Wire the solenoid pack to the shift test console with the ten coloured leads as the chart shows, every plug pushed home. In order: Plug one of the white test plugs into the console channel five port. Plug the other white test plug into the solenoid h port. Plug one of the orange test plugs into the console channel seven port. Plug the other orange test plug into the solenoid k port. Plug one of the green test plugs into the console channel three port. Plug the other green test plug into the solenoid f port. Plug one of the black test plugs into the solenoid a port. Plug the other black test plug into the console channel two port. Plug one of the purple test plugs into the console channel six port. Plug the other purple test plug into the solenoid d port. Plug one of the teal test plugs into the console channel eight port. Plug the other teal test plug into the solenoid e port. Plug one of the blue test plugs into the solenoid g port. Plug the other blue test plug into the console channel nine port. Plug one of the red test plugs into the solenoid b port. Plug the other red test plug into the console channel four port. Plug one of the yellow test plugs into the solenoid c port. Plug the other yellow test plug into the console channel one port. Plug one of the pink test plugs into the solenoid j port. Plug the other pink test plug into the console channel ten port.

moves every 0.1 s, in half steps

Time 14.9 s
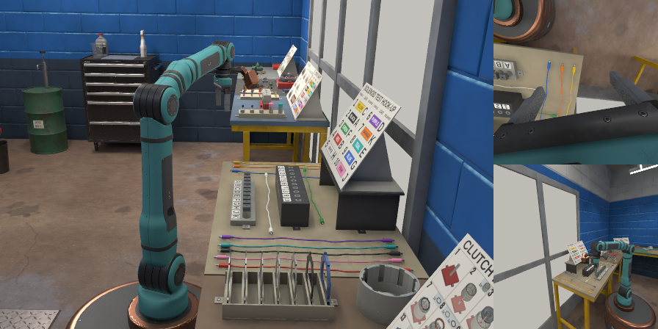C519 R476610739500600500465500594110

R498498497
B497503495
B490512482
B481524465
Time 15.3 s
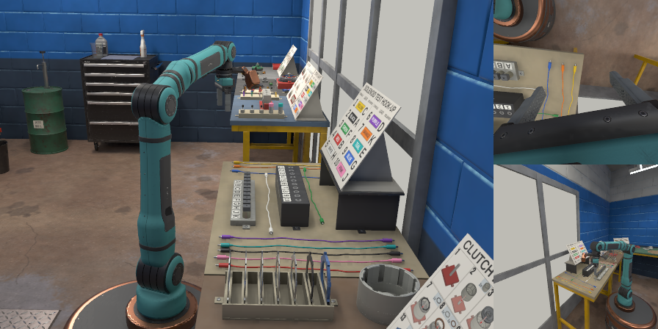C519 R478610739500600500469500595110

B472535450
R497498500 B466543438
B464548431
B464548431
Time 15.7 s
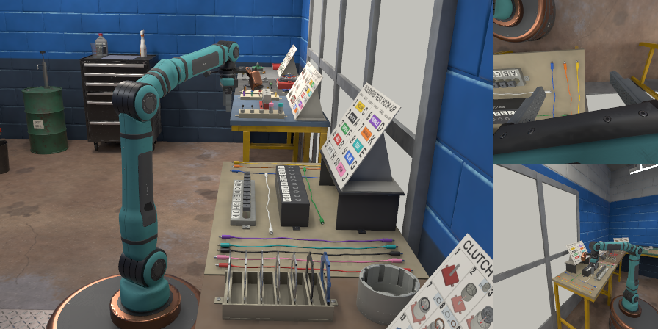C519 R482610739500600500486500599110

B466545436
B471538445
B478528459
B487515477
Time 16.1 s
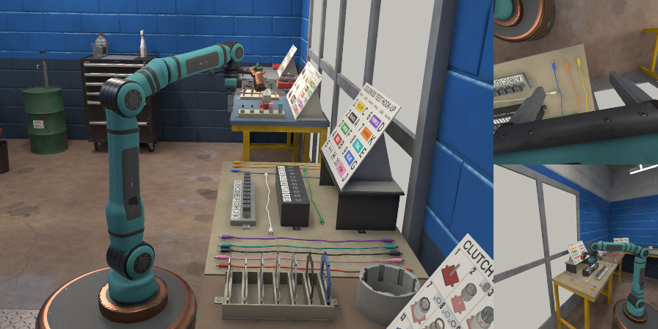C519 R485610738500600500500500600110

R499496496
hold
hold
hold
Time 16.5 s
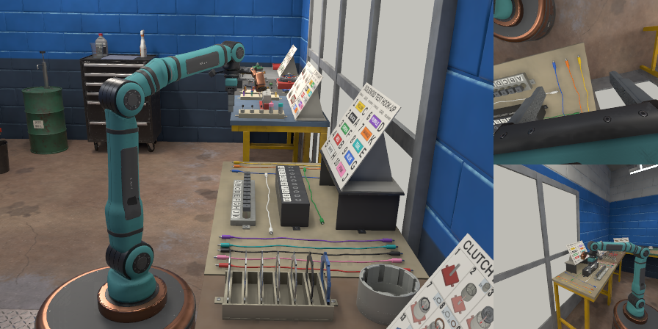C519 R486610737500600500501500600110

R501504494500496497484
R510512487499490496460
R528532474501480492460
R542550460500472487460
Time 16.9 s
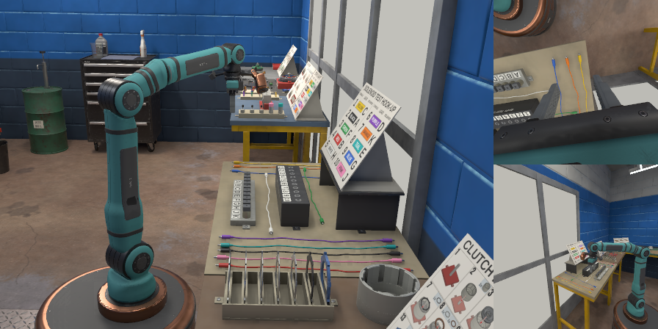C519 R488613736502600500495500600047

R559572445504462482475
R569586435504456479500
R576596429506450475500
R580600426508448474500
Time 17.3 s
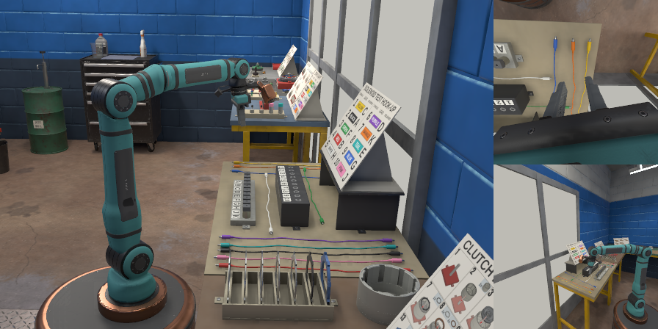C519 R499626726512599504471500596032

R582600422511446471500
R580600421514446472500
R582600420514446472500
R580598421515448473500
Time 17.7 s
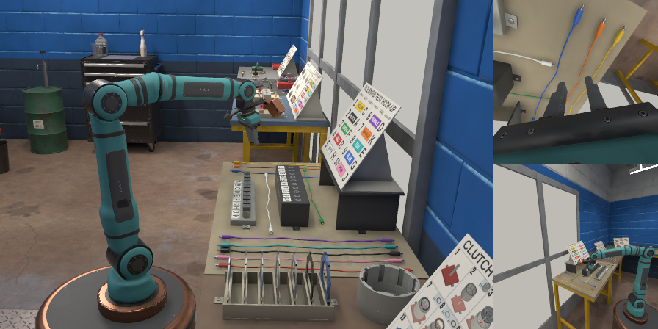C519 R512643714523596516444499583032

R577594426515452476500
R569584432515456481500
R551566448513466485500
R535548463509476488500
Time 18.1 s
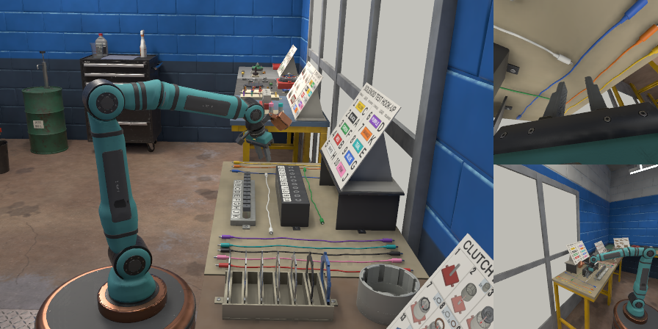C519 R522656705527592529427499568032

R517528479
R507512490502494496500
hold
hold
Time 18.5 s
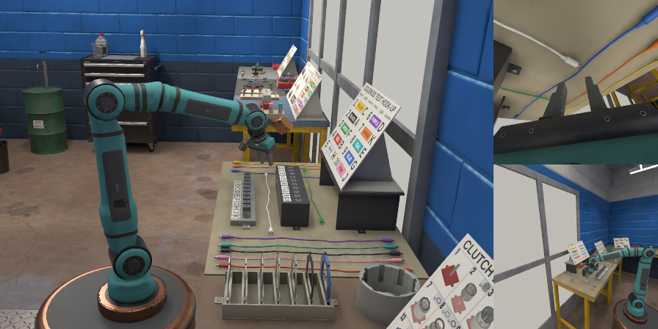C519 R524658703528591532424500565032

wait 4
R496496498
hold
hold
R496500498504484499490
R495506496508468497500
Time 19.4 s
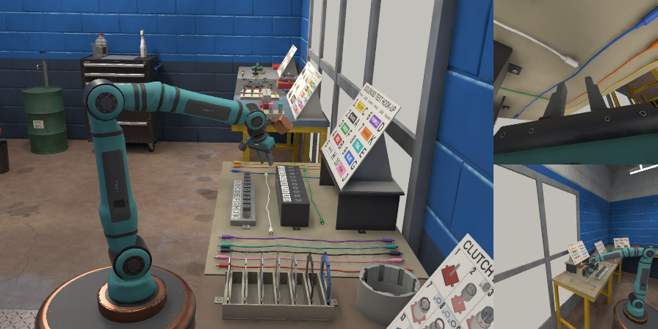C519 R524658703527591532423500564024

R493518490514444495500
R491530489518428491500
R493538490521416491500
R495540494522414493500
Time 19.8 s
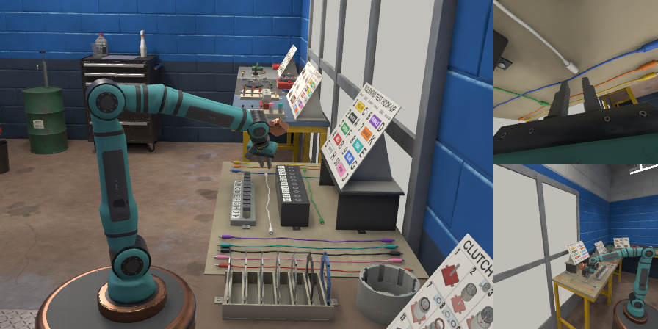C519 R523662702517587547406499534022

R499540496519430495500
R500540497513452497500
R500534500507474500500
R497524500
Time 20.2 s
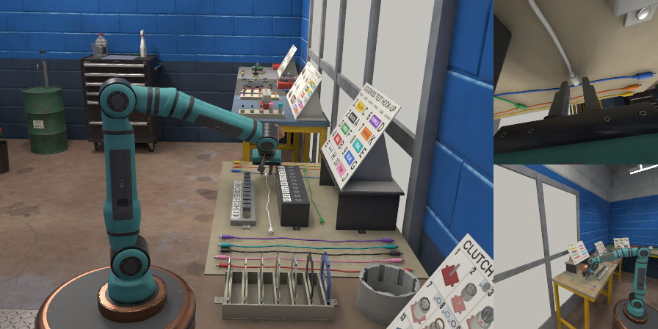C519 R523669701502582557400500503022

hold
R499506498500498500478
hold
hold
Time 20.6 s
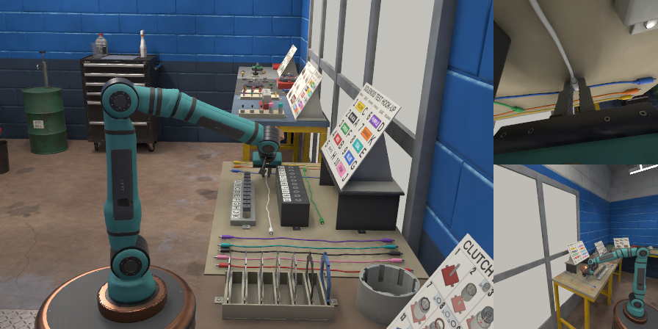C519 R523671701501582557400500501011

hold
hold
hold
hold
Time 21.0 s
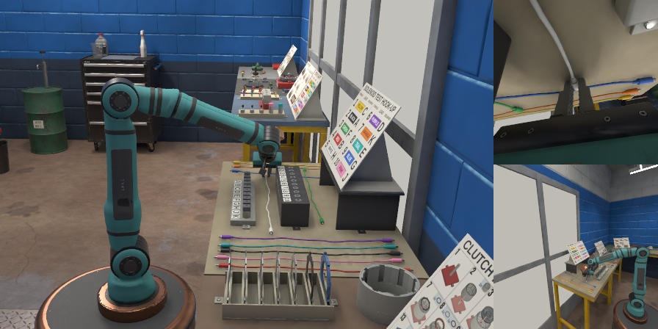C519 R523671701500582558400500501010

hold
R497492500497500500500
R497484500493500500500
R498468501480500500500
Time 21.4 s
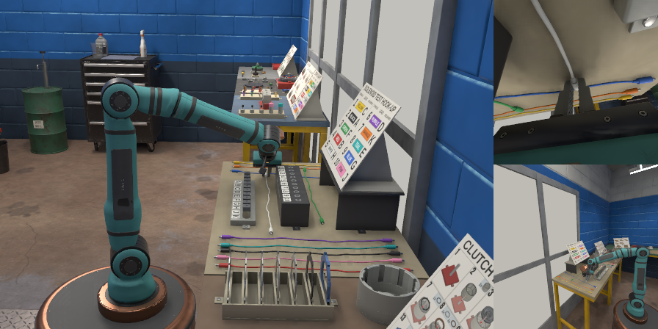C519 R523670701500583556400500501011

R498452501467502500500
R500440503453504501500
R499434506444508503500
R498432514442524504500
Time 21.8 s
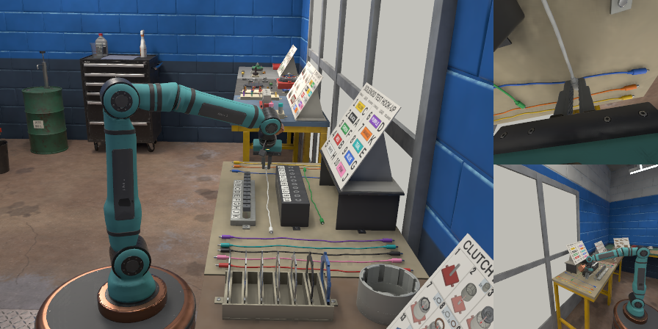C519 R523661702500594534400499503010

R497430525446540506500
R493430543453562508500
R491430557462576509500
R489432569469586512500
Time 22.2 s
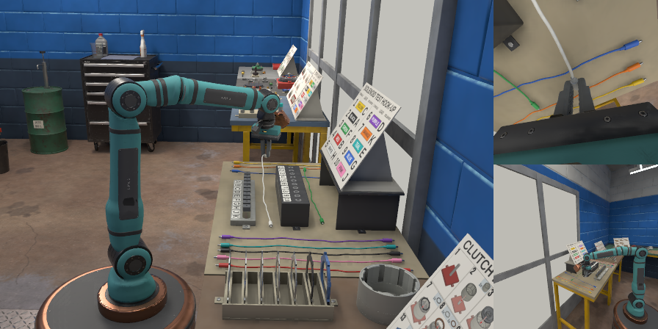C519 R522651709502600508407499536010

R487430575473590513500
R487430578475590517500
R486430581477592520500
R485428582480592523500
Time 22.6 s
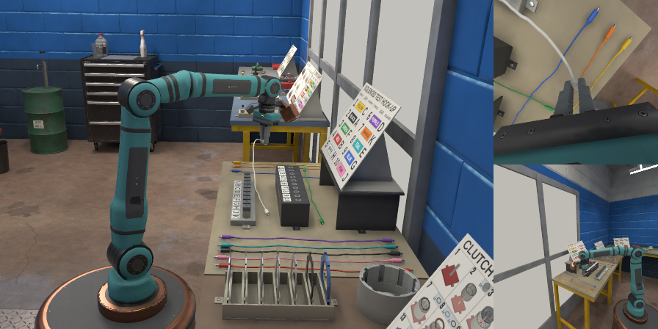C519 R521640721494600496435499576010

R485426582484592525500
R485422582486590528500
R485420579490588530500
R485418579493588533500
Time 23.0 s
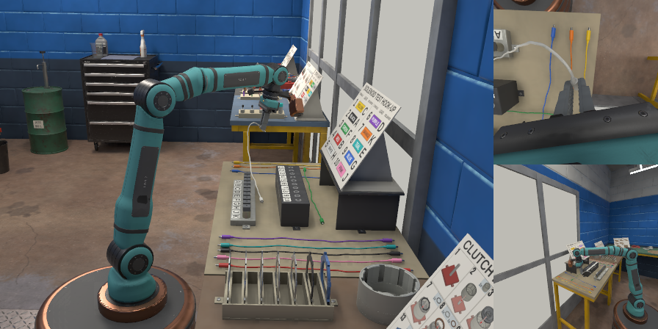C519 R519628734477597496479499598010

R485414579497586535500
R487410578502584539500
R488406577506582541500
R492402574512580541500
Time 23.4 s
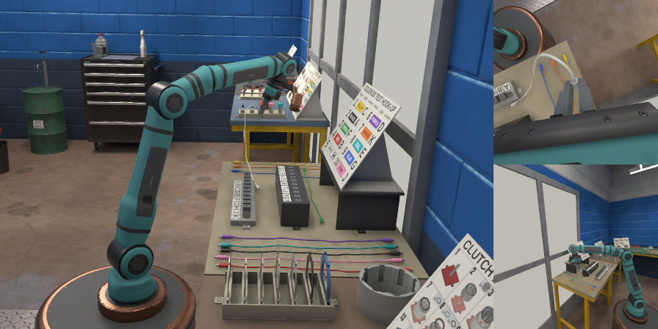C519 R517615747460591511525500597010

R492398572517578542500
R495396569523572543500
R499394564527568542500
R501400560529560538500
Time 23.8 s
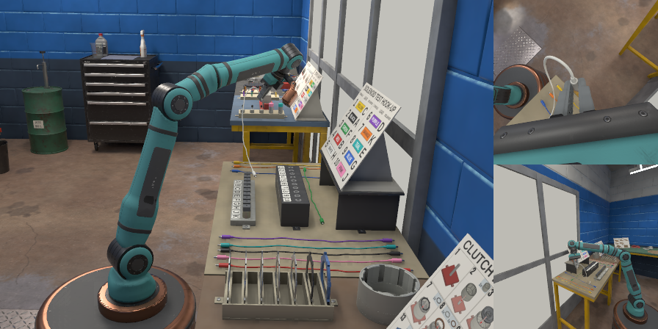C519 R516600758450578538560500580010

R501408547528552534500
R502422519527544525500
R501438482522538519500
R502452430520536513500
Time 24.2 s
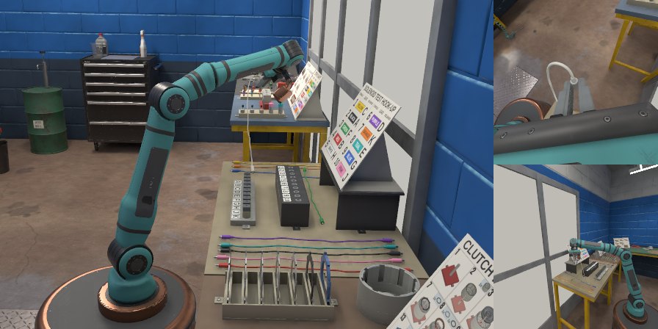C519 R517588761452565559578500563010

R502462388514536509500
R502464355513540507500
R503466339513542507500
R502466332513542507500
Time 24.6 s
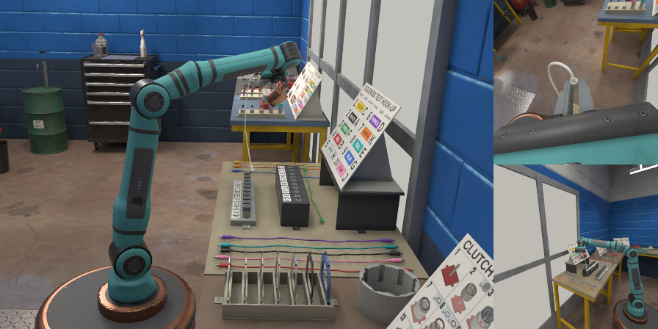C519 R518583739463557573589500545010

R504468331514542505500
R503466336512540503500
R503460349510538503500
R502440378507530502500
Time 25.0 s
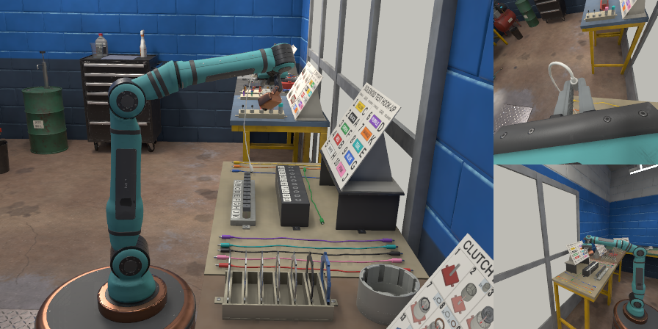C519 R518577714479551583597500525011

R502420413504522502500
R500418450
R501430472502506499500
R505468471502506499500
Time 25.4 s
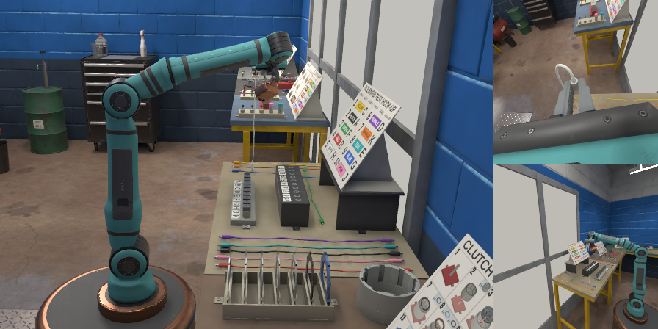C519 R519566706485550585598500517011

R515506453503508500500
R526532419506516501500
R538542385508524501500
R545548362510532500500
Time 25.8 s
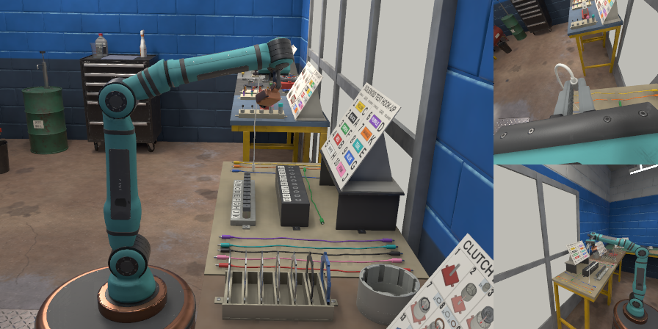C519 R524570693492547588600500509011

R549552350510538500500
R552560347510542500500
R552568347510544500500
R551578350509546498500
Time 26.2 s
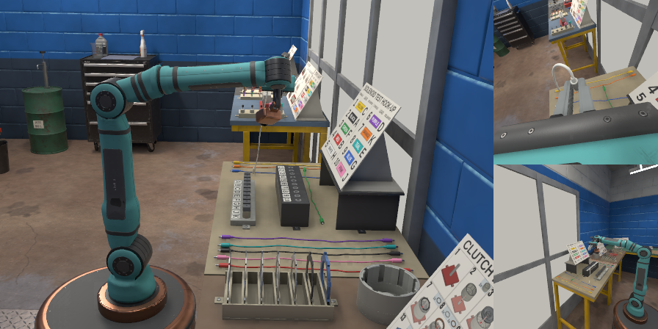C519 R532580669512541590599500487011

R551586353504546499500
R549596360500548500500
R547604368496548501500
R544616383491550504500
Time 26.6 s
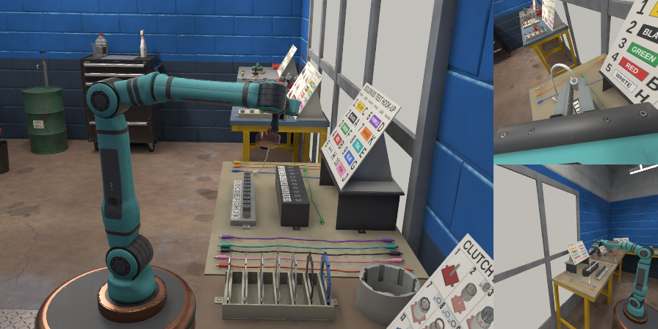C519 R540595647534540585593501463011

R539628400486552505500
R530642427483552511500
R519650455480548513500
R509648483480542513500
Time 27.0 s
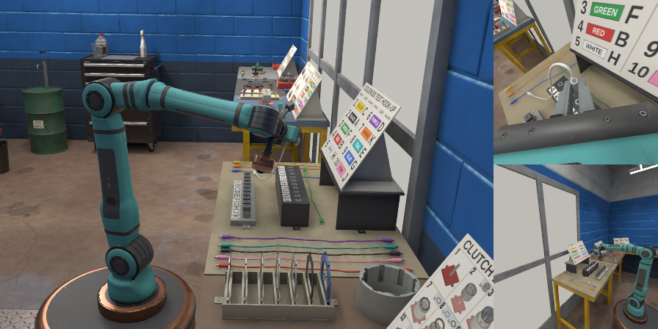C519 R545617636552548570580501440011

R501640502481532512500
R497620510486522511500
R497600510490514507500
R498576507
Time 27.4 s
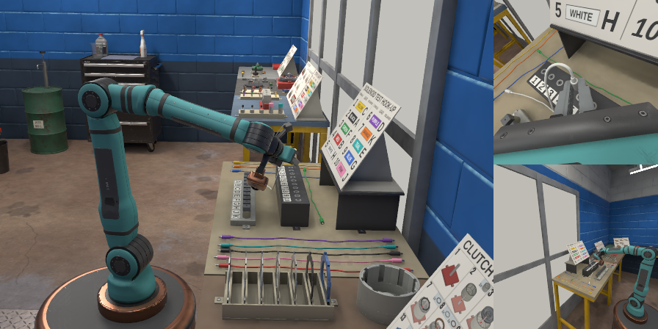C519 R545636637558556560572501430011

R496558505497504502500
R497538502
R497524500
R497512500
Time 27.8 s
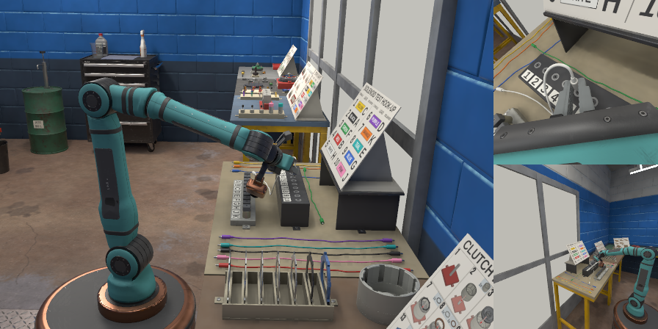C519 R545642637558557558571500429011

hold
hold
hold
hold
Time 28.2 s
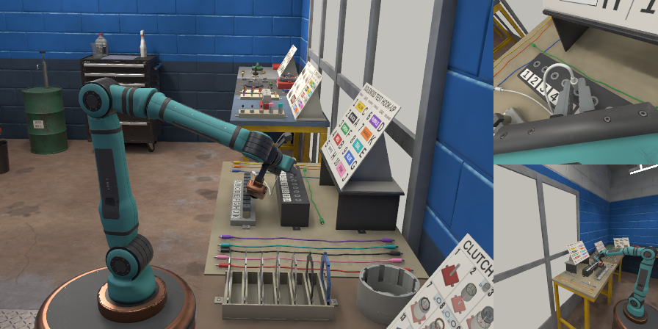C519 R545643637558557558571500429011

R498500501
R497504502
R497510502
R497516502
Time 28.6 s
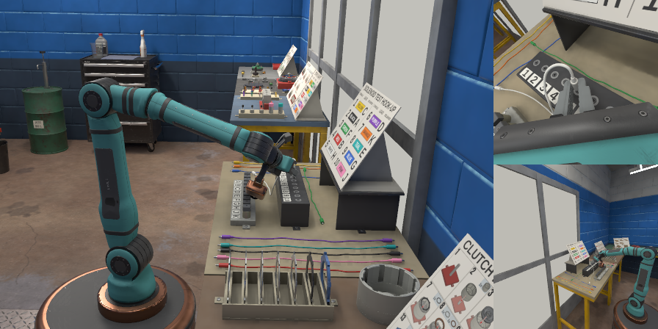C519 R545644637557558558571501430011

R498520501500502497500
R500522503
R500524503
R498524504
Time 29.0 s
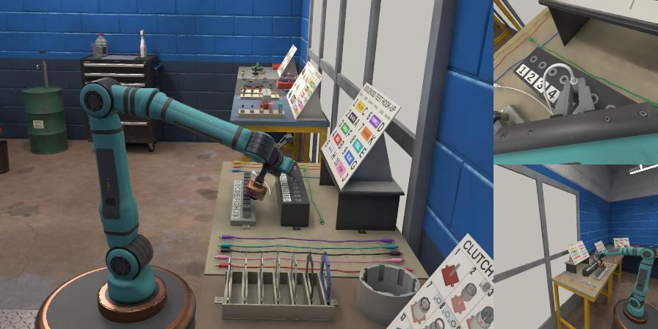C519 R545646637555561557571501430011

R498528504
R498530504
hold
hold
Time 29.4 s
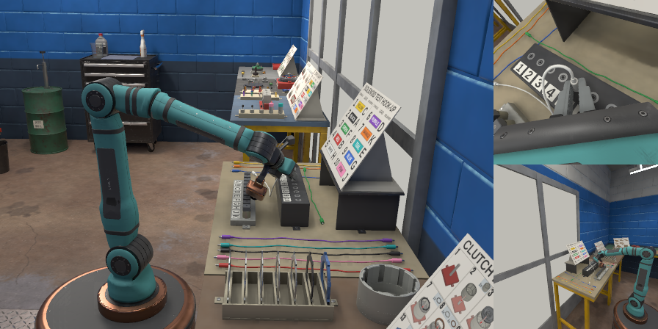C519 R545648637552564556571503430011

hold
hold
R497504502
R497496502
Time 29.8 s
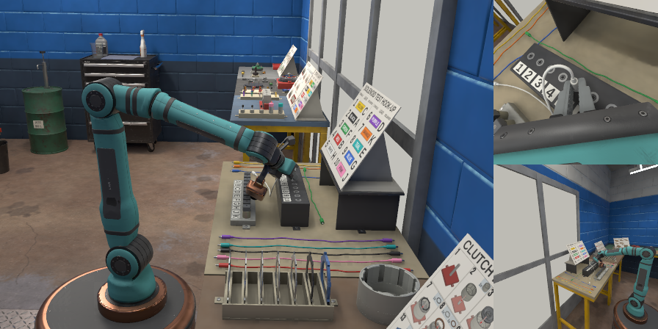C519 R545648637552564556571503430011

R497494502
hold
hold
hold
hold
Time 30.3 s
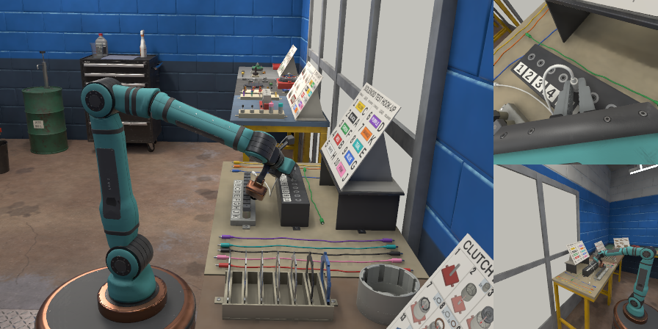C519 R545647637553564556571502430011

R496502501
R494508499
hold
hold
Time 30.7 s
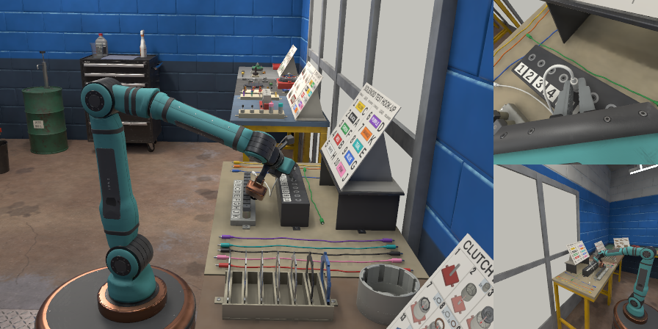C519 R545647637554563556571502430011

R499510498
R503510500
R502510503
R503510508
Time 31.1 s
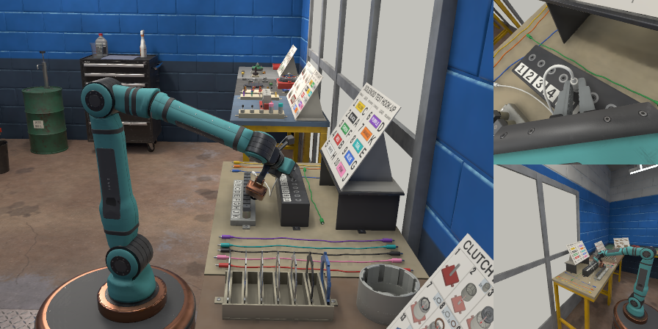C519 R545647637554563556571502430011

hold
hold
R498510507
R494510505
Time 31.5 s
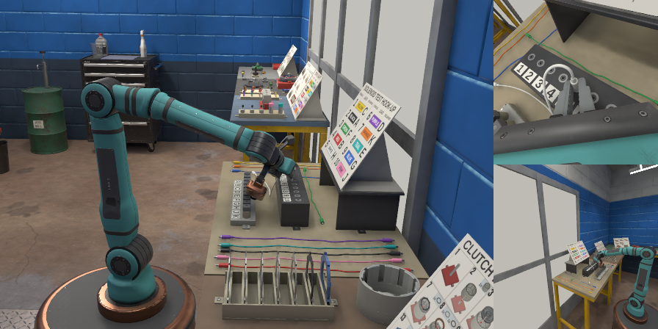C519 R545648637553564556571502430011

R494508502
R494506499
hold
R498506501
hold
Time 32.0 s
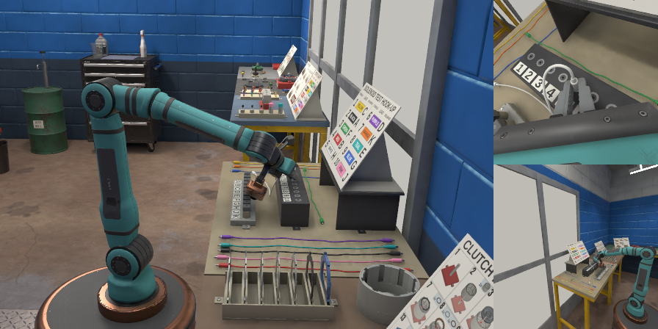C519 R545648637553564556571502430011

hold
R498508504
R497510502
R497512502
R497514502
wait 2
R497504502
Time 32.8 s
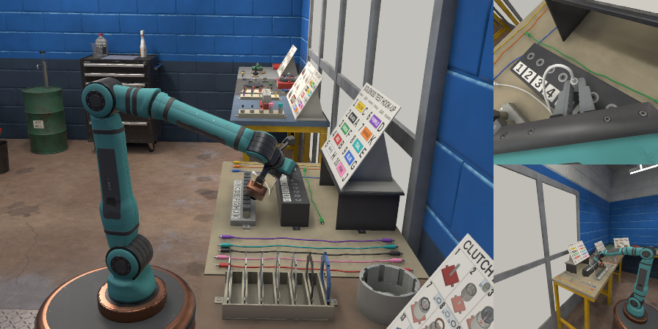C519 R545648637552565556571503430011

R497496502
R497494502
hold
hold
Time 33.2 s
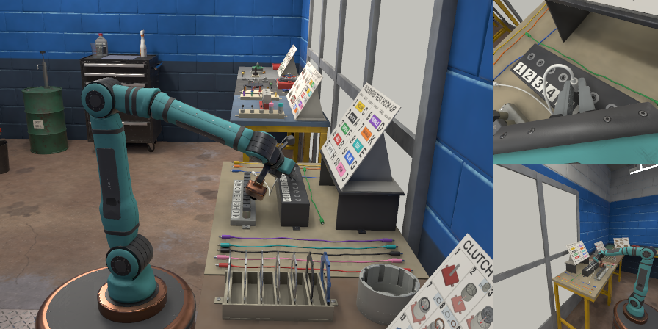C519 R545648637553564556571502430011

hold
R498494501
R498492501
R498490501
R498488501
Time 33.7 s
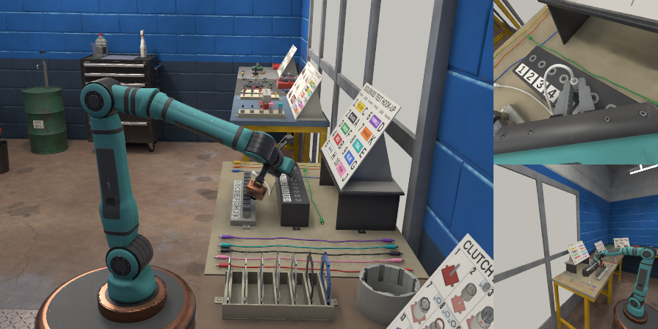C519 R545646637555561557571501430011

hold
hold
hold
R498492504
R498486504506498491500
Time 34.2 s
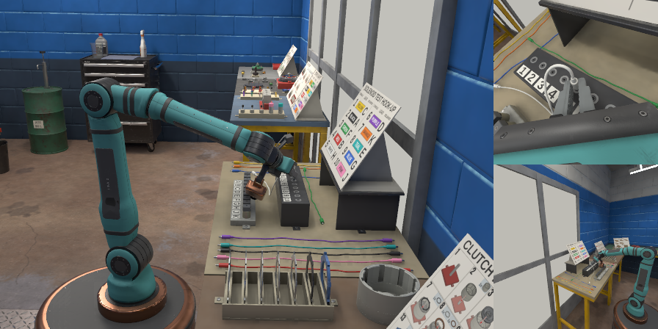C519 R545645637556560557571501429011

R498478504506486491500
R498478501505474494500
R500484500503462498500
R499494498500458500500
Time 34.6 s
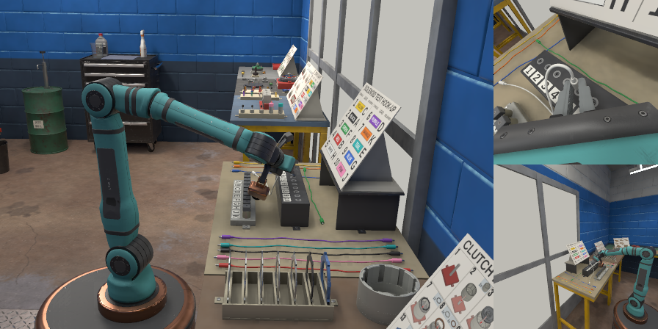C519 R545643638552557564578500437011

R498498501500466500500
R497500500
hold
hold
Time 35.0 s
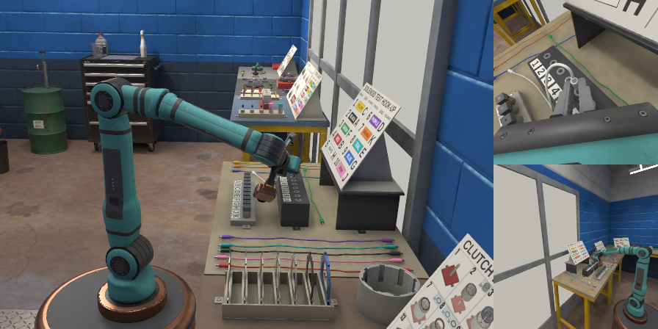C519 R545643637542557571586500449011

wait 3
R498498501
hold
R498498504
hold
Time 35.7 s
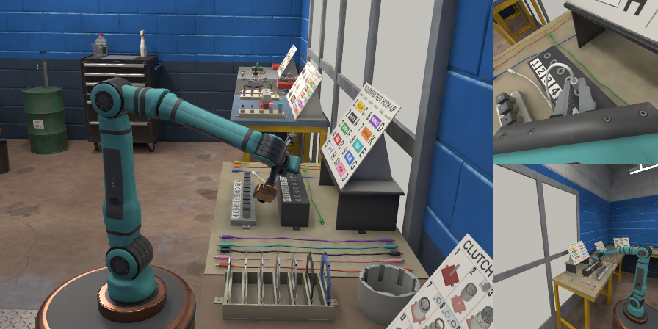C519 R545643638542557571586500449011

hold
R498498501
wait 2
R499502498498500501500
R498504497496500501500
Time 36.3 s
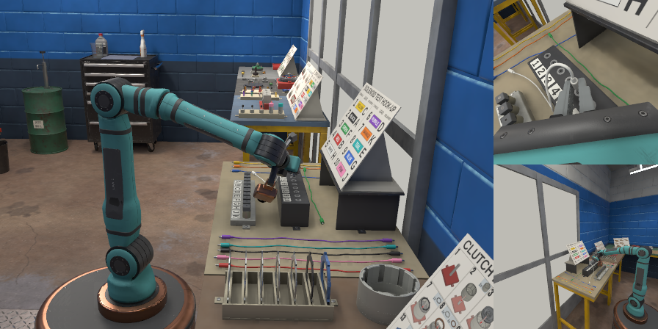C519 R545643638541557571586500449011

R498510497494500502500
R497516500
R497520500
R497522500498500501500
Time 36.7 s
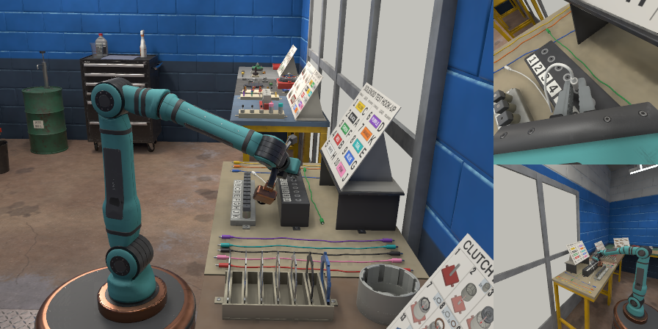C519 R545646637541559570586500450011

R497520500
R498522501
R498522501
R500522500
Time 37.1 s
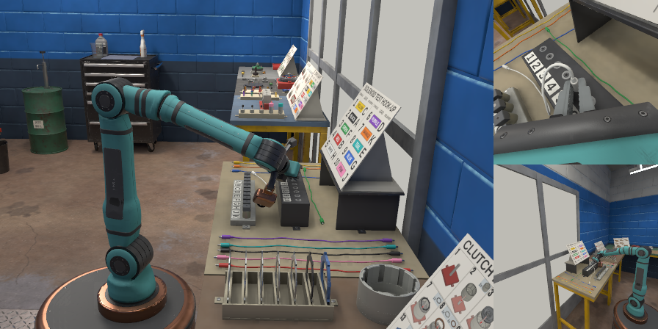C519 R545648637541558570586500449011

hold
hold
hold
R498504501
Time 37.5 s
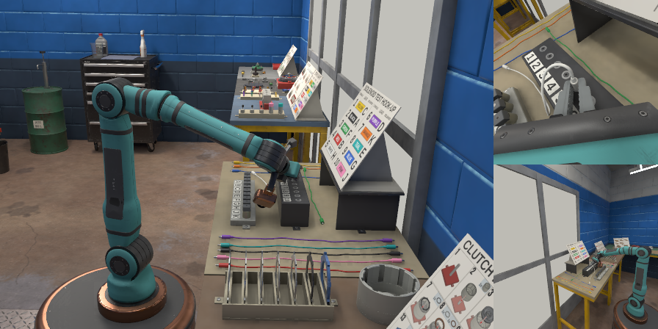C519 R545648637541558570586500450011

R498496501
R498494501
hold
hold
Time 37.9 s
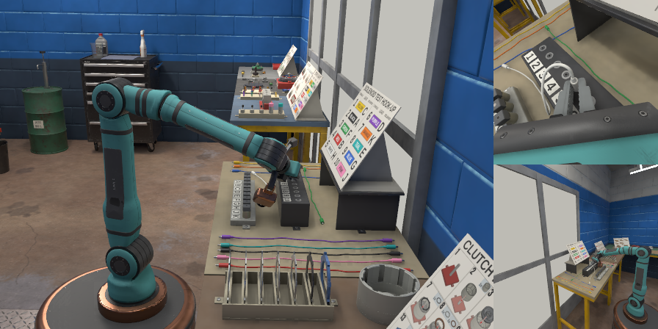C519 R545648637540560569586500450011

hold
R497494500502500499510
R497494500502500499506
hold
hold
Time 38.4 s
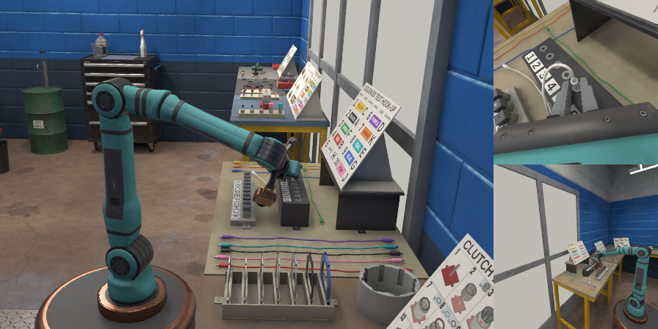C519 R545648637541559570586500450017

R499492498
R497482492
R493462485496494501500
R492438476492484503500
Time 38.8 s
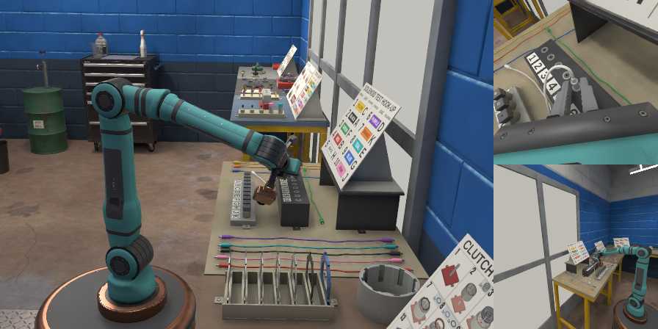C519 R544644636540560570587500451017

R493416478485466507500
R498402484474446509500
R503396498467432510503
R506398511462422509500
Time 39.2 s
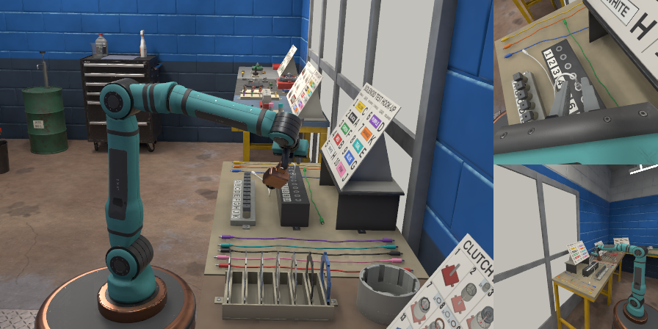C519 R544630634518571569597499476020

R508404524459418506500
R508412534458414502500
R510422543459412496500
R509432551461410492500
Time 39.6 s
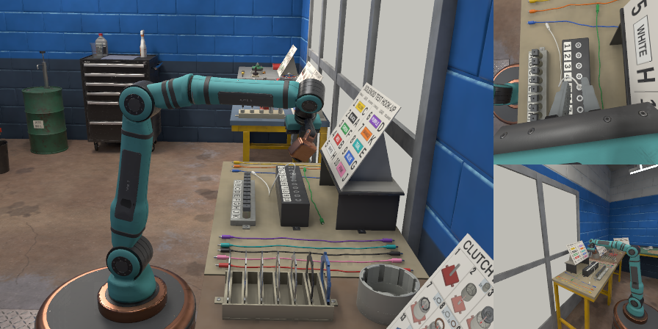C519 R546617638489585552598499522020

R507442558465410487503
R504450565468410484500
R501458570471410482500
R499466574473408478500
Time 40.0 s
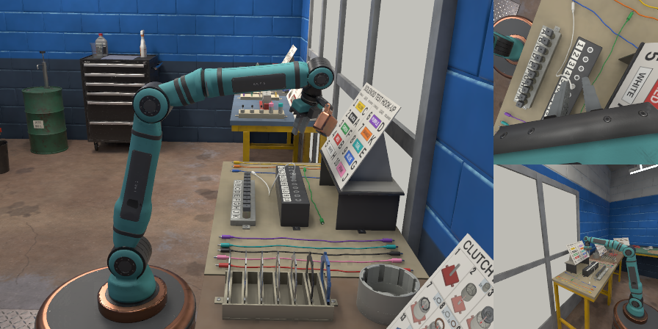C519 R547609648477594527575500566023

R497476578478408474500
R494484580482408473500
R489492584487408473500
R484500585491408472500
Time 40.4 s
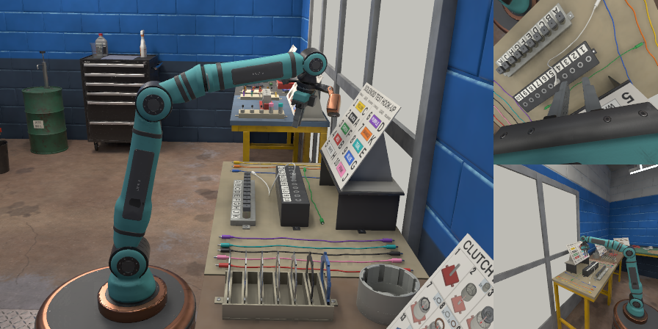C519 R546607661483598506534500594023

R480508586494408469500
R477514585498408471500
R472522585501408472500
R467528586505406474500
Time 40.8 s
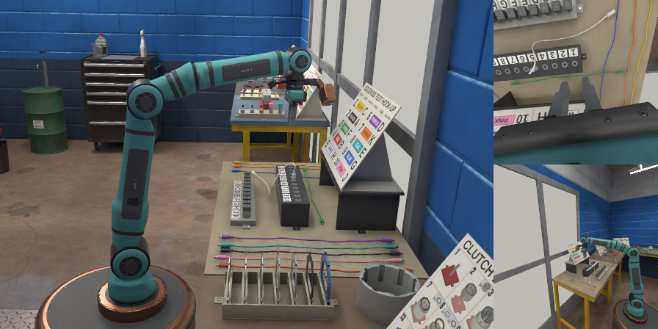C519 R543610675497600499483500599023

R462538585509406473500
R456544584513406475500
R451552580516408478500
R447558579518408481500
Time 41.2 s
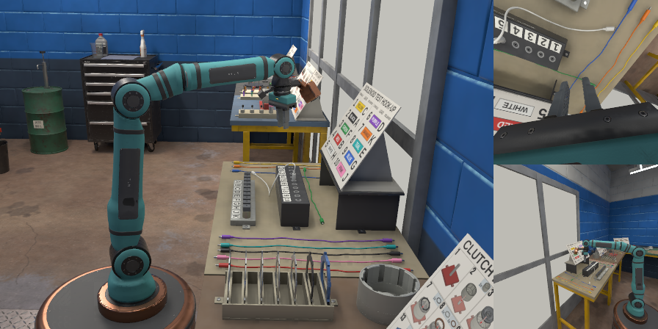C519 R536617688509599507436501577023

R443566574519408483500
R438572570522408486500
R433580564523408490500
R429588559524410492500
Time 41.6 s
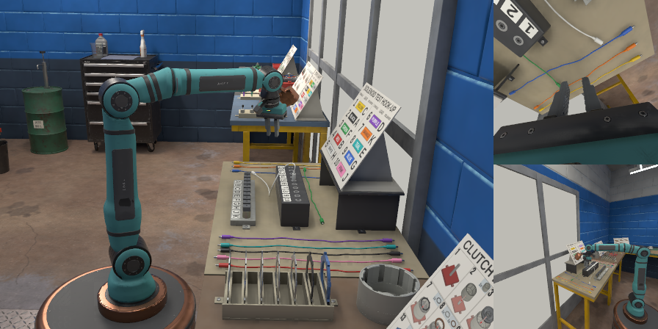C519 R527629699509597522407501536023

R427596553525410496500
R427604546524412499500
R430610536524418502500
R435612524522426503500
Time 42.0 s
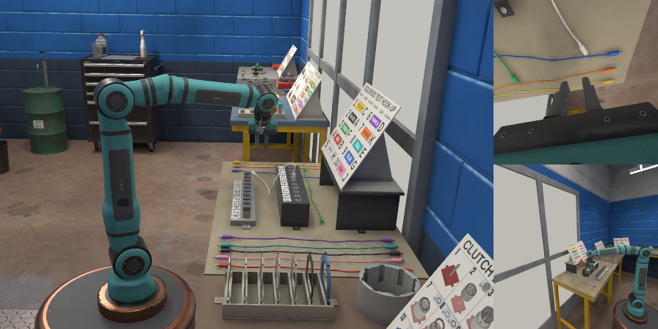C519 R516645707497594535401500489023

R448602515518440504500
R465580507514456505500
R480552503508474504500
R490528500
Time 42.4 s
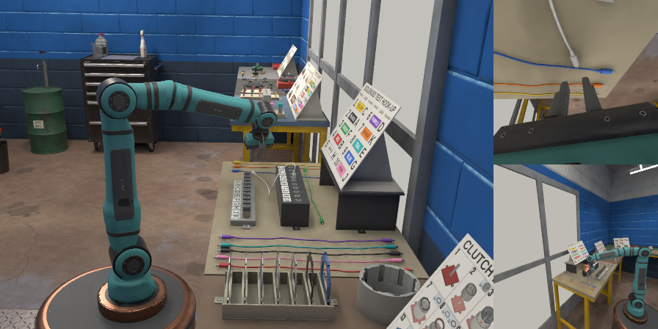C519 R511658708486591539406500466023

hold
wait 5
R499496498
R498496497
hold
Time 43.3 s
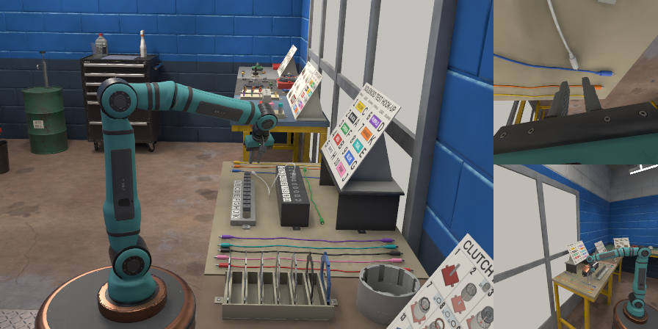C519 R511659708485591539406500465023

hold
hold
R500506497512498503500
R499516496527496509500
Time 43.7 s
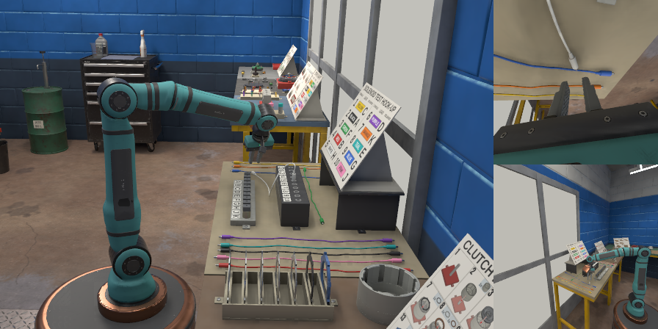C519 R510659708484590541406500465023

R498532494546492518500
R497542492557492522500
R496548495551492521500
R498546497539494515500
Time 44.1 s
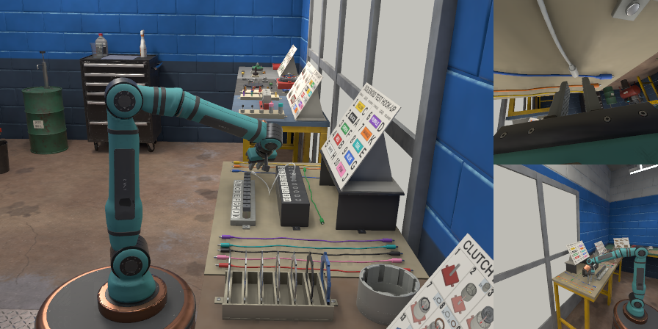C519 R510666707473573563408500461023

R498536497
R499526498
hold
R497506500500500500477
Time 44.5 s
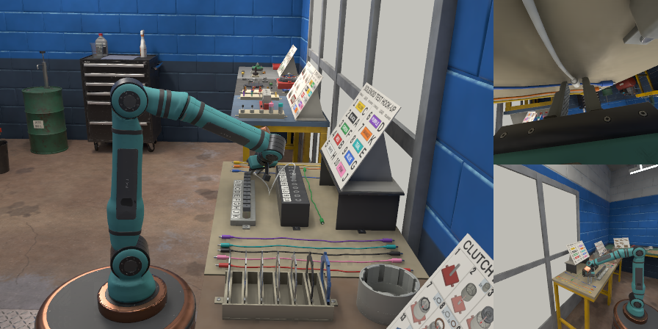C519 R510670707471568567409501460023

hold
hold
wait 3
R499492498496500498500
R500484500488500494500
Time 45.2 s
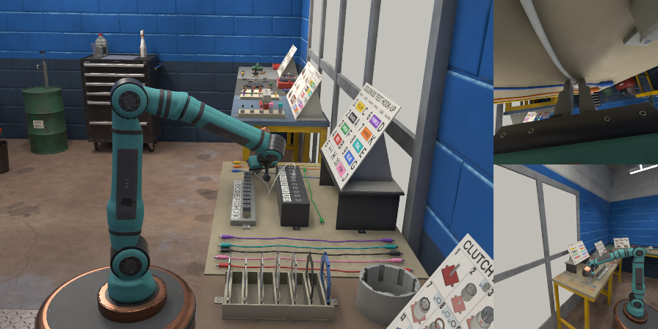C519 R510670707471568567409500460011

R498470501473500488500
R497456502458500482500
R494448502445500474500
R496444498435500471500
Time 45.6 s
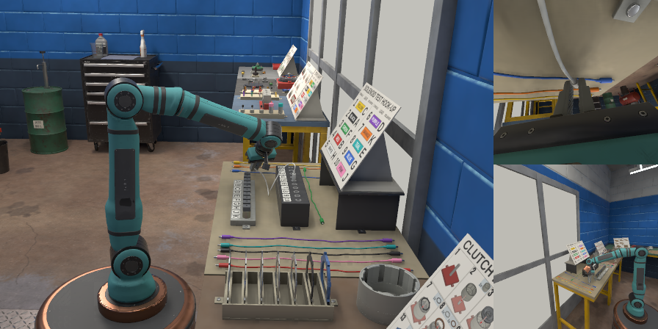C519 R510665707476582553409500459011

R496438485433500468500
R496430468436498469500
R492420433443494471500
R486414400451490475500
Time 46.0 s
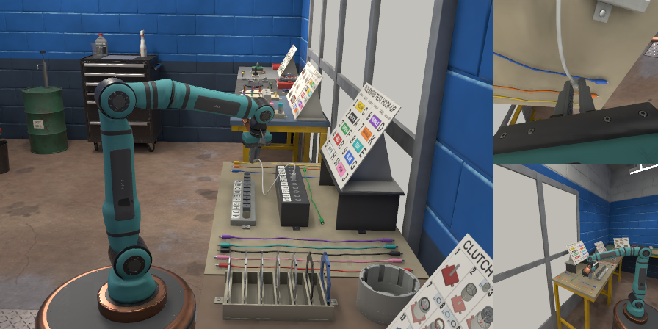C519 R509656703491597520409500458011

R483410369455488477500
R480410352459486479500
R480410342459486479500
R478412340459486479500
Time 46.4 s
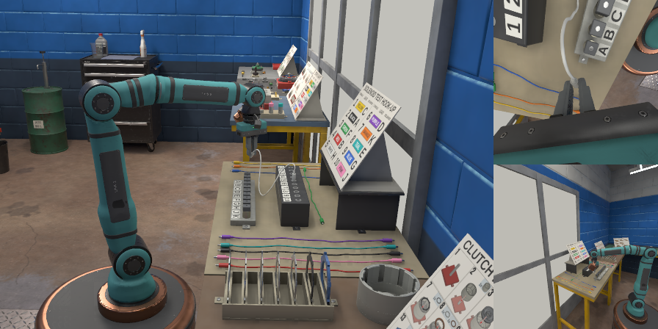C519 R507642682503600498412501452011

R479414337457486477500
R480414339459488476500
R480416336458488474500
R482422335458490474500
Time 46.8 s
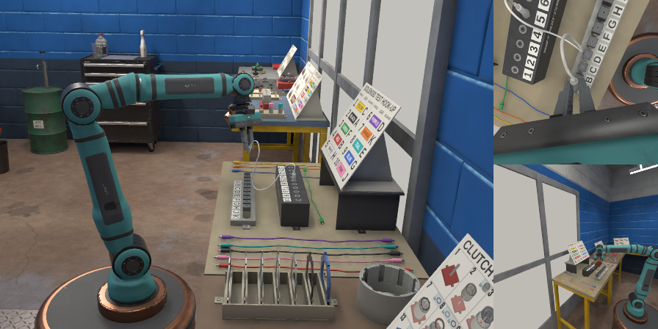C519 R504629657516596477416501445011

R485434333457492473500
R488454330457494473500
R494490334459498473500
R498528343462500474500
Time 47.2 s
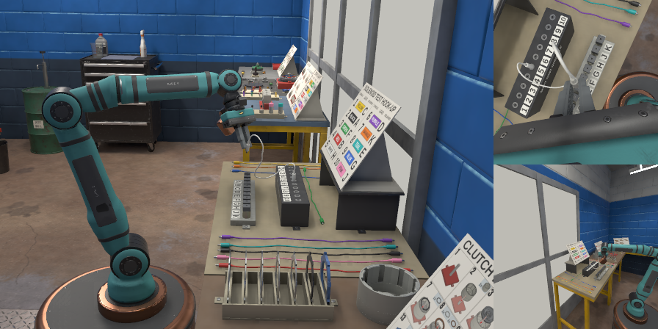C519 R503620631531585457418501442011

R502574370469502479500
R501608403475502484500
R501622442484500489500
R500620470
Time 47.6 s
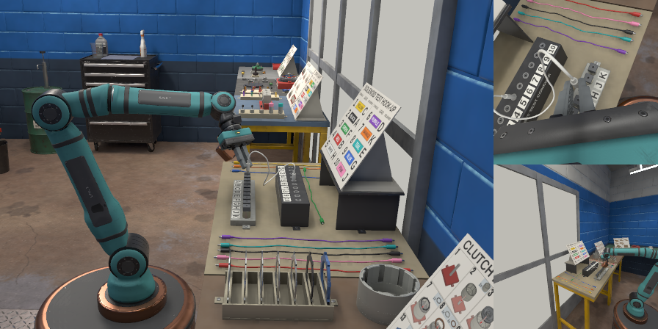C519 R504634614539574445418501443011

R497598487
R496576495
R497548500500500500500
R498530501
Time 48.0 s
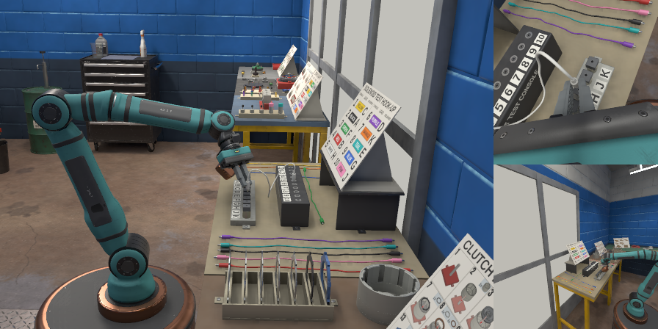C519 R504647612540573444418501443011

hold
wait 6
R498498501
hold
hold
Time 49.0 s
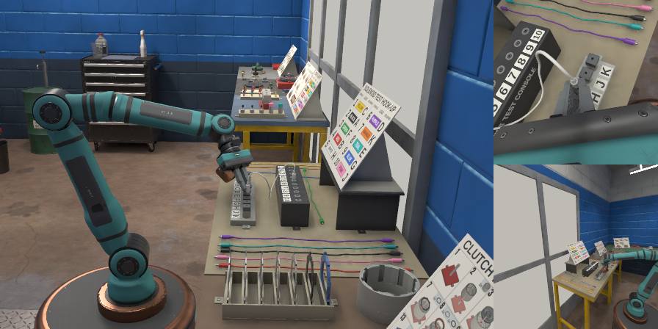C519 R504649612540573444418501443011

R496502501498500501500
R494504502
R494510502497500500500
R496514501497500500500
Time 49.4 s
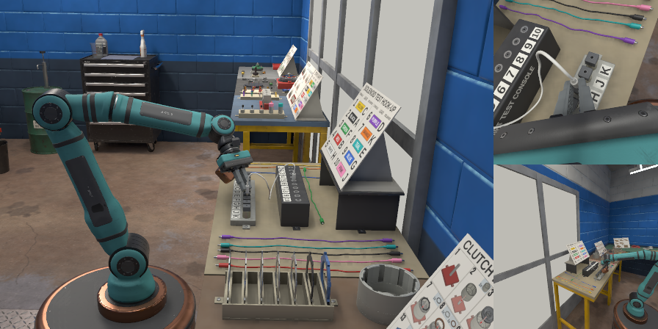C519 R503650612540572443418500443011

R496518501
R497520500
R497522500
R497522500
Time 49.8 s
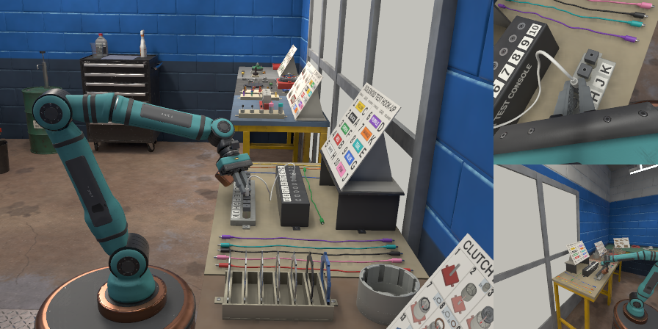C519 R503653612540571442418500443011

R497522500
R497522500
hold
R497516500
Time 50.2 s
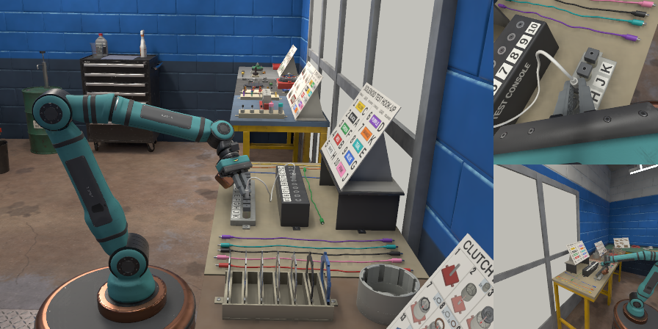C519 R503654612541571442418500443011

hold
hold
R497504500
R497496500
R497494500
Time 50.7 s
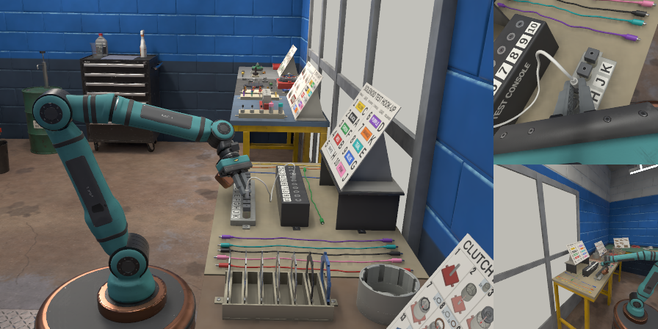C519 R503654612540571443418500443011

hold
hold
hold
R498494501499500498510
R498494501499500498506
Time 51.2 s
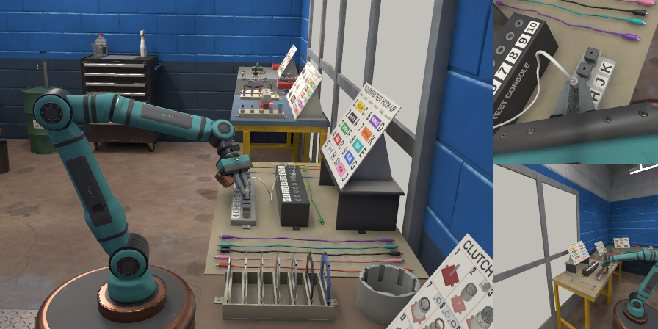C519 R503654612540572443418500443012

hold
hold
R495494504
R490488510
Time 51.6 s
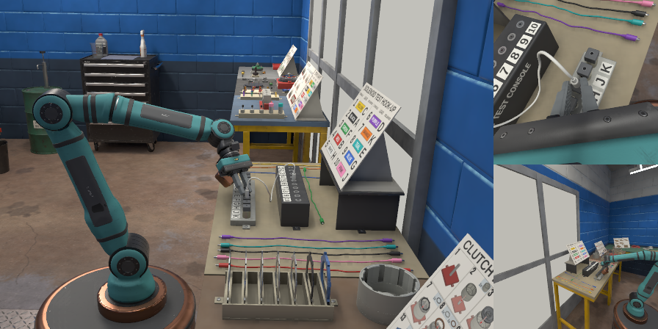C519 R503653613540572443418500443017

R479472526
R467452546
R458424560502506503503
R458398567506514505500
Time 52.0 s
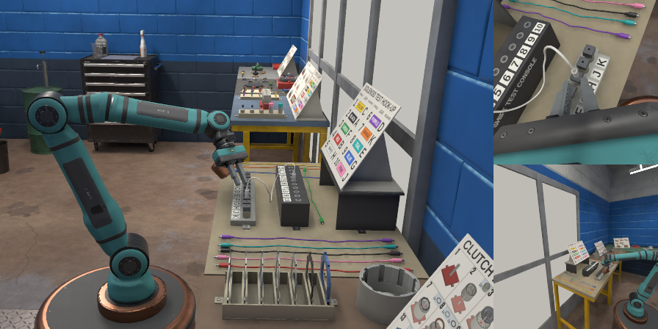C519 R498646619539572442417500444020

R474380565514528509505
R503372560524544512500
R533378563531556514500
R560392572537562515500
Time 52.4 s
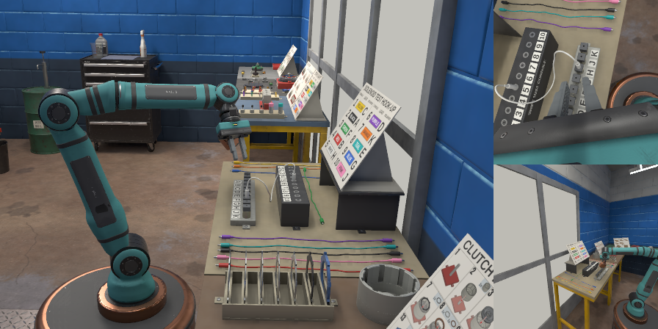C519 R499626629522581446407501463023

R578414586540564512500
R590434598542566508500
R600452607542564506500
R605468614542564503500
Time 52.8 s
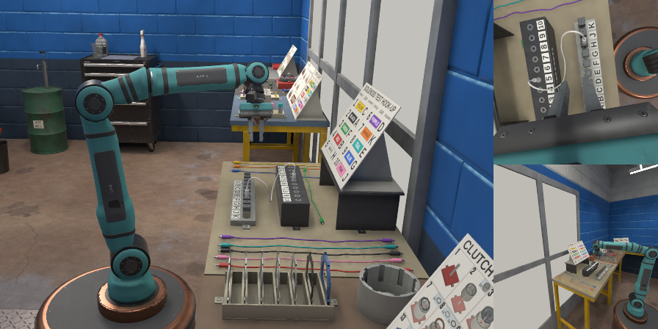C519 R513616645502592461400501498023

R608480619544562499500
R611492619544562494500
R612500620541560491500
R614508619540558487500
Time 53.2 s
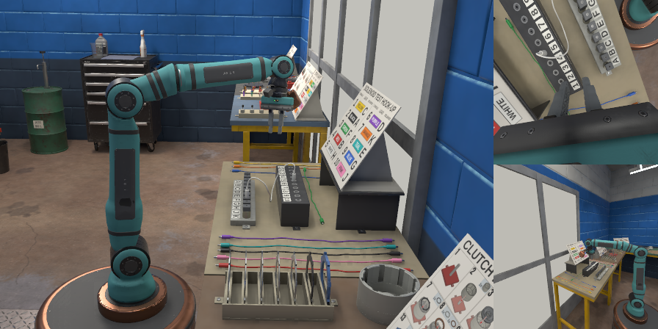C519 R530615663495599484405500530023

R615514621539558485500
R617518620538556481500
R618522618536556478500
R618526618535556476500
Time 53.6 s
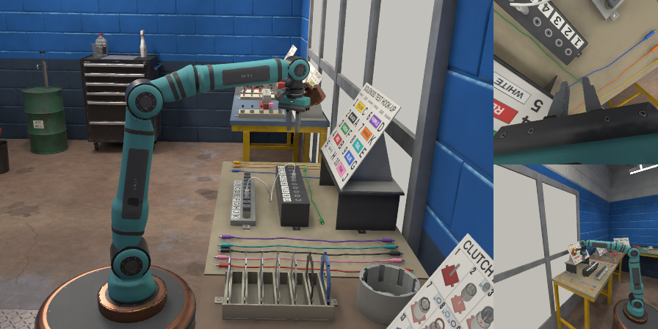C519 R549618682503600503418500558023

R619532616532556473500
R619536613529556473500
R621538609527556469500
R621540606526556468500
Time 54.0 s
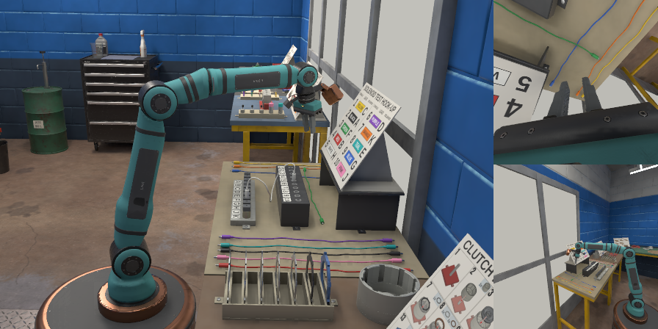C519 R567623700520597515439500580023

R622544603522558466500
R622548600519558465500
R619552593515558463500
R612554580512556463500
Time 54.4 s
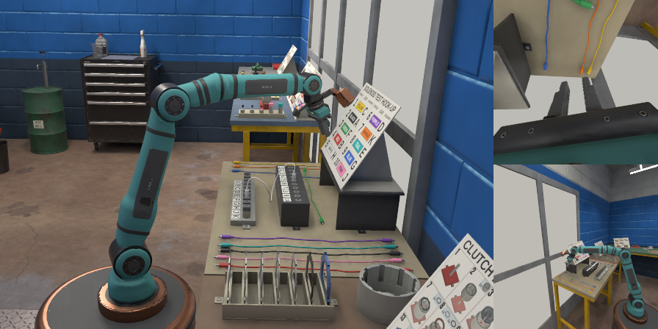C519 R586631715541590513467501595023

R593550562510550467500
R568542543507538472500
R541530524505526481500
R520516510503514488500
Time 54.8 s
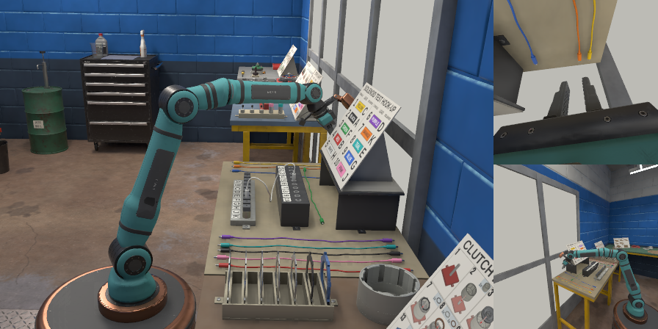C519 R597638723555583507487500599023

hold
hold
hold
hold
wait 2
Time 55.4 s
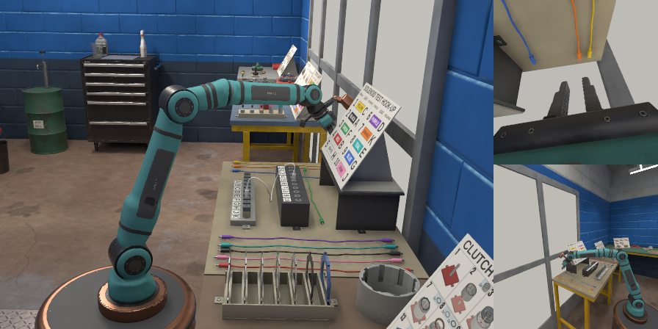C519 R598639723557582506489500599023

R499496496
hold
hold
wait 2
R507508500502502496500
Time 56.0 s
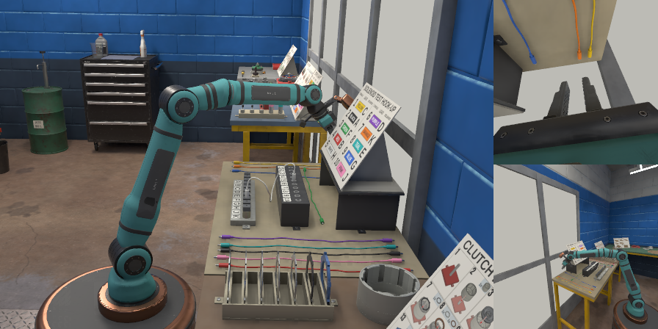C519 R598639722557582506489500599023

R517524502501502489500
R535554506501506479500
R549580511503508470500
R562602515502510463500
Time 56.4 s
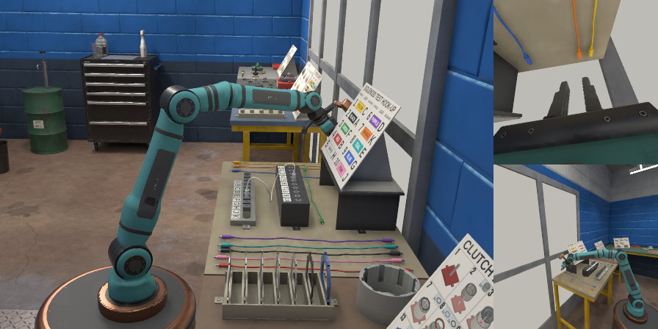C519 R602646723564577505492500600023

R567610519502512460500
R560602522502510463500
R550590522503508470500
R531568517503504480500
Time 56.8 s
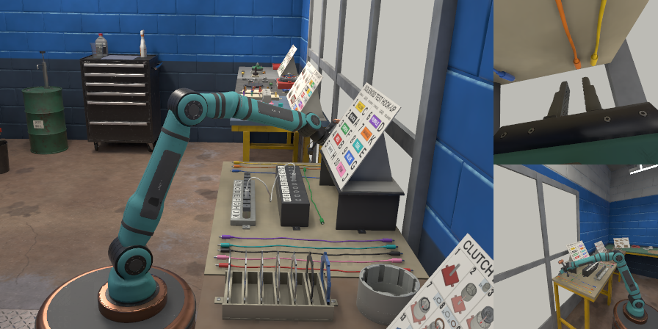C519 R613662726578563501498500600023

R517552509501502489500
R507532502
R500520500
R499510498
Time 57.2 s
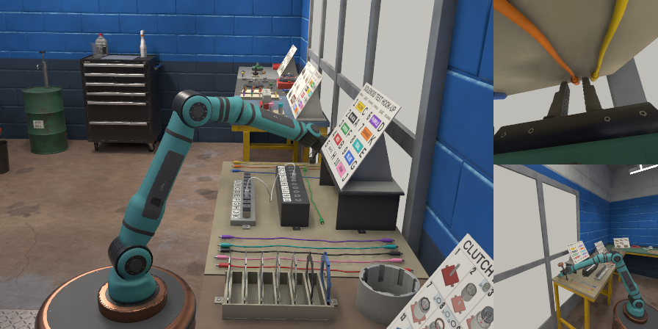C519 R615670728581559501499500600023

hold
hold
hold
R499498498500500500477
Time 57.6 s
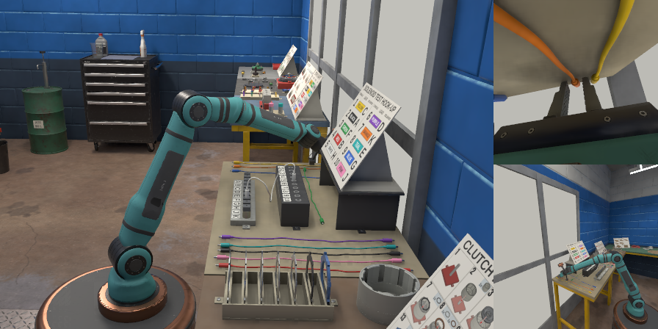C519 R615670728581559501499500600022

hold
hold
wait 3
R499490498
R499478498
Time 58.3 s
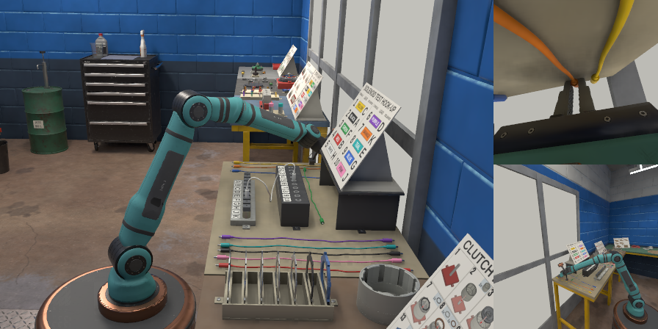C519 R615670728581559501499500600011

R493452498500494503500
R481428495500488507500
R463412491499476516500
R446406486497466522500
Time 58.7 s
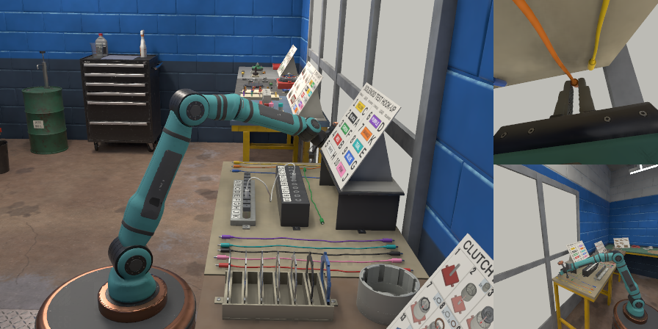C519 R613662727578562505494500600011

R430406481496456528500
R416412476493450530500
R406416469491444534500
R397416461488438537500
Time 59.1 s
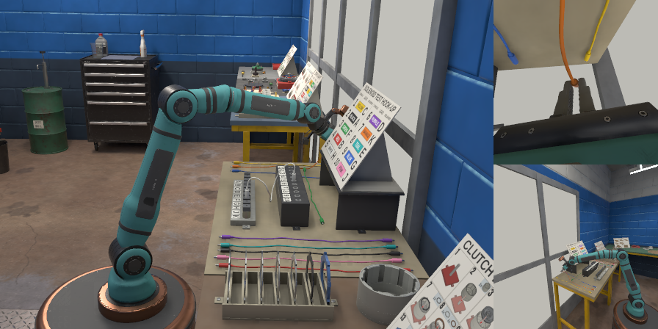C519 R601648724565574519470501595011

R391416450485434537500
R390416438481430537500
R392418429477428535500
R398422419473428533500
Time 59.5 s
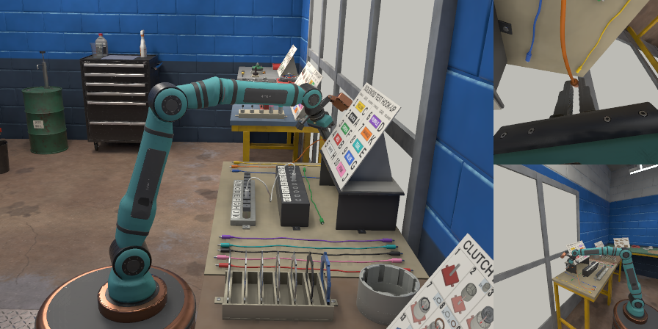C519 R585636715540586530438501578011

R405426412469428532500
R409430404466426528500
R415434396464426525500
R422438388461426522500
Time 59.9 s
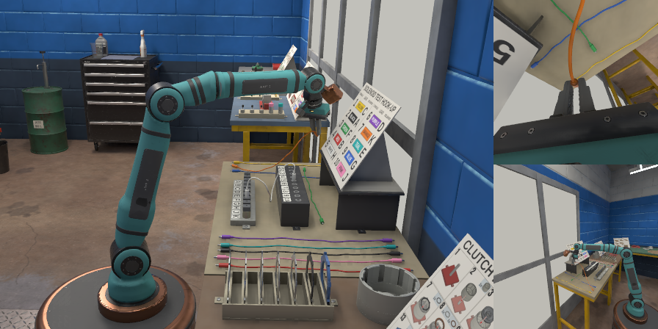C519 R571625702515595526412501548011

R427442382458426517500
R432448375457424513500
R437454372456424508500
R445460366457424503500
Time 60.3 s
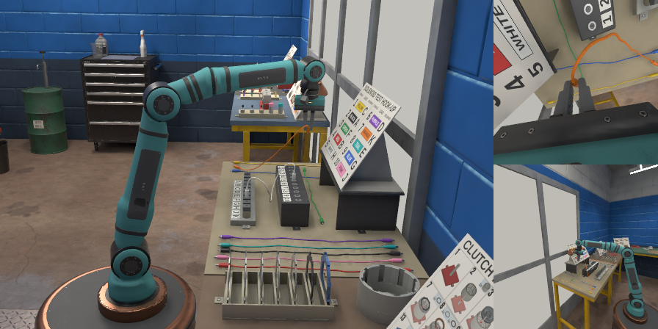C519 R560617684502600508400501508011

R450466362456424498500
R453474360457422493500
R458484356457422490500
R462492355461422485500
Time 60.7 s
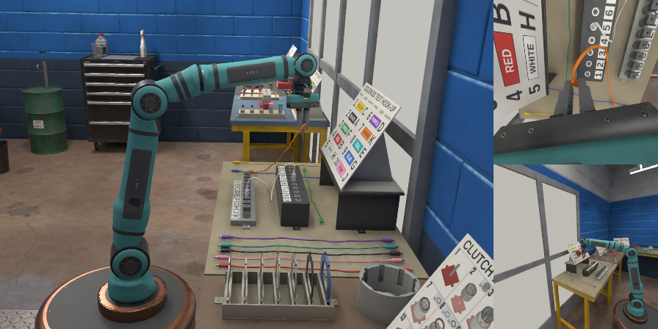C519 R553613663506599487406501466011

R466502357463422481500
R469514360463422475500
R471528363467422473500
R473544369468424469500
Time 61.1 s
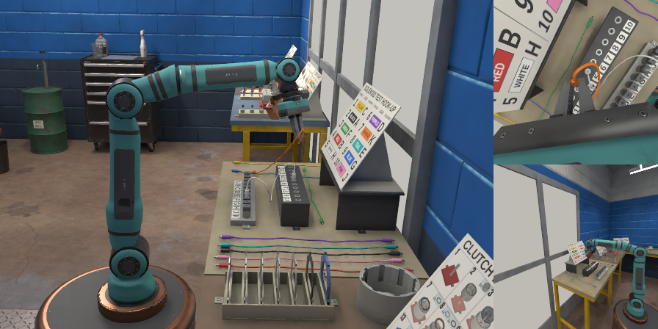C519 R548614641526594476429501429011

R476560380474426467500
R478580399480430467500
R479594420483440471500
R484600447487456477500
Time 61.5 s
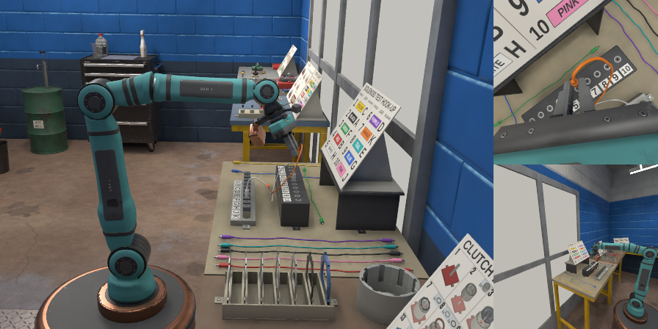C519 R545626624550585480462501408011

R490598467493472485500
R495582484497486492500
R497564492
R498540497
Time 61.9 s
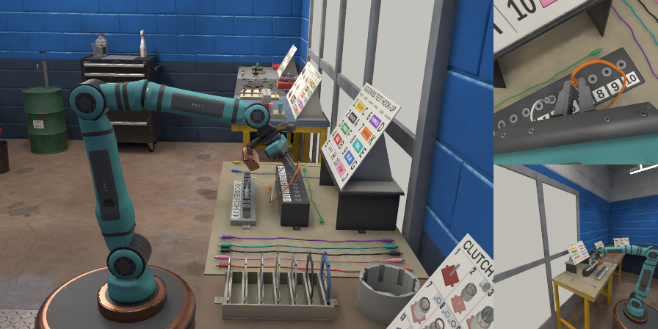C519 R544639620557581484473500404011

R497524500
hold
R497504500
hold
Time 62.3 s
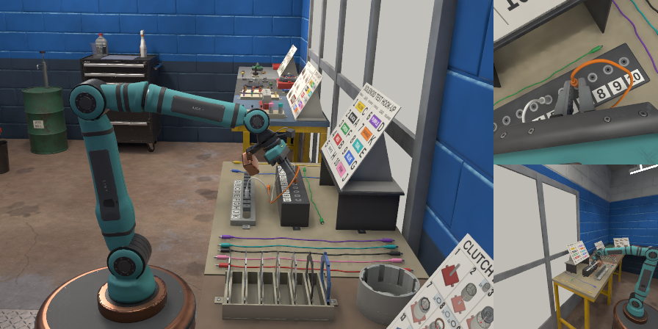C519 R544643620557580484473500404011

hold
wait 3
R497498502
hold
hold
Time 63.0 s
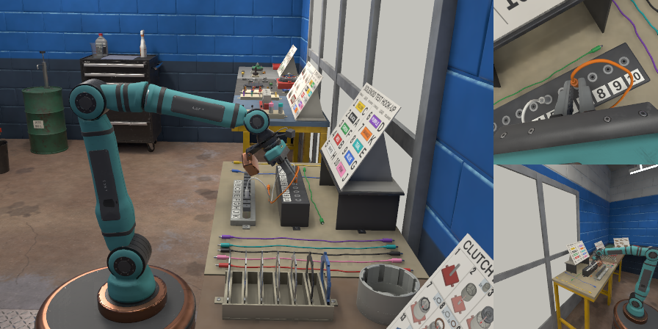C519 R544643620557580484473500404011

hold
R498502501499500498500
R500506500
R501512502
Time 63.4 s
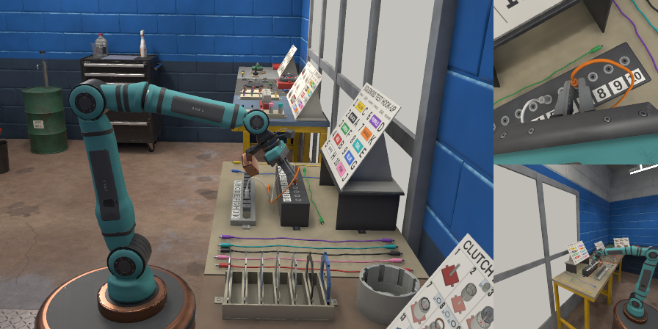C519 R544644621558580484473500404011

R501516502
R500518500
R500520500
R497520500
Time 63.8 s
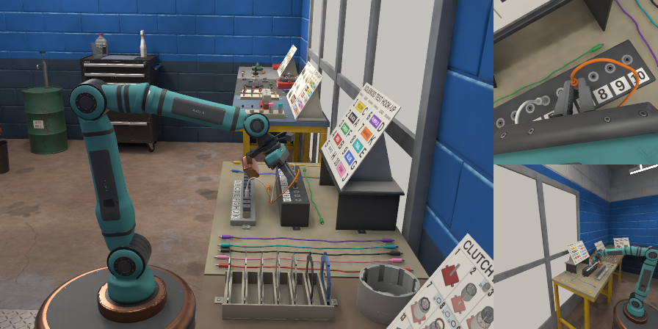C519 R544646621558580484473500404011

R498524501
R498524501
R500524500
hold
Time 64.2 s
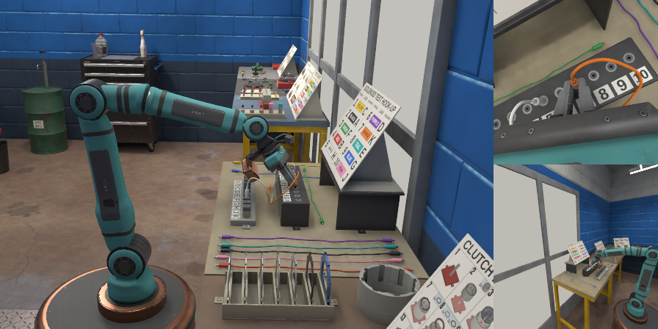C519 R544648621559579483473500404011

R498516501
hold
hold
R498506501
R498496501
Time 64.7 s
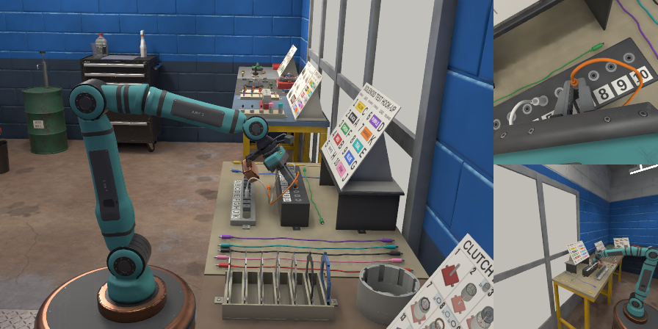C519 R544648621559579483473500404011

R498494501
hold
hold
hold
R498494501500500500510
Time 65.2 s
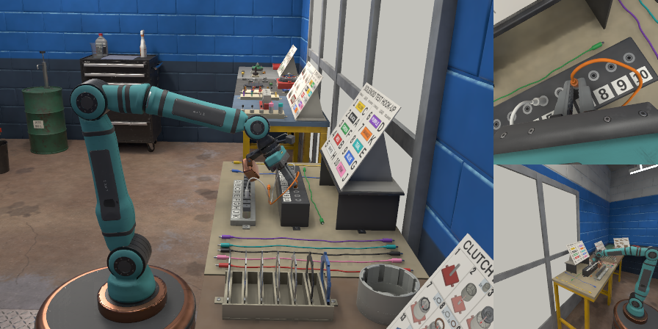C519 R544648621557580484473500404011

R498494501502500499506
hold
hold
R493494500
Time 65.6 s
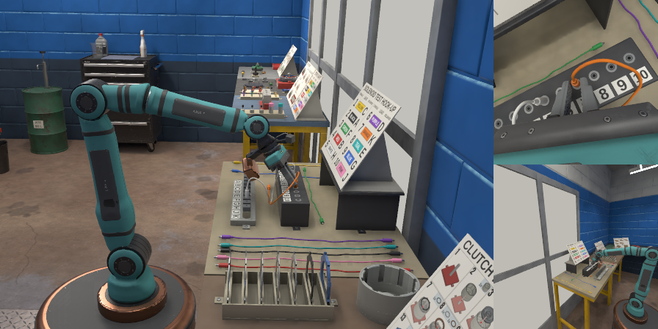C519 R544648621558580484473500404017

R487486503
R470466507
R450444513
R436414519500504503500
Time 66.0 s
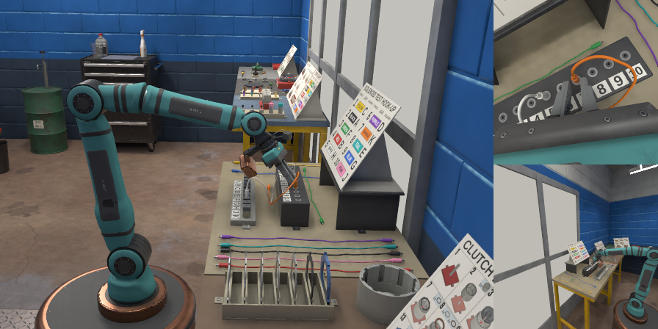C519 R541644622558580484473500404017

R433386521502510509500
R447368530506520518505
R468360544511532527500
R483372573515542536500
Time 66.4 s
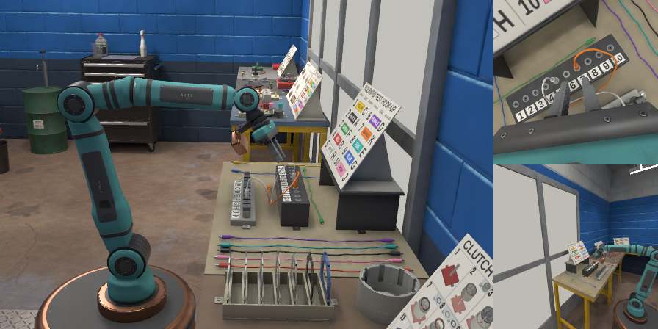C519 R532625626550584482465501406022

R492394604518548539500
R491422633523550540500
R488452653525550539500
R487478664528548537500
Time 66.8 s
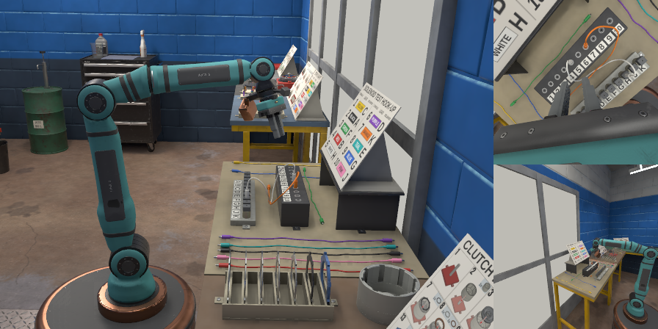C519 R531611644527595482442501419022

R486502669530548535500
R489522670534546534500
R491540666538546534500
R494560653542546531500
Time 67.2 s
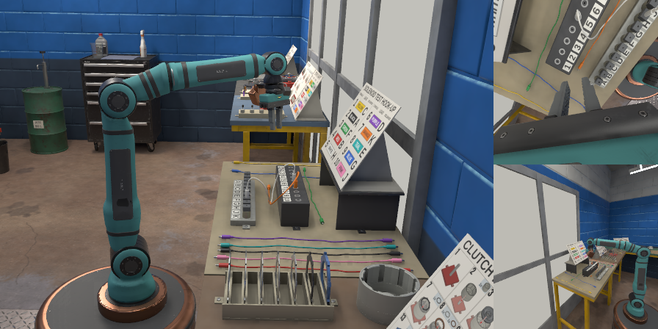C519 R529613670506600494423501436022

R497578638543548530500
R502596612543546527500
R509612581543542523500
R510606550535534516500
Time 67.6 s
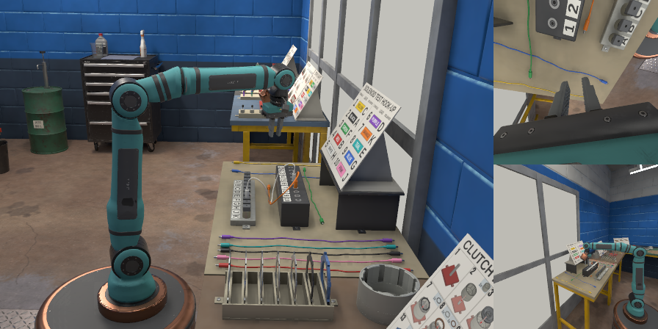C519 R529627689492598517410500457022

R507588525526524511500
R503560510
R502532503508506501500
hold
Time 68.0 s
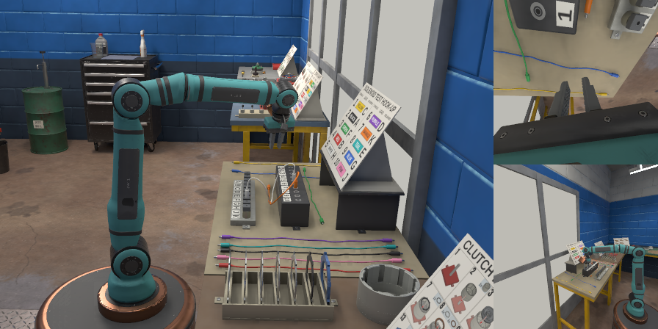C519 R530639693490595528406500467022

hold
hold
hold
R496486498
R496472498497502500497
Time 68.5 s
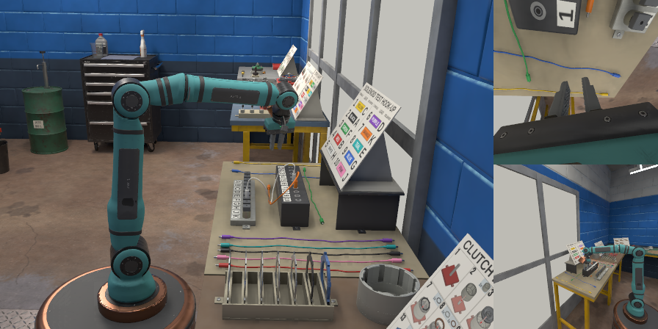C519 R531639693490595529406500467022

R493442490492508499500
R489416479486512495500
R474400449481516495500
R459406420475518494500
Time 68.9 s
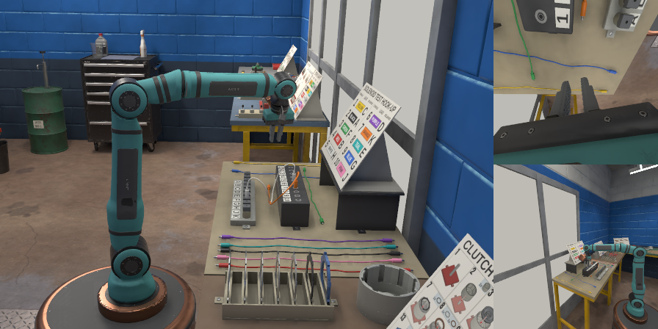C519 R529628690493597524404500472019

R444446394474524495500
R441498384474528495500
R451562399475534497500
R466610426475538497500
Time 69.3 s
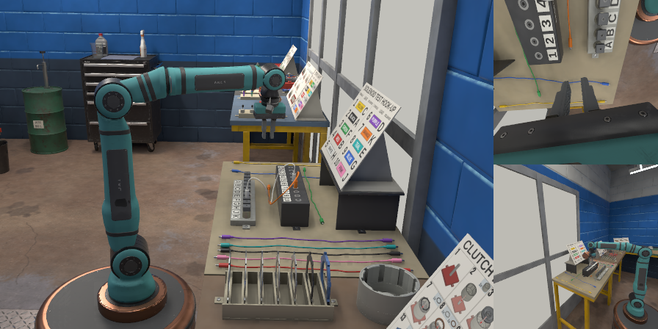C519 R521625674498599511401500486019

R480638457479534499500
R490638477483528498500
R494612489
R496578495494510499500
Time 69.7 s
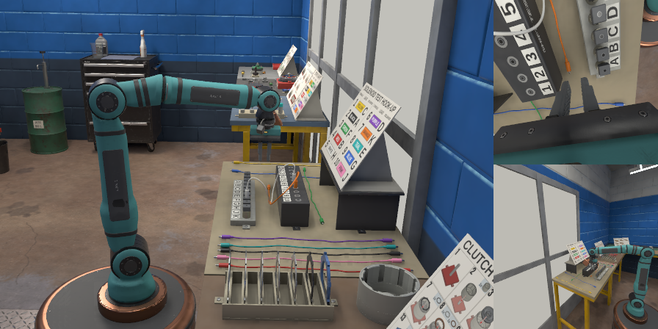C519 R519645668500600501400500503019

R496542498
R497520500
hold
hold
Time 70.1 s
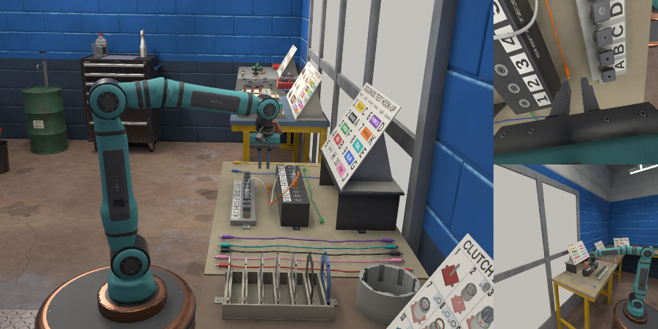C519 R519651668500600500400500505019

hold
hold
R504516502502496499500
R512536503502494499500
R522568506502490499500
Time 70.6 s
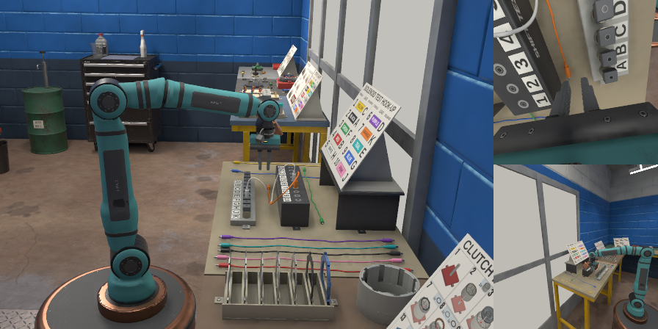C519 R520653669500600500400500503019

R528590507500486500500
R524590505500488500500
R517576502500490500500
R508548501
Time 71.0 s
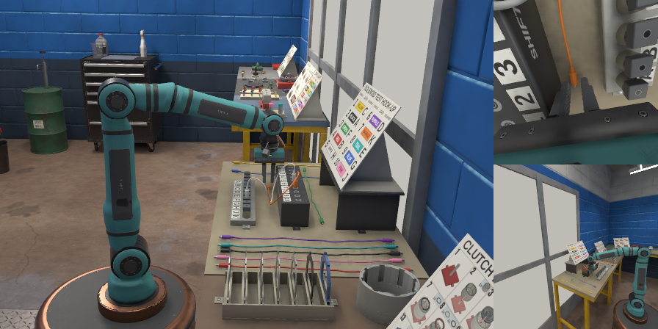C519 R524667669500600500400500497019

R500530500
hold
hold
hold
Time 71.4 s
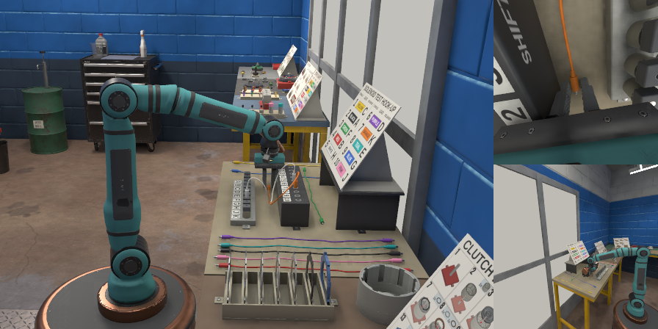C519 R524671670500600501400500496019

R500498500
R500498500499500498481
hold
hold
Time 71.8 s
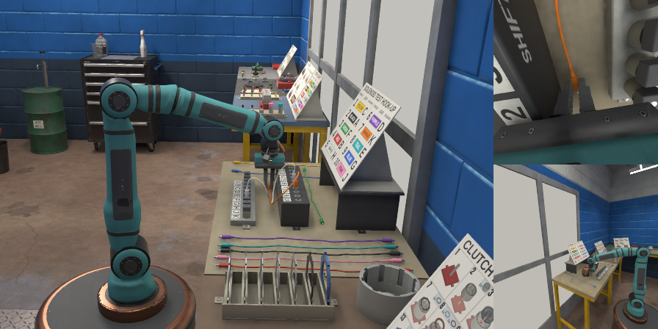C519 R524671670500600500400500496011

R499498498500500500500
hold
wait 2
R496494505
R493490513
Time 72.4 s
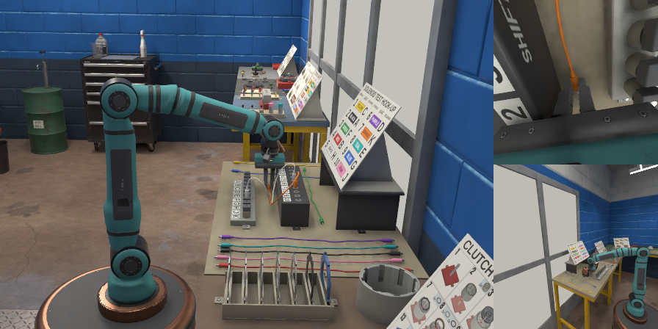C519 R524671670500600500400500496011

R487484533
R482480552
R474482578
R469486597500500500500
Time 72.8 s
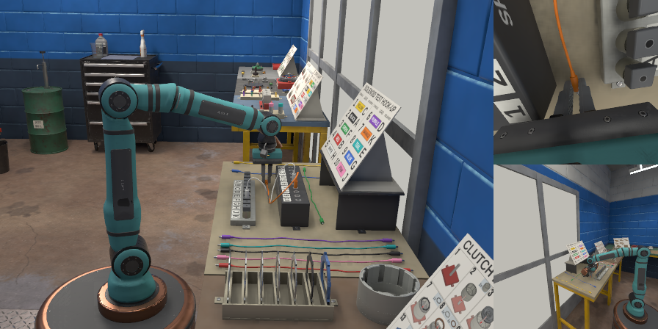C519 R522668678500600500400500496011

R465496602
R467504596500500500500
R474510575
R480512556
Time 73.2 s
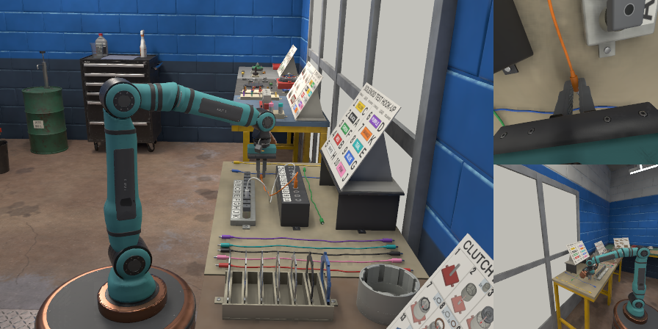C519 R517669693500600499400500496011

R487512535
R491510522
hold
hold
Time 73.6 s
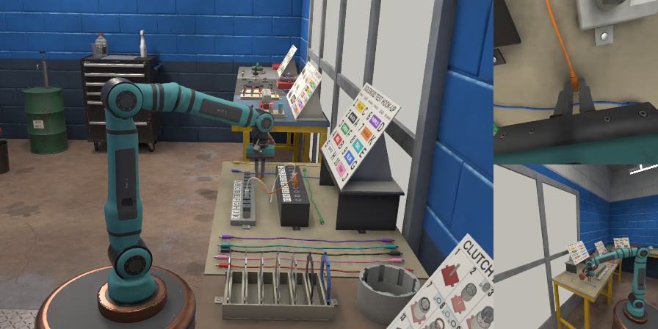C519 R516671697500600499400500496011

hold
R497498500
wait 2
R497498500500500500510
R499498498500500500508
hold
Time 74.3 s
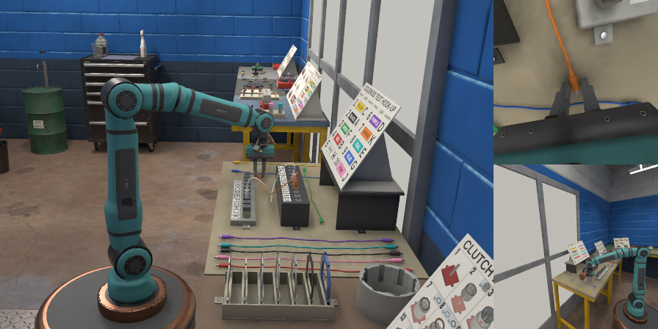C519 R516671697500600499400500496019

hold
R499496498503500500500
R497494500506500501500
R497492500516500501500
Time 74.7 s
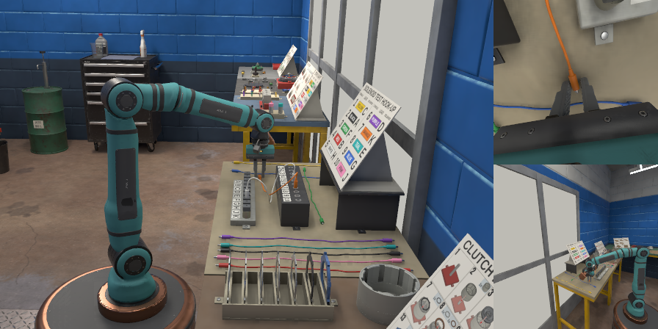C519 R516671697500600500400500496019

R499490498533500500500
R498492497548500501500
R498492494560500502500
R498494497565500503500
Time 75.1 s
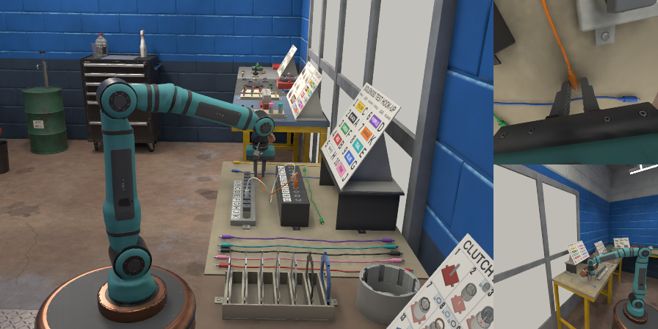C519 R516670697499598521400500496019

R499494496568500503500
R500494497565500503500
R502498496558500501500
R500500497546502500500
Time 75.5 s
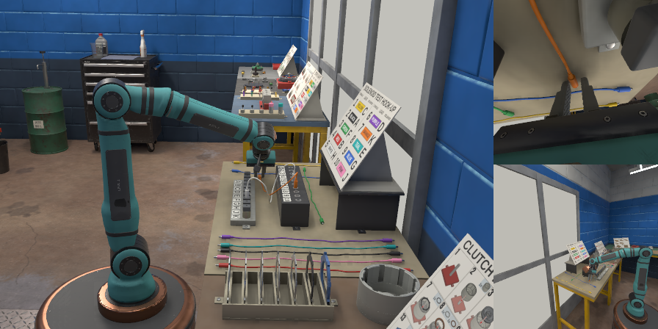C519 R516670696497584554400500495019

R500504497530502500500
R499504498516500501481
hold
hold
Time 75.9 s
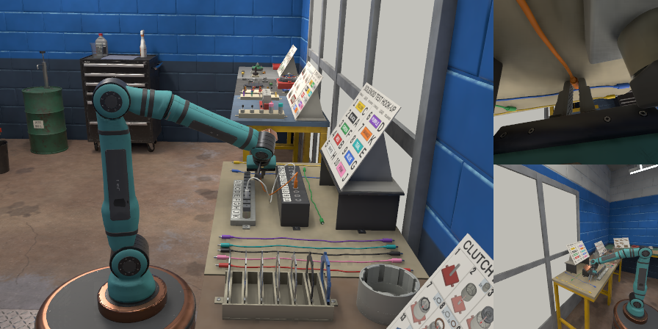C519 R516670696497576565400500496011

R497500500
hold
hold
R494494499494500499500
R490484500489500499500
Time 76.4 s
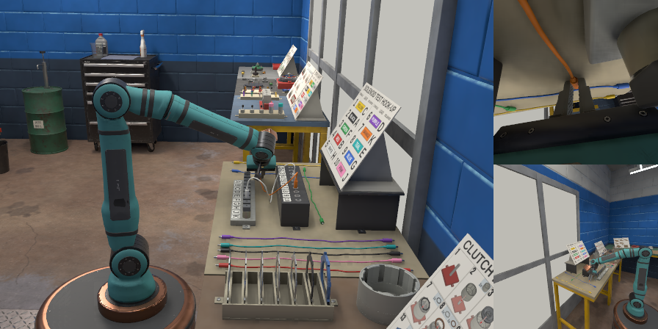C519 R516670696497577564400500495011

R483470501476500498500
R477454500462500499500
R473442501446500499500
R471430502436500496500
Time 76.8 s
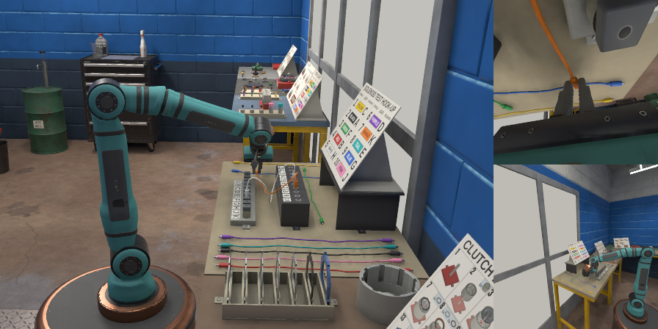C519 R512664696497589546400500495011

R476412501436498496500
R483390501444498495500
R489364496454494495500
R491346489459490496500
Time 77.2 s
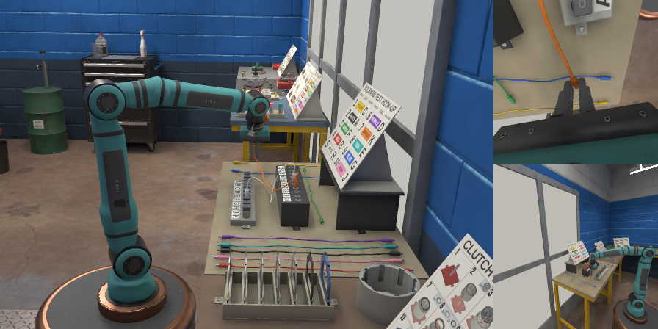C519 R510647696499598517400501493011

R493340470459486496500
R490346447456484496500
R486366415454482495500
R482388385452480494500
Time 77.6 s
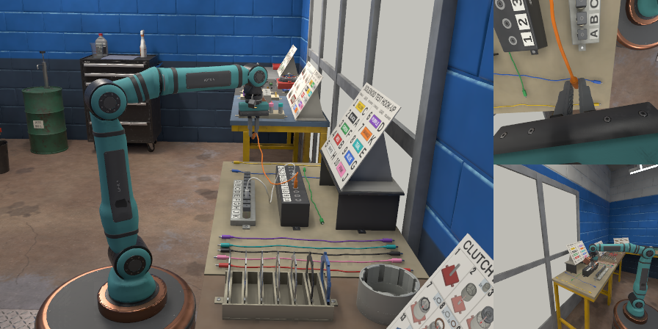C519 R509624688502600494401501484011

R480416359454480492500
R478438340456480491500
R479458327457480490500
R479474322460480490500
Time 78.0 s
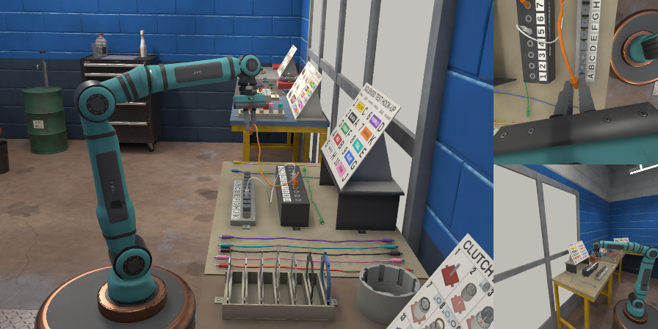C519 R506614664509596472404501473011

R480486319463478491500
R481496318466478488500
R481506318466476488500
R483512317466476486500
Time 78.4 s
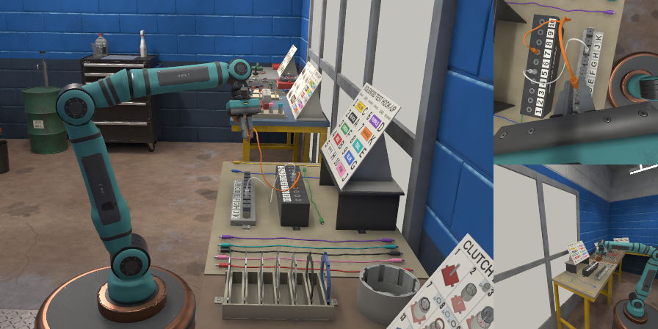C519 R503614636518588457407501462011

R487522319466474486500
R491534323465470484500
R495554335465468481500
R498574353464466480500
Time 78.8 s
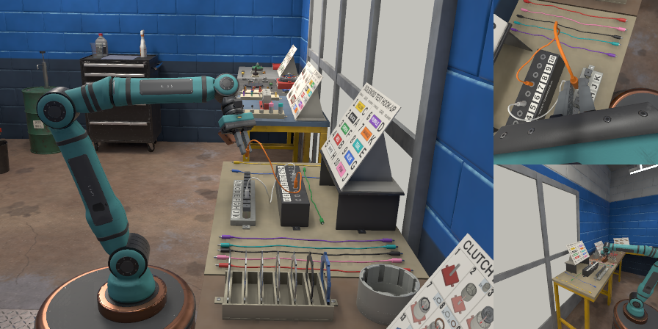C519 R503619608534577446414501448011

R501598386467470480500
R502618420473474481500
R500622454482480486500
R499616478
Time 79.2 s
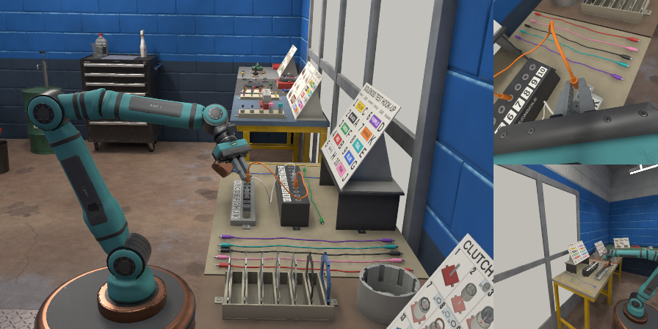C519 R503636596548565441422500437011

R497596492
R498574497
R497548500
R497528500
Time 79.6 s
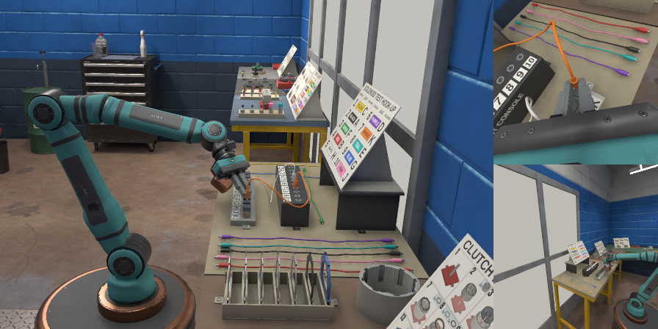C519 R503648595549564441423500436011

R498514501500500500500
R498506501
hold
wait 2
R497502500499500498500
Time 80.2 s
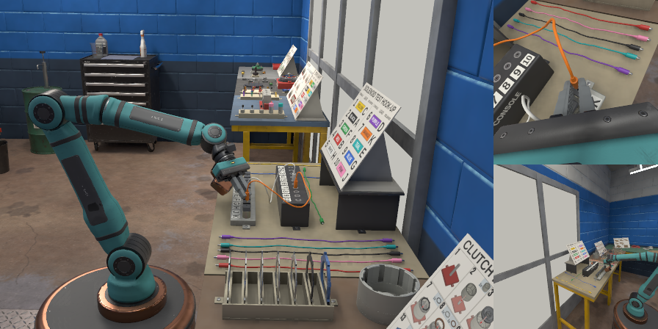C519 R503649595549564441423500436011

R497504500496500498500
R497510500
R498514501496500498500
R498520501
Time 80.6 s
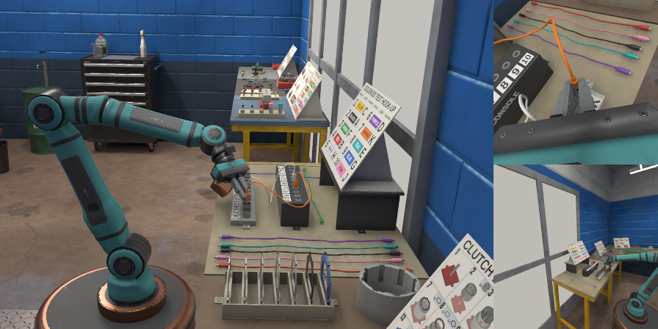C519 R503650595550563440423500436011

R498522501
R497522500
R497524500
R497524500
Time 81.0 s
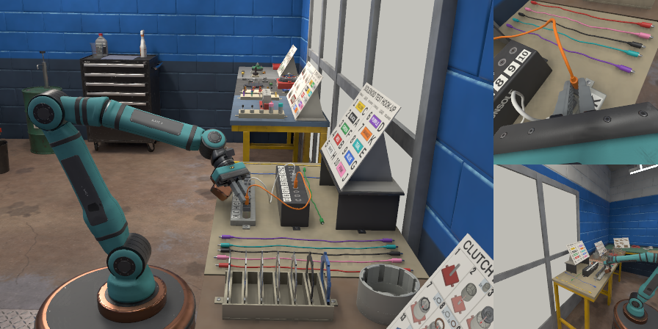C519 R503653595551561439423500436011

R499524498
hold
hold
hold
R499504498
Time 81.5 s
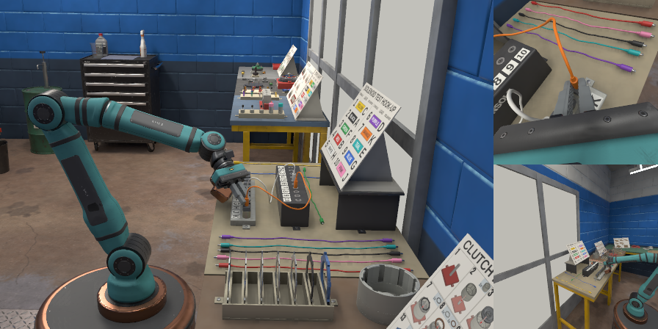C519 R503654595551560439423500436011

R499496498
R499494498
hold
hold
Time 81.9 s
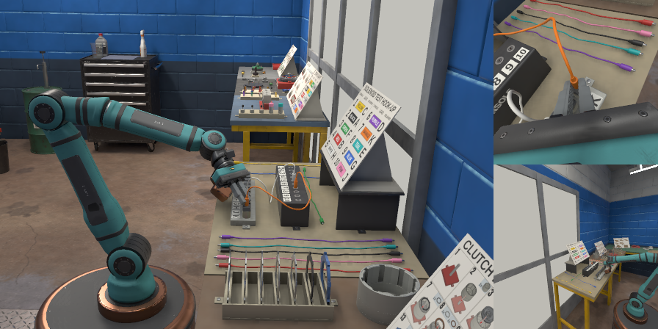C519 R503654595550562440423500436011

hold
R498494501499500498510
R498494501499500498506
hold
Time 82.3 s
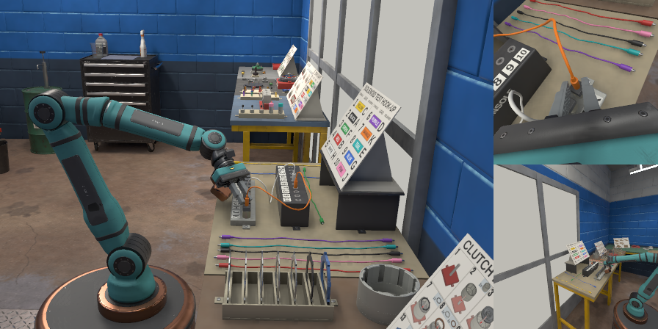C519 R503654595550562440423500436017

hold
R495494504
R490488510
R475476527
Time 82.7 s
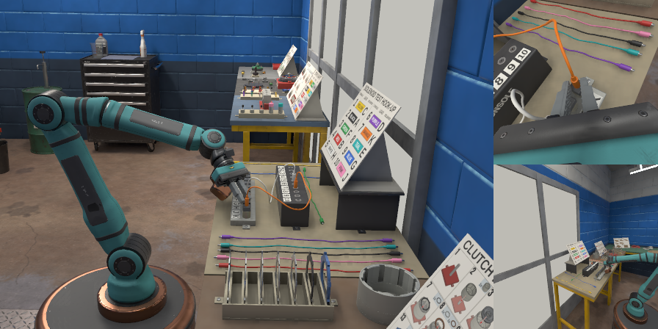C519 R502653596550562440423500436017

R458458547
R447432563501502502503
R446404564506506505500
R460378563513510510506
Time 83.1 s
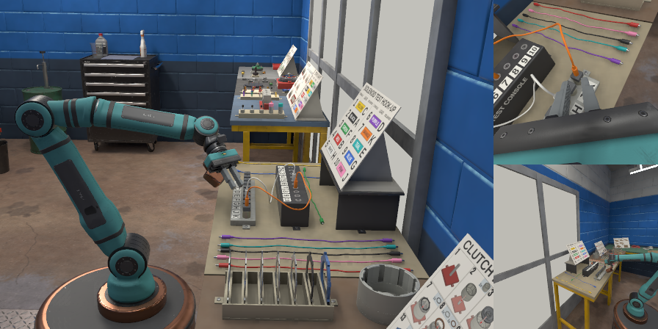C519 R495642605549563440422500437026

R486360561519516515500
R512358571526520518500
R535370592529524521500
R549392616531528521500
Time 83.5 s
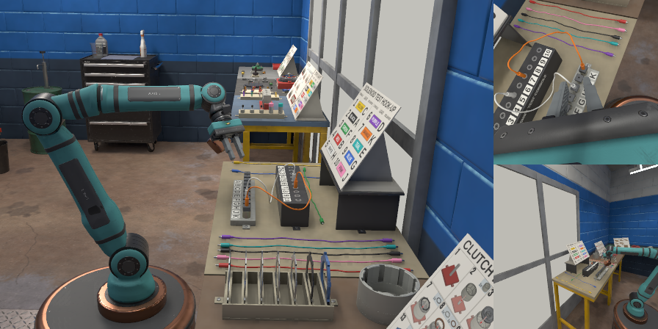C519 R496621617536575445416501446026

R559416636533530520500
R566438651535530519500
R569458659536530518500
R572476664535530516500
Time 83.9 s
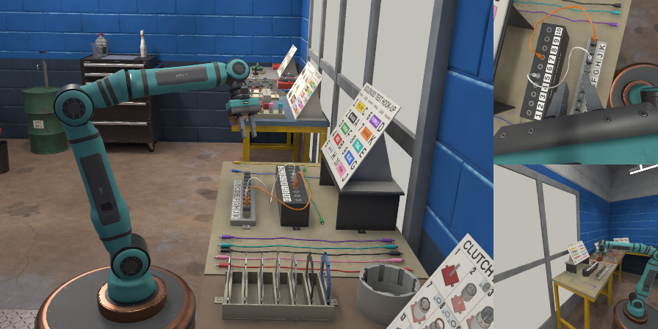C519 R506611640520587456408501460026

R575490664537530515500
R580504663538532514500
R581514662540532512500
R584524660540532510500
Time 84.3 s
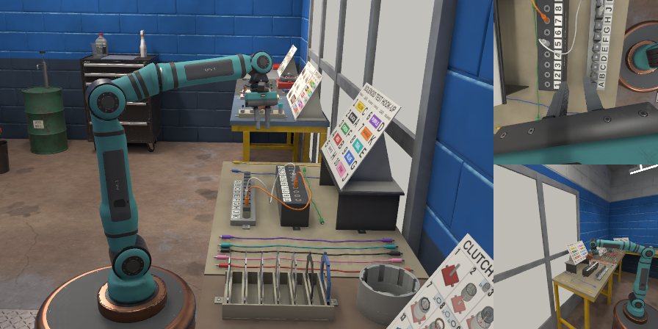C519 R519612665507596472403500476026

R586532656540532507500
R590542650542532506500
R592550643542532506500
R596560638542532503500
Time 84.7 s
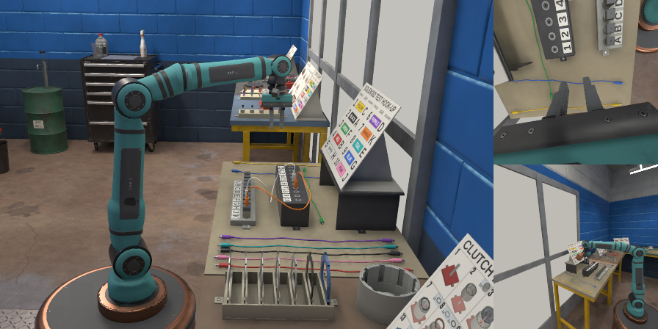C519 R533618689501600492400500493026

R598568631544532502500
R599576623544532499500
R600586615545532496500
R601598602545532493500
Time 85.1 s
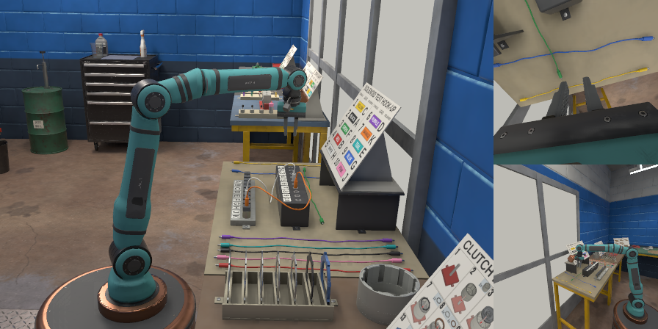C519 R548630708501599515401500511026

R600610587544532492500
R591618569541530491500
R578624549536528490500
R556612530528522491500
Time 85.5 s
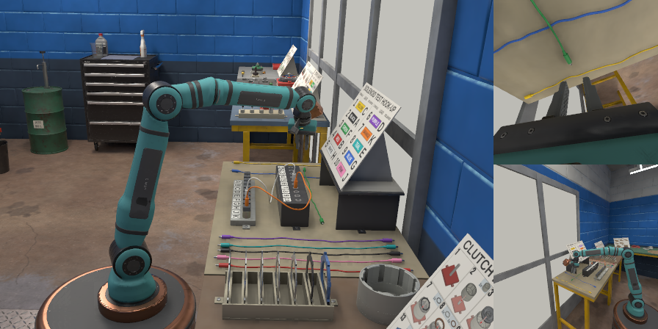C519 R562649719509594534403500526026

R535588516520516493500
R519558505
R508530501508504497500
hold
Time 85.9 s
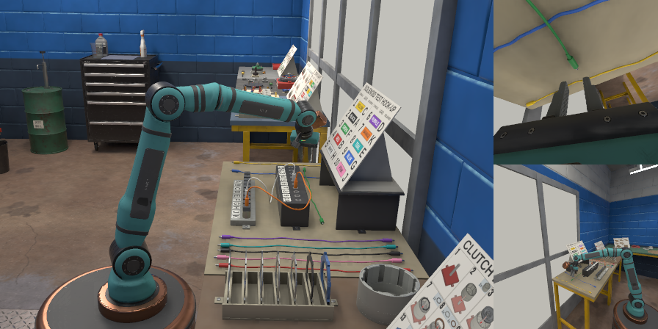C519 R565659721513591540405500531026

hold
hold
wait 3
R499496496
hold
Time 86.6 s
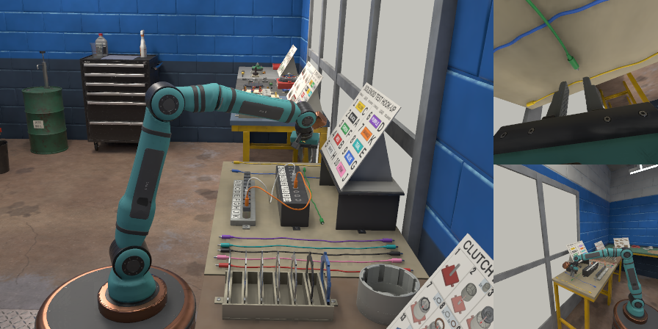C519 R565659721513591540405500531026

hold
hold
hold
R498502497508500497500
R496508495520500493500
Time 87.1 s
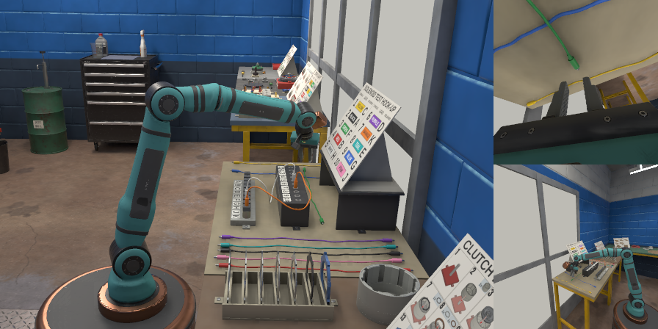C519 R566659721514590542405500531026

R494520495537500489500
R494530495551500484500
R495536496555500483500
R496538495552500483500
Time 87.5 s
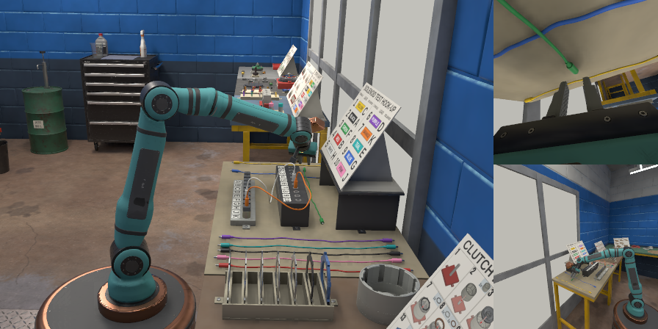C519 R565664721520575563405500530026

R499536496537502486500
R499536496524502492500
R498528497
R498518497
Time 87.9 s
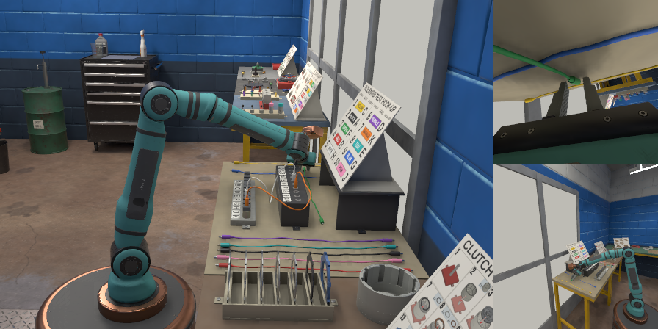C519 R565670720524565572405500531026

R499508498
R499502498502500499474
hold
hold
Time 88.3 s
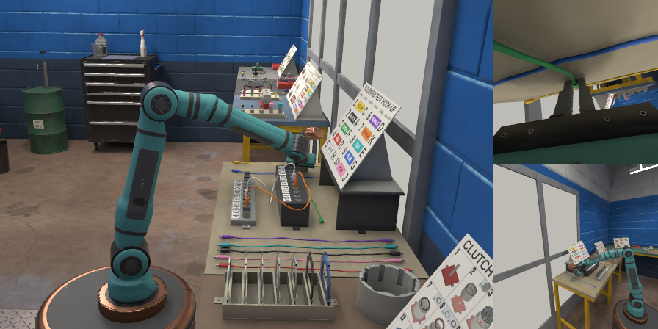C519 R565670720524564573405500531011

hold
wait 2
R500494503494500502500
R502486506488500504500
R503474513476500508500
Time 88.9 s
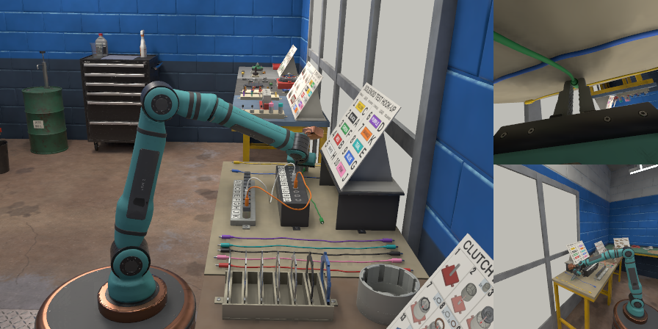C519 R565670721523567571405500531011

R503460518461498512500
R504454525445498517500
R505450524435500520500
R508448517431506522500
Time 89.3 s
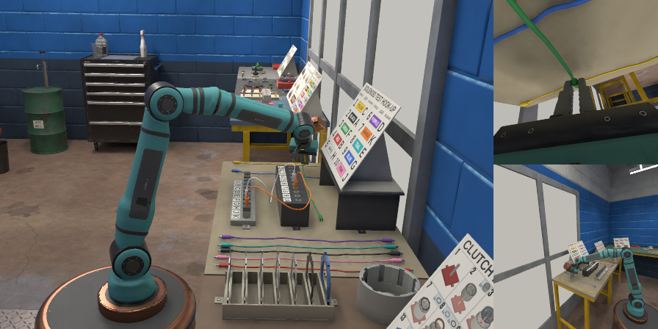C519 R566663725515586549405499530011

R504444502433512521500
R498432474446524519500
R487418444463536514500
R478400411482546506500
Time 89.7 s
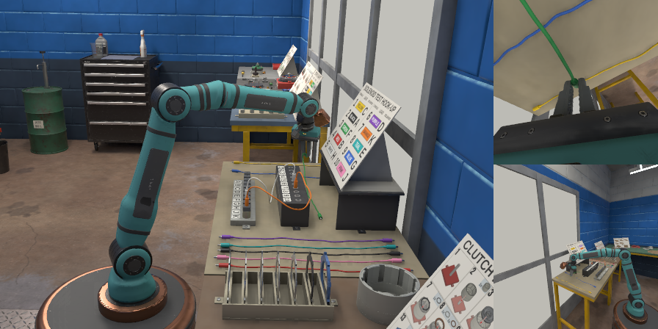C519 R566653721510597522410500543011

R469390390496554501500
R464386377505558496500
R464386371507560492500
R463386370508564491500
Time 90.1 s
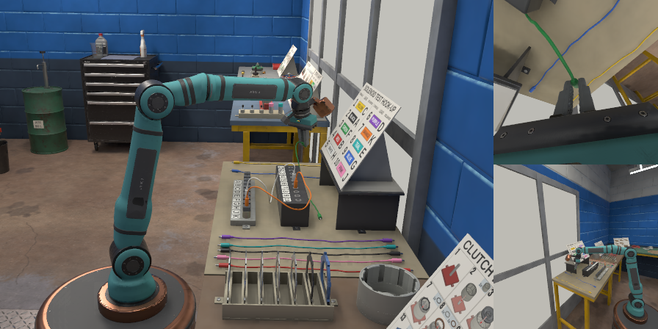C519 R561636702518597519427500569011

R463388370507566490500
R463390370507570490500
R466392370504572489500
R466396370504576489500
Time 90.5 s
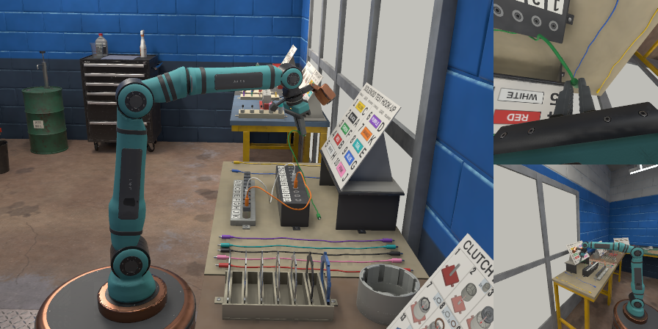C519 R555619682529595514458500591011

R469400370501580489500
R470406372500584490500
R472412375498588494500
R476420377498592497500
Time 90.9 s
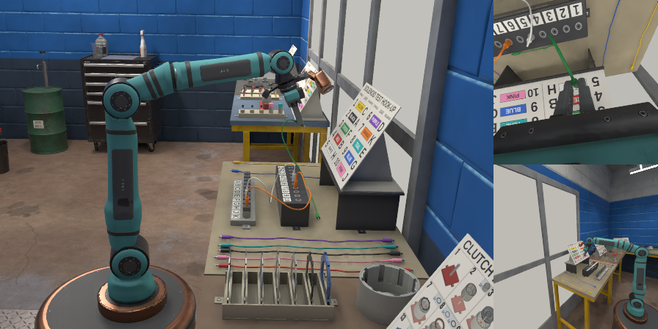C519 R551604662537593500502499600011

R479428380498596501500
R484438384500596507500
R488446389504598512500
R494458394508596517500
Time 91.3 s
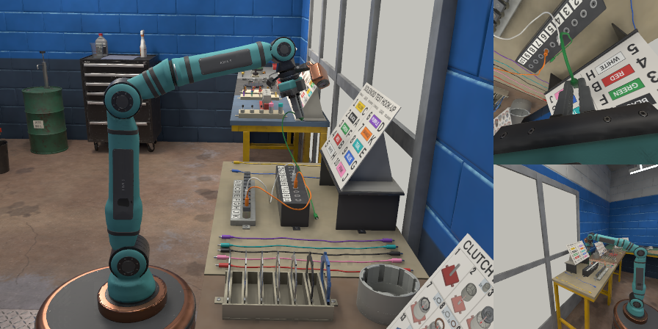C519 R548595644529594484552499585011

R499466400513596520500
R504474404521592524500
R507480407529588525500
R511484409538584524500
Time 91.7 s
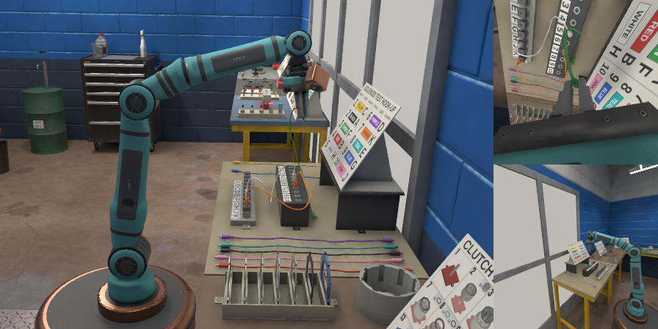C519 R549591629509599486587499549011

R516488412544580522500
R518490415551574517500
R521490416555570513500
R522488417560564507500
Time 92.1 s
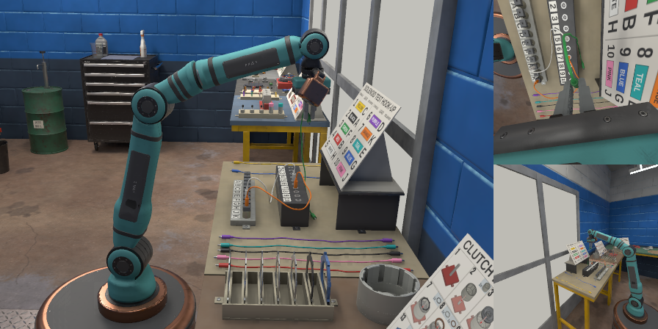C519 R552590616500599512600499510011

R522486417564562501500
R524482419568558496500
R525476421568556491500
R525466421568552483500
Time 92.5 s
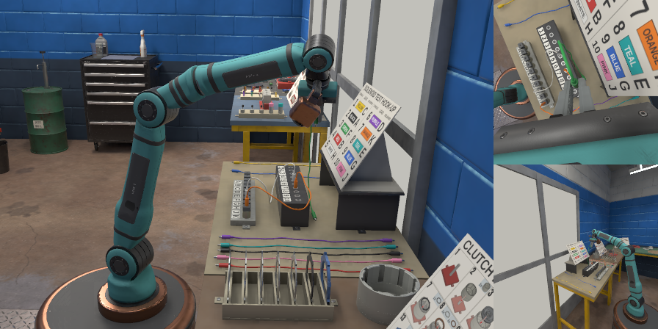C519 R556587603511588545597500478011

R523454425565550480500
R520438434557546479500
R515426448545540480500
R510428467531528484500
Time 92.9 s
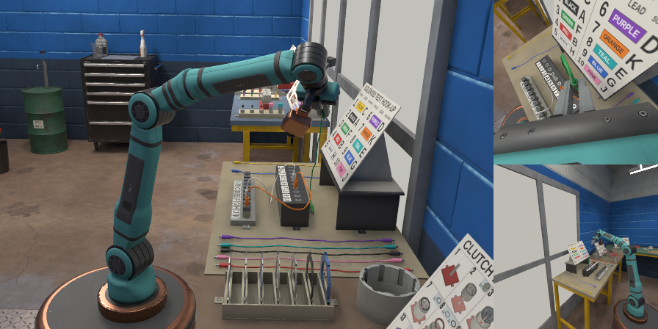C519 R560578592533569564589500454011

R505440484517518489500
R502460493
R499478498503504498500
R498490501
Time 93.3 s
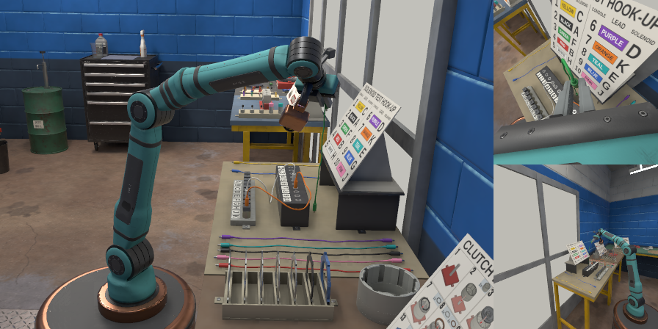C519 R561572590539565566586500450011

hold
hold
hold
hold
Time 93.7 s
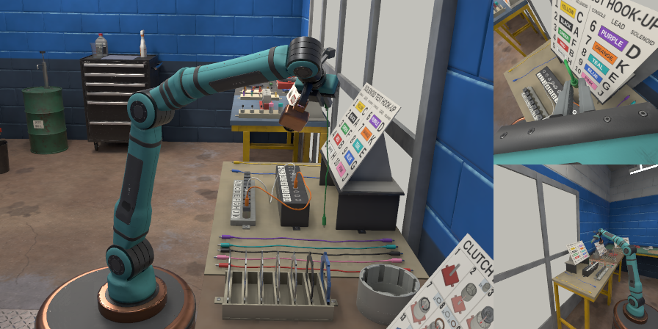C519 R561572590539564566586500449011

hold
R496498505
R496498508
hold
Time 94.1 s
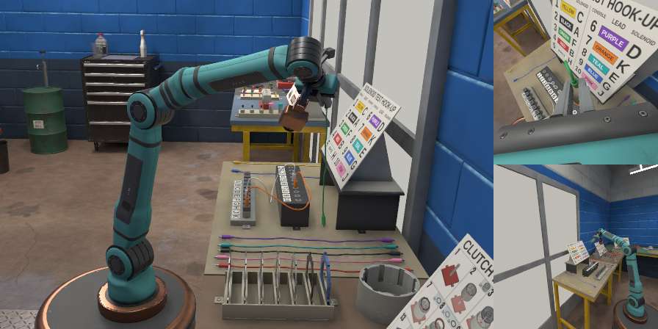C519 R560572591539564566586500449011

hold
hold
hold
R497480502502502499500
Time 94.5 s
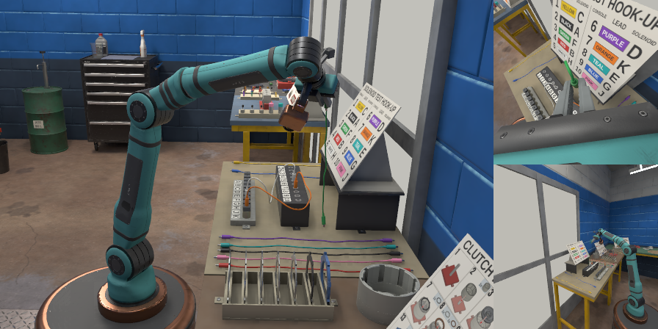C519 R560572591539564566586500449011

R497460502505502496500
R495424504510506493500
R496394505514508492500
R495368506517510489500
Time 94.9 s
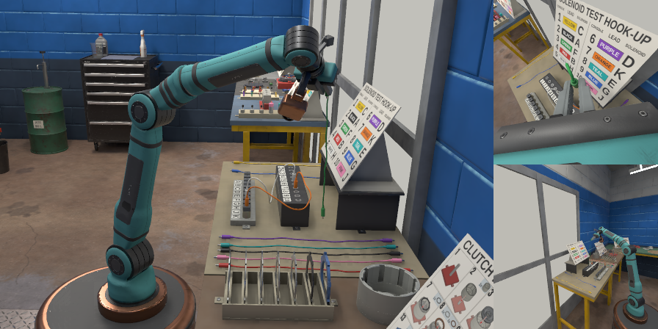C519 R560561591543560567585500447011

R495356506519510488500
R495350506520510487500
R495346506521512484500
R493344510521512484500
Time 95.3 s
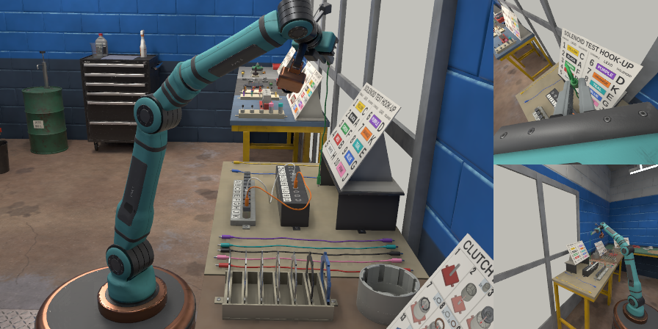C519 R560538592551550570581500441011

R491346517521512484500
R485356529521510484500
R479372541519510485500
R470402556515508486500
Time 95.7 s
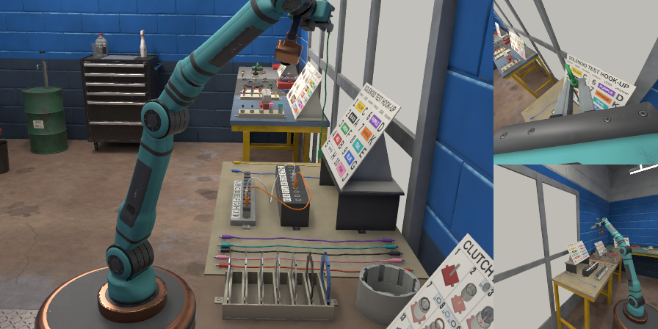C519 R558516596558539571577500437011

R462432569510506490500
R456462584
R447480599503502498500
R439492615
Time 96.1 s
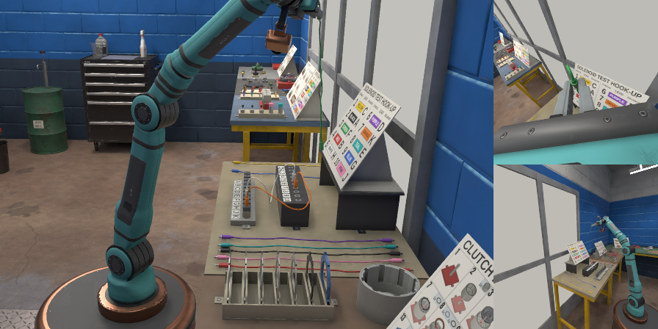C519 R552510609561535571576500435011

R430496629
R422498645498498501500
R415498658497496502500
R407500672494492505500
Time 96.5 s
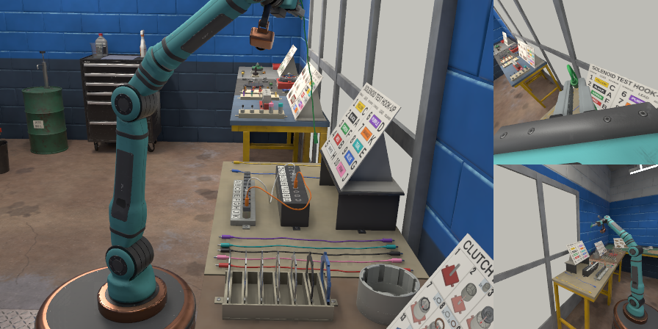C519 R540510631560535572577500436011

R403500683490490507500
R399498688489486509500
R398498689487484510500
R402498681487484510500
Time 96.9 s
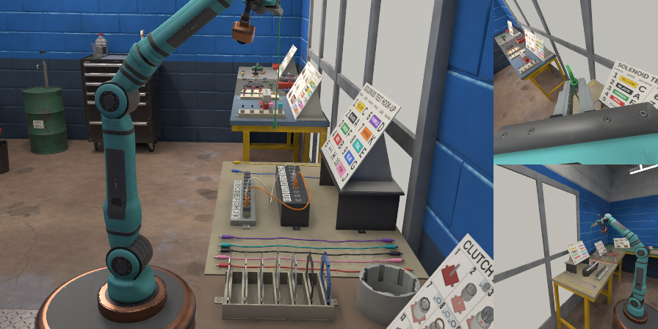C519 R525510661553542573581500441011

R404498674486484508500
R410506665488486507500
R414520661490486507500
R418548653494488505500
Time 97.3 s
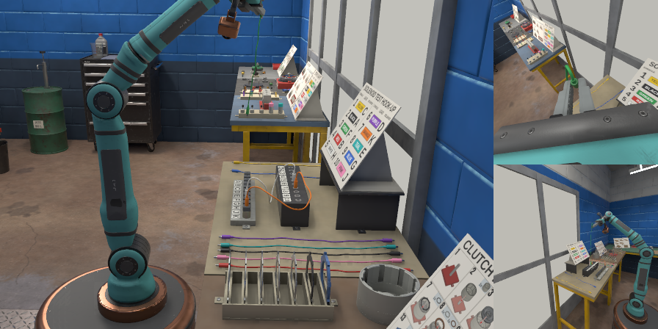C519 R512512687546549574585500447011

R419580645495492504500
R425612633
R432632618
R441644601
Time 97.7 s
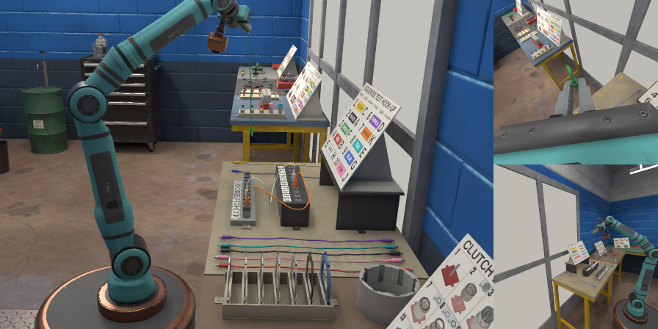C519 R501529708544550575586500449011

R450650586
R459652569
R469652554
R483642528
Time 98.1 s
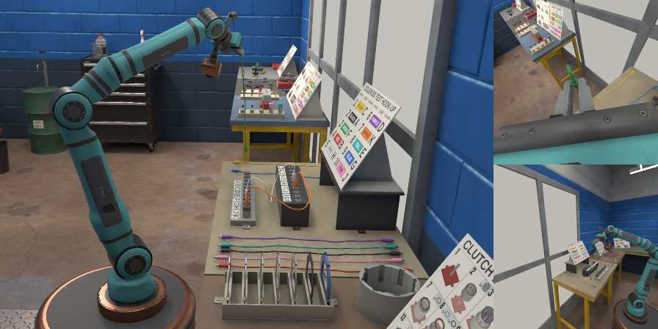C519 R495553719544550575586500449011

R503622498495500504500
R531592458489500506500
R561562418484502509500
R585546390480502510500
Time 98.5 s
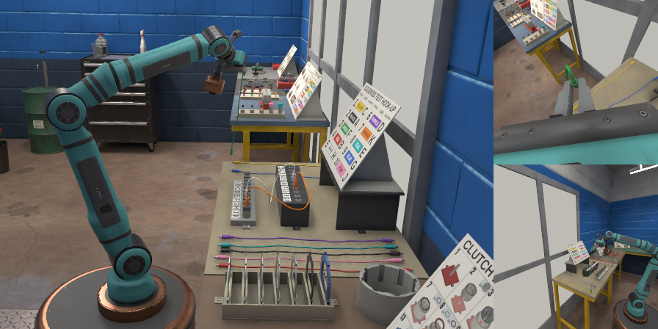C519 R500568712543555572586500449011

R597540370480502513500
R602546364477500513500
R603556361477498513500
R602568364479498511500
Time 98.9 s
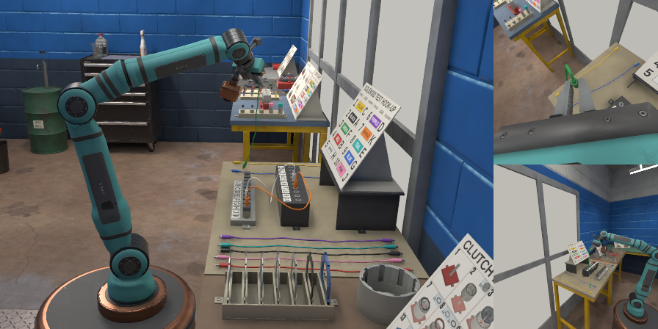C519 R516575692538566565587500450011

R599580366480496510500
R596590371483496511500
R592600377483494511500
R585614384486494508500
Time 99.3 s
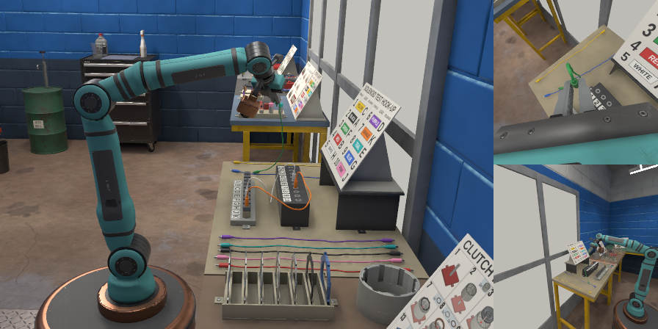C519 R531590672532573560588500452011

R578626395486492505500
R566640409
R554652426494494502500
R537656446
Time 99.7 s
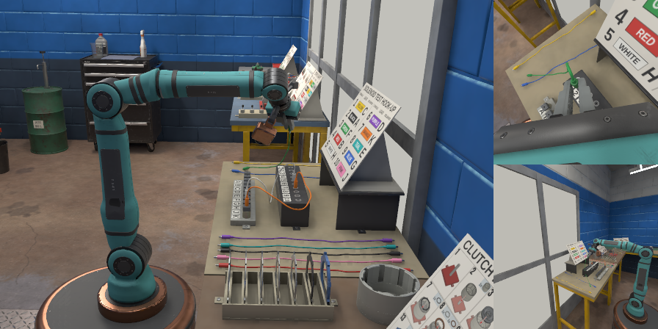C519 R542612658528576558590500456011

R523652465500496500500
R510636480
R503616490
R501592494
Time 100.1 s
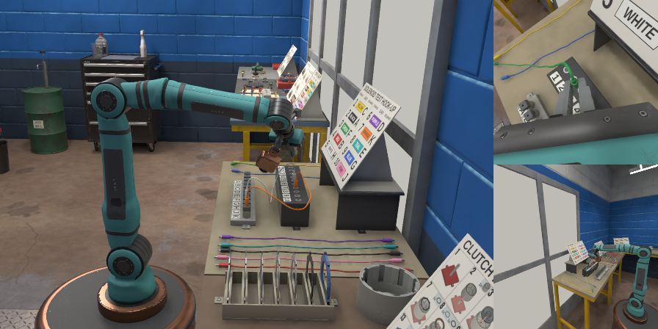C519 R544633655528576559590500457011

R499570498
R499550498
R497532500
R497518500
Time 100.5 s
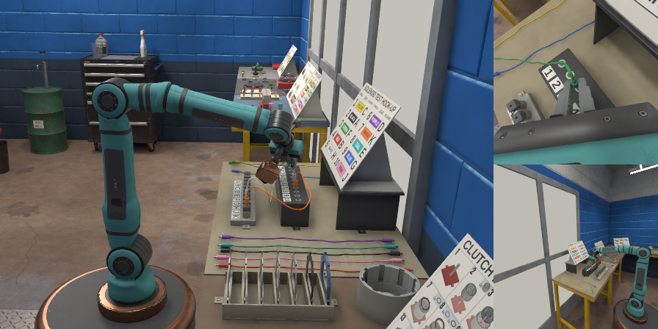C519 R544642654528576559590500457011

hold
hold
hold
hold
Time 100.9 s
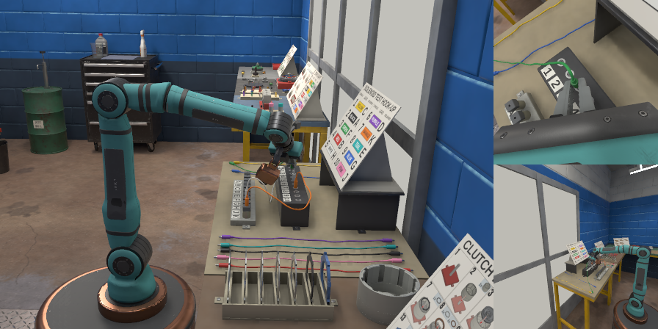C519 R544643654528576559590500457011

hold
hold
R499498498
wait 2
R499500498502500499500
R500504497503500498500
R500510497
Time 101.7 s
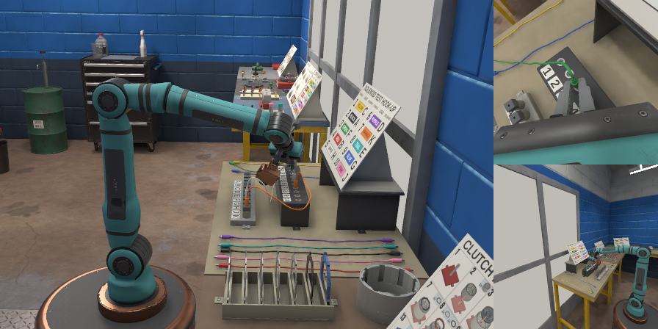C519 R544643654528576559590500457011

R500516497503500498500
R499518498
R497520500
R497522500
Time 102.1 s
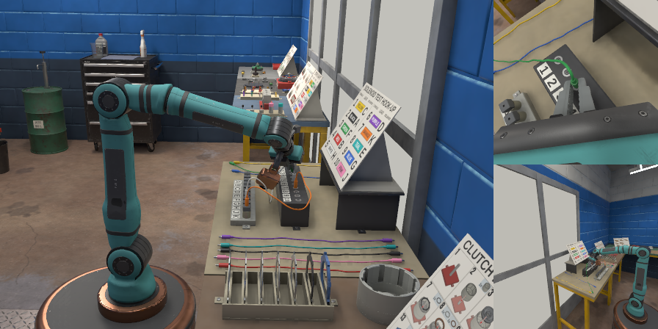C519 R545646654529575560590500457011

R498522501
R499524498
R500522500
R500520500
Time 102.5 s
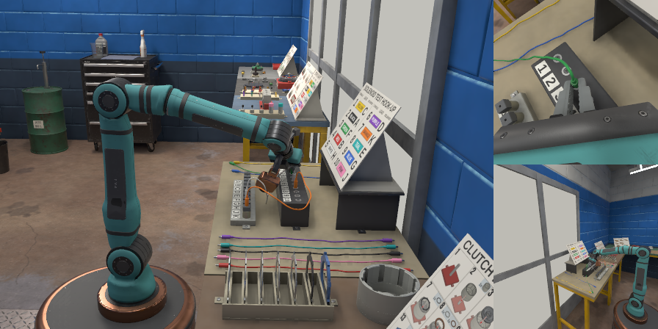C519 R545648654529574561590499457011

hold
hold
R499504498
R499494498
hold
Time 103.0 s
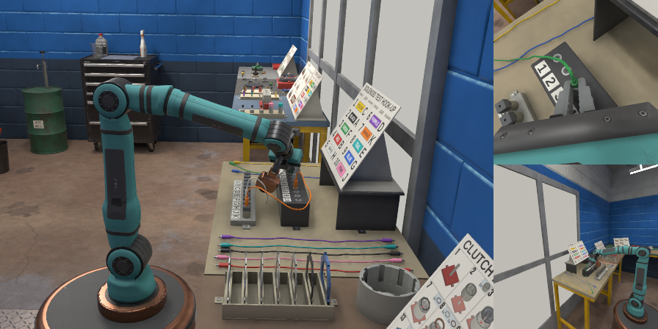C519 R545648654529574561590500457011

R499492498
hold
hold
R499492498502500499510
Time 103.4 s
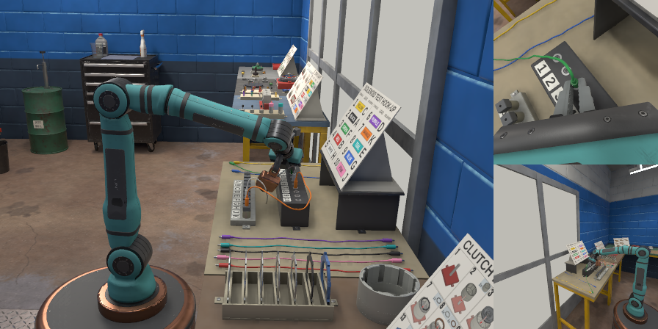C519 R545648654528575560590500457012

R499492498502500499506
hold
hold
R497498500
R494492492
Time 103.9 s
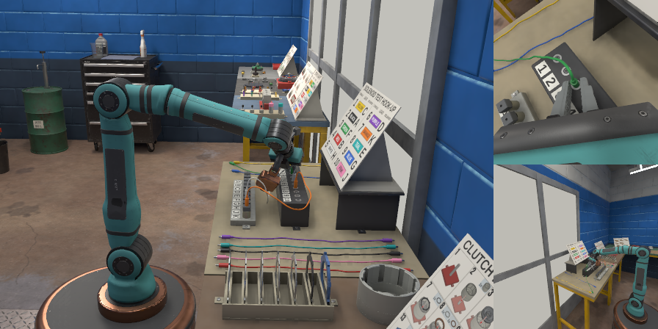C519 R545647654529574561590500457017

R489480483
R481460462
R471436442500500500504
R462408428497494500500
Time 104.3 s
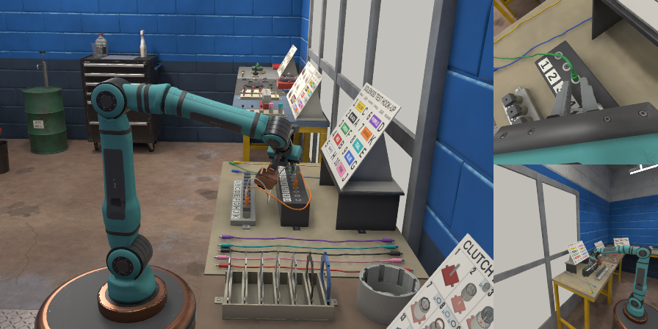C519 R543643649529574561590500457021

R457382424494484502509
R455364438486468505500
R453354455478452507500
R453360481472436506500
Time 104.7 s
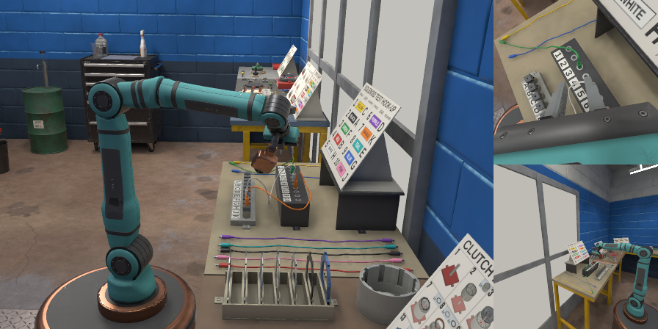C519 R536623639519578559595499470030

R452370499466426506500
R450392520464418502500
R451410538464412500500
R450432553465410497500
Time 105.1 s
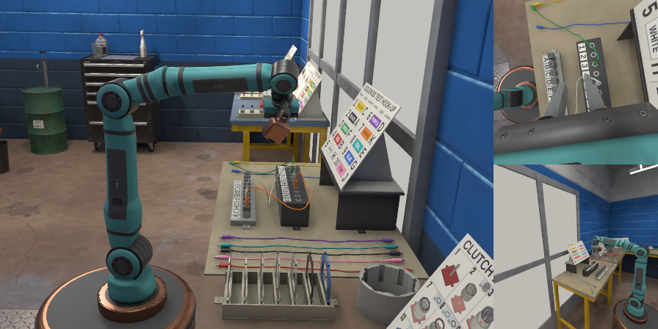C519 R529605640496589546599499511030

R454450565467408493500
R454468575470408487500
R456484584472406483500
R455500590475406481500
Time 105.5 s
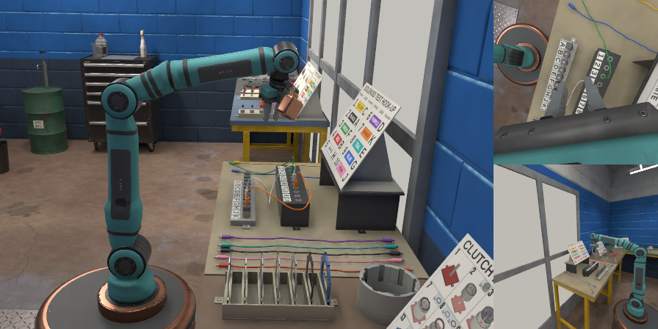C519 R522599651483596524582500558030

R457512596480408480500
R458524600484408479500
R459534602487410477500
R459542604492410476500
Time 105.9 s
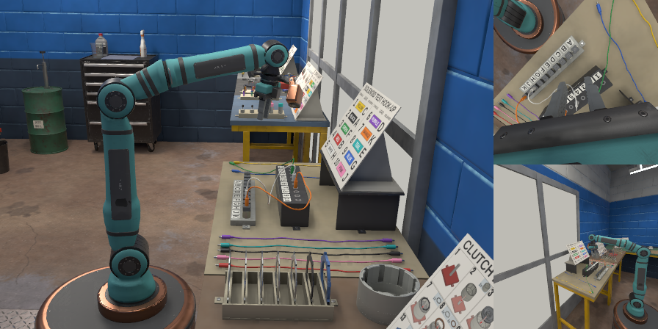C519 R516603666487599505543501590030

R459548607496410475500
R457554608499410476500
R458560610502410476500
R457564608505412476500
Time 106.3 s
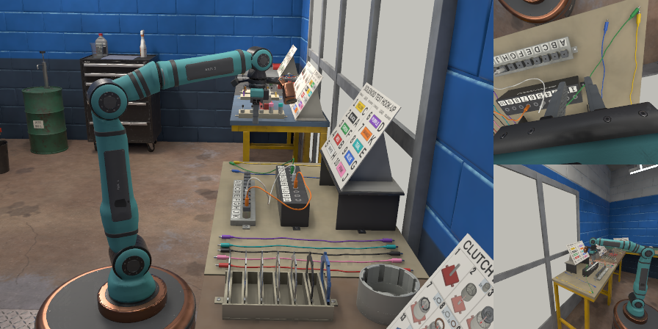C519 R509611683499600499495501600030

R458568610509412478500
R459572607510412480500
R459574607513410480500
R457578606517410482500
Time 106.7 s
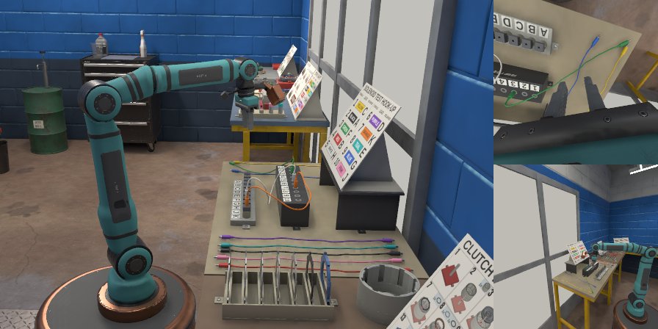C519 R503622700509599504448501586030

R455580602518410484500
R455580600520410487500
R456580597521410489500
R458582593526410491500
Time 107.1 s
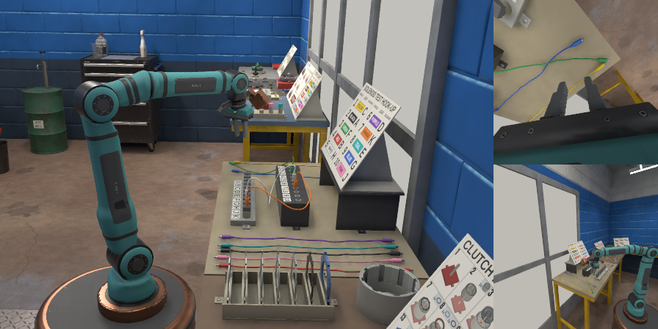C519 R496635716512598518414501550030

R457582588527410492500
R460582579528412497500
R463578566527418499500
R472566549523432500500
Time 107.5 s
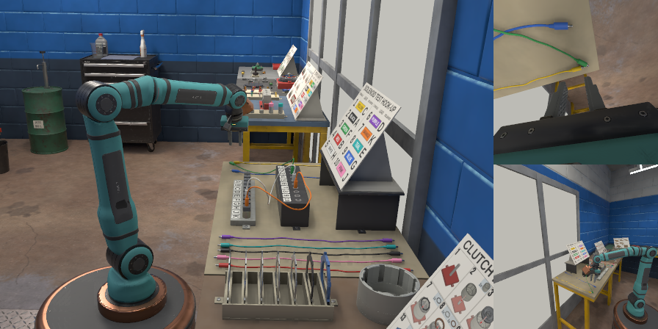C519 R490648730501594534400500504030

R480550530518450501500
R489530516511470501500
hold
hold
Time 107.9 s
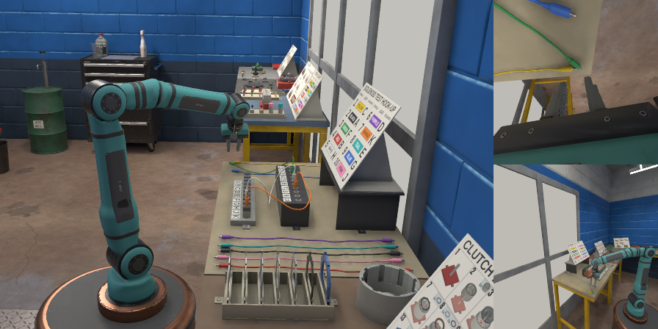C519 R488655734493591541402500481030

hold
R498498497501500502500
hold
hold
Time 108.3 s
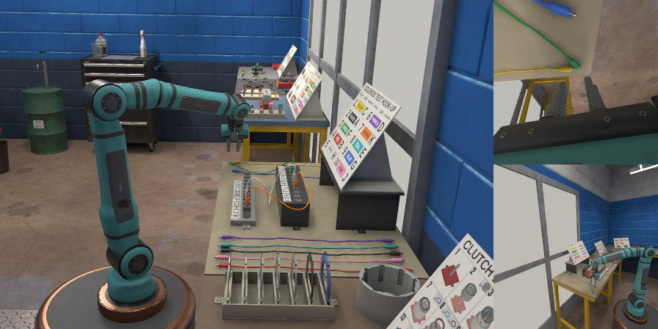C519 R488655734492591541402500481030

R498512501508502501500
R496528505520502503500
R494552509535504506500
R494566512543504507500
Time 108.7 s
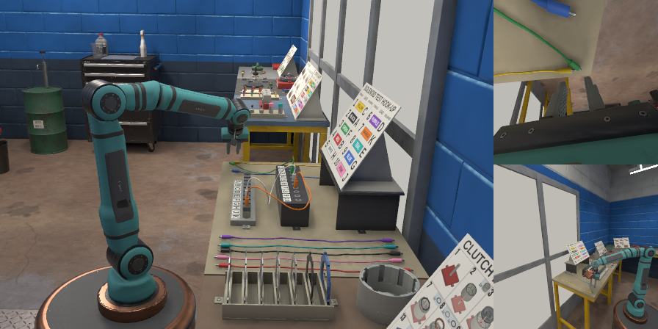C519 R488659735491587548402500481030

R494568509538504506500
R498560507526504505500
R498542504514502502500
R498528501
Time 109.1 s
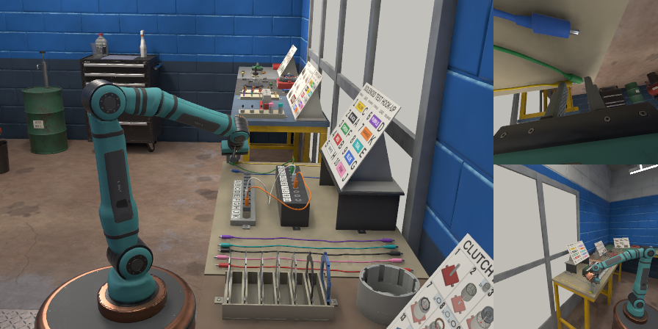C519 R487669736489577563401500483030

hold
R498504497500500500470
hold
hold
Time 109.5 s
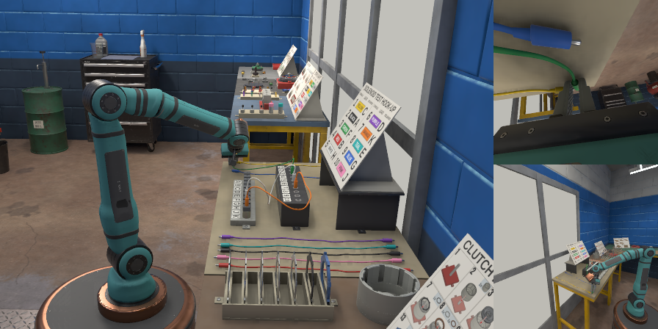C519 R487671736489576563401500483011

R498500501
hold
hold
hold
R498492501497500500500
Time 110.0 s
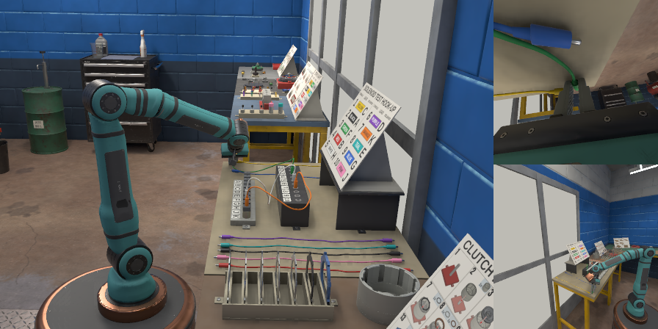C519 R487671736489577563401500483011

R498482501492500499500
R498460501482500496500
R498440497468504494500
R498424491460516493500
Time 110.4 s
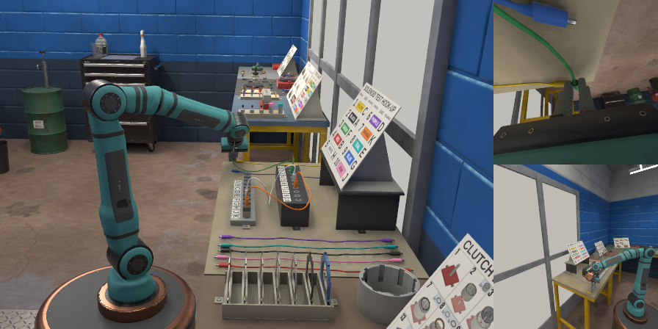C519 R487665736491583555401499484011

R497414482456532496500
R496410465460554498500
R497406450467572500500
R498406431472586503500
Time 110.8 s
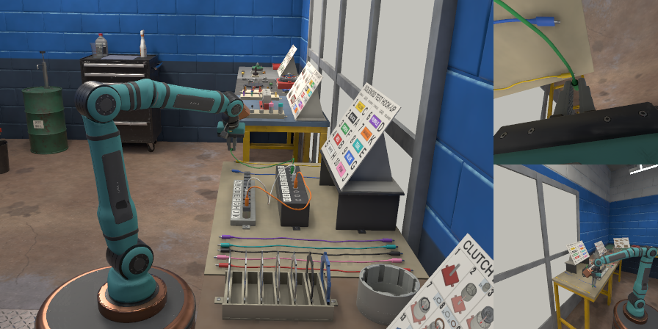C519 R487651731504593536401499513011

R499404420476592505500
R500406412478594507500
R502408408477594510500
R505412401478592514500
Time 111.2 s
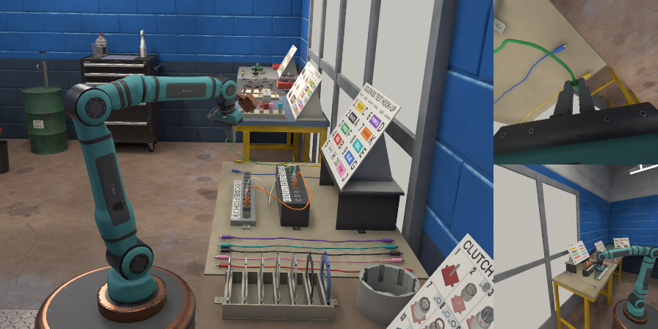C519 R487637718514597520420499560011

R507416397479592519500
R507418394481592522500
R509422393483592523500
R509426390485592527500
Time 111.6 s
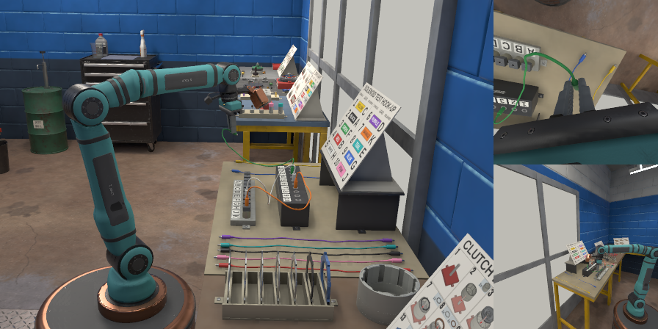C519 R489624701509599505459499591011

R510432389489590529500
R511438386493590530500
R512442385497590532500
R514448386500588533500
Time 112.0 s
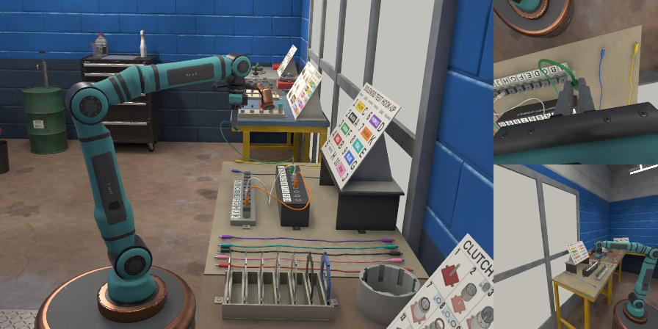C519 R491615684494600502507498600011

R514452386504588535500
R515460388508588534500
R518466388513588533500
R517472391517588529500
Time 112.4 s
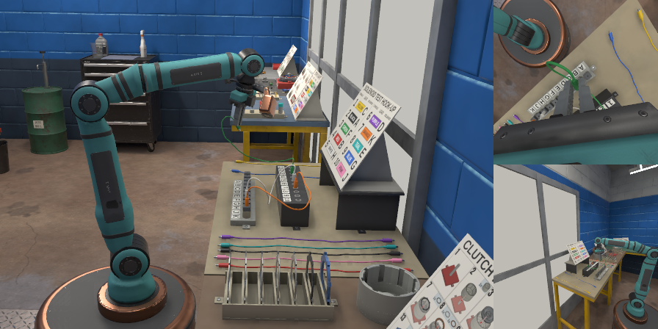C519 R493609666480597514553499585011

R519478393521588527500
R518486395524590525500
R519494400529590521500
R520504404532590518500
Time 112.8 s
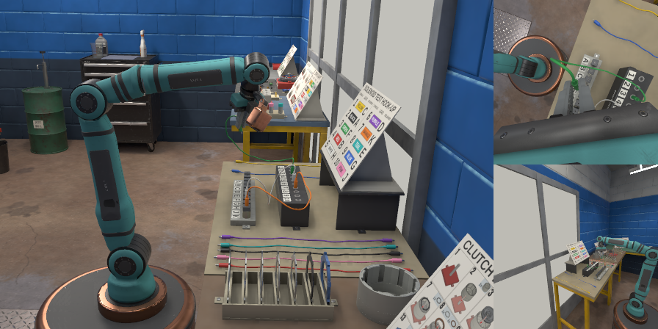C519 R497607650479591537587500549011

R519512410533592513500
R520522417533592510500
R519532423534592504500
R519544433533594500500
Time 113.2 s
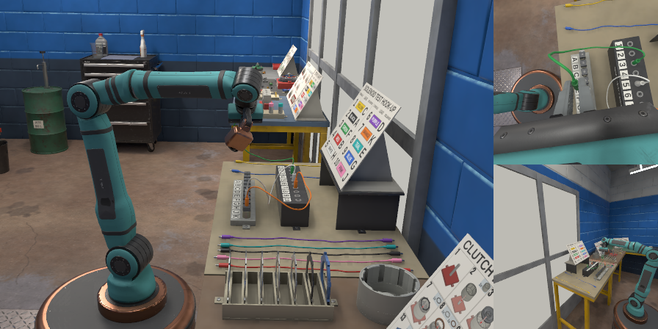C519 R500611637499581559600500501011

R516556442532594496500
R516572455530594493500
R512588466527592489500
R509606476521584489500
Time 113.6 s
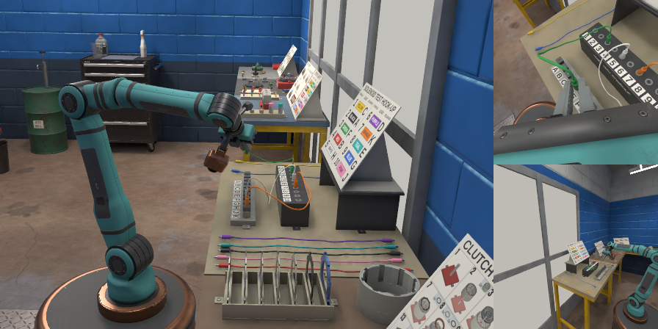C519 R503622630534569564588501453011

R505618486516572488500
R501620492508552491500
R499612496504534495500
R497590500
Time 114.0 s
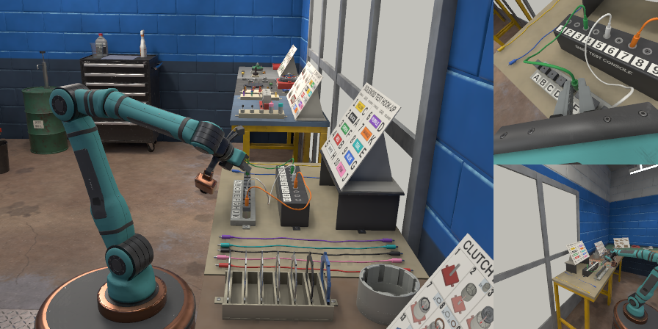C519 R503640629554564556572501430011

R497570500
R497546502
R497526500
R497512500
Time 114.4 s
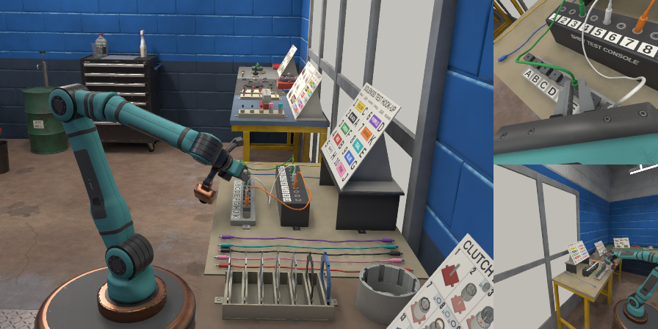C519 R503648629555564554570500429011

hold
hold
R498500501
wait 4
R500500500498500501500
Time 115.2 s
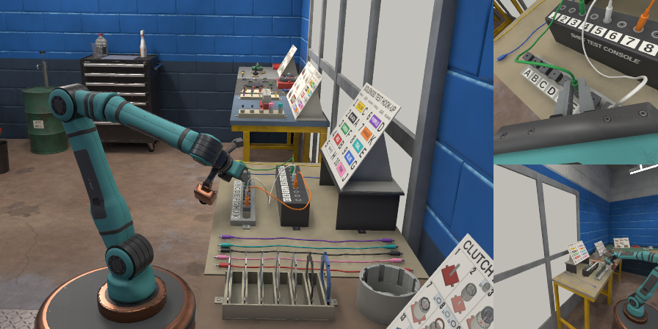C519 R503648629555564554570500429011

R500504500497500502500
R500508500
R498514501497500502500
R498518501
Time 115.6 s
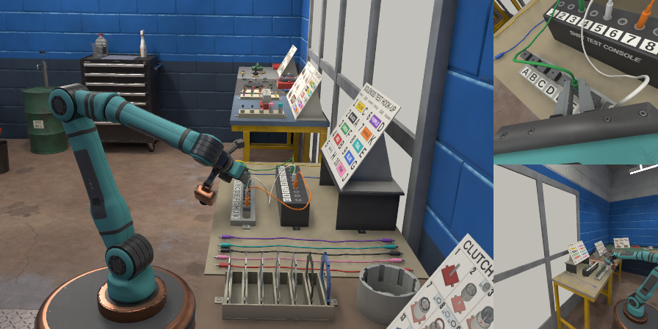C519 R504650629554565553570500429011

R498520501
R498522501
R498526501
R498526501
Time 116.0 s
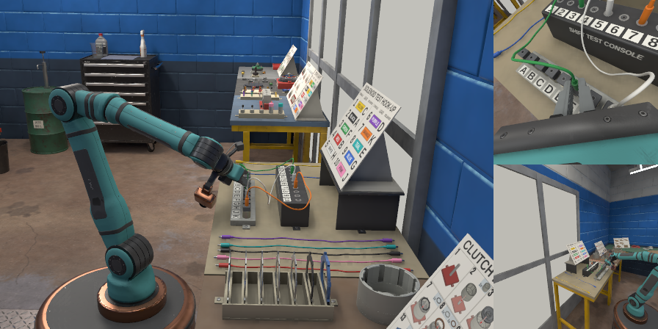C519 R503652629554565553570500429011

R498522501
hold
hold
R501522502
hold
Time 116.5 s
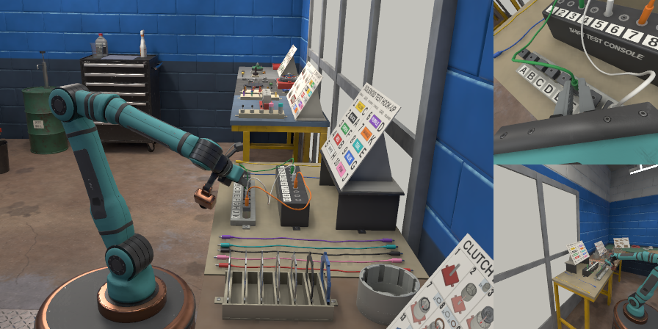C519 R503652629555564554570499429011

R501520502
hold
R501516502
R501506502
R501496502
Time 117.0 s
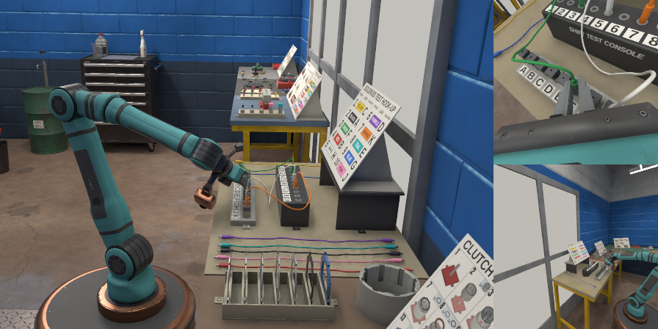C519 R503653629555565553570500429011

R501492502
hold
hold
hold
R498484501
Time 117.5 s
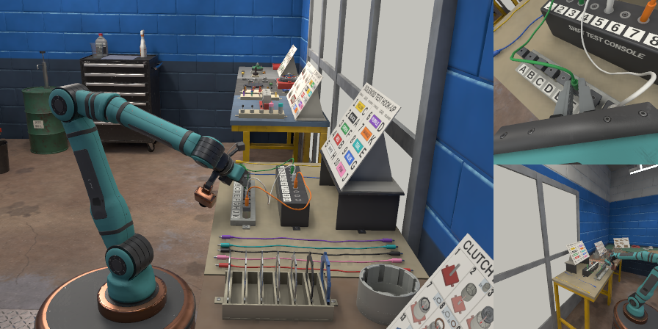C519 R503652629553567553570500429011

R498470501
R498442501502504496500
R498418501502508496500
R499414498500524497500
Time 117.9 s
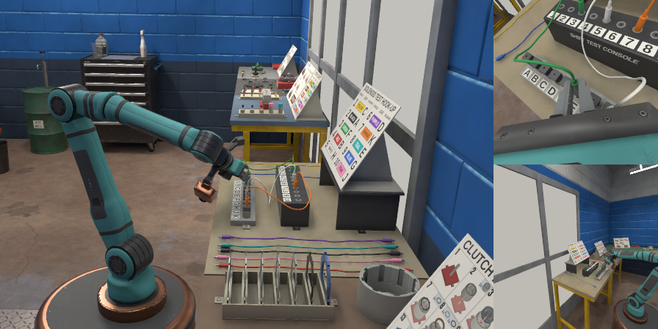C519 R504646629554566552569500428011

R497430500502540499500
R497472500502550499500
R497516500502550499500
R499546498500538500500
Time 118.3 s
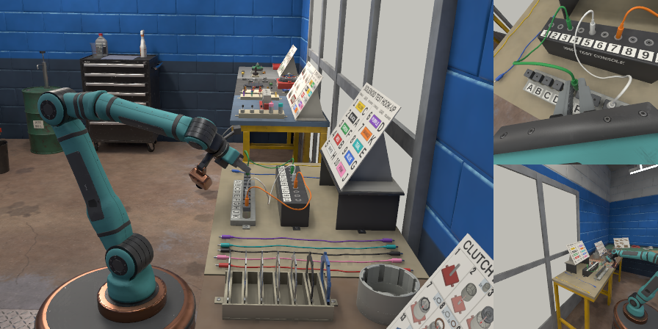C519 R504639629565566539551500414011

R499554498500524500500
R499544498
R498530501
hold
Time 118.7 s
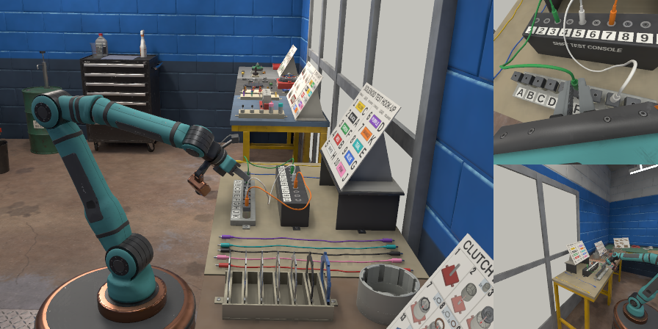C519 R504647629569565532542500409011

R497506500
R499502498
hold
hold
hold
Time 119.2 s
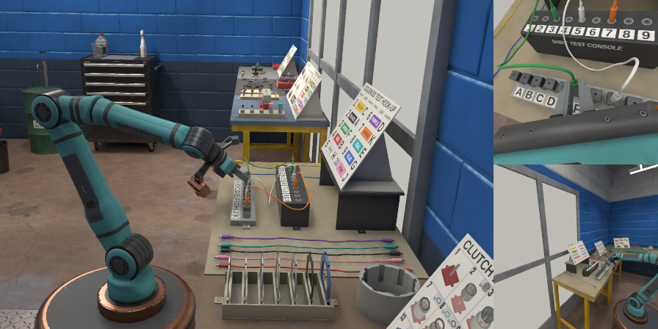C519 R504648629568566532542501409011

hold
R498502501499500498500
R498506501
R498512501
R497516500
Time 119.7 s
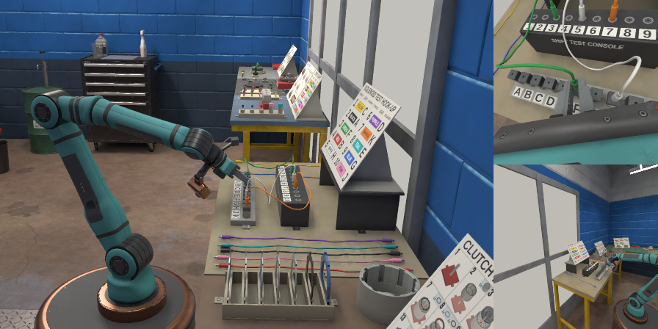C519 R503649629569565532542500409011

R499518498
R499520498
R500522500
R500526500
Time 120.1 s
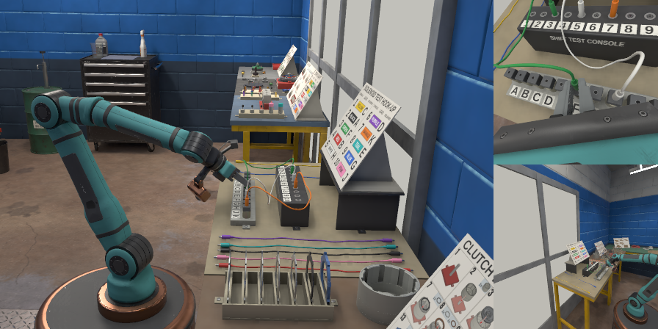C519 R503651629570564532542500409011

R500526500
R500526500
hold
hold
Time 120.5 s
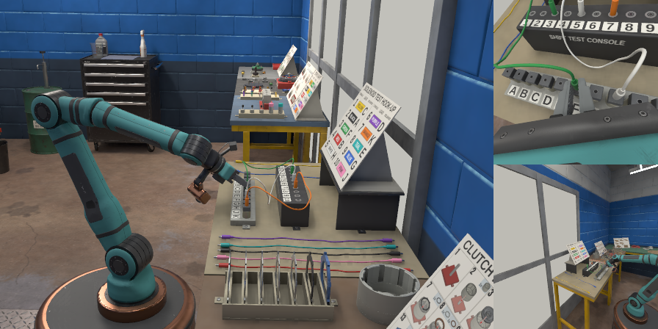C519 R503653629571563532542499409011

hold
R500506500
R501496502
R501494502
hold
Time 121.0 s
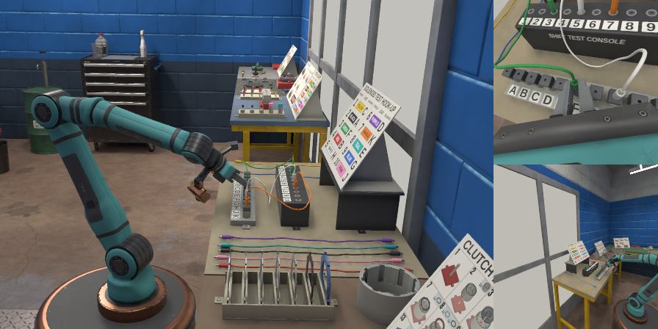C519 R503653629569566531542500409011

hold
hold
R500494500500500497510
R500494500500500497506
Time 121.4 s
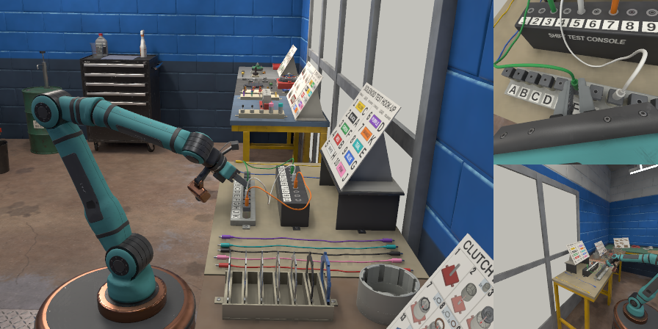C519 R503652629569566531542499409020

hold
hold
R497496500
R489492496
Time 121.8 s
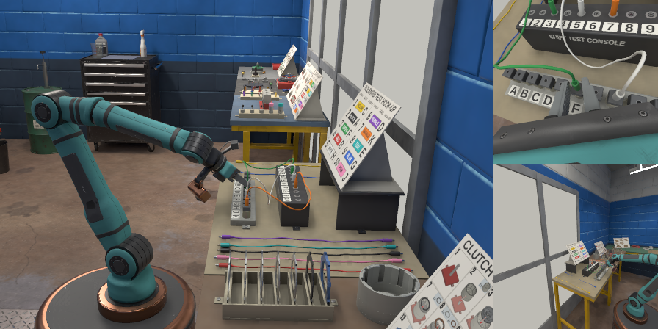C519 R503652629569565531542499409019

R478482491
R454464480
R433442471500500503500
R426414466496504508500
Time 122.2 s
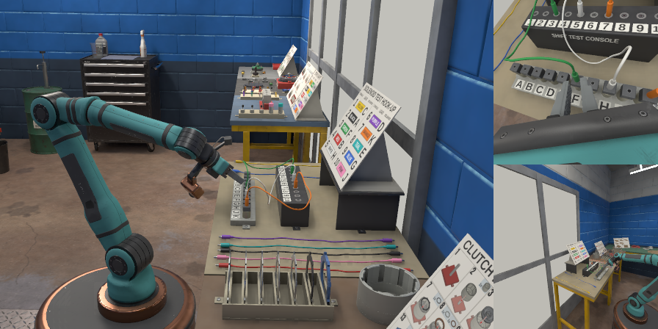C519 R496646626569565531542500409017

R432386464494510515505
R450366455489516526500
R468356439487522535500
R481370409486524544500
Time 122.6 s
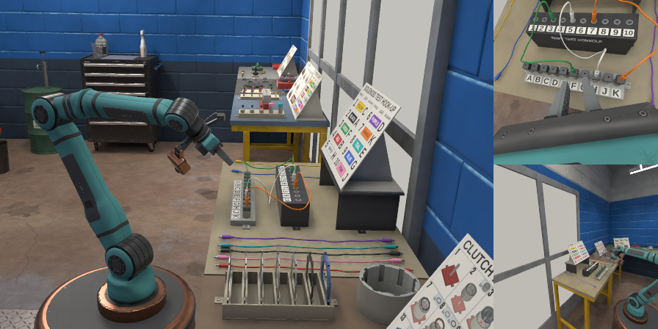C519 R488626619561576522534500406022

R487394381485526549500
R488430356485526552500
R487462341485526557500
R488496336487524558500
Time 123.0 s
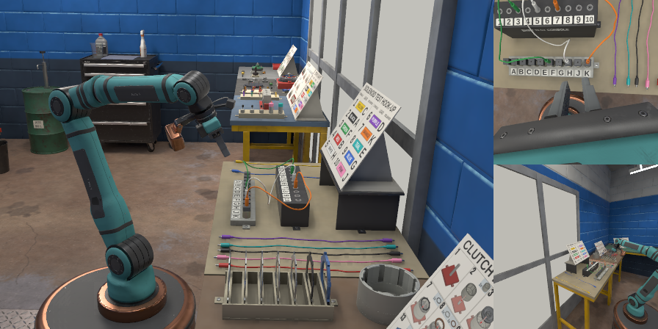C519 R486615598540591509522500402022

R489522334488522560500
R490548339489520561500
R492566345491518560500
R497584354492516562500
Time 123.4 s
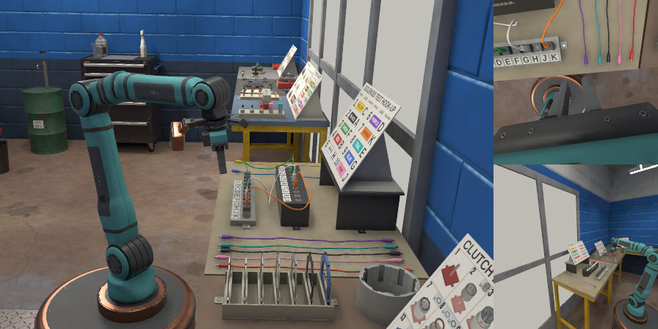C519 R485622573510600502511500401022

R499598364492516562500
R503614379495514562500
R505624395495512559500
R507632417497510555500
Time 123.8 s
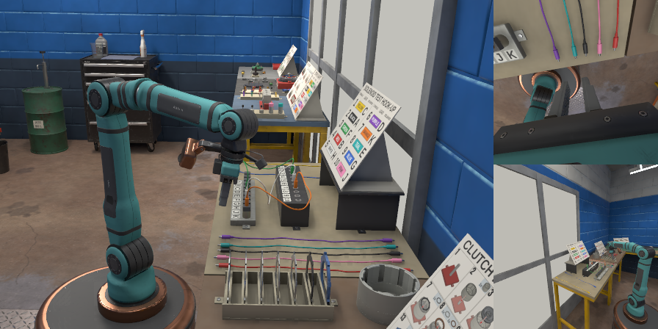C519 R486640554477597500504501400022

R508628438496510548500
R506606462497506535500
R504578482498504524500
R501544494
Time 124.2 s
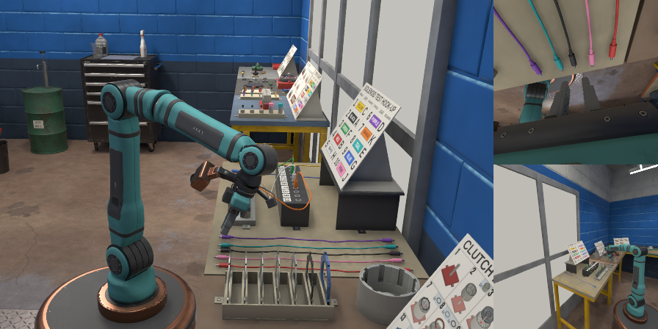C519 R487656547459591500500500400022

R499520498
hold
hold
hold
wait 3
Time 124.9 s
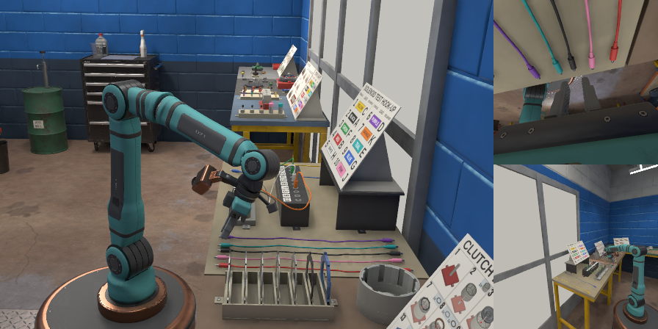C519 R487658547458591500500500400022

hold
R498498504
hold
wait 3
R498508501499500511500
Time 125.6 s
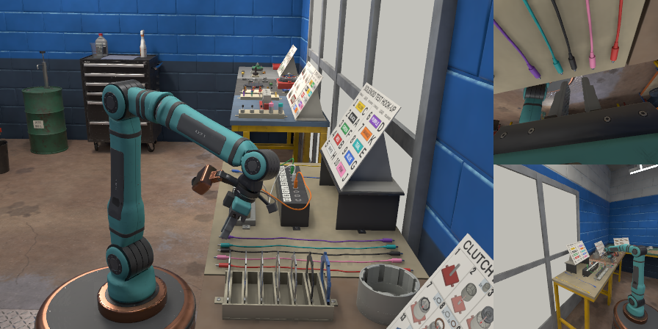C519 R487658547458591500500500400022

R501518502499500526500
R501536502500502543500
R503546500500502553500
R501550502501502547500
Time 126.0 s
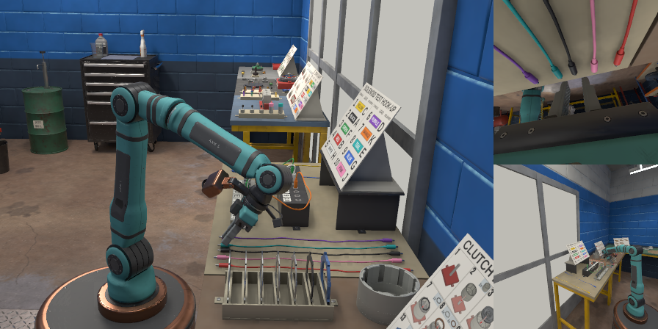C519 R488664547439579500499500400022

R501546502500500533500
R498536501499500518500
R497524502
hold
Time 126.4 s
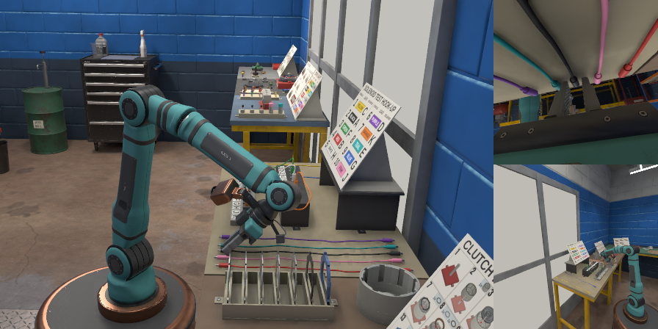C519 R488670547431572500499499400022

R498504501500500500478
hold
hold
hold
hold
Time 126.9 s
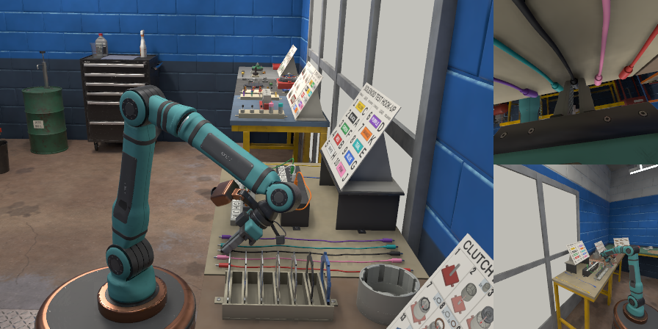C519 R488670547431572500499500400011

hold
R498492501499500496500
R498484501500500490500
R497472502500500477500
R495460504499500463500
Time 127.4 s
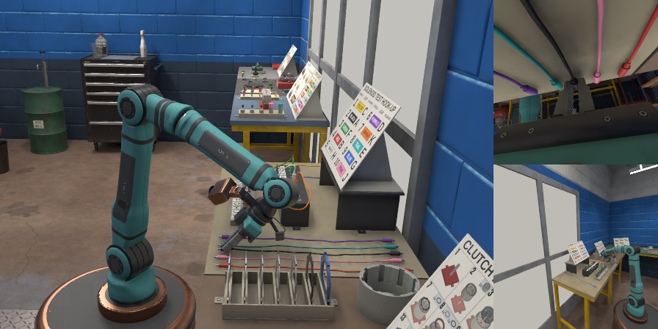C519 R488668547435576501499500400011

R495450504499500446500
R494444502499500433500
R494436502500498427500
R494428502500496427500
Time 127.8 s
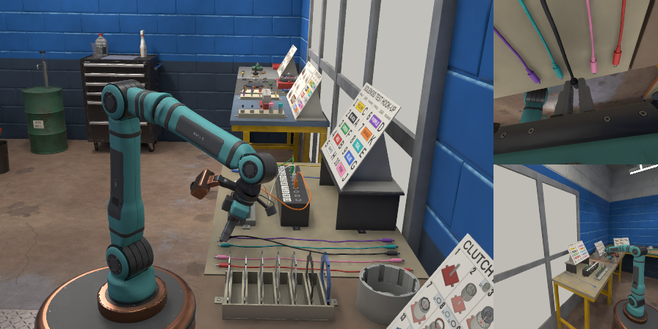C519 R487660547465594500499500400011

R490408503500494427500
R484390502499492430500
R476372501501490432500
R468362502502488433500
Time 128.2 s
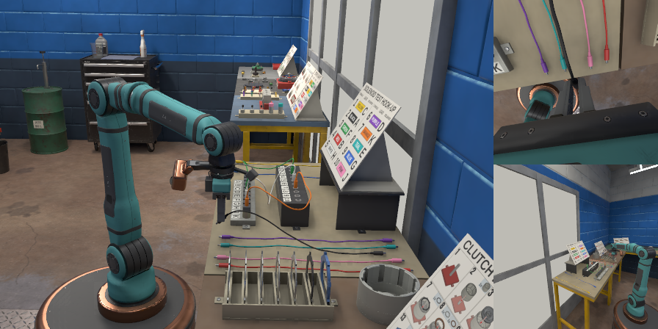C519 R485643548502600500504500400011

R464354500502488433500
R463352498503488435500
R466354498504488436500
R469360499505488438500
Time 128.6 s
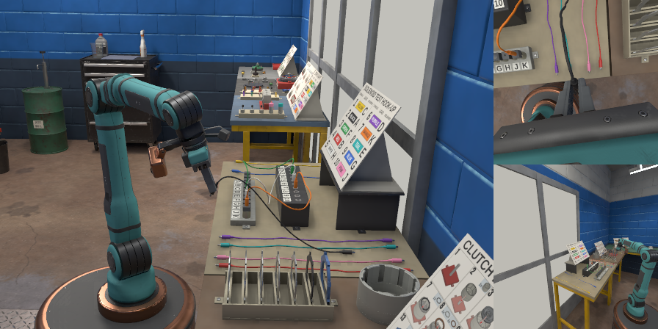C519 R479621547537593504511500401011

R476372501506488442500
R484384502505490448500
R508404501506488458500
R537422499506488465500
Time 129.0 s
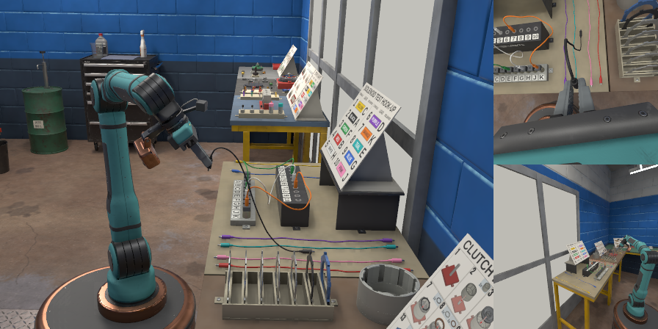C519 R478603547560579510517499401011

R579436495507482472500
R615444492506480475500
R642444492507476477500
R658442490507474477500
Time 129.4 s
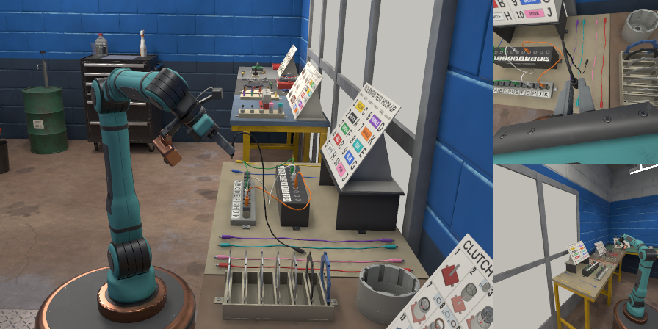C519 R496594546568571519527500404011

R666440489509474476500
R667438491508474474500
R668438492511476474500
R665438495511478474500
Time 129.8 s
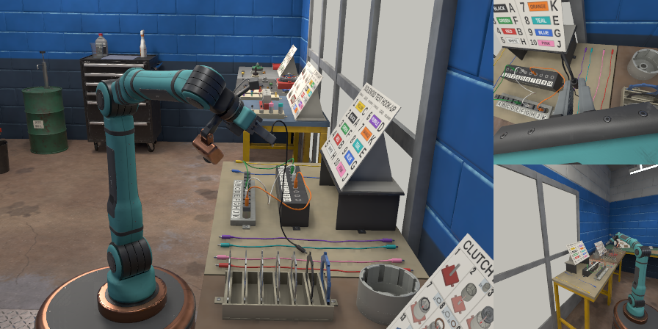C519 R522585544573561532541500409011

R649434494510480477500
R626434497510482480500
R587438499508488484500
R551450501
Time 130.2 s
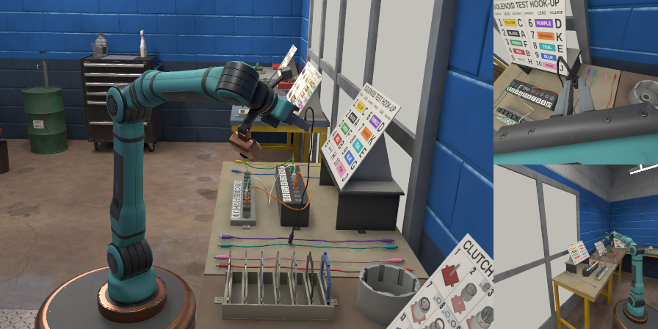C519 R541576543575552542549500413011

R522466503
hold
hold
hold
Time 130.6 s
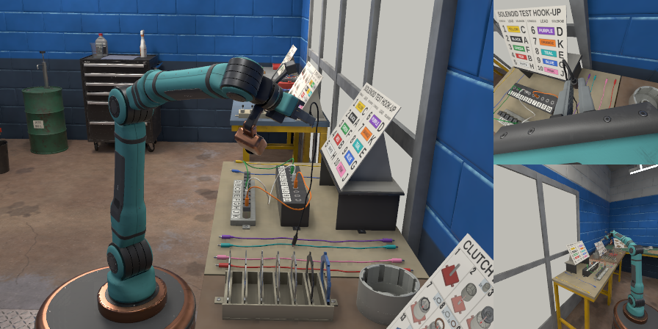C519 R543573543575550542549500413011

hold
R498480504
R498460507
R499424516
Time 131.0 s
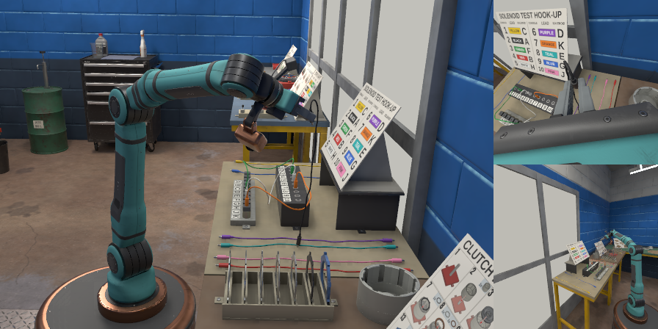C519 R543570543575551542549500413011

R501396524
R502370539
R503356553500498497500
R505350572
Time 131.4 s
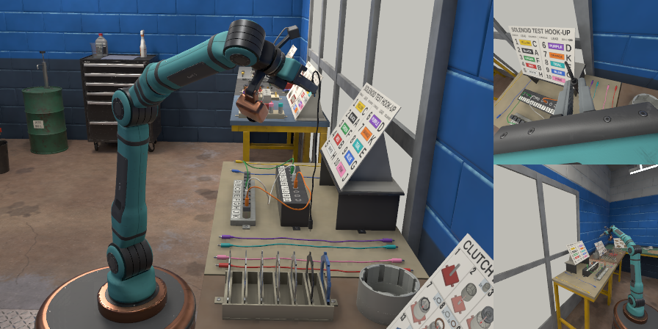C519 R544550549575551542549500413011

R505346589
R508346610
R509346624
R512354644502498499500
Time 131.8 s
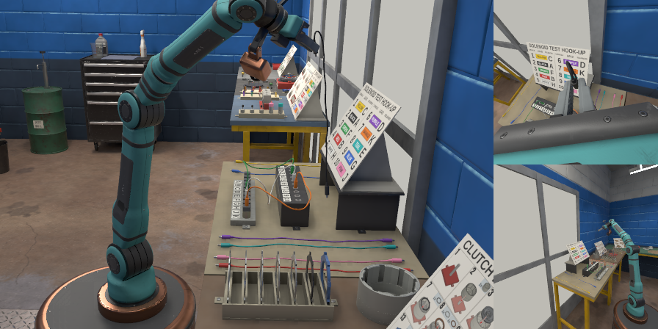C519 R546527565575551542549499413011

R513368659502496499500
R517400676502492499500
R517430691502488499500
R518460705500484497500
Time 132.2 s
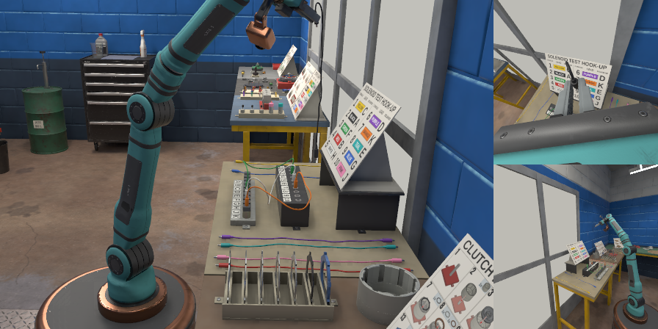C519 R549512592573551545552500415011

R520480714500480497500
R521492721502480499500
R521496725500478500500
R524498726500478500500
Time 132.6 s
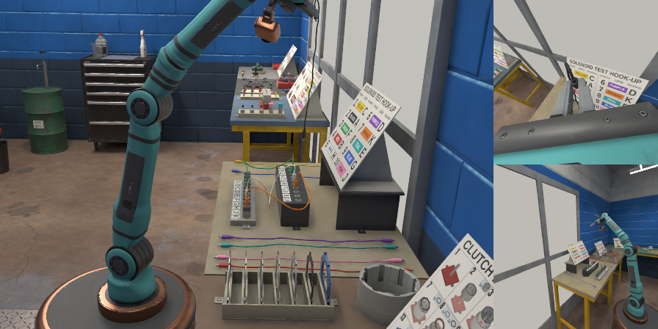C519 R553510626569550553561500421011

R523498727500478500500
R523498727502478499500
R523498724502478499500
R521500718502478499500
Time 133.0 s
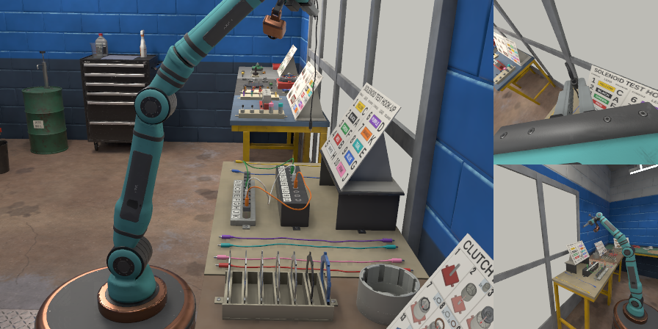C519 R557510661562550560569500428011

R520506711500480500500
R519526699500482500500
R517550686
R516584669502492499500
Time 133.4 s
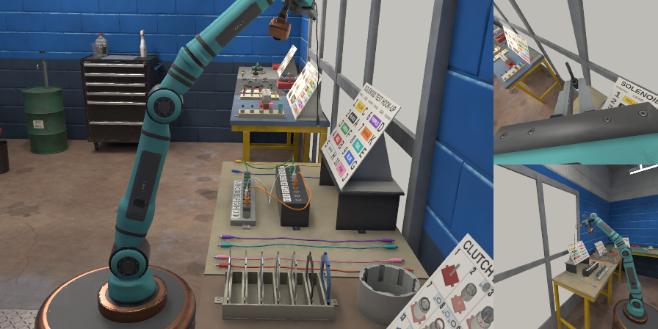C519 R561515691557550565575500434011

R513614651
R508636632
R506648614500498500500
R505652595
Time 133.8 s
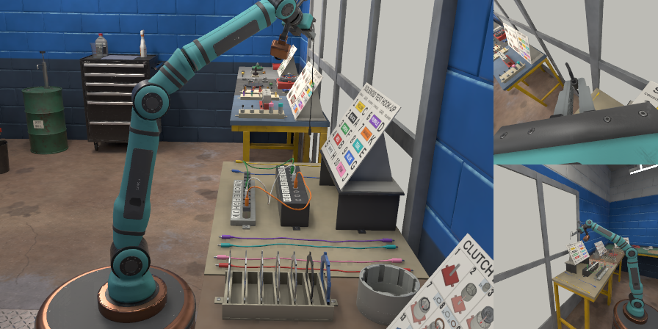C519 R563535713557549566576500435011

R504654578
R499652558
R492646536
R474626505497498502500
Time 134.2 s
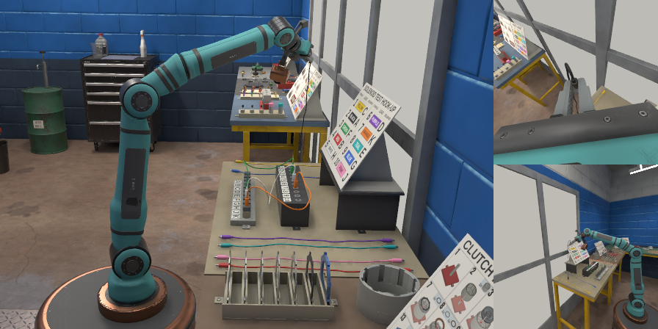C519 R563559722556549566576500435011

R449604473497496502500
R417578438494492505500
R390562413492490506500
R374554398490486507500
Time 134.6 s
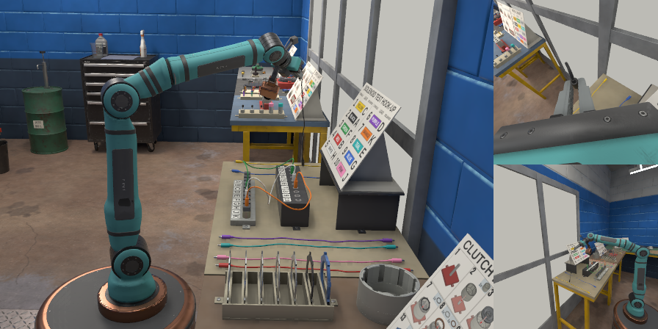C519 R551572713553552567579499438011

R367554393489482509500
R366560391487478510500
R369566391486476511500
R373576393484476509500
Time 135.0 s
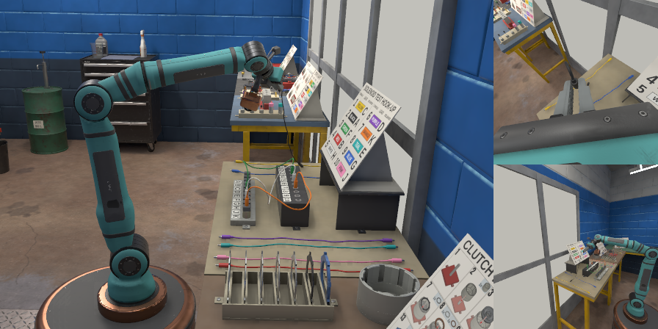C519 R531582696543559569585500448011

R375586396486474508500
R385600402486476508500
R394614410488476507500
R409630421488480507500
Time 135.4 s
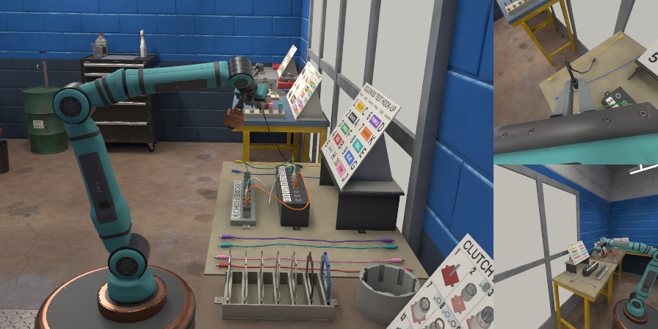C519 R513598681532564570591499459011

R426644433489484506500
R445658449491488504500
R464664462
R477662477
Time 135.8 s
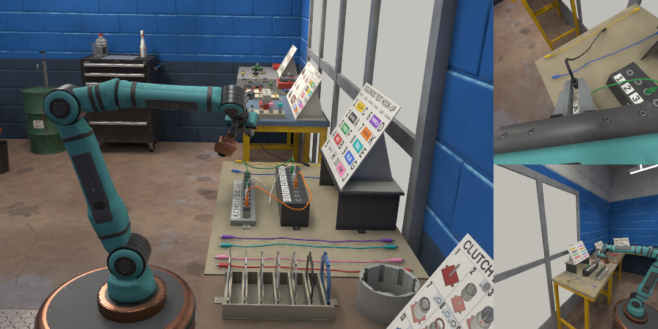C519 R505622673526567569594500465011

R486648485
R491624492
R495602494
R498578497
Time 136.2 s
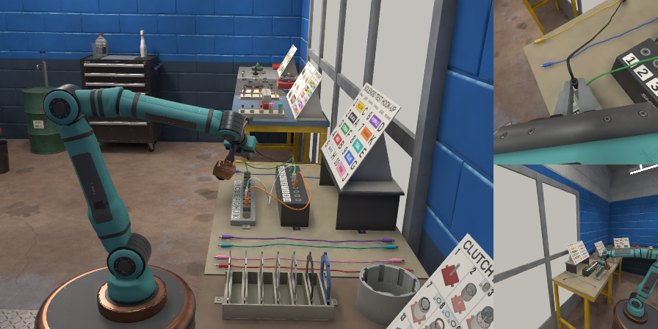C519 R504642672525568569594500465011

R497558500
R497538500497500500500
R497526500
hold
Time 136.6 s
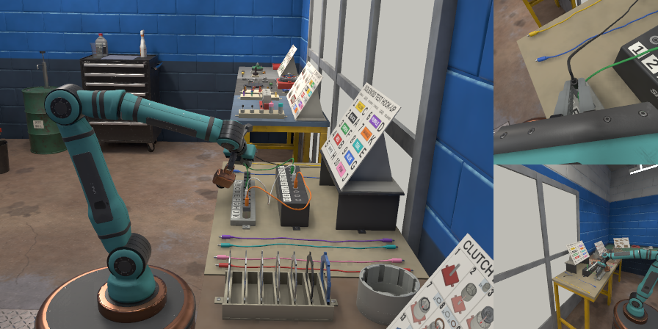C519 R504649672525569568594499465011

hold
hold
hold
hold
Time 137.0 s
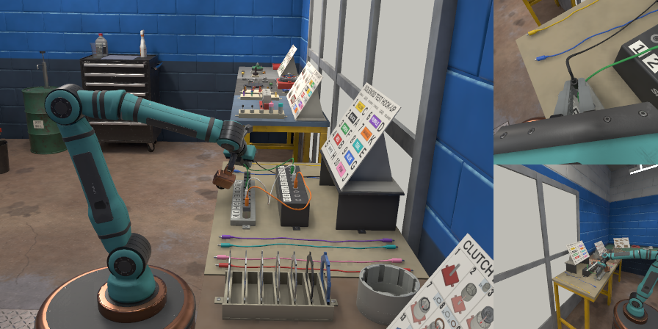C519 R504649672525569568594499465011

hold
hold
R499498498
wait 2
R499496498501514502500
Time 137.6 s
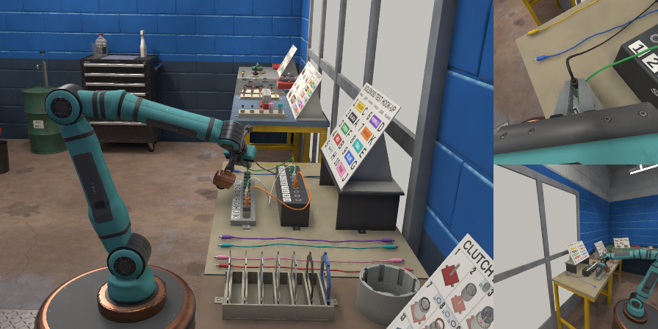C519 R504649672525569568594499465011

R497494500501532502500
R497492500501556502500
R494492499500574500500
R496494498500580500500
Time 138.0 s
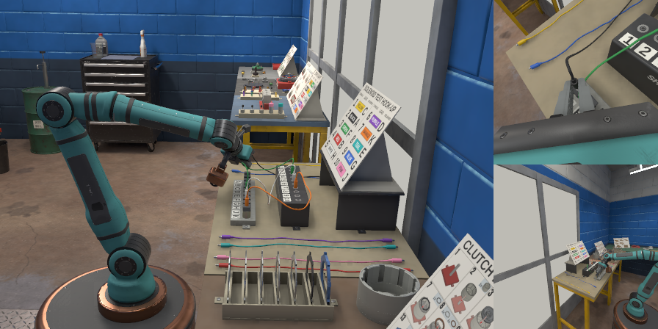C519 R504649672540569560583501444011

R496496498499578498500
R496498498499572498500
R497498500500562497500
R498498501500550497500
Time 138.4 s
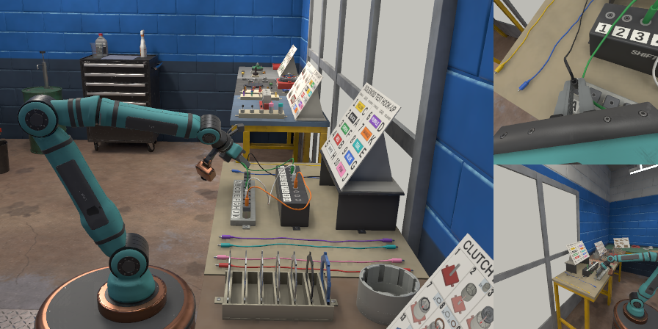C519 R503649671560570539554500416011

R500496503500534497500
R501496502502518499500
R500498500
hold
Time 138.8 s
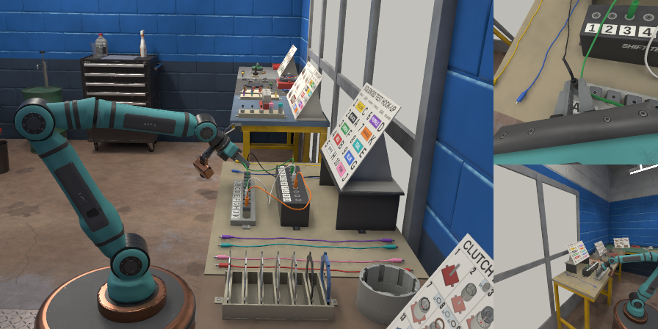C519 R504649671566569530542500409011

hold
hold
R498502501499500498500
R498506501500500497500
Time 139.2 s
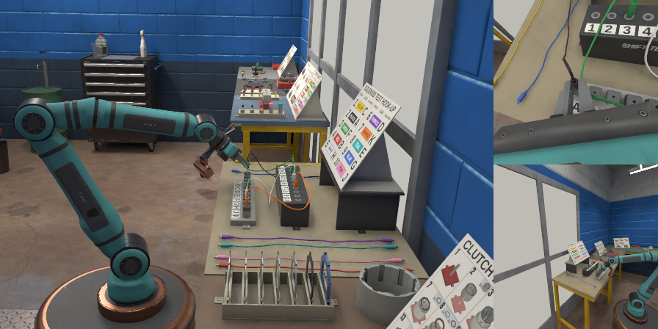C519 R504649671566569530541500409011

R498510504
R498516501500500497500
R498520501
R498522501
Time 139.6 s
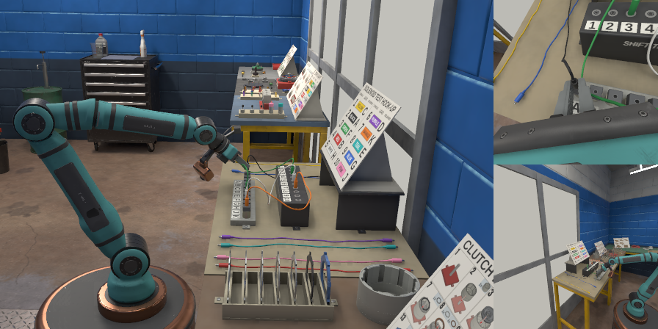C519 R504651672567568530541500409011

R498520501
R500524500
R501524502
R501524502
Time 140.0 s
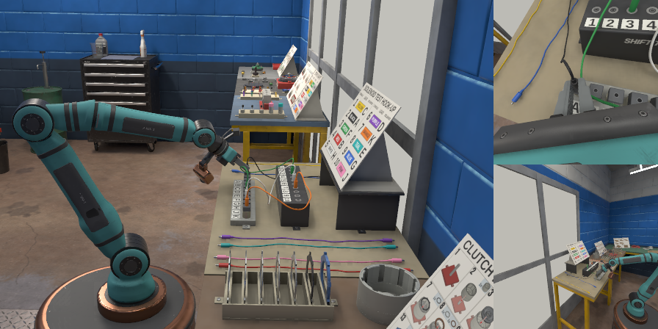C519 R503653671568566531541500409011

hold
hold
hold
R501506502
R501496502
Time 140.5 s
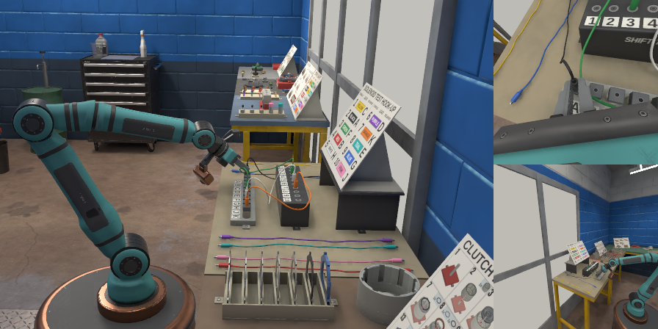C519 R503654672568566531541500409011

R500494500
hold
hold
hold
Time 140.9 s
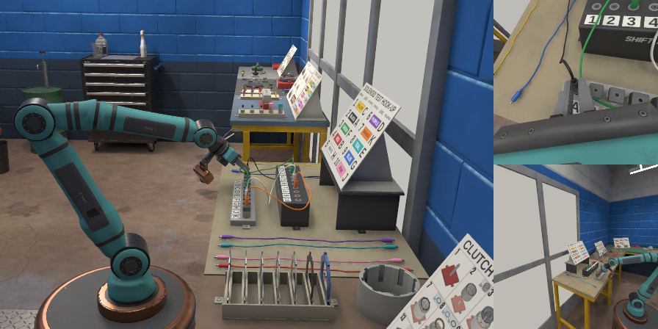C519 R503654672567568530542500409011

R498494501500500497510
R498494501500500497507
hold
hold
R497498500
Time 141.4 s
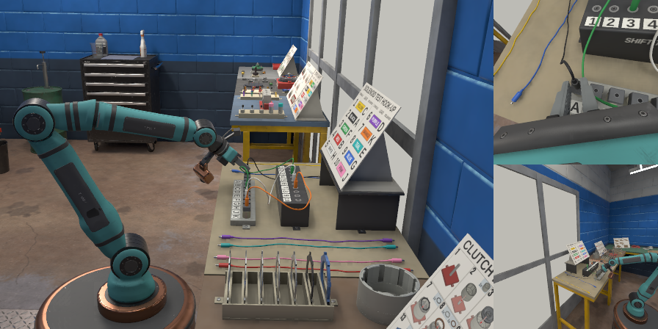C519 R503653672567567530541500409018

R492492496
R480482490
R455462481
R434442470501498502503
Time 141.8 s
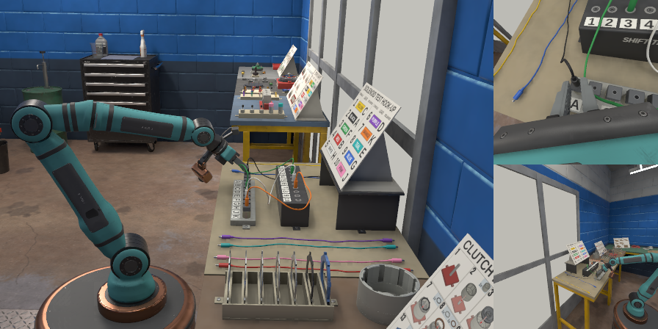C519 R501651670567567530542500409018

R426412466498488504500
R434388470496472508505
R466370488491452512500
R502366509489434516500
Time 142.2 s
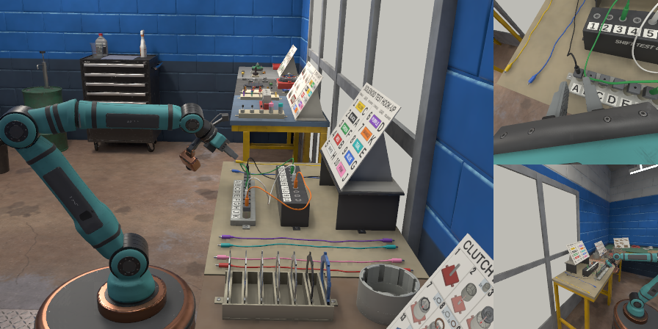C519 R491636666561570536552500414026

R536376530485422519500
R558390546480416520500
R573410560473414521500
R581430569469414519500
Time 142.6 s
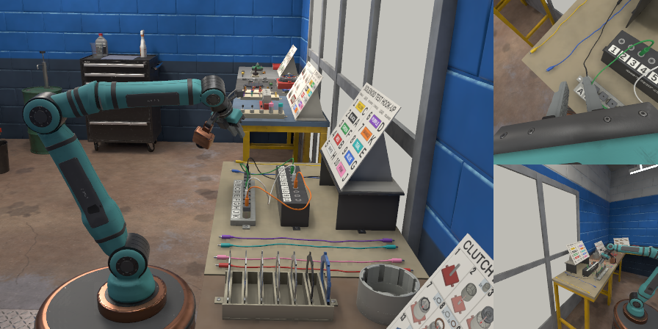C519 R497618671535580549582499443026

R590450578465416517500
R593466582461418515500
R597480587457420510500
R599492590456422506500
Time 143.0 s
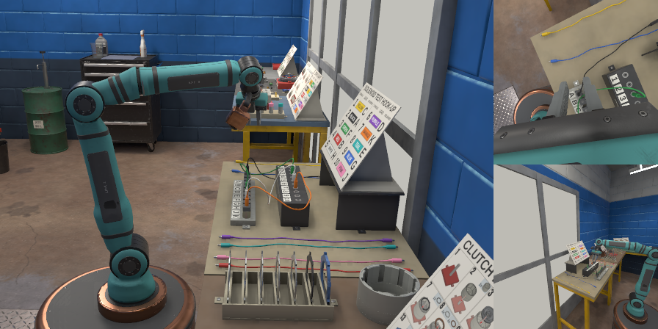C519 R511611683507591540599499485026

R602504591456426501500
R605514591456426496500
R609524590456428491500
R612530588456428486500
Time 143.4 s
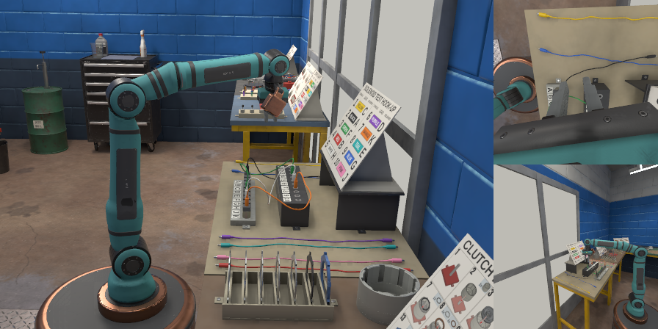C519 R528612697496599517597500525026

R616536582458428482500
R620542577460428478500
R626548570463428475500
R631552563468428472500
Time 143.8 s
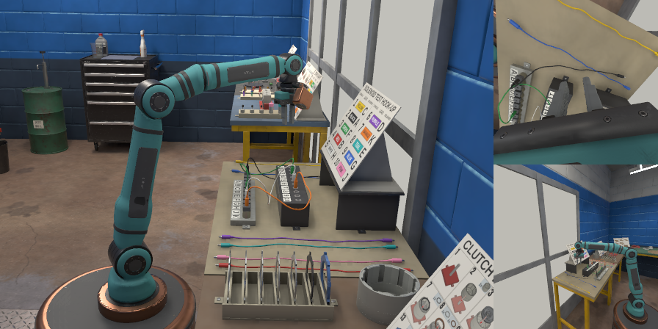C519 R546619709504600494580500561026

R636554552471426469500
R640554539477426467500
R643554522483424468500
R645554505487424470500
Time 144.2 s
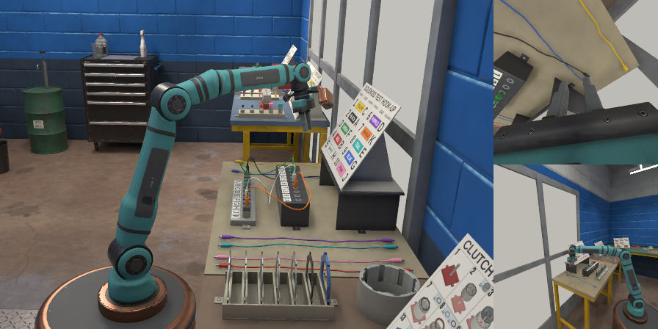C519 R568628717524596486549501587026

R640552486492424473500
R628548473496428478500
R597542469498440484500
R564534471500456487500
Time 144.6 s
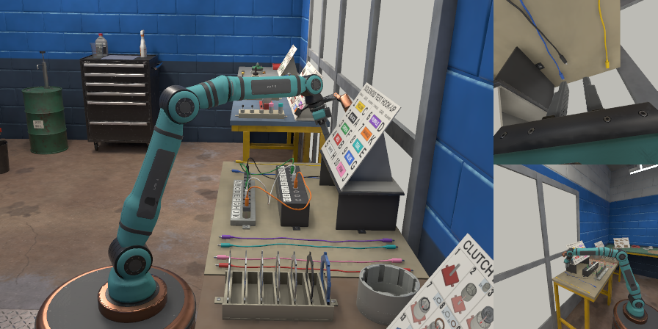C519 R589636715539592495512501599026

R533520480501474492500
hold
R505500494
hold
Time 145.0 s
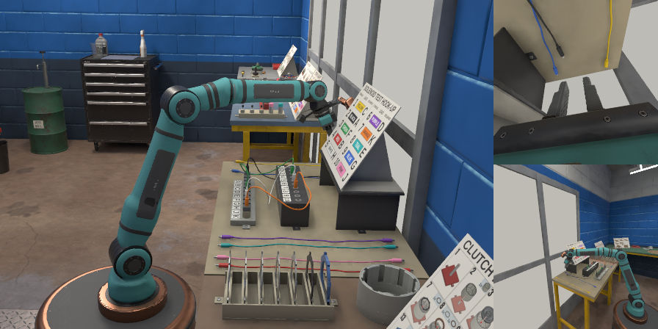C519 R593639713542591499501500600026

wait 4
R498496497
hold
hold
R497508492501506492507
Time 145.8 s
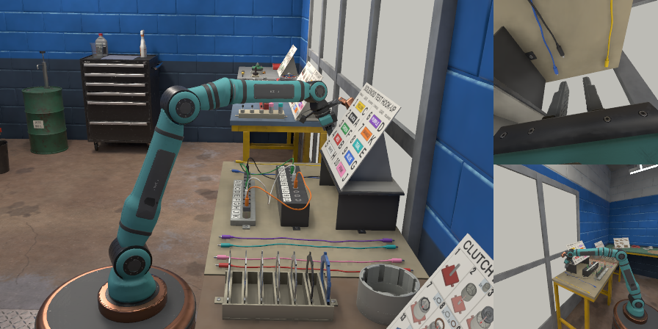C519 R593639712542591500501500600026

R499524488499516483500
R502552483497532467500
R507576480494544456500
R511594479488554449500
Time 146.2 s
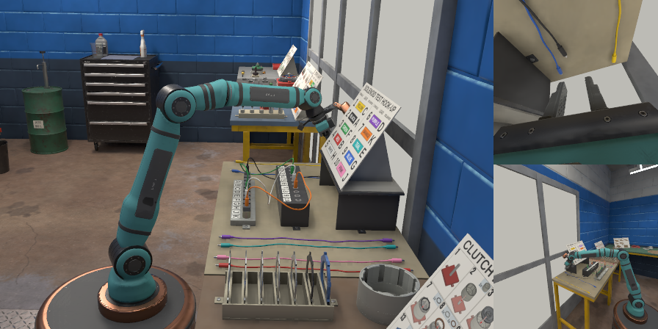C519 R594645710553584492515500599033

R515600476484558447500
R514596472482558451500
R511588469483552458500
R507572472486540468500
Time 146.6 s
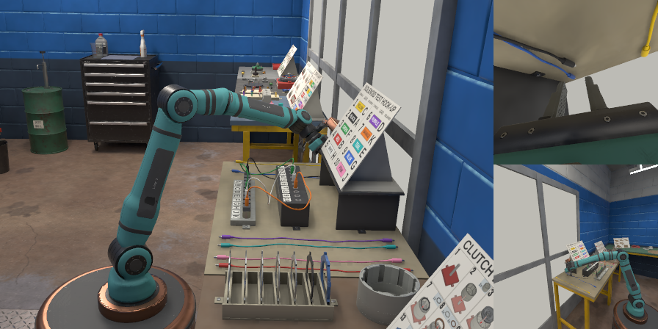C519 R596661706567566466544501590033

R503558480490526480500
R499540488
R498526494
hold
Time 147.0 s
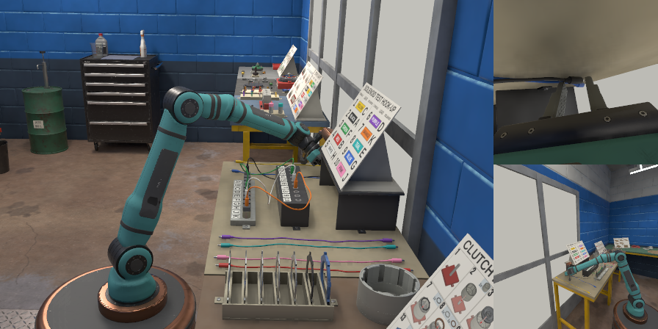C519 R597669704568559456554500584033

R498504497500500500467
hold
hold
hold
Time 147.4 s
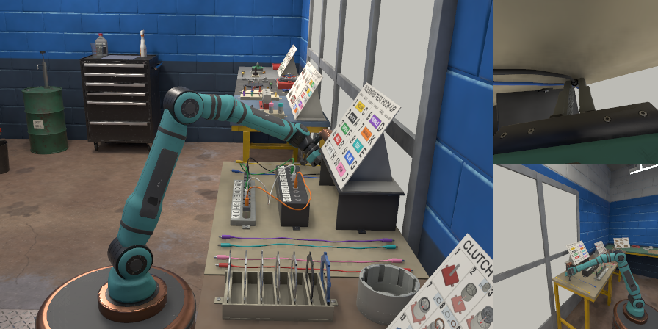C519 R596670704568559456554500584011

R499498498
hold
hold
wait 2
R499490498
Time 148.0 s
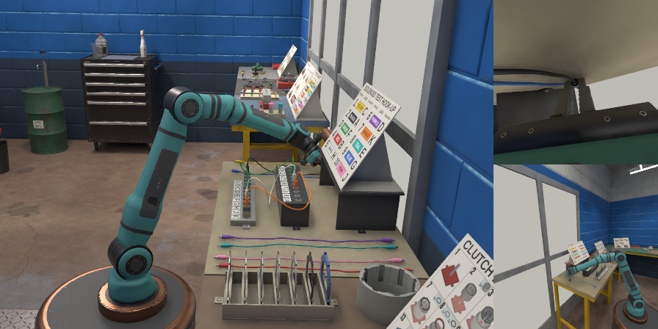C519 R596670704568559456554500584011

R497478500
R496456508502492503500
R492434519505482506500
R486414538507466512500
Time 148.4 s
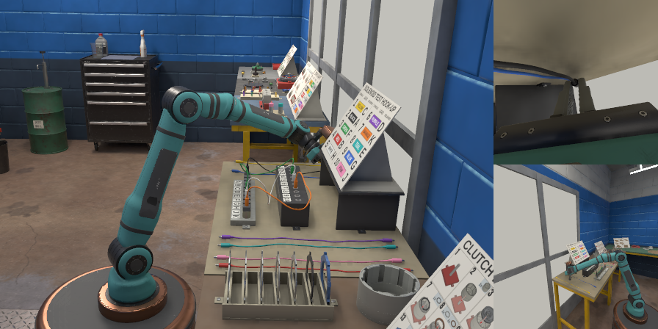C519 R596665705568560459551501586011

R479402554510450520500
R467394563511434527500
R458390560512426531500
R450392543508422534500
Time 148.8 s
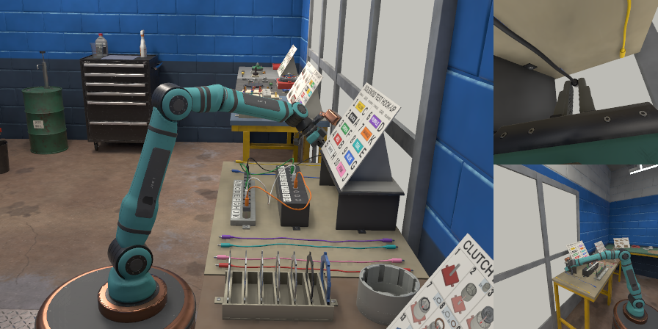C519 R592651714568571482524502597011

R447398526505422536500
R442404504500422540500
R439408483497420542500
R435414464492420546500
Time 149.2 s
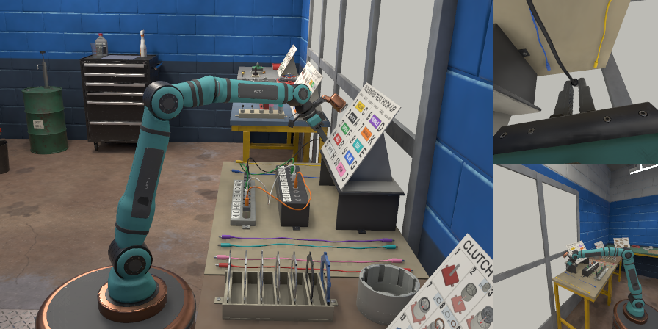C519 R584636716554584508482502598011

R431420447488420547500
R431430432480422546500
R431438419476424544500
R429446408470426543500
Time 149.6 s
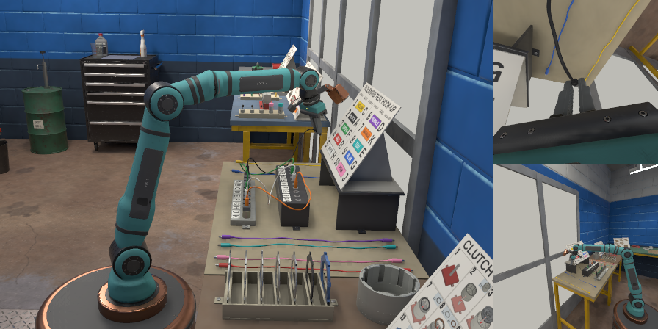C519 R574625707526595517443502582011

R429452398465428540500
R430458392461430538500
R431464389457430533500
R431472387452430529500
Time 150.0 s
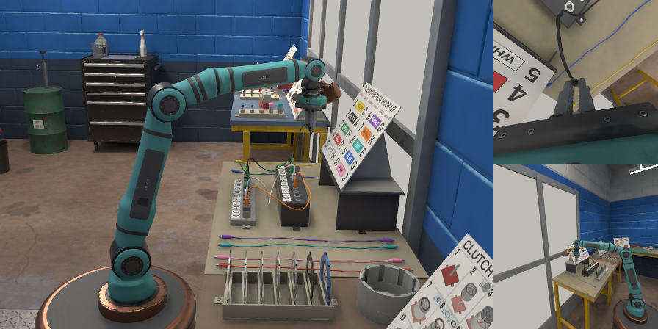C519 R563618691503600503416501554011

R434480387448430525500
R436488390446430519500
R438498396445430514500
R442514408443428508500
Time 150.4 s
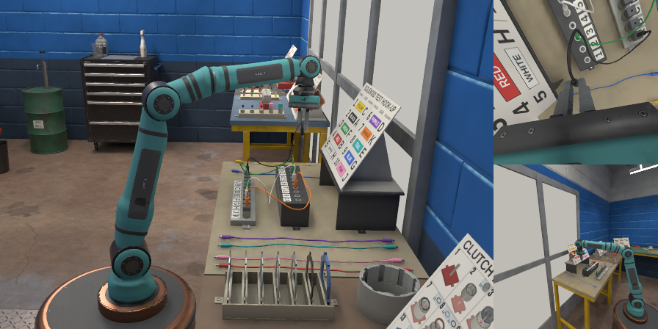C519 R553616674497597475402501518011

R448530422444428503500
R456556443448432497500
R465582461454438495500
R477598477465452494500
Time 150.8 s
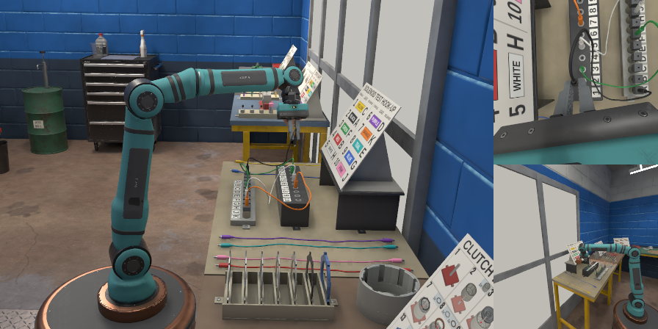C519 R546624664511586450402501480011

R486602488478468494500
R492590493490482497500
R495570496
R496548498
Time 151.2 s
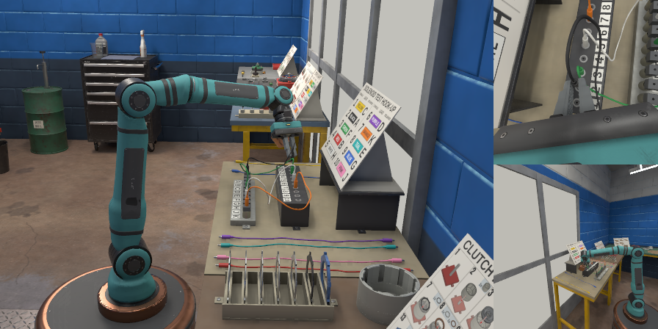C519 R545639663520580444406500466011

R497530500
hold
hold
hold
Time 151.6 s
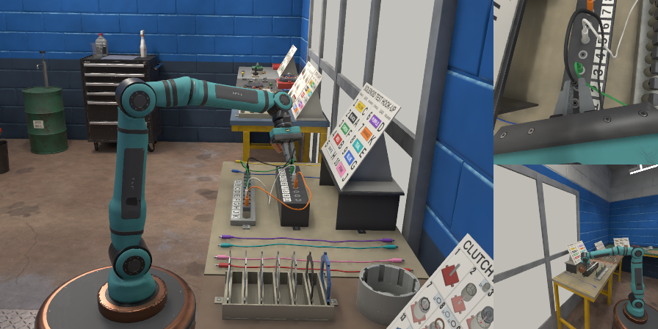C519 R545643663520581444406500466011

hold
R497498500
R498498501
R497504502503500500500
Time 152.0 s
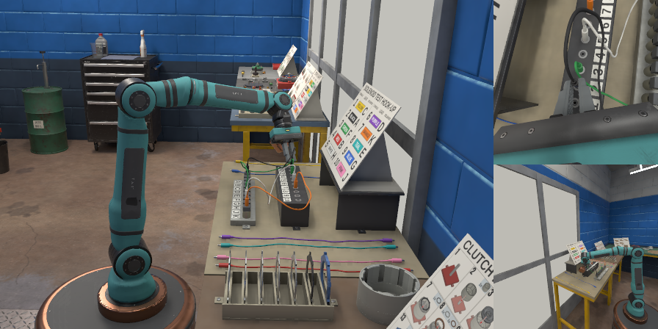C519 R545643663520581444406500466011

R497508502
R498514501
R497518500
R499520498
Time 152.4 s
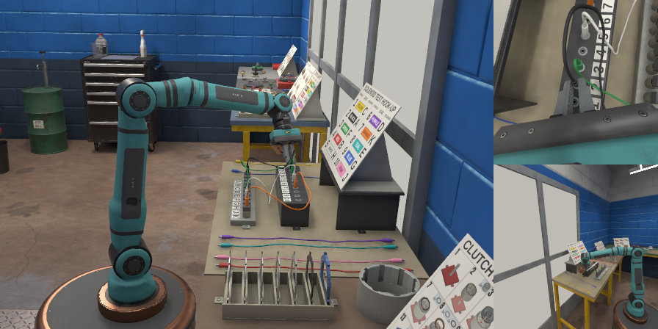C519 R545645663520581445406500466011

R498520497
R499520498
R499520498
hold
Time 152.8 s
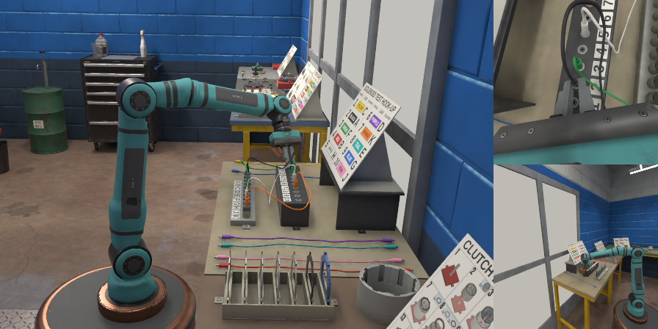C519 R545647663520581444406500466011

hold
hold
R499510498
R499512498
R499514498
R499516498
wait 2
R499506498
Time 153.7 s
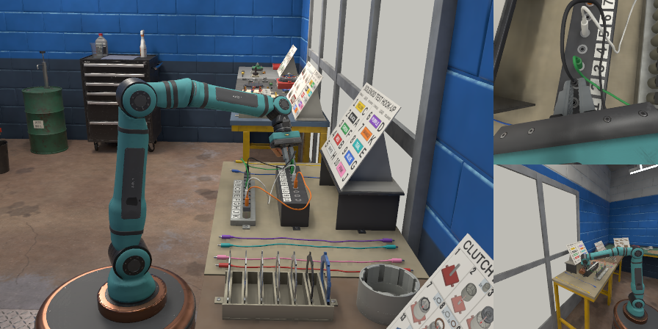C519 R545647663521580444406500466011

R499496498
R499494498
hold
hold
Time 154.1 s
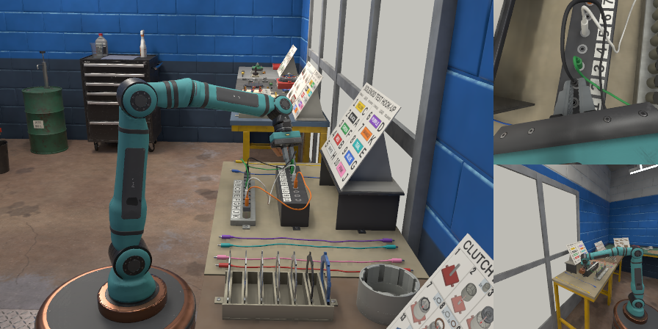C519 R545647663519581445406499466011

hold
R497494500500500497510
R497494500500500497506
hold
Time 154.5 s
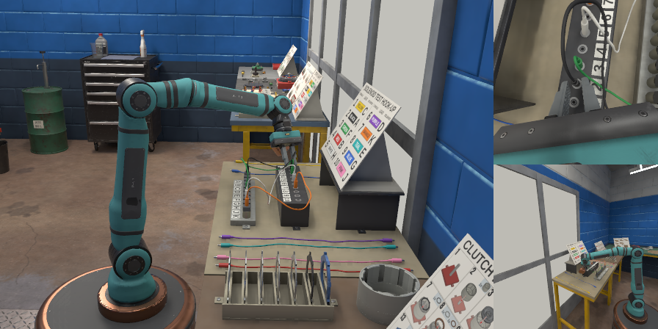C519 R545647664520581445406500466020

R498498497500500500500
R497494502
R494484509
R488466524
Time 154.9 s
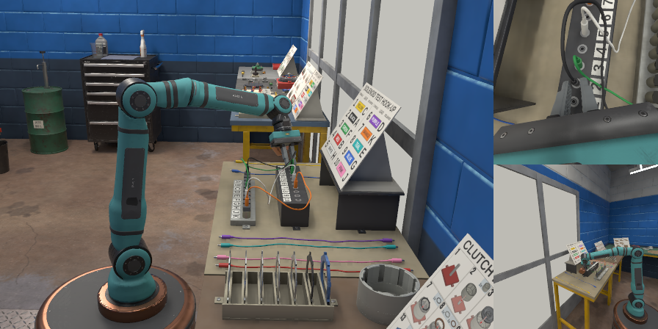C519 R544646664520581445406500466017

R482442542
R477414558503502500503
R475384569507506502500
R481362560516512505505
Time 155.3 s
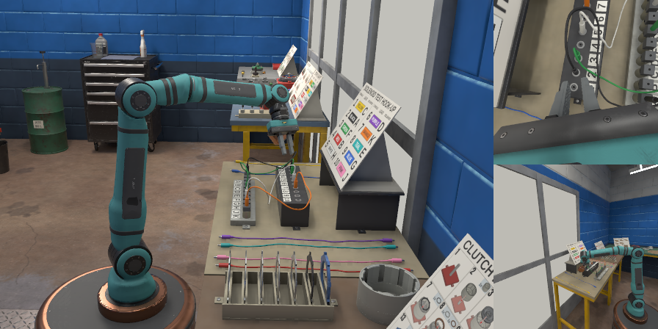C519 R542635672519582446406500467020

R492348539527518509500
R502346506541524511500
R511354471550528512500
R515370443559530511500
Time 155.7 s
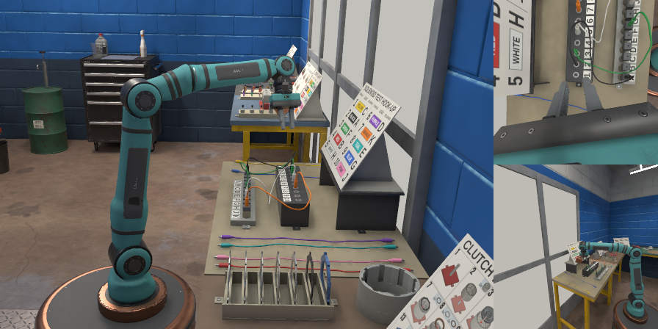C519 R541612676510591460403500478025

R517388417560532509500
R518406395563534507500
R519422380564536504500
R522438367561536501500
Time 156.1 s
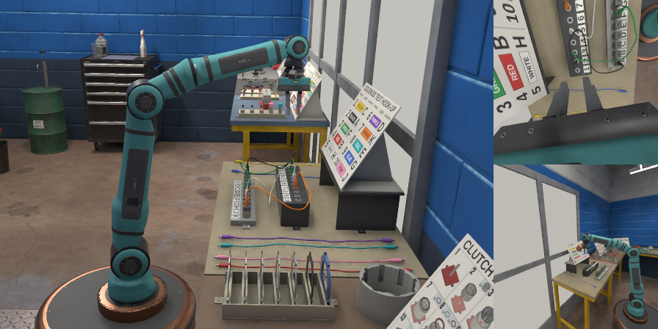C519 R544596662501600492400500496025

R523452359559538498500
R524466353554538494500
R527478348551540491500
R529490344547540489500
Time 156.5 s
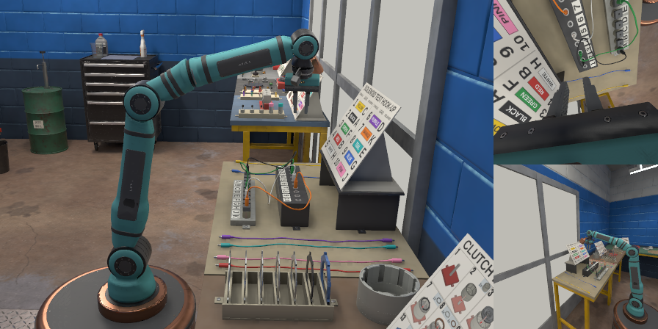C519 R549590640504597523401500516025

R534502343546542488500
R537512341542544486500
R542522342536544485500
R550534341531546484500
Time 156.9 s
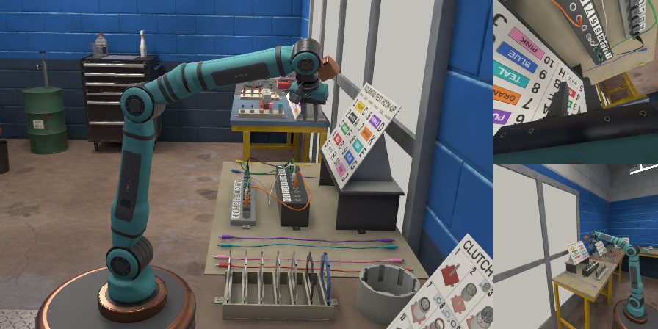C519 R554591615518588543408500539025

R556544343528548484500
R563556346523550485500
R568566352516552485500
R574576360511552489500
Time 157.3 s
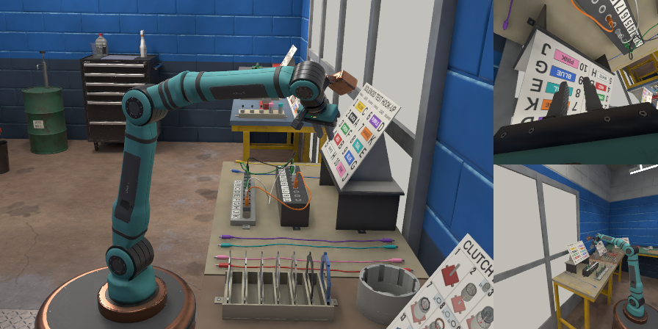C519 R564599591537579548421500561025

R584588370506552491500
R591598382502552496500
R598606395497552500500
R602616409495552504500
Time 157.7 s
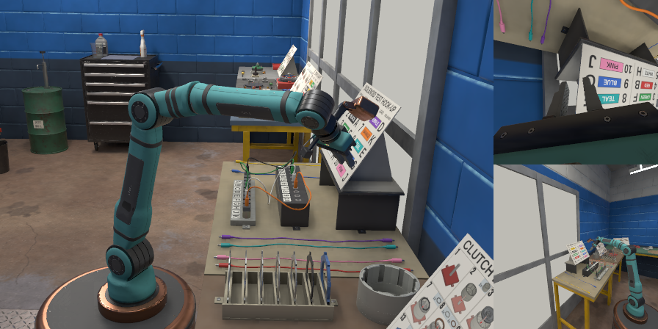C519 R578614571552576539441499581025

R605622427493552508500
R601628445493548510500
R593626464491544512500
R573610480492536509500
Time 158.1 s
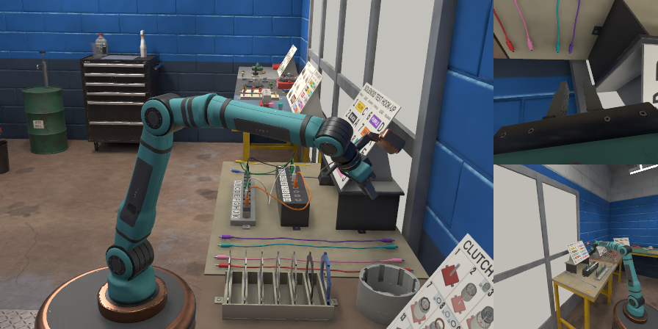C519 R594633560556580522465498594025

R550586492494526505500
R527556499
R511528504497508500500
R504510505
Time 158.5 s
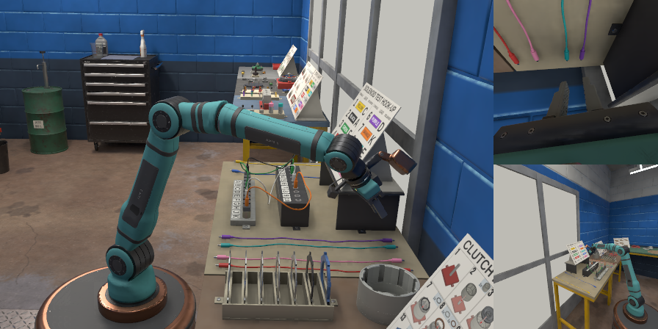C519 R600645558556582514476500597025

hold
hold
hold
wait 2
R498498507
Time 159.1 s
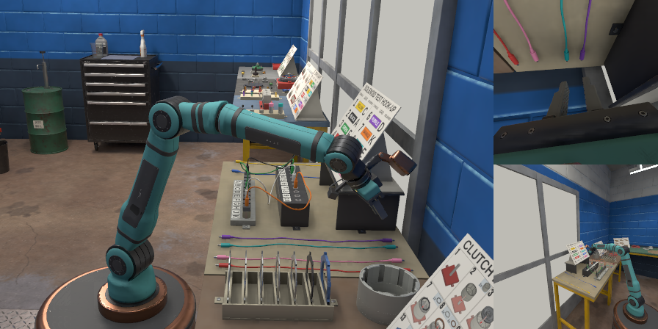C519 R601645558556582513476500597025

hold
hold
hold
hold
R505510506502500496500
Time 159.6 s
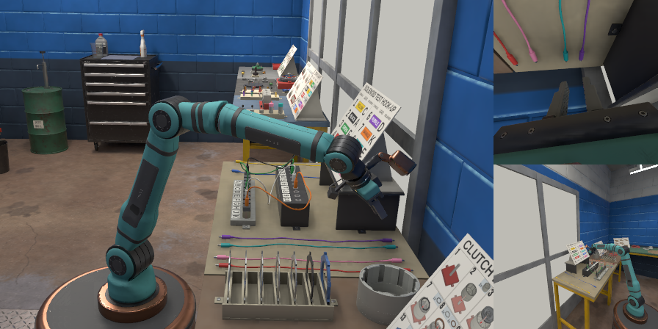C519 R601646559556582513476500597025

R513528513503500488500
R529558525508500474500
R541584534510500460500
R544596537512500456500
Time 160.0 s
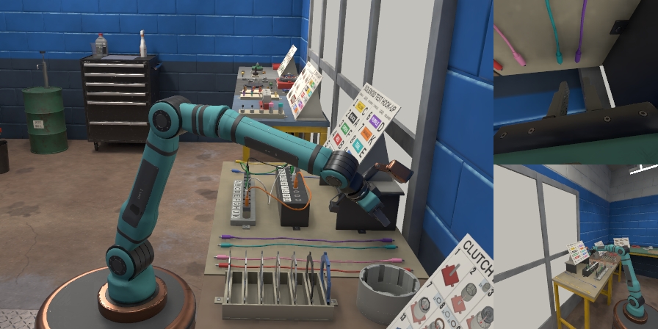C519 R606655563567572517476500597025

R541596534508502458500
R528580524507502470500
R517562515504502482500
R506540508
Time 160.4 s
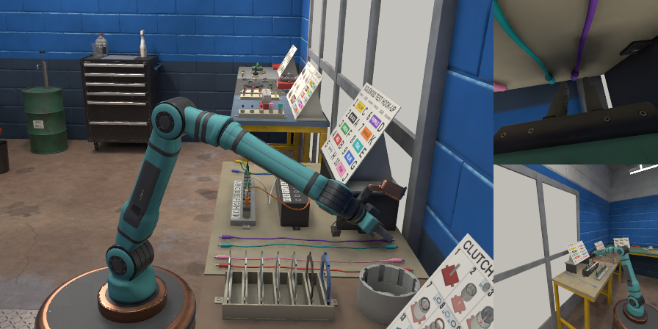C519 R610668566578560519477500597025

R501524504
R498512504
R498504501499500498475
hold
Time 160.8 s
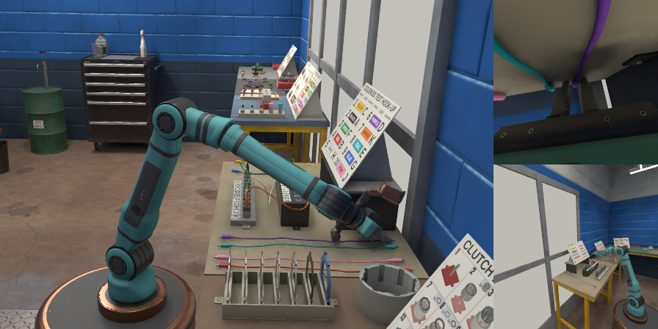C519 R610670567578559519477500597011

hold
R498498501500500500500
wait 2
R500490503
R498478501
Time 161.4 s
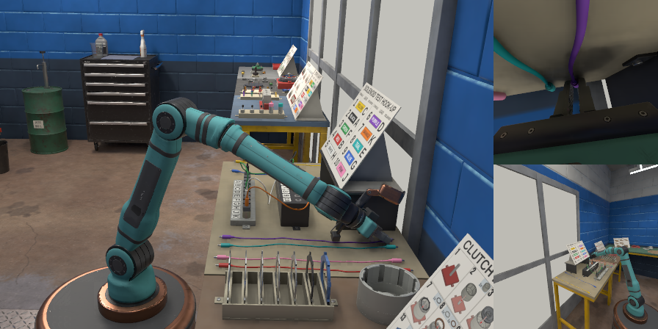C519 R610670567578559519477500597011

R492456496500492503500
R480432487498482504500
R459414473497466510500
R440402461494450512500
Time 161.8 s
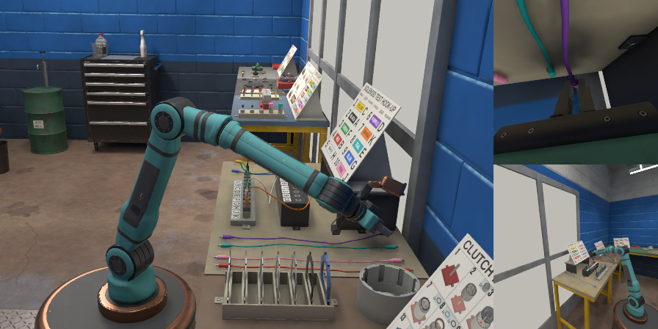C519 R608662565576561524469500595011

R420394455492436516500
R406390456491426517500
R397388468487422520500
R391388480486420521500
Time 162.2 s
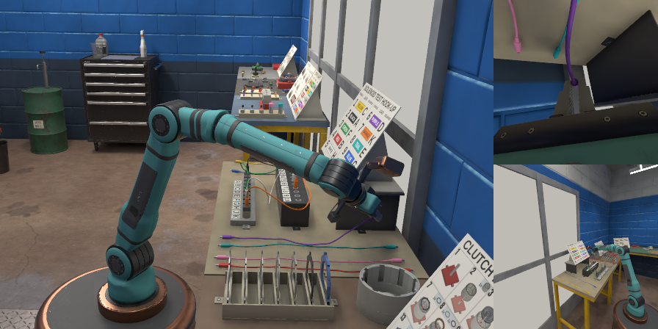C519 R596646558558568545438501578011

R390392498480418520500
R391396513476416521500
R396404532469416519500
R400412547463418518500
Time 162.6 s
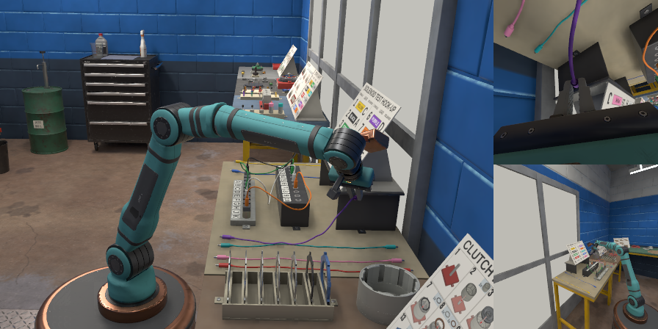C519 R579630559528579554410501544011

R404420566461420515500
R411428578457422510500
R418438590455426507500
R424446601451428502500
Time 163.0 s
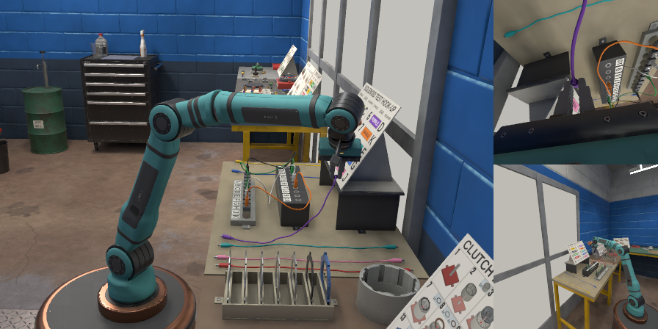C519 R565619569502591541400501503011

R430456609449430496500
R435462615450432490500
R441472621451436485500
R446478624450438480500
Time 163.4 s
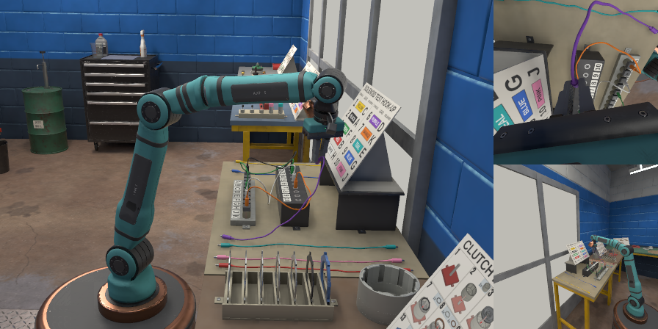C519 R555613586496599513406500466011

R453488626451440475500
R459496627453442471500
R463506626454442467500
R468516623458444462500
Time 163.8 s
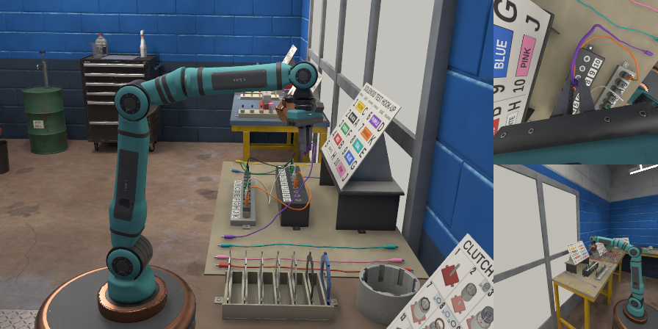C519 R549612606510599487422500438011

R472534617460444458500
R477550608463444455500
R481576590469448456500
R485596569477454460500
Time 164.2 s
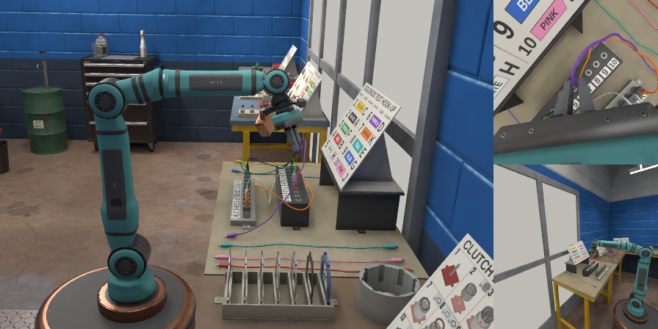C519 R545619623538589473443499418011

R491608544485466471500
R494606525493478480500
R497590512497488490500
R496570505
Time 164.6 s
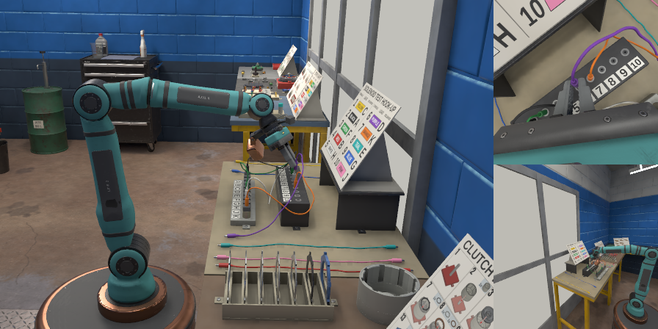C519 R544636629553580474457500410011

R496546501
R497528500
hold
hold
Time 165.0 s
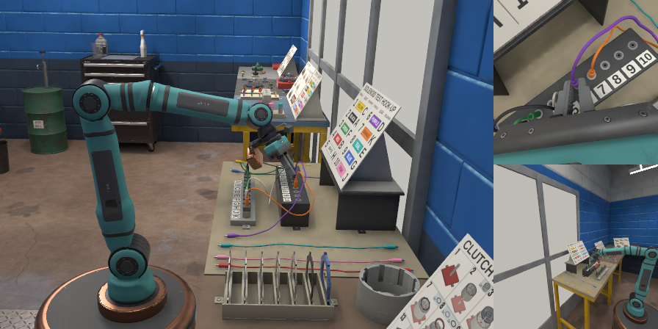C519 R544642629554580475458500409011

hold
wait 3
R499498498
R498498497
hold
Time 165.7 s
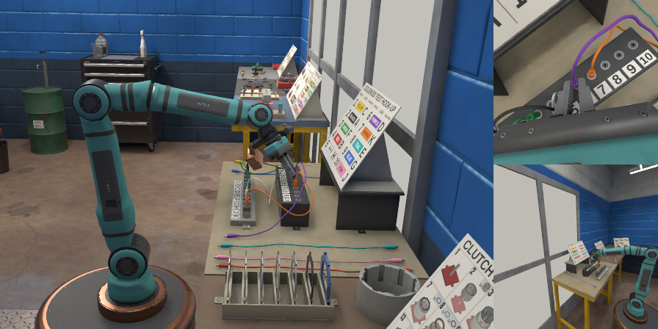C519 R544643629554580475457500409011

hold
hold
R498502501499500498500
R498506501498500497500
R498510501496500495500
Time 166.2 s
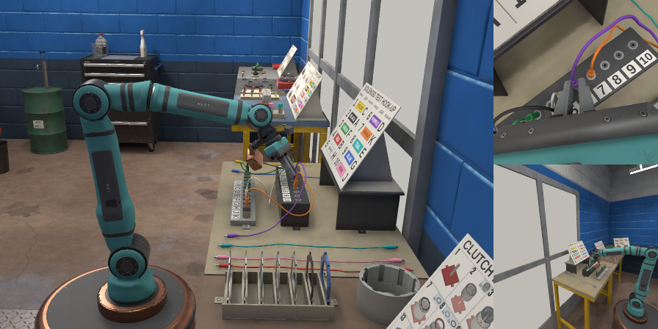C519 R544643629554580474457500409011

R498516501
R498518501499500496500
R500520500
R499520498
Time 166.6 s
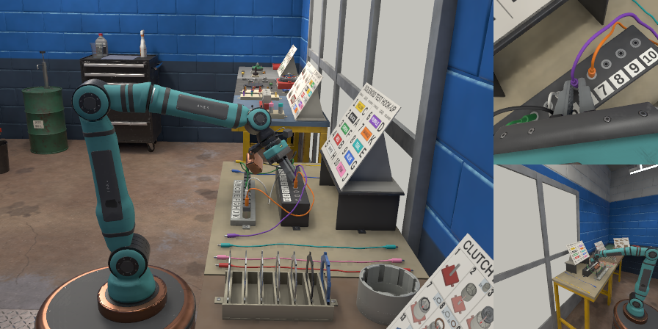C519 R544646629556578473457500410011

R497524500
R497524500
R498524501
hold
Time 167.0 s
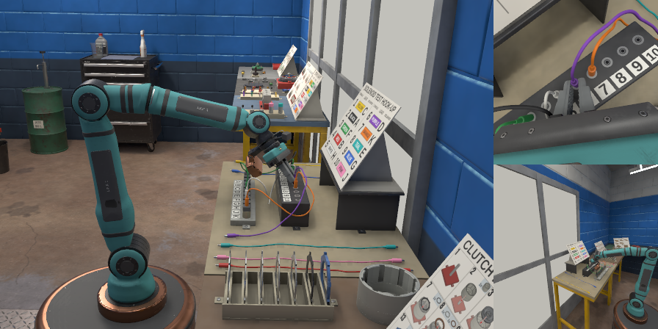C519 R544648629558577473458500409011

hold
hold
R497504500
R497496500
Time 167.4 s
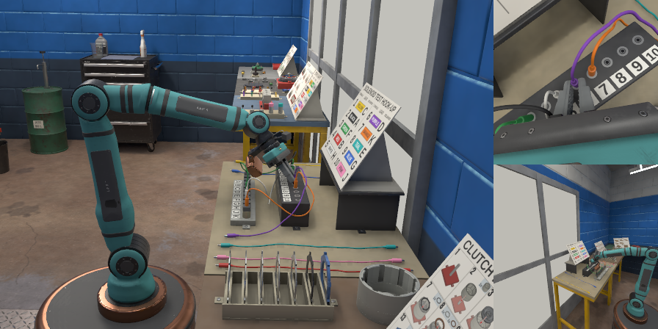C519 R544648629558577473457500409011

R497494500
hold
hold
hold
R497494500500500500510
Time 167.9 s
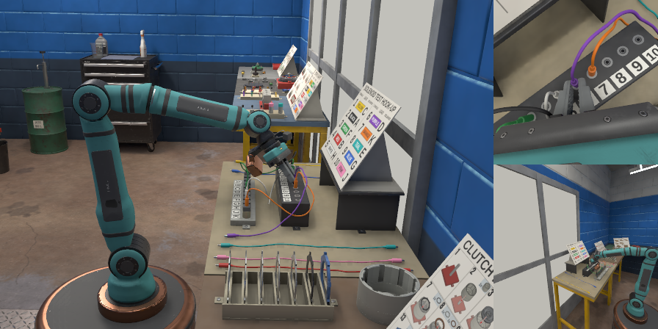C519 R544648629556578474457500409011

R497494500500500500506
hold
hold
R497494502
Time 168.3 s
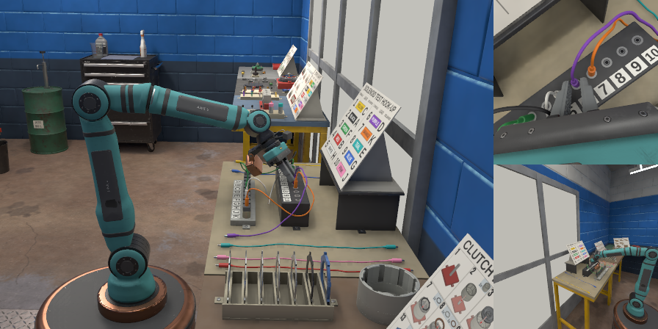C519 R544647629556578474458500409017

R489486506
R474468512
R453446521
R435420527501504502503
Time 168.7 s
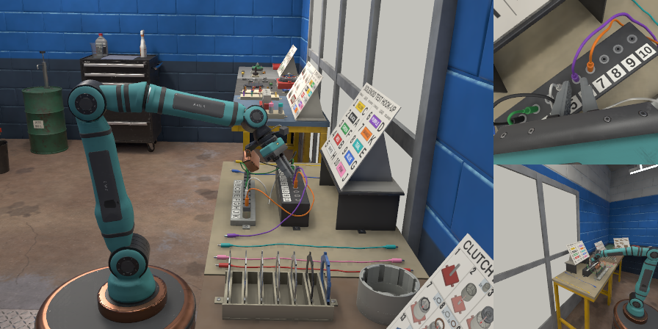C519 R540642631556578473457500410017

R423394531502514503500
R424374523503530508505
R432362509507548512500
R441364492513566517500
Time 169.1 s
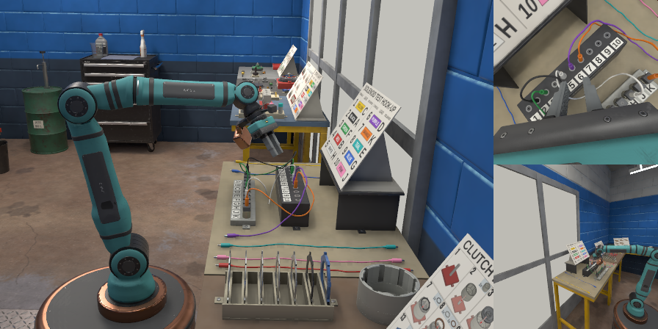C519 R529624634548581467443500418025

R448374475517578519500
R452388461520586520500
R455402451522590519500
R458414442524594515500
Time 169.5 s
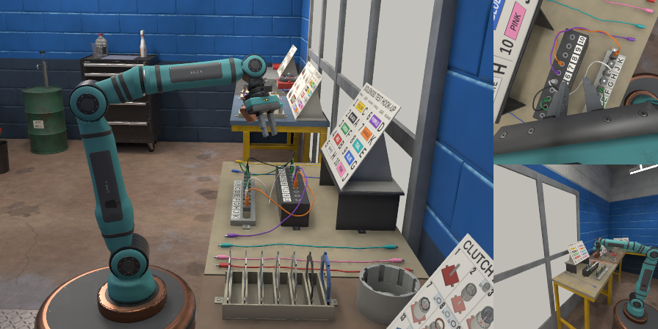C519 R521606629523589461413501451025

R460426435524596512500
R462438431523596507500
R462446428524596505500
R463454425523598500500
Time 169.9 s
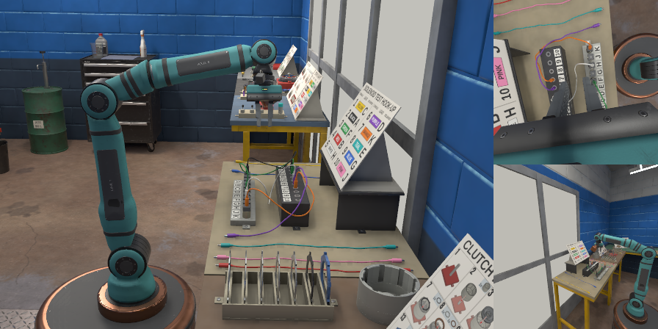C519 R516597618500595468400501500025

R463462422522598499500
R465470421519598495500
R465476421518598494500
R466484420516598491500
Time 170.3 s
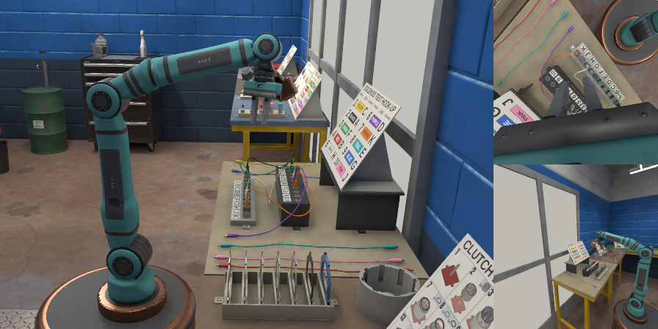C519 R511592606489598483414500552025

R465488421514598489500
R465494421510598487500
R465500421509598488500
R464504424506598488500
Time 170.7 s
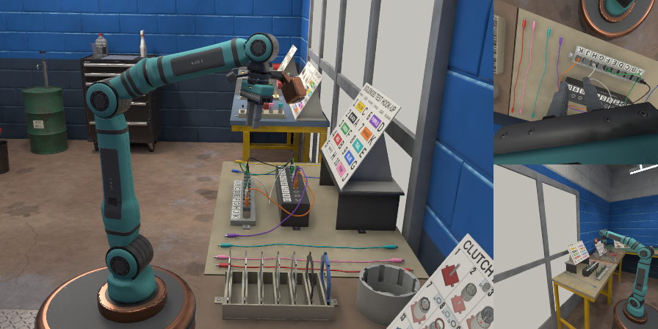C519 R506592593490599495453500588025

R466510426505598486500
R467514427502598486500
R467518430499600486500
R466522433497600487500
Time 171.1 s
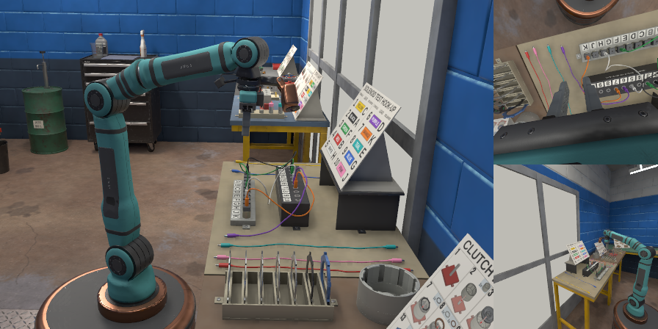C519 R501594582496600501506499600025

R466528436496600488500
R467532440493600488500
R469536443491600489500
R471540449490600490500
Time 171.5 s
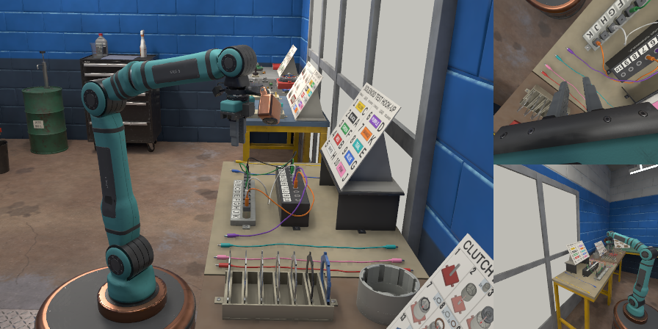C519 R496599572503600499558499582025

R471544452490600493500
R473546458488600494500
R474550462488600494500
R476554468486600495500
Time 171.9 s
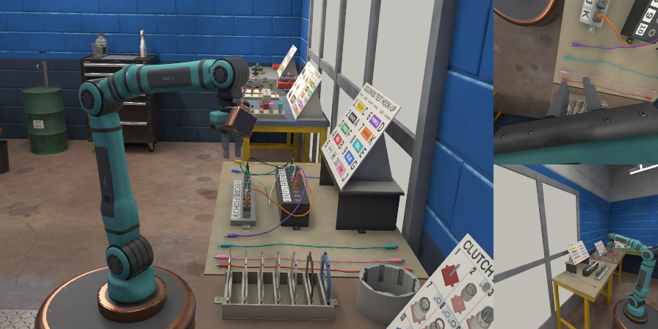C519 R492607565503600492592500539025

R478556474485600497500
R480560480484600499500
R483562485486600501500
R487566490487600503500
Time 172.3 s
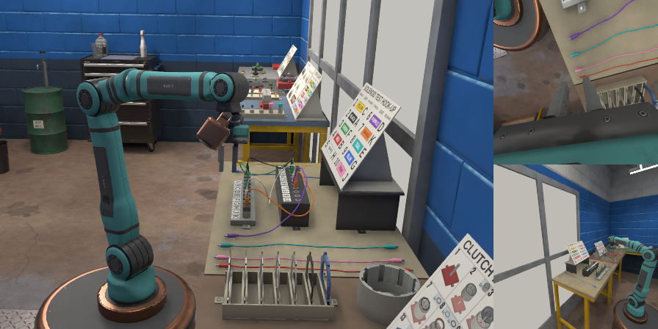C519 R489617562497599484599500485025

R489568496485600504500
R491572502485600507500
R496574508486600508500
R500578513489598511500
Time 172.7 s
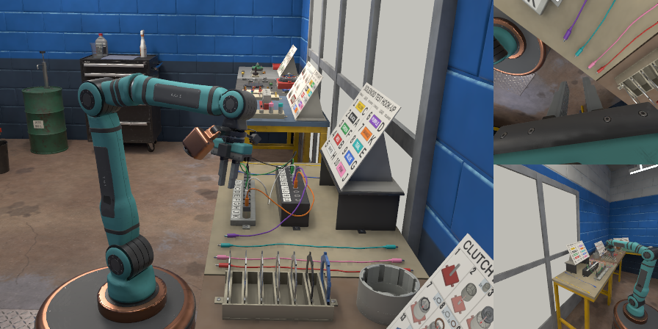C519 R488629562484597481577500436025

R505582519490598513500
R505588524489598516500
R509590528491598517500
R512594531495594519500
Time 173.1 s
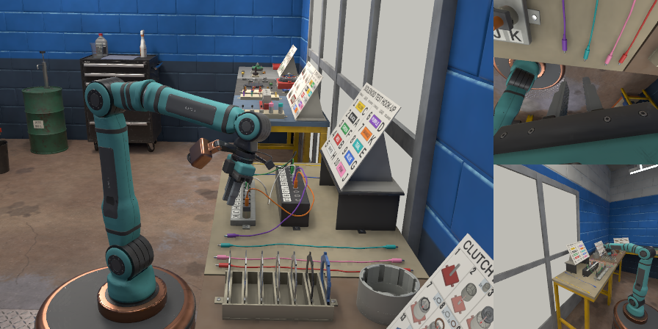C519 R489643565468594489533500406025

R513596530496588518500
R512588529499574516500
R509570521500556513500
R504546515500536507500
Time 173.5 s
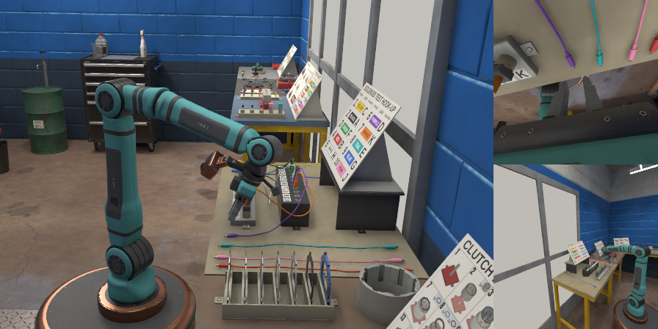C519 R491656569458591502494499400025

R500524507
R500508503501508502500
hold
hold
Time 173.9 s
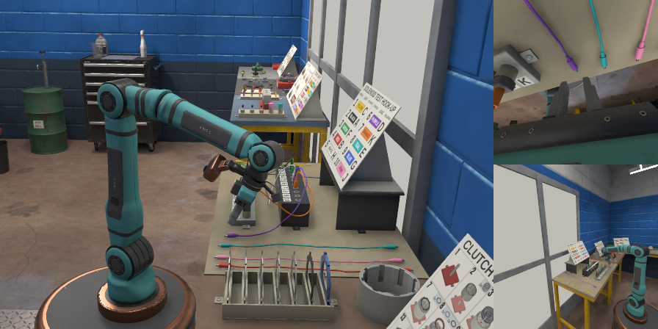C519 R492658570457590505488500401025

R498498501
hold
hold
hold
R498498504
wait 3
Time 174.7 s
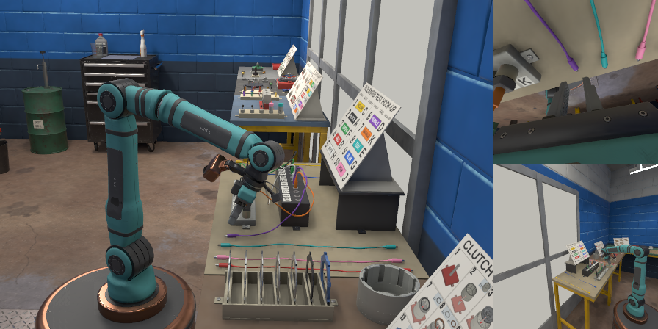C519 R492658570457590505488500401025

hold
R497510502501500504500
R497522502503500513500
R498542501503502523500
R500554500503502528500
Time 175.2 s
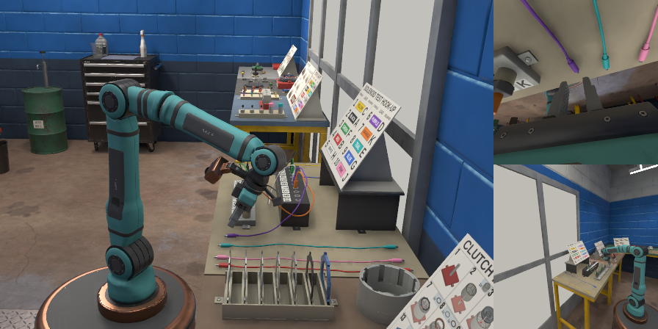C519 R492661570453588506488500401025

R500554500503502523500
R498546501502502516500
R497532502
R497520502
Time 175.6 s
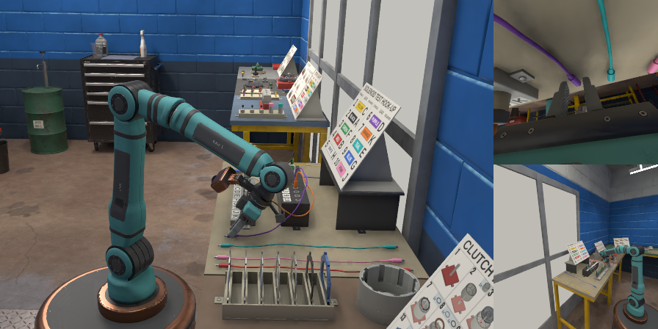C519 R492669570444582508487500401025

hold
hold
hold
R498500501500500500475
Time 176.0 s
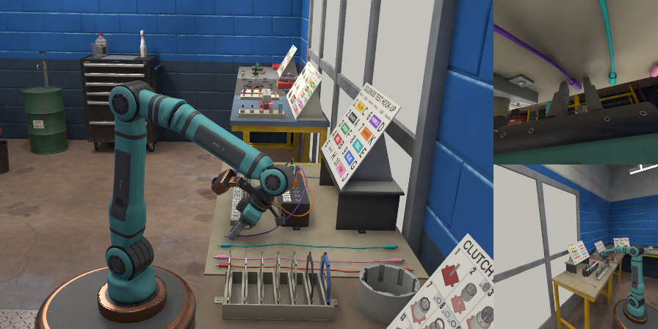C519 R492671570443582508487500401025

hold
hold
hold
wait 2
R498492504499500496500
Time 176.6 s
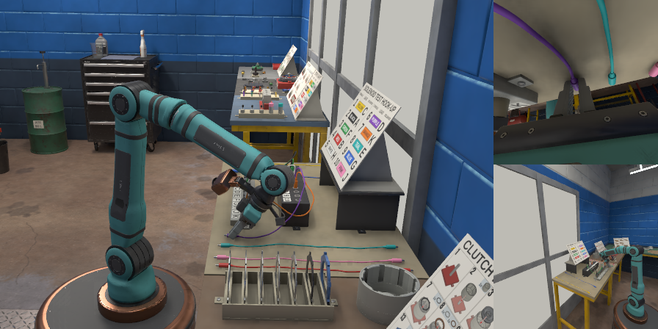C519 R492671570443582508487500401011

R498484504499500488500
R497466502497500477500
R497450502495500464500
R496432501494498452500
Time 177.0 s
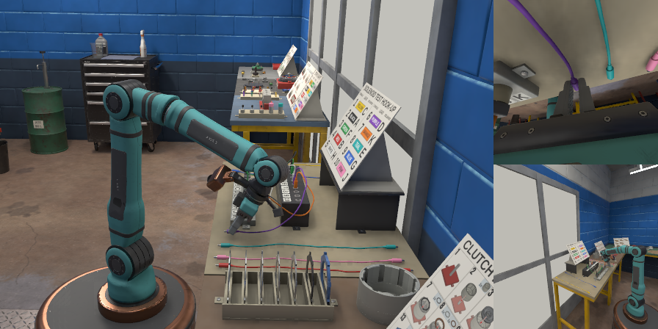C519 R492666570454588506487500401011

R496416501492498443500
R498394497493496445500
R500374493494492449500
R502358493495484454500
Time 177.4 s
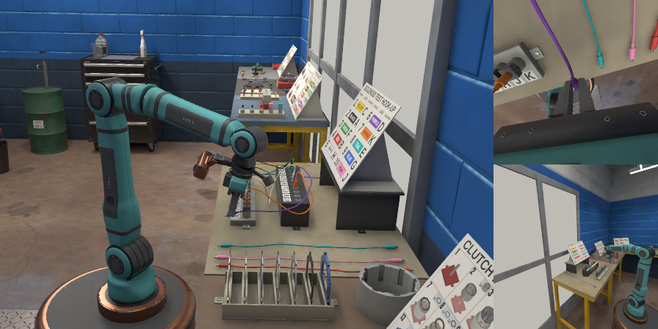C519 R492650569481598502490500401011

R504348499497478457500
R507350520498472454500
R512362541500468450500
R517384575501468446500
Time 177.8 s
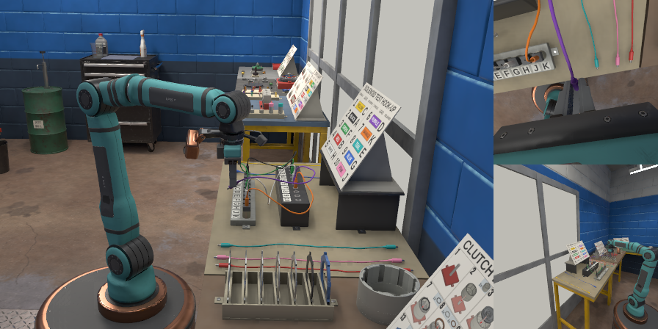C519 R493627572506600501505500400011

R521406603506468445500
R523430629507470447500
R523450646508470448500
R523468659511472451500
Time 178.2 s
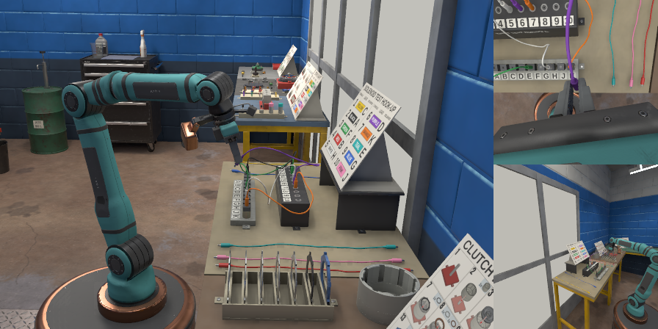C519 R497617592533594506522499402011

R522482664513474455500
R520494668514476456500
R519504669516478458500
R516514669517478457500
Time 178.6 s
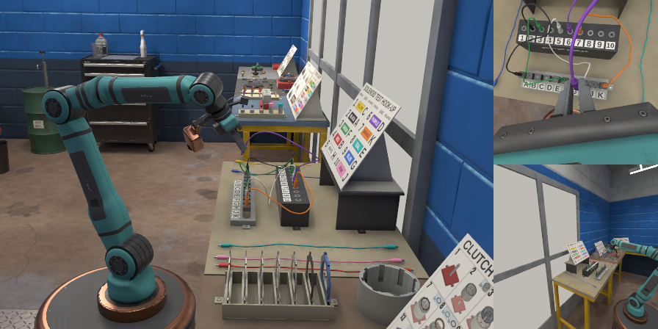C519 R501615618552583518534499406011

R515526665520478457500
R511548650522478456500
R510572628523478457500
R506598594519480463500
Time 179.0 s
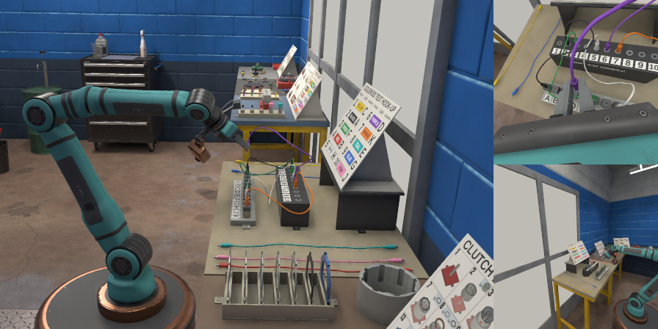C519 R503623641567566533544499410011

R502616562517484469500
R500620533511490481500
R498612514
R498590504
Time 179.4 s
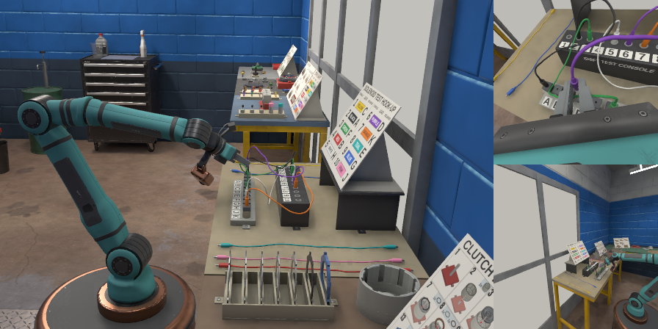C519 R503641646572556541549499413011

R500568500
R499544498500500500500
R499528498
hold
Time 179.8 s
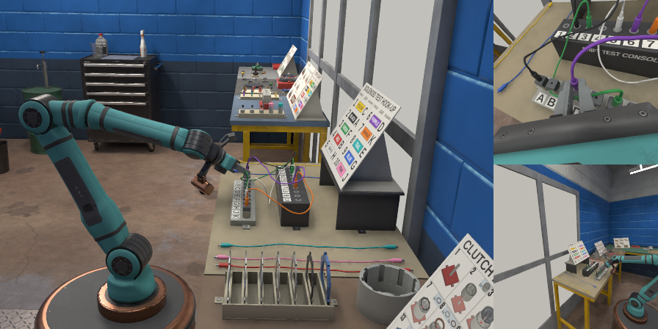C519 R503648646572556541549500413011

hold
hold
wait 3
R500500500
R502500499
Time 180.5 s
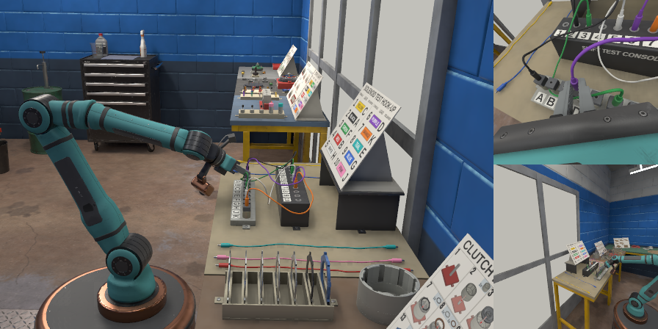C519 R503649646572557541549500413011

hold
hold
hold
R499502498
R499506498501500502500
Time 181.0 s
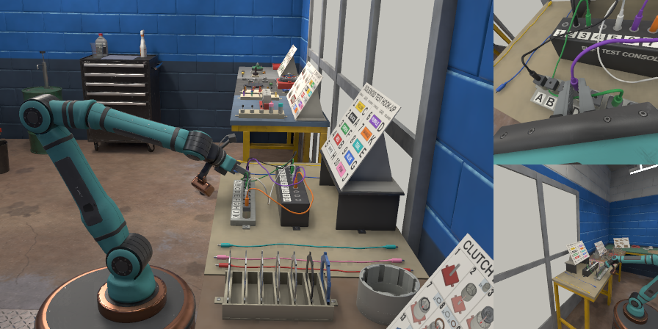C519 R504649646572557541549500413011

R499512498
R500516500
R500520500
R500520500
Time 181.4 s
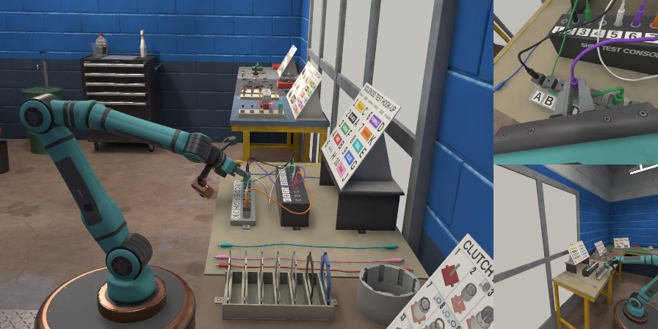C519 R504651646571557541550500413011

R500522500
R499524498
R500524500
R500524500
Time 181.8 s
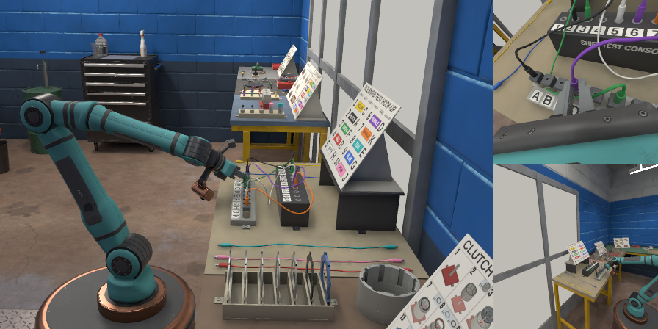C519 R504653646572556541549500413011

hold
hold
hold
R500506500
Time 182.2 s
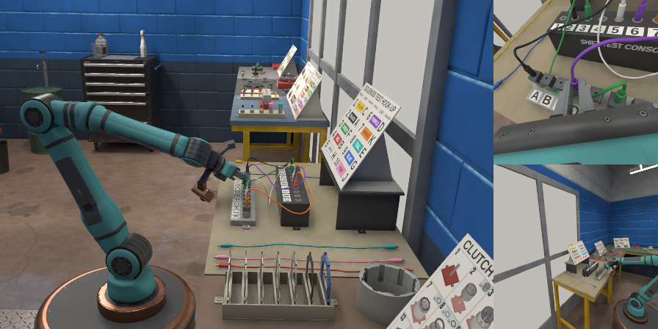C519 R504654646573555541549500413011

R500496500
R500494500
hold
hold
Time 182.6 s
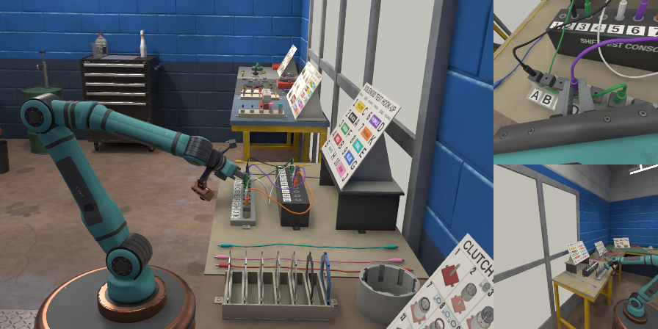C519 R504654646571557541550501413011

hold
R499494498499500498510
R499494498499500498506
R496496498
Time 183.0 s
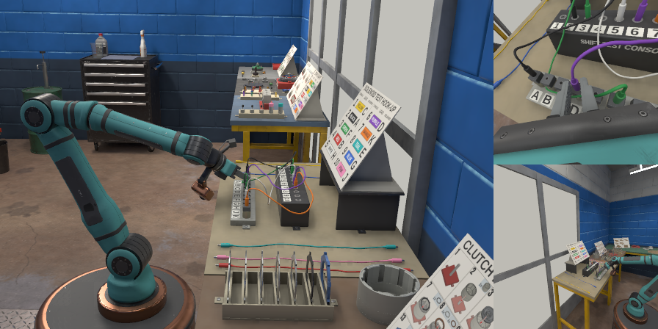C519 R504653646571557541550500413017

R491494494
R479486489
R456472476
R435454464500498500500
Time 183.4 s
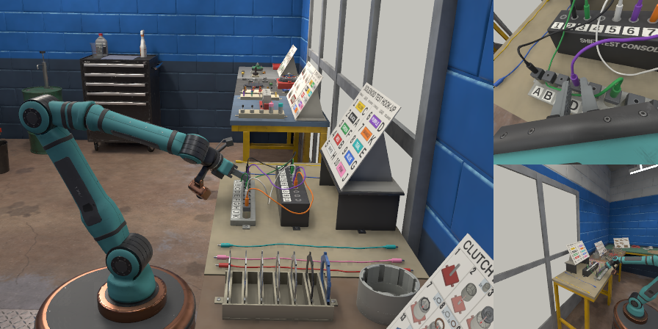C519 R500651644571557541550500413017

R422428454498492504500
R424404453494482509505
R449384456488464517500
R477372460481448525500
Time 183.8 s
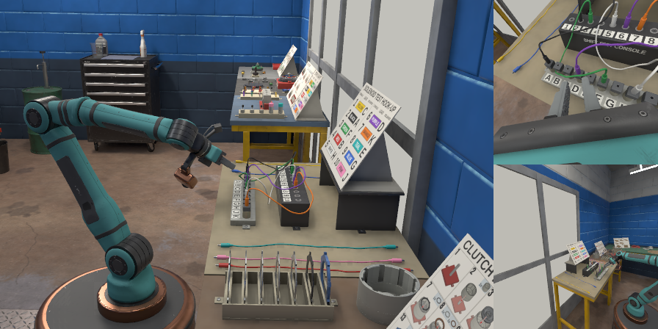C519 R489636637563562546559499419022

R508372458475436529500
R531380451472430529500
R548394438468426527500
R560408427467424523500
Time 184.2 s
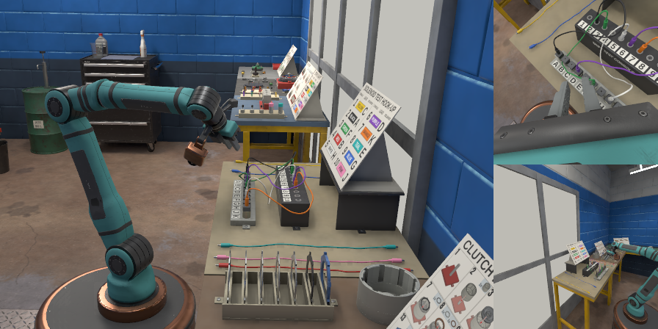C519 R493618629534578553584499446022

R570426414465424520500
R580440404464424515500
R588456395463426511500
R593468388462426506500
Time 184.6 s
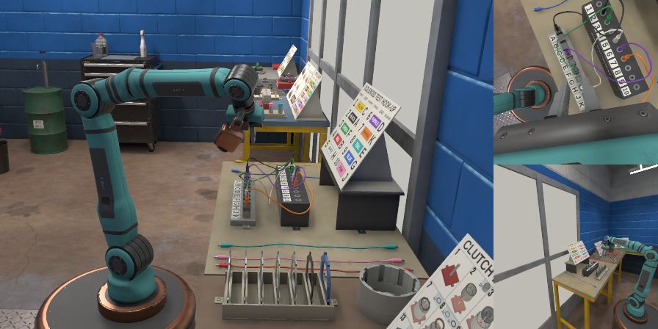C519 R506608614507590544599500484022

R598482385464428502500
R604494383463430498500
R608506382464432495500
R612514384464434492500
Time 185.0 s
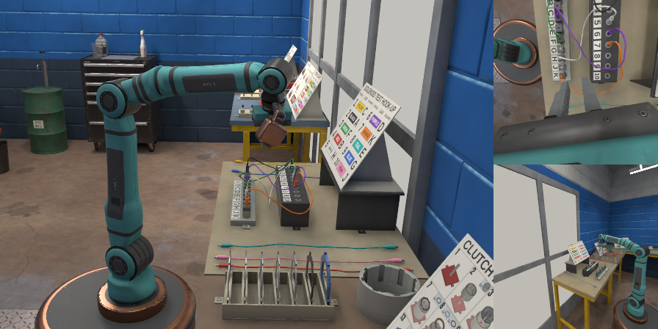C519 R522607596495597526598499522022

R616524386463436488500
R620530390463438485500
R624538395464440482500
R625542400466440478500
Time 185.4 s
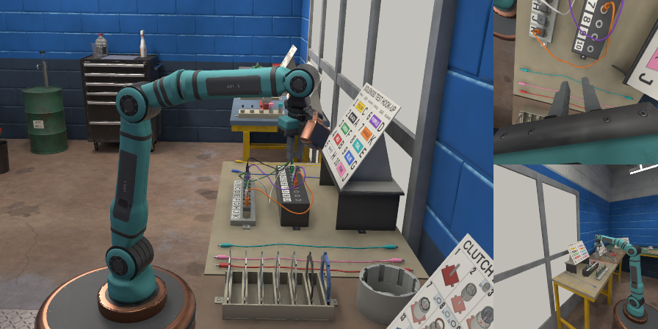C519 R540612578497600506585500553022

R628546407466442476500
R630550413468442472500
R634554422470444467500
R636558431470444465500
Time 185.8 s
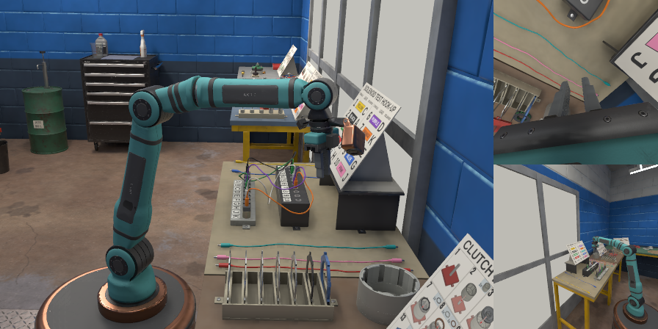C519 R561620565512599491564499577022

R636562441472444461500
R638566450474444459500
R638568463478444454500
R638572473481446452500
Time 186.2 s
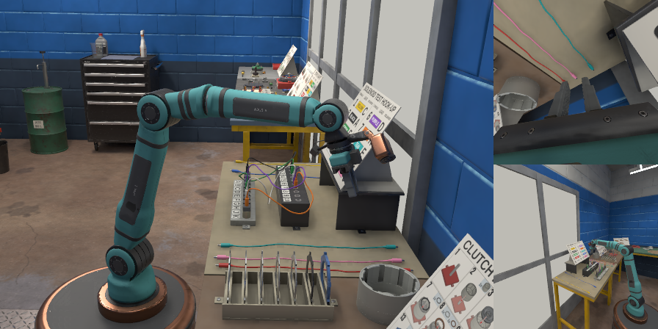C519 R582631557536592486538499592022

R633578483484446449500
R626584494487448450500
R612590502491452452500
R592590508494458456500
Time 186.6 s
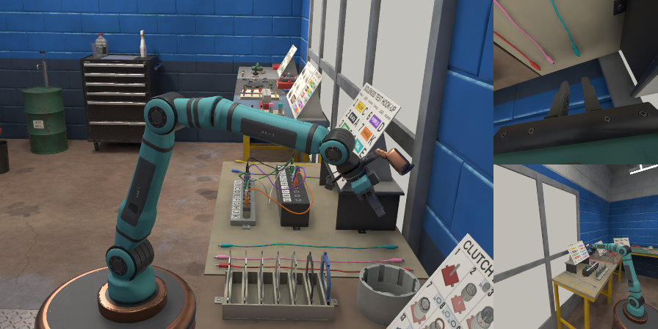C519 R601644555561579494511499599022

R563578510497468467500
R536560508499478478500
R518536507
R506518505
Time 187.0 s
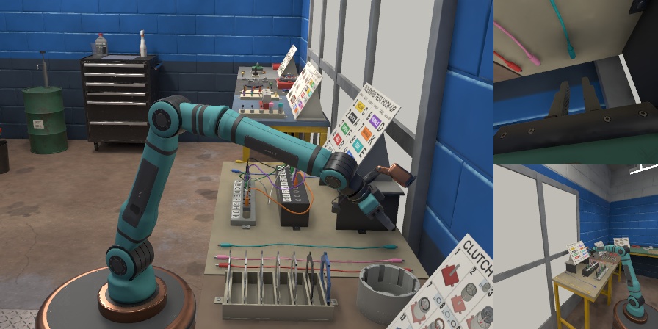C519 R608654556570571501499500600022

R501506504500498497500
hold
hold
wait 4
R498494504
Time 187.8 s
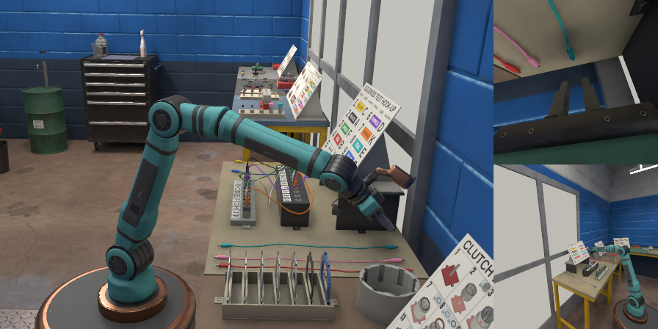C519 R608654556571571502498500600022

hold
hold
hold
hold
R501512502498500494500
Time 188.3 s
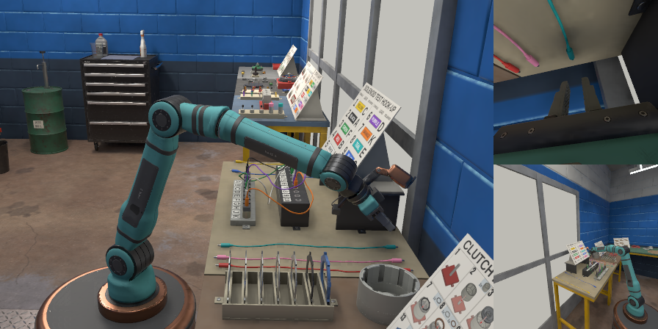C519 R608654557571571502498500600022

R506530501497500487500
R511556501499500478500
R512572503501500474500
R510572500500502477500
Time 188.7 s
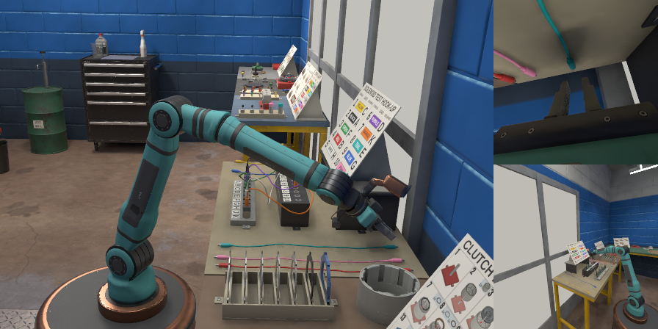C519 R610663557578563502498500600022

R504560499501502484500
R500540500
R498524501
R498512501
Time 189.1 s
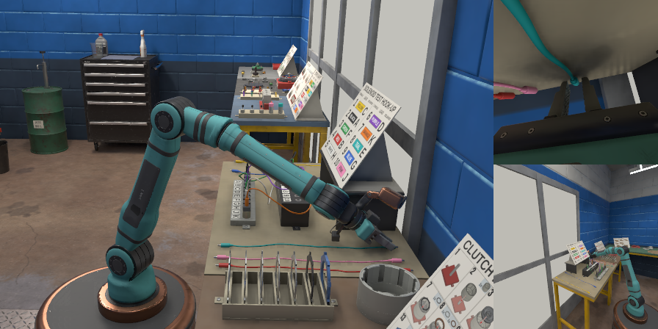C519 R610670556581559501499500600022

hold
hold
hold
hold
R498500501500500500478
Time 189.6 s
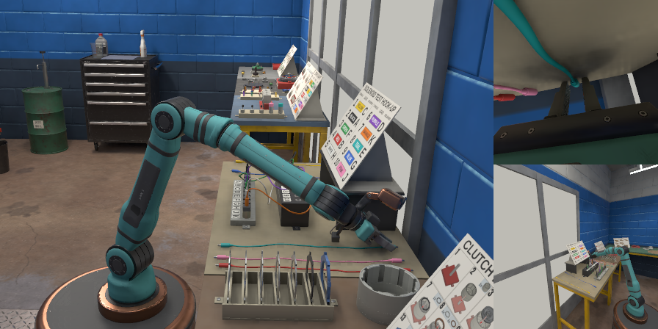C519 R610670556581559501499500600022

hold
hold
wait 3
R498492501
R497480502498498501500
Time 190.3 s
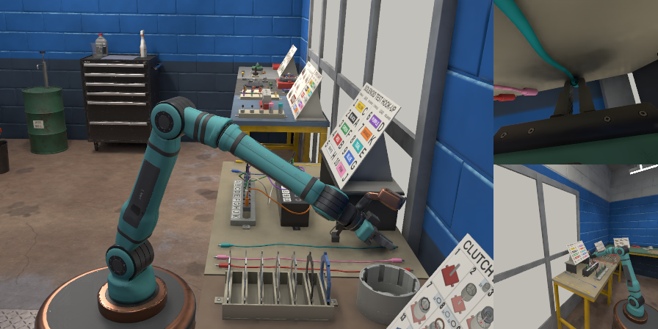C519 R610670556581559501499500600011

R491458502500492503500
R482434499499482506500
R462414496499466511500
R440402493496450518500
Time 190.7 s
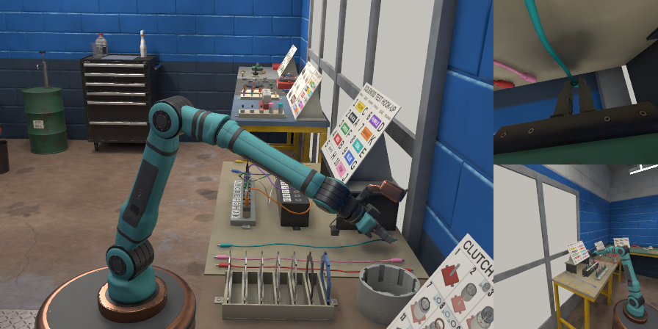C519 R608662556579561507491500600011

R419398496494434522500
R403396499492426526500
R395398505489422529500
R391398513486420528500
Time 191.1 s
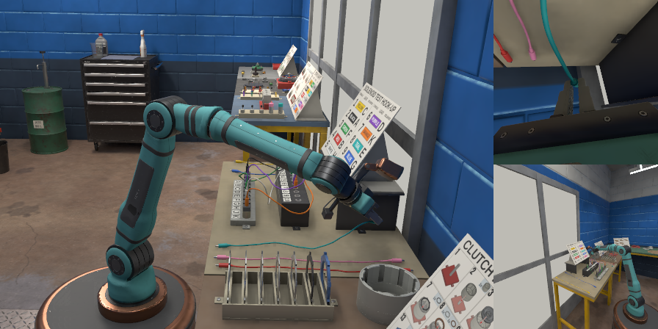C519 R595647556564571530456501590010

R390398521482420526500
R391400528479418526500
R392404540475420524500
R395408547473420523500
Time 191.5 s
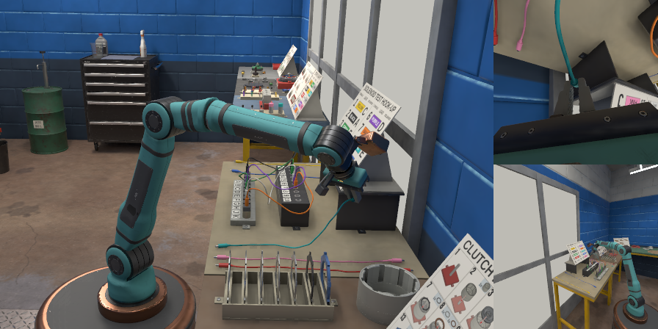C519 R579632559537582544422502563011

R399412559469422522500
R404416566465422520500
R409424575459424516500
R415432583456424511500
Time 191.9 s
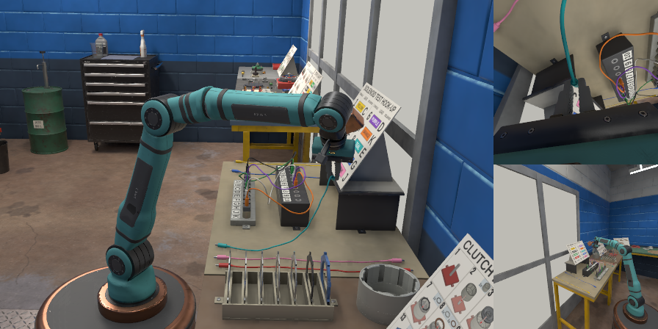C519 R564619568511592537403501525011

R422442590452426506500
R429452595451428502500
R437464599449430496500
R444474601448432492500
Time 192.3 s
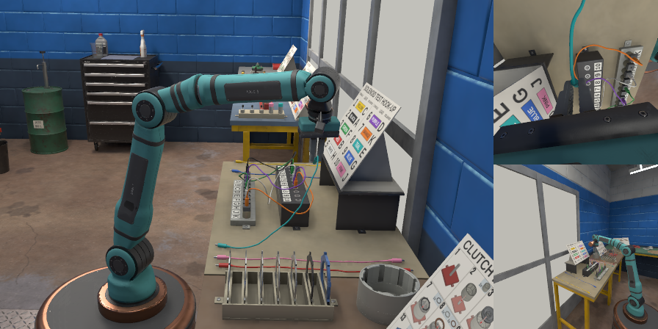C519 R552612582499599513401501486011

R454488601448434485500
R461502600447434480500
R469518594449434473500
R477532591451436469500
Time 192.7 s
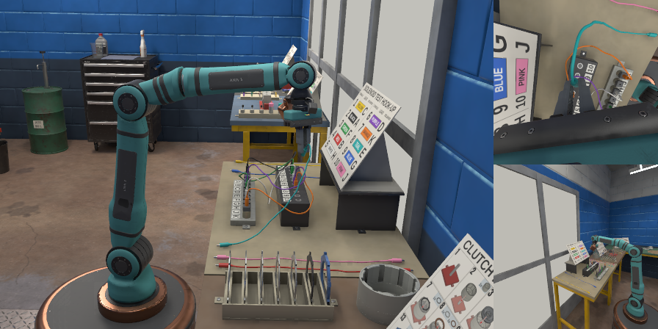C519 R546612598509598485413500451011

R484550581455436464500
R489568569458438462500
R494588555464440462500
R496600541472448466500
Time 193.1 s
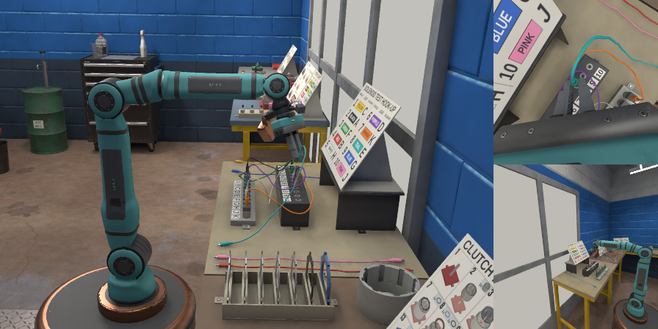C519 R544621609535588469434500425011

R497606525482460473500
R497600512489474483500
R498586504496486491500
R498566501499494496500
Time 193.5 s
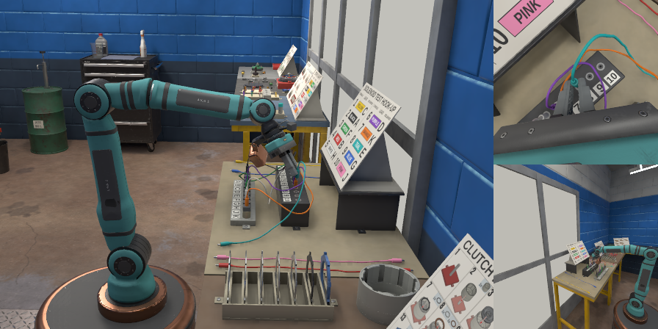C519 R544637612550581469449499414011

R498544501
R497526500
hold
hold
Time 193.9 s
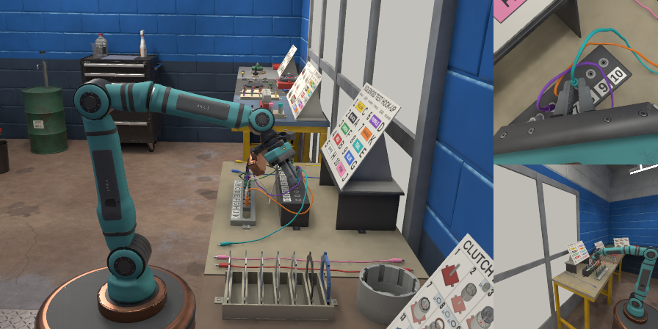C519 R544643612551580470450500414011

hold
R498498501
hold
hold
R497500500499500498500
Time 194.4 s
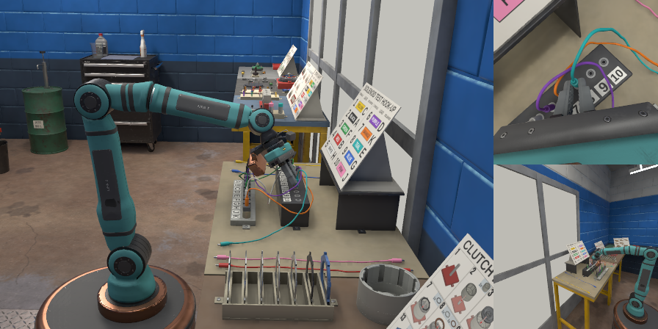C519 R544643612551580470450500414011

R499504498498500497500
R499510498
R499514498
R497518500
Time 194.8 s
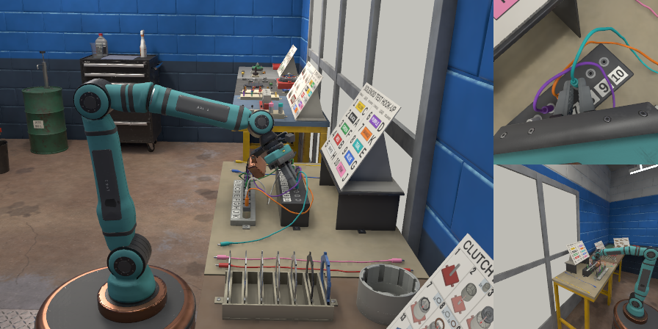C519 R544645612552580469450500414011

R497520500
R498520501
R498522501
R498522501
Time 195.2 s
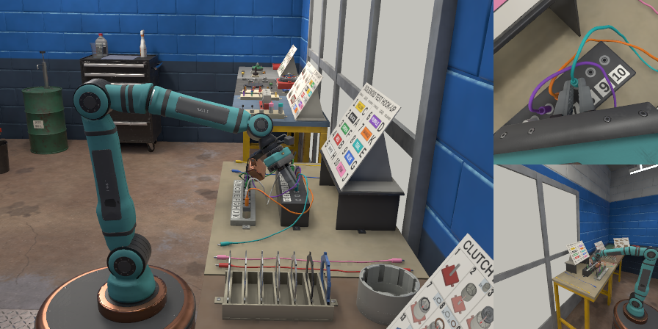C519 R544647612553579469450500414011

R500524500501500502500
hold
hold
hold
R500504500
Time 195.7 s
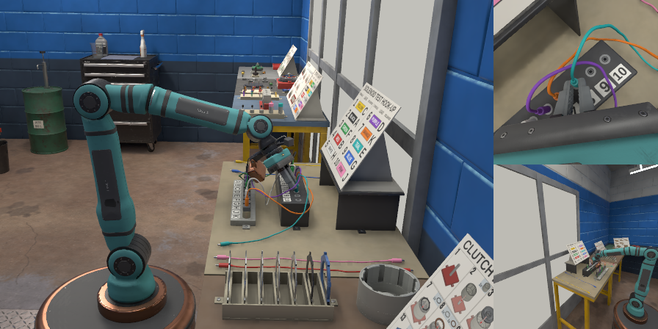C519 R544648612554578468450500414011

R498496501
R498494501
R498492501
hold
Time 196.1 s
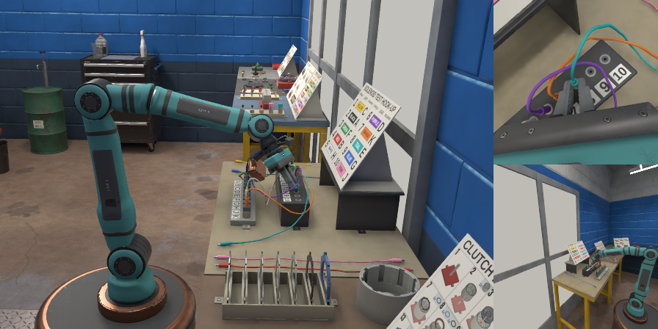C519 R544648612552580469449499414011

hold
R498492501500500497510
R498492501500500497506
hold
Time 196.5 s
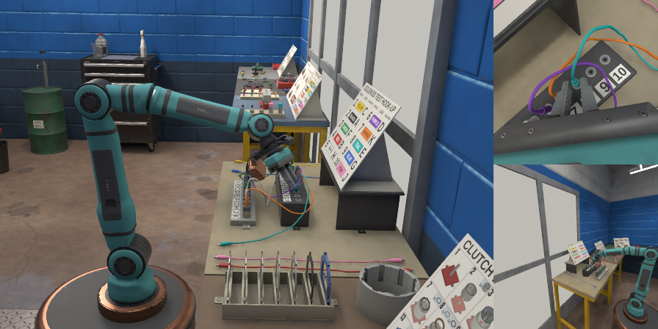C519 R544647612553579469449500414017

hold
R497498500
R492490503
R482480509
R463456521
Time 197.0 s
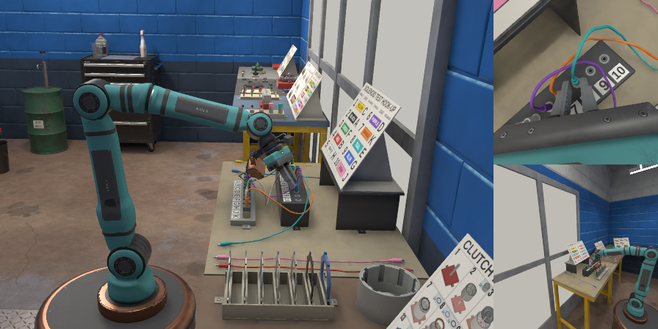C519 R543646613553579469449500414017

R446430531500502500504
R431398538501510502500
R428372538504522505505
R437358526507542510500
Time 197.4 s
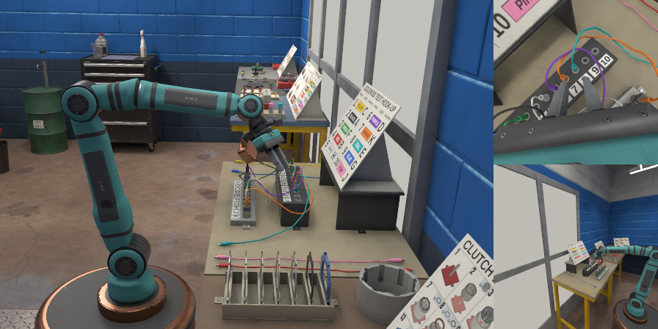C519 R533630618550580467444500417026

R450354510513562513500
R464362492518578517500
R473376478521588517500
R478394464522594516500
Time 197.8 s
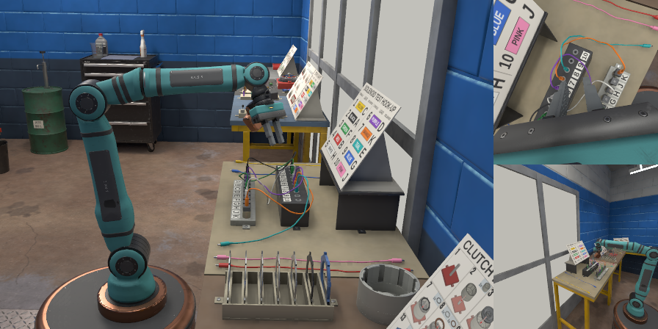C519 R527610618528587459416501446026

R478410454523598513500
R479426446524600509500
R479440440524602505500
R480454435524602502500
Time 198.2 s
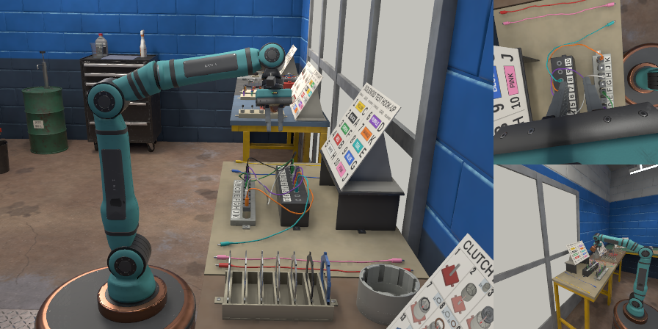C519 R524598610503593464400501497026

R481466429522602499500
R480476427520602497500
R477484424518602494500
R474492424517602492500
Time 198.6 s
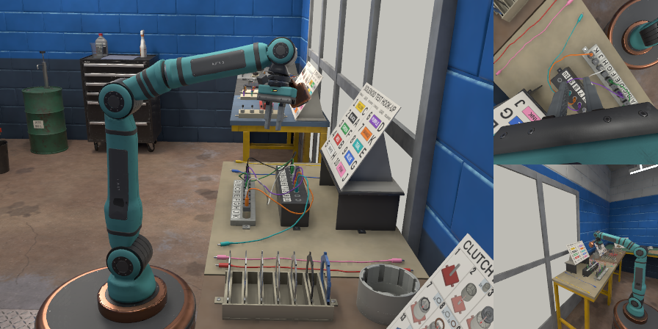C519 R521595598488597478414501550026

R473500422514600489500
R472508423513600487500
R472516423509600486500
R470522425506602485500
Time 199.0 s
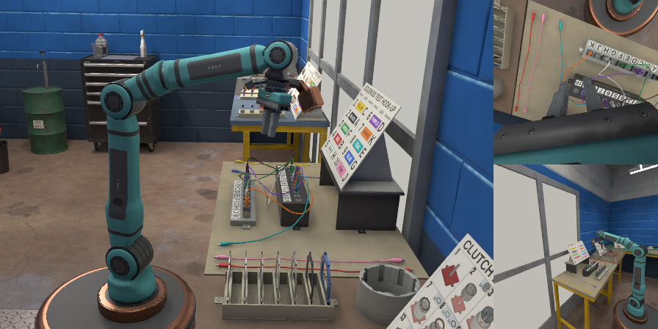C519 R517596586487599493453500588026

R468526426505602484500
R467530427502602483500
R464534430501602484500
R463540432498602484500
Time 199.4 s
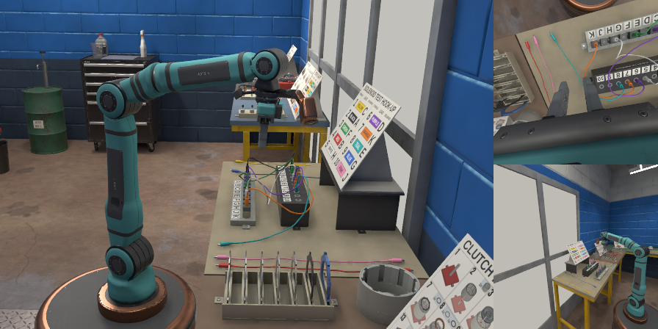C519 R513601574494600501508500600026

R461542436496602485500
R461546439493602485500
R459550443492602486500
R459554446489602489500
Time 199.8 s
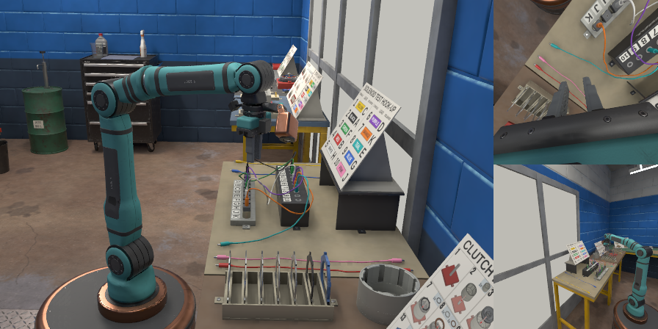C519 R507609564502600499560499580026

R458556452487602490500
R459558456486602491500
R458560462484600492500
R459562466484602495500
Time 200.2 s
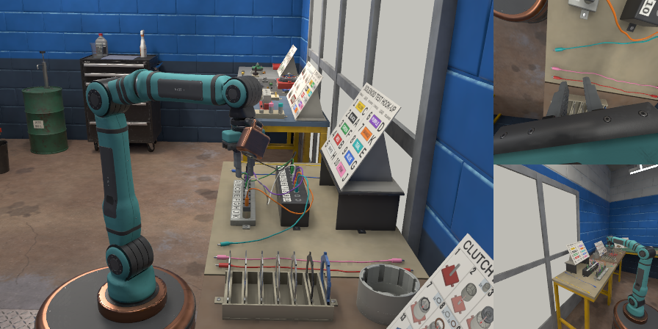C519 R500619557504600491593500536026

R460564470483602498500
R460564478482602499500
R461566482483602501500
R463568488482602503500
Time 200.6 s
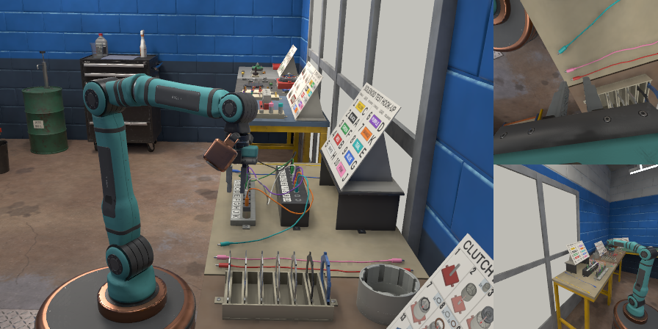C519 R495629553497598482598500481026

R464568492482602506500
R469568499484602509500
R471570505484602512500
R474572509485602514500
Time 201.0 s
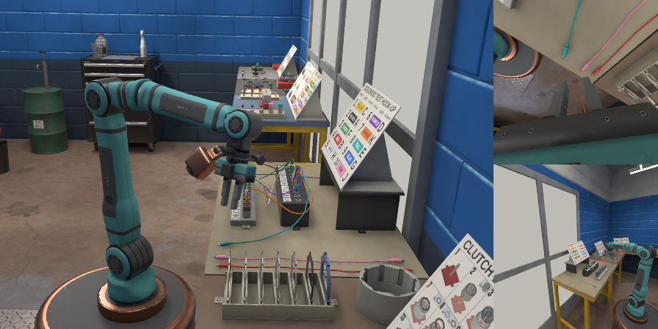C519 R490641553481596480573500431026

R477574515488600517500
R480576520491598517500
R484576522492594519500
R489566519495576516500
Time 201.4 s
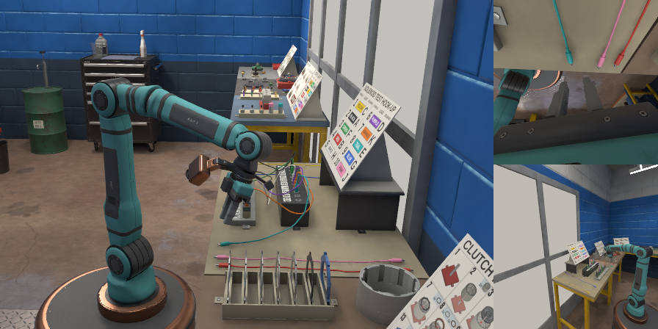C519 R487653556464593489528499404026

R493552513497556512500
R496532508500534507500
hold
hold
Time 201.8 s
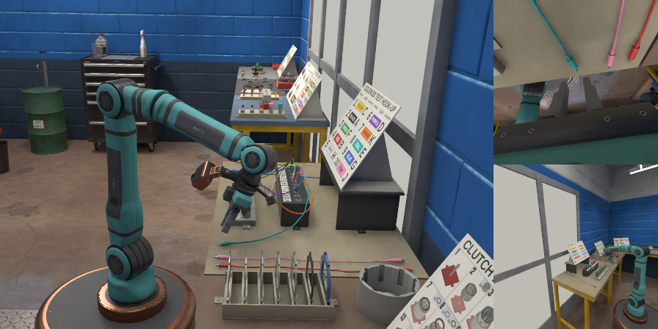C519 R487658557458591496509500400026

hold
hold
R500506503498500514500
R501518504496502528500
R501534504496504548500
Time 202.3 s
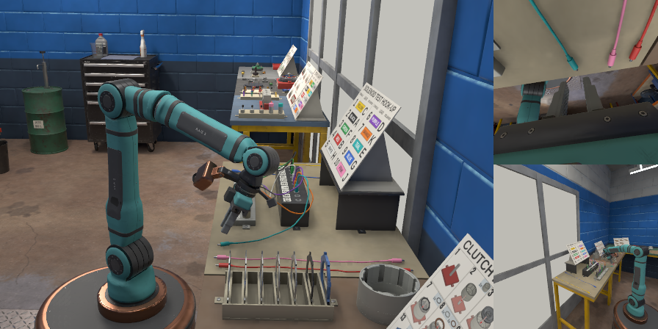C519 R487659557453588496508500400026

R500544503495504559500
R500548503496504554500
R498546501498502540500
R497536502500502523500
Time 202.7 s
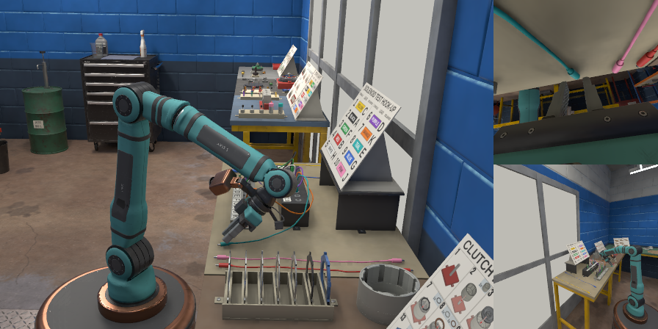C519 R487667557431572495506500400026

R497524502
R498514501
R498506501498500501474
hold
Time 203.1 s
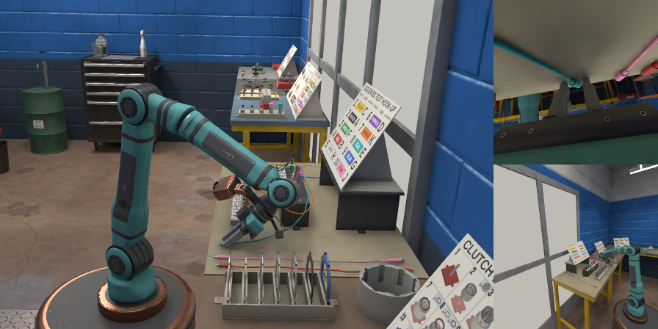C519 R487670557427568496506500400014

hold
hold
hold
hold
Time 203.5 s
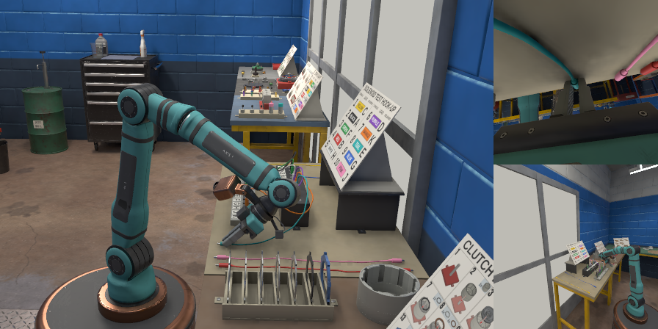C519 R487670557427568495506499400011

hold
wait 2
R497492502501500494500
R497484502502500486500
R497470502503500470500
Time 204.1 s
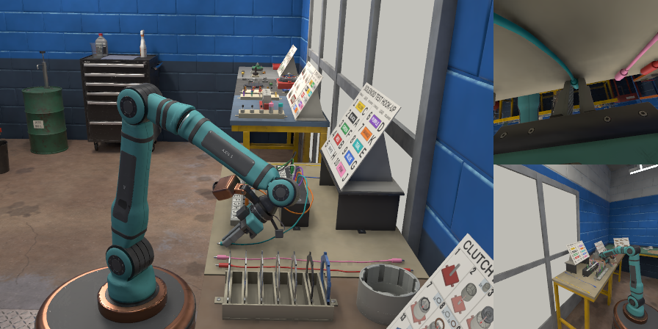C519 R487670557428570496506500400011

R497458502503500455500
R496448501504500439500
R494444502504498429500
R497438500505490428500
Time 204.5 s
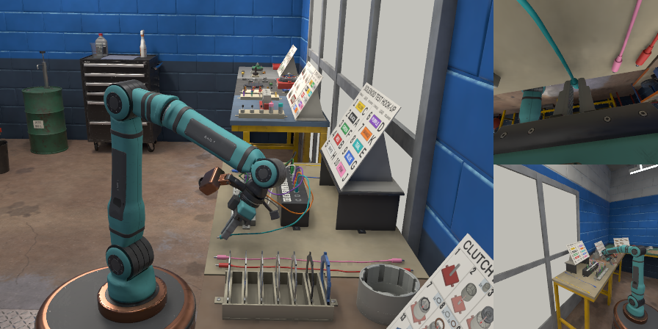C519 R486663557450587498506501400011

R499432498505476434500
R505422496507454447500
R509412496508432461500
R513410497508414474500
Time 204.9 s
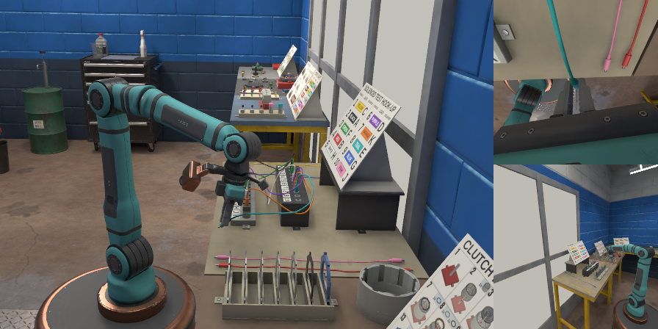C519 R487652556481598495526501403011

R517412499507406482500
R518416504507400487500
R520422510509398488500
R521426517510398490500
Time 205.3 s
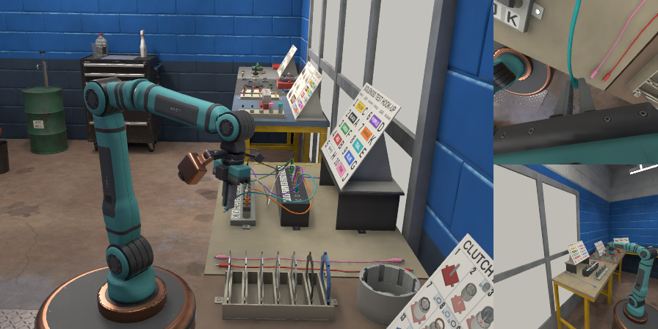C519 R490639557492599493571501430011

R521430524511398491500
R522434531512396493500
R524438537512396496500
R523442543513396497500
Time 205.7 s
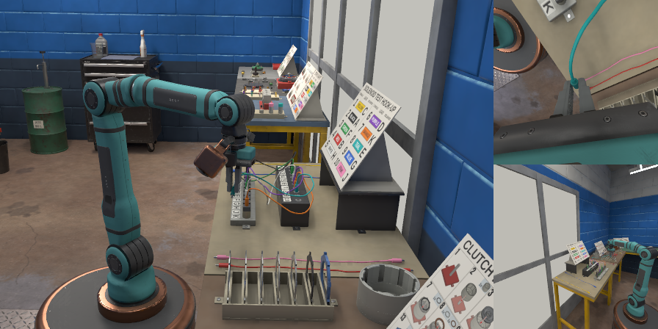C519 R494629561499600497598501479011

R524444547514396499500
R523448553514396502500
R521452557514398502500
R520454563514398505500
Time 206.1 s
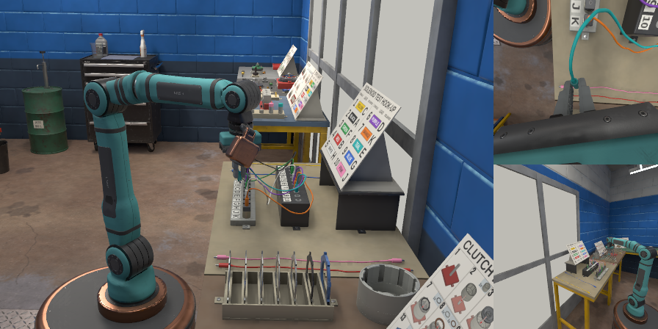C519 R498620568498600504594501535011

R519458568512398506500
R519460571512398509500
R517464575510398510500
R515466579509398511500
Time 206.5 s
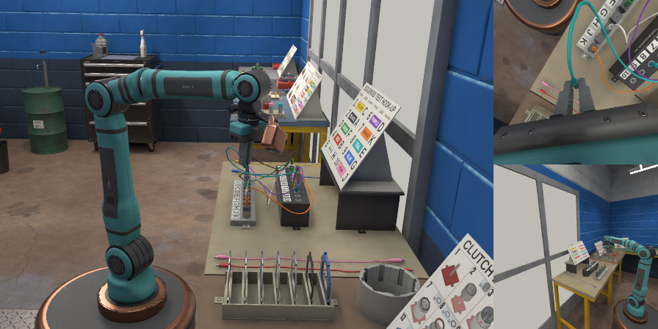C519 R501614579490599506560501580011

R513468583507398512500
R512472584505398514500
R510474586504398515500
R508480587501398514500
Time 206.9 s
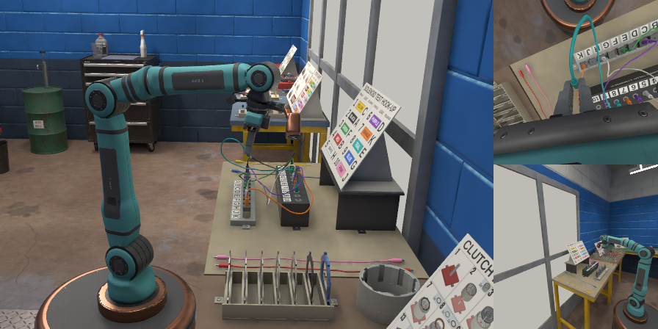C519 R503610592481598501508501600011

R507482588499398516500
R504486588497400515500
R503488586494400515500
R500492586493400513500
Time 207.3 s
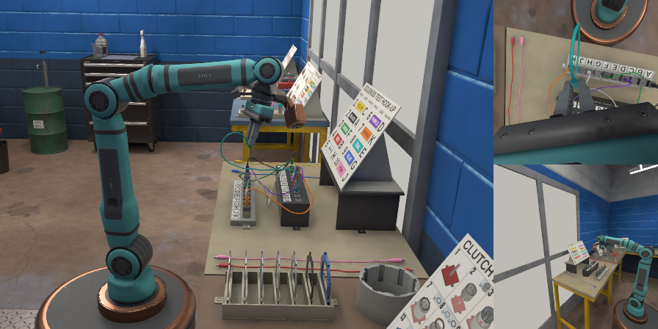C519 R505608605476596487454501589011

R499496584490398513500
R498500582489398511500
R498504580486400511500
R496508576484400509500
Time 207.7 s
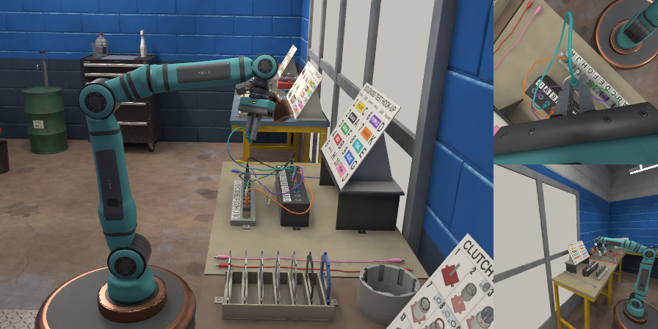C519 R505608618482593468414501551011

R495512572483400508500
R494516568482400503500
R495522562480398500500
R494528555480398497500
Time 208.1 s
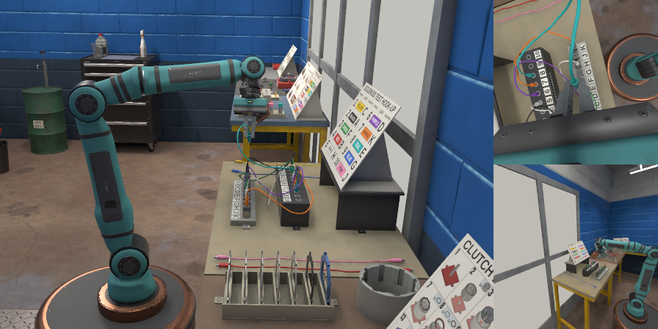C519 R504610629501589454400500498011

R494534548479398496500
R493542540478400491500
R493550533480400487500
R493562523482400483500
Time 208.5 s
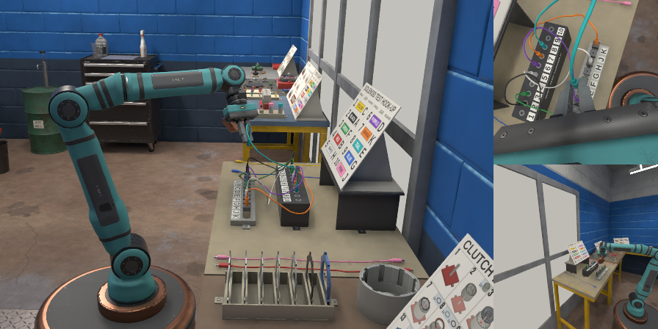C519 R504617636530582452416499446011

R494572515484402482500
R495590506487412483500
R495604504491426484500
R496610501496446488500
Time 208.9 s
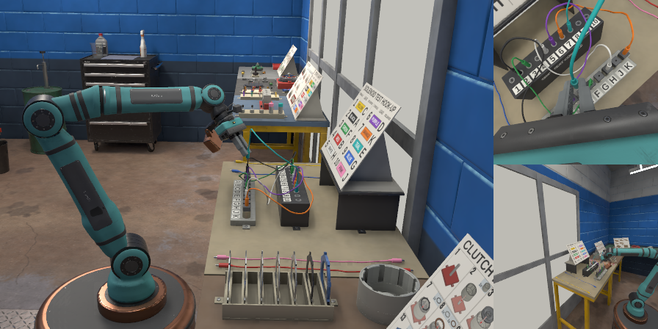C519 R503630638558575467452499412011

R496606498500466493500
R498590497
R499570498
R498546501
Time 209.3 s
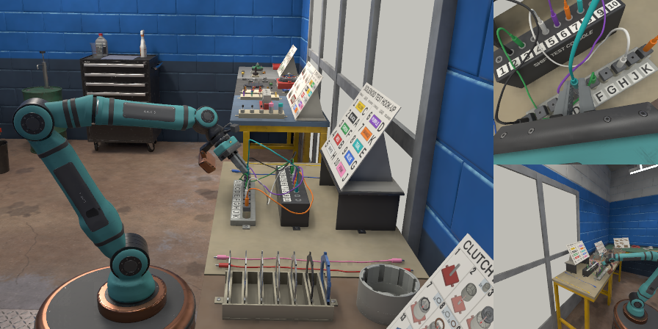C519 R503645638564573476466500406011

R498528501500500500500
hold
hold
hold
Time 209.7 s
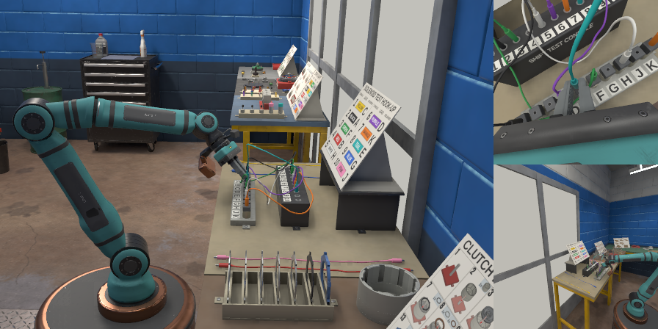C519 R503649638564573476466500406011

hold
hold
hold
R499500498
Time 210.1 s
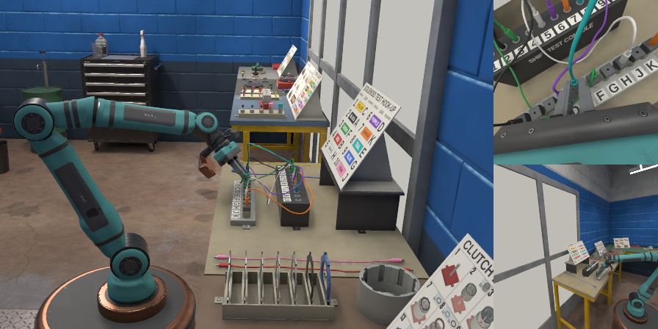C519 R503649638564573476466500406011

hold
hold
R500500500
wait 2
R500502500500500497500
R499504498499500496500
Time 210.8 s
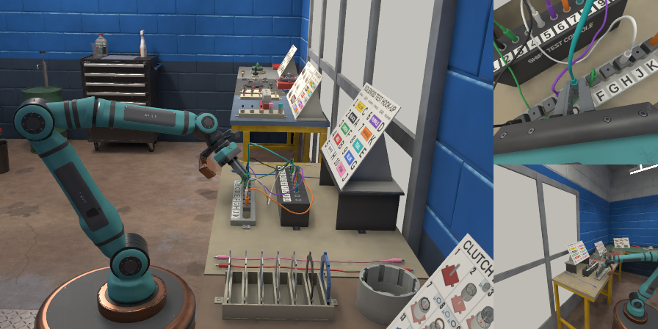C519 R503649638565572476465500406011

R500510497500500493500
R499514498498500494500
R500520500
R500522500
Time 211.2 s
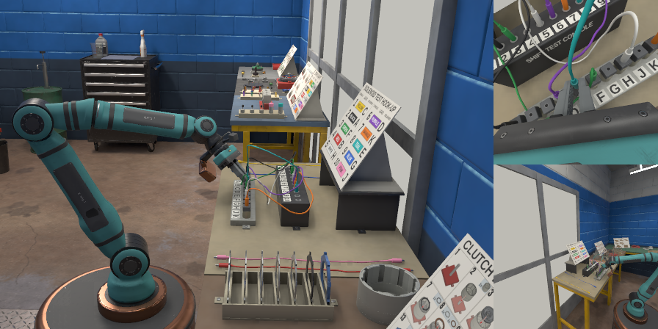C519 R503652638567570475465500406011

R500522500
R500524500
R500524500
R500524500
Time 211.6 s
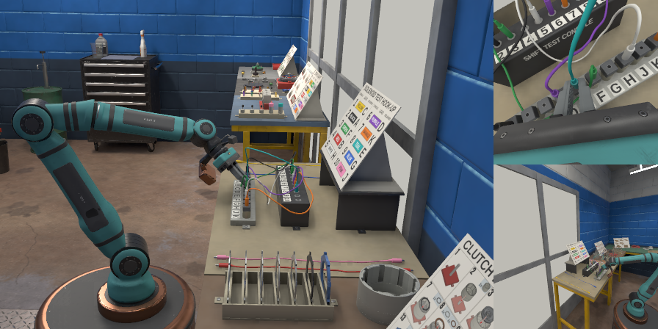C519 R503654638568569475466500406011

R500518500
hold
hold
R500506500
R500498500
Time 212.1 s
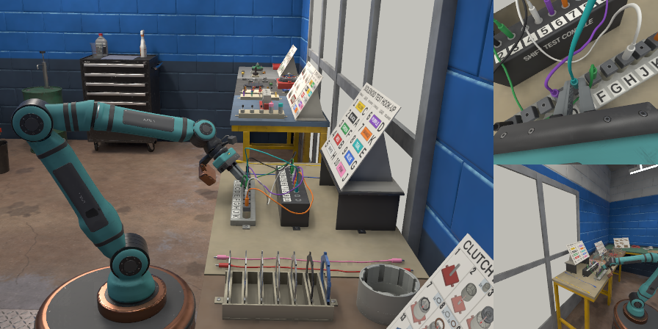C519 R503654638568569475466500406011

R500496500
R500494500
hold
hold
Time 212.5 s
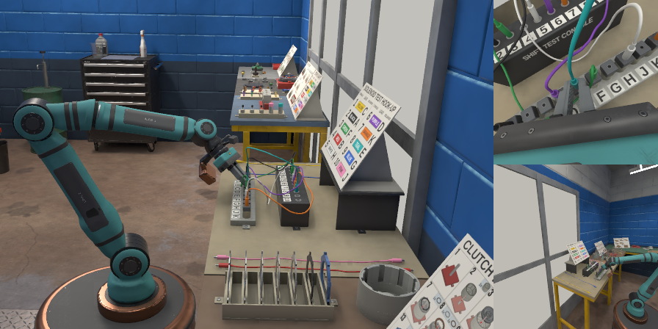C519 R503654638567570475465500406011

hold
hold
hold
hold
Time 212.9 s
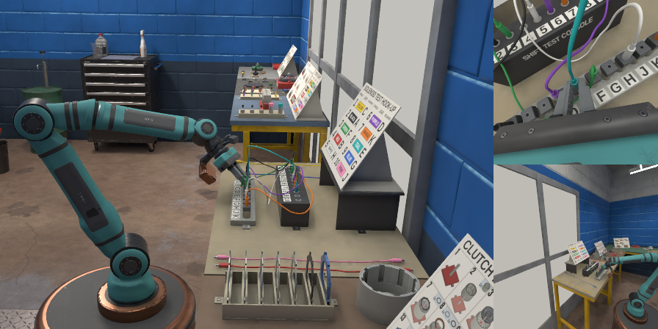C519 R503654638566571475465500406011

hold
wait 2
R500494500500500497510
R500494500500500497506
R497496500
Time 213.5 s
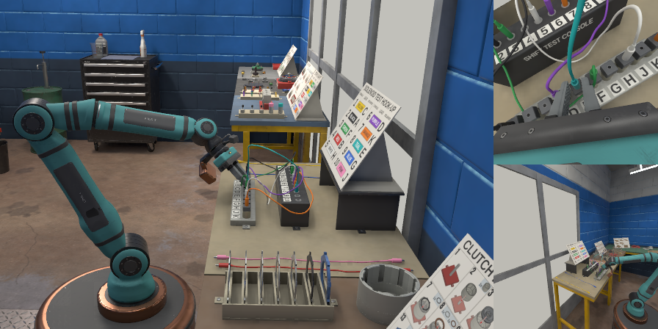C519 R503653638567570476465500406017

R490494503
R480486507
R458466514
R439444522
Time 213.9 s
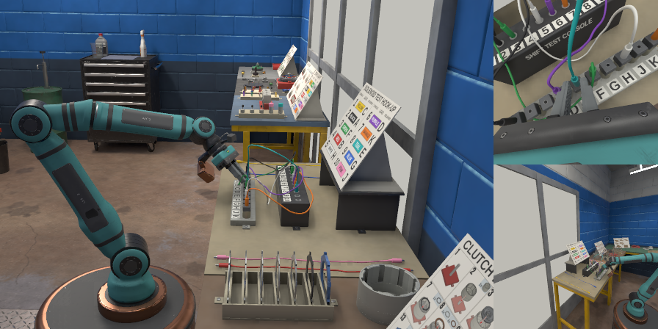C519 R501651638567570475465500406017

R428412528502496506500
R429386529504494515505
R446366534508488527500
R464354548511484534500
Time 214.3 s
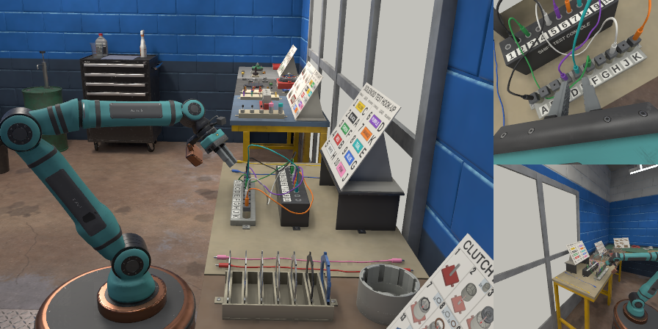C519 R490636643564574478468500405022

R476362574513482543500
R479380604514480547500
R478416633512482551500
R477450651513484553500
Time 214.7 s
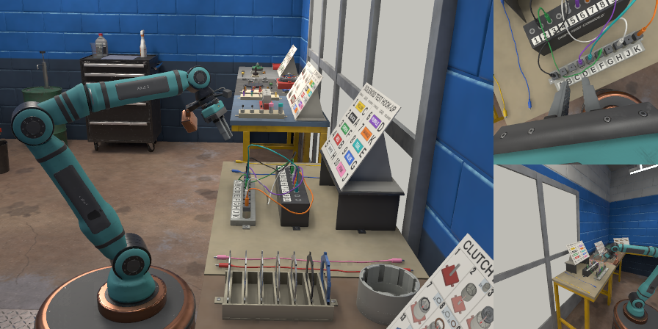C519 R486616656546588489477500403022

R478488663511488554500
R482518665511490557500
R487548661511492557500
R495570655509494558500
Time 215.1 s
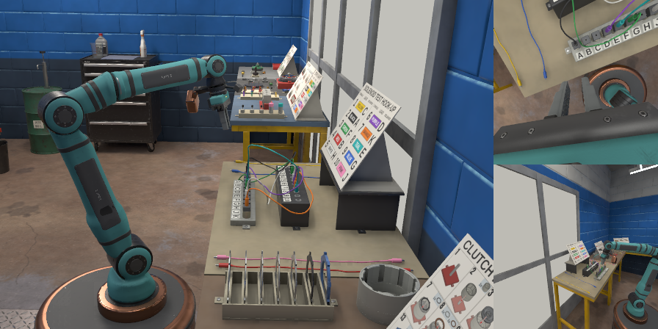C519 R483616681519598497483500401022

R503592642509496558500
R510608628509498558500
R520622611511498557500
R526632593510500556500
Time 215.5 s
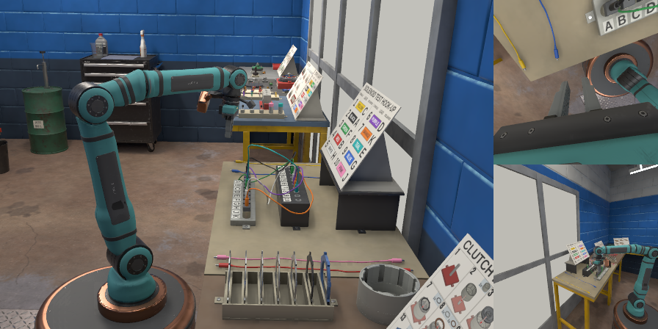C519 R485632702488599501485499401022

R529636571509500551500
R529634551508500547500
R522610531507500535500
R514580515504500522500
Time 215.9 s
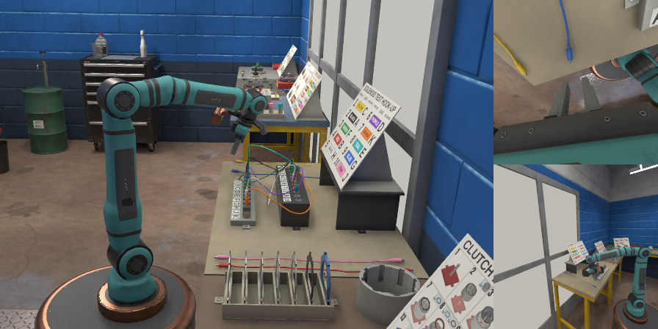C519 R489653712463593505485499401022

R505546506503500510500
hold
hold
hold
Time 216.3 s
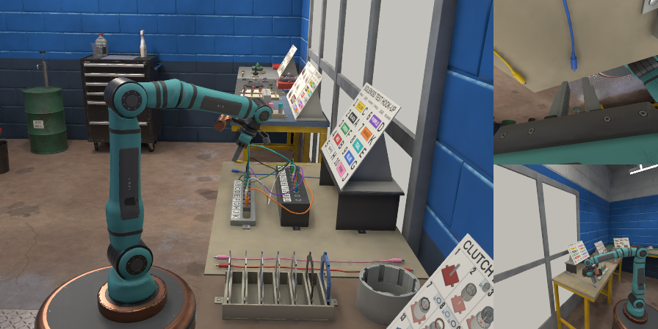C519 R490659713459591506485500401022

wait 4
R499496496
hold
hold
hold
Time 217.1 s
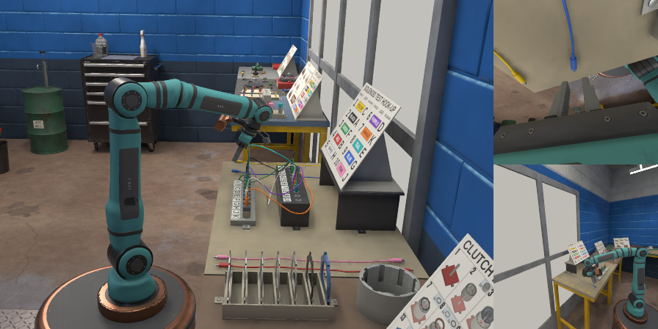C519 R490659713459591506485500401022

hold
R498504497503500510503
R498510497504502525500
R499520498508504544500
R500528497509506558500
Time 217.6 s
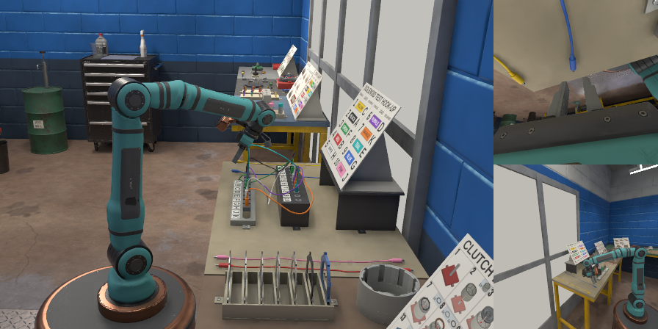C519 R490660712450586508485500401025

R500534497511506564500
R500536497511506564500
R500536497509504548500
R499536498507502532500
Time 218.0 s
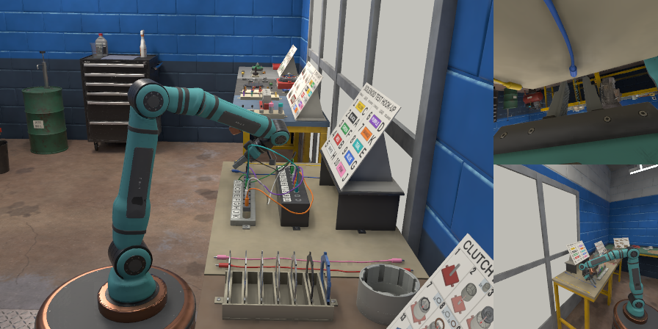C519 R491666712425564515481500402025

R499528498502502516500
R499520498
R499510498
R498504497500500500475
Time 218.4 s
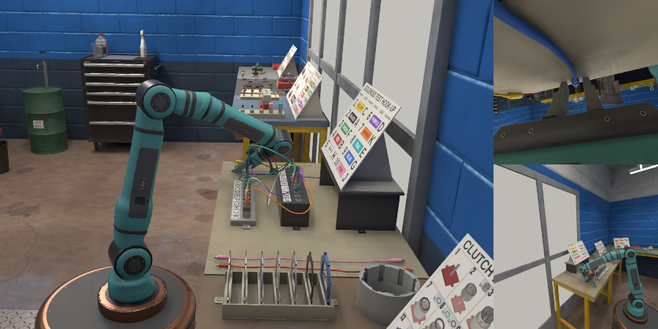C519 R491670712420559516480500402025

hold
hold
hold
hold
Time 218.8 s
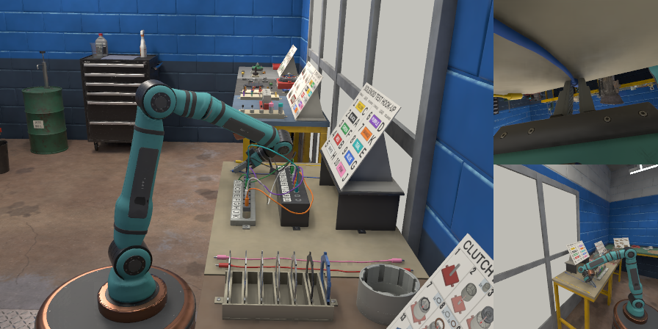C519 R491670712420558516480500402011

hold
R499494498498500494500
R497486500497500487500
R496474498495500471500
R494462499493500458500
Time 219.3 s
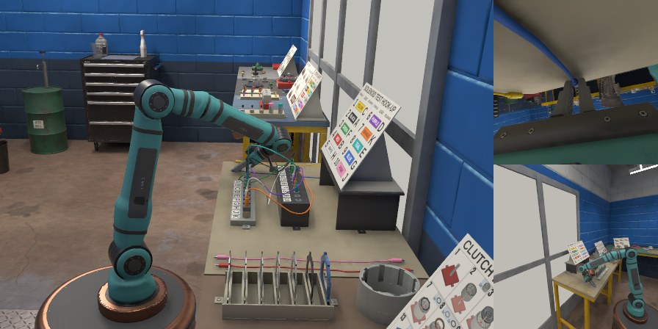C519 R491669712424563515481500402011

R493456498489500443500
R494452499488500431500
R494452499486500423500
R496448498485500421500
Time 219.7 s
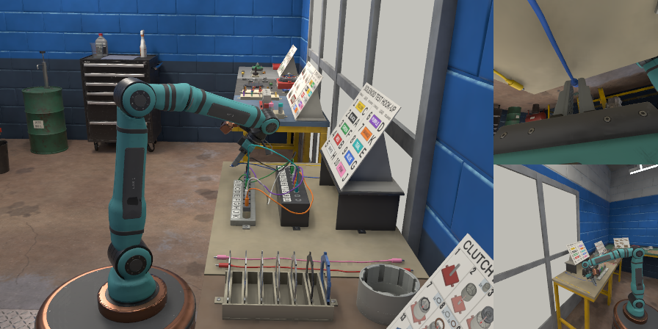C519 R490663712449585510481500402011

R494434499484502424500
R491414502487504430500
R481388502487506434500
R474364502488508439500
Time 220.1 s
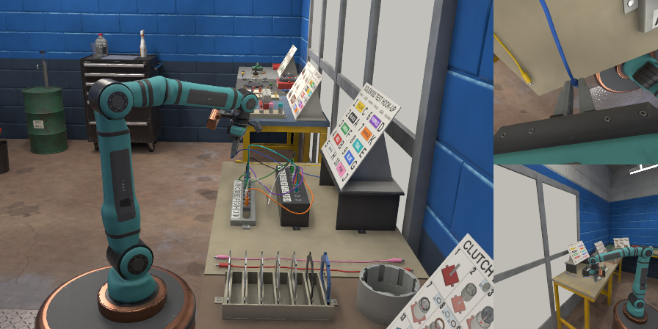C519 R489651713486599502479499402011

R464350502487510440500
R461340502488512441500
R458340502487512444500
R460344503487512447500
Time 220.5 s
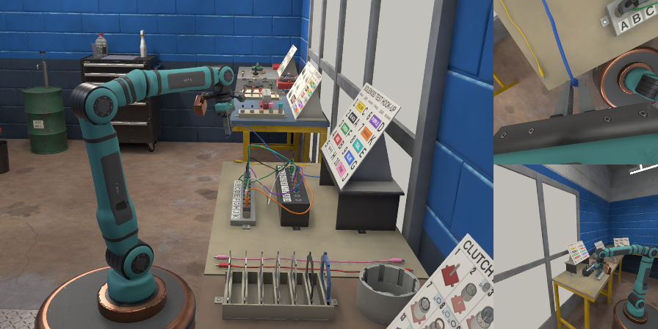C519 R483627713518598495473500404011

R465356504485512451500
R474370505486512455500
R494392502488510461500
R523412500489508466500
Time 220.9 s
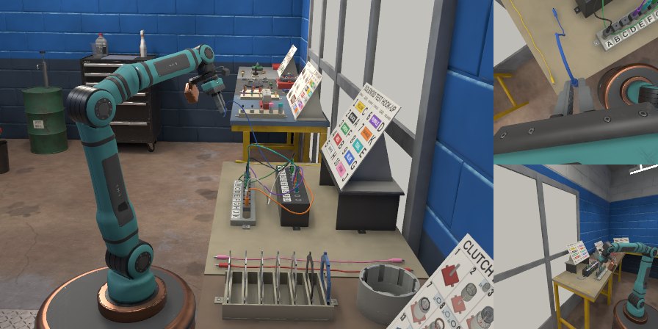C519 R479606714541590486467500406011

R568432493488508469500
R607442489487510470500
R639442484487512467500
R656442484485512464500
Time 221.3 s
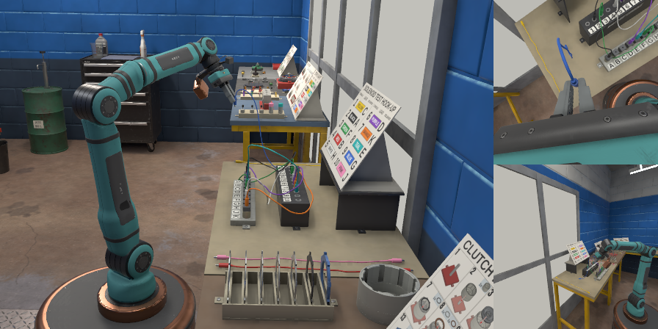C519 R493596713554581478462500407011

R664438480484512462500
R668438480482512463500
R671436477482512463500
R669438477482512466500
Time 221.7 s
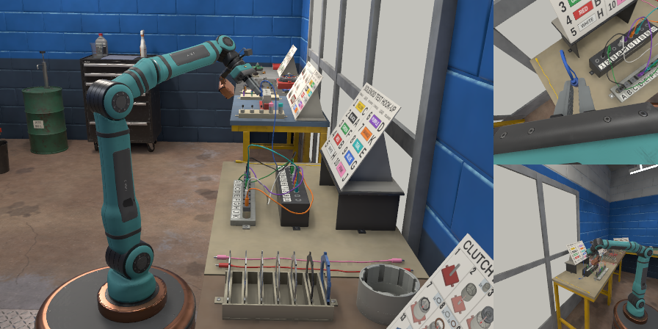C519 R519587710566567468456500410011

R654436478483512468500
R630434479485510471500
R591440484489508479500
R554448489492504486500
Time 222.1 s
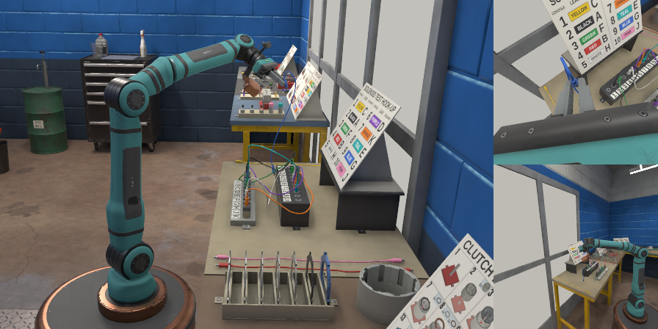C519 R541577707573554458451500413011

R525464493
hold
hold
hold
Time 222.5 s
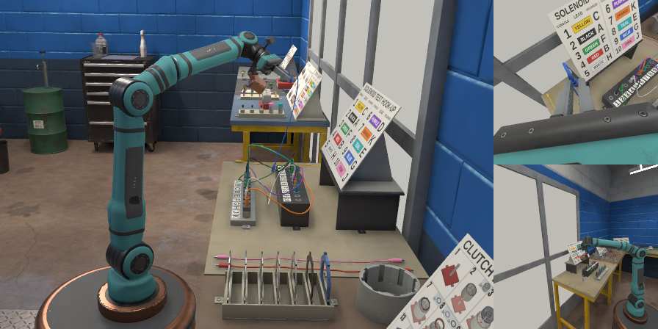C519 R544573707575551457450500413011

hold
R499482498
R498462497
R498428497
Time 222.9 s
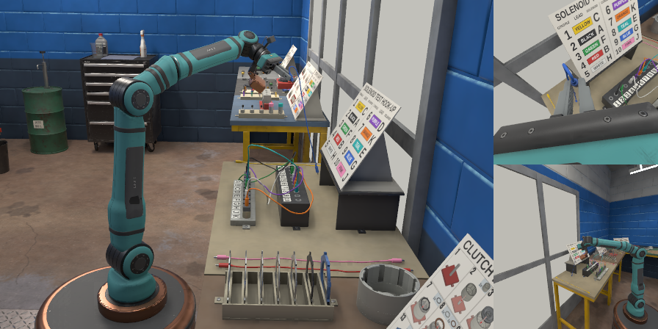C519 R544571707575551457450500413011

R498396497
R498372497
R499358496
R499352488
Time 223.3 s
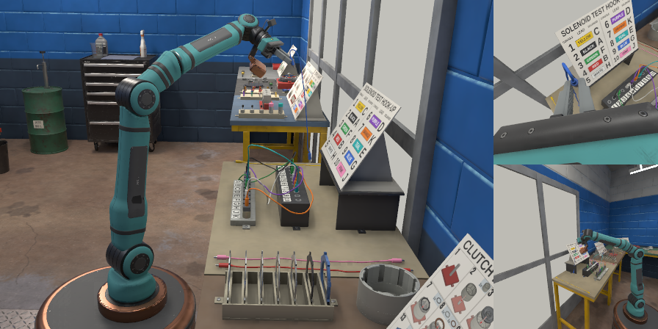C519 R544554707574551457450500413011

R497350480
R497348467499502496500
R498348454
R499354436
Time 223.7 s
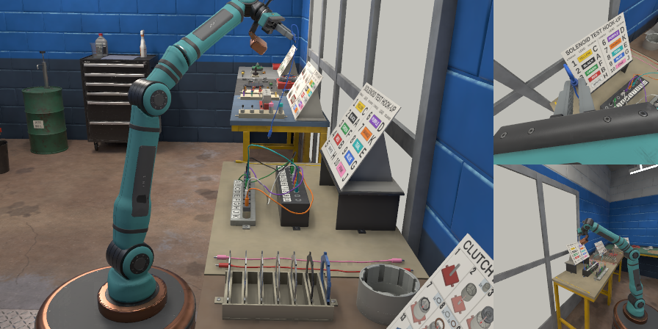C519 R544531703575551457450500413011

R498368421499502498500
R497396401499506498500
R498426386499510498500
R497456368499514498500
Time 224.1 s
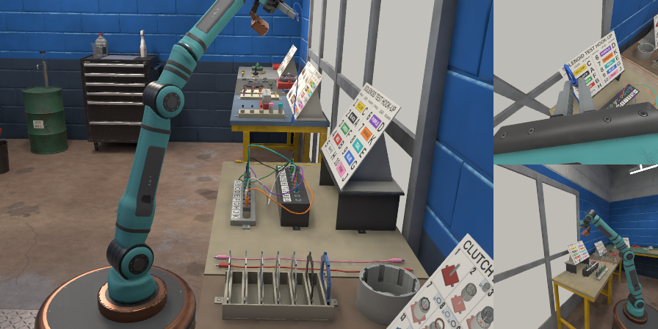C519 R545513690574551456449500414011

R498476356499516498500
R499490337499518498500
R498494323500518500500
R498498307500518500500
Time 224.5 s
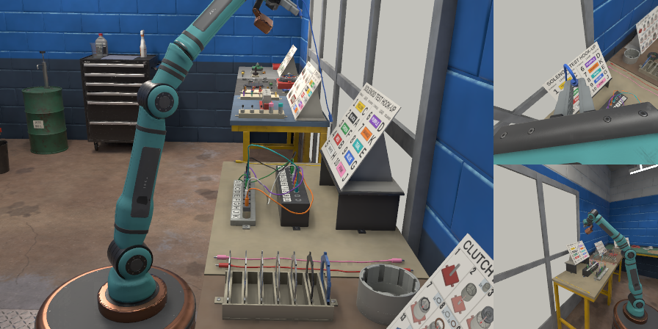C519 R545510666570550449441500419011

R497498296500514500500
R497498288500510500500
R494498285
R494498288
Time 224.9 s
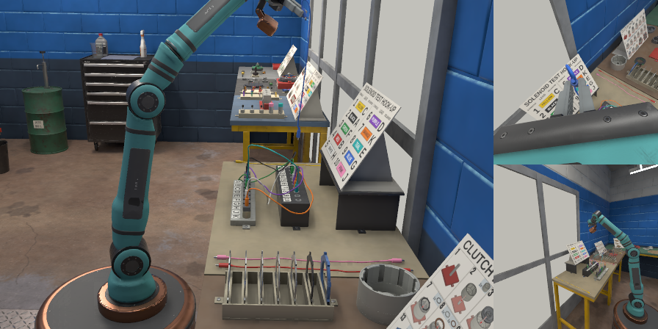C519 R545511634566550445436500423011

R495498292
R494500295
R497504298
R496524307
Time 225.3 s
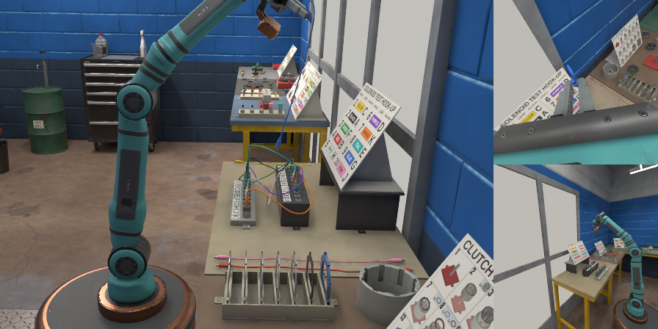C519 R545511602566551445436500423011

R496550317
R495586335
R494614351
R494634371
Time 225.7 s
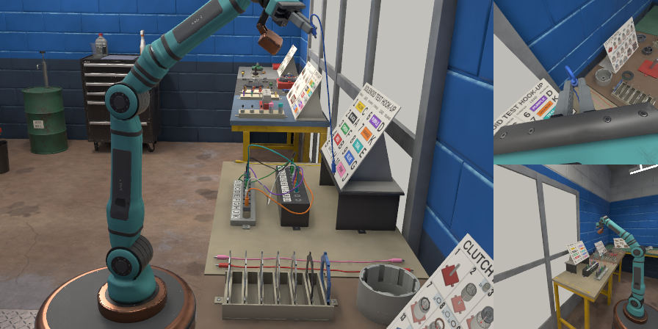C519 R545522575566550444436500423011

R494644386
R495648405
R493650422
R493648445
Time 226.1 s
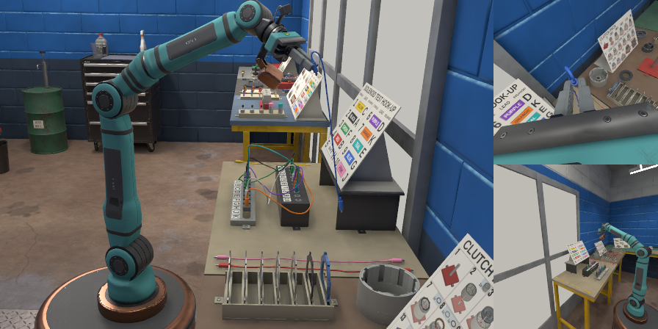C519 R545545558566550444436500423011

R490642464
R480624500
R464602538502502503500
R441578581505502504500
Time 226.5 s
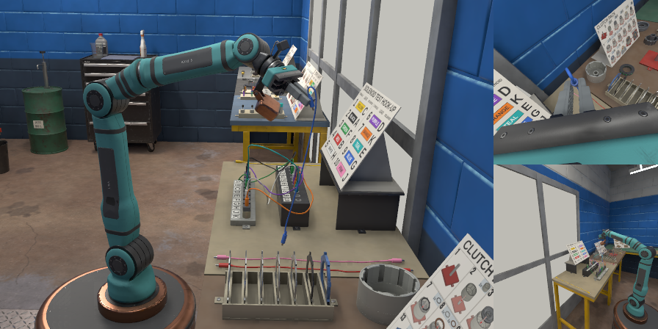C519 R543566555566550444435500424011

R424560614506502505500
R414552634509502508500
R410554642509500511500
R411562644511496514500
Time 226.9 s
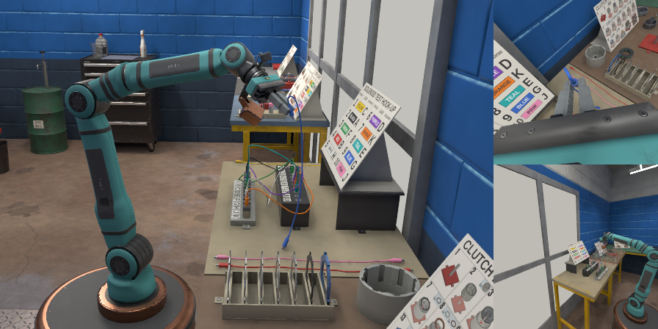C519 R531575574564554445434500424011

R411570641513492517500
R415580638516488518500
R418588633517484519500
R423600627517478522500
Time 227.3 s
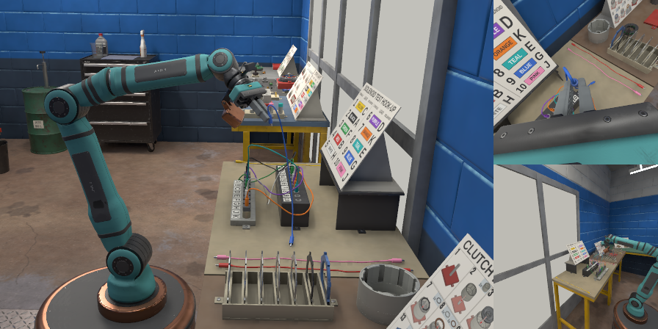C519 R518587596561563452438500421011

R430610619517474525500
R437624606517470525500
R447638591515468523500
R456650571513470520500
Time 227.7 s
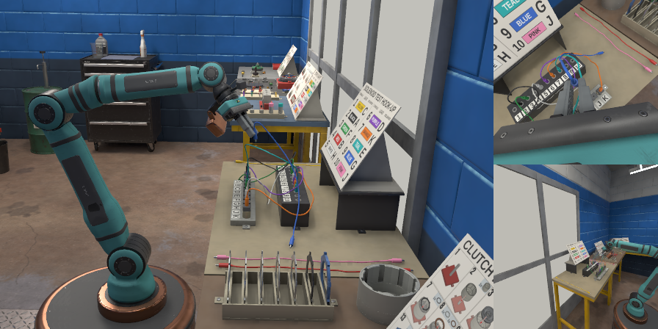C519 R508606613559573466450499413011

R467658553511472517500
R478656534508476514500
R487648520506482511500
R493628510503488508500
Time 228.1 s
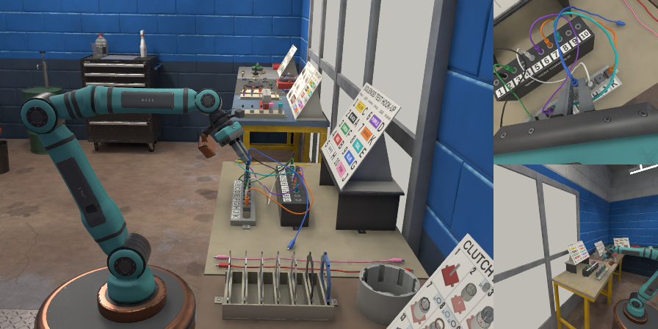C519 R504630620556579477462500407011

R495606504
R497582502
R496562501501498502500
R497542500
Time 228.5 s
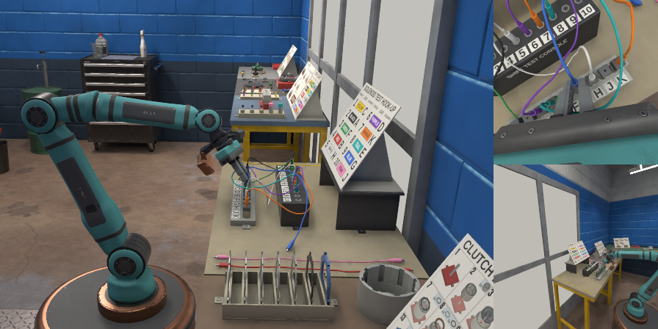C519 R503645620556580479465500406011

R497528500
hold
R498506501
hold
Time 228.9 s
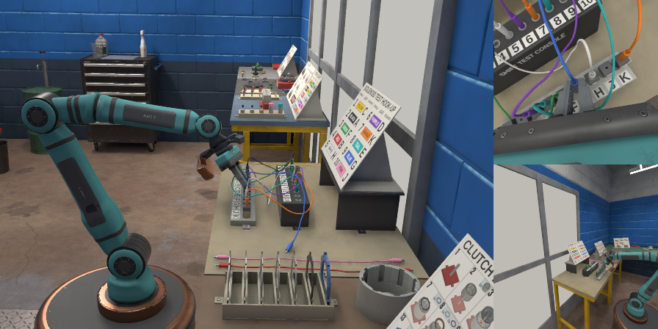C519 R503649620555581480465500406011

hold
hold
hold
hold
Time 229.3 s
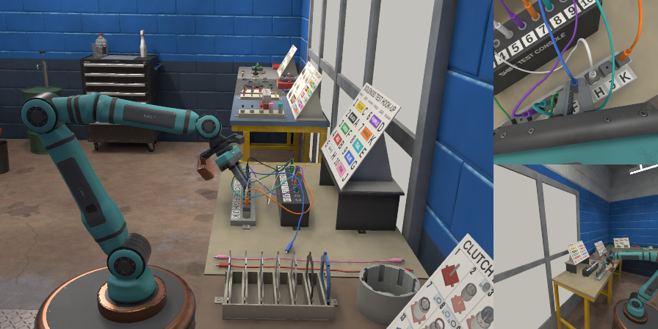C519 R503649621555581480465500406011

hold
R498500501
hold
hold
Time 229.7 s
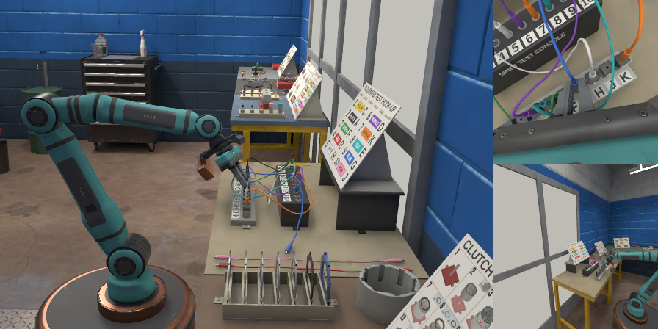C519 R503649621555581480465500406011

hold
hold
R498500501
R498504501
R498510501
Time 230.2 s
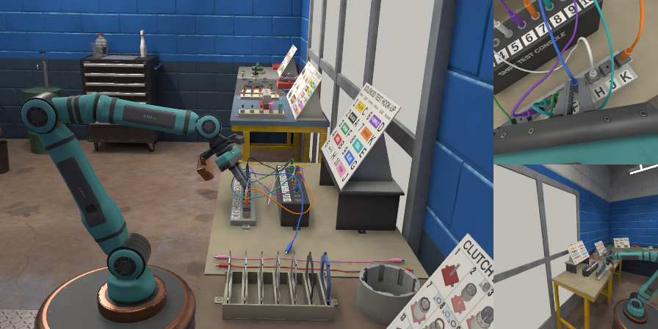C519 R503650621555581480465500406011

R497516500
R499520498
R499520498
R500520500
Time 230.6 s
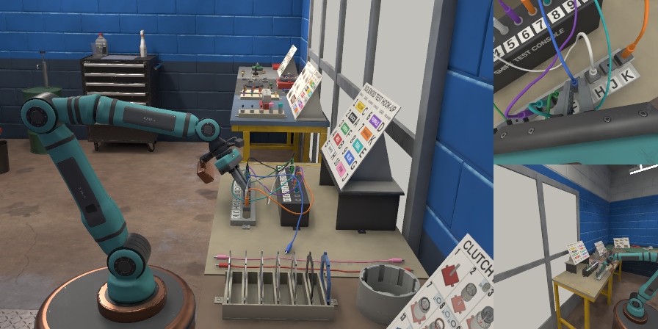C519 R503652621556580480466500406011

R500522500
R500524500
R500524500
hold
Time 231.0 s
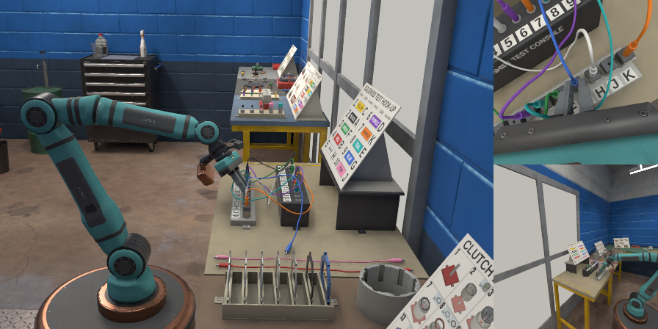C519 R503654621557580479465500406011

hold
hold
R500506500
R500496500
R500494500
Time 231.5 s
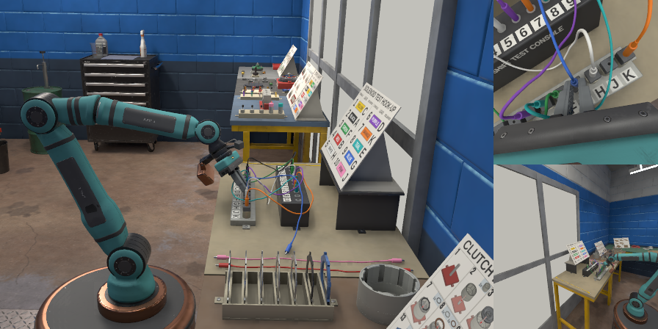C519 R503654621556580480465500406011

hold
hold
hold
hold
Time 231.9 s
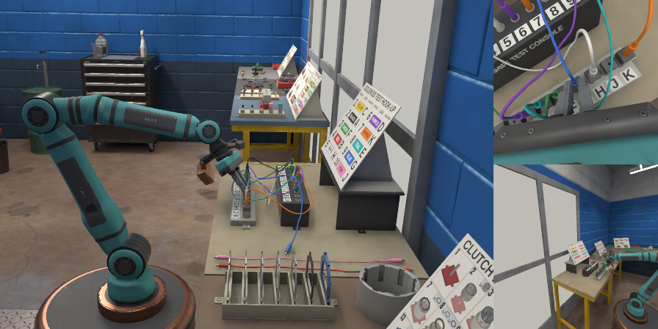C519 R503654621555581480465500406011

hold
hold
hold
R498494501500500497510
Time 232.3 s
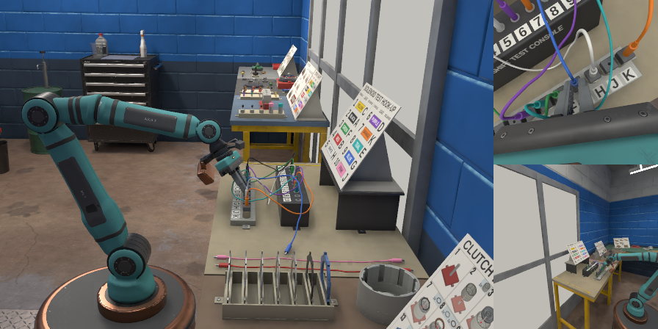C519 R503654621555581480465500406012

R498494501500500497507
hold
hold
R496496501
R490488503
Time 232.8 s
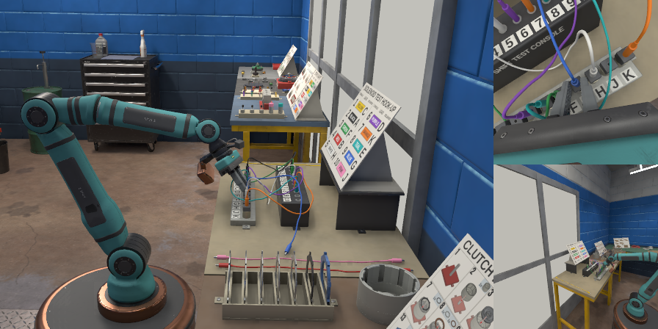C519 R503653621556581480465500406018

R478472507
R457448516
R440422521500506503500
R432394527502518506500
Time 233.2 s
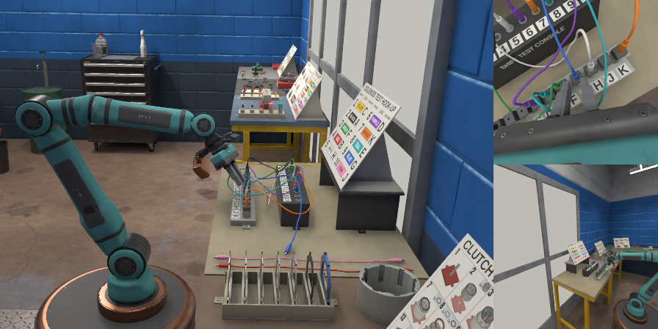C519 R498647623556581480465500406018

R439378526506536511506
R461368522509556516500
R484366512513572520500
R504370505517584522500
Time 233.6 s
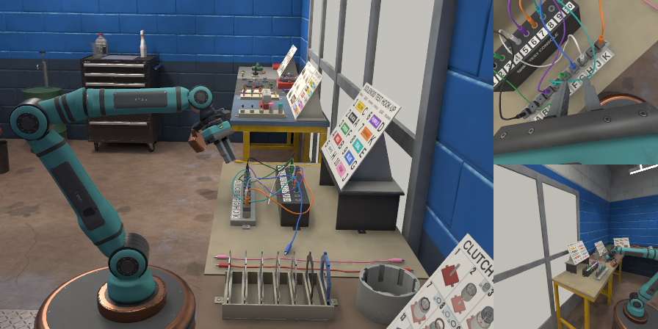C519 R490627626544585471443501418024

R518376497519590521500
R526384488522594519500
R533392480522594516500
R538402471525596513500
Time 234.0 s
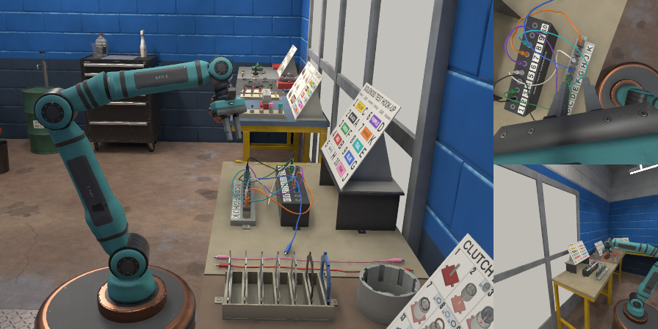C519 R493609625519592467411501454024

R543412464524596509500
R549422455525598506500
R550432447524598502500
R554442439524598499500
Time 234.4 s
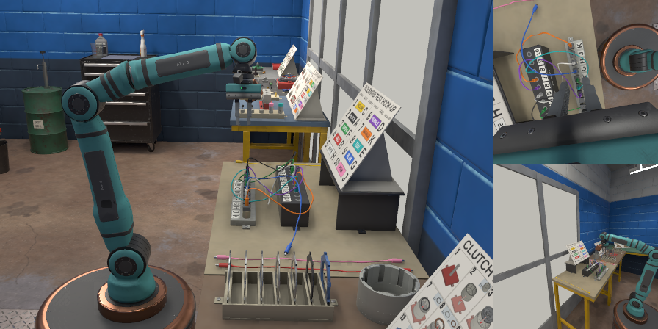C519 R500596619499597476400501505024

R555452433522600496500
R558464428520600493500
R557474423517600489500
R556486419516600488500
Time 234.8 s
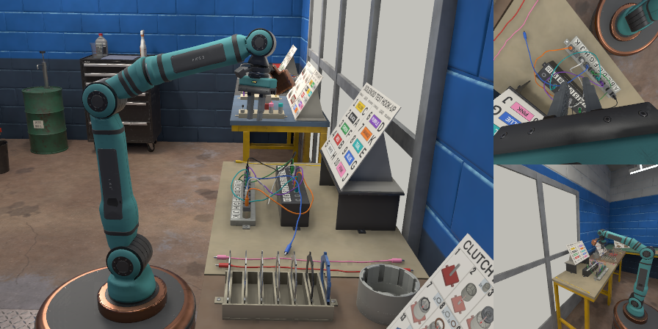C519 R509589609493599490417500556024

R557494416513598485500
R556504415511598484500
R554514413508598484500
R550524411505600484500
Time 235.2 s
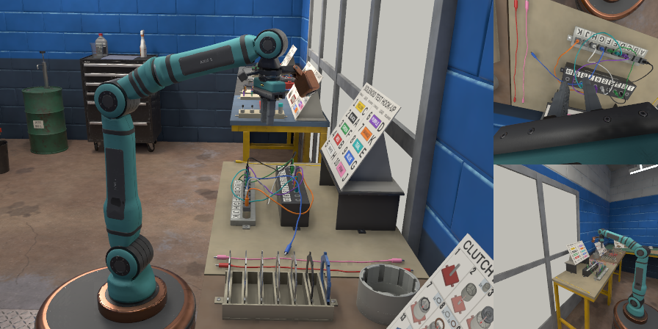C519 R518589595498600500458499591024

R549532410502600483500
R546540412499600483500
R542548413497598482500
R540558414494598482500
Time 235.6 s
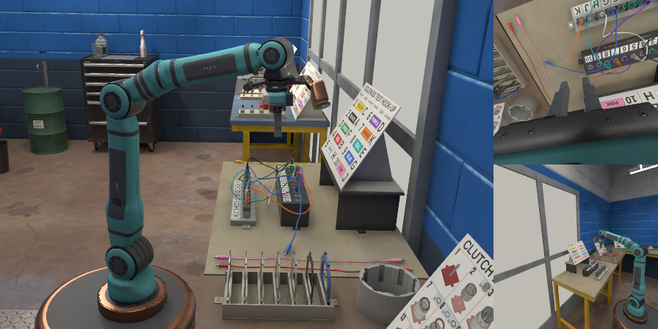C519 R526595581507600500511499599024

R537566416492598483500
R532574420491598484500
R527580424489598486500
R524586429486598485500
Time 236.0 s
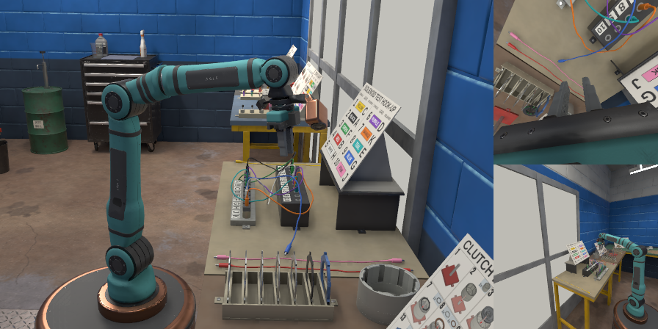C519 R532606568513599491561500579024

R519592433484598489500
R515598438483598491500
R512604443482596493500
R507610450481596495500
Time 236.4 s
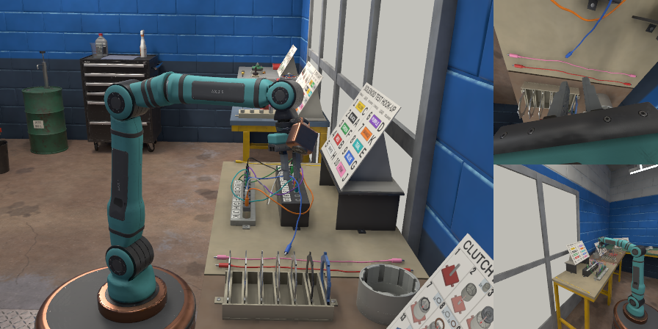C519 R535621558509597477593500537024

R503616458480594497500
R498622464480594500500
R497626472480590503500
R494626479481582505500
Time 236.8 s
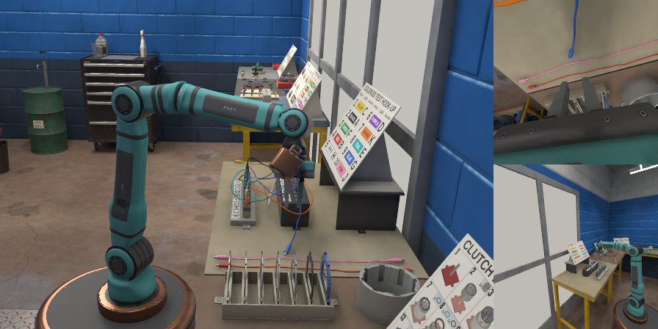C519 R535641551495594466599500486024

R492614486484570505500
R492590493488552504500
R493562498492534503500
hold
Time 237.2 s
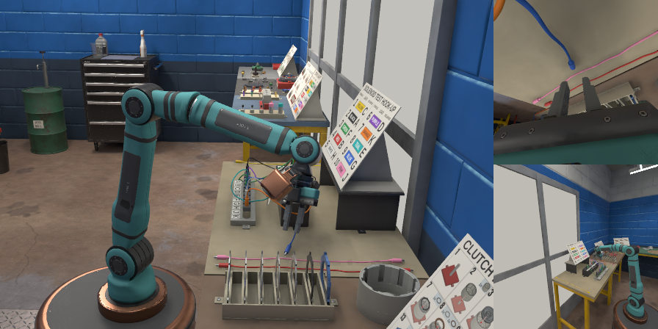C519 R535657549481591463589500455024

hold
R498502504
hold
hold
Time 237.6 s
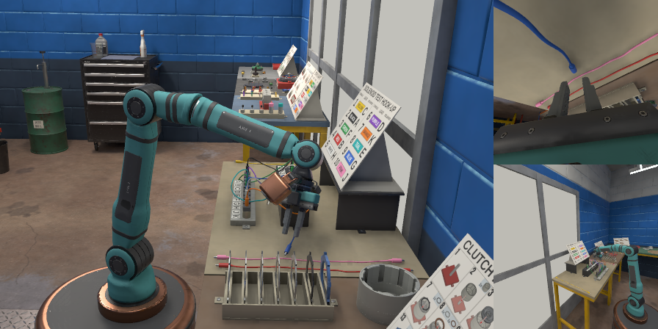C519 R534659549479591463588500452024

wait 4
R497496502
hold
hold
R496512501500502497500
R494530499
R493546498
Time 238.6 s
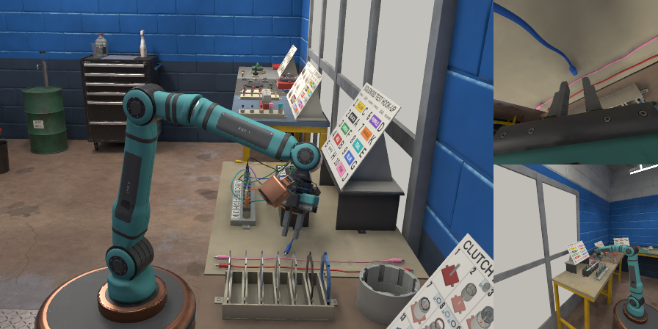C519 R534661549480591463587500451024

R494554499502502499500
R496544501
R497530502
R497514502
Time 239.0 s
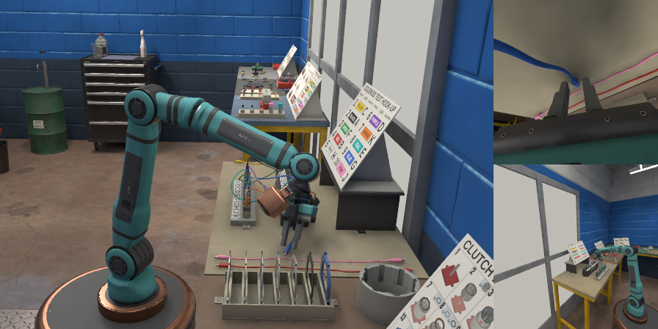C519 R534668549480591464587500451024

hold
hold
R498498501
R498498501500500500476
hold
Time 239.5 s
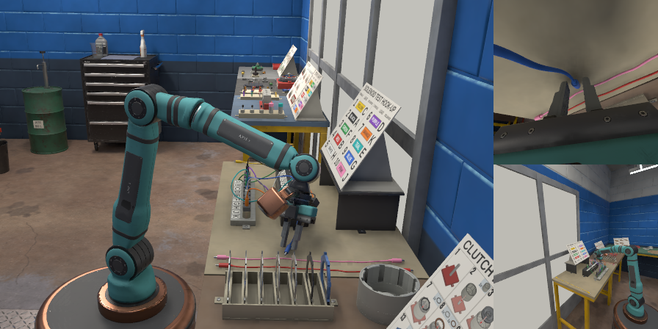C519 R533669549480591464587500451015

hold
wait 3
R498488501502500499500
R498478501505500496500
R498454501514500492500
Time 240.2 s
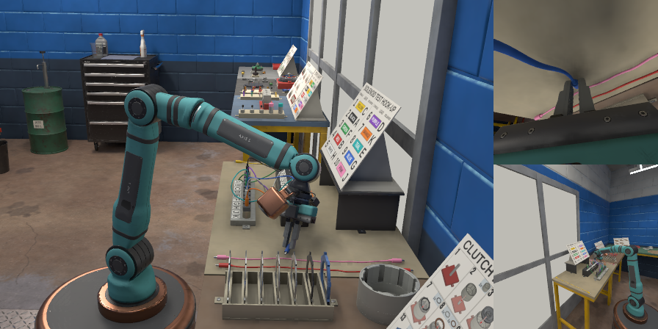C519 R534668549480592465587500451011

R497430502522502486500
R500402507533502480500
R502380516542504476500
R509364531545506473500
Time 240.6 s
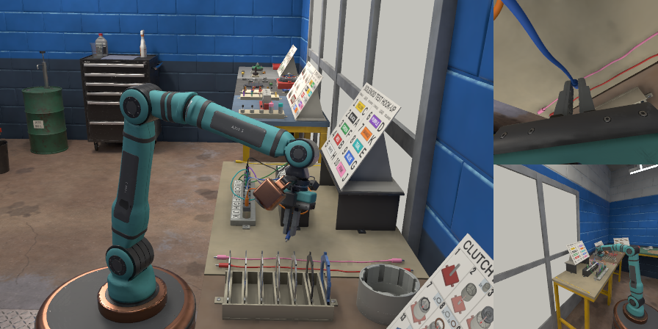C519 R534656550488597479586500450010

R515356549548510471500
R520358573547512469500
R523366593547514469500
R525380612547514469500
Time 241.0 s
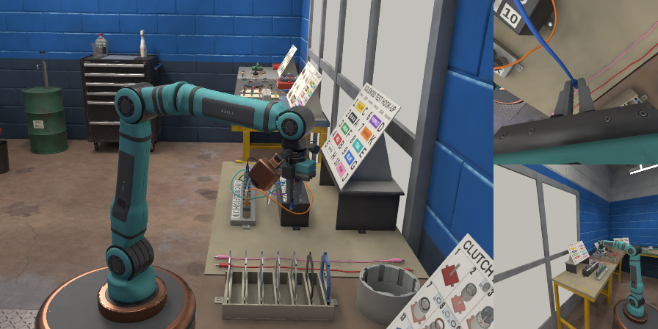C519 R537634559504600504583499444010

R526396629546516468500
R527420643546516468500
R525440655543518467500
R523472659542518466500
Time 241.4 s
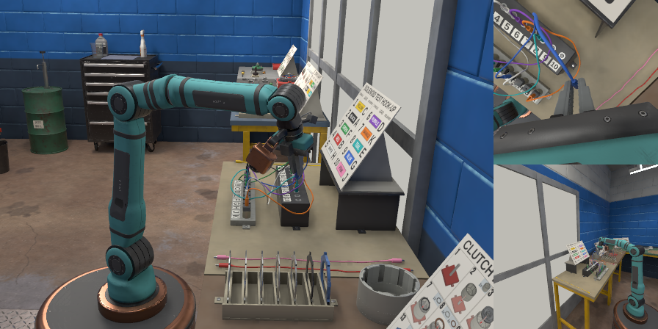C519 R541620579522594526578499437010

R521504653542518466500
R515546625537516466500
R511580593533512470500
R505602556523508477500
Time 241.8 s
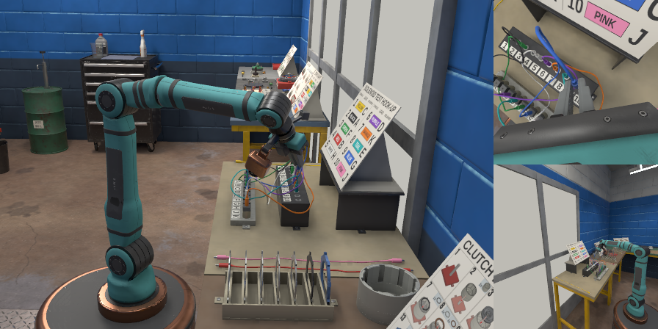C519 R544624600541581542572499431010

R502606529515506486500
R500592513
R498572504
R497546502
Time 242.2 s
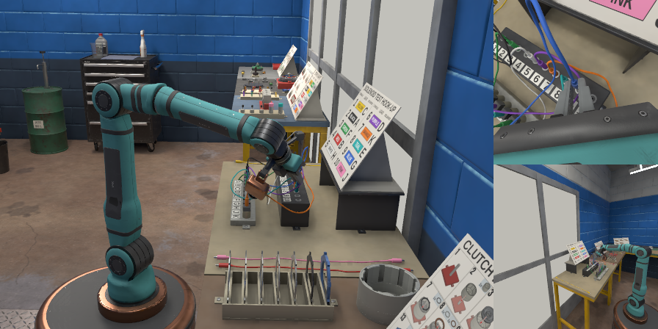C519 R545639604547575546570500429010

R497528502
hold
R498506501
hold
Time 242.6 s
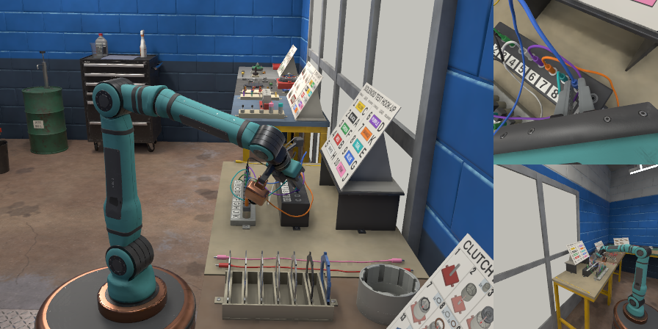C519 R545643604547576546570500429010

hold
hold
hold
R496498501502500499500
R494502499
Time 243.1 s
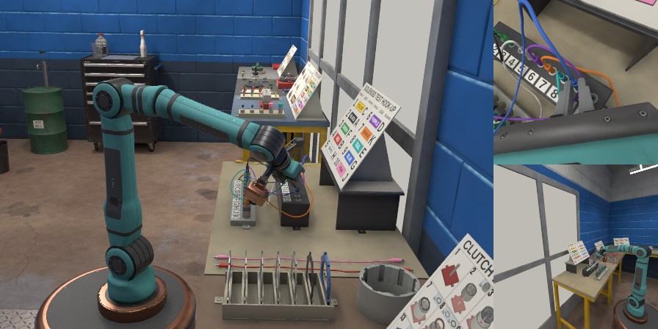C519 R545643604547575546570500429010

R494506499503500498500
R496512498
R497516500
R497518500
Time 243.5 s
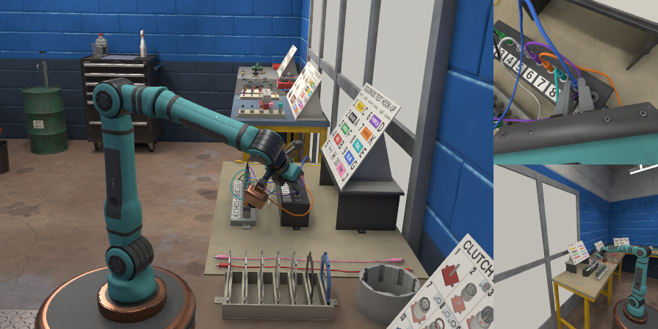C519 R544645603548574547570500429010

R498520501
R498524501
R498524501
R498524501
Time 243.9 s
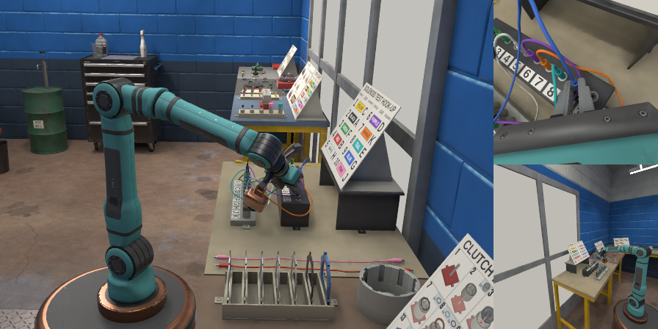C519 R544647603549573547570500429010

hold
hold
R497504502
R497496502
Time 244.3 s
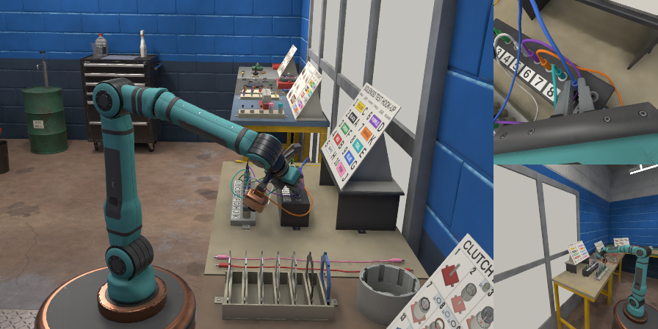C519 R544647603549573547570500429010

R497492502
hold
hold
hold
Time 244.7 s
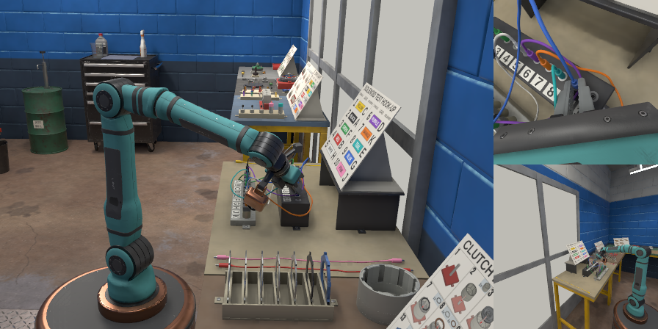C519 R544647603547575547570500429010

R497492502500500500510
R497492502500500500507
hold
hold
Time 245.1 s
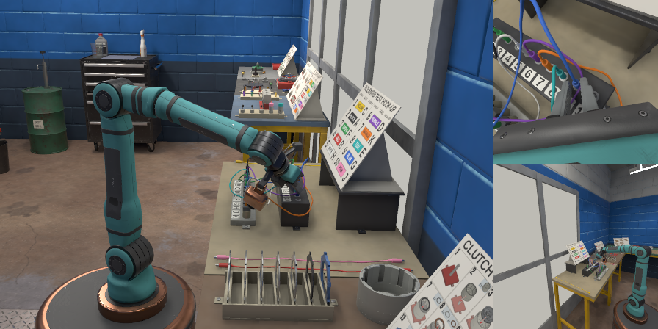C519 R544646604547575546570500429017

R496496498
R491488492
R478472481
R463452465
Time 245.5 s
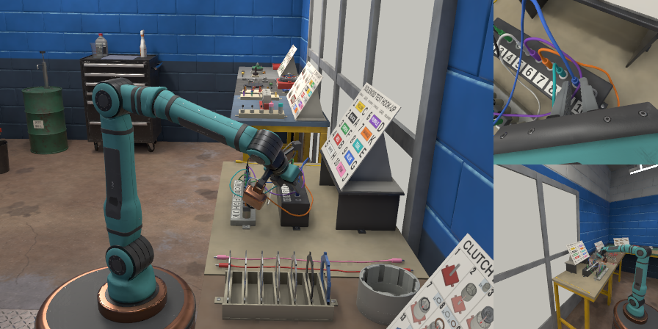C519 R543644602547575547570500429017

R450428455500502500500
R444402447497504502500
R442386441490512510506
R443380435483518521500
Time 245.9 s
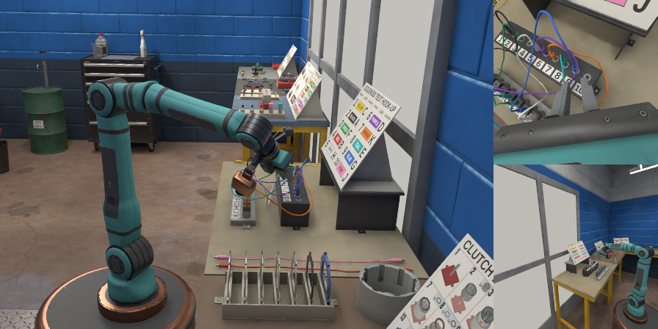C519 R534630593547577543568500426023

R439400423476526528506
R431436404471528537500
R424478387469528542500
R419510378468528544500
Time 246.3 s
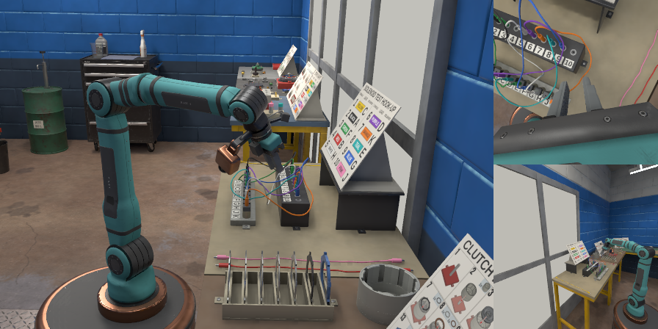C519 R524620578536590525556500417024

R416534373471526545500
R414550374472526546500
R414560377474526548500
R414566382475526549500
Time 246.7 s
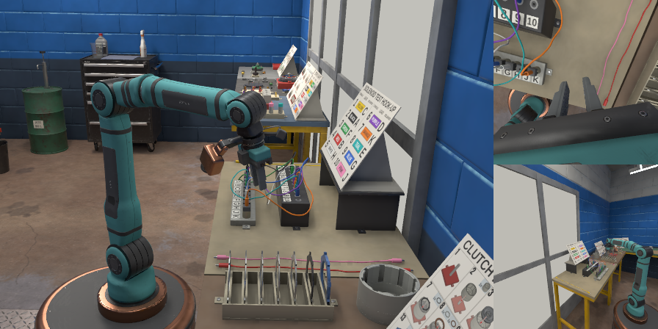C519 R511628559515599508544500410024

R415572386478526550500
R416578388479528551500
R417582392482530552500
R421586397482532552500
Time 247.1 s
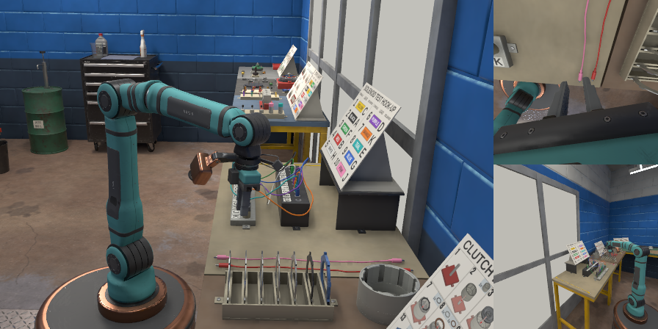C519 R498640541489599498530501404024

R427590408486532551500
R435594421488530550500
R449586443492526542500
R466568463493520530500
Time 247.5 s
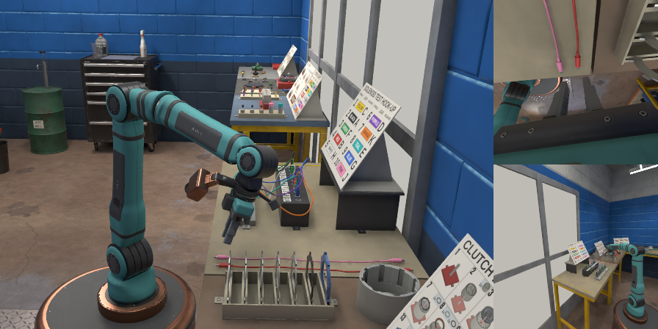C519 R489654529464593496514501401024

R480546480496512518500
R490524493497506510500
hold
hold
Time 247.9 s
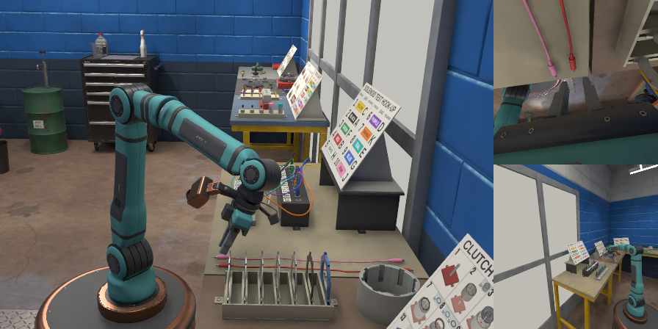C519 R487659527458591496510500400024

hold
hold
R498502501499500511500
R500508500498500524500
R500520500496500544500
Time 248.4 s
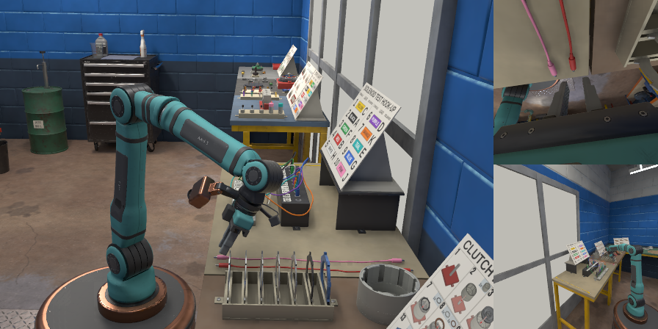C519 R487659527454589496510500400024

R500530500494500558500
R500536503493500566500
R501536504493500563500
R501534504495500549500
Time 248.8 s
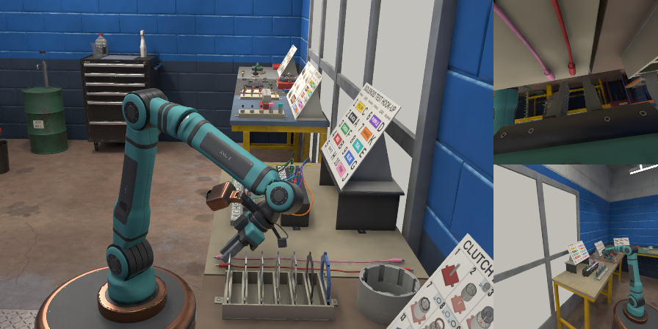C519 R487665527429570493510500400024

R501532504497500532500
R500528503
R500520503
R498510501
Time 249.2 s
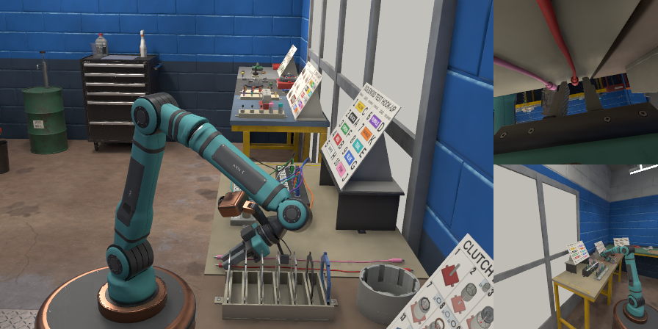C519 R488670527419559492510500400024

R498504501500500500476
hold
hold
hold
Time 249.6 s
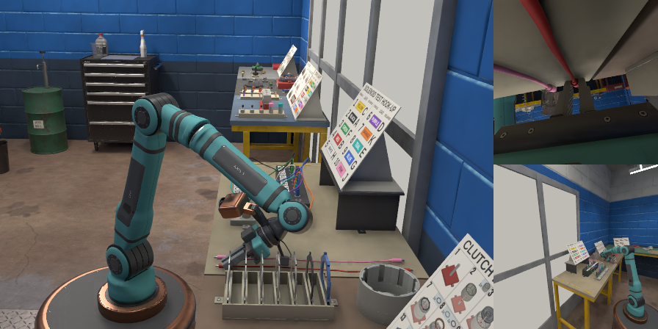C519 R488670527419558492510500400011

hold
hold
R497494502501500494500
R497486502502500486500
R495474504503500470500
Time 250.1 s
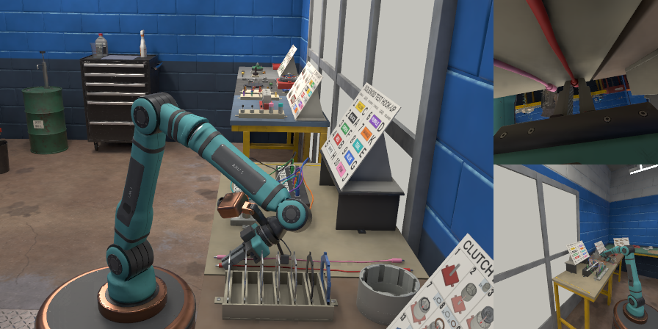C519 R488670527421561492510500400011

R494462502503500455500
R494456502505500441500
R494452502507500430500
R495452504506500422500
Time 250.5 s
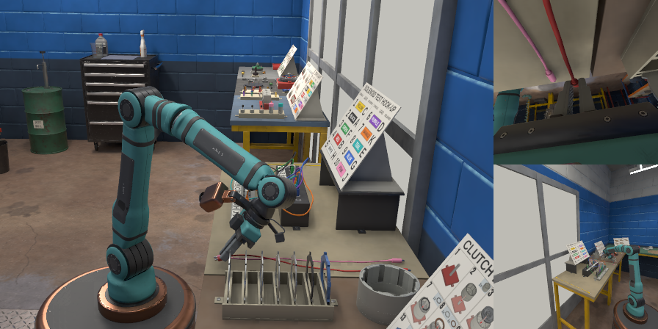C519 R487663527444583495510501400012

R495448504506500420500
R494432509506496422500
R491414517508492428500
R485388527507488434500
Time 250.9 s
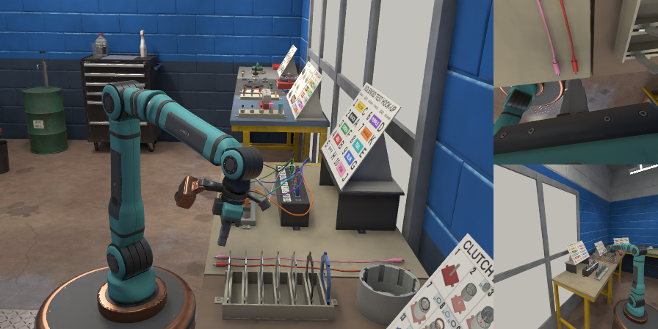C519 R486653529482598498512501401000

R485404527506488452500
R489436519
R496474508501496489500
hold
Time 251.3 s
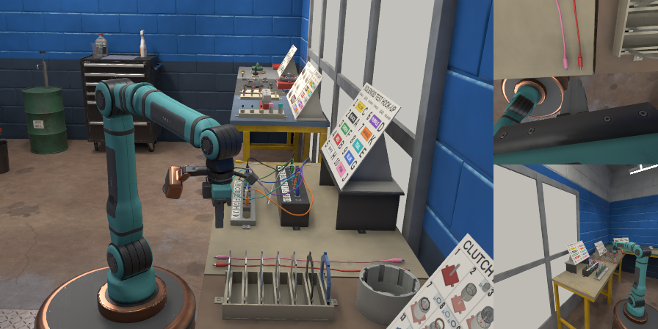C519 R485644531498600500517500401000

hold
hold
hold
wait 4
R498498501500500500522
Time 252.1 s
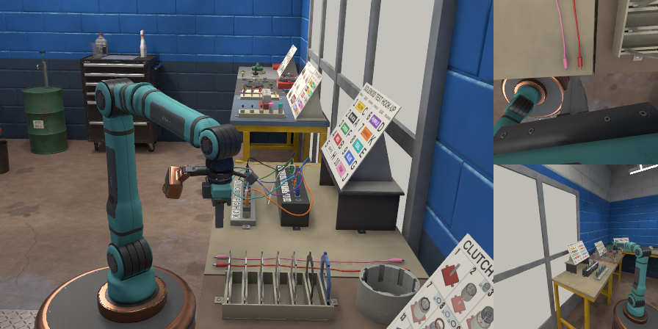C519 R485643531498600500517500401000

R498500501498500501500
R500506500498502507500
R502514499497504512500
R501530494497508525500
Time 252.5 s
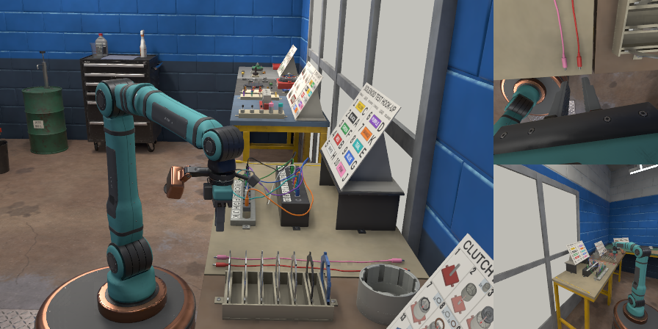C519 R485645531494600499515500401022

R501548492496512538500
R499560488495516549500
R499564488495518552500
R497554490495516546500
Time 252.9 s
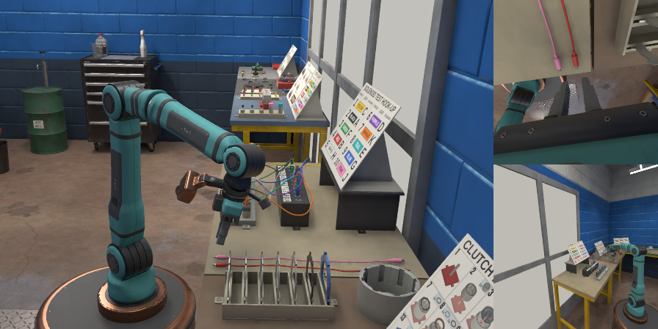C519 R485654529470595498507500400022

R496540495497512535500
R496520498499508521500
R496508501499504511500
hold
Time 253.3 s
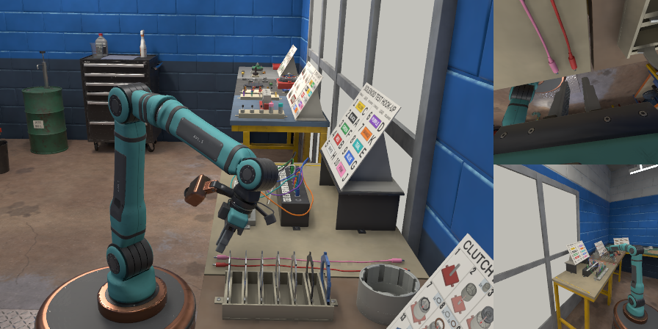C519 R485658528458591499502500400022

hold
hold
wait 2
R500504503500500510500
R500512503500500523500
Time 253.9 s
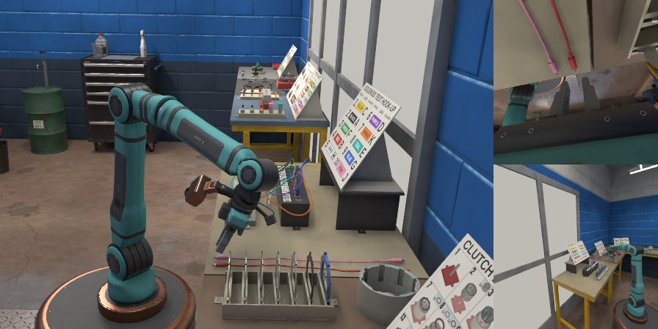C519 R485658528457590499502500400022

R501524502500500543500
R501530502499500558500
R503534500499500564500
R503536500499500564500
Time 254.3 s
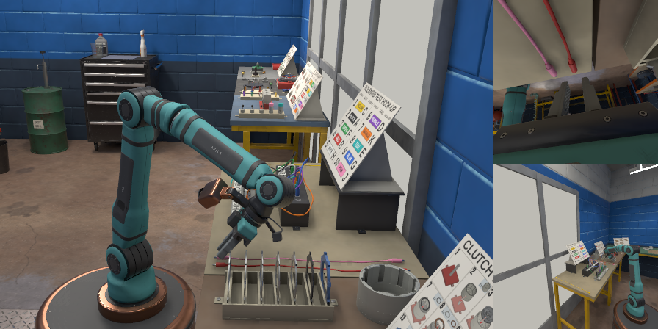C519 R485663528435576499503500400022

R501536502499500548500
R500534503500500533500
R498528501
R498518501
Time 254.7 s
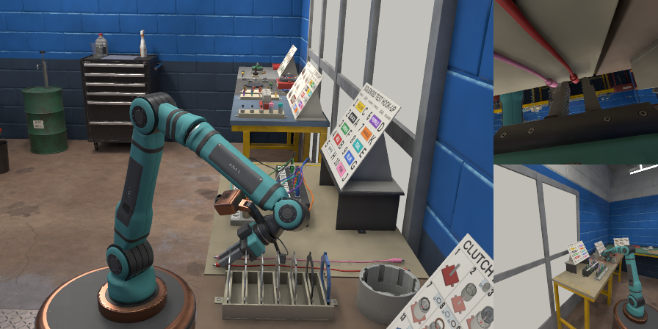C519 R486669528420560498502501400022

R498510501
R500502503500500500478
hold
hold
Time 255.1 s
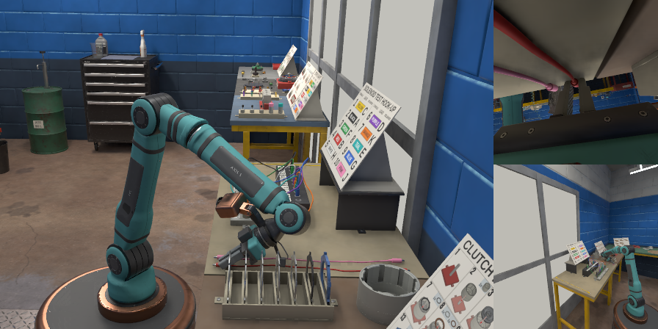C519 R486670528419559498502501400011

hold
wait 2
R497494502500500493500
R497486502499500486500
R496474501500500470500
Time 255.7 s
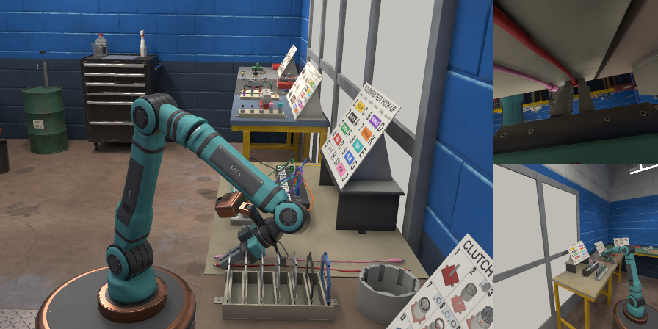C519 R486670528421561498502500400011

R496462501500500457500
R494456502502500440500
R494452502501500429500
R494452502500500422500
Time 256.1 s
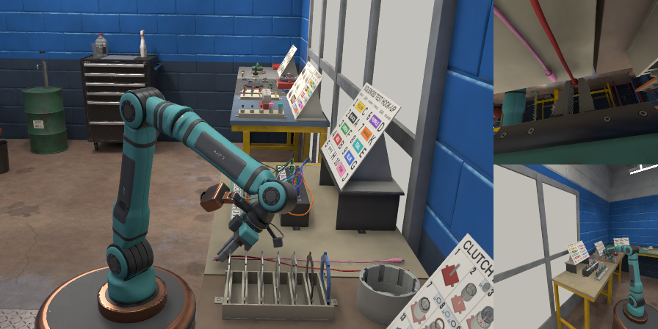C519 R485664528440580499502501400011

R495448504501500419500
R494434509502498423500
R493414518502496428500
R488386527502492433500
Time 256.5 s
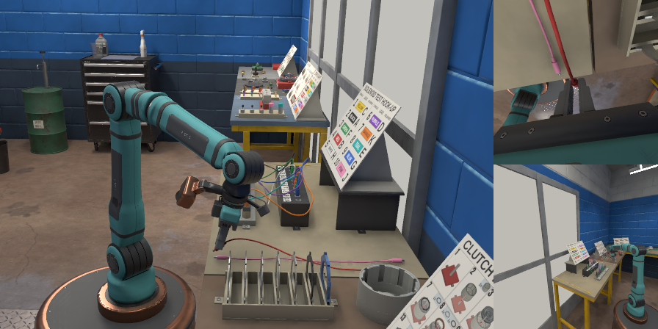C519 R484655529478597500503501400011

R481364535503490438500
R474348538502488440500
R470342540503488442500
R469342539505488444500
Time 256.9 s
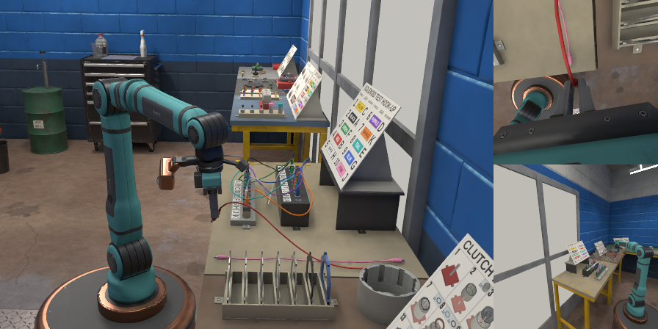C519 R481633534511599501509500400011

R472344539506490445500
R475356537507490447500
R481368535506492452500
R501392524506492458500
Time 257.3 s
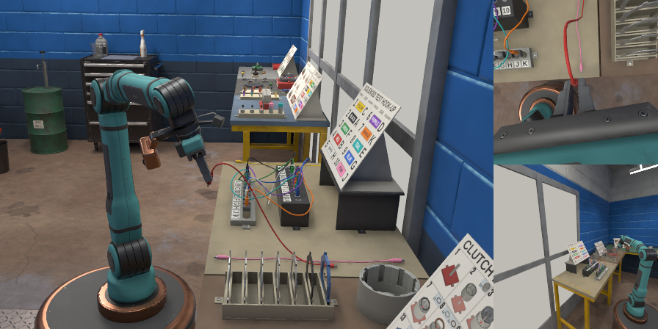C519 R477611540539592506515500401011

R527412512506492465500
R569432495507490467500
R605440480507488467500
R637444471509486466500
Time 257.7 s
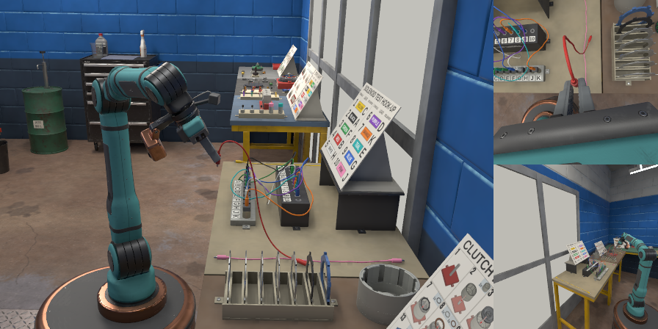C519 R486598540554583511520500402011

R653440466509486463500
R663438463509486463500
R668436462510486460500
R668436462510488460500
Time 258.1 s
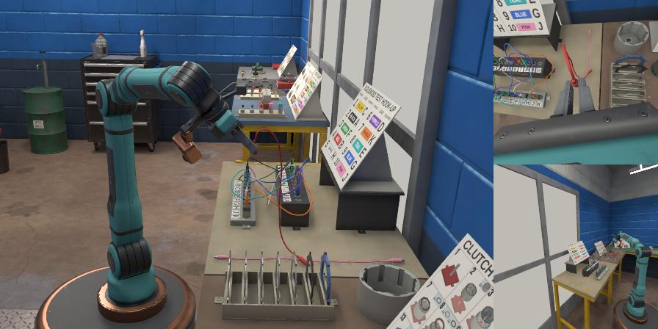C519 R510589535568571520528500404011

R666436464511490461500
R650434469510492464500
R628432473511494469500
R589438482507496477500
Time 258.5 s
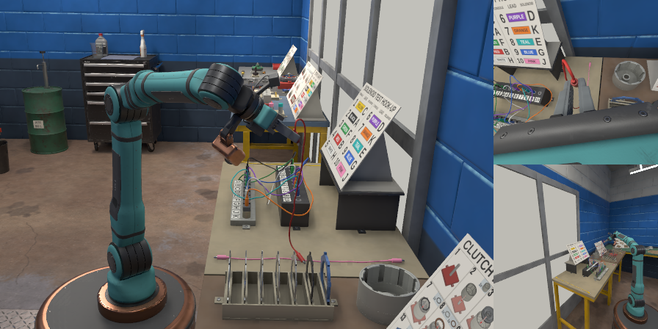C519 R535579529578556527533500405011

R554446489505498484500
R525464496
hold
hold
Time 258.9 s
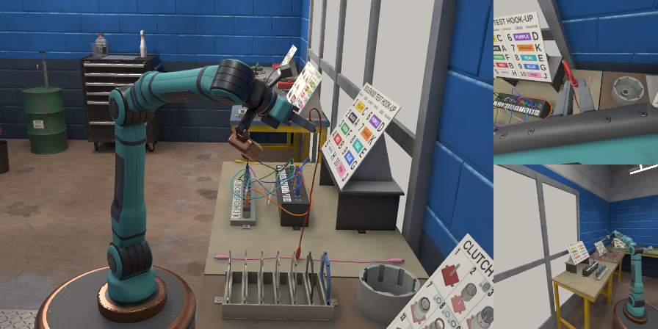C519 R542573527582550529533500406011

R500496503
hold
hold
hold
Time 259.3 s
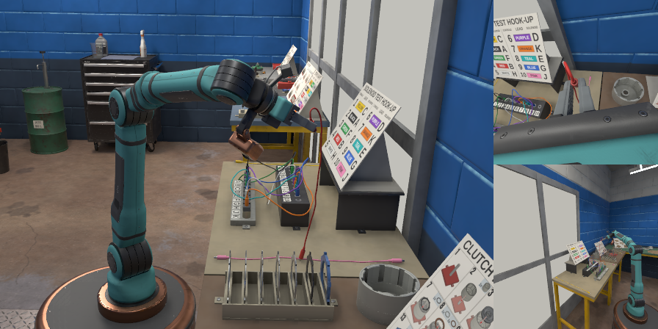C519 R542573527582550529533500406011

R498480504
R498460507
R498426514
R500396523
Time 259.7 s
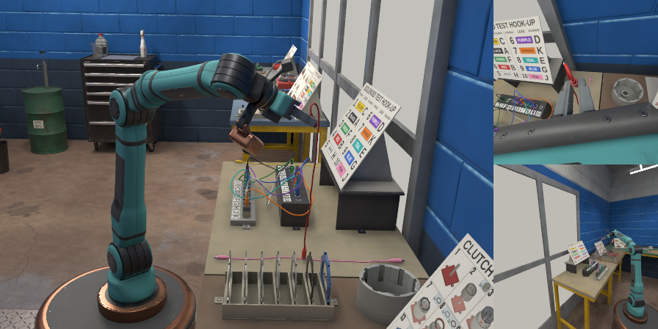C519 R542568528582550529533500406011

R501370537
R503356553
R503350570
R506348586
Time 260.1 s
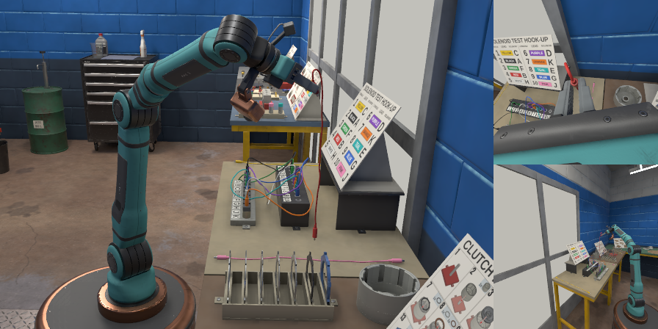C519 R543548534581551529533500406011

R506346606
R508348622500498497500
R511354640
R514368656500496497500
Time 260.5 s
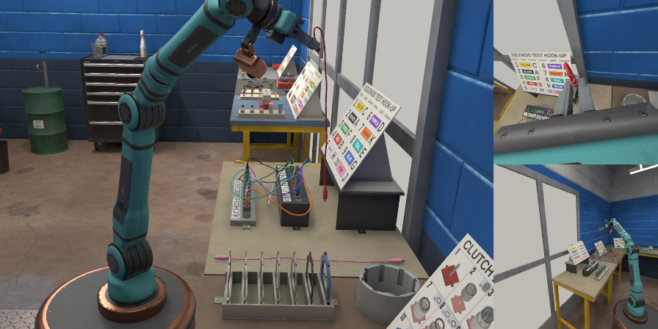C519 R545524552581551529533500406011

R514396673500494497500
R515426687500490497500
R516456702502486499500
R518476711502482499500
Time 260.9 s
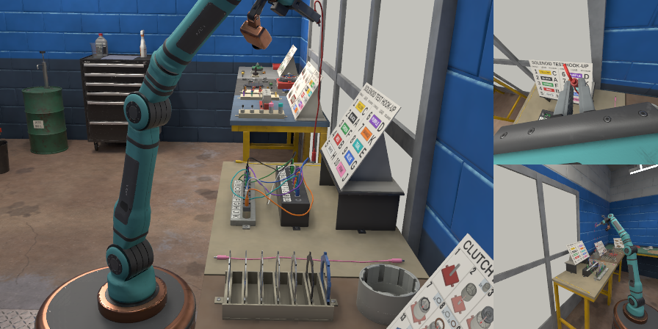C519 R548511579581550532537500407011

R518490718502480499500
R521496721500478500500
R520498724500480500500
R520498724500480500500
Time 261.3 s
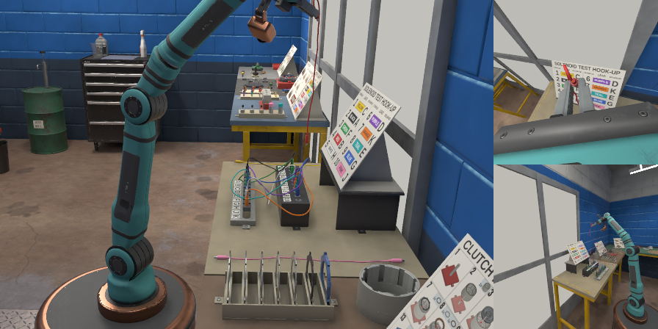C519 R551510613577550540546500411011

R521498725500480500500
R520498724500480500500
R523500721500478500500
R521500718502480499500
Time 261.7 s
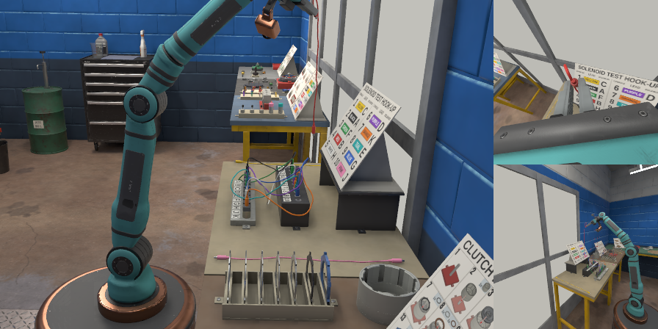C519 R555510647572550547555500416011

R519508709502480499500
R518518701502482499500
R515546685
R516578672500490500500
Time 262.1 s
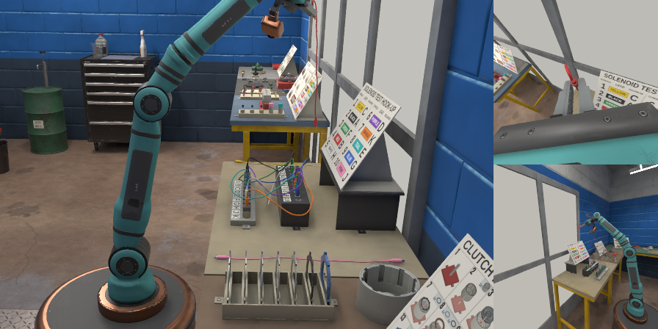C519 R559512679568550554562500422011

R514610653
R509630637
R506644616
R505650599
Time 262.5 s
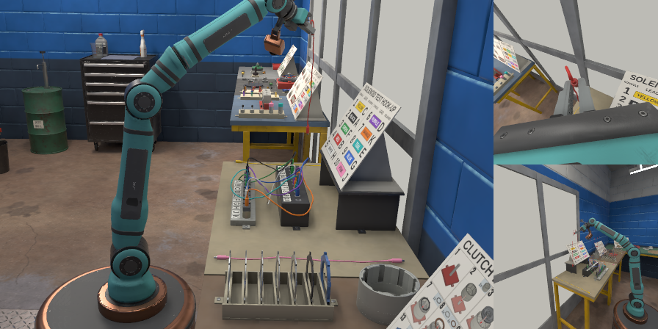C519 R561530702567549555564500423011

R504654580
R503652563
R493646540
R481632515498498501500
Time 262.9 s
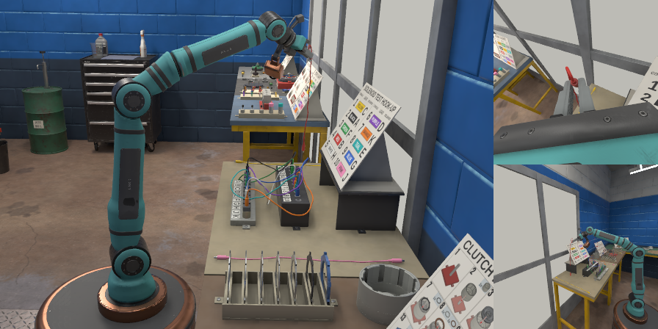C519 R562554714567549556564500423011

R451608479495496504500
R424584447493494508500
R397566418490492513500
R379558401487488515500
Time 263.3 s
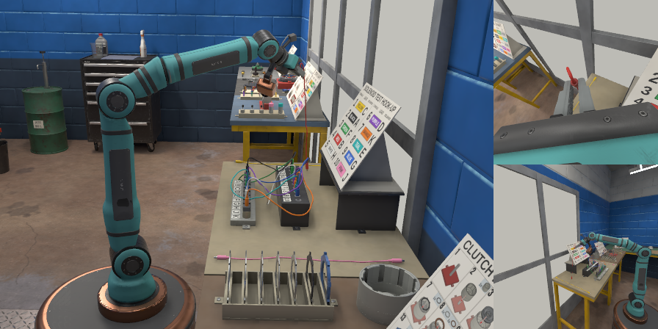C519 R553570709564553556566500425011

R372558392483486518500
R368560390482484519500
R368564390480484520500
R371566390479482521500
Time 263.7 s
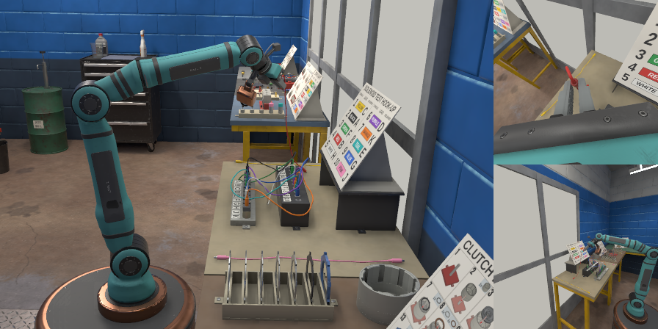C519 R533579692554563556572500430011

R373572390477480520500
R379580391479476519500
R389594398479474516500
R404610407481470515500
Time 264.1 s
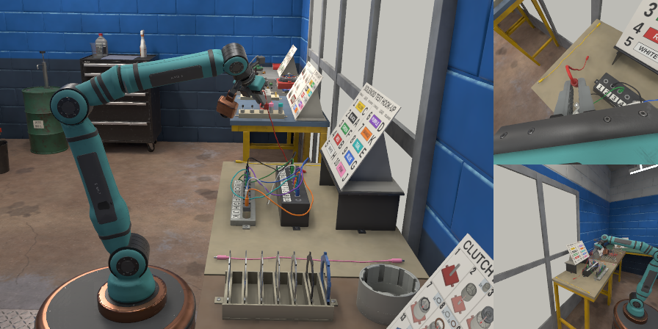C519 R514592675542573554580500439011

R426632426483470511500
R446650443489472509500
R466664463492478506500
R480666477494484505500
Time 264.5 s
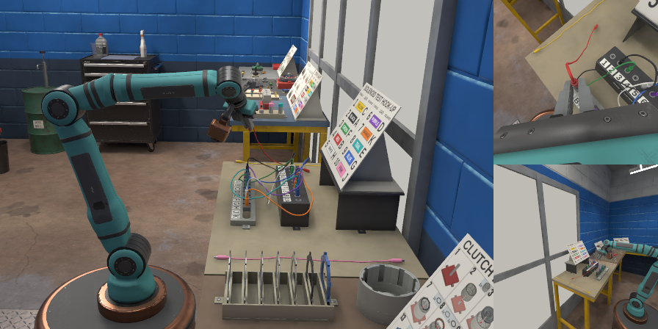C519 R504614665530578554588500452011

R490654487494490502500
R494638492496494501500
R496612495497496500500
R496590498
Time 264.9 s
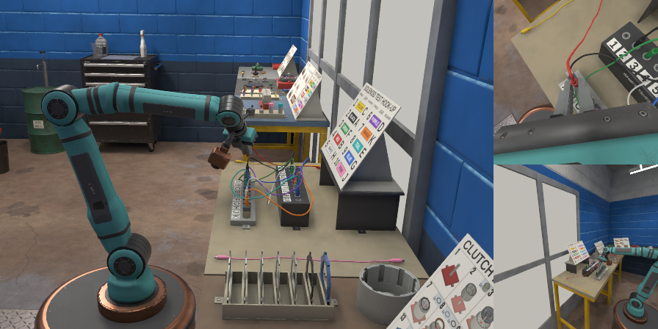C519 R504637663526580554590500457011

R497568500
R497554500
R497538500
R497524500
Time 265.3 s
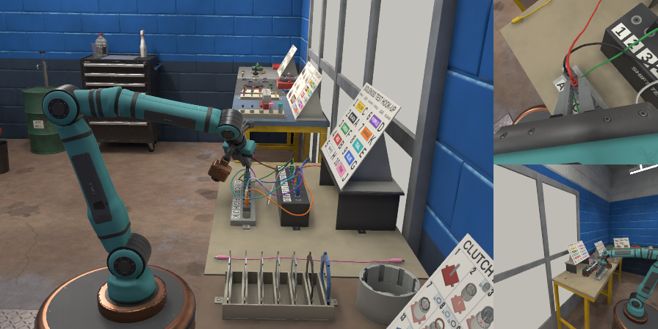C519 R503647663526580554590499457011

hold
hold
hold
hold
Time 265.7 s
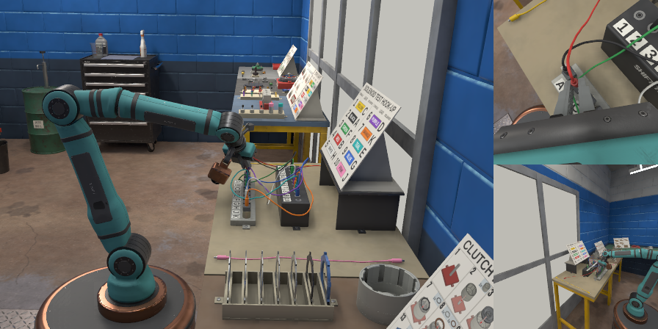C519 R503649663526580554590499457011

hold
hold
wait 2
R499502498501500502500
R499506498
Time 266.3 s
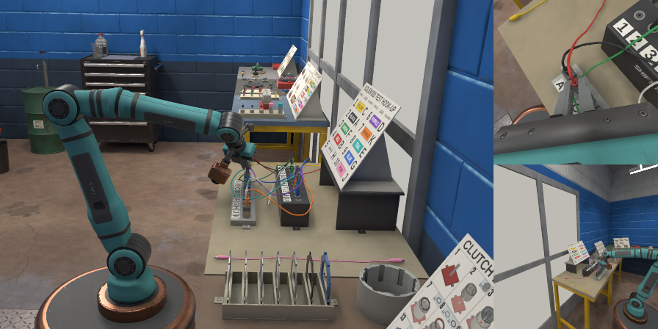C519 R503649663526580554590500457011

R499512498
R499516498
R499518498
R499520498
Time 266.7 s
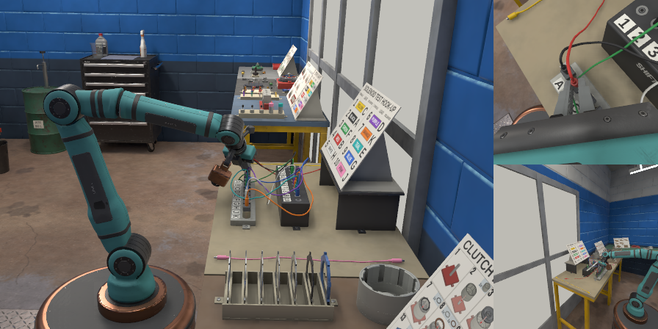C519 R503651663526580554590500457011

R497522500
R497524500
R497524500
R498524501
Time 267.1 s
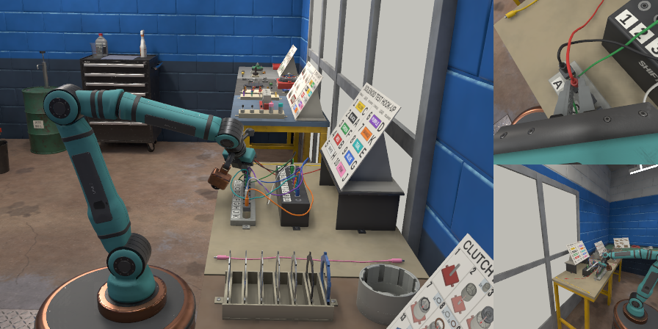C519 R503654663526579555590500457011

hold
hold
hold
R498504501
R498496501
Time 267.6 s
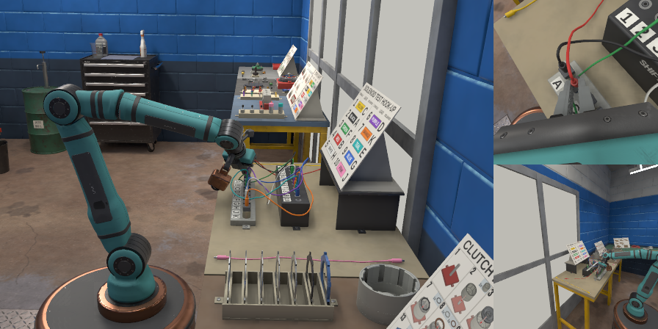C519 R503654663526579555590500457011

R498494501
hold
hold
hold
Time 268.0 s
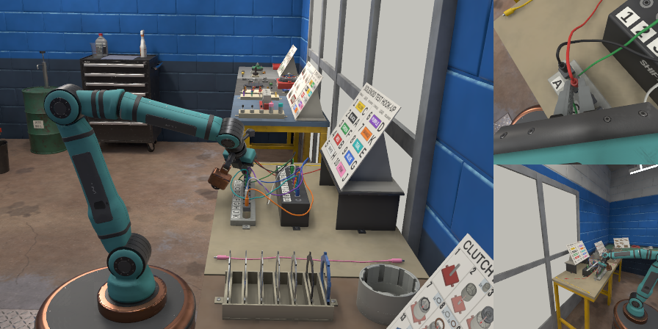C519 R503654663525580554590500457011

R497494500502500499510
R497494500502500499507
hold
hold
R498494497
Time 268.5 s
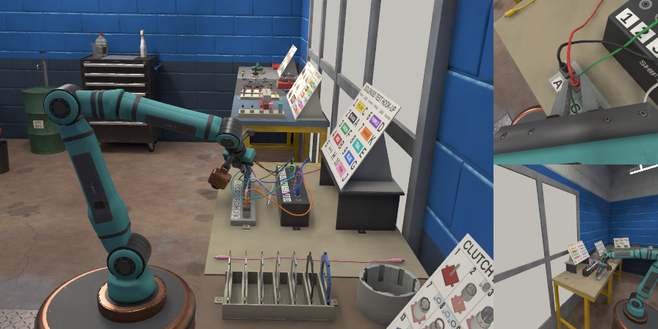C519 R503653663526580554590500457018

R494486489
R488468474
R479446456
R473420442497494502500
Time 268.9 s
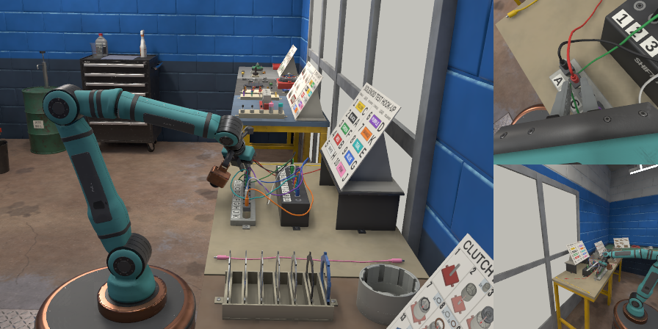C519 R502650660526580555590500457018

R471396436491486504500
R479378443480472507506
R492366460470460510500
R508362481460448510500
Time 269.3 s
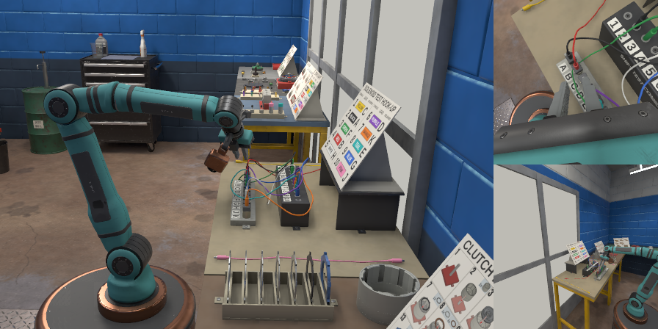C519 R498632651517585550595500468024

R521364501453442511500
R533372517449438506500
R541384534447436503500
R553400550449436499500
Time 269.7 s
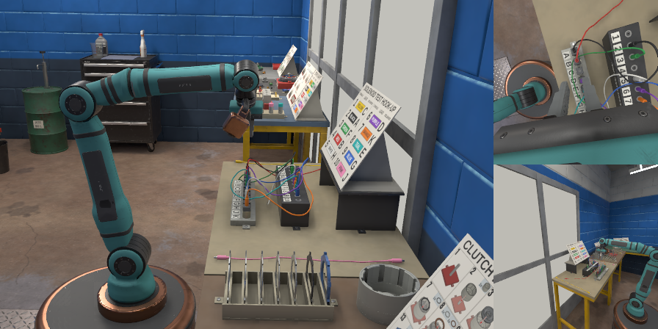C519 R503612652501596529600500499024

R565418569451434495500
R576440583453434491500
R585462598457432487500
R593486608462432484500
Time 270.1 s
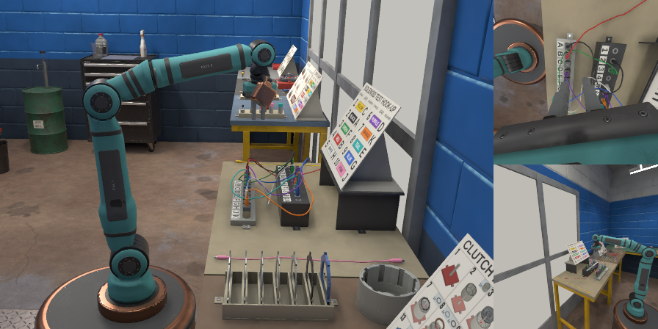C519 R514601663499600502594501534024

R600508615468434482500
R606528618474436482500
R607546620478438481500
R608560619484438482500
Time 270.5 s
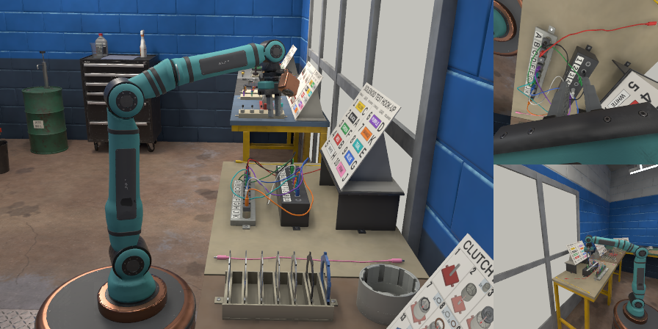C519 R530604680510599487576501564024

R609572616487438483500
R609578610491438484500
R611586606493438485500
R611592602495438486500
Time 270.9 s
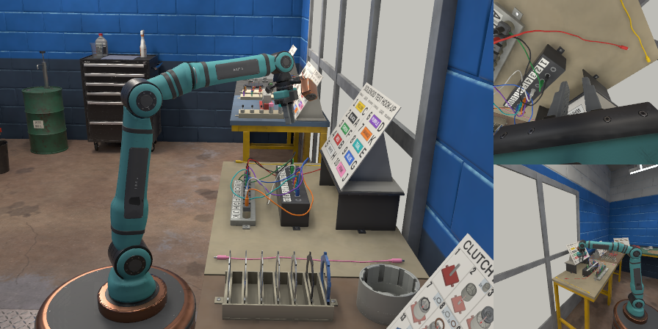C519 R547616698522597486551501586024

R610596597497438487500
R609600590499436488500
R610602585500434487500
R610606577500432487500
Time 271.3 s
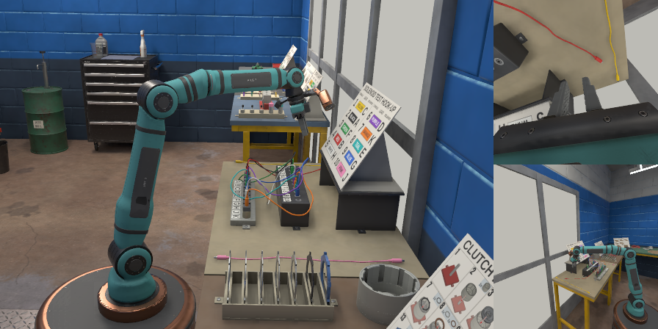C519 R565631712531595493519501598024

R608608571503430488500
R602608561503430488500
R592604551503430488500
R575590538504438489500
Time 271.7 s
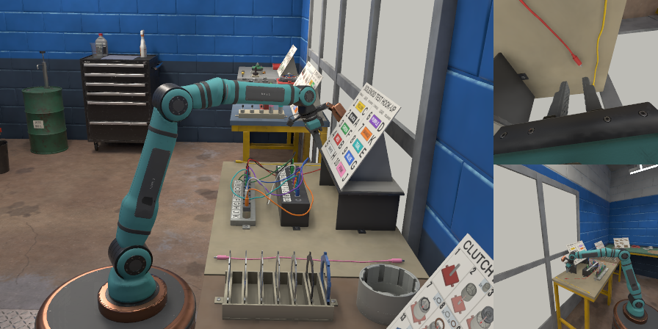C519 R581648722536593506482501598024

R551572527504452489500
R530546513504468492500
R512524506
hold
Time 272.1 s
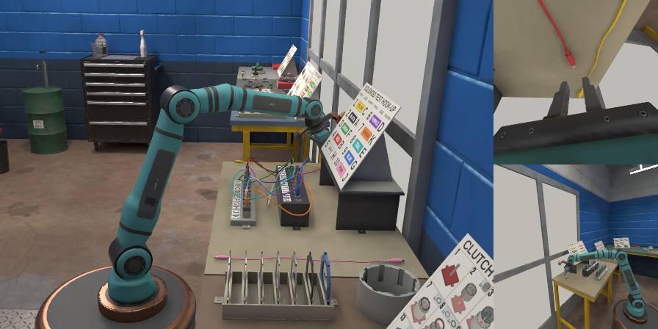C519 R588658726538591515461501592024

hold
R500500500502500499500
hold
R499498498
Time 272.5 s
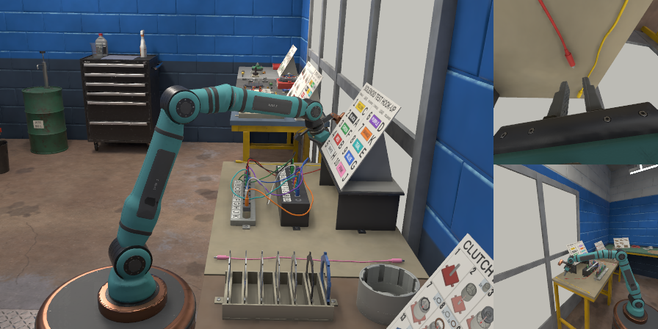C519 R588658726538591516460500592024

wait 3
R498496497
hold
hold
R496502495504498492500
R494508495509494483500
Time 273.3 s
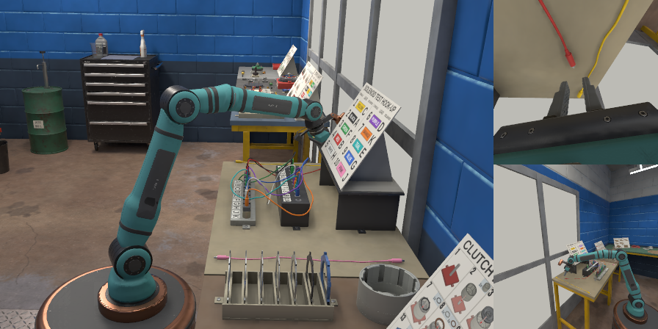C519 R588658726539591517460500592024

R490520493516490468500
R487532490520488457500
R486540488524488452500
R487542490522490456500
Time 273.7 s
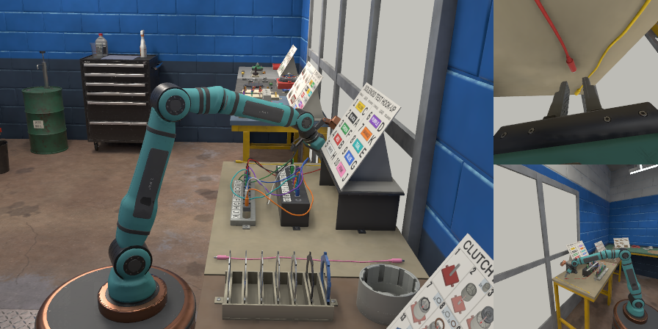C519 R587663725554579527455500589024

R490538490517492467500
R494534492
R496526495506498491500
R498516497
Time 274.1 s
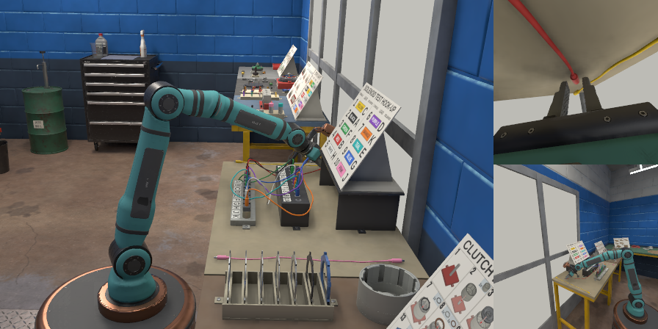C519 R586669724564569535452500588024

R497508500
R497500500500500500476
hold
R499498498
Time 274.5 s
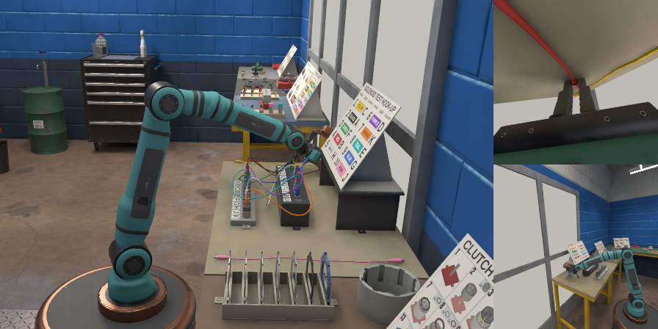C519 R586670724564568535452500588011

hold
hold
hold
R499492498498500504500
R499484498496500511500
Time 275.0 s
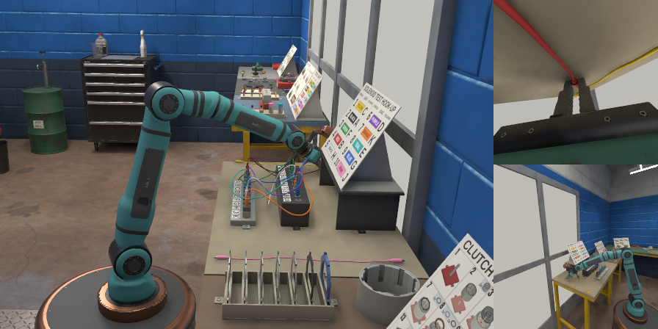C519 R586670724563569535452500588011

R500470500488500524500
R500456500480500536500
R502448499470500550500
R502444499465500560500
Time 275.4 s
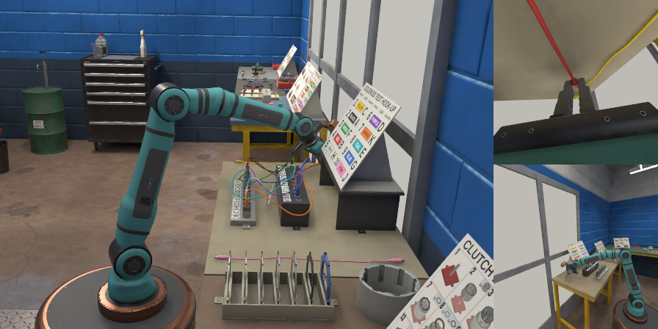C519 R586664724548584527452500588011

R498440494463494564500
R493430490463484561500
R479414479466468551500
R466400466470450543500
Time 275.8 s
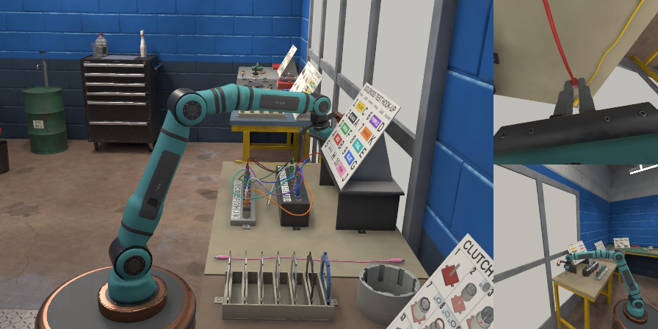C519 R585654723518598511443501582011

R454392450471436535500
R446392436473426528500
R438398422474420522500
R435406411473418518500
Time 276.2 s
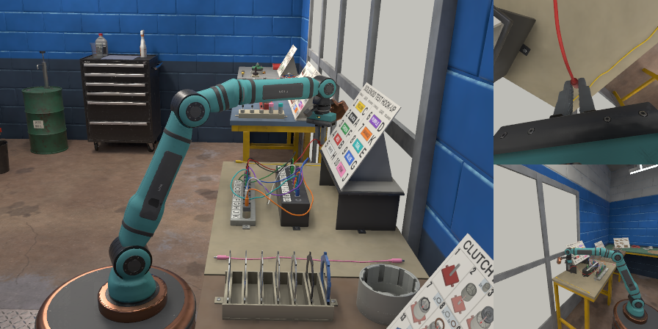C519 R577638713501600500416501554011

R432414401474416515500
R433420393473416511500
R431428384473416508500
R429432378472416503500
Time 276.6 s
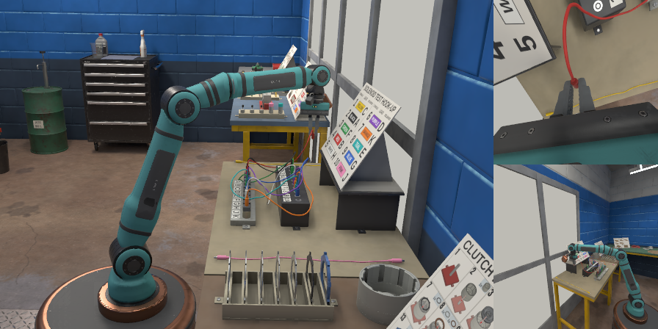C519 R567626697499599486401501511011

R430442372473418501500
R432448368473418498500
R434456364474420495500
R434464361473420491500
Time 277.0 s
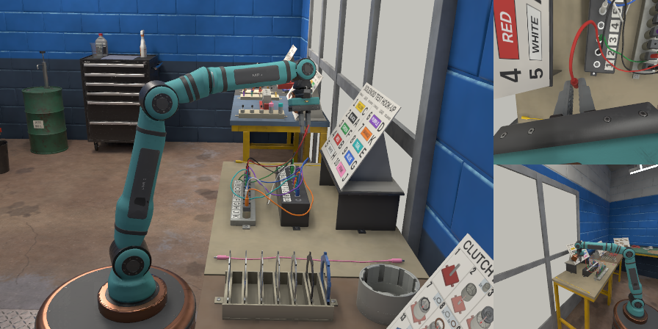C519 R557618677509596473405500468011

R436474360469424486500
R440488362467426480500
R449510371464432472500
R457534384463438468500
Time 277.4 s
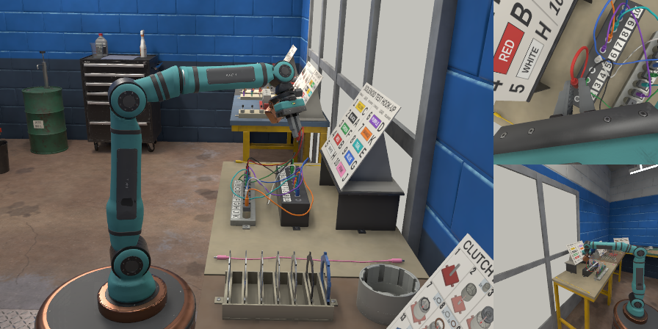C519 R548617656532588465425501434011

R468566412463450465500
R478592439469460466500
R487606467477472473500
R492606486487482483500
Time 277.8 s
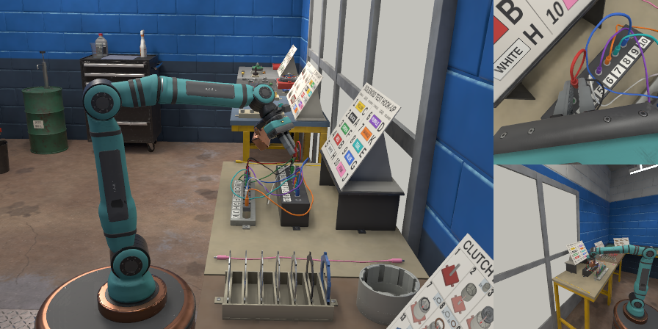C519 R545631646553575460440500420011

R494590495
R496570498
R497546500499498498500
R497528500
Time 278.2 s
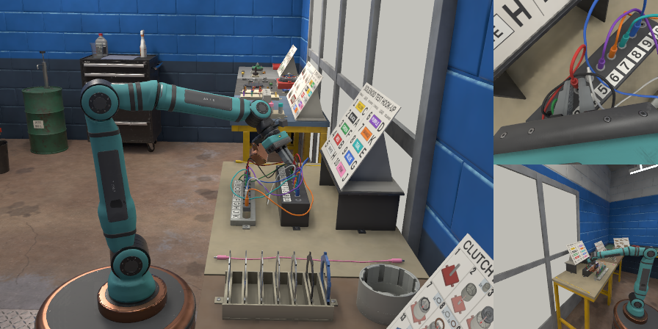C519 R545642645556572460442500418011

hold
hold
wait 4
R498500501
hold
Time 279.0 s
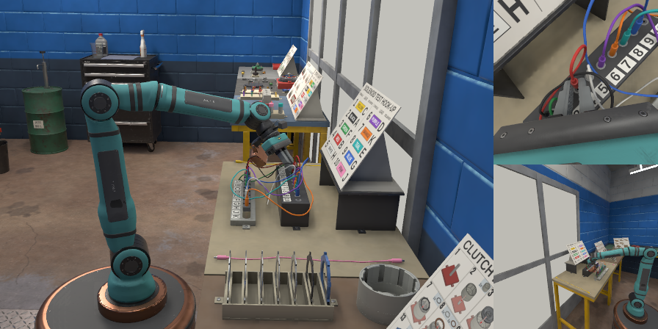C519 R545643645556572460442500418011

hold
hold
hold
R497502500
R498504501
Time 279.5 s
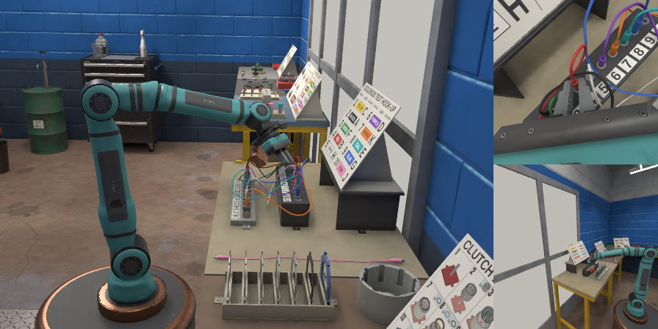C519 R545643646556572460442500418011

R497510502
R497516502
R497520500
R497520500
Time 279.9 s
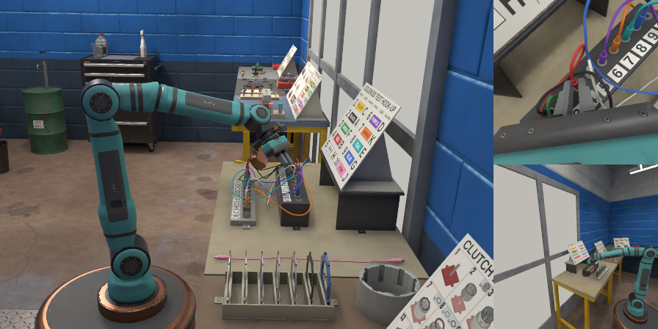C519 R544646646556572460442500418011

R499520498
R499524498
R499524498
R499524498
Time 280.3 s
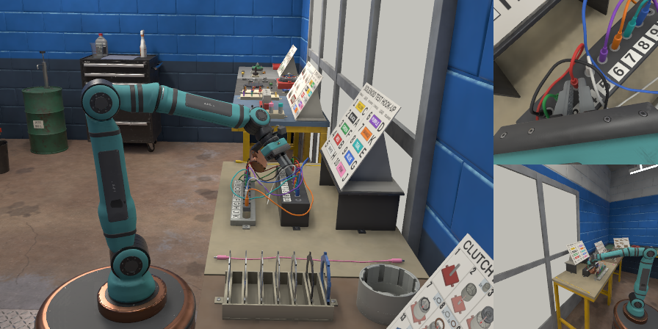C519 R544648646557572460442500418011

R499518498
hold
hold
R499506498
R499496498
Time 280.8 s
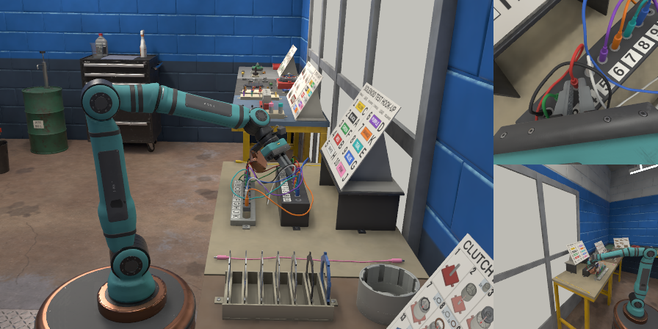C519 R544648646557571460442500418011

R499494498
hold
hold
hold
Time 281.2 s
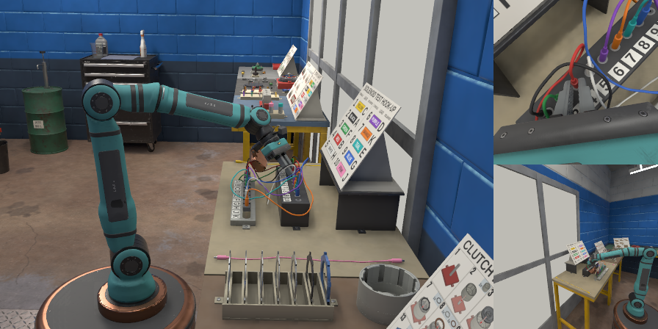C519 R544648646556573460442500418011

R499494498499500498510
R497494500499500498506
hold
hold
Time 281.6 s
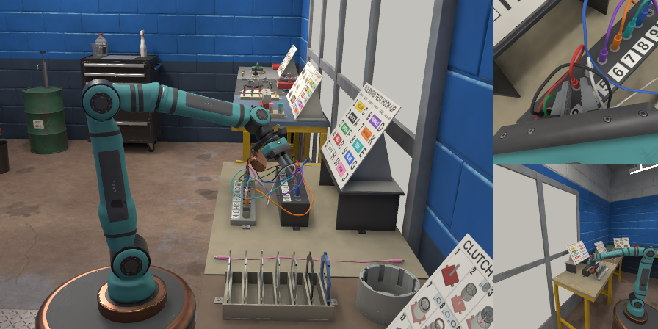C519 R544647646556573460442500418017

R496494501
R489488506
R475474517
R456454528
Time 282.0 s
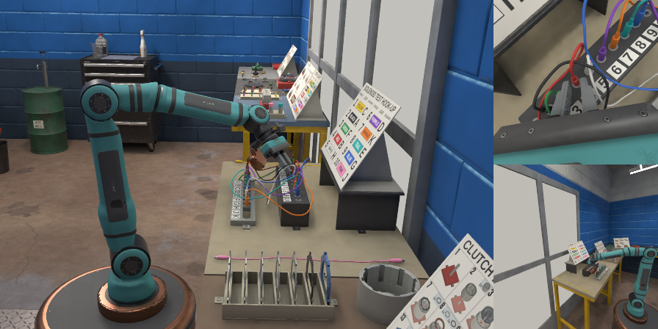C519 R543646647556572460442500418017

R443428541501498502500
R435400547504496505500
R441382555510490513505
R451376565514482522500
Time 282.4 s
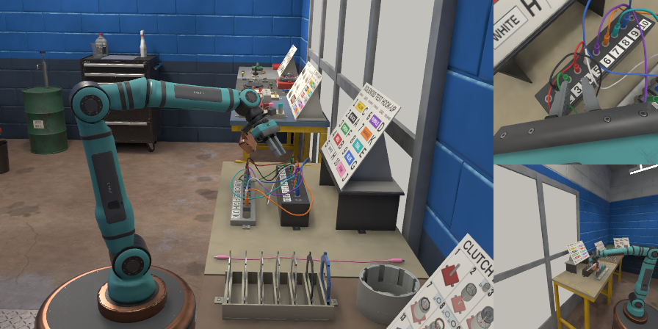C519 R533631655555575463445500417022

R456388581520474533500
R453416606523470540500
R445450625522470546500
R439478640522472549500
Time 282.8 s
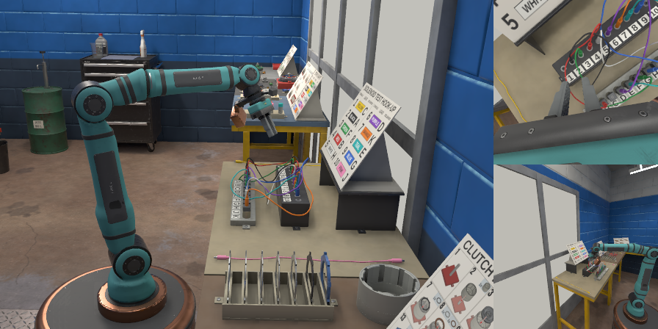C519 R526618671542589480458500409022

R433500647520472550500
R432514648520474550500
R431524646518474549500
R431530646516476551500
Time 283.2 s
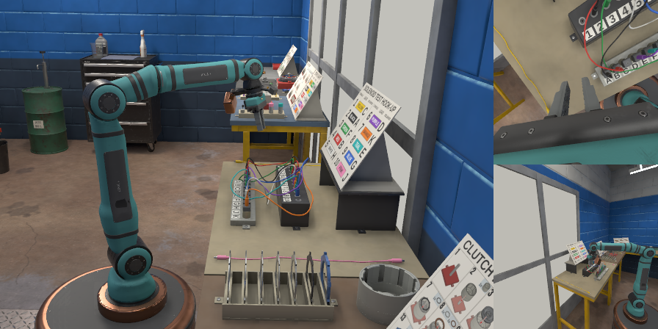C519 R516620694519598494471499404022

R433536647515476552500
R436540647513478553500
R439544645513478553500
R443548642511480554500
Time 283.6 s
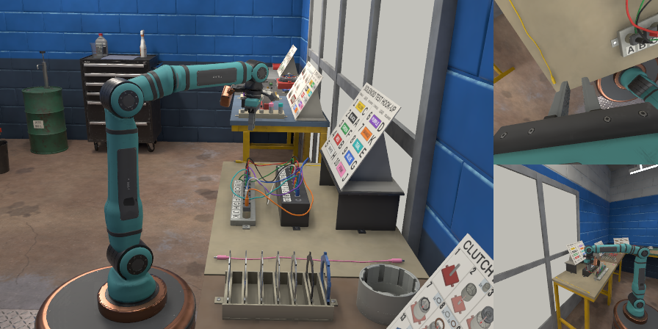C519 R506626717492600501483499401022

R449552635510480556500
R456556624509480554500
R468554600505482546500
R478546570504488535500
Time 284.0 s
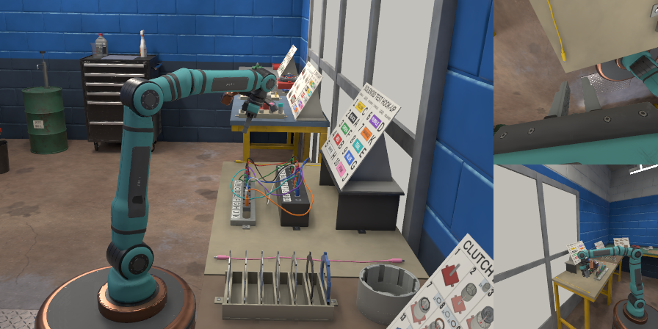C519 R500635736465594502494500400022

R488534540503492523500
hold
R496508505
hold
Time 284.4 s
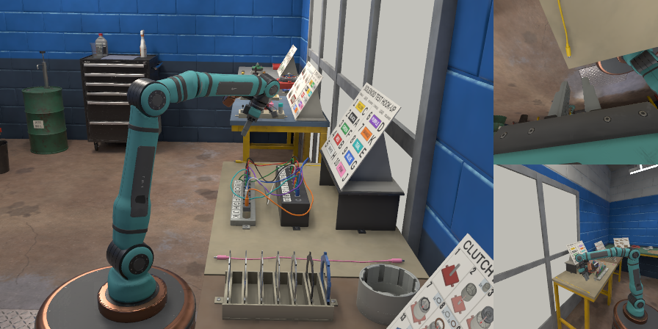C519 R498638739458591502496500400022

hold
hold
hold
R497510500500502507500
R493526500501504517500
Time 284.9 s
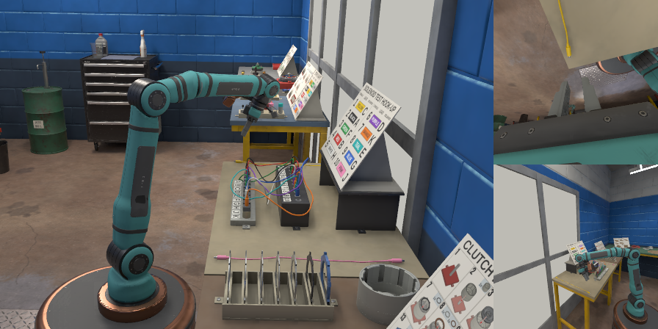C519 R498639739458591502496500400022

R488556501502508532500
R482582503504510545500
R479598506506514554500
R477606510507516558500
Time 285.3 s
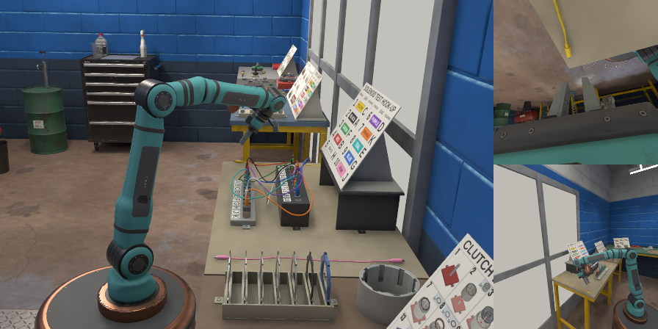C519 R496650740440580506491500400022

R480600510506516554500
R484588512507516545500
R490570507506512531500
R492554503503508518500
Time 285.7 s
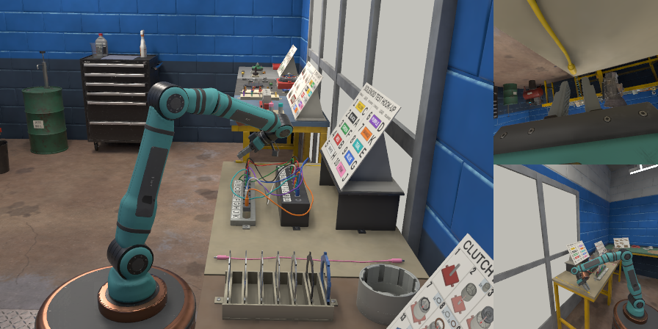C519 R494665742422561514483500402022

R496536501502504509500
R497522500
hold
R499502498500500500478
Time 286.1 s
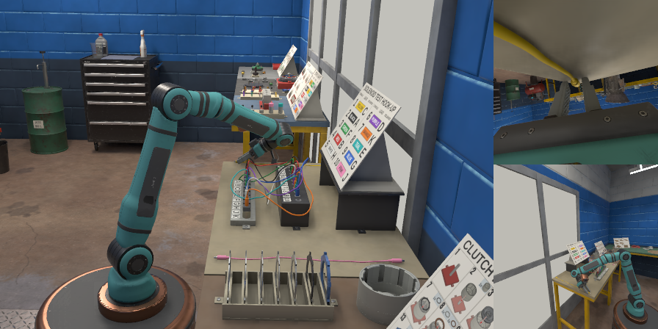C519 R494670743420558515481500402022

hold
hold
hold
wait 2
R496494495498500494500
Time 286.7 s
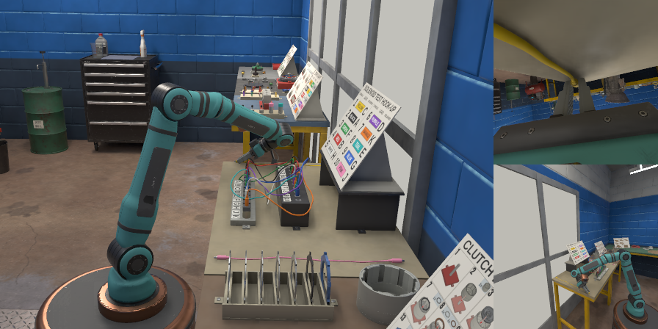C519 R494670743420558516481500402011

R496486491497500487500
R495474486495498474500
R491462482494498459500
R490456480490500444500
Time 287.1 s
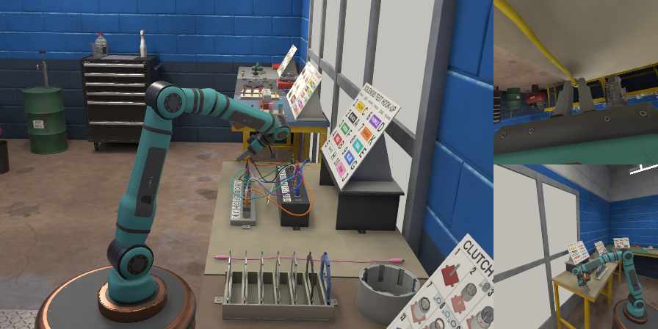C519 R493667741429569513482500402011

R490454477488500431500
R493454478486500425500
R495452476486500423500
R498438468487502427500
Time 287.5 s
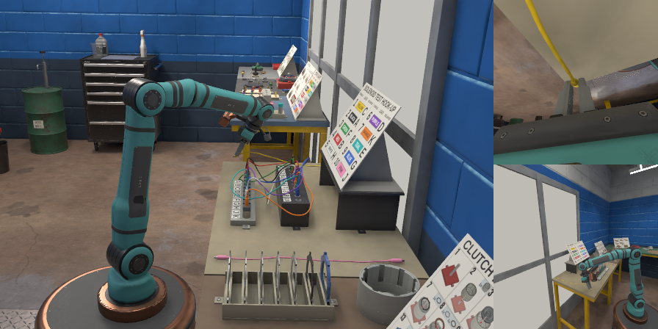C519 R492660737461592507481499402011

R503420458489502433500
R510398437491504442500
R515384418491504449500
R519380397490506454500
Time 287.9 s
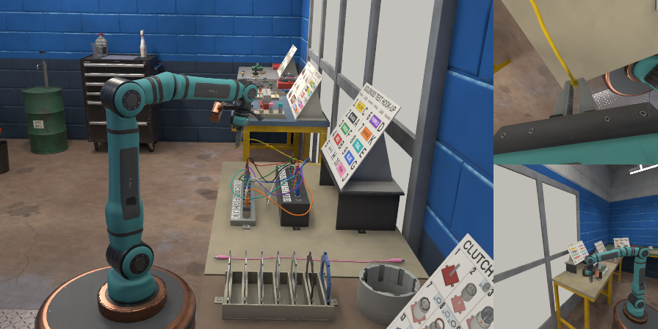C519 R494645728492600502479500402011

R520382381490506457500
R520392369490506460500
R520400359489506463500
R520412351489504463500
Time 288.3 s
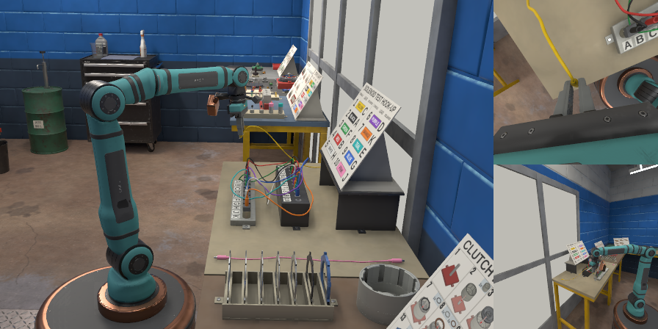C519 R497628708513599497476501403011

R519422344490504464500
R519434337489506466500
R518446333490506467500
R517468331489508466500
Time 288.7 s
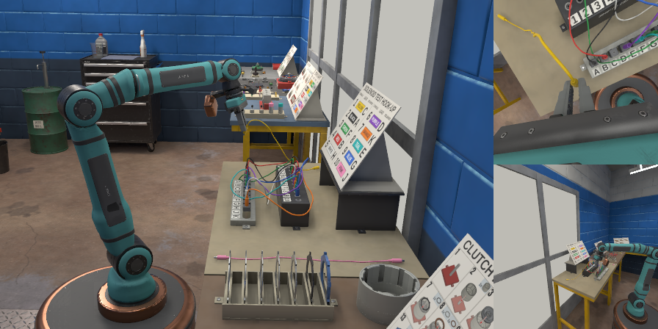C519 R501618683531595492474501403011

R514490333489508466500
R510528349488510464500
R507562371486512465500
R503600409487512470500
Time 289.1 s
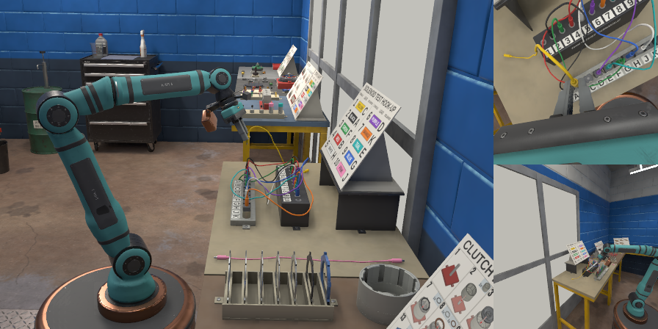C519 R503623660548586485469500405011

R502622443490510477500
R498624471493506485500
R497614487
R496588495
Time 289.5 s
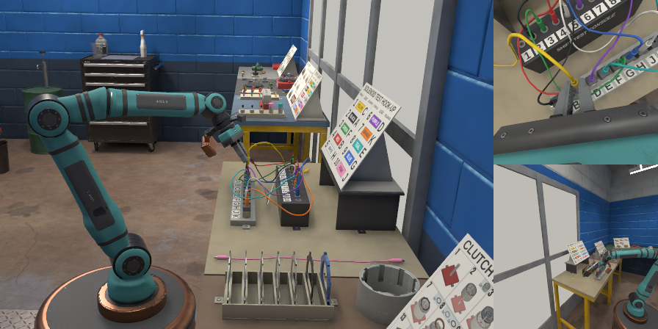C519 R503641654555581479466499406011

R497566500
R497542502
R498526501
hold
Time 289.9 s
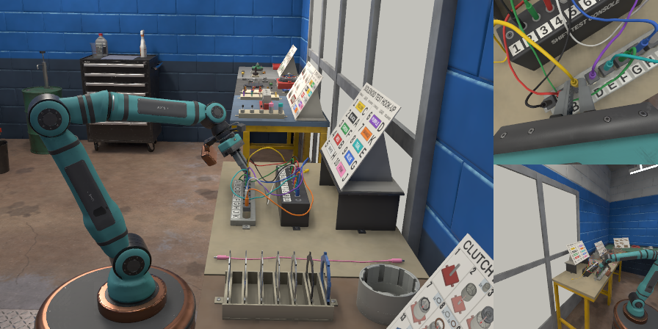C519 R503649655554581480466499406011

R497504500
hold
hold
hold
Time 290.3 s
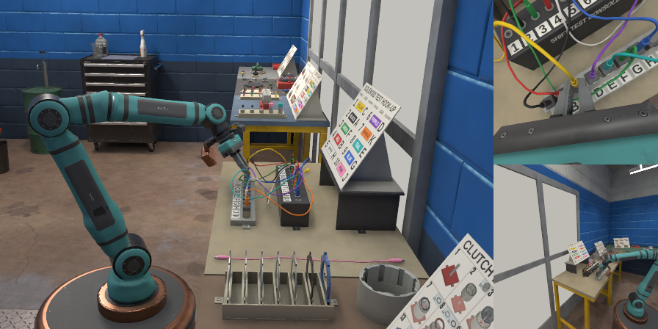C519 R503649655554581480466499406011

hold
hold
hold
hold
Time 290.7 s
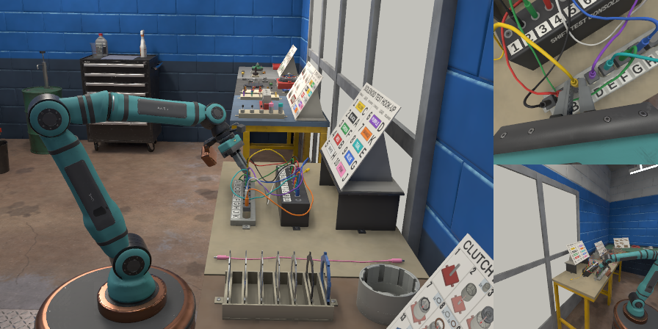C519 R503649655554581480466499406011

hold
R498502501500500497500
R498506501
R498512501
R498516501500500497500
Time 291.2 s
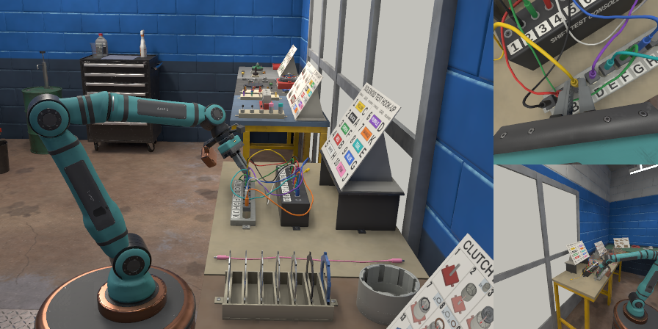C519 R503650655555581480465500406011

R498518501
R498520501
R497520500
R500524500
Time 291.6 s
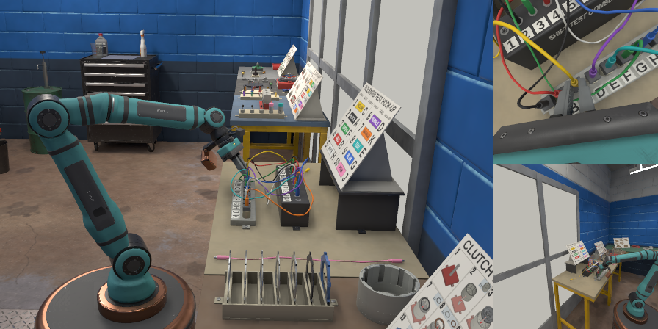C519 R503652655556580480465500406011

R500524500
R500524500
hold
hold
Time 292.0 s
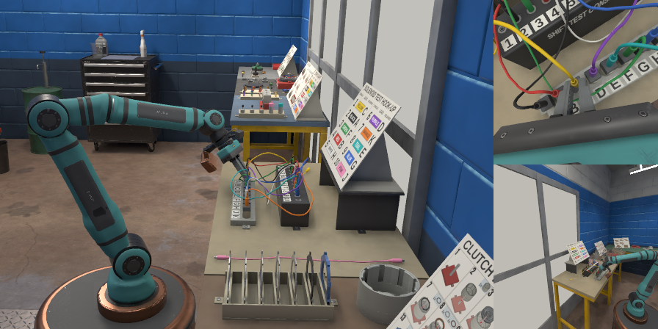C519 R503654655557579480466501406011

hold
R500506500
R500496500
R500494500
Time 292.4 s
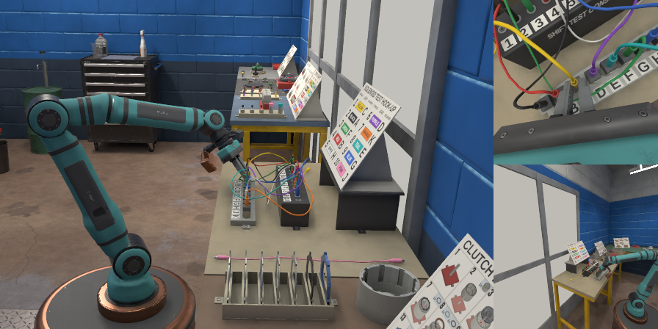C519 R503654655557580480466501406011

hold
hold
hold
R498494501499500498510
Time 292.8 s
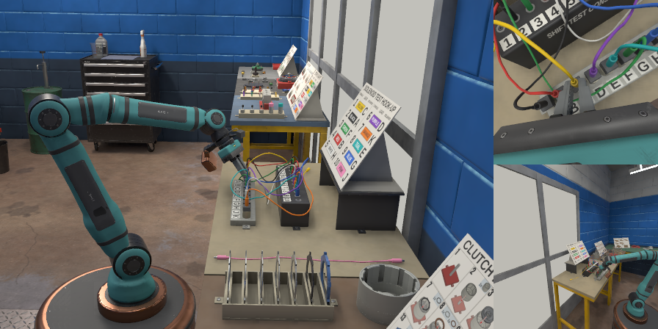C519 R503654655555581480465500406011

R498494501499500498506
hold
hold
R493494500
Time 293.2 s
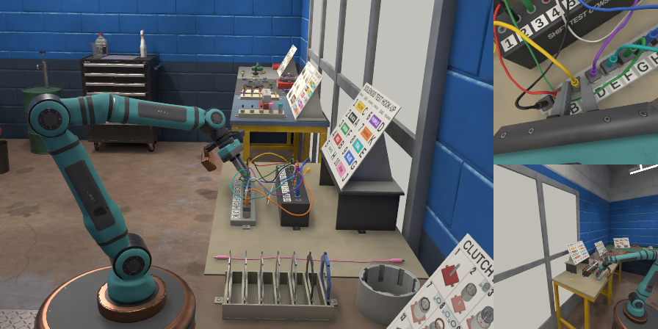C519 R503653655556580479465500406017

R487486503
R472466509
R452442516
R439414522501508502503
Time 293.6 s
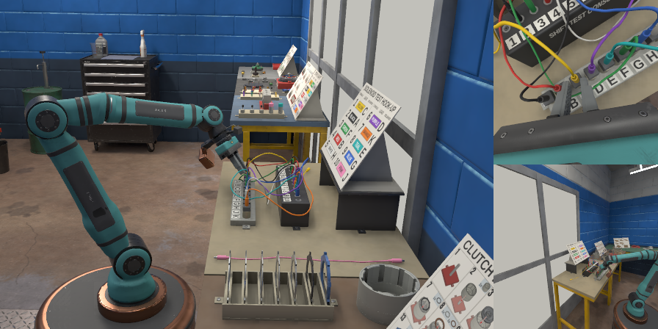C519 R500650656556580479465500406017

R435386524504522505500
R452370526506540511505
R480360530509558516500
R513366540513570520500
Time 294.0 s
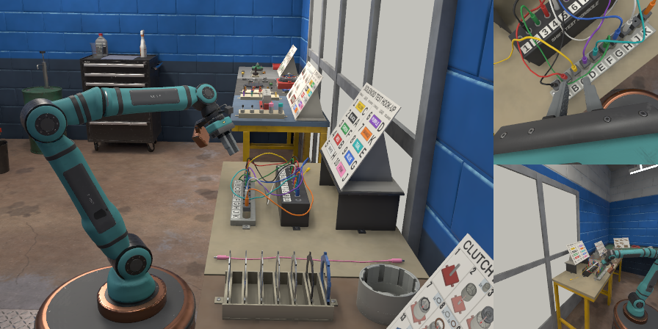C519 R492631660549583473450501413025

R541378557518578524500
R563402573524578525500
R581428589529576525500
R594458599533572523500
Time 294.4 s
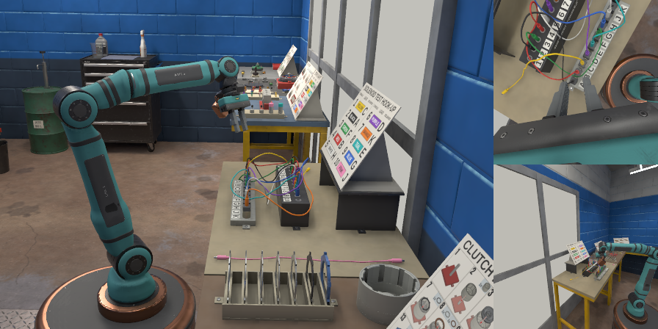C519 R499614670525592469420502440025

R607486607536568520500
R614512609539566518500
R617532607541564514500
R619548603543562510500
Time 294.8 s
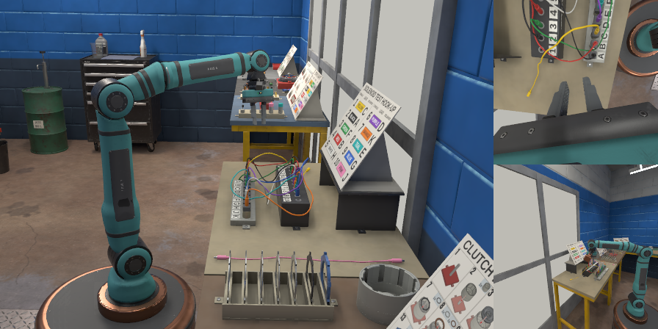C519 R517614687506598483404501473025

R621560599542560506500
R622572593542562503500
R621580586542562498500
R618588578542566496500
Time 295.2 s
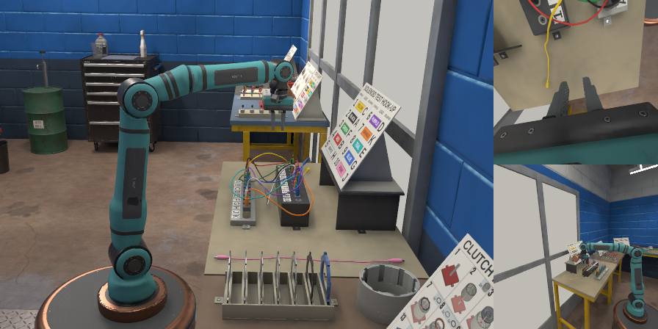C519 R535624702501600504400500507025

R616592572540566490500
R614598564539570488500
R611602556536572485500
R604604544532574483500
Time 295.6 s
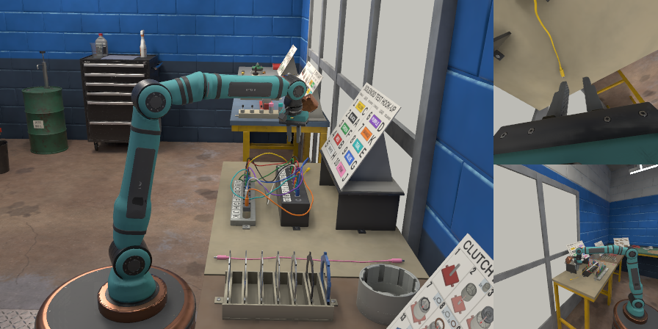C519 R553639713510597522409500542025

R594604534528572481500
R574594521523564480500
R550576512518548484500
R529552505510532487500
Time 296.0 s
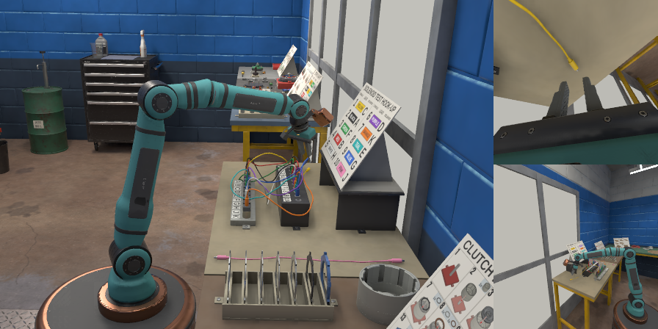C519 R566654718528592528430500571025

R513528500
R504512499502508496500
hold
hold
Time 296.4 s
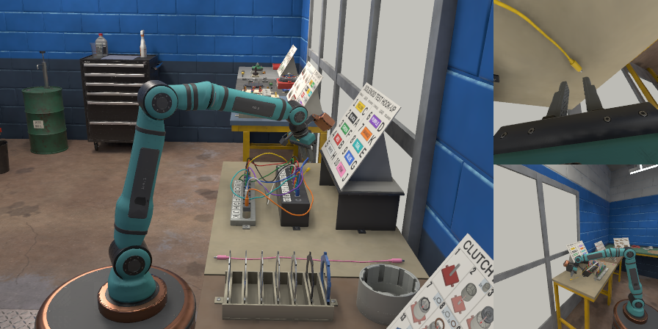C519 R568658718532590528435500576025

hold
hold
R498508501507498492503
R499520506513498485500
R500538507523496475500
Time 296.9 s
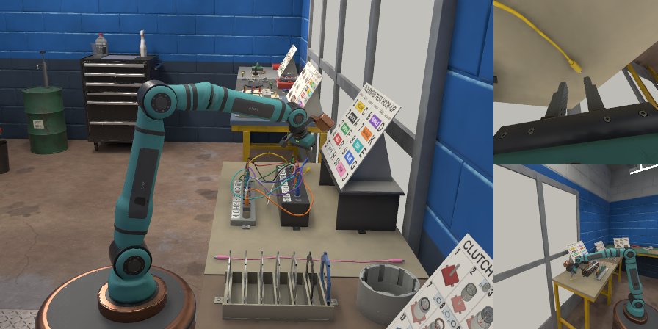C519 R568660719535589530435500576028

R502548509527496469500
R501550504524496472500
R501546502517498479500
R500534497
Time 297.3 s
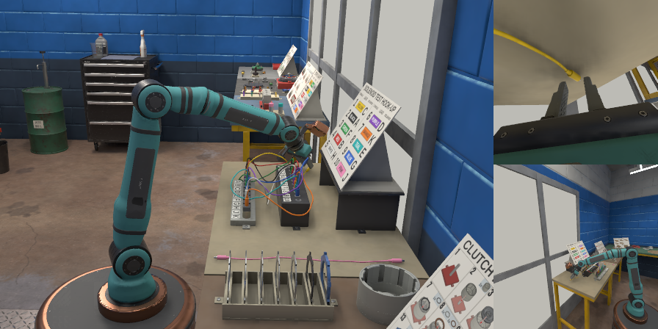C519 R569667720546578542433500574028

R500522497
hold
R497504500500500500472
hold
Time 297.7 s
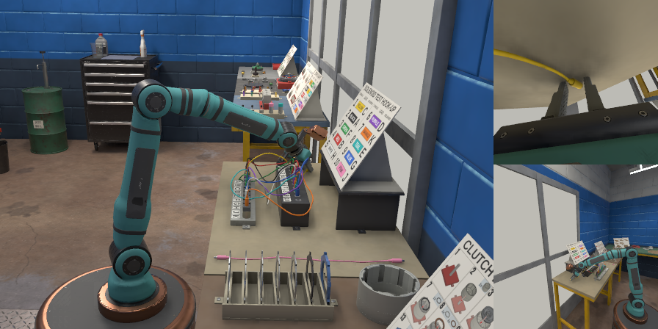C519 R569670720548577543433500574018

hold
hold
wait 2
R499492498497500502500
R499484498493500508500
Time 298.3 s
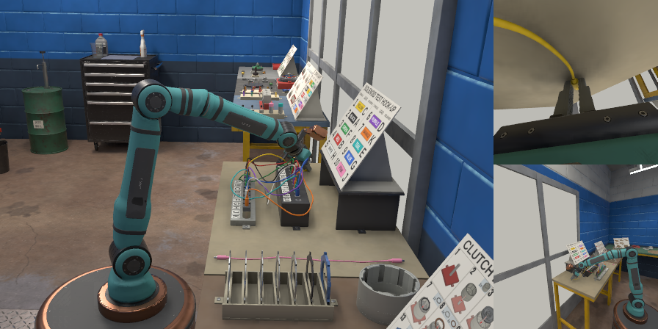C519 R569671720547577543433500574011

R500468500483500518500
R500454500475500529500
R502442499463500541500
R500434497455498547500
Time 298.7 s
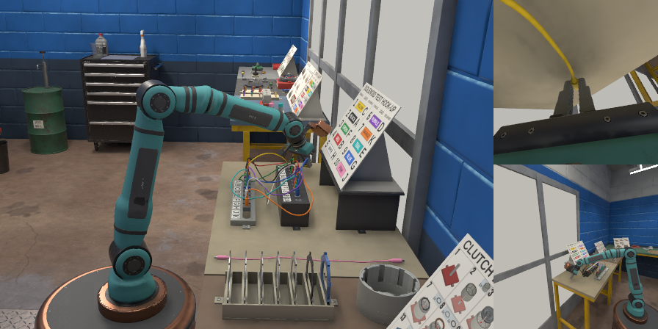C519 R569665721537587534433500574011

R494422492450490550500
R486410488449480549500
R475394477450468546500
R466384466452458542500
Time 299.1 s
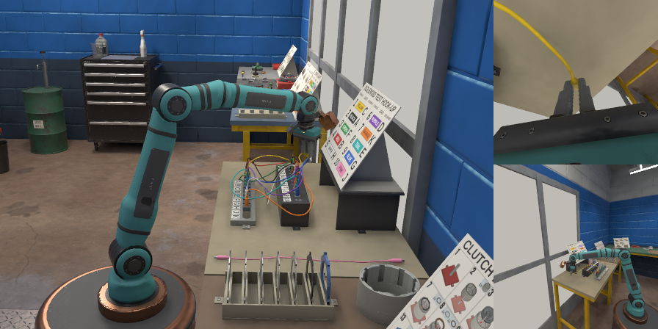C519 R568653719511599510427501568011

R458380452452450536500
R453382438452446532500
R449388423451444528500
R446396410450442523500
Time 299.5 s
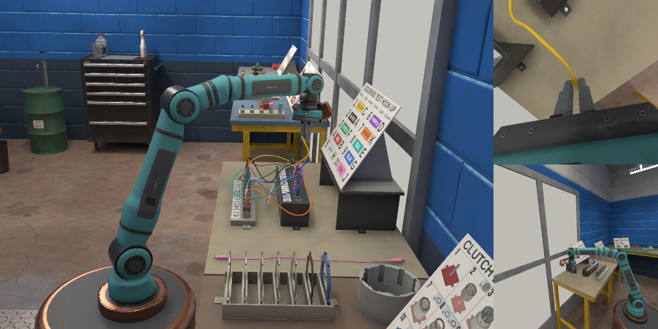C519 R561635711494599485410501545011

R447406397449442519500
R446416387449440516500
R445434379450440510500
R447452375449438506500
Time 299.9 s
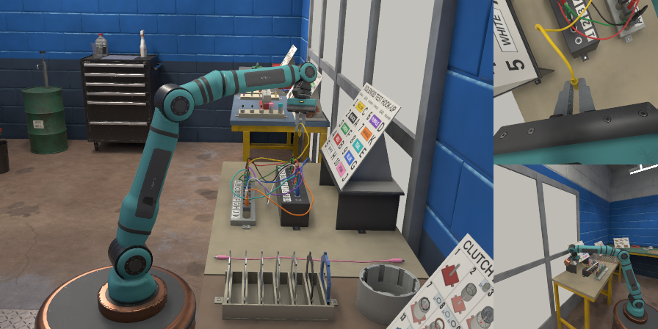C519 R553622695495590457401501514011

R450480375447438500500
R457508384446438496500
R467546407450444493500
R475576431456454491500
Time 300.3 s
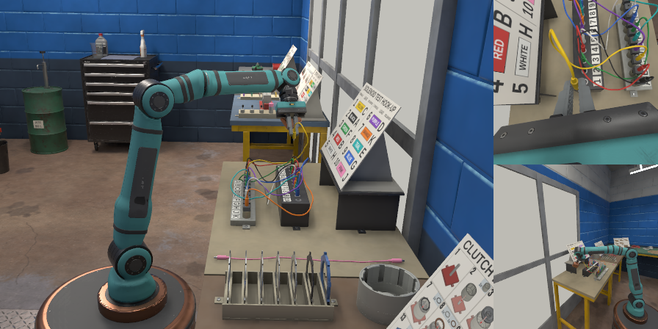C519 R547622676513575435402501481011

R484594459467466493500
R490598477479478496500
R494584489
R496566495
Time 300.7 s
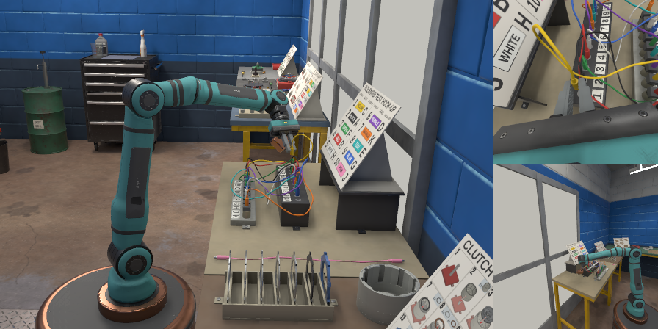C519 R545637671525563427406500467011

R496542498
R497526500
hold
R498504497
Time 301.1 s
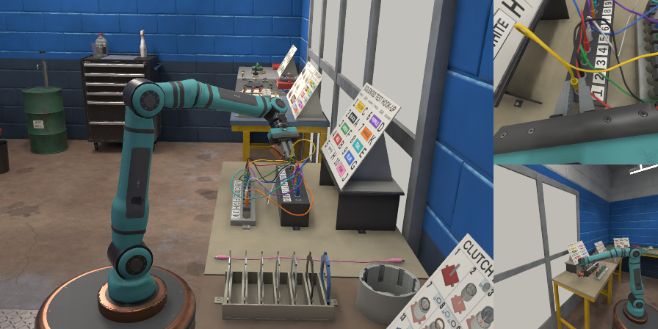C519 R545643671526563427406500466011

hold
hold
hold
hold
R499500498499500498500
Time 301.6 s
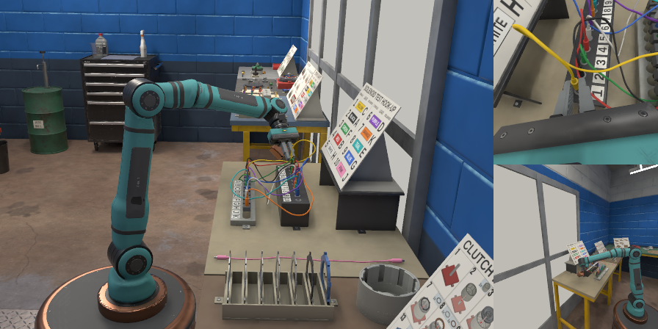C519 R545643671526563427406500466011

R497504500
R497510500
R497516500
R499518498
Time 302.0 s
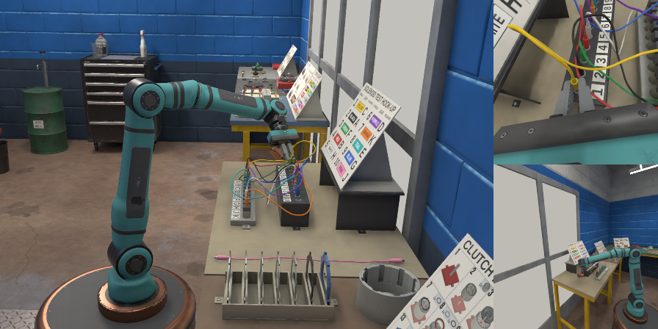C519 R545645671526563427406500466011

R499520498
R499520498
R499524498
R499524498
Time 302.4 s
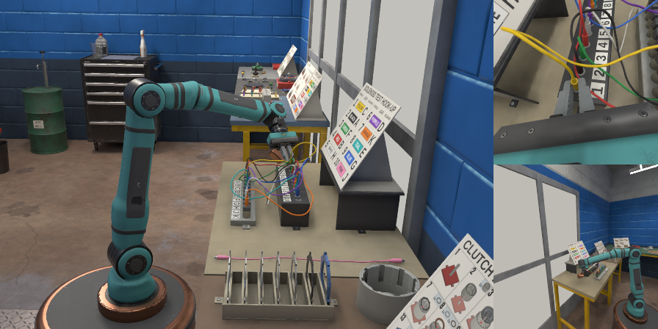C519 R545647671527562426406500466011

R499524498
hold
hold
hold
R500504497
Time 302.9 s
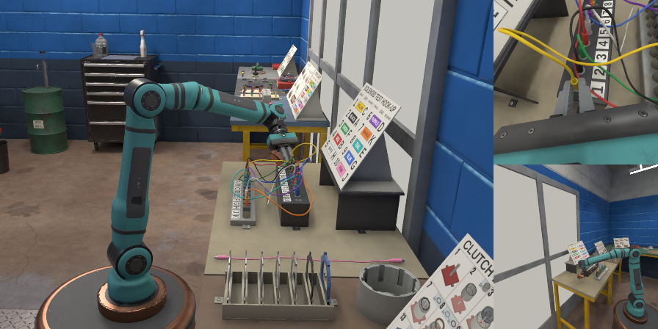C519 R545648671527561426406500466011

R499494498
hold
R499492498
hold
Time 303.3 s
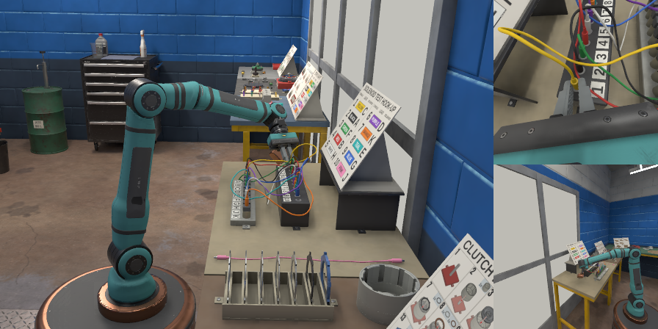C519 R545648671526563427406500467011

hold
R499492498499500498510
R499492498499500498506
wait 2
R497498500
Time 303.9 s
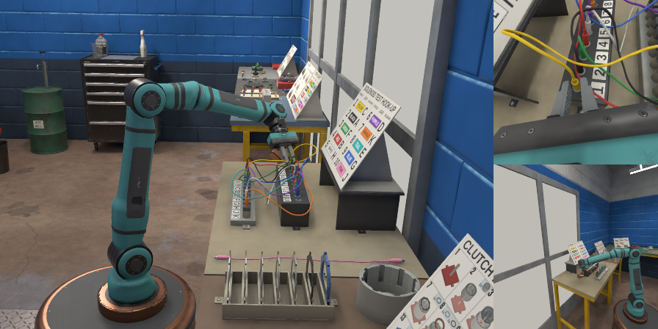C519 R545647671526563427406500467017

R495492506
R490484520
R483466543
R474448568502500499503
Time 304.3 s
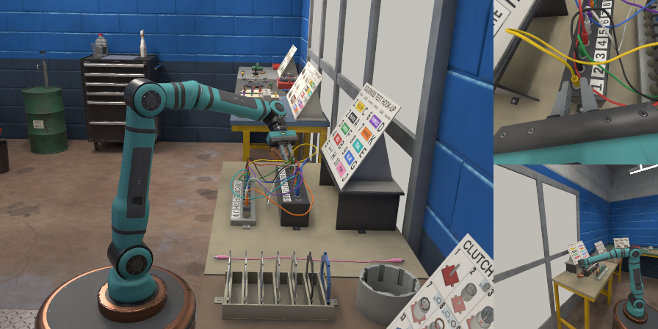C519 R544645674526563426406500466017

R466420584506506501500
R460396589512514503504
R456376571525526506500
R456366548537536509500
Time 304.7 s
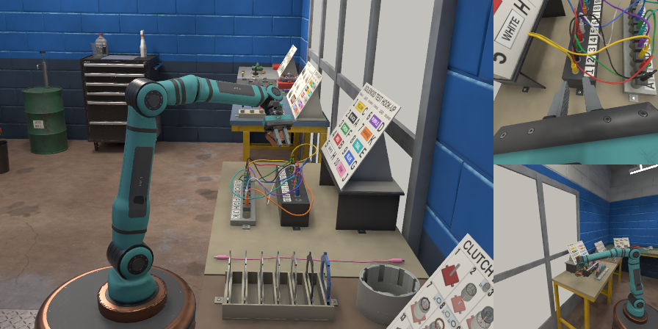C519 R539632688521567429404501472024

R456368518549544508500
R455376497556550507500
R455388474561554504500
R453398458563558500500
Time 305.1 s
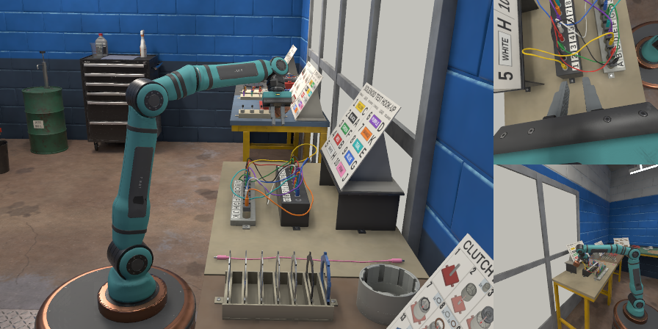C519 R532612690503585447400501497024

R452408441562562495500
R454416430558566491500
R454424417552570485500
R455432406547572482500
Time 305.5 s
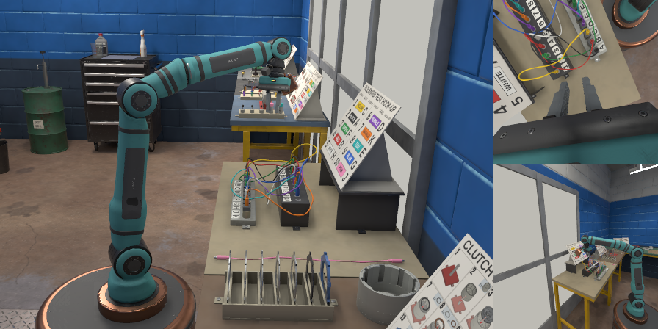C519 R525599680494597478405501532024

R455442396540576480500
R455450386533578477500
R456460377524582479500
R457468374520586480500
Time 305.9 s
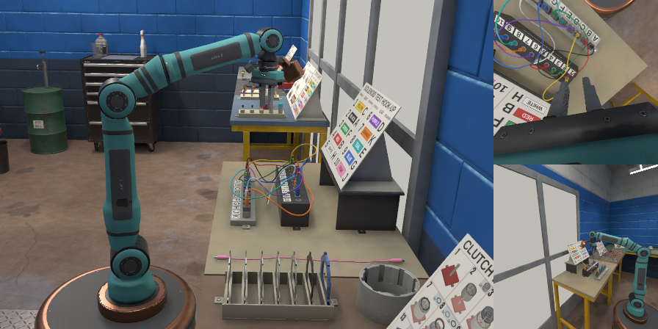C519 R518591663500600500427500568024

R457476369512588483500
R459484365508590484500
R460490362503590488500
R461498361501590492500
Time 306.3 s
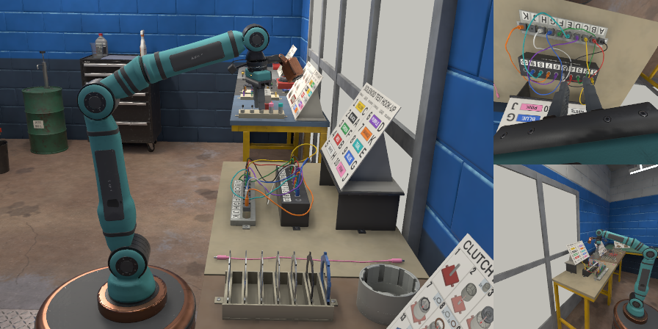C519 R512588642510599504467499595024

R461504361499592496500
R463512362499592498500
R464518364497594500500
R464524364497594502500
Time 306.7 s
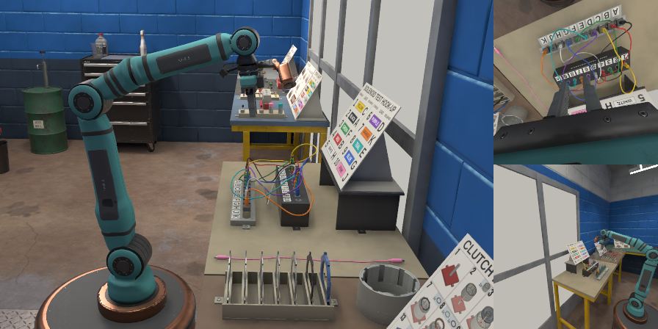C519 R507589620513599500517498598024

R465530366498594504500
R465536368499594506500
R464542371499594506500
R466546373499594506500
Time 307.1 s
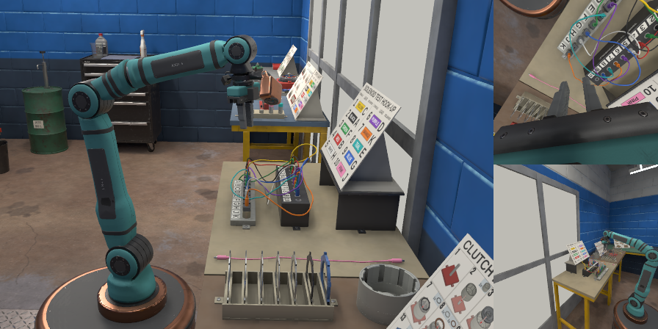C519 R502595600509599495564498577024

R465550376501594504500
R468554379500594503500
R468560383498596501500
R468564386497596502500
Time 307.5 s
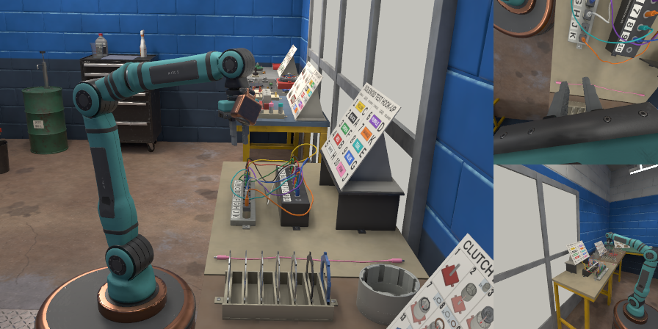C519 R497603581504600493594498535024

R469570390497596502500
R470574395494596502500
R472580401492596503500
R473584405489596506500
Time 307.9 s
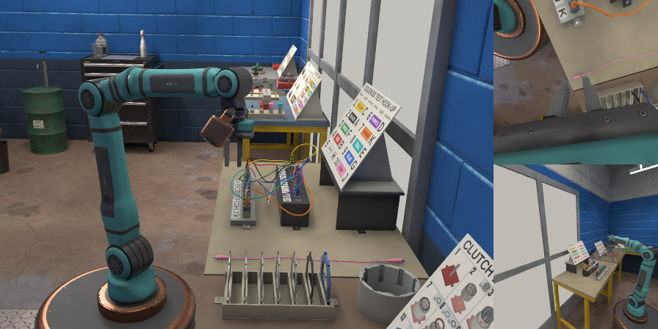C519 R492614564500600491599499483024

R475588411486594508500
R476592415484594509500
R478596421483592513500
R478600429482592516500
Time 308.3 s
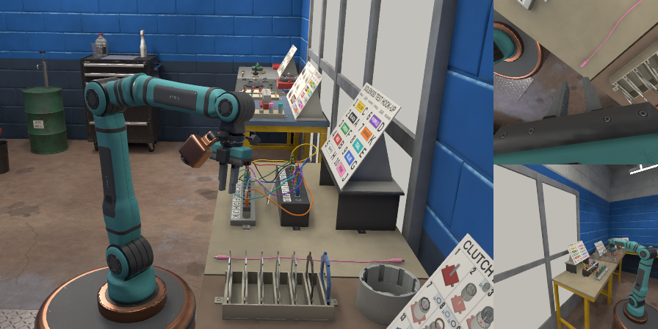C519 R489629550489599487577500436024

R481604436483590521500
R485608444484588525500
R486608453486582528500
R489606463489574529500
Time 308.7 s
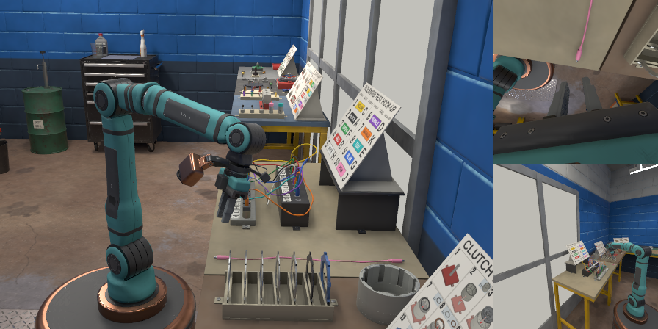C519 R486646541471595488538500408024

R492586476493558523500
R494564489497540515500
R495536496499522508500
hold
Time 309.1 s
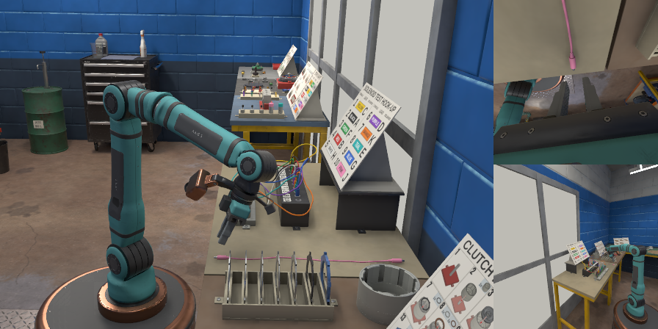C519 R485658537459591495512500401024

R498504501500504503500
hold
hold
hold
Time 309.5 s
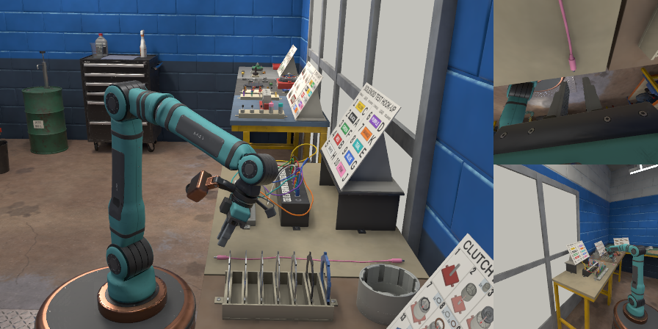C519 R485659537458591496510500401024

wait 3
R498496504
hold
hold
R500502503499502508497
R500510503497506520497
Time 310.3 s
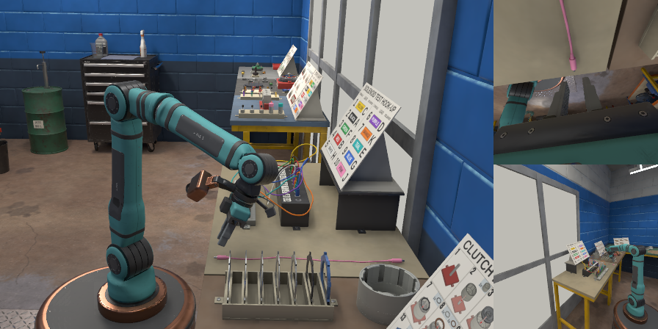C519 R485659538457590496510500401024

R501520504496510538500
R498530504497514552500
R500536503497514558500
R498540501499514554500
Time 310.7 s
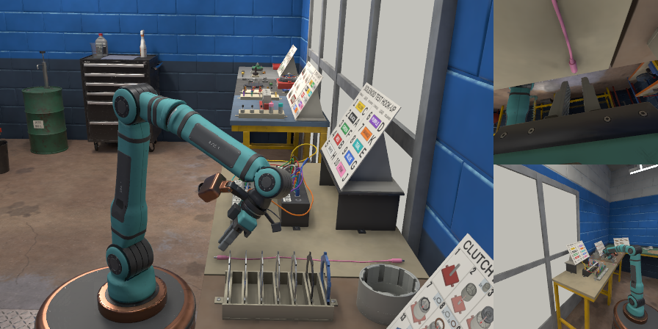C519 R486663538437578497504500400021

R500538503499510541500
R498534501499506526500
R497526502
R497518502
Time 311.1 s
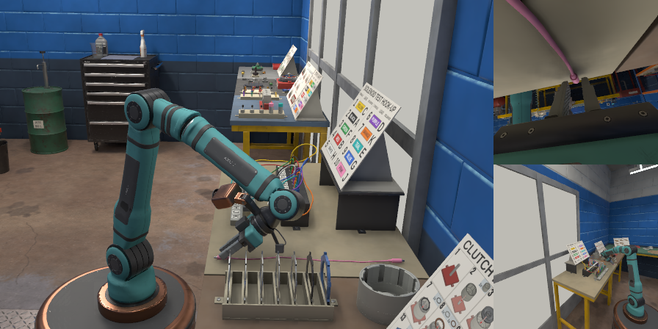C519 R486669538424565500500500400021

hold
R500504503500500500479
hold
hold
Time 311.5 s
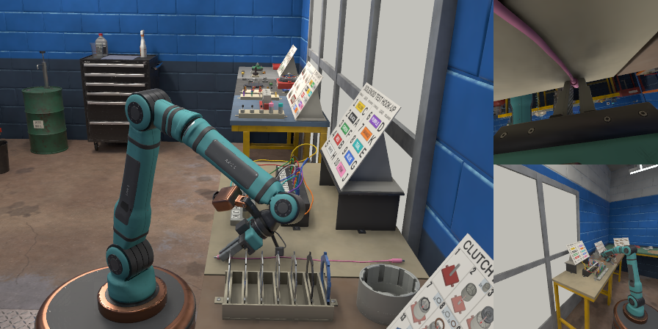C519 R486670538424565500500500400010

hold
R498498501
hold
hold
R498492501501500494500
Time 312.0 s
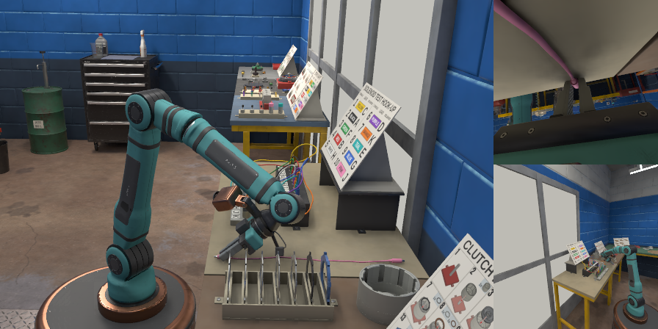C519 R486670538424565500500500400011

R498486501500500487500
R496472501499500473500
R494460502498500458500
R494452502499500443500
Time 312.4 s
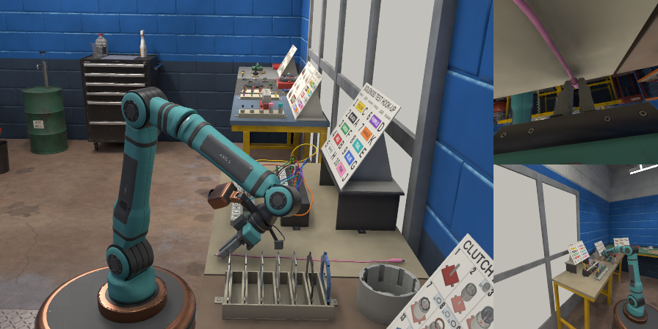C519 R486667538431573500500500400011

R494450502499500433500
R497446502500500427500
R498440507498498426500
R503422520499496430500
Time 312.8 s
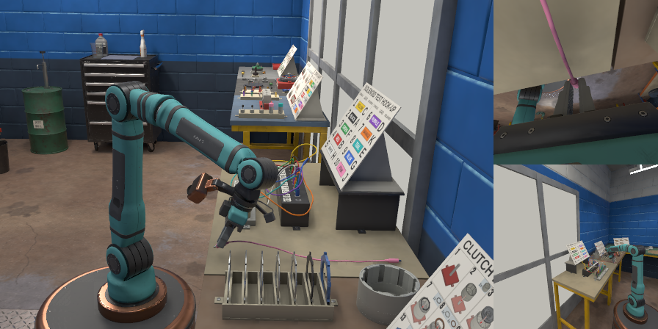C519 R485660538462593500500500400011

R510404536500492434500
R518388559501490442500
R525380579501486446500
R530380598503484448500
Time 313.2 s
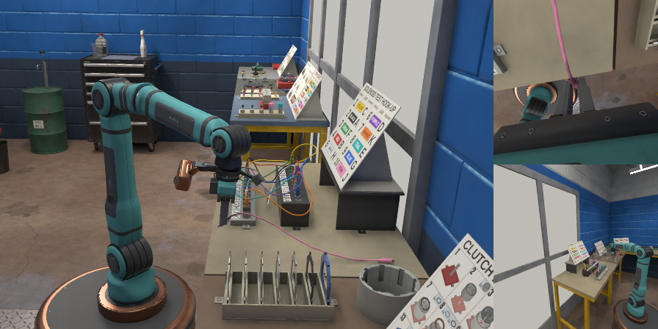C519 R487644545495600500505500400011

R532386611504482449500
R535396624505484448500
R535406634507484450500
R535418642508484451500
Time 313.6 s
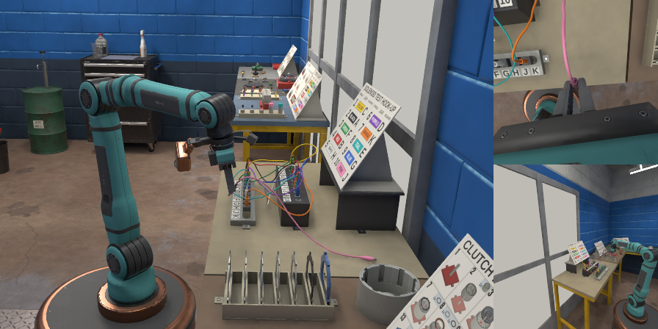C519 R493627563522598502513499401011

R536430649509482453500
R537452653510482454500
R535476654513480455500
R531516642513480457500
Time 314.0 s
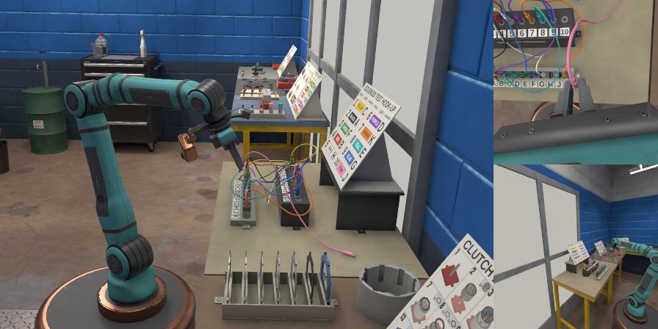C519 R499619587545589509522499403011

R524554620512480460500
R517594585511482469500
R510620553509486476500
R505624526506492485500
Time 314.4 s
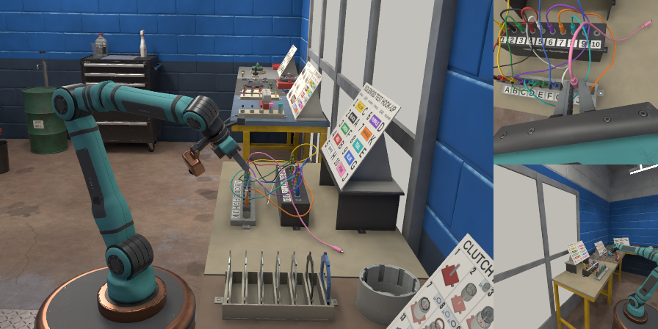C519 R503630603559578520532499405011

R499614511504496492500
R497588502
R496566501
R497542500
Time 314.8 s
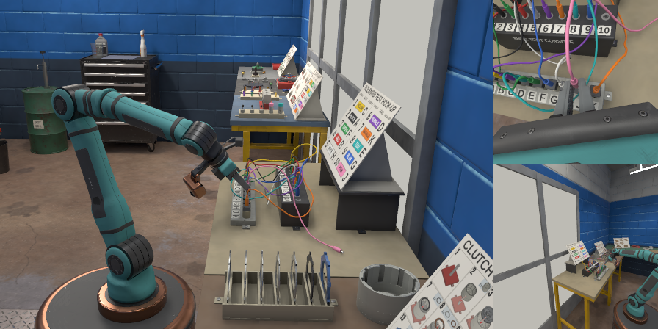C519 R503645604562575522534500406011

R497526500
hold
hold
hold
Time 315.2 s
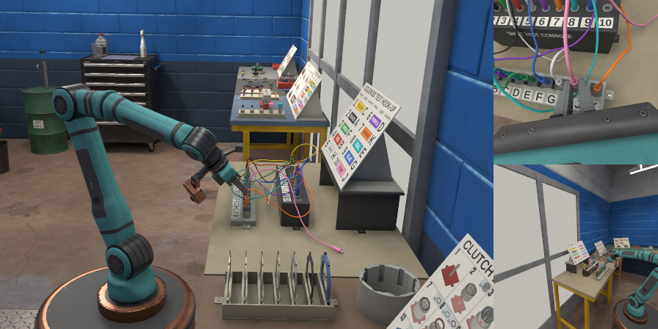C519 R503649604562576522534500406011

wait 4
R499498498
hold
hold
R499502498500500497500
R499506498502500493500
R499512498503500490500
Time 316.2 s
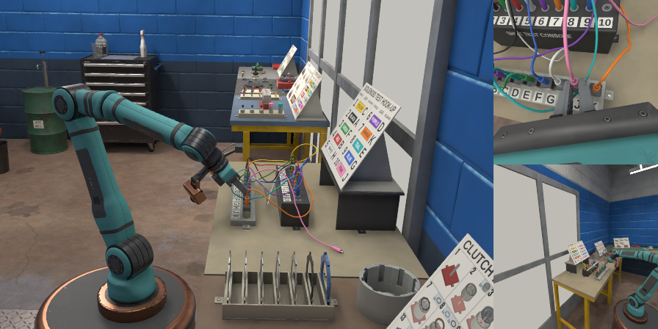C519 R503649604563575522534500406011

R499516498
R499520498
R499522498500500497500
R499522498
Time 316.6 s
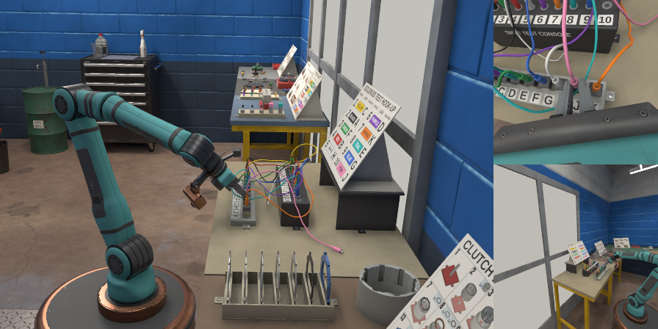C519 R503652604565572523534500406011

R499524498
R499526498
R499526498
hold
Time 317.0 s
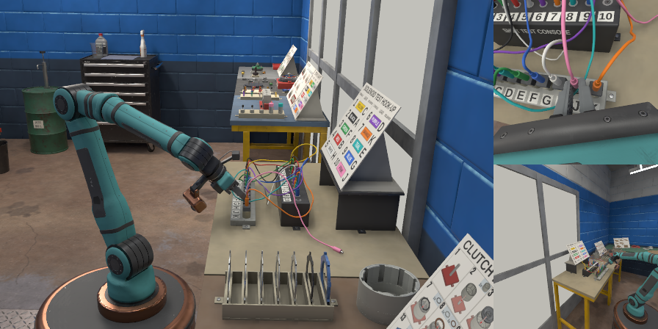C519 R503654603567571523534499406011

hold
hold
R500506500
R499496498499500506500
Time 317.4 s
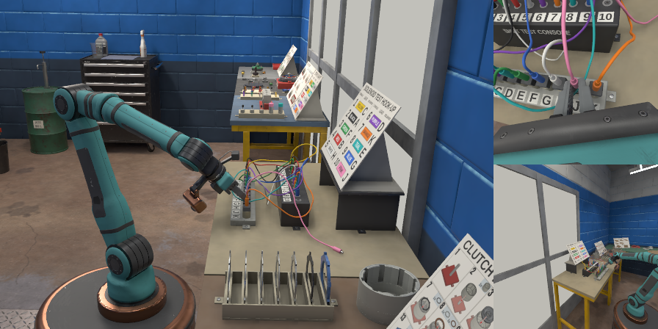C519 R503654604567571523534499406011

R499494498
hold
hold
hold
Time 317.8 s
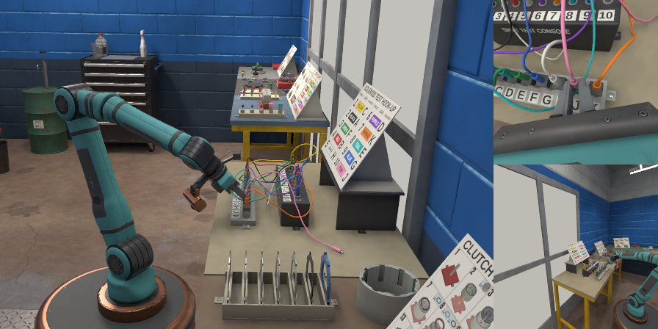C519 R503654603565572524534500406011

R499494498499500498510
R499494498499500498506
hold
hold
R494496499
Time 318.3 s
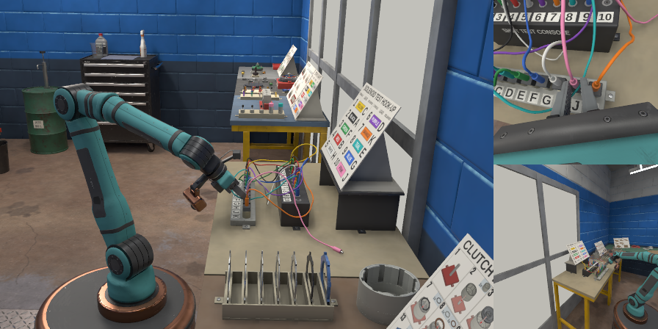C519 R503654603565572523534499406017

R488488497
R470472490
R445452481
R431428475500494503500
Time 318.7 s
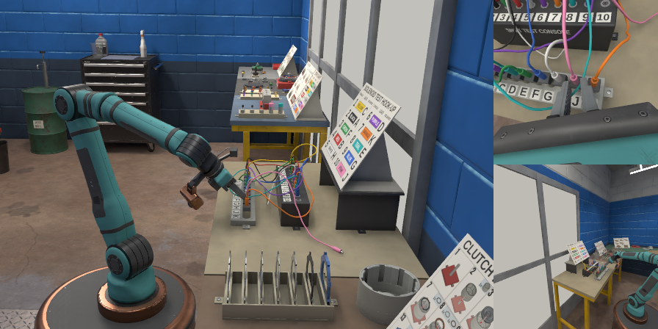C519 R500650602565572523534500406017

R428406475496482508500
R446386476494464515508
R472374476489446521500
R499368473485432527505
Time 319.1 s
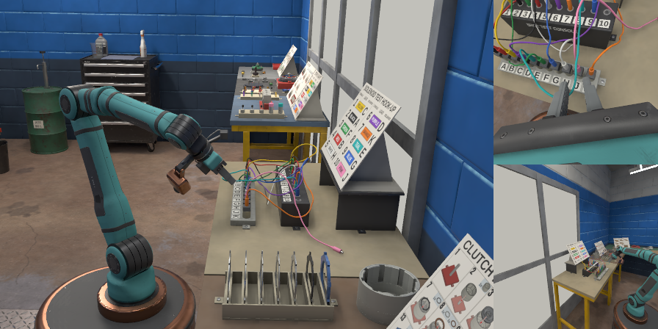C519 R490635598557577530547499412025

R520370464481426527500
R539378452478422527500
R555392440474422525500
R572414427471422522500
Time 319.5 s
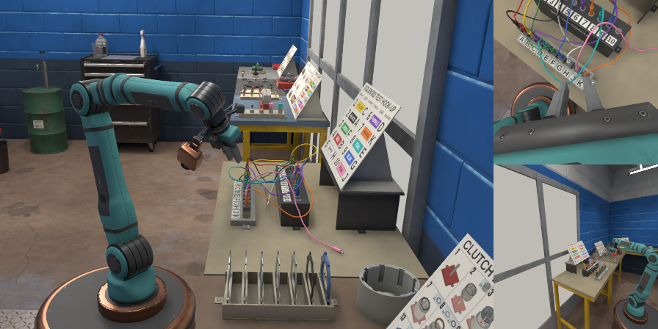C519 R495615592531587538578499438026

R589438419467422520500
R604466415467424516500
R612490412464426512500
R620514413463430508500
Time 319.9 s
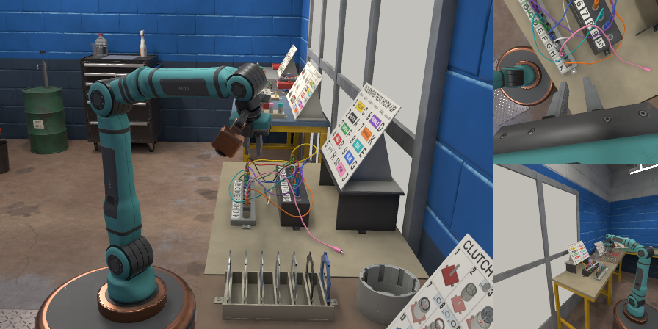C519 R510608579508595529597500475026

R626534414462432504500
R626552418462434499500
R627566423459436496500
R626578431460436493500
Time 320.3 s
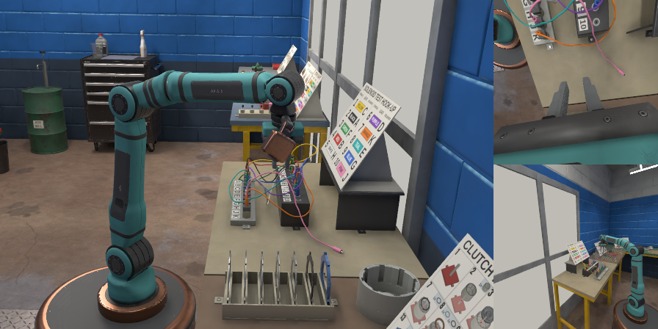C519 R529615565499599510599500511026

R624586438460438490500
R621594445462438486500
R618600453464438482500
R614606461464436480500
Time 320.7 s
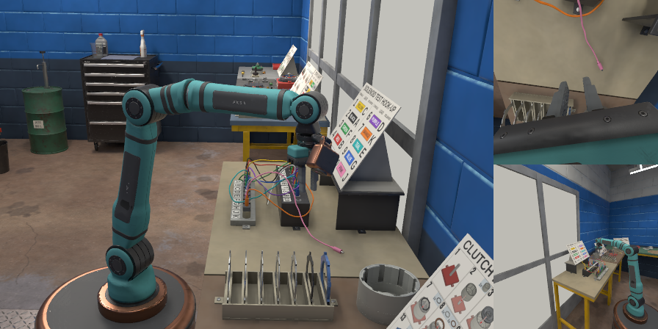C519 R548629556505599490590500543026

R608614470465436477500
R599616477467438473500
R583616487471442472500
R564602494478450474500
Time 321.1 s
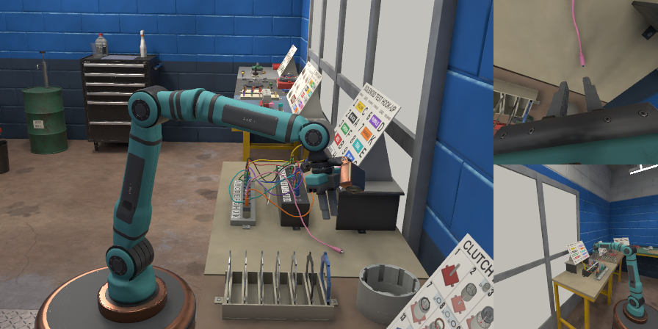C519 R564647551522595477571500571026

R543580500484464479500
R524554502489476486500
hold
hold
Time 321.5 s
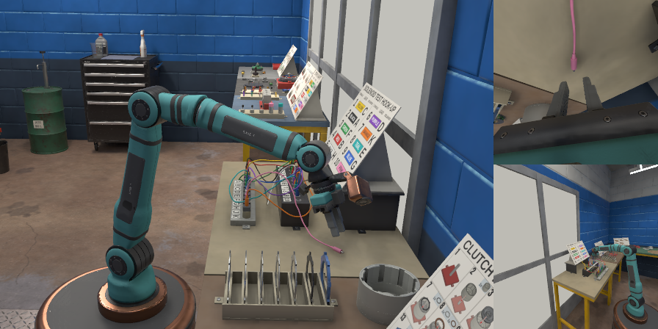C519 R570658550534591475558500581026

hold
hold
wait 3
R498496504
hold
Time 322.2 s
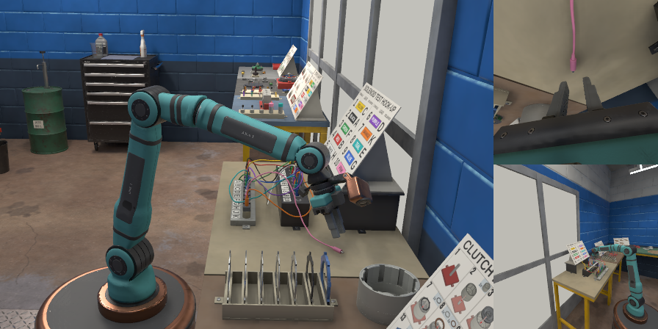C519 R570658551535590475558500582026

hold
hold
hold
R500508503498500494500
R500522503493500488500
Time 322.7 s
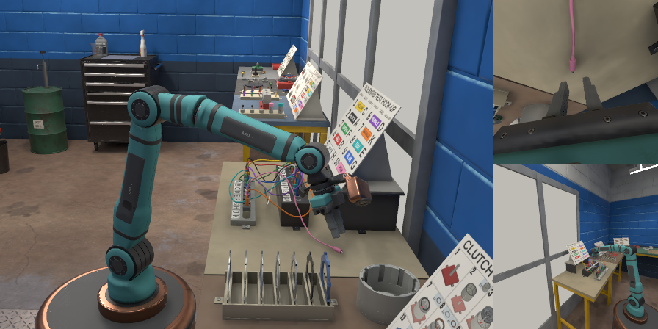C519 R570659551536590475558500582026

R498540501487500480500
R496552501485500477500
R496552501487500480500
R497546502490500487500
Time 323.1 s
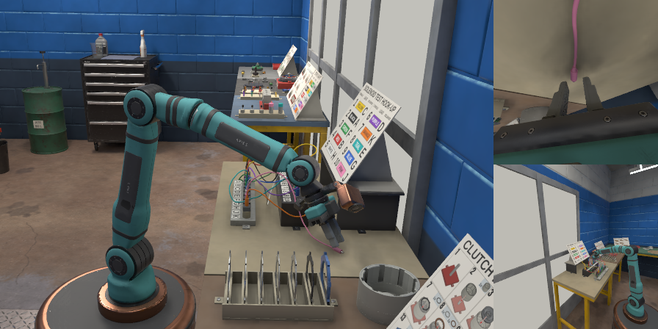C519 R570667551545583469558499582026

R497534502495500494500
R498520504
R497510502
hold
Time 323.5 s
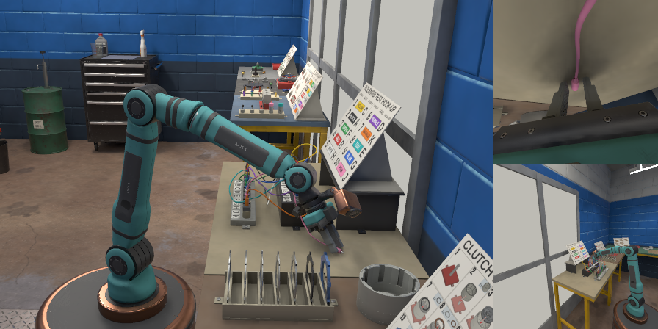C519 R570671551547582467558500582026

hold
hold
R498500501500500500474
hold
hold
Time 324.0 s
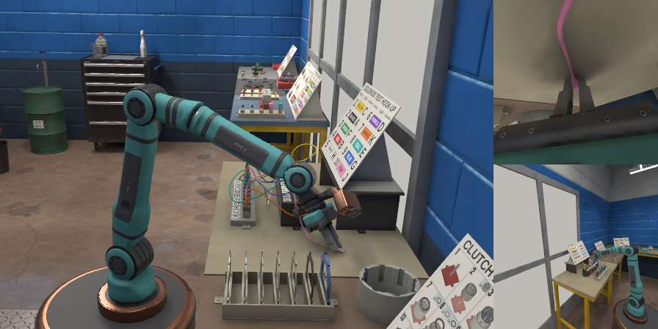C519 R570671551547582467558500582011

hold
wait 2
R500492503502500503500
R500482503506500508500
R500466500515500519500
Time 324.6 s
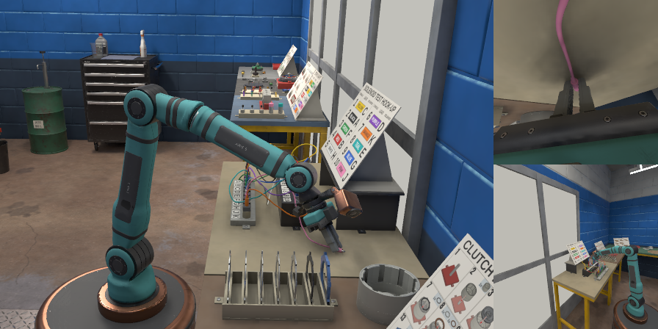C519 R570670551546583468558500582011

R500446500522500529500
R499432498530504543500
R497418502536508550500
R489406506540518552500
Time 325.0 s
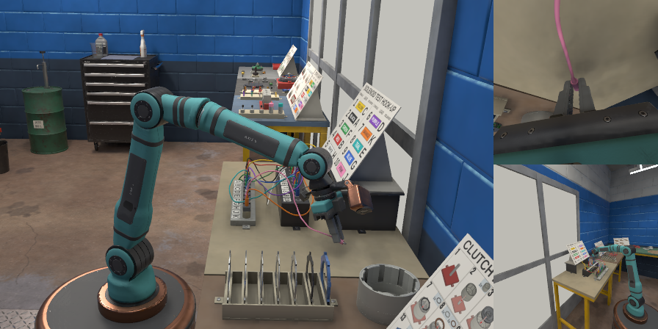C519 R570662550528594480559500581011

R481394512543530550500
R471386522544544547500
R463382531544552544500
R456384544545558539500
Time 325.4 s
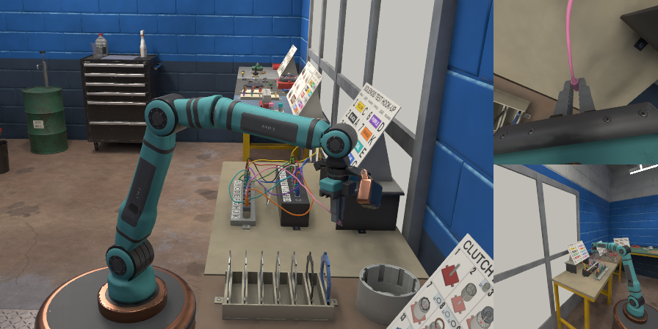C519 R567645553502600500574499567011

R450386556547560535500
R446394571549560531500
R443400584551560527500
R443412597551560521500
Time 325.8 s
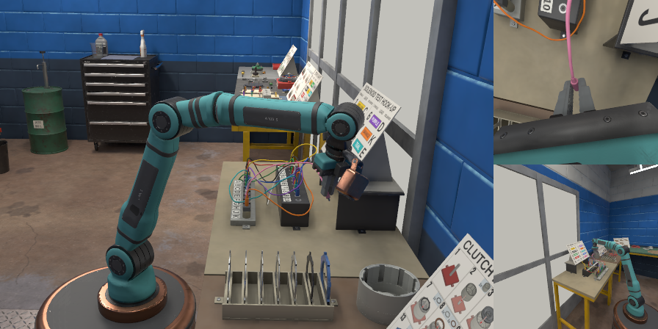C519 R559629562489596527592499539011

R443422607553562517500
R444438614554562511500
R447458619556564507500
R452486612557564502500
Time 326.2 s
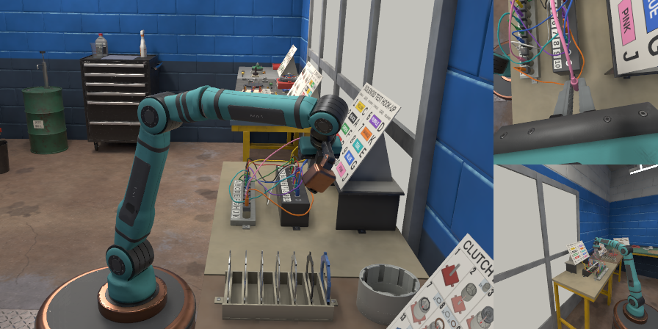C519 R551619579497583555600500507011

R459514602558564496500
R468550580552558493500
R478578560547550492500
R485596537532536493500
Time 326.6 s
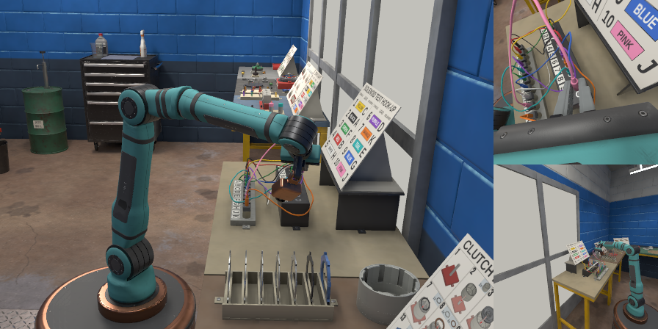C519 R546624593519564575597500475011

R490600520519524495500
R494586509
R496566505
R497542502500502500500
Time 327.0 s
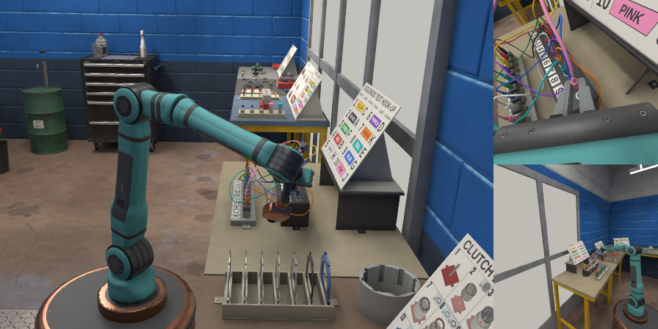C519 R545639595528556578594500466011

R497526502
hold
hold
hold
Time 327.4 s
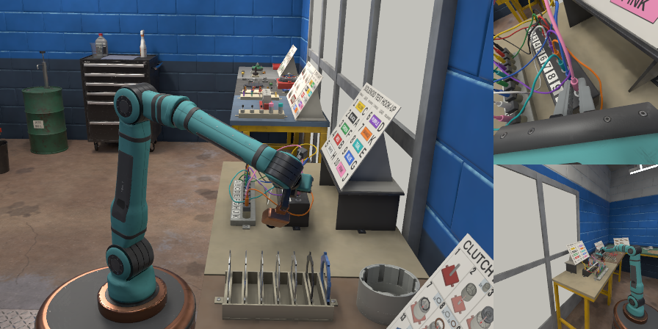C519 R545642595528556578594500465011

hold
R497502502
R497506502502500499500
R497512502
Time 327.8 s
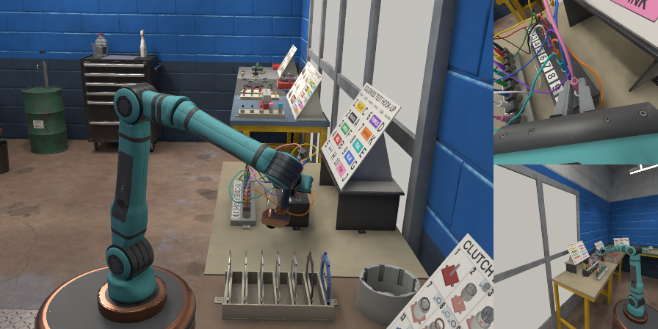C519 R545643595528556578594500465011

R497516502
R498518501
R498520501
R498522501
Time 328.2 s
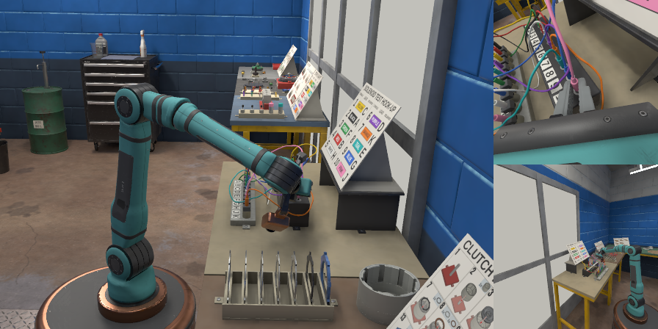C519 R545646595529555578594500466011

R498524501
R498524501
R498524501
hold
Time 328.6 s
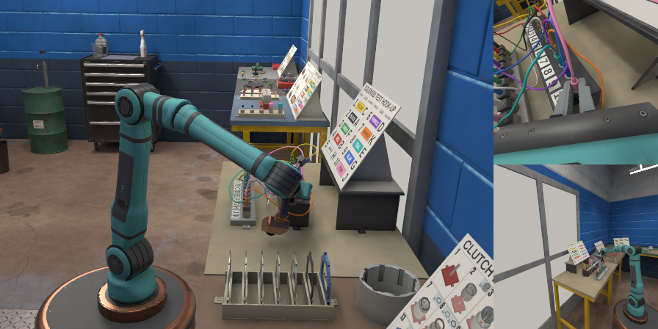C519 R545648595529554579594500465011

hold
hold
R497506502
R497496502
R497494502
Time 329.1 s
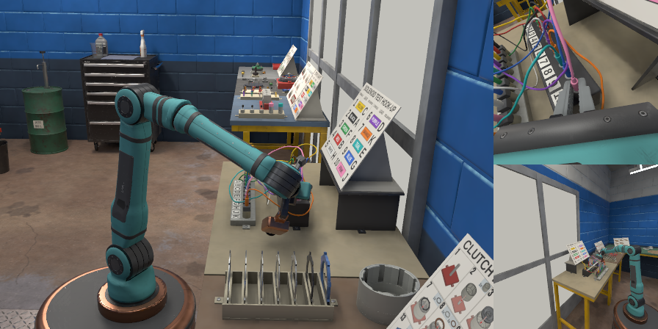C519 R545648595529554579594500465011

hold
hold
hold
R497494502500500500510
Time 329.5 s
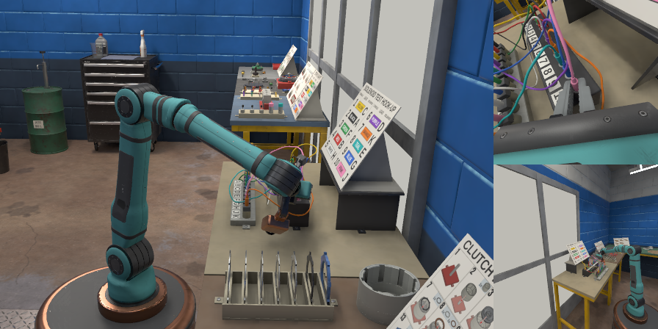C519 R545648595529556578594500465011

R498494501500500500506
hold
hold
R498496497
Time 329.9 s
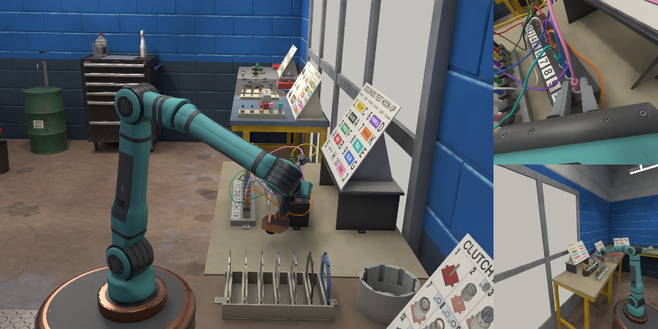C519 R545647595529556578594500465017

R493490490
R485480471
R477466447
R471444429500506500508
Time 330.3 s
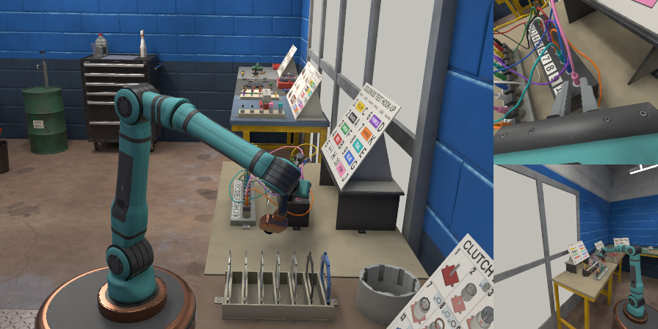C519 R543644590529556578594500465021

R466420423502514499500
R459396443502528499522
R453376478502542499500
R436374519502550499504
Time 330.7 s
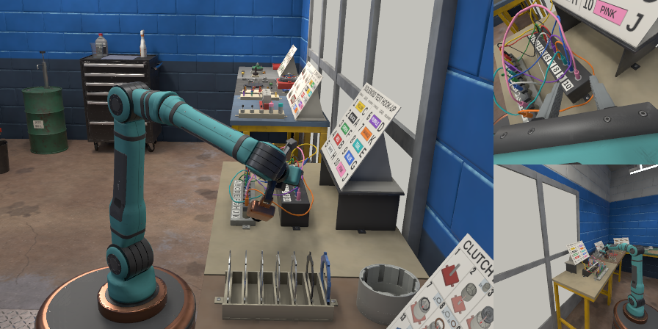C519 R537628581541555573587500451050

R415388550503550498500
R395414573505544496500
R379442585504538495500
R372466596504530495500
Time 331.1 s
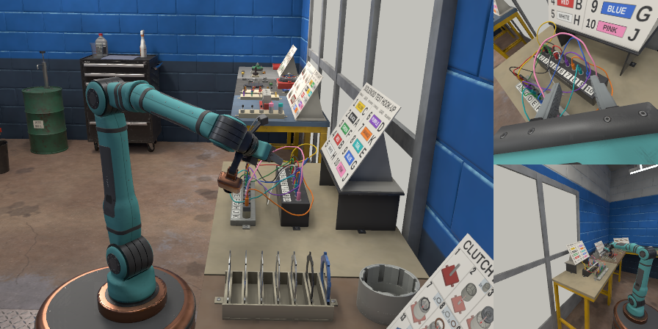C519 R521615592558553562573500432050

R367484602504524495500
R366498608505520496500
R367506609503518498500
R368512611502516499500
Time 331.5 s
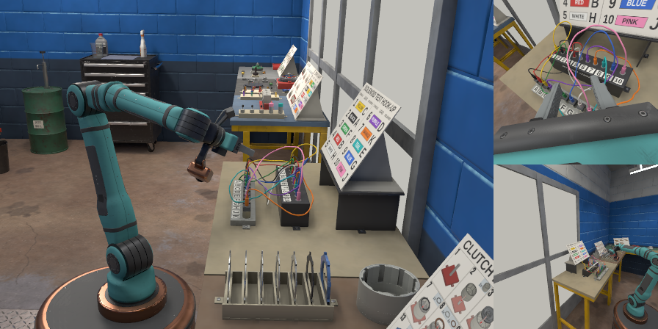C519 R500615609566550556564500423050

R371516614500514497500
R373518617502512499500
R377518619500514500500
R385516616500514500500
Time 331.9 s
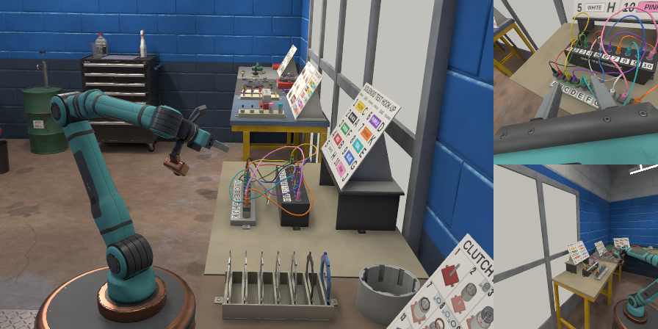C519 R480618627571549551558500419050

R395512610498516501500
R415508593498516501500
R439504569500514503500
R464502542500510500500
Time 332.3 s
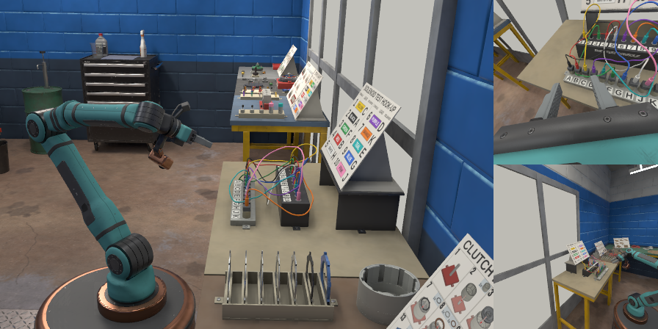C519 R467619642575550544551500414050

R483500521500506500500
hold
hold
hold
hold
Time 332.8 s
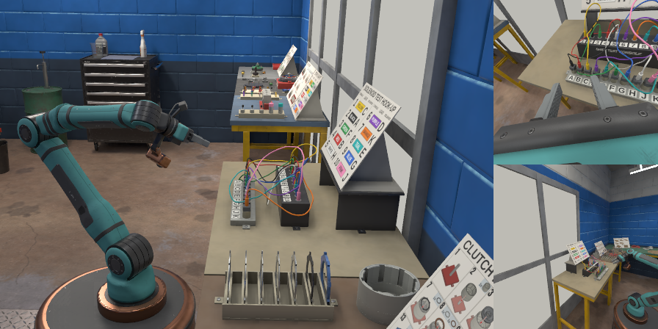C519 R466619644576550543549500413050

hold
R502500496
R504502495
hold
R505502496
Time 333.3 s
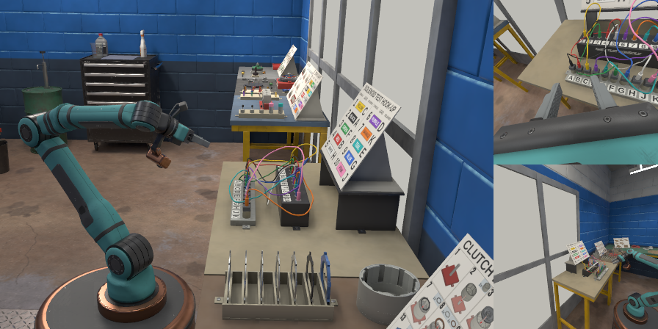C519 R466619643576550543549500413050

hold
hold
hold
hold
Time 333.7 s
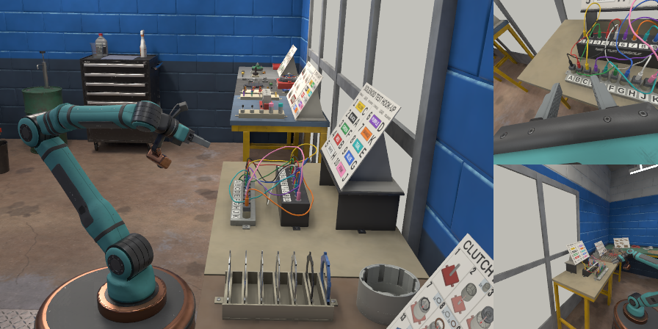C519 R466619643576550543549500413050

hold
hold
hold
hold
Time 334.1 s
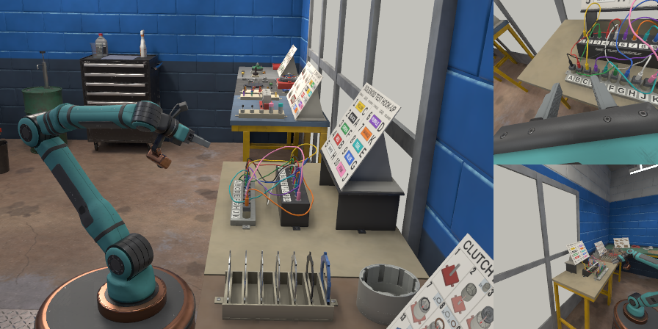C519 R466619643576550543549500413050

done
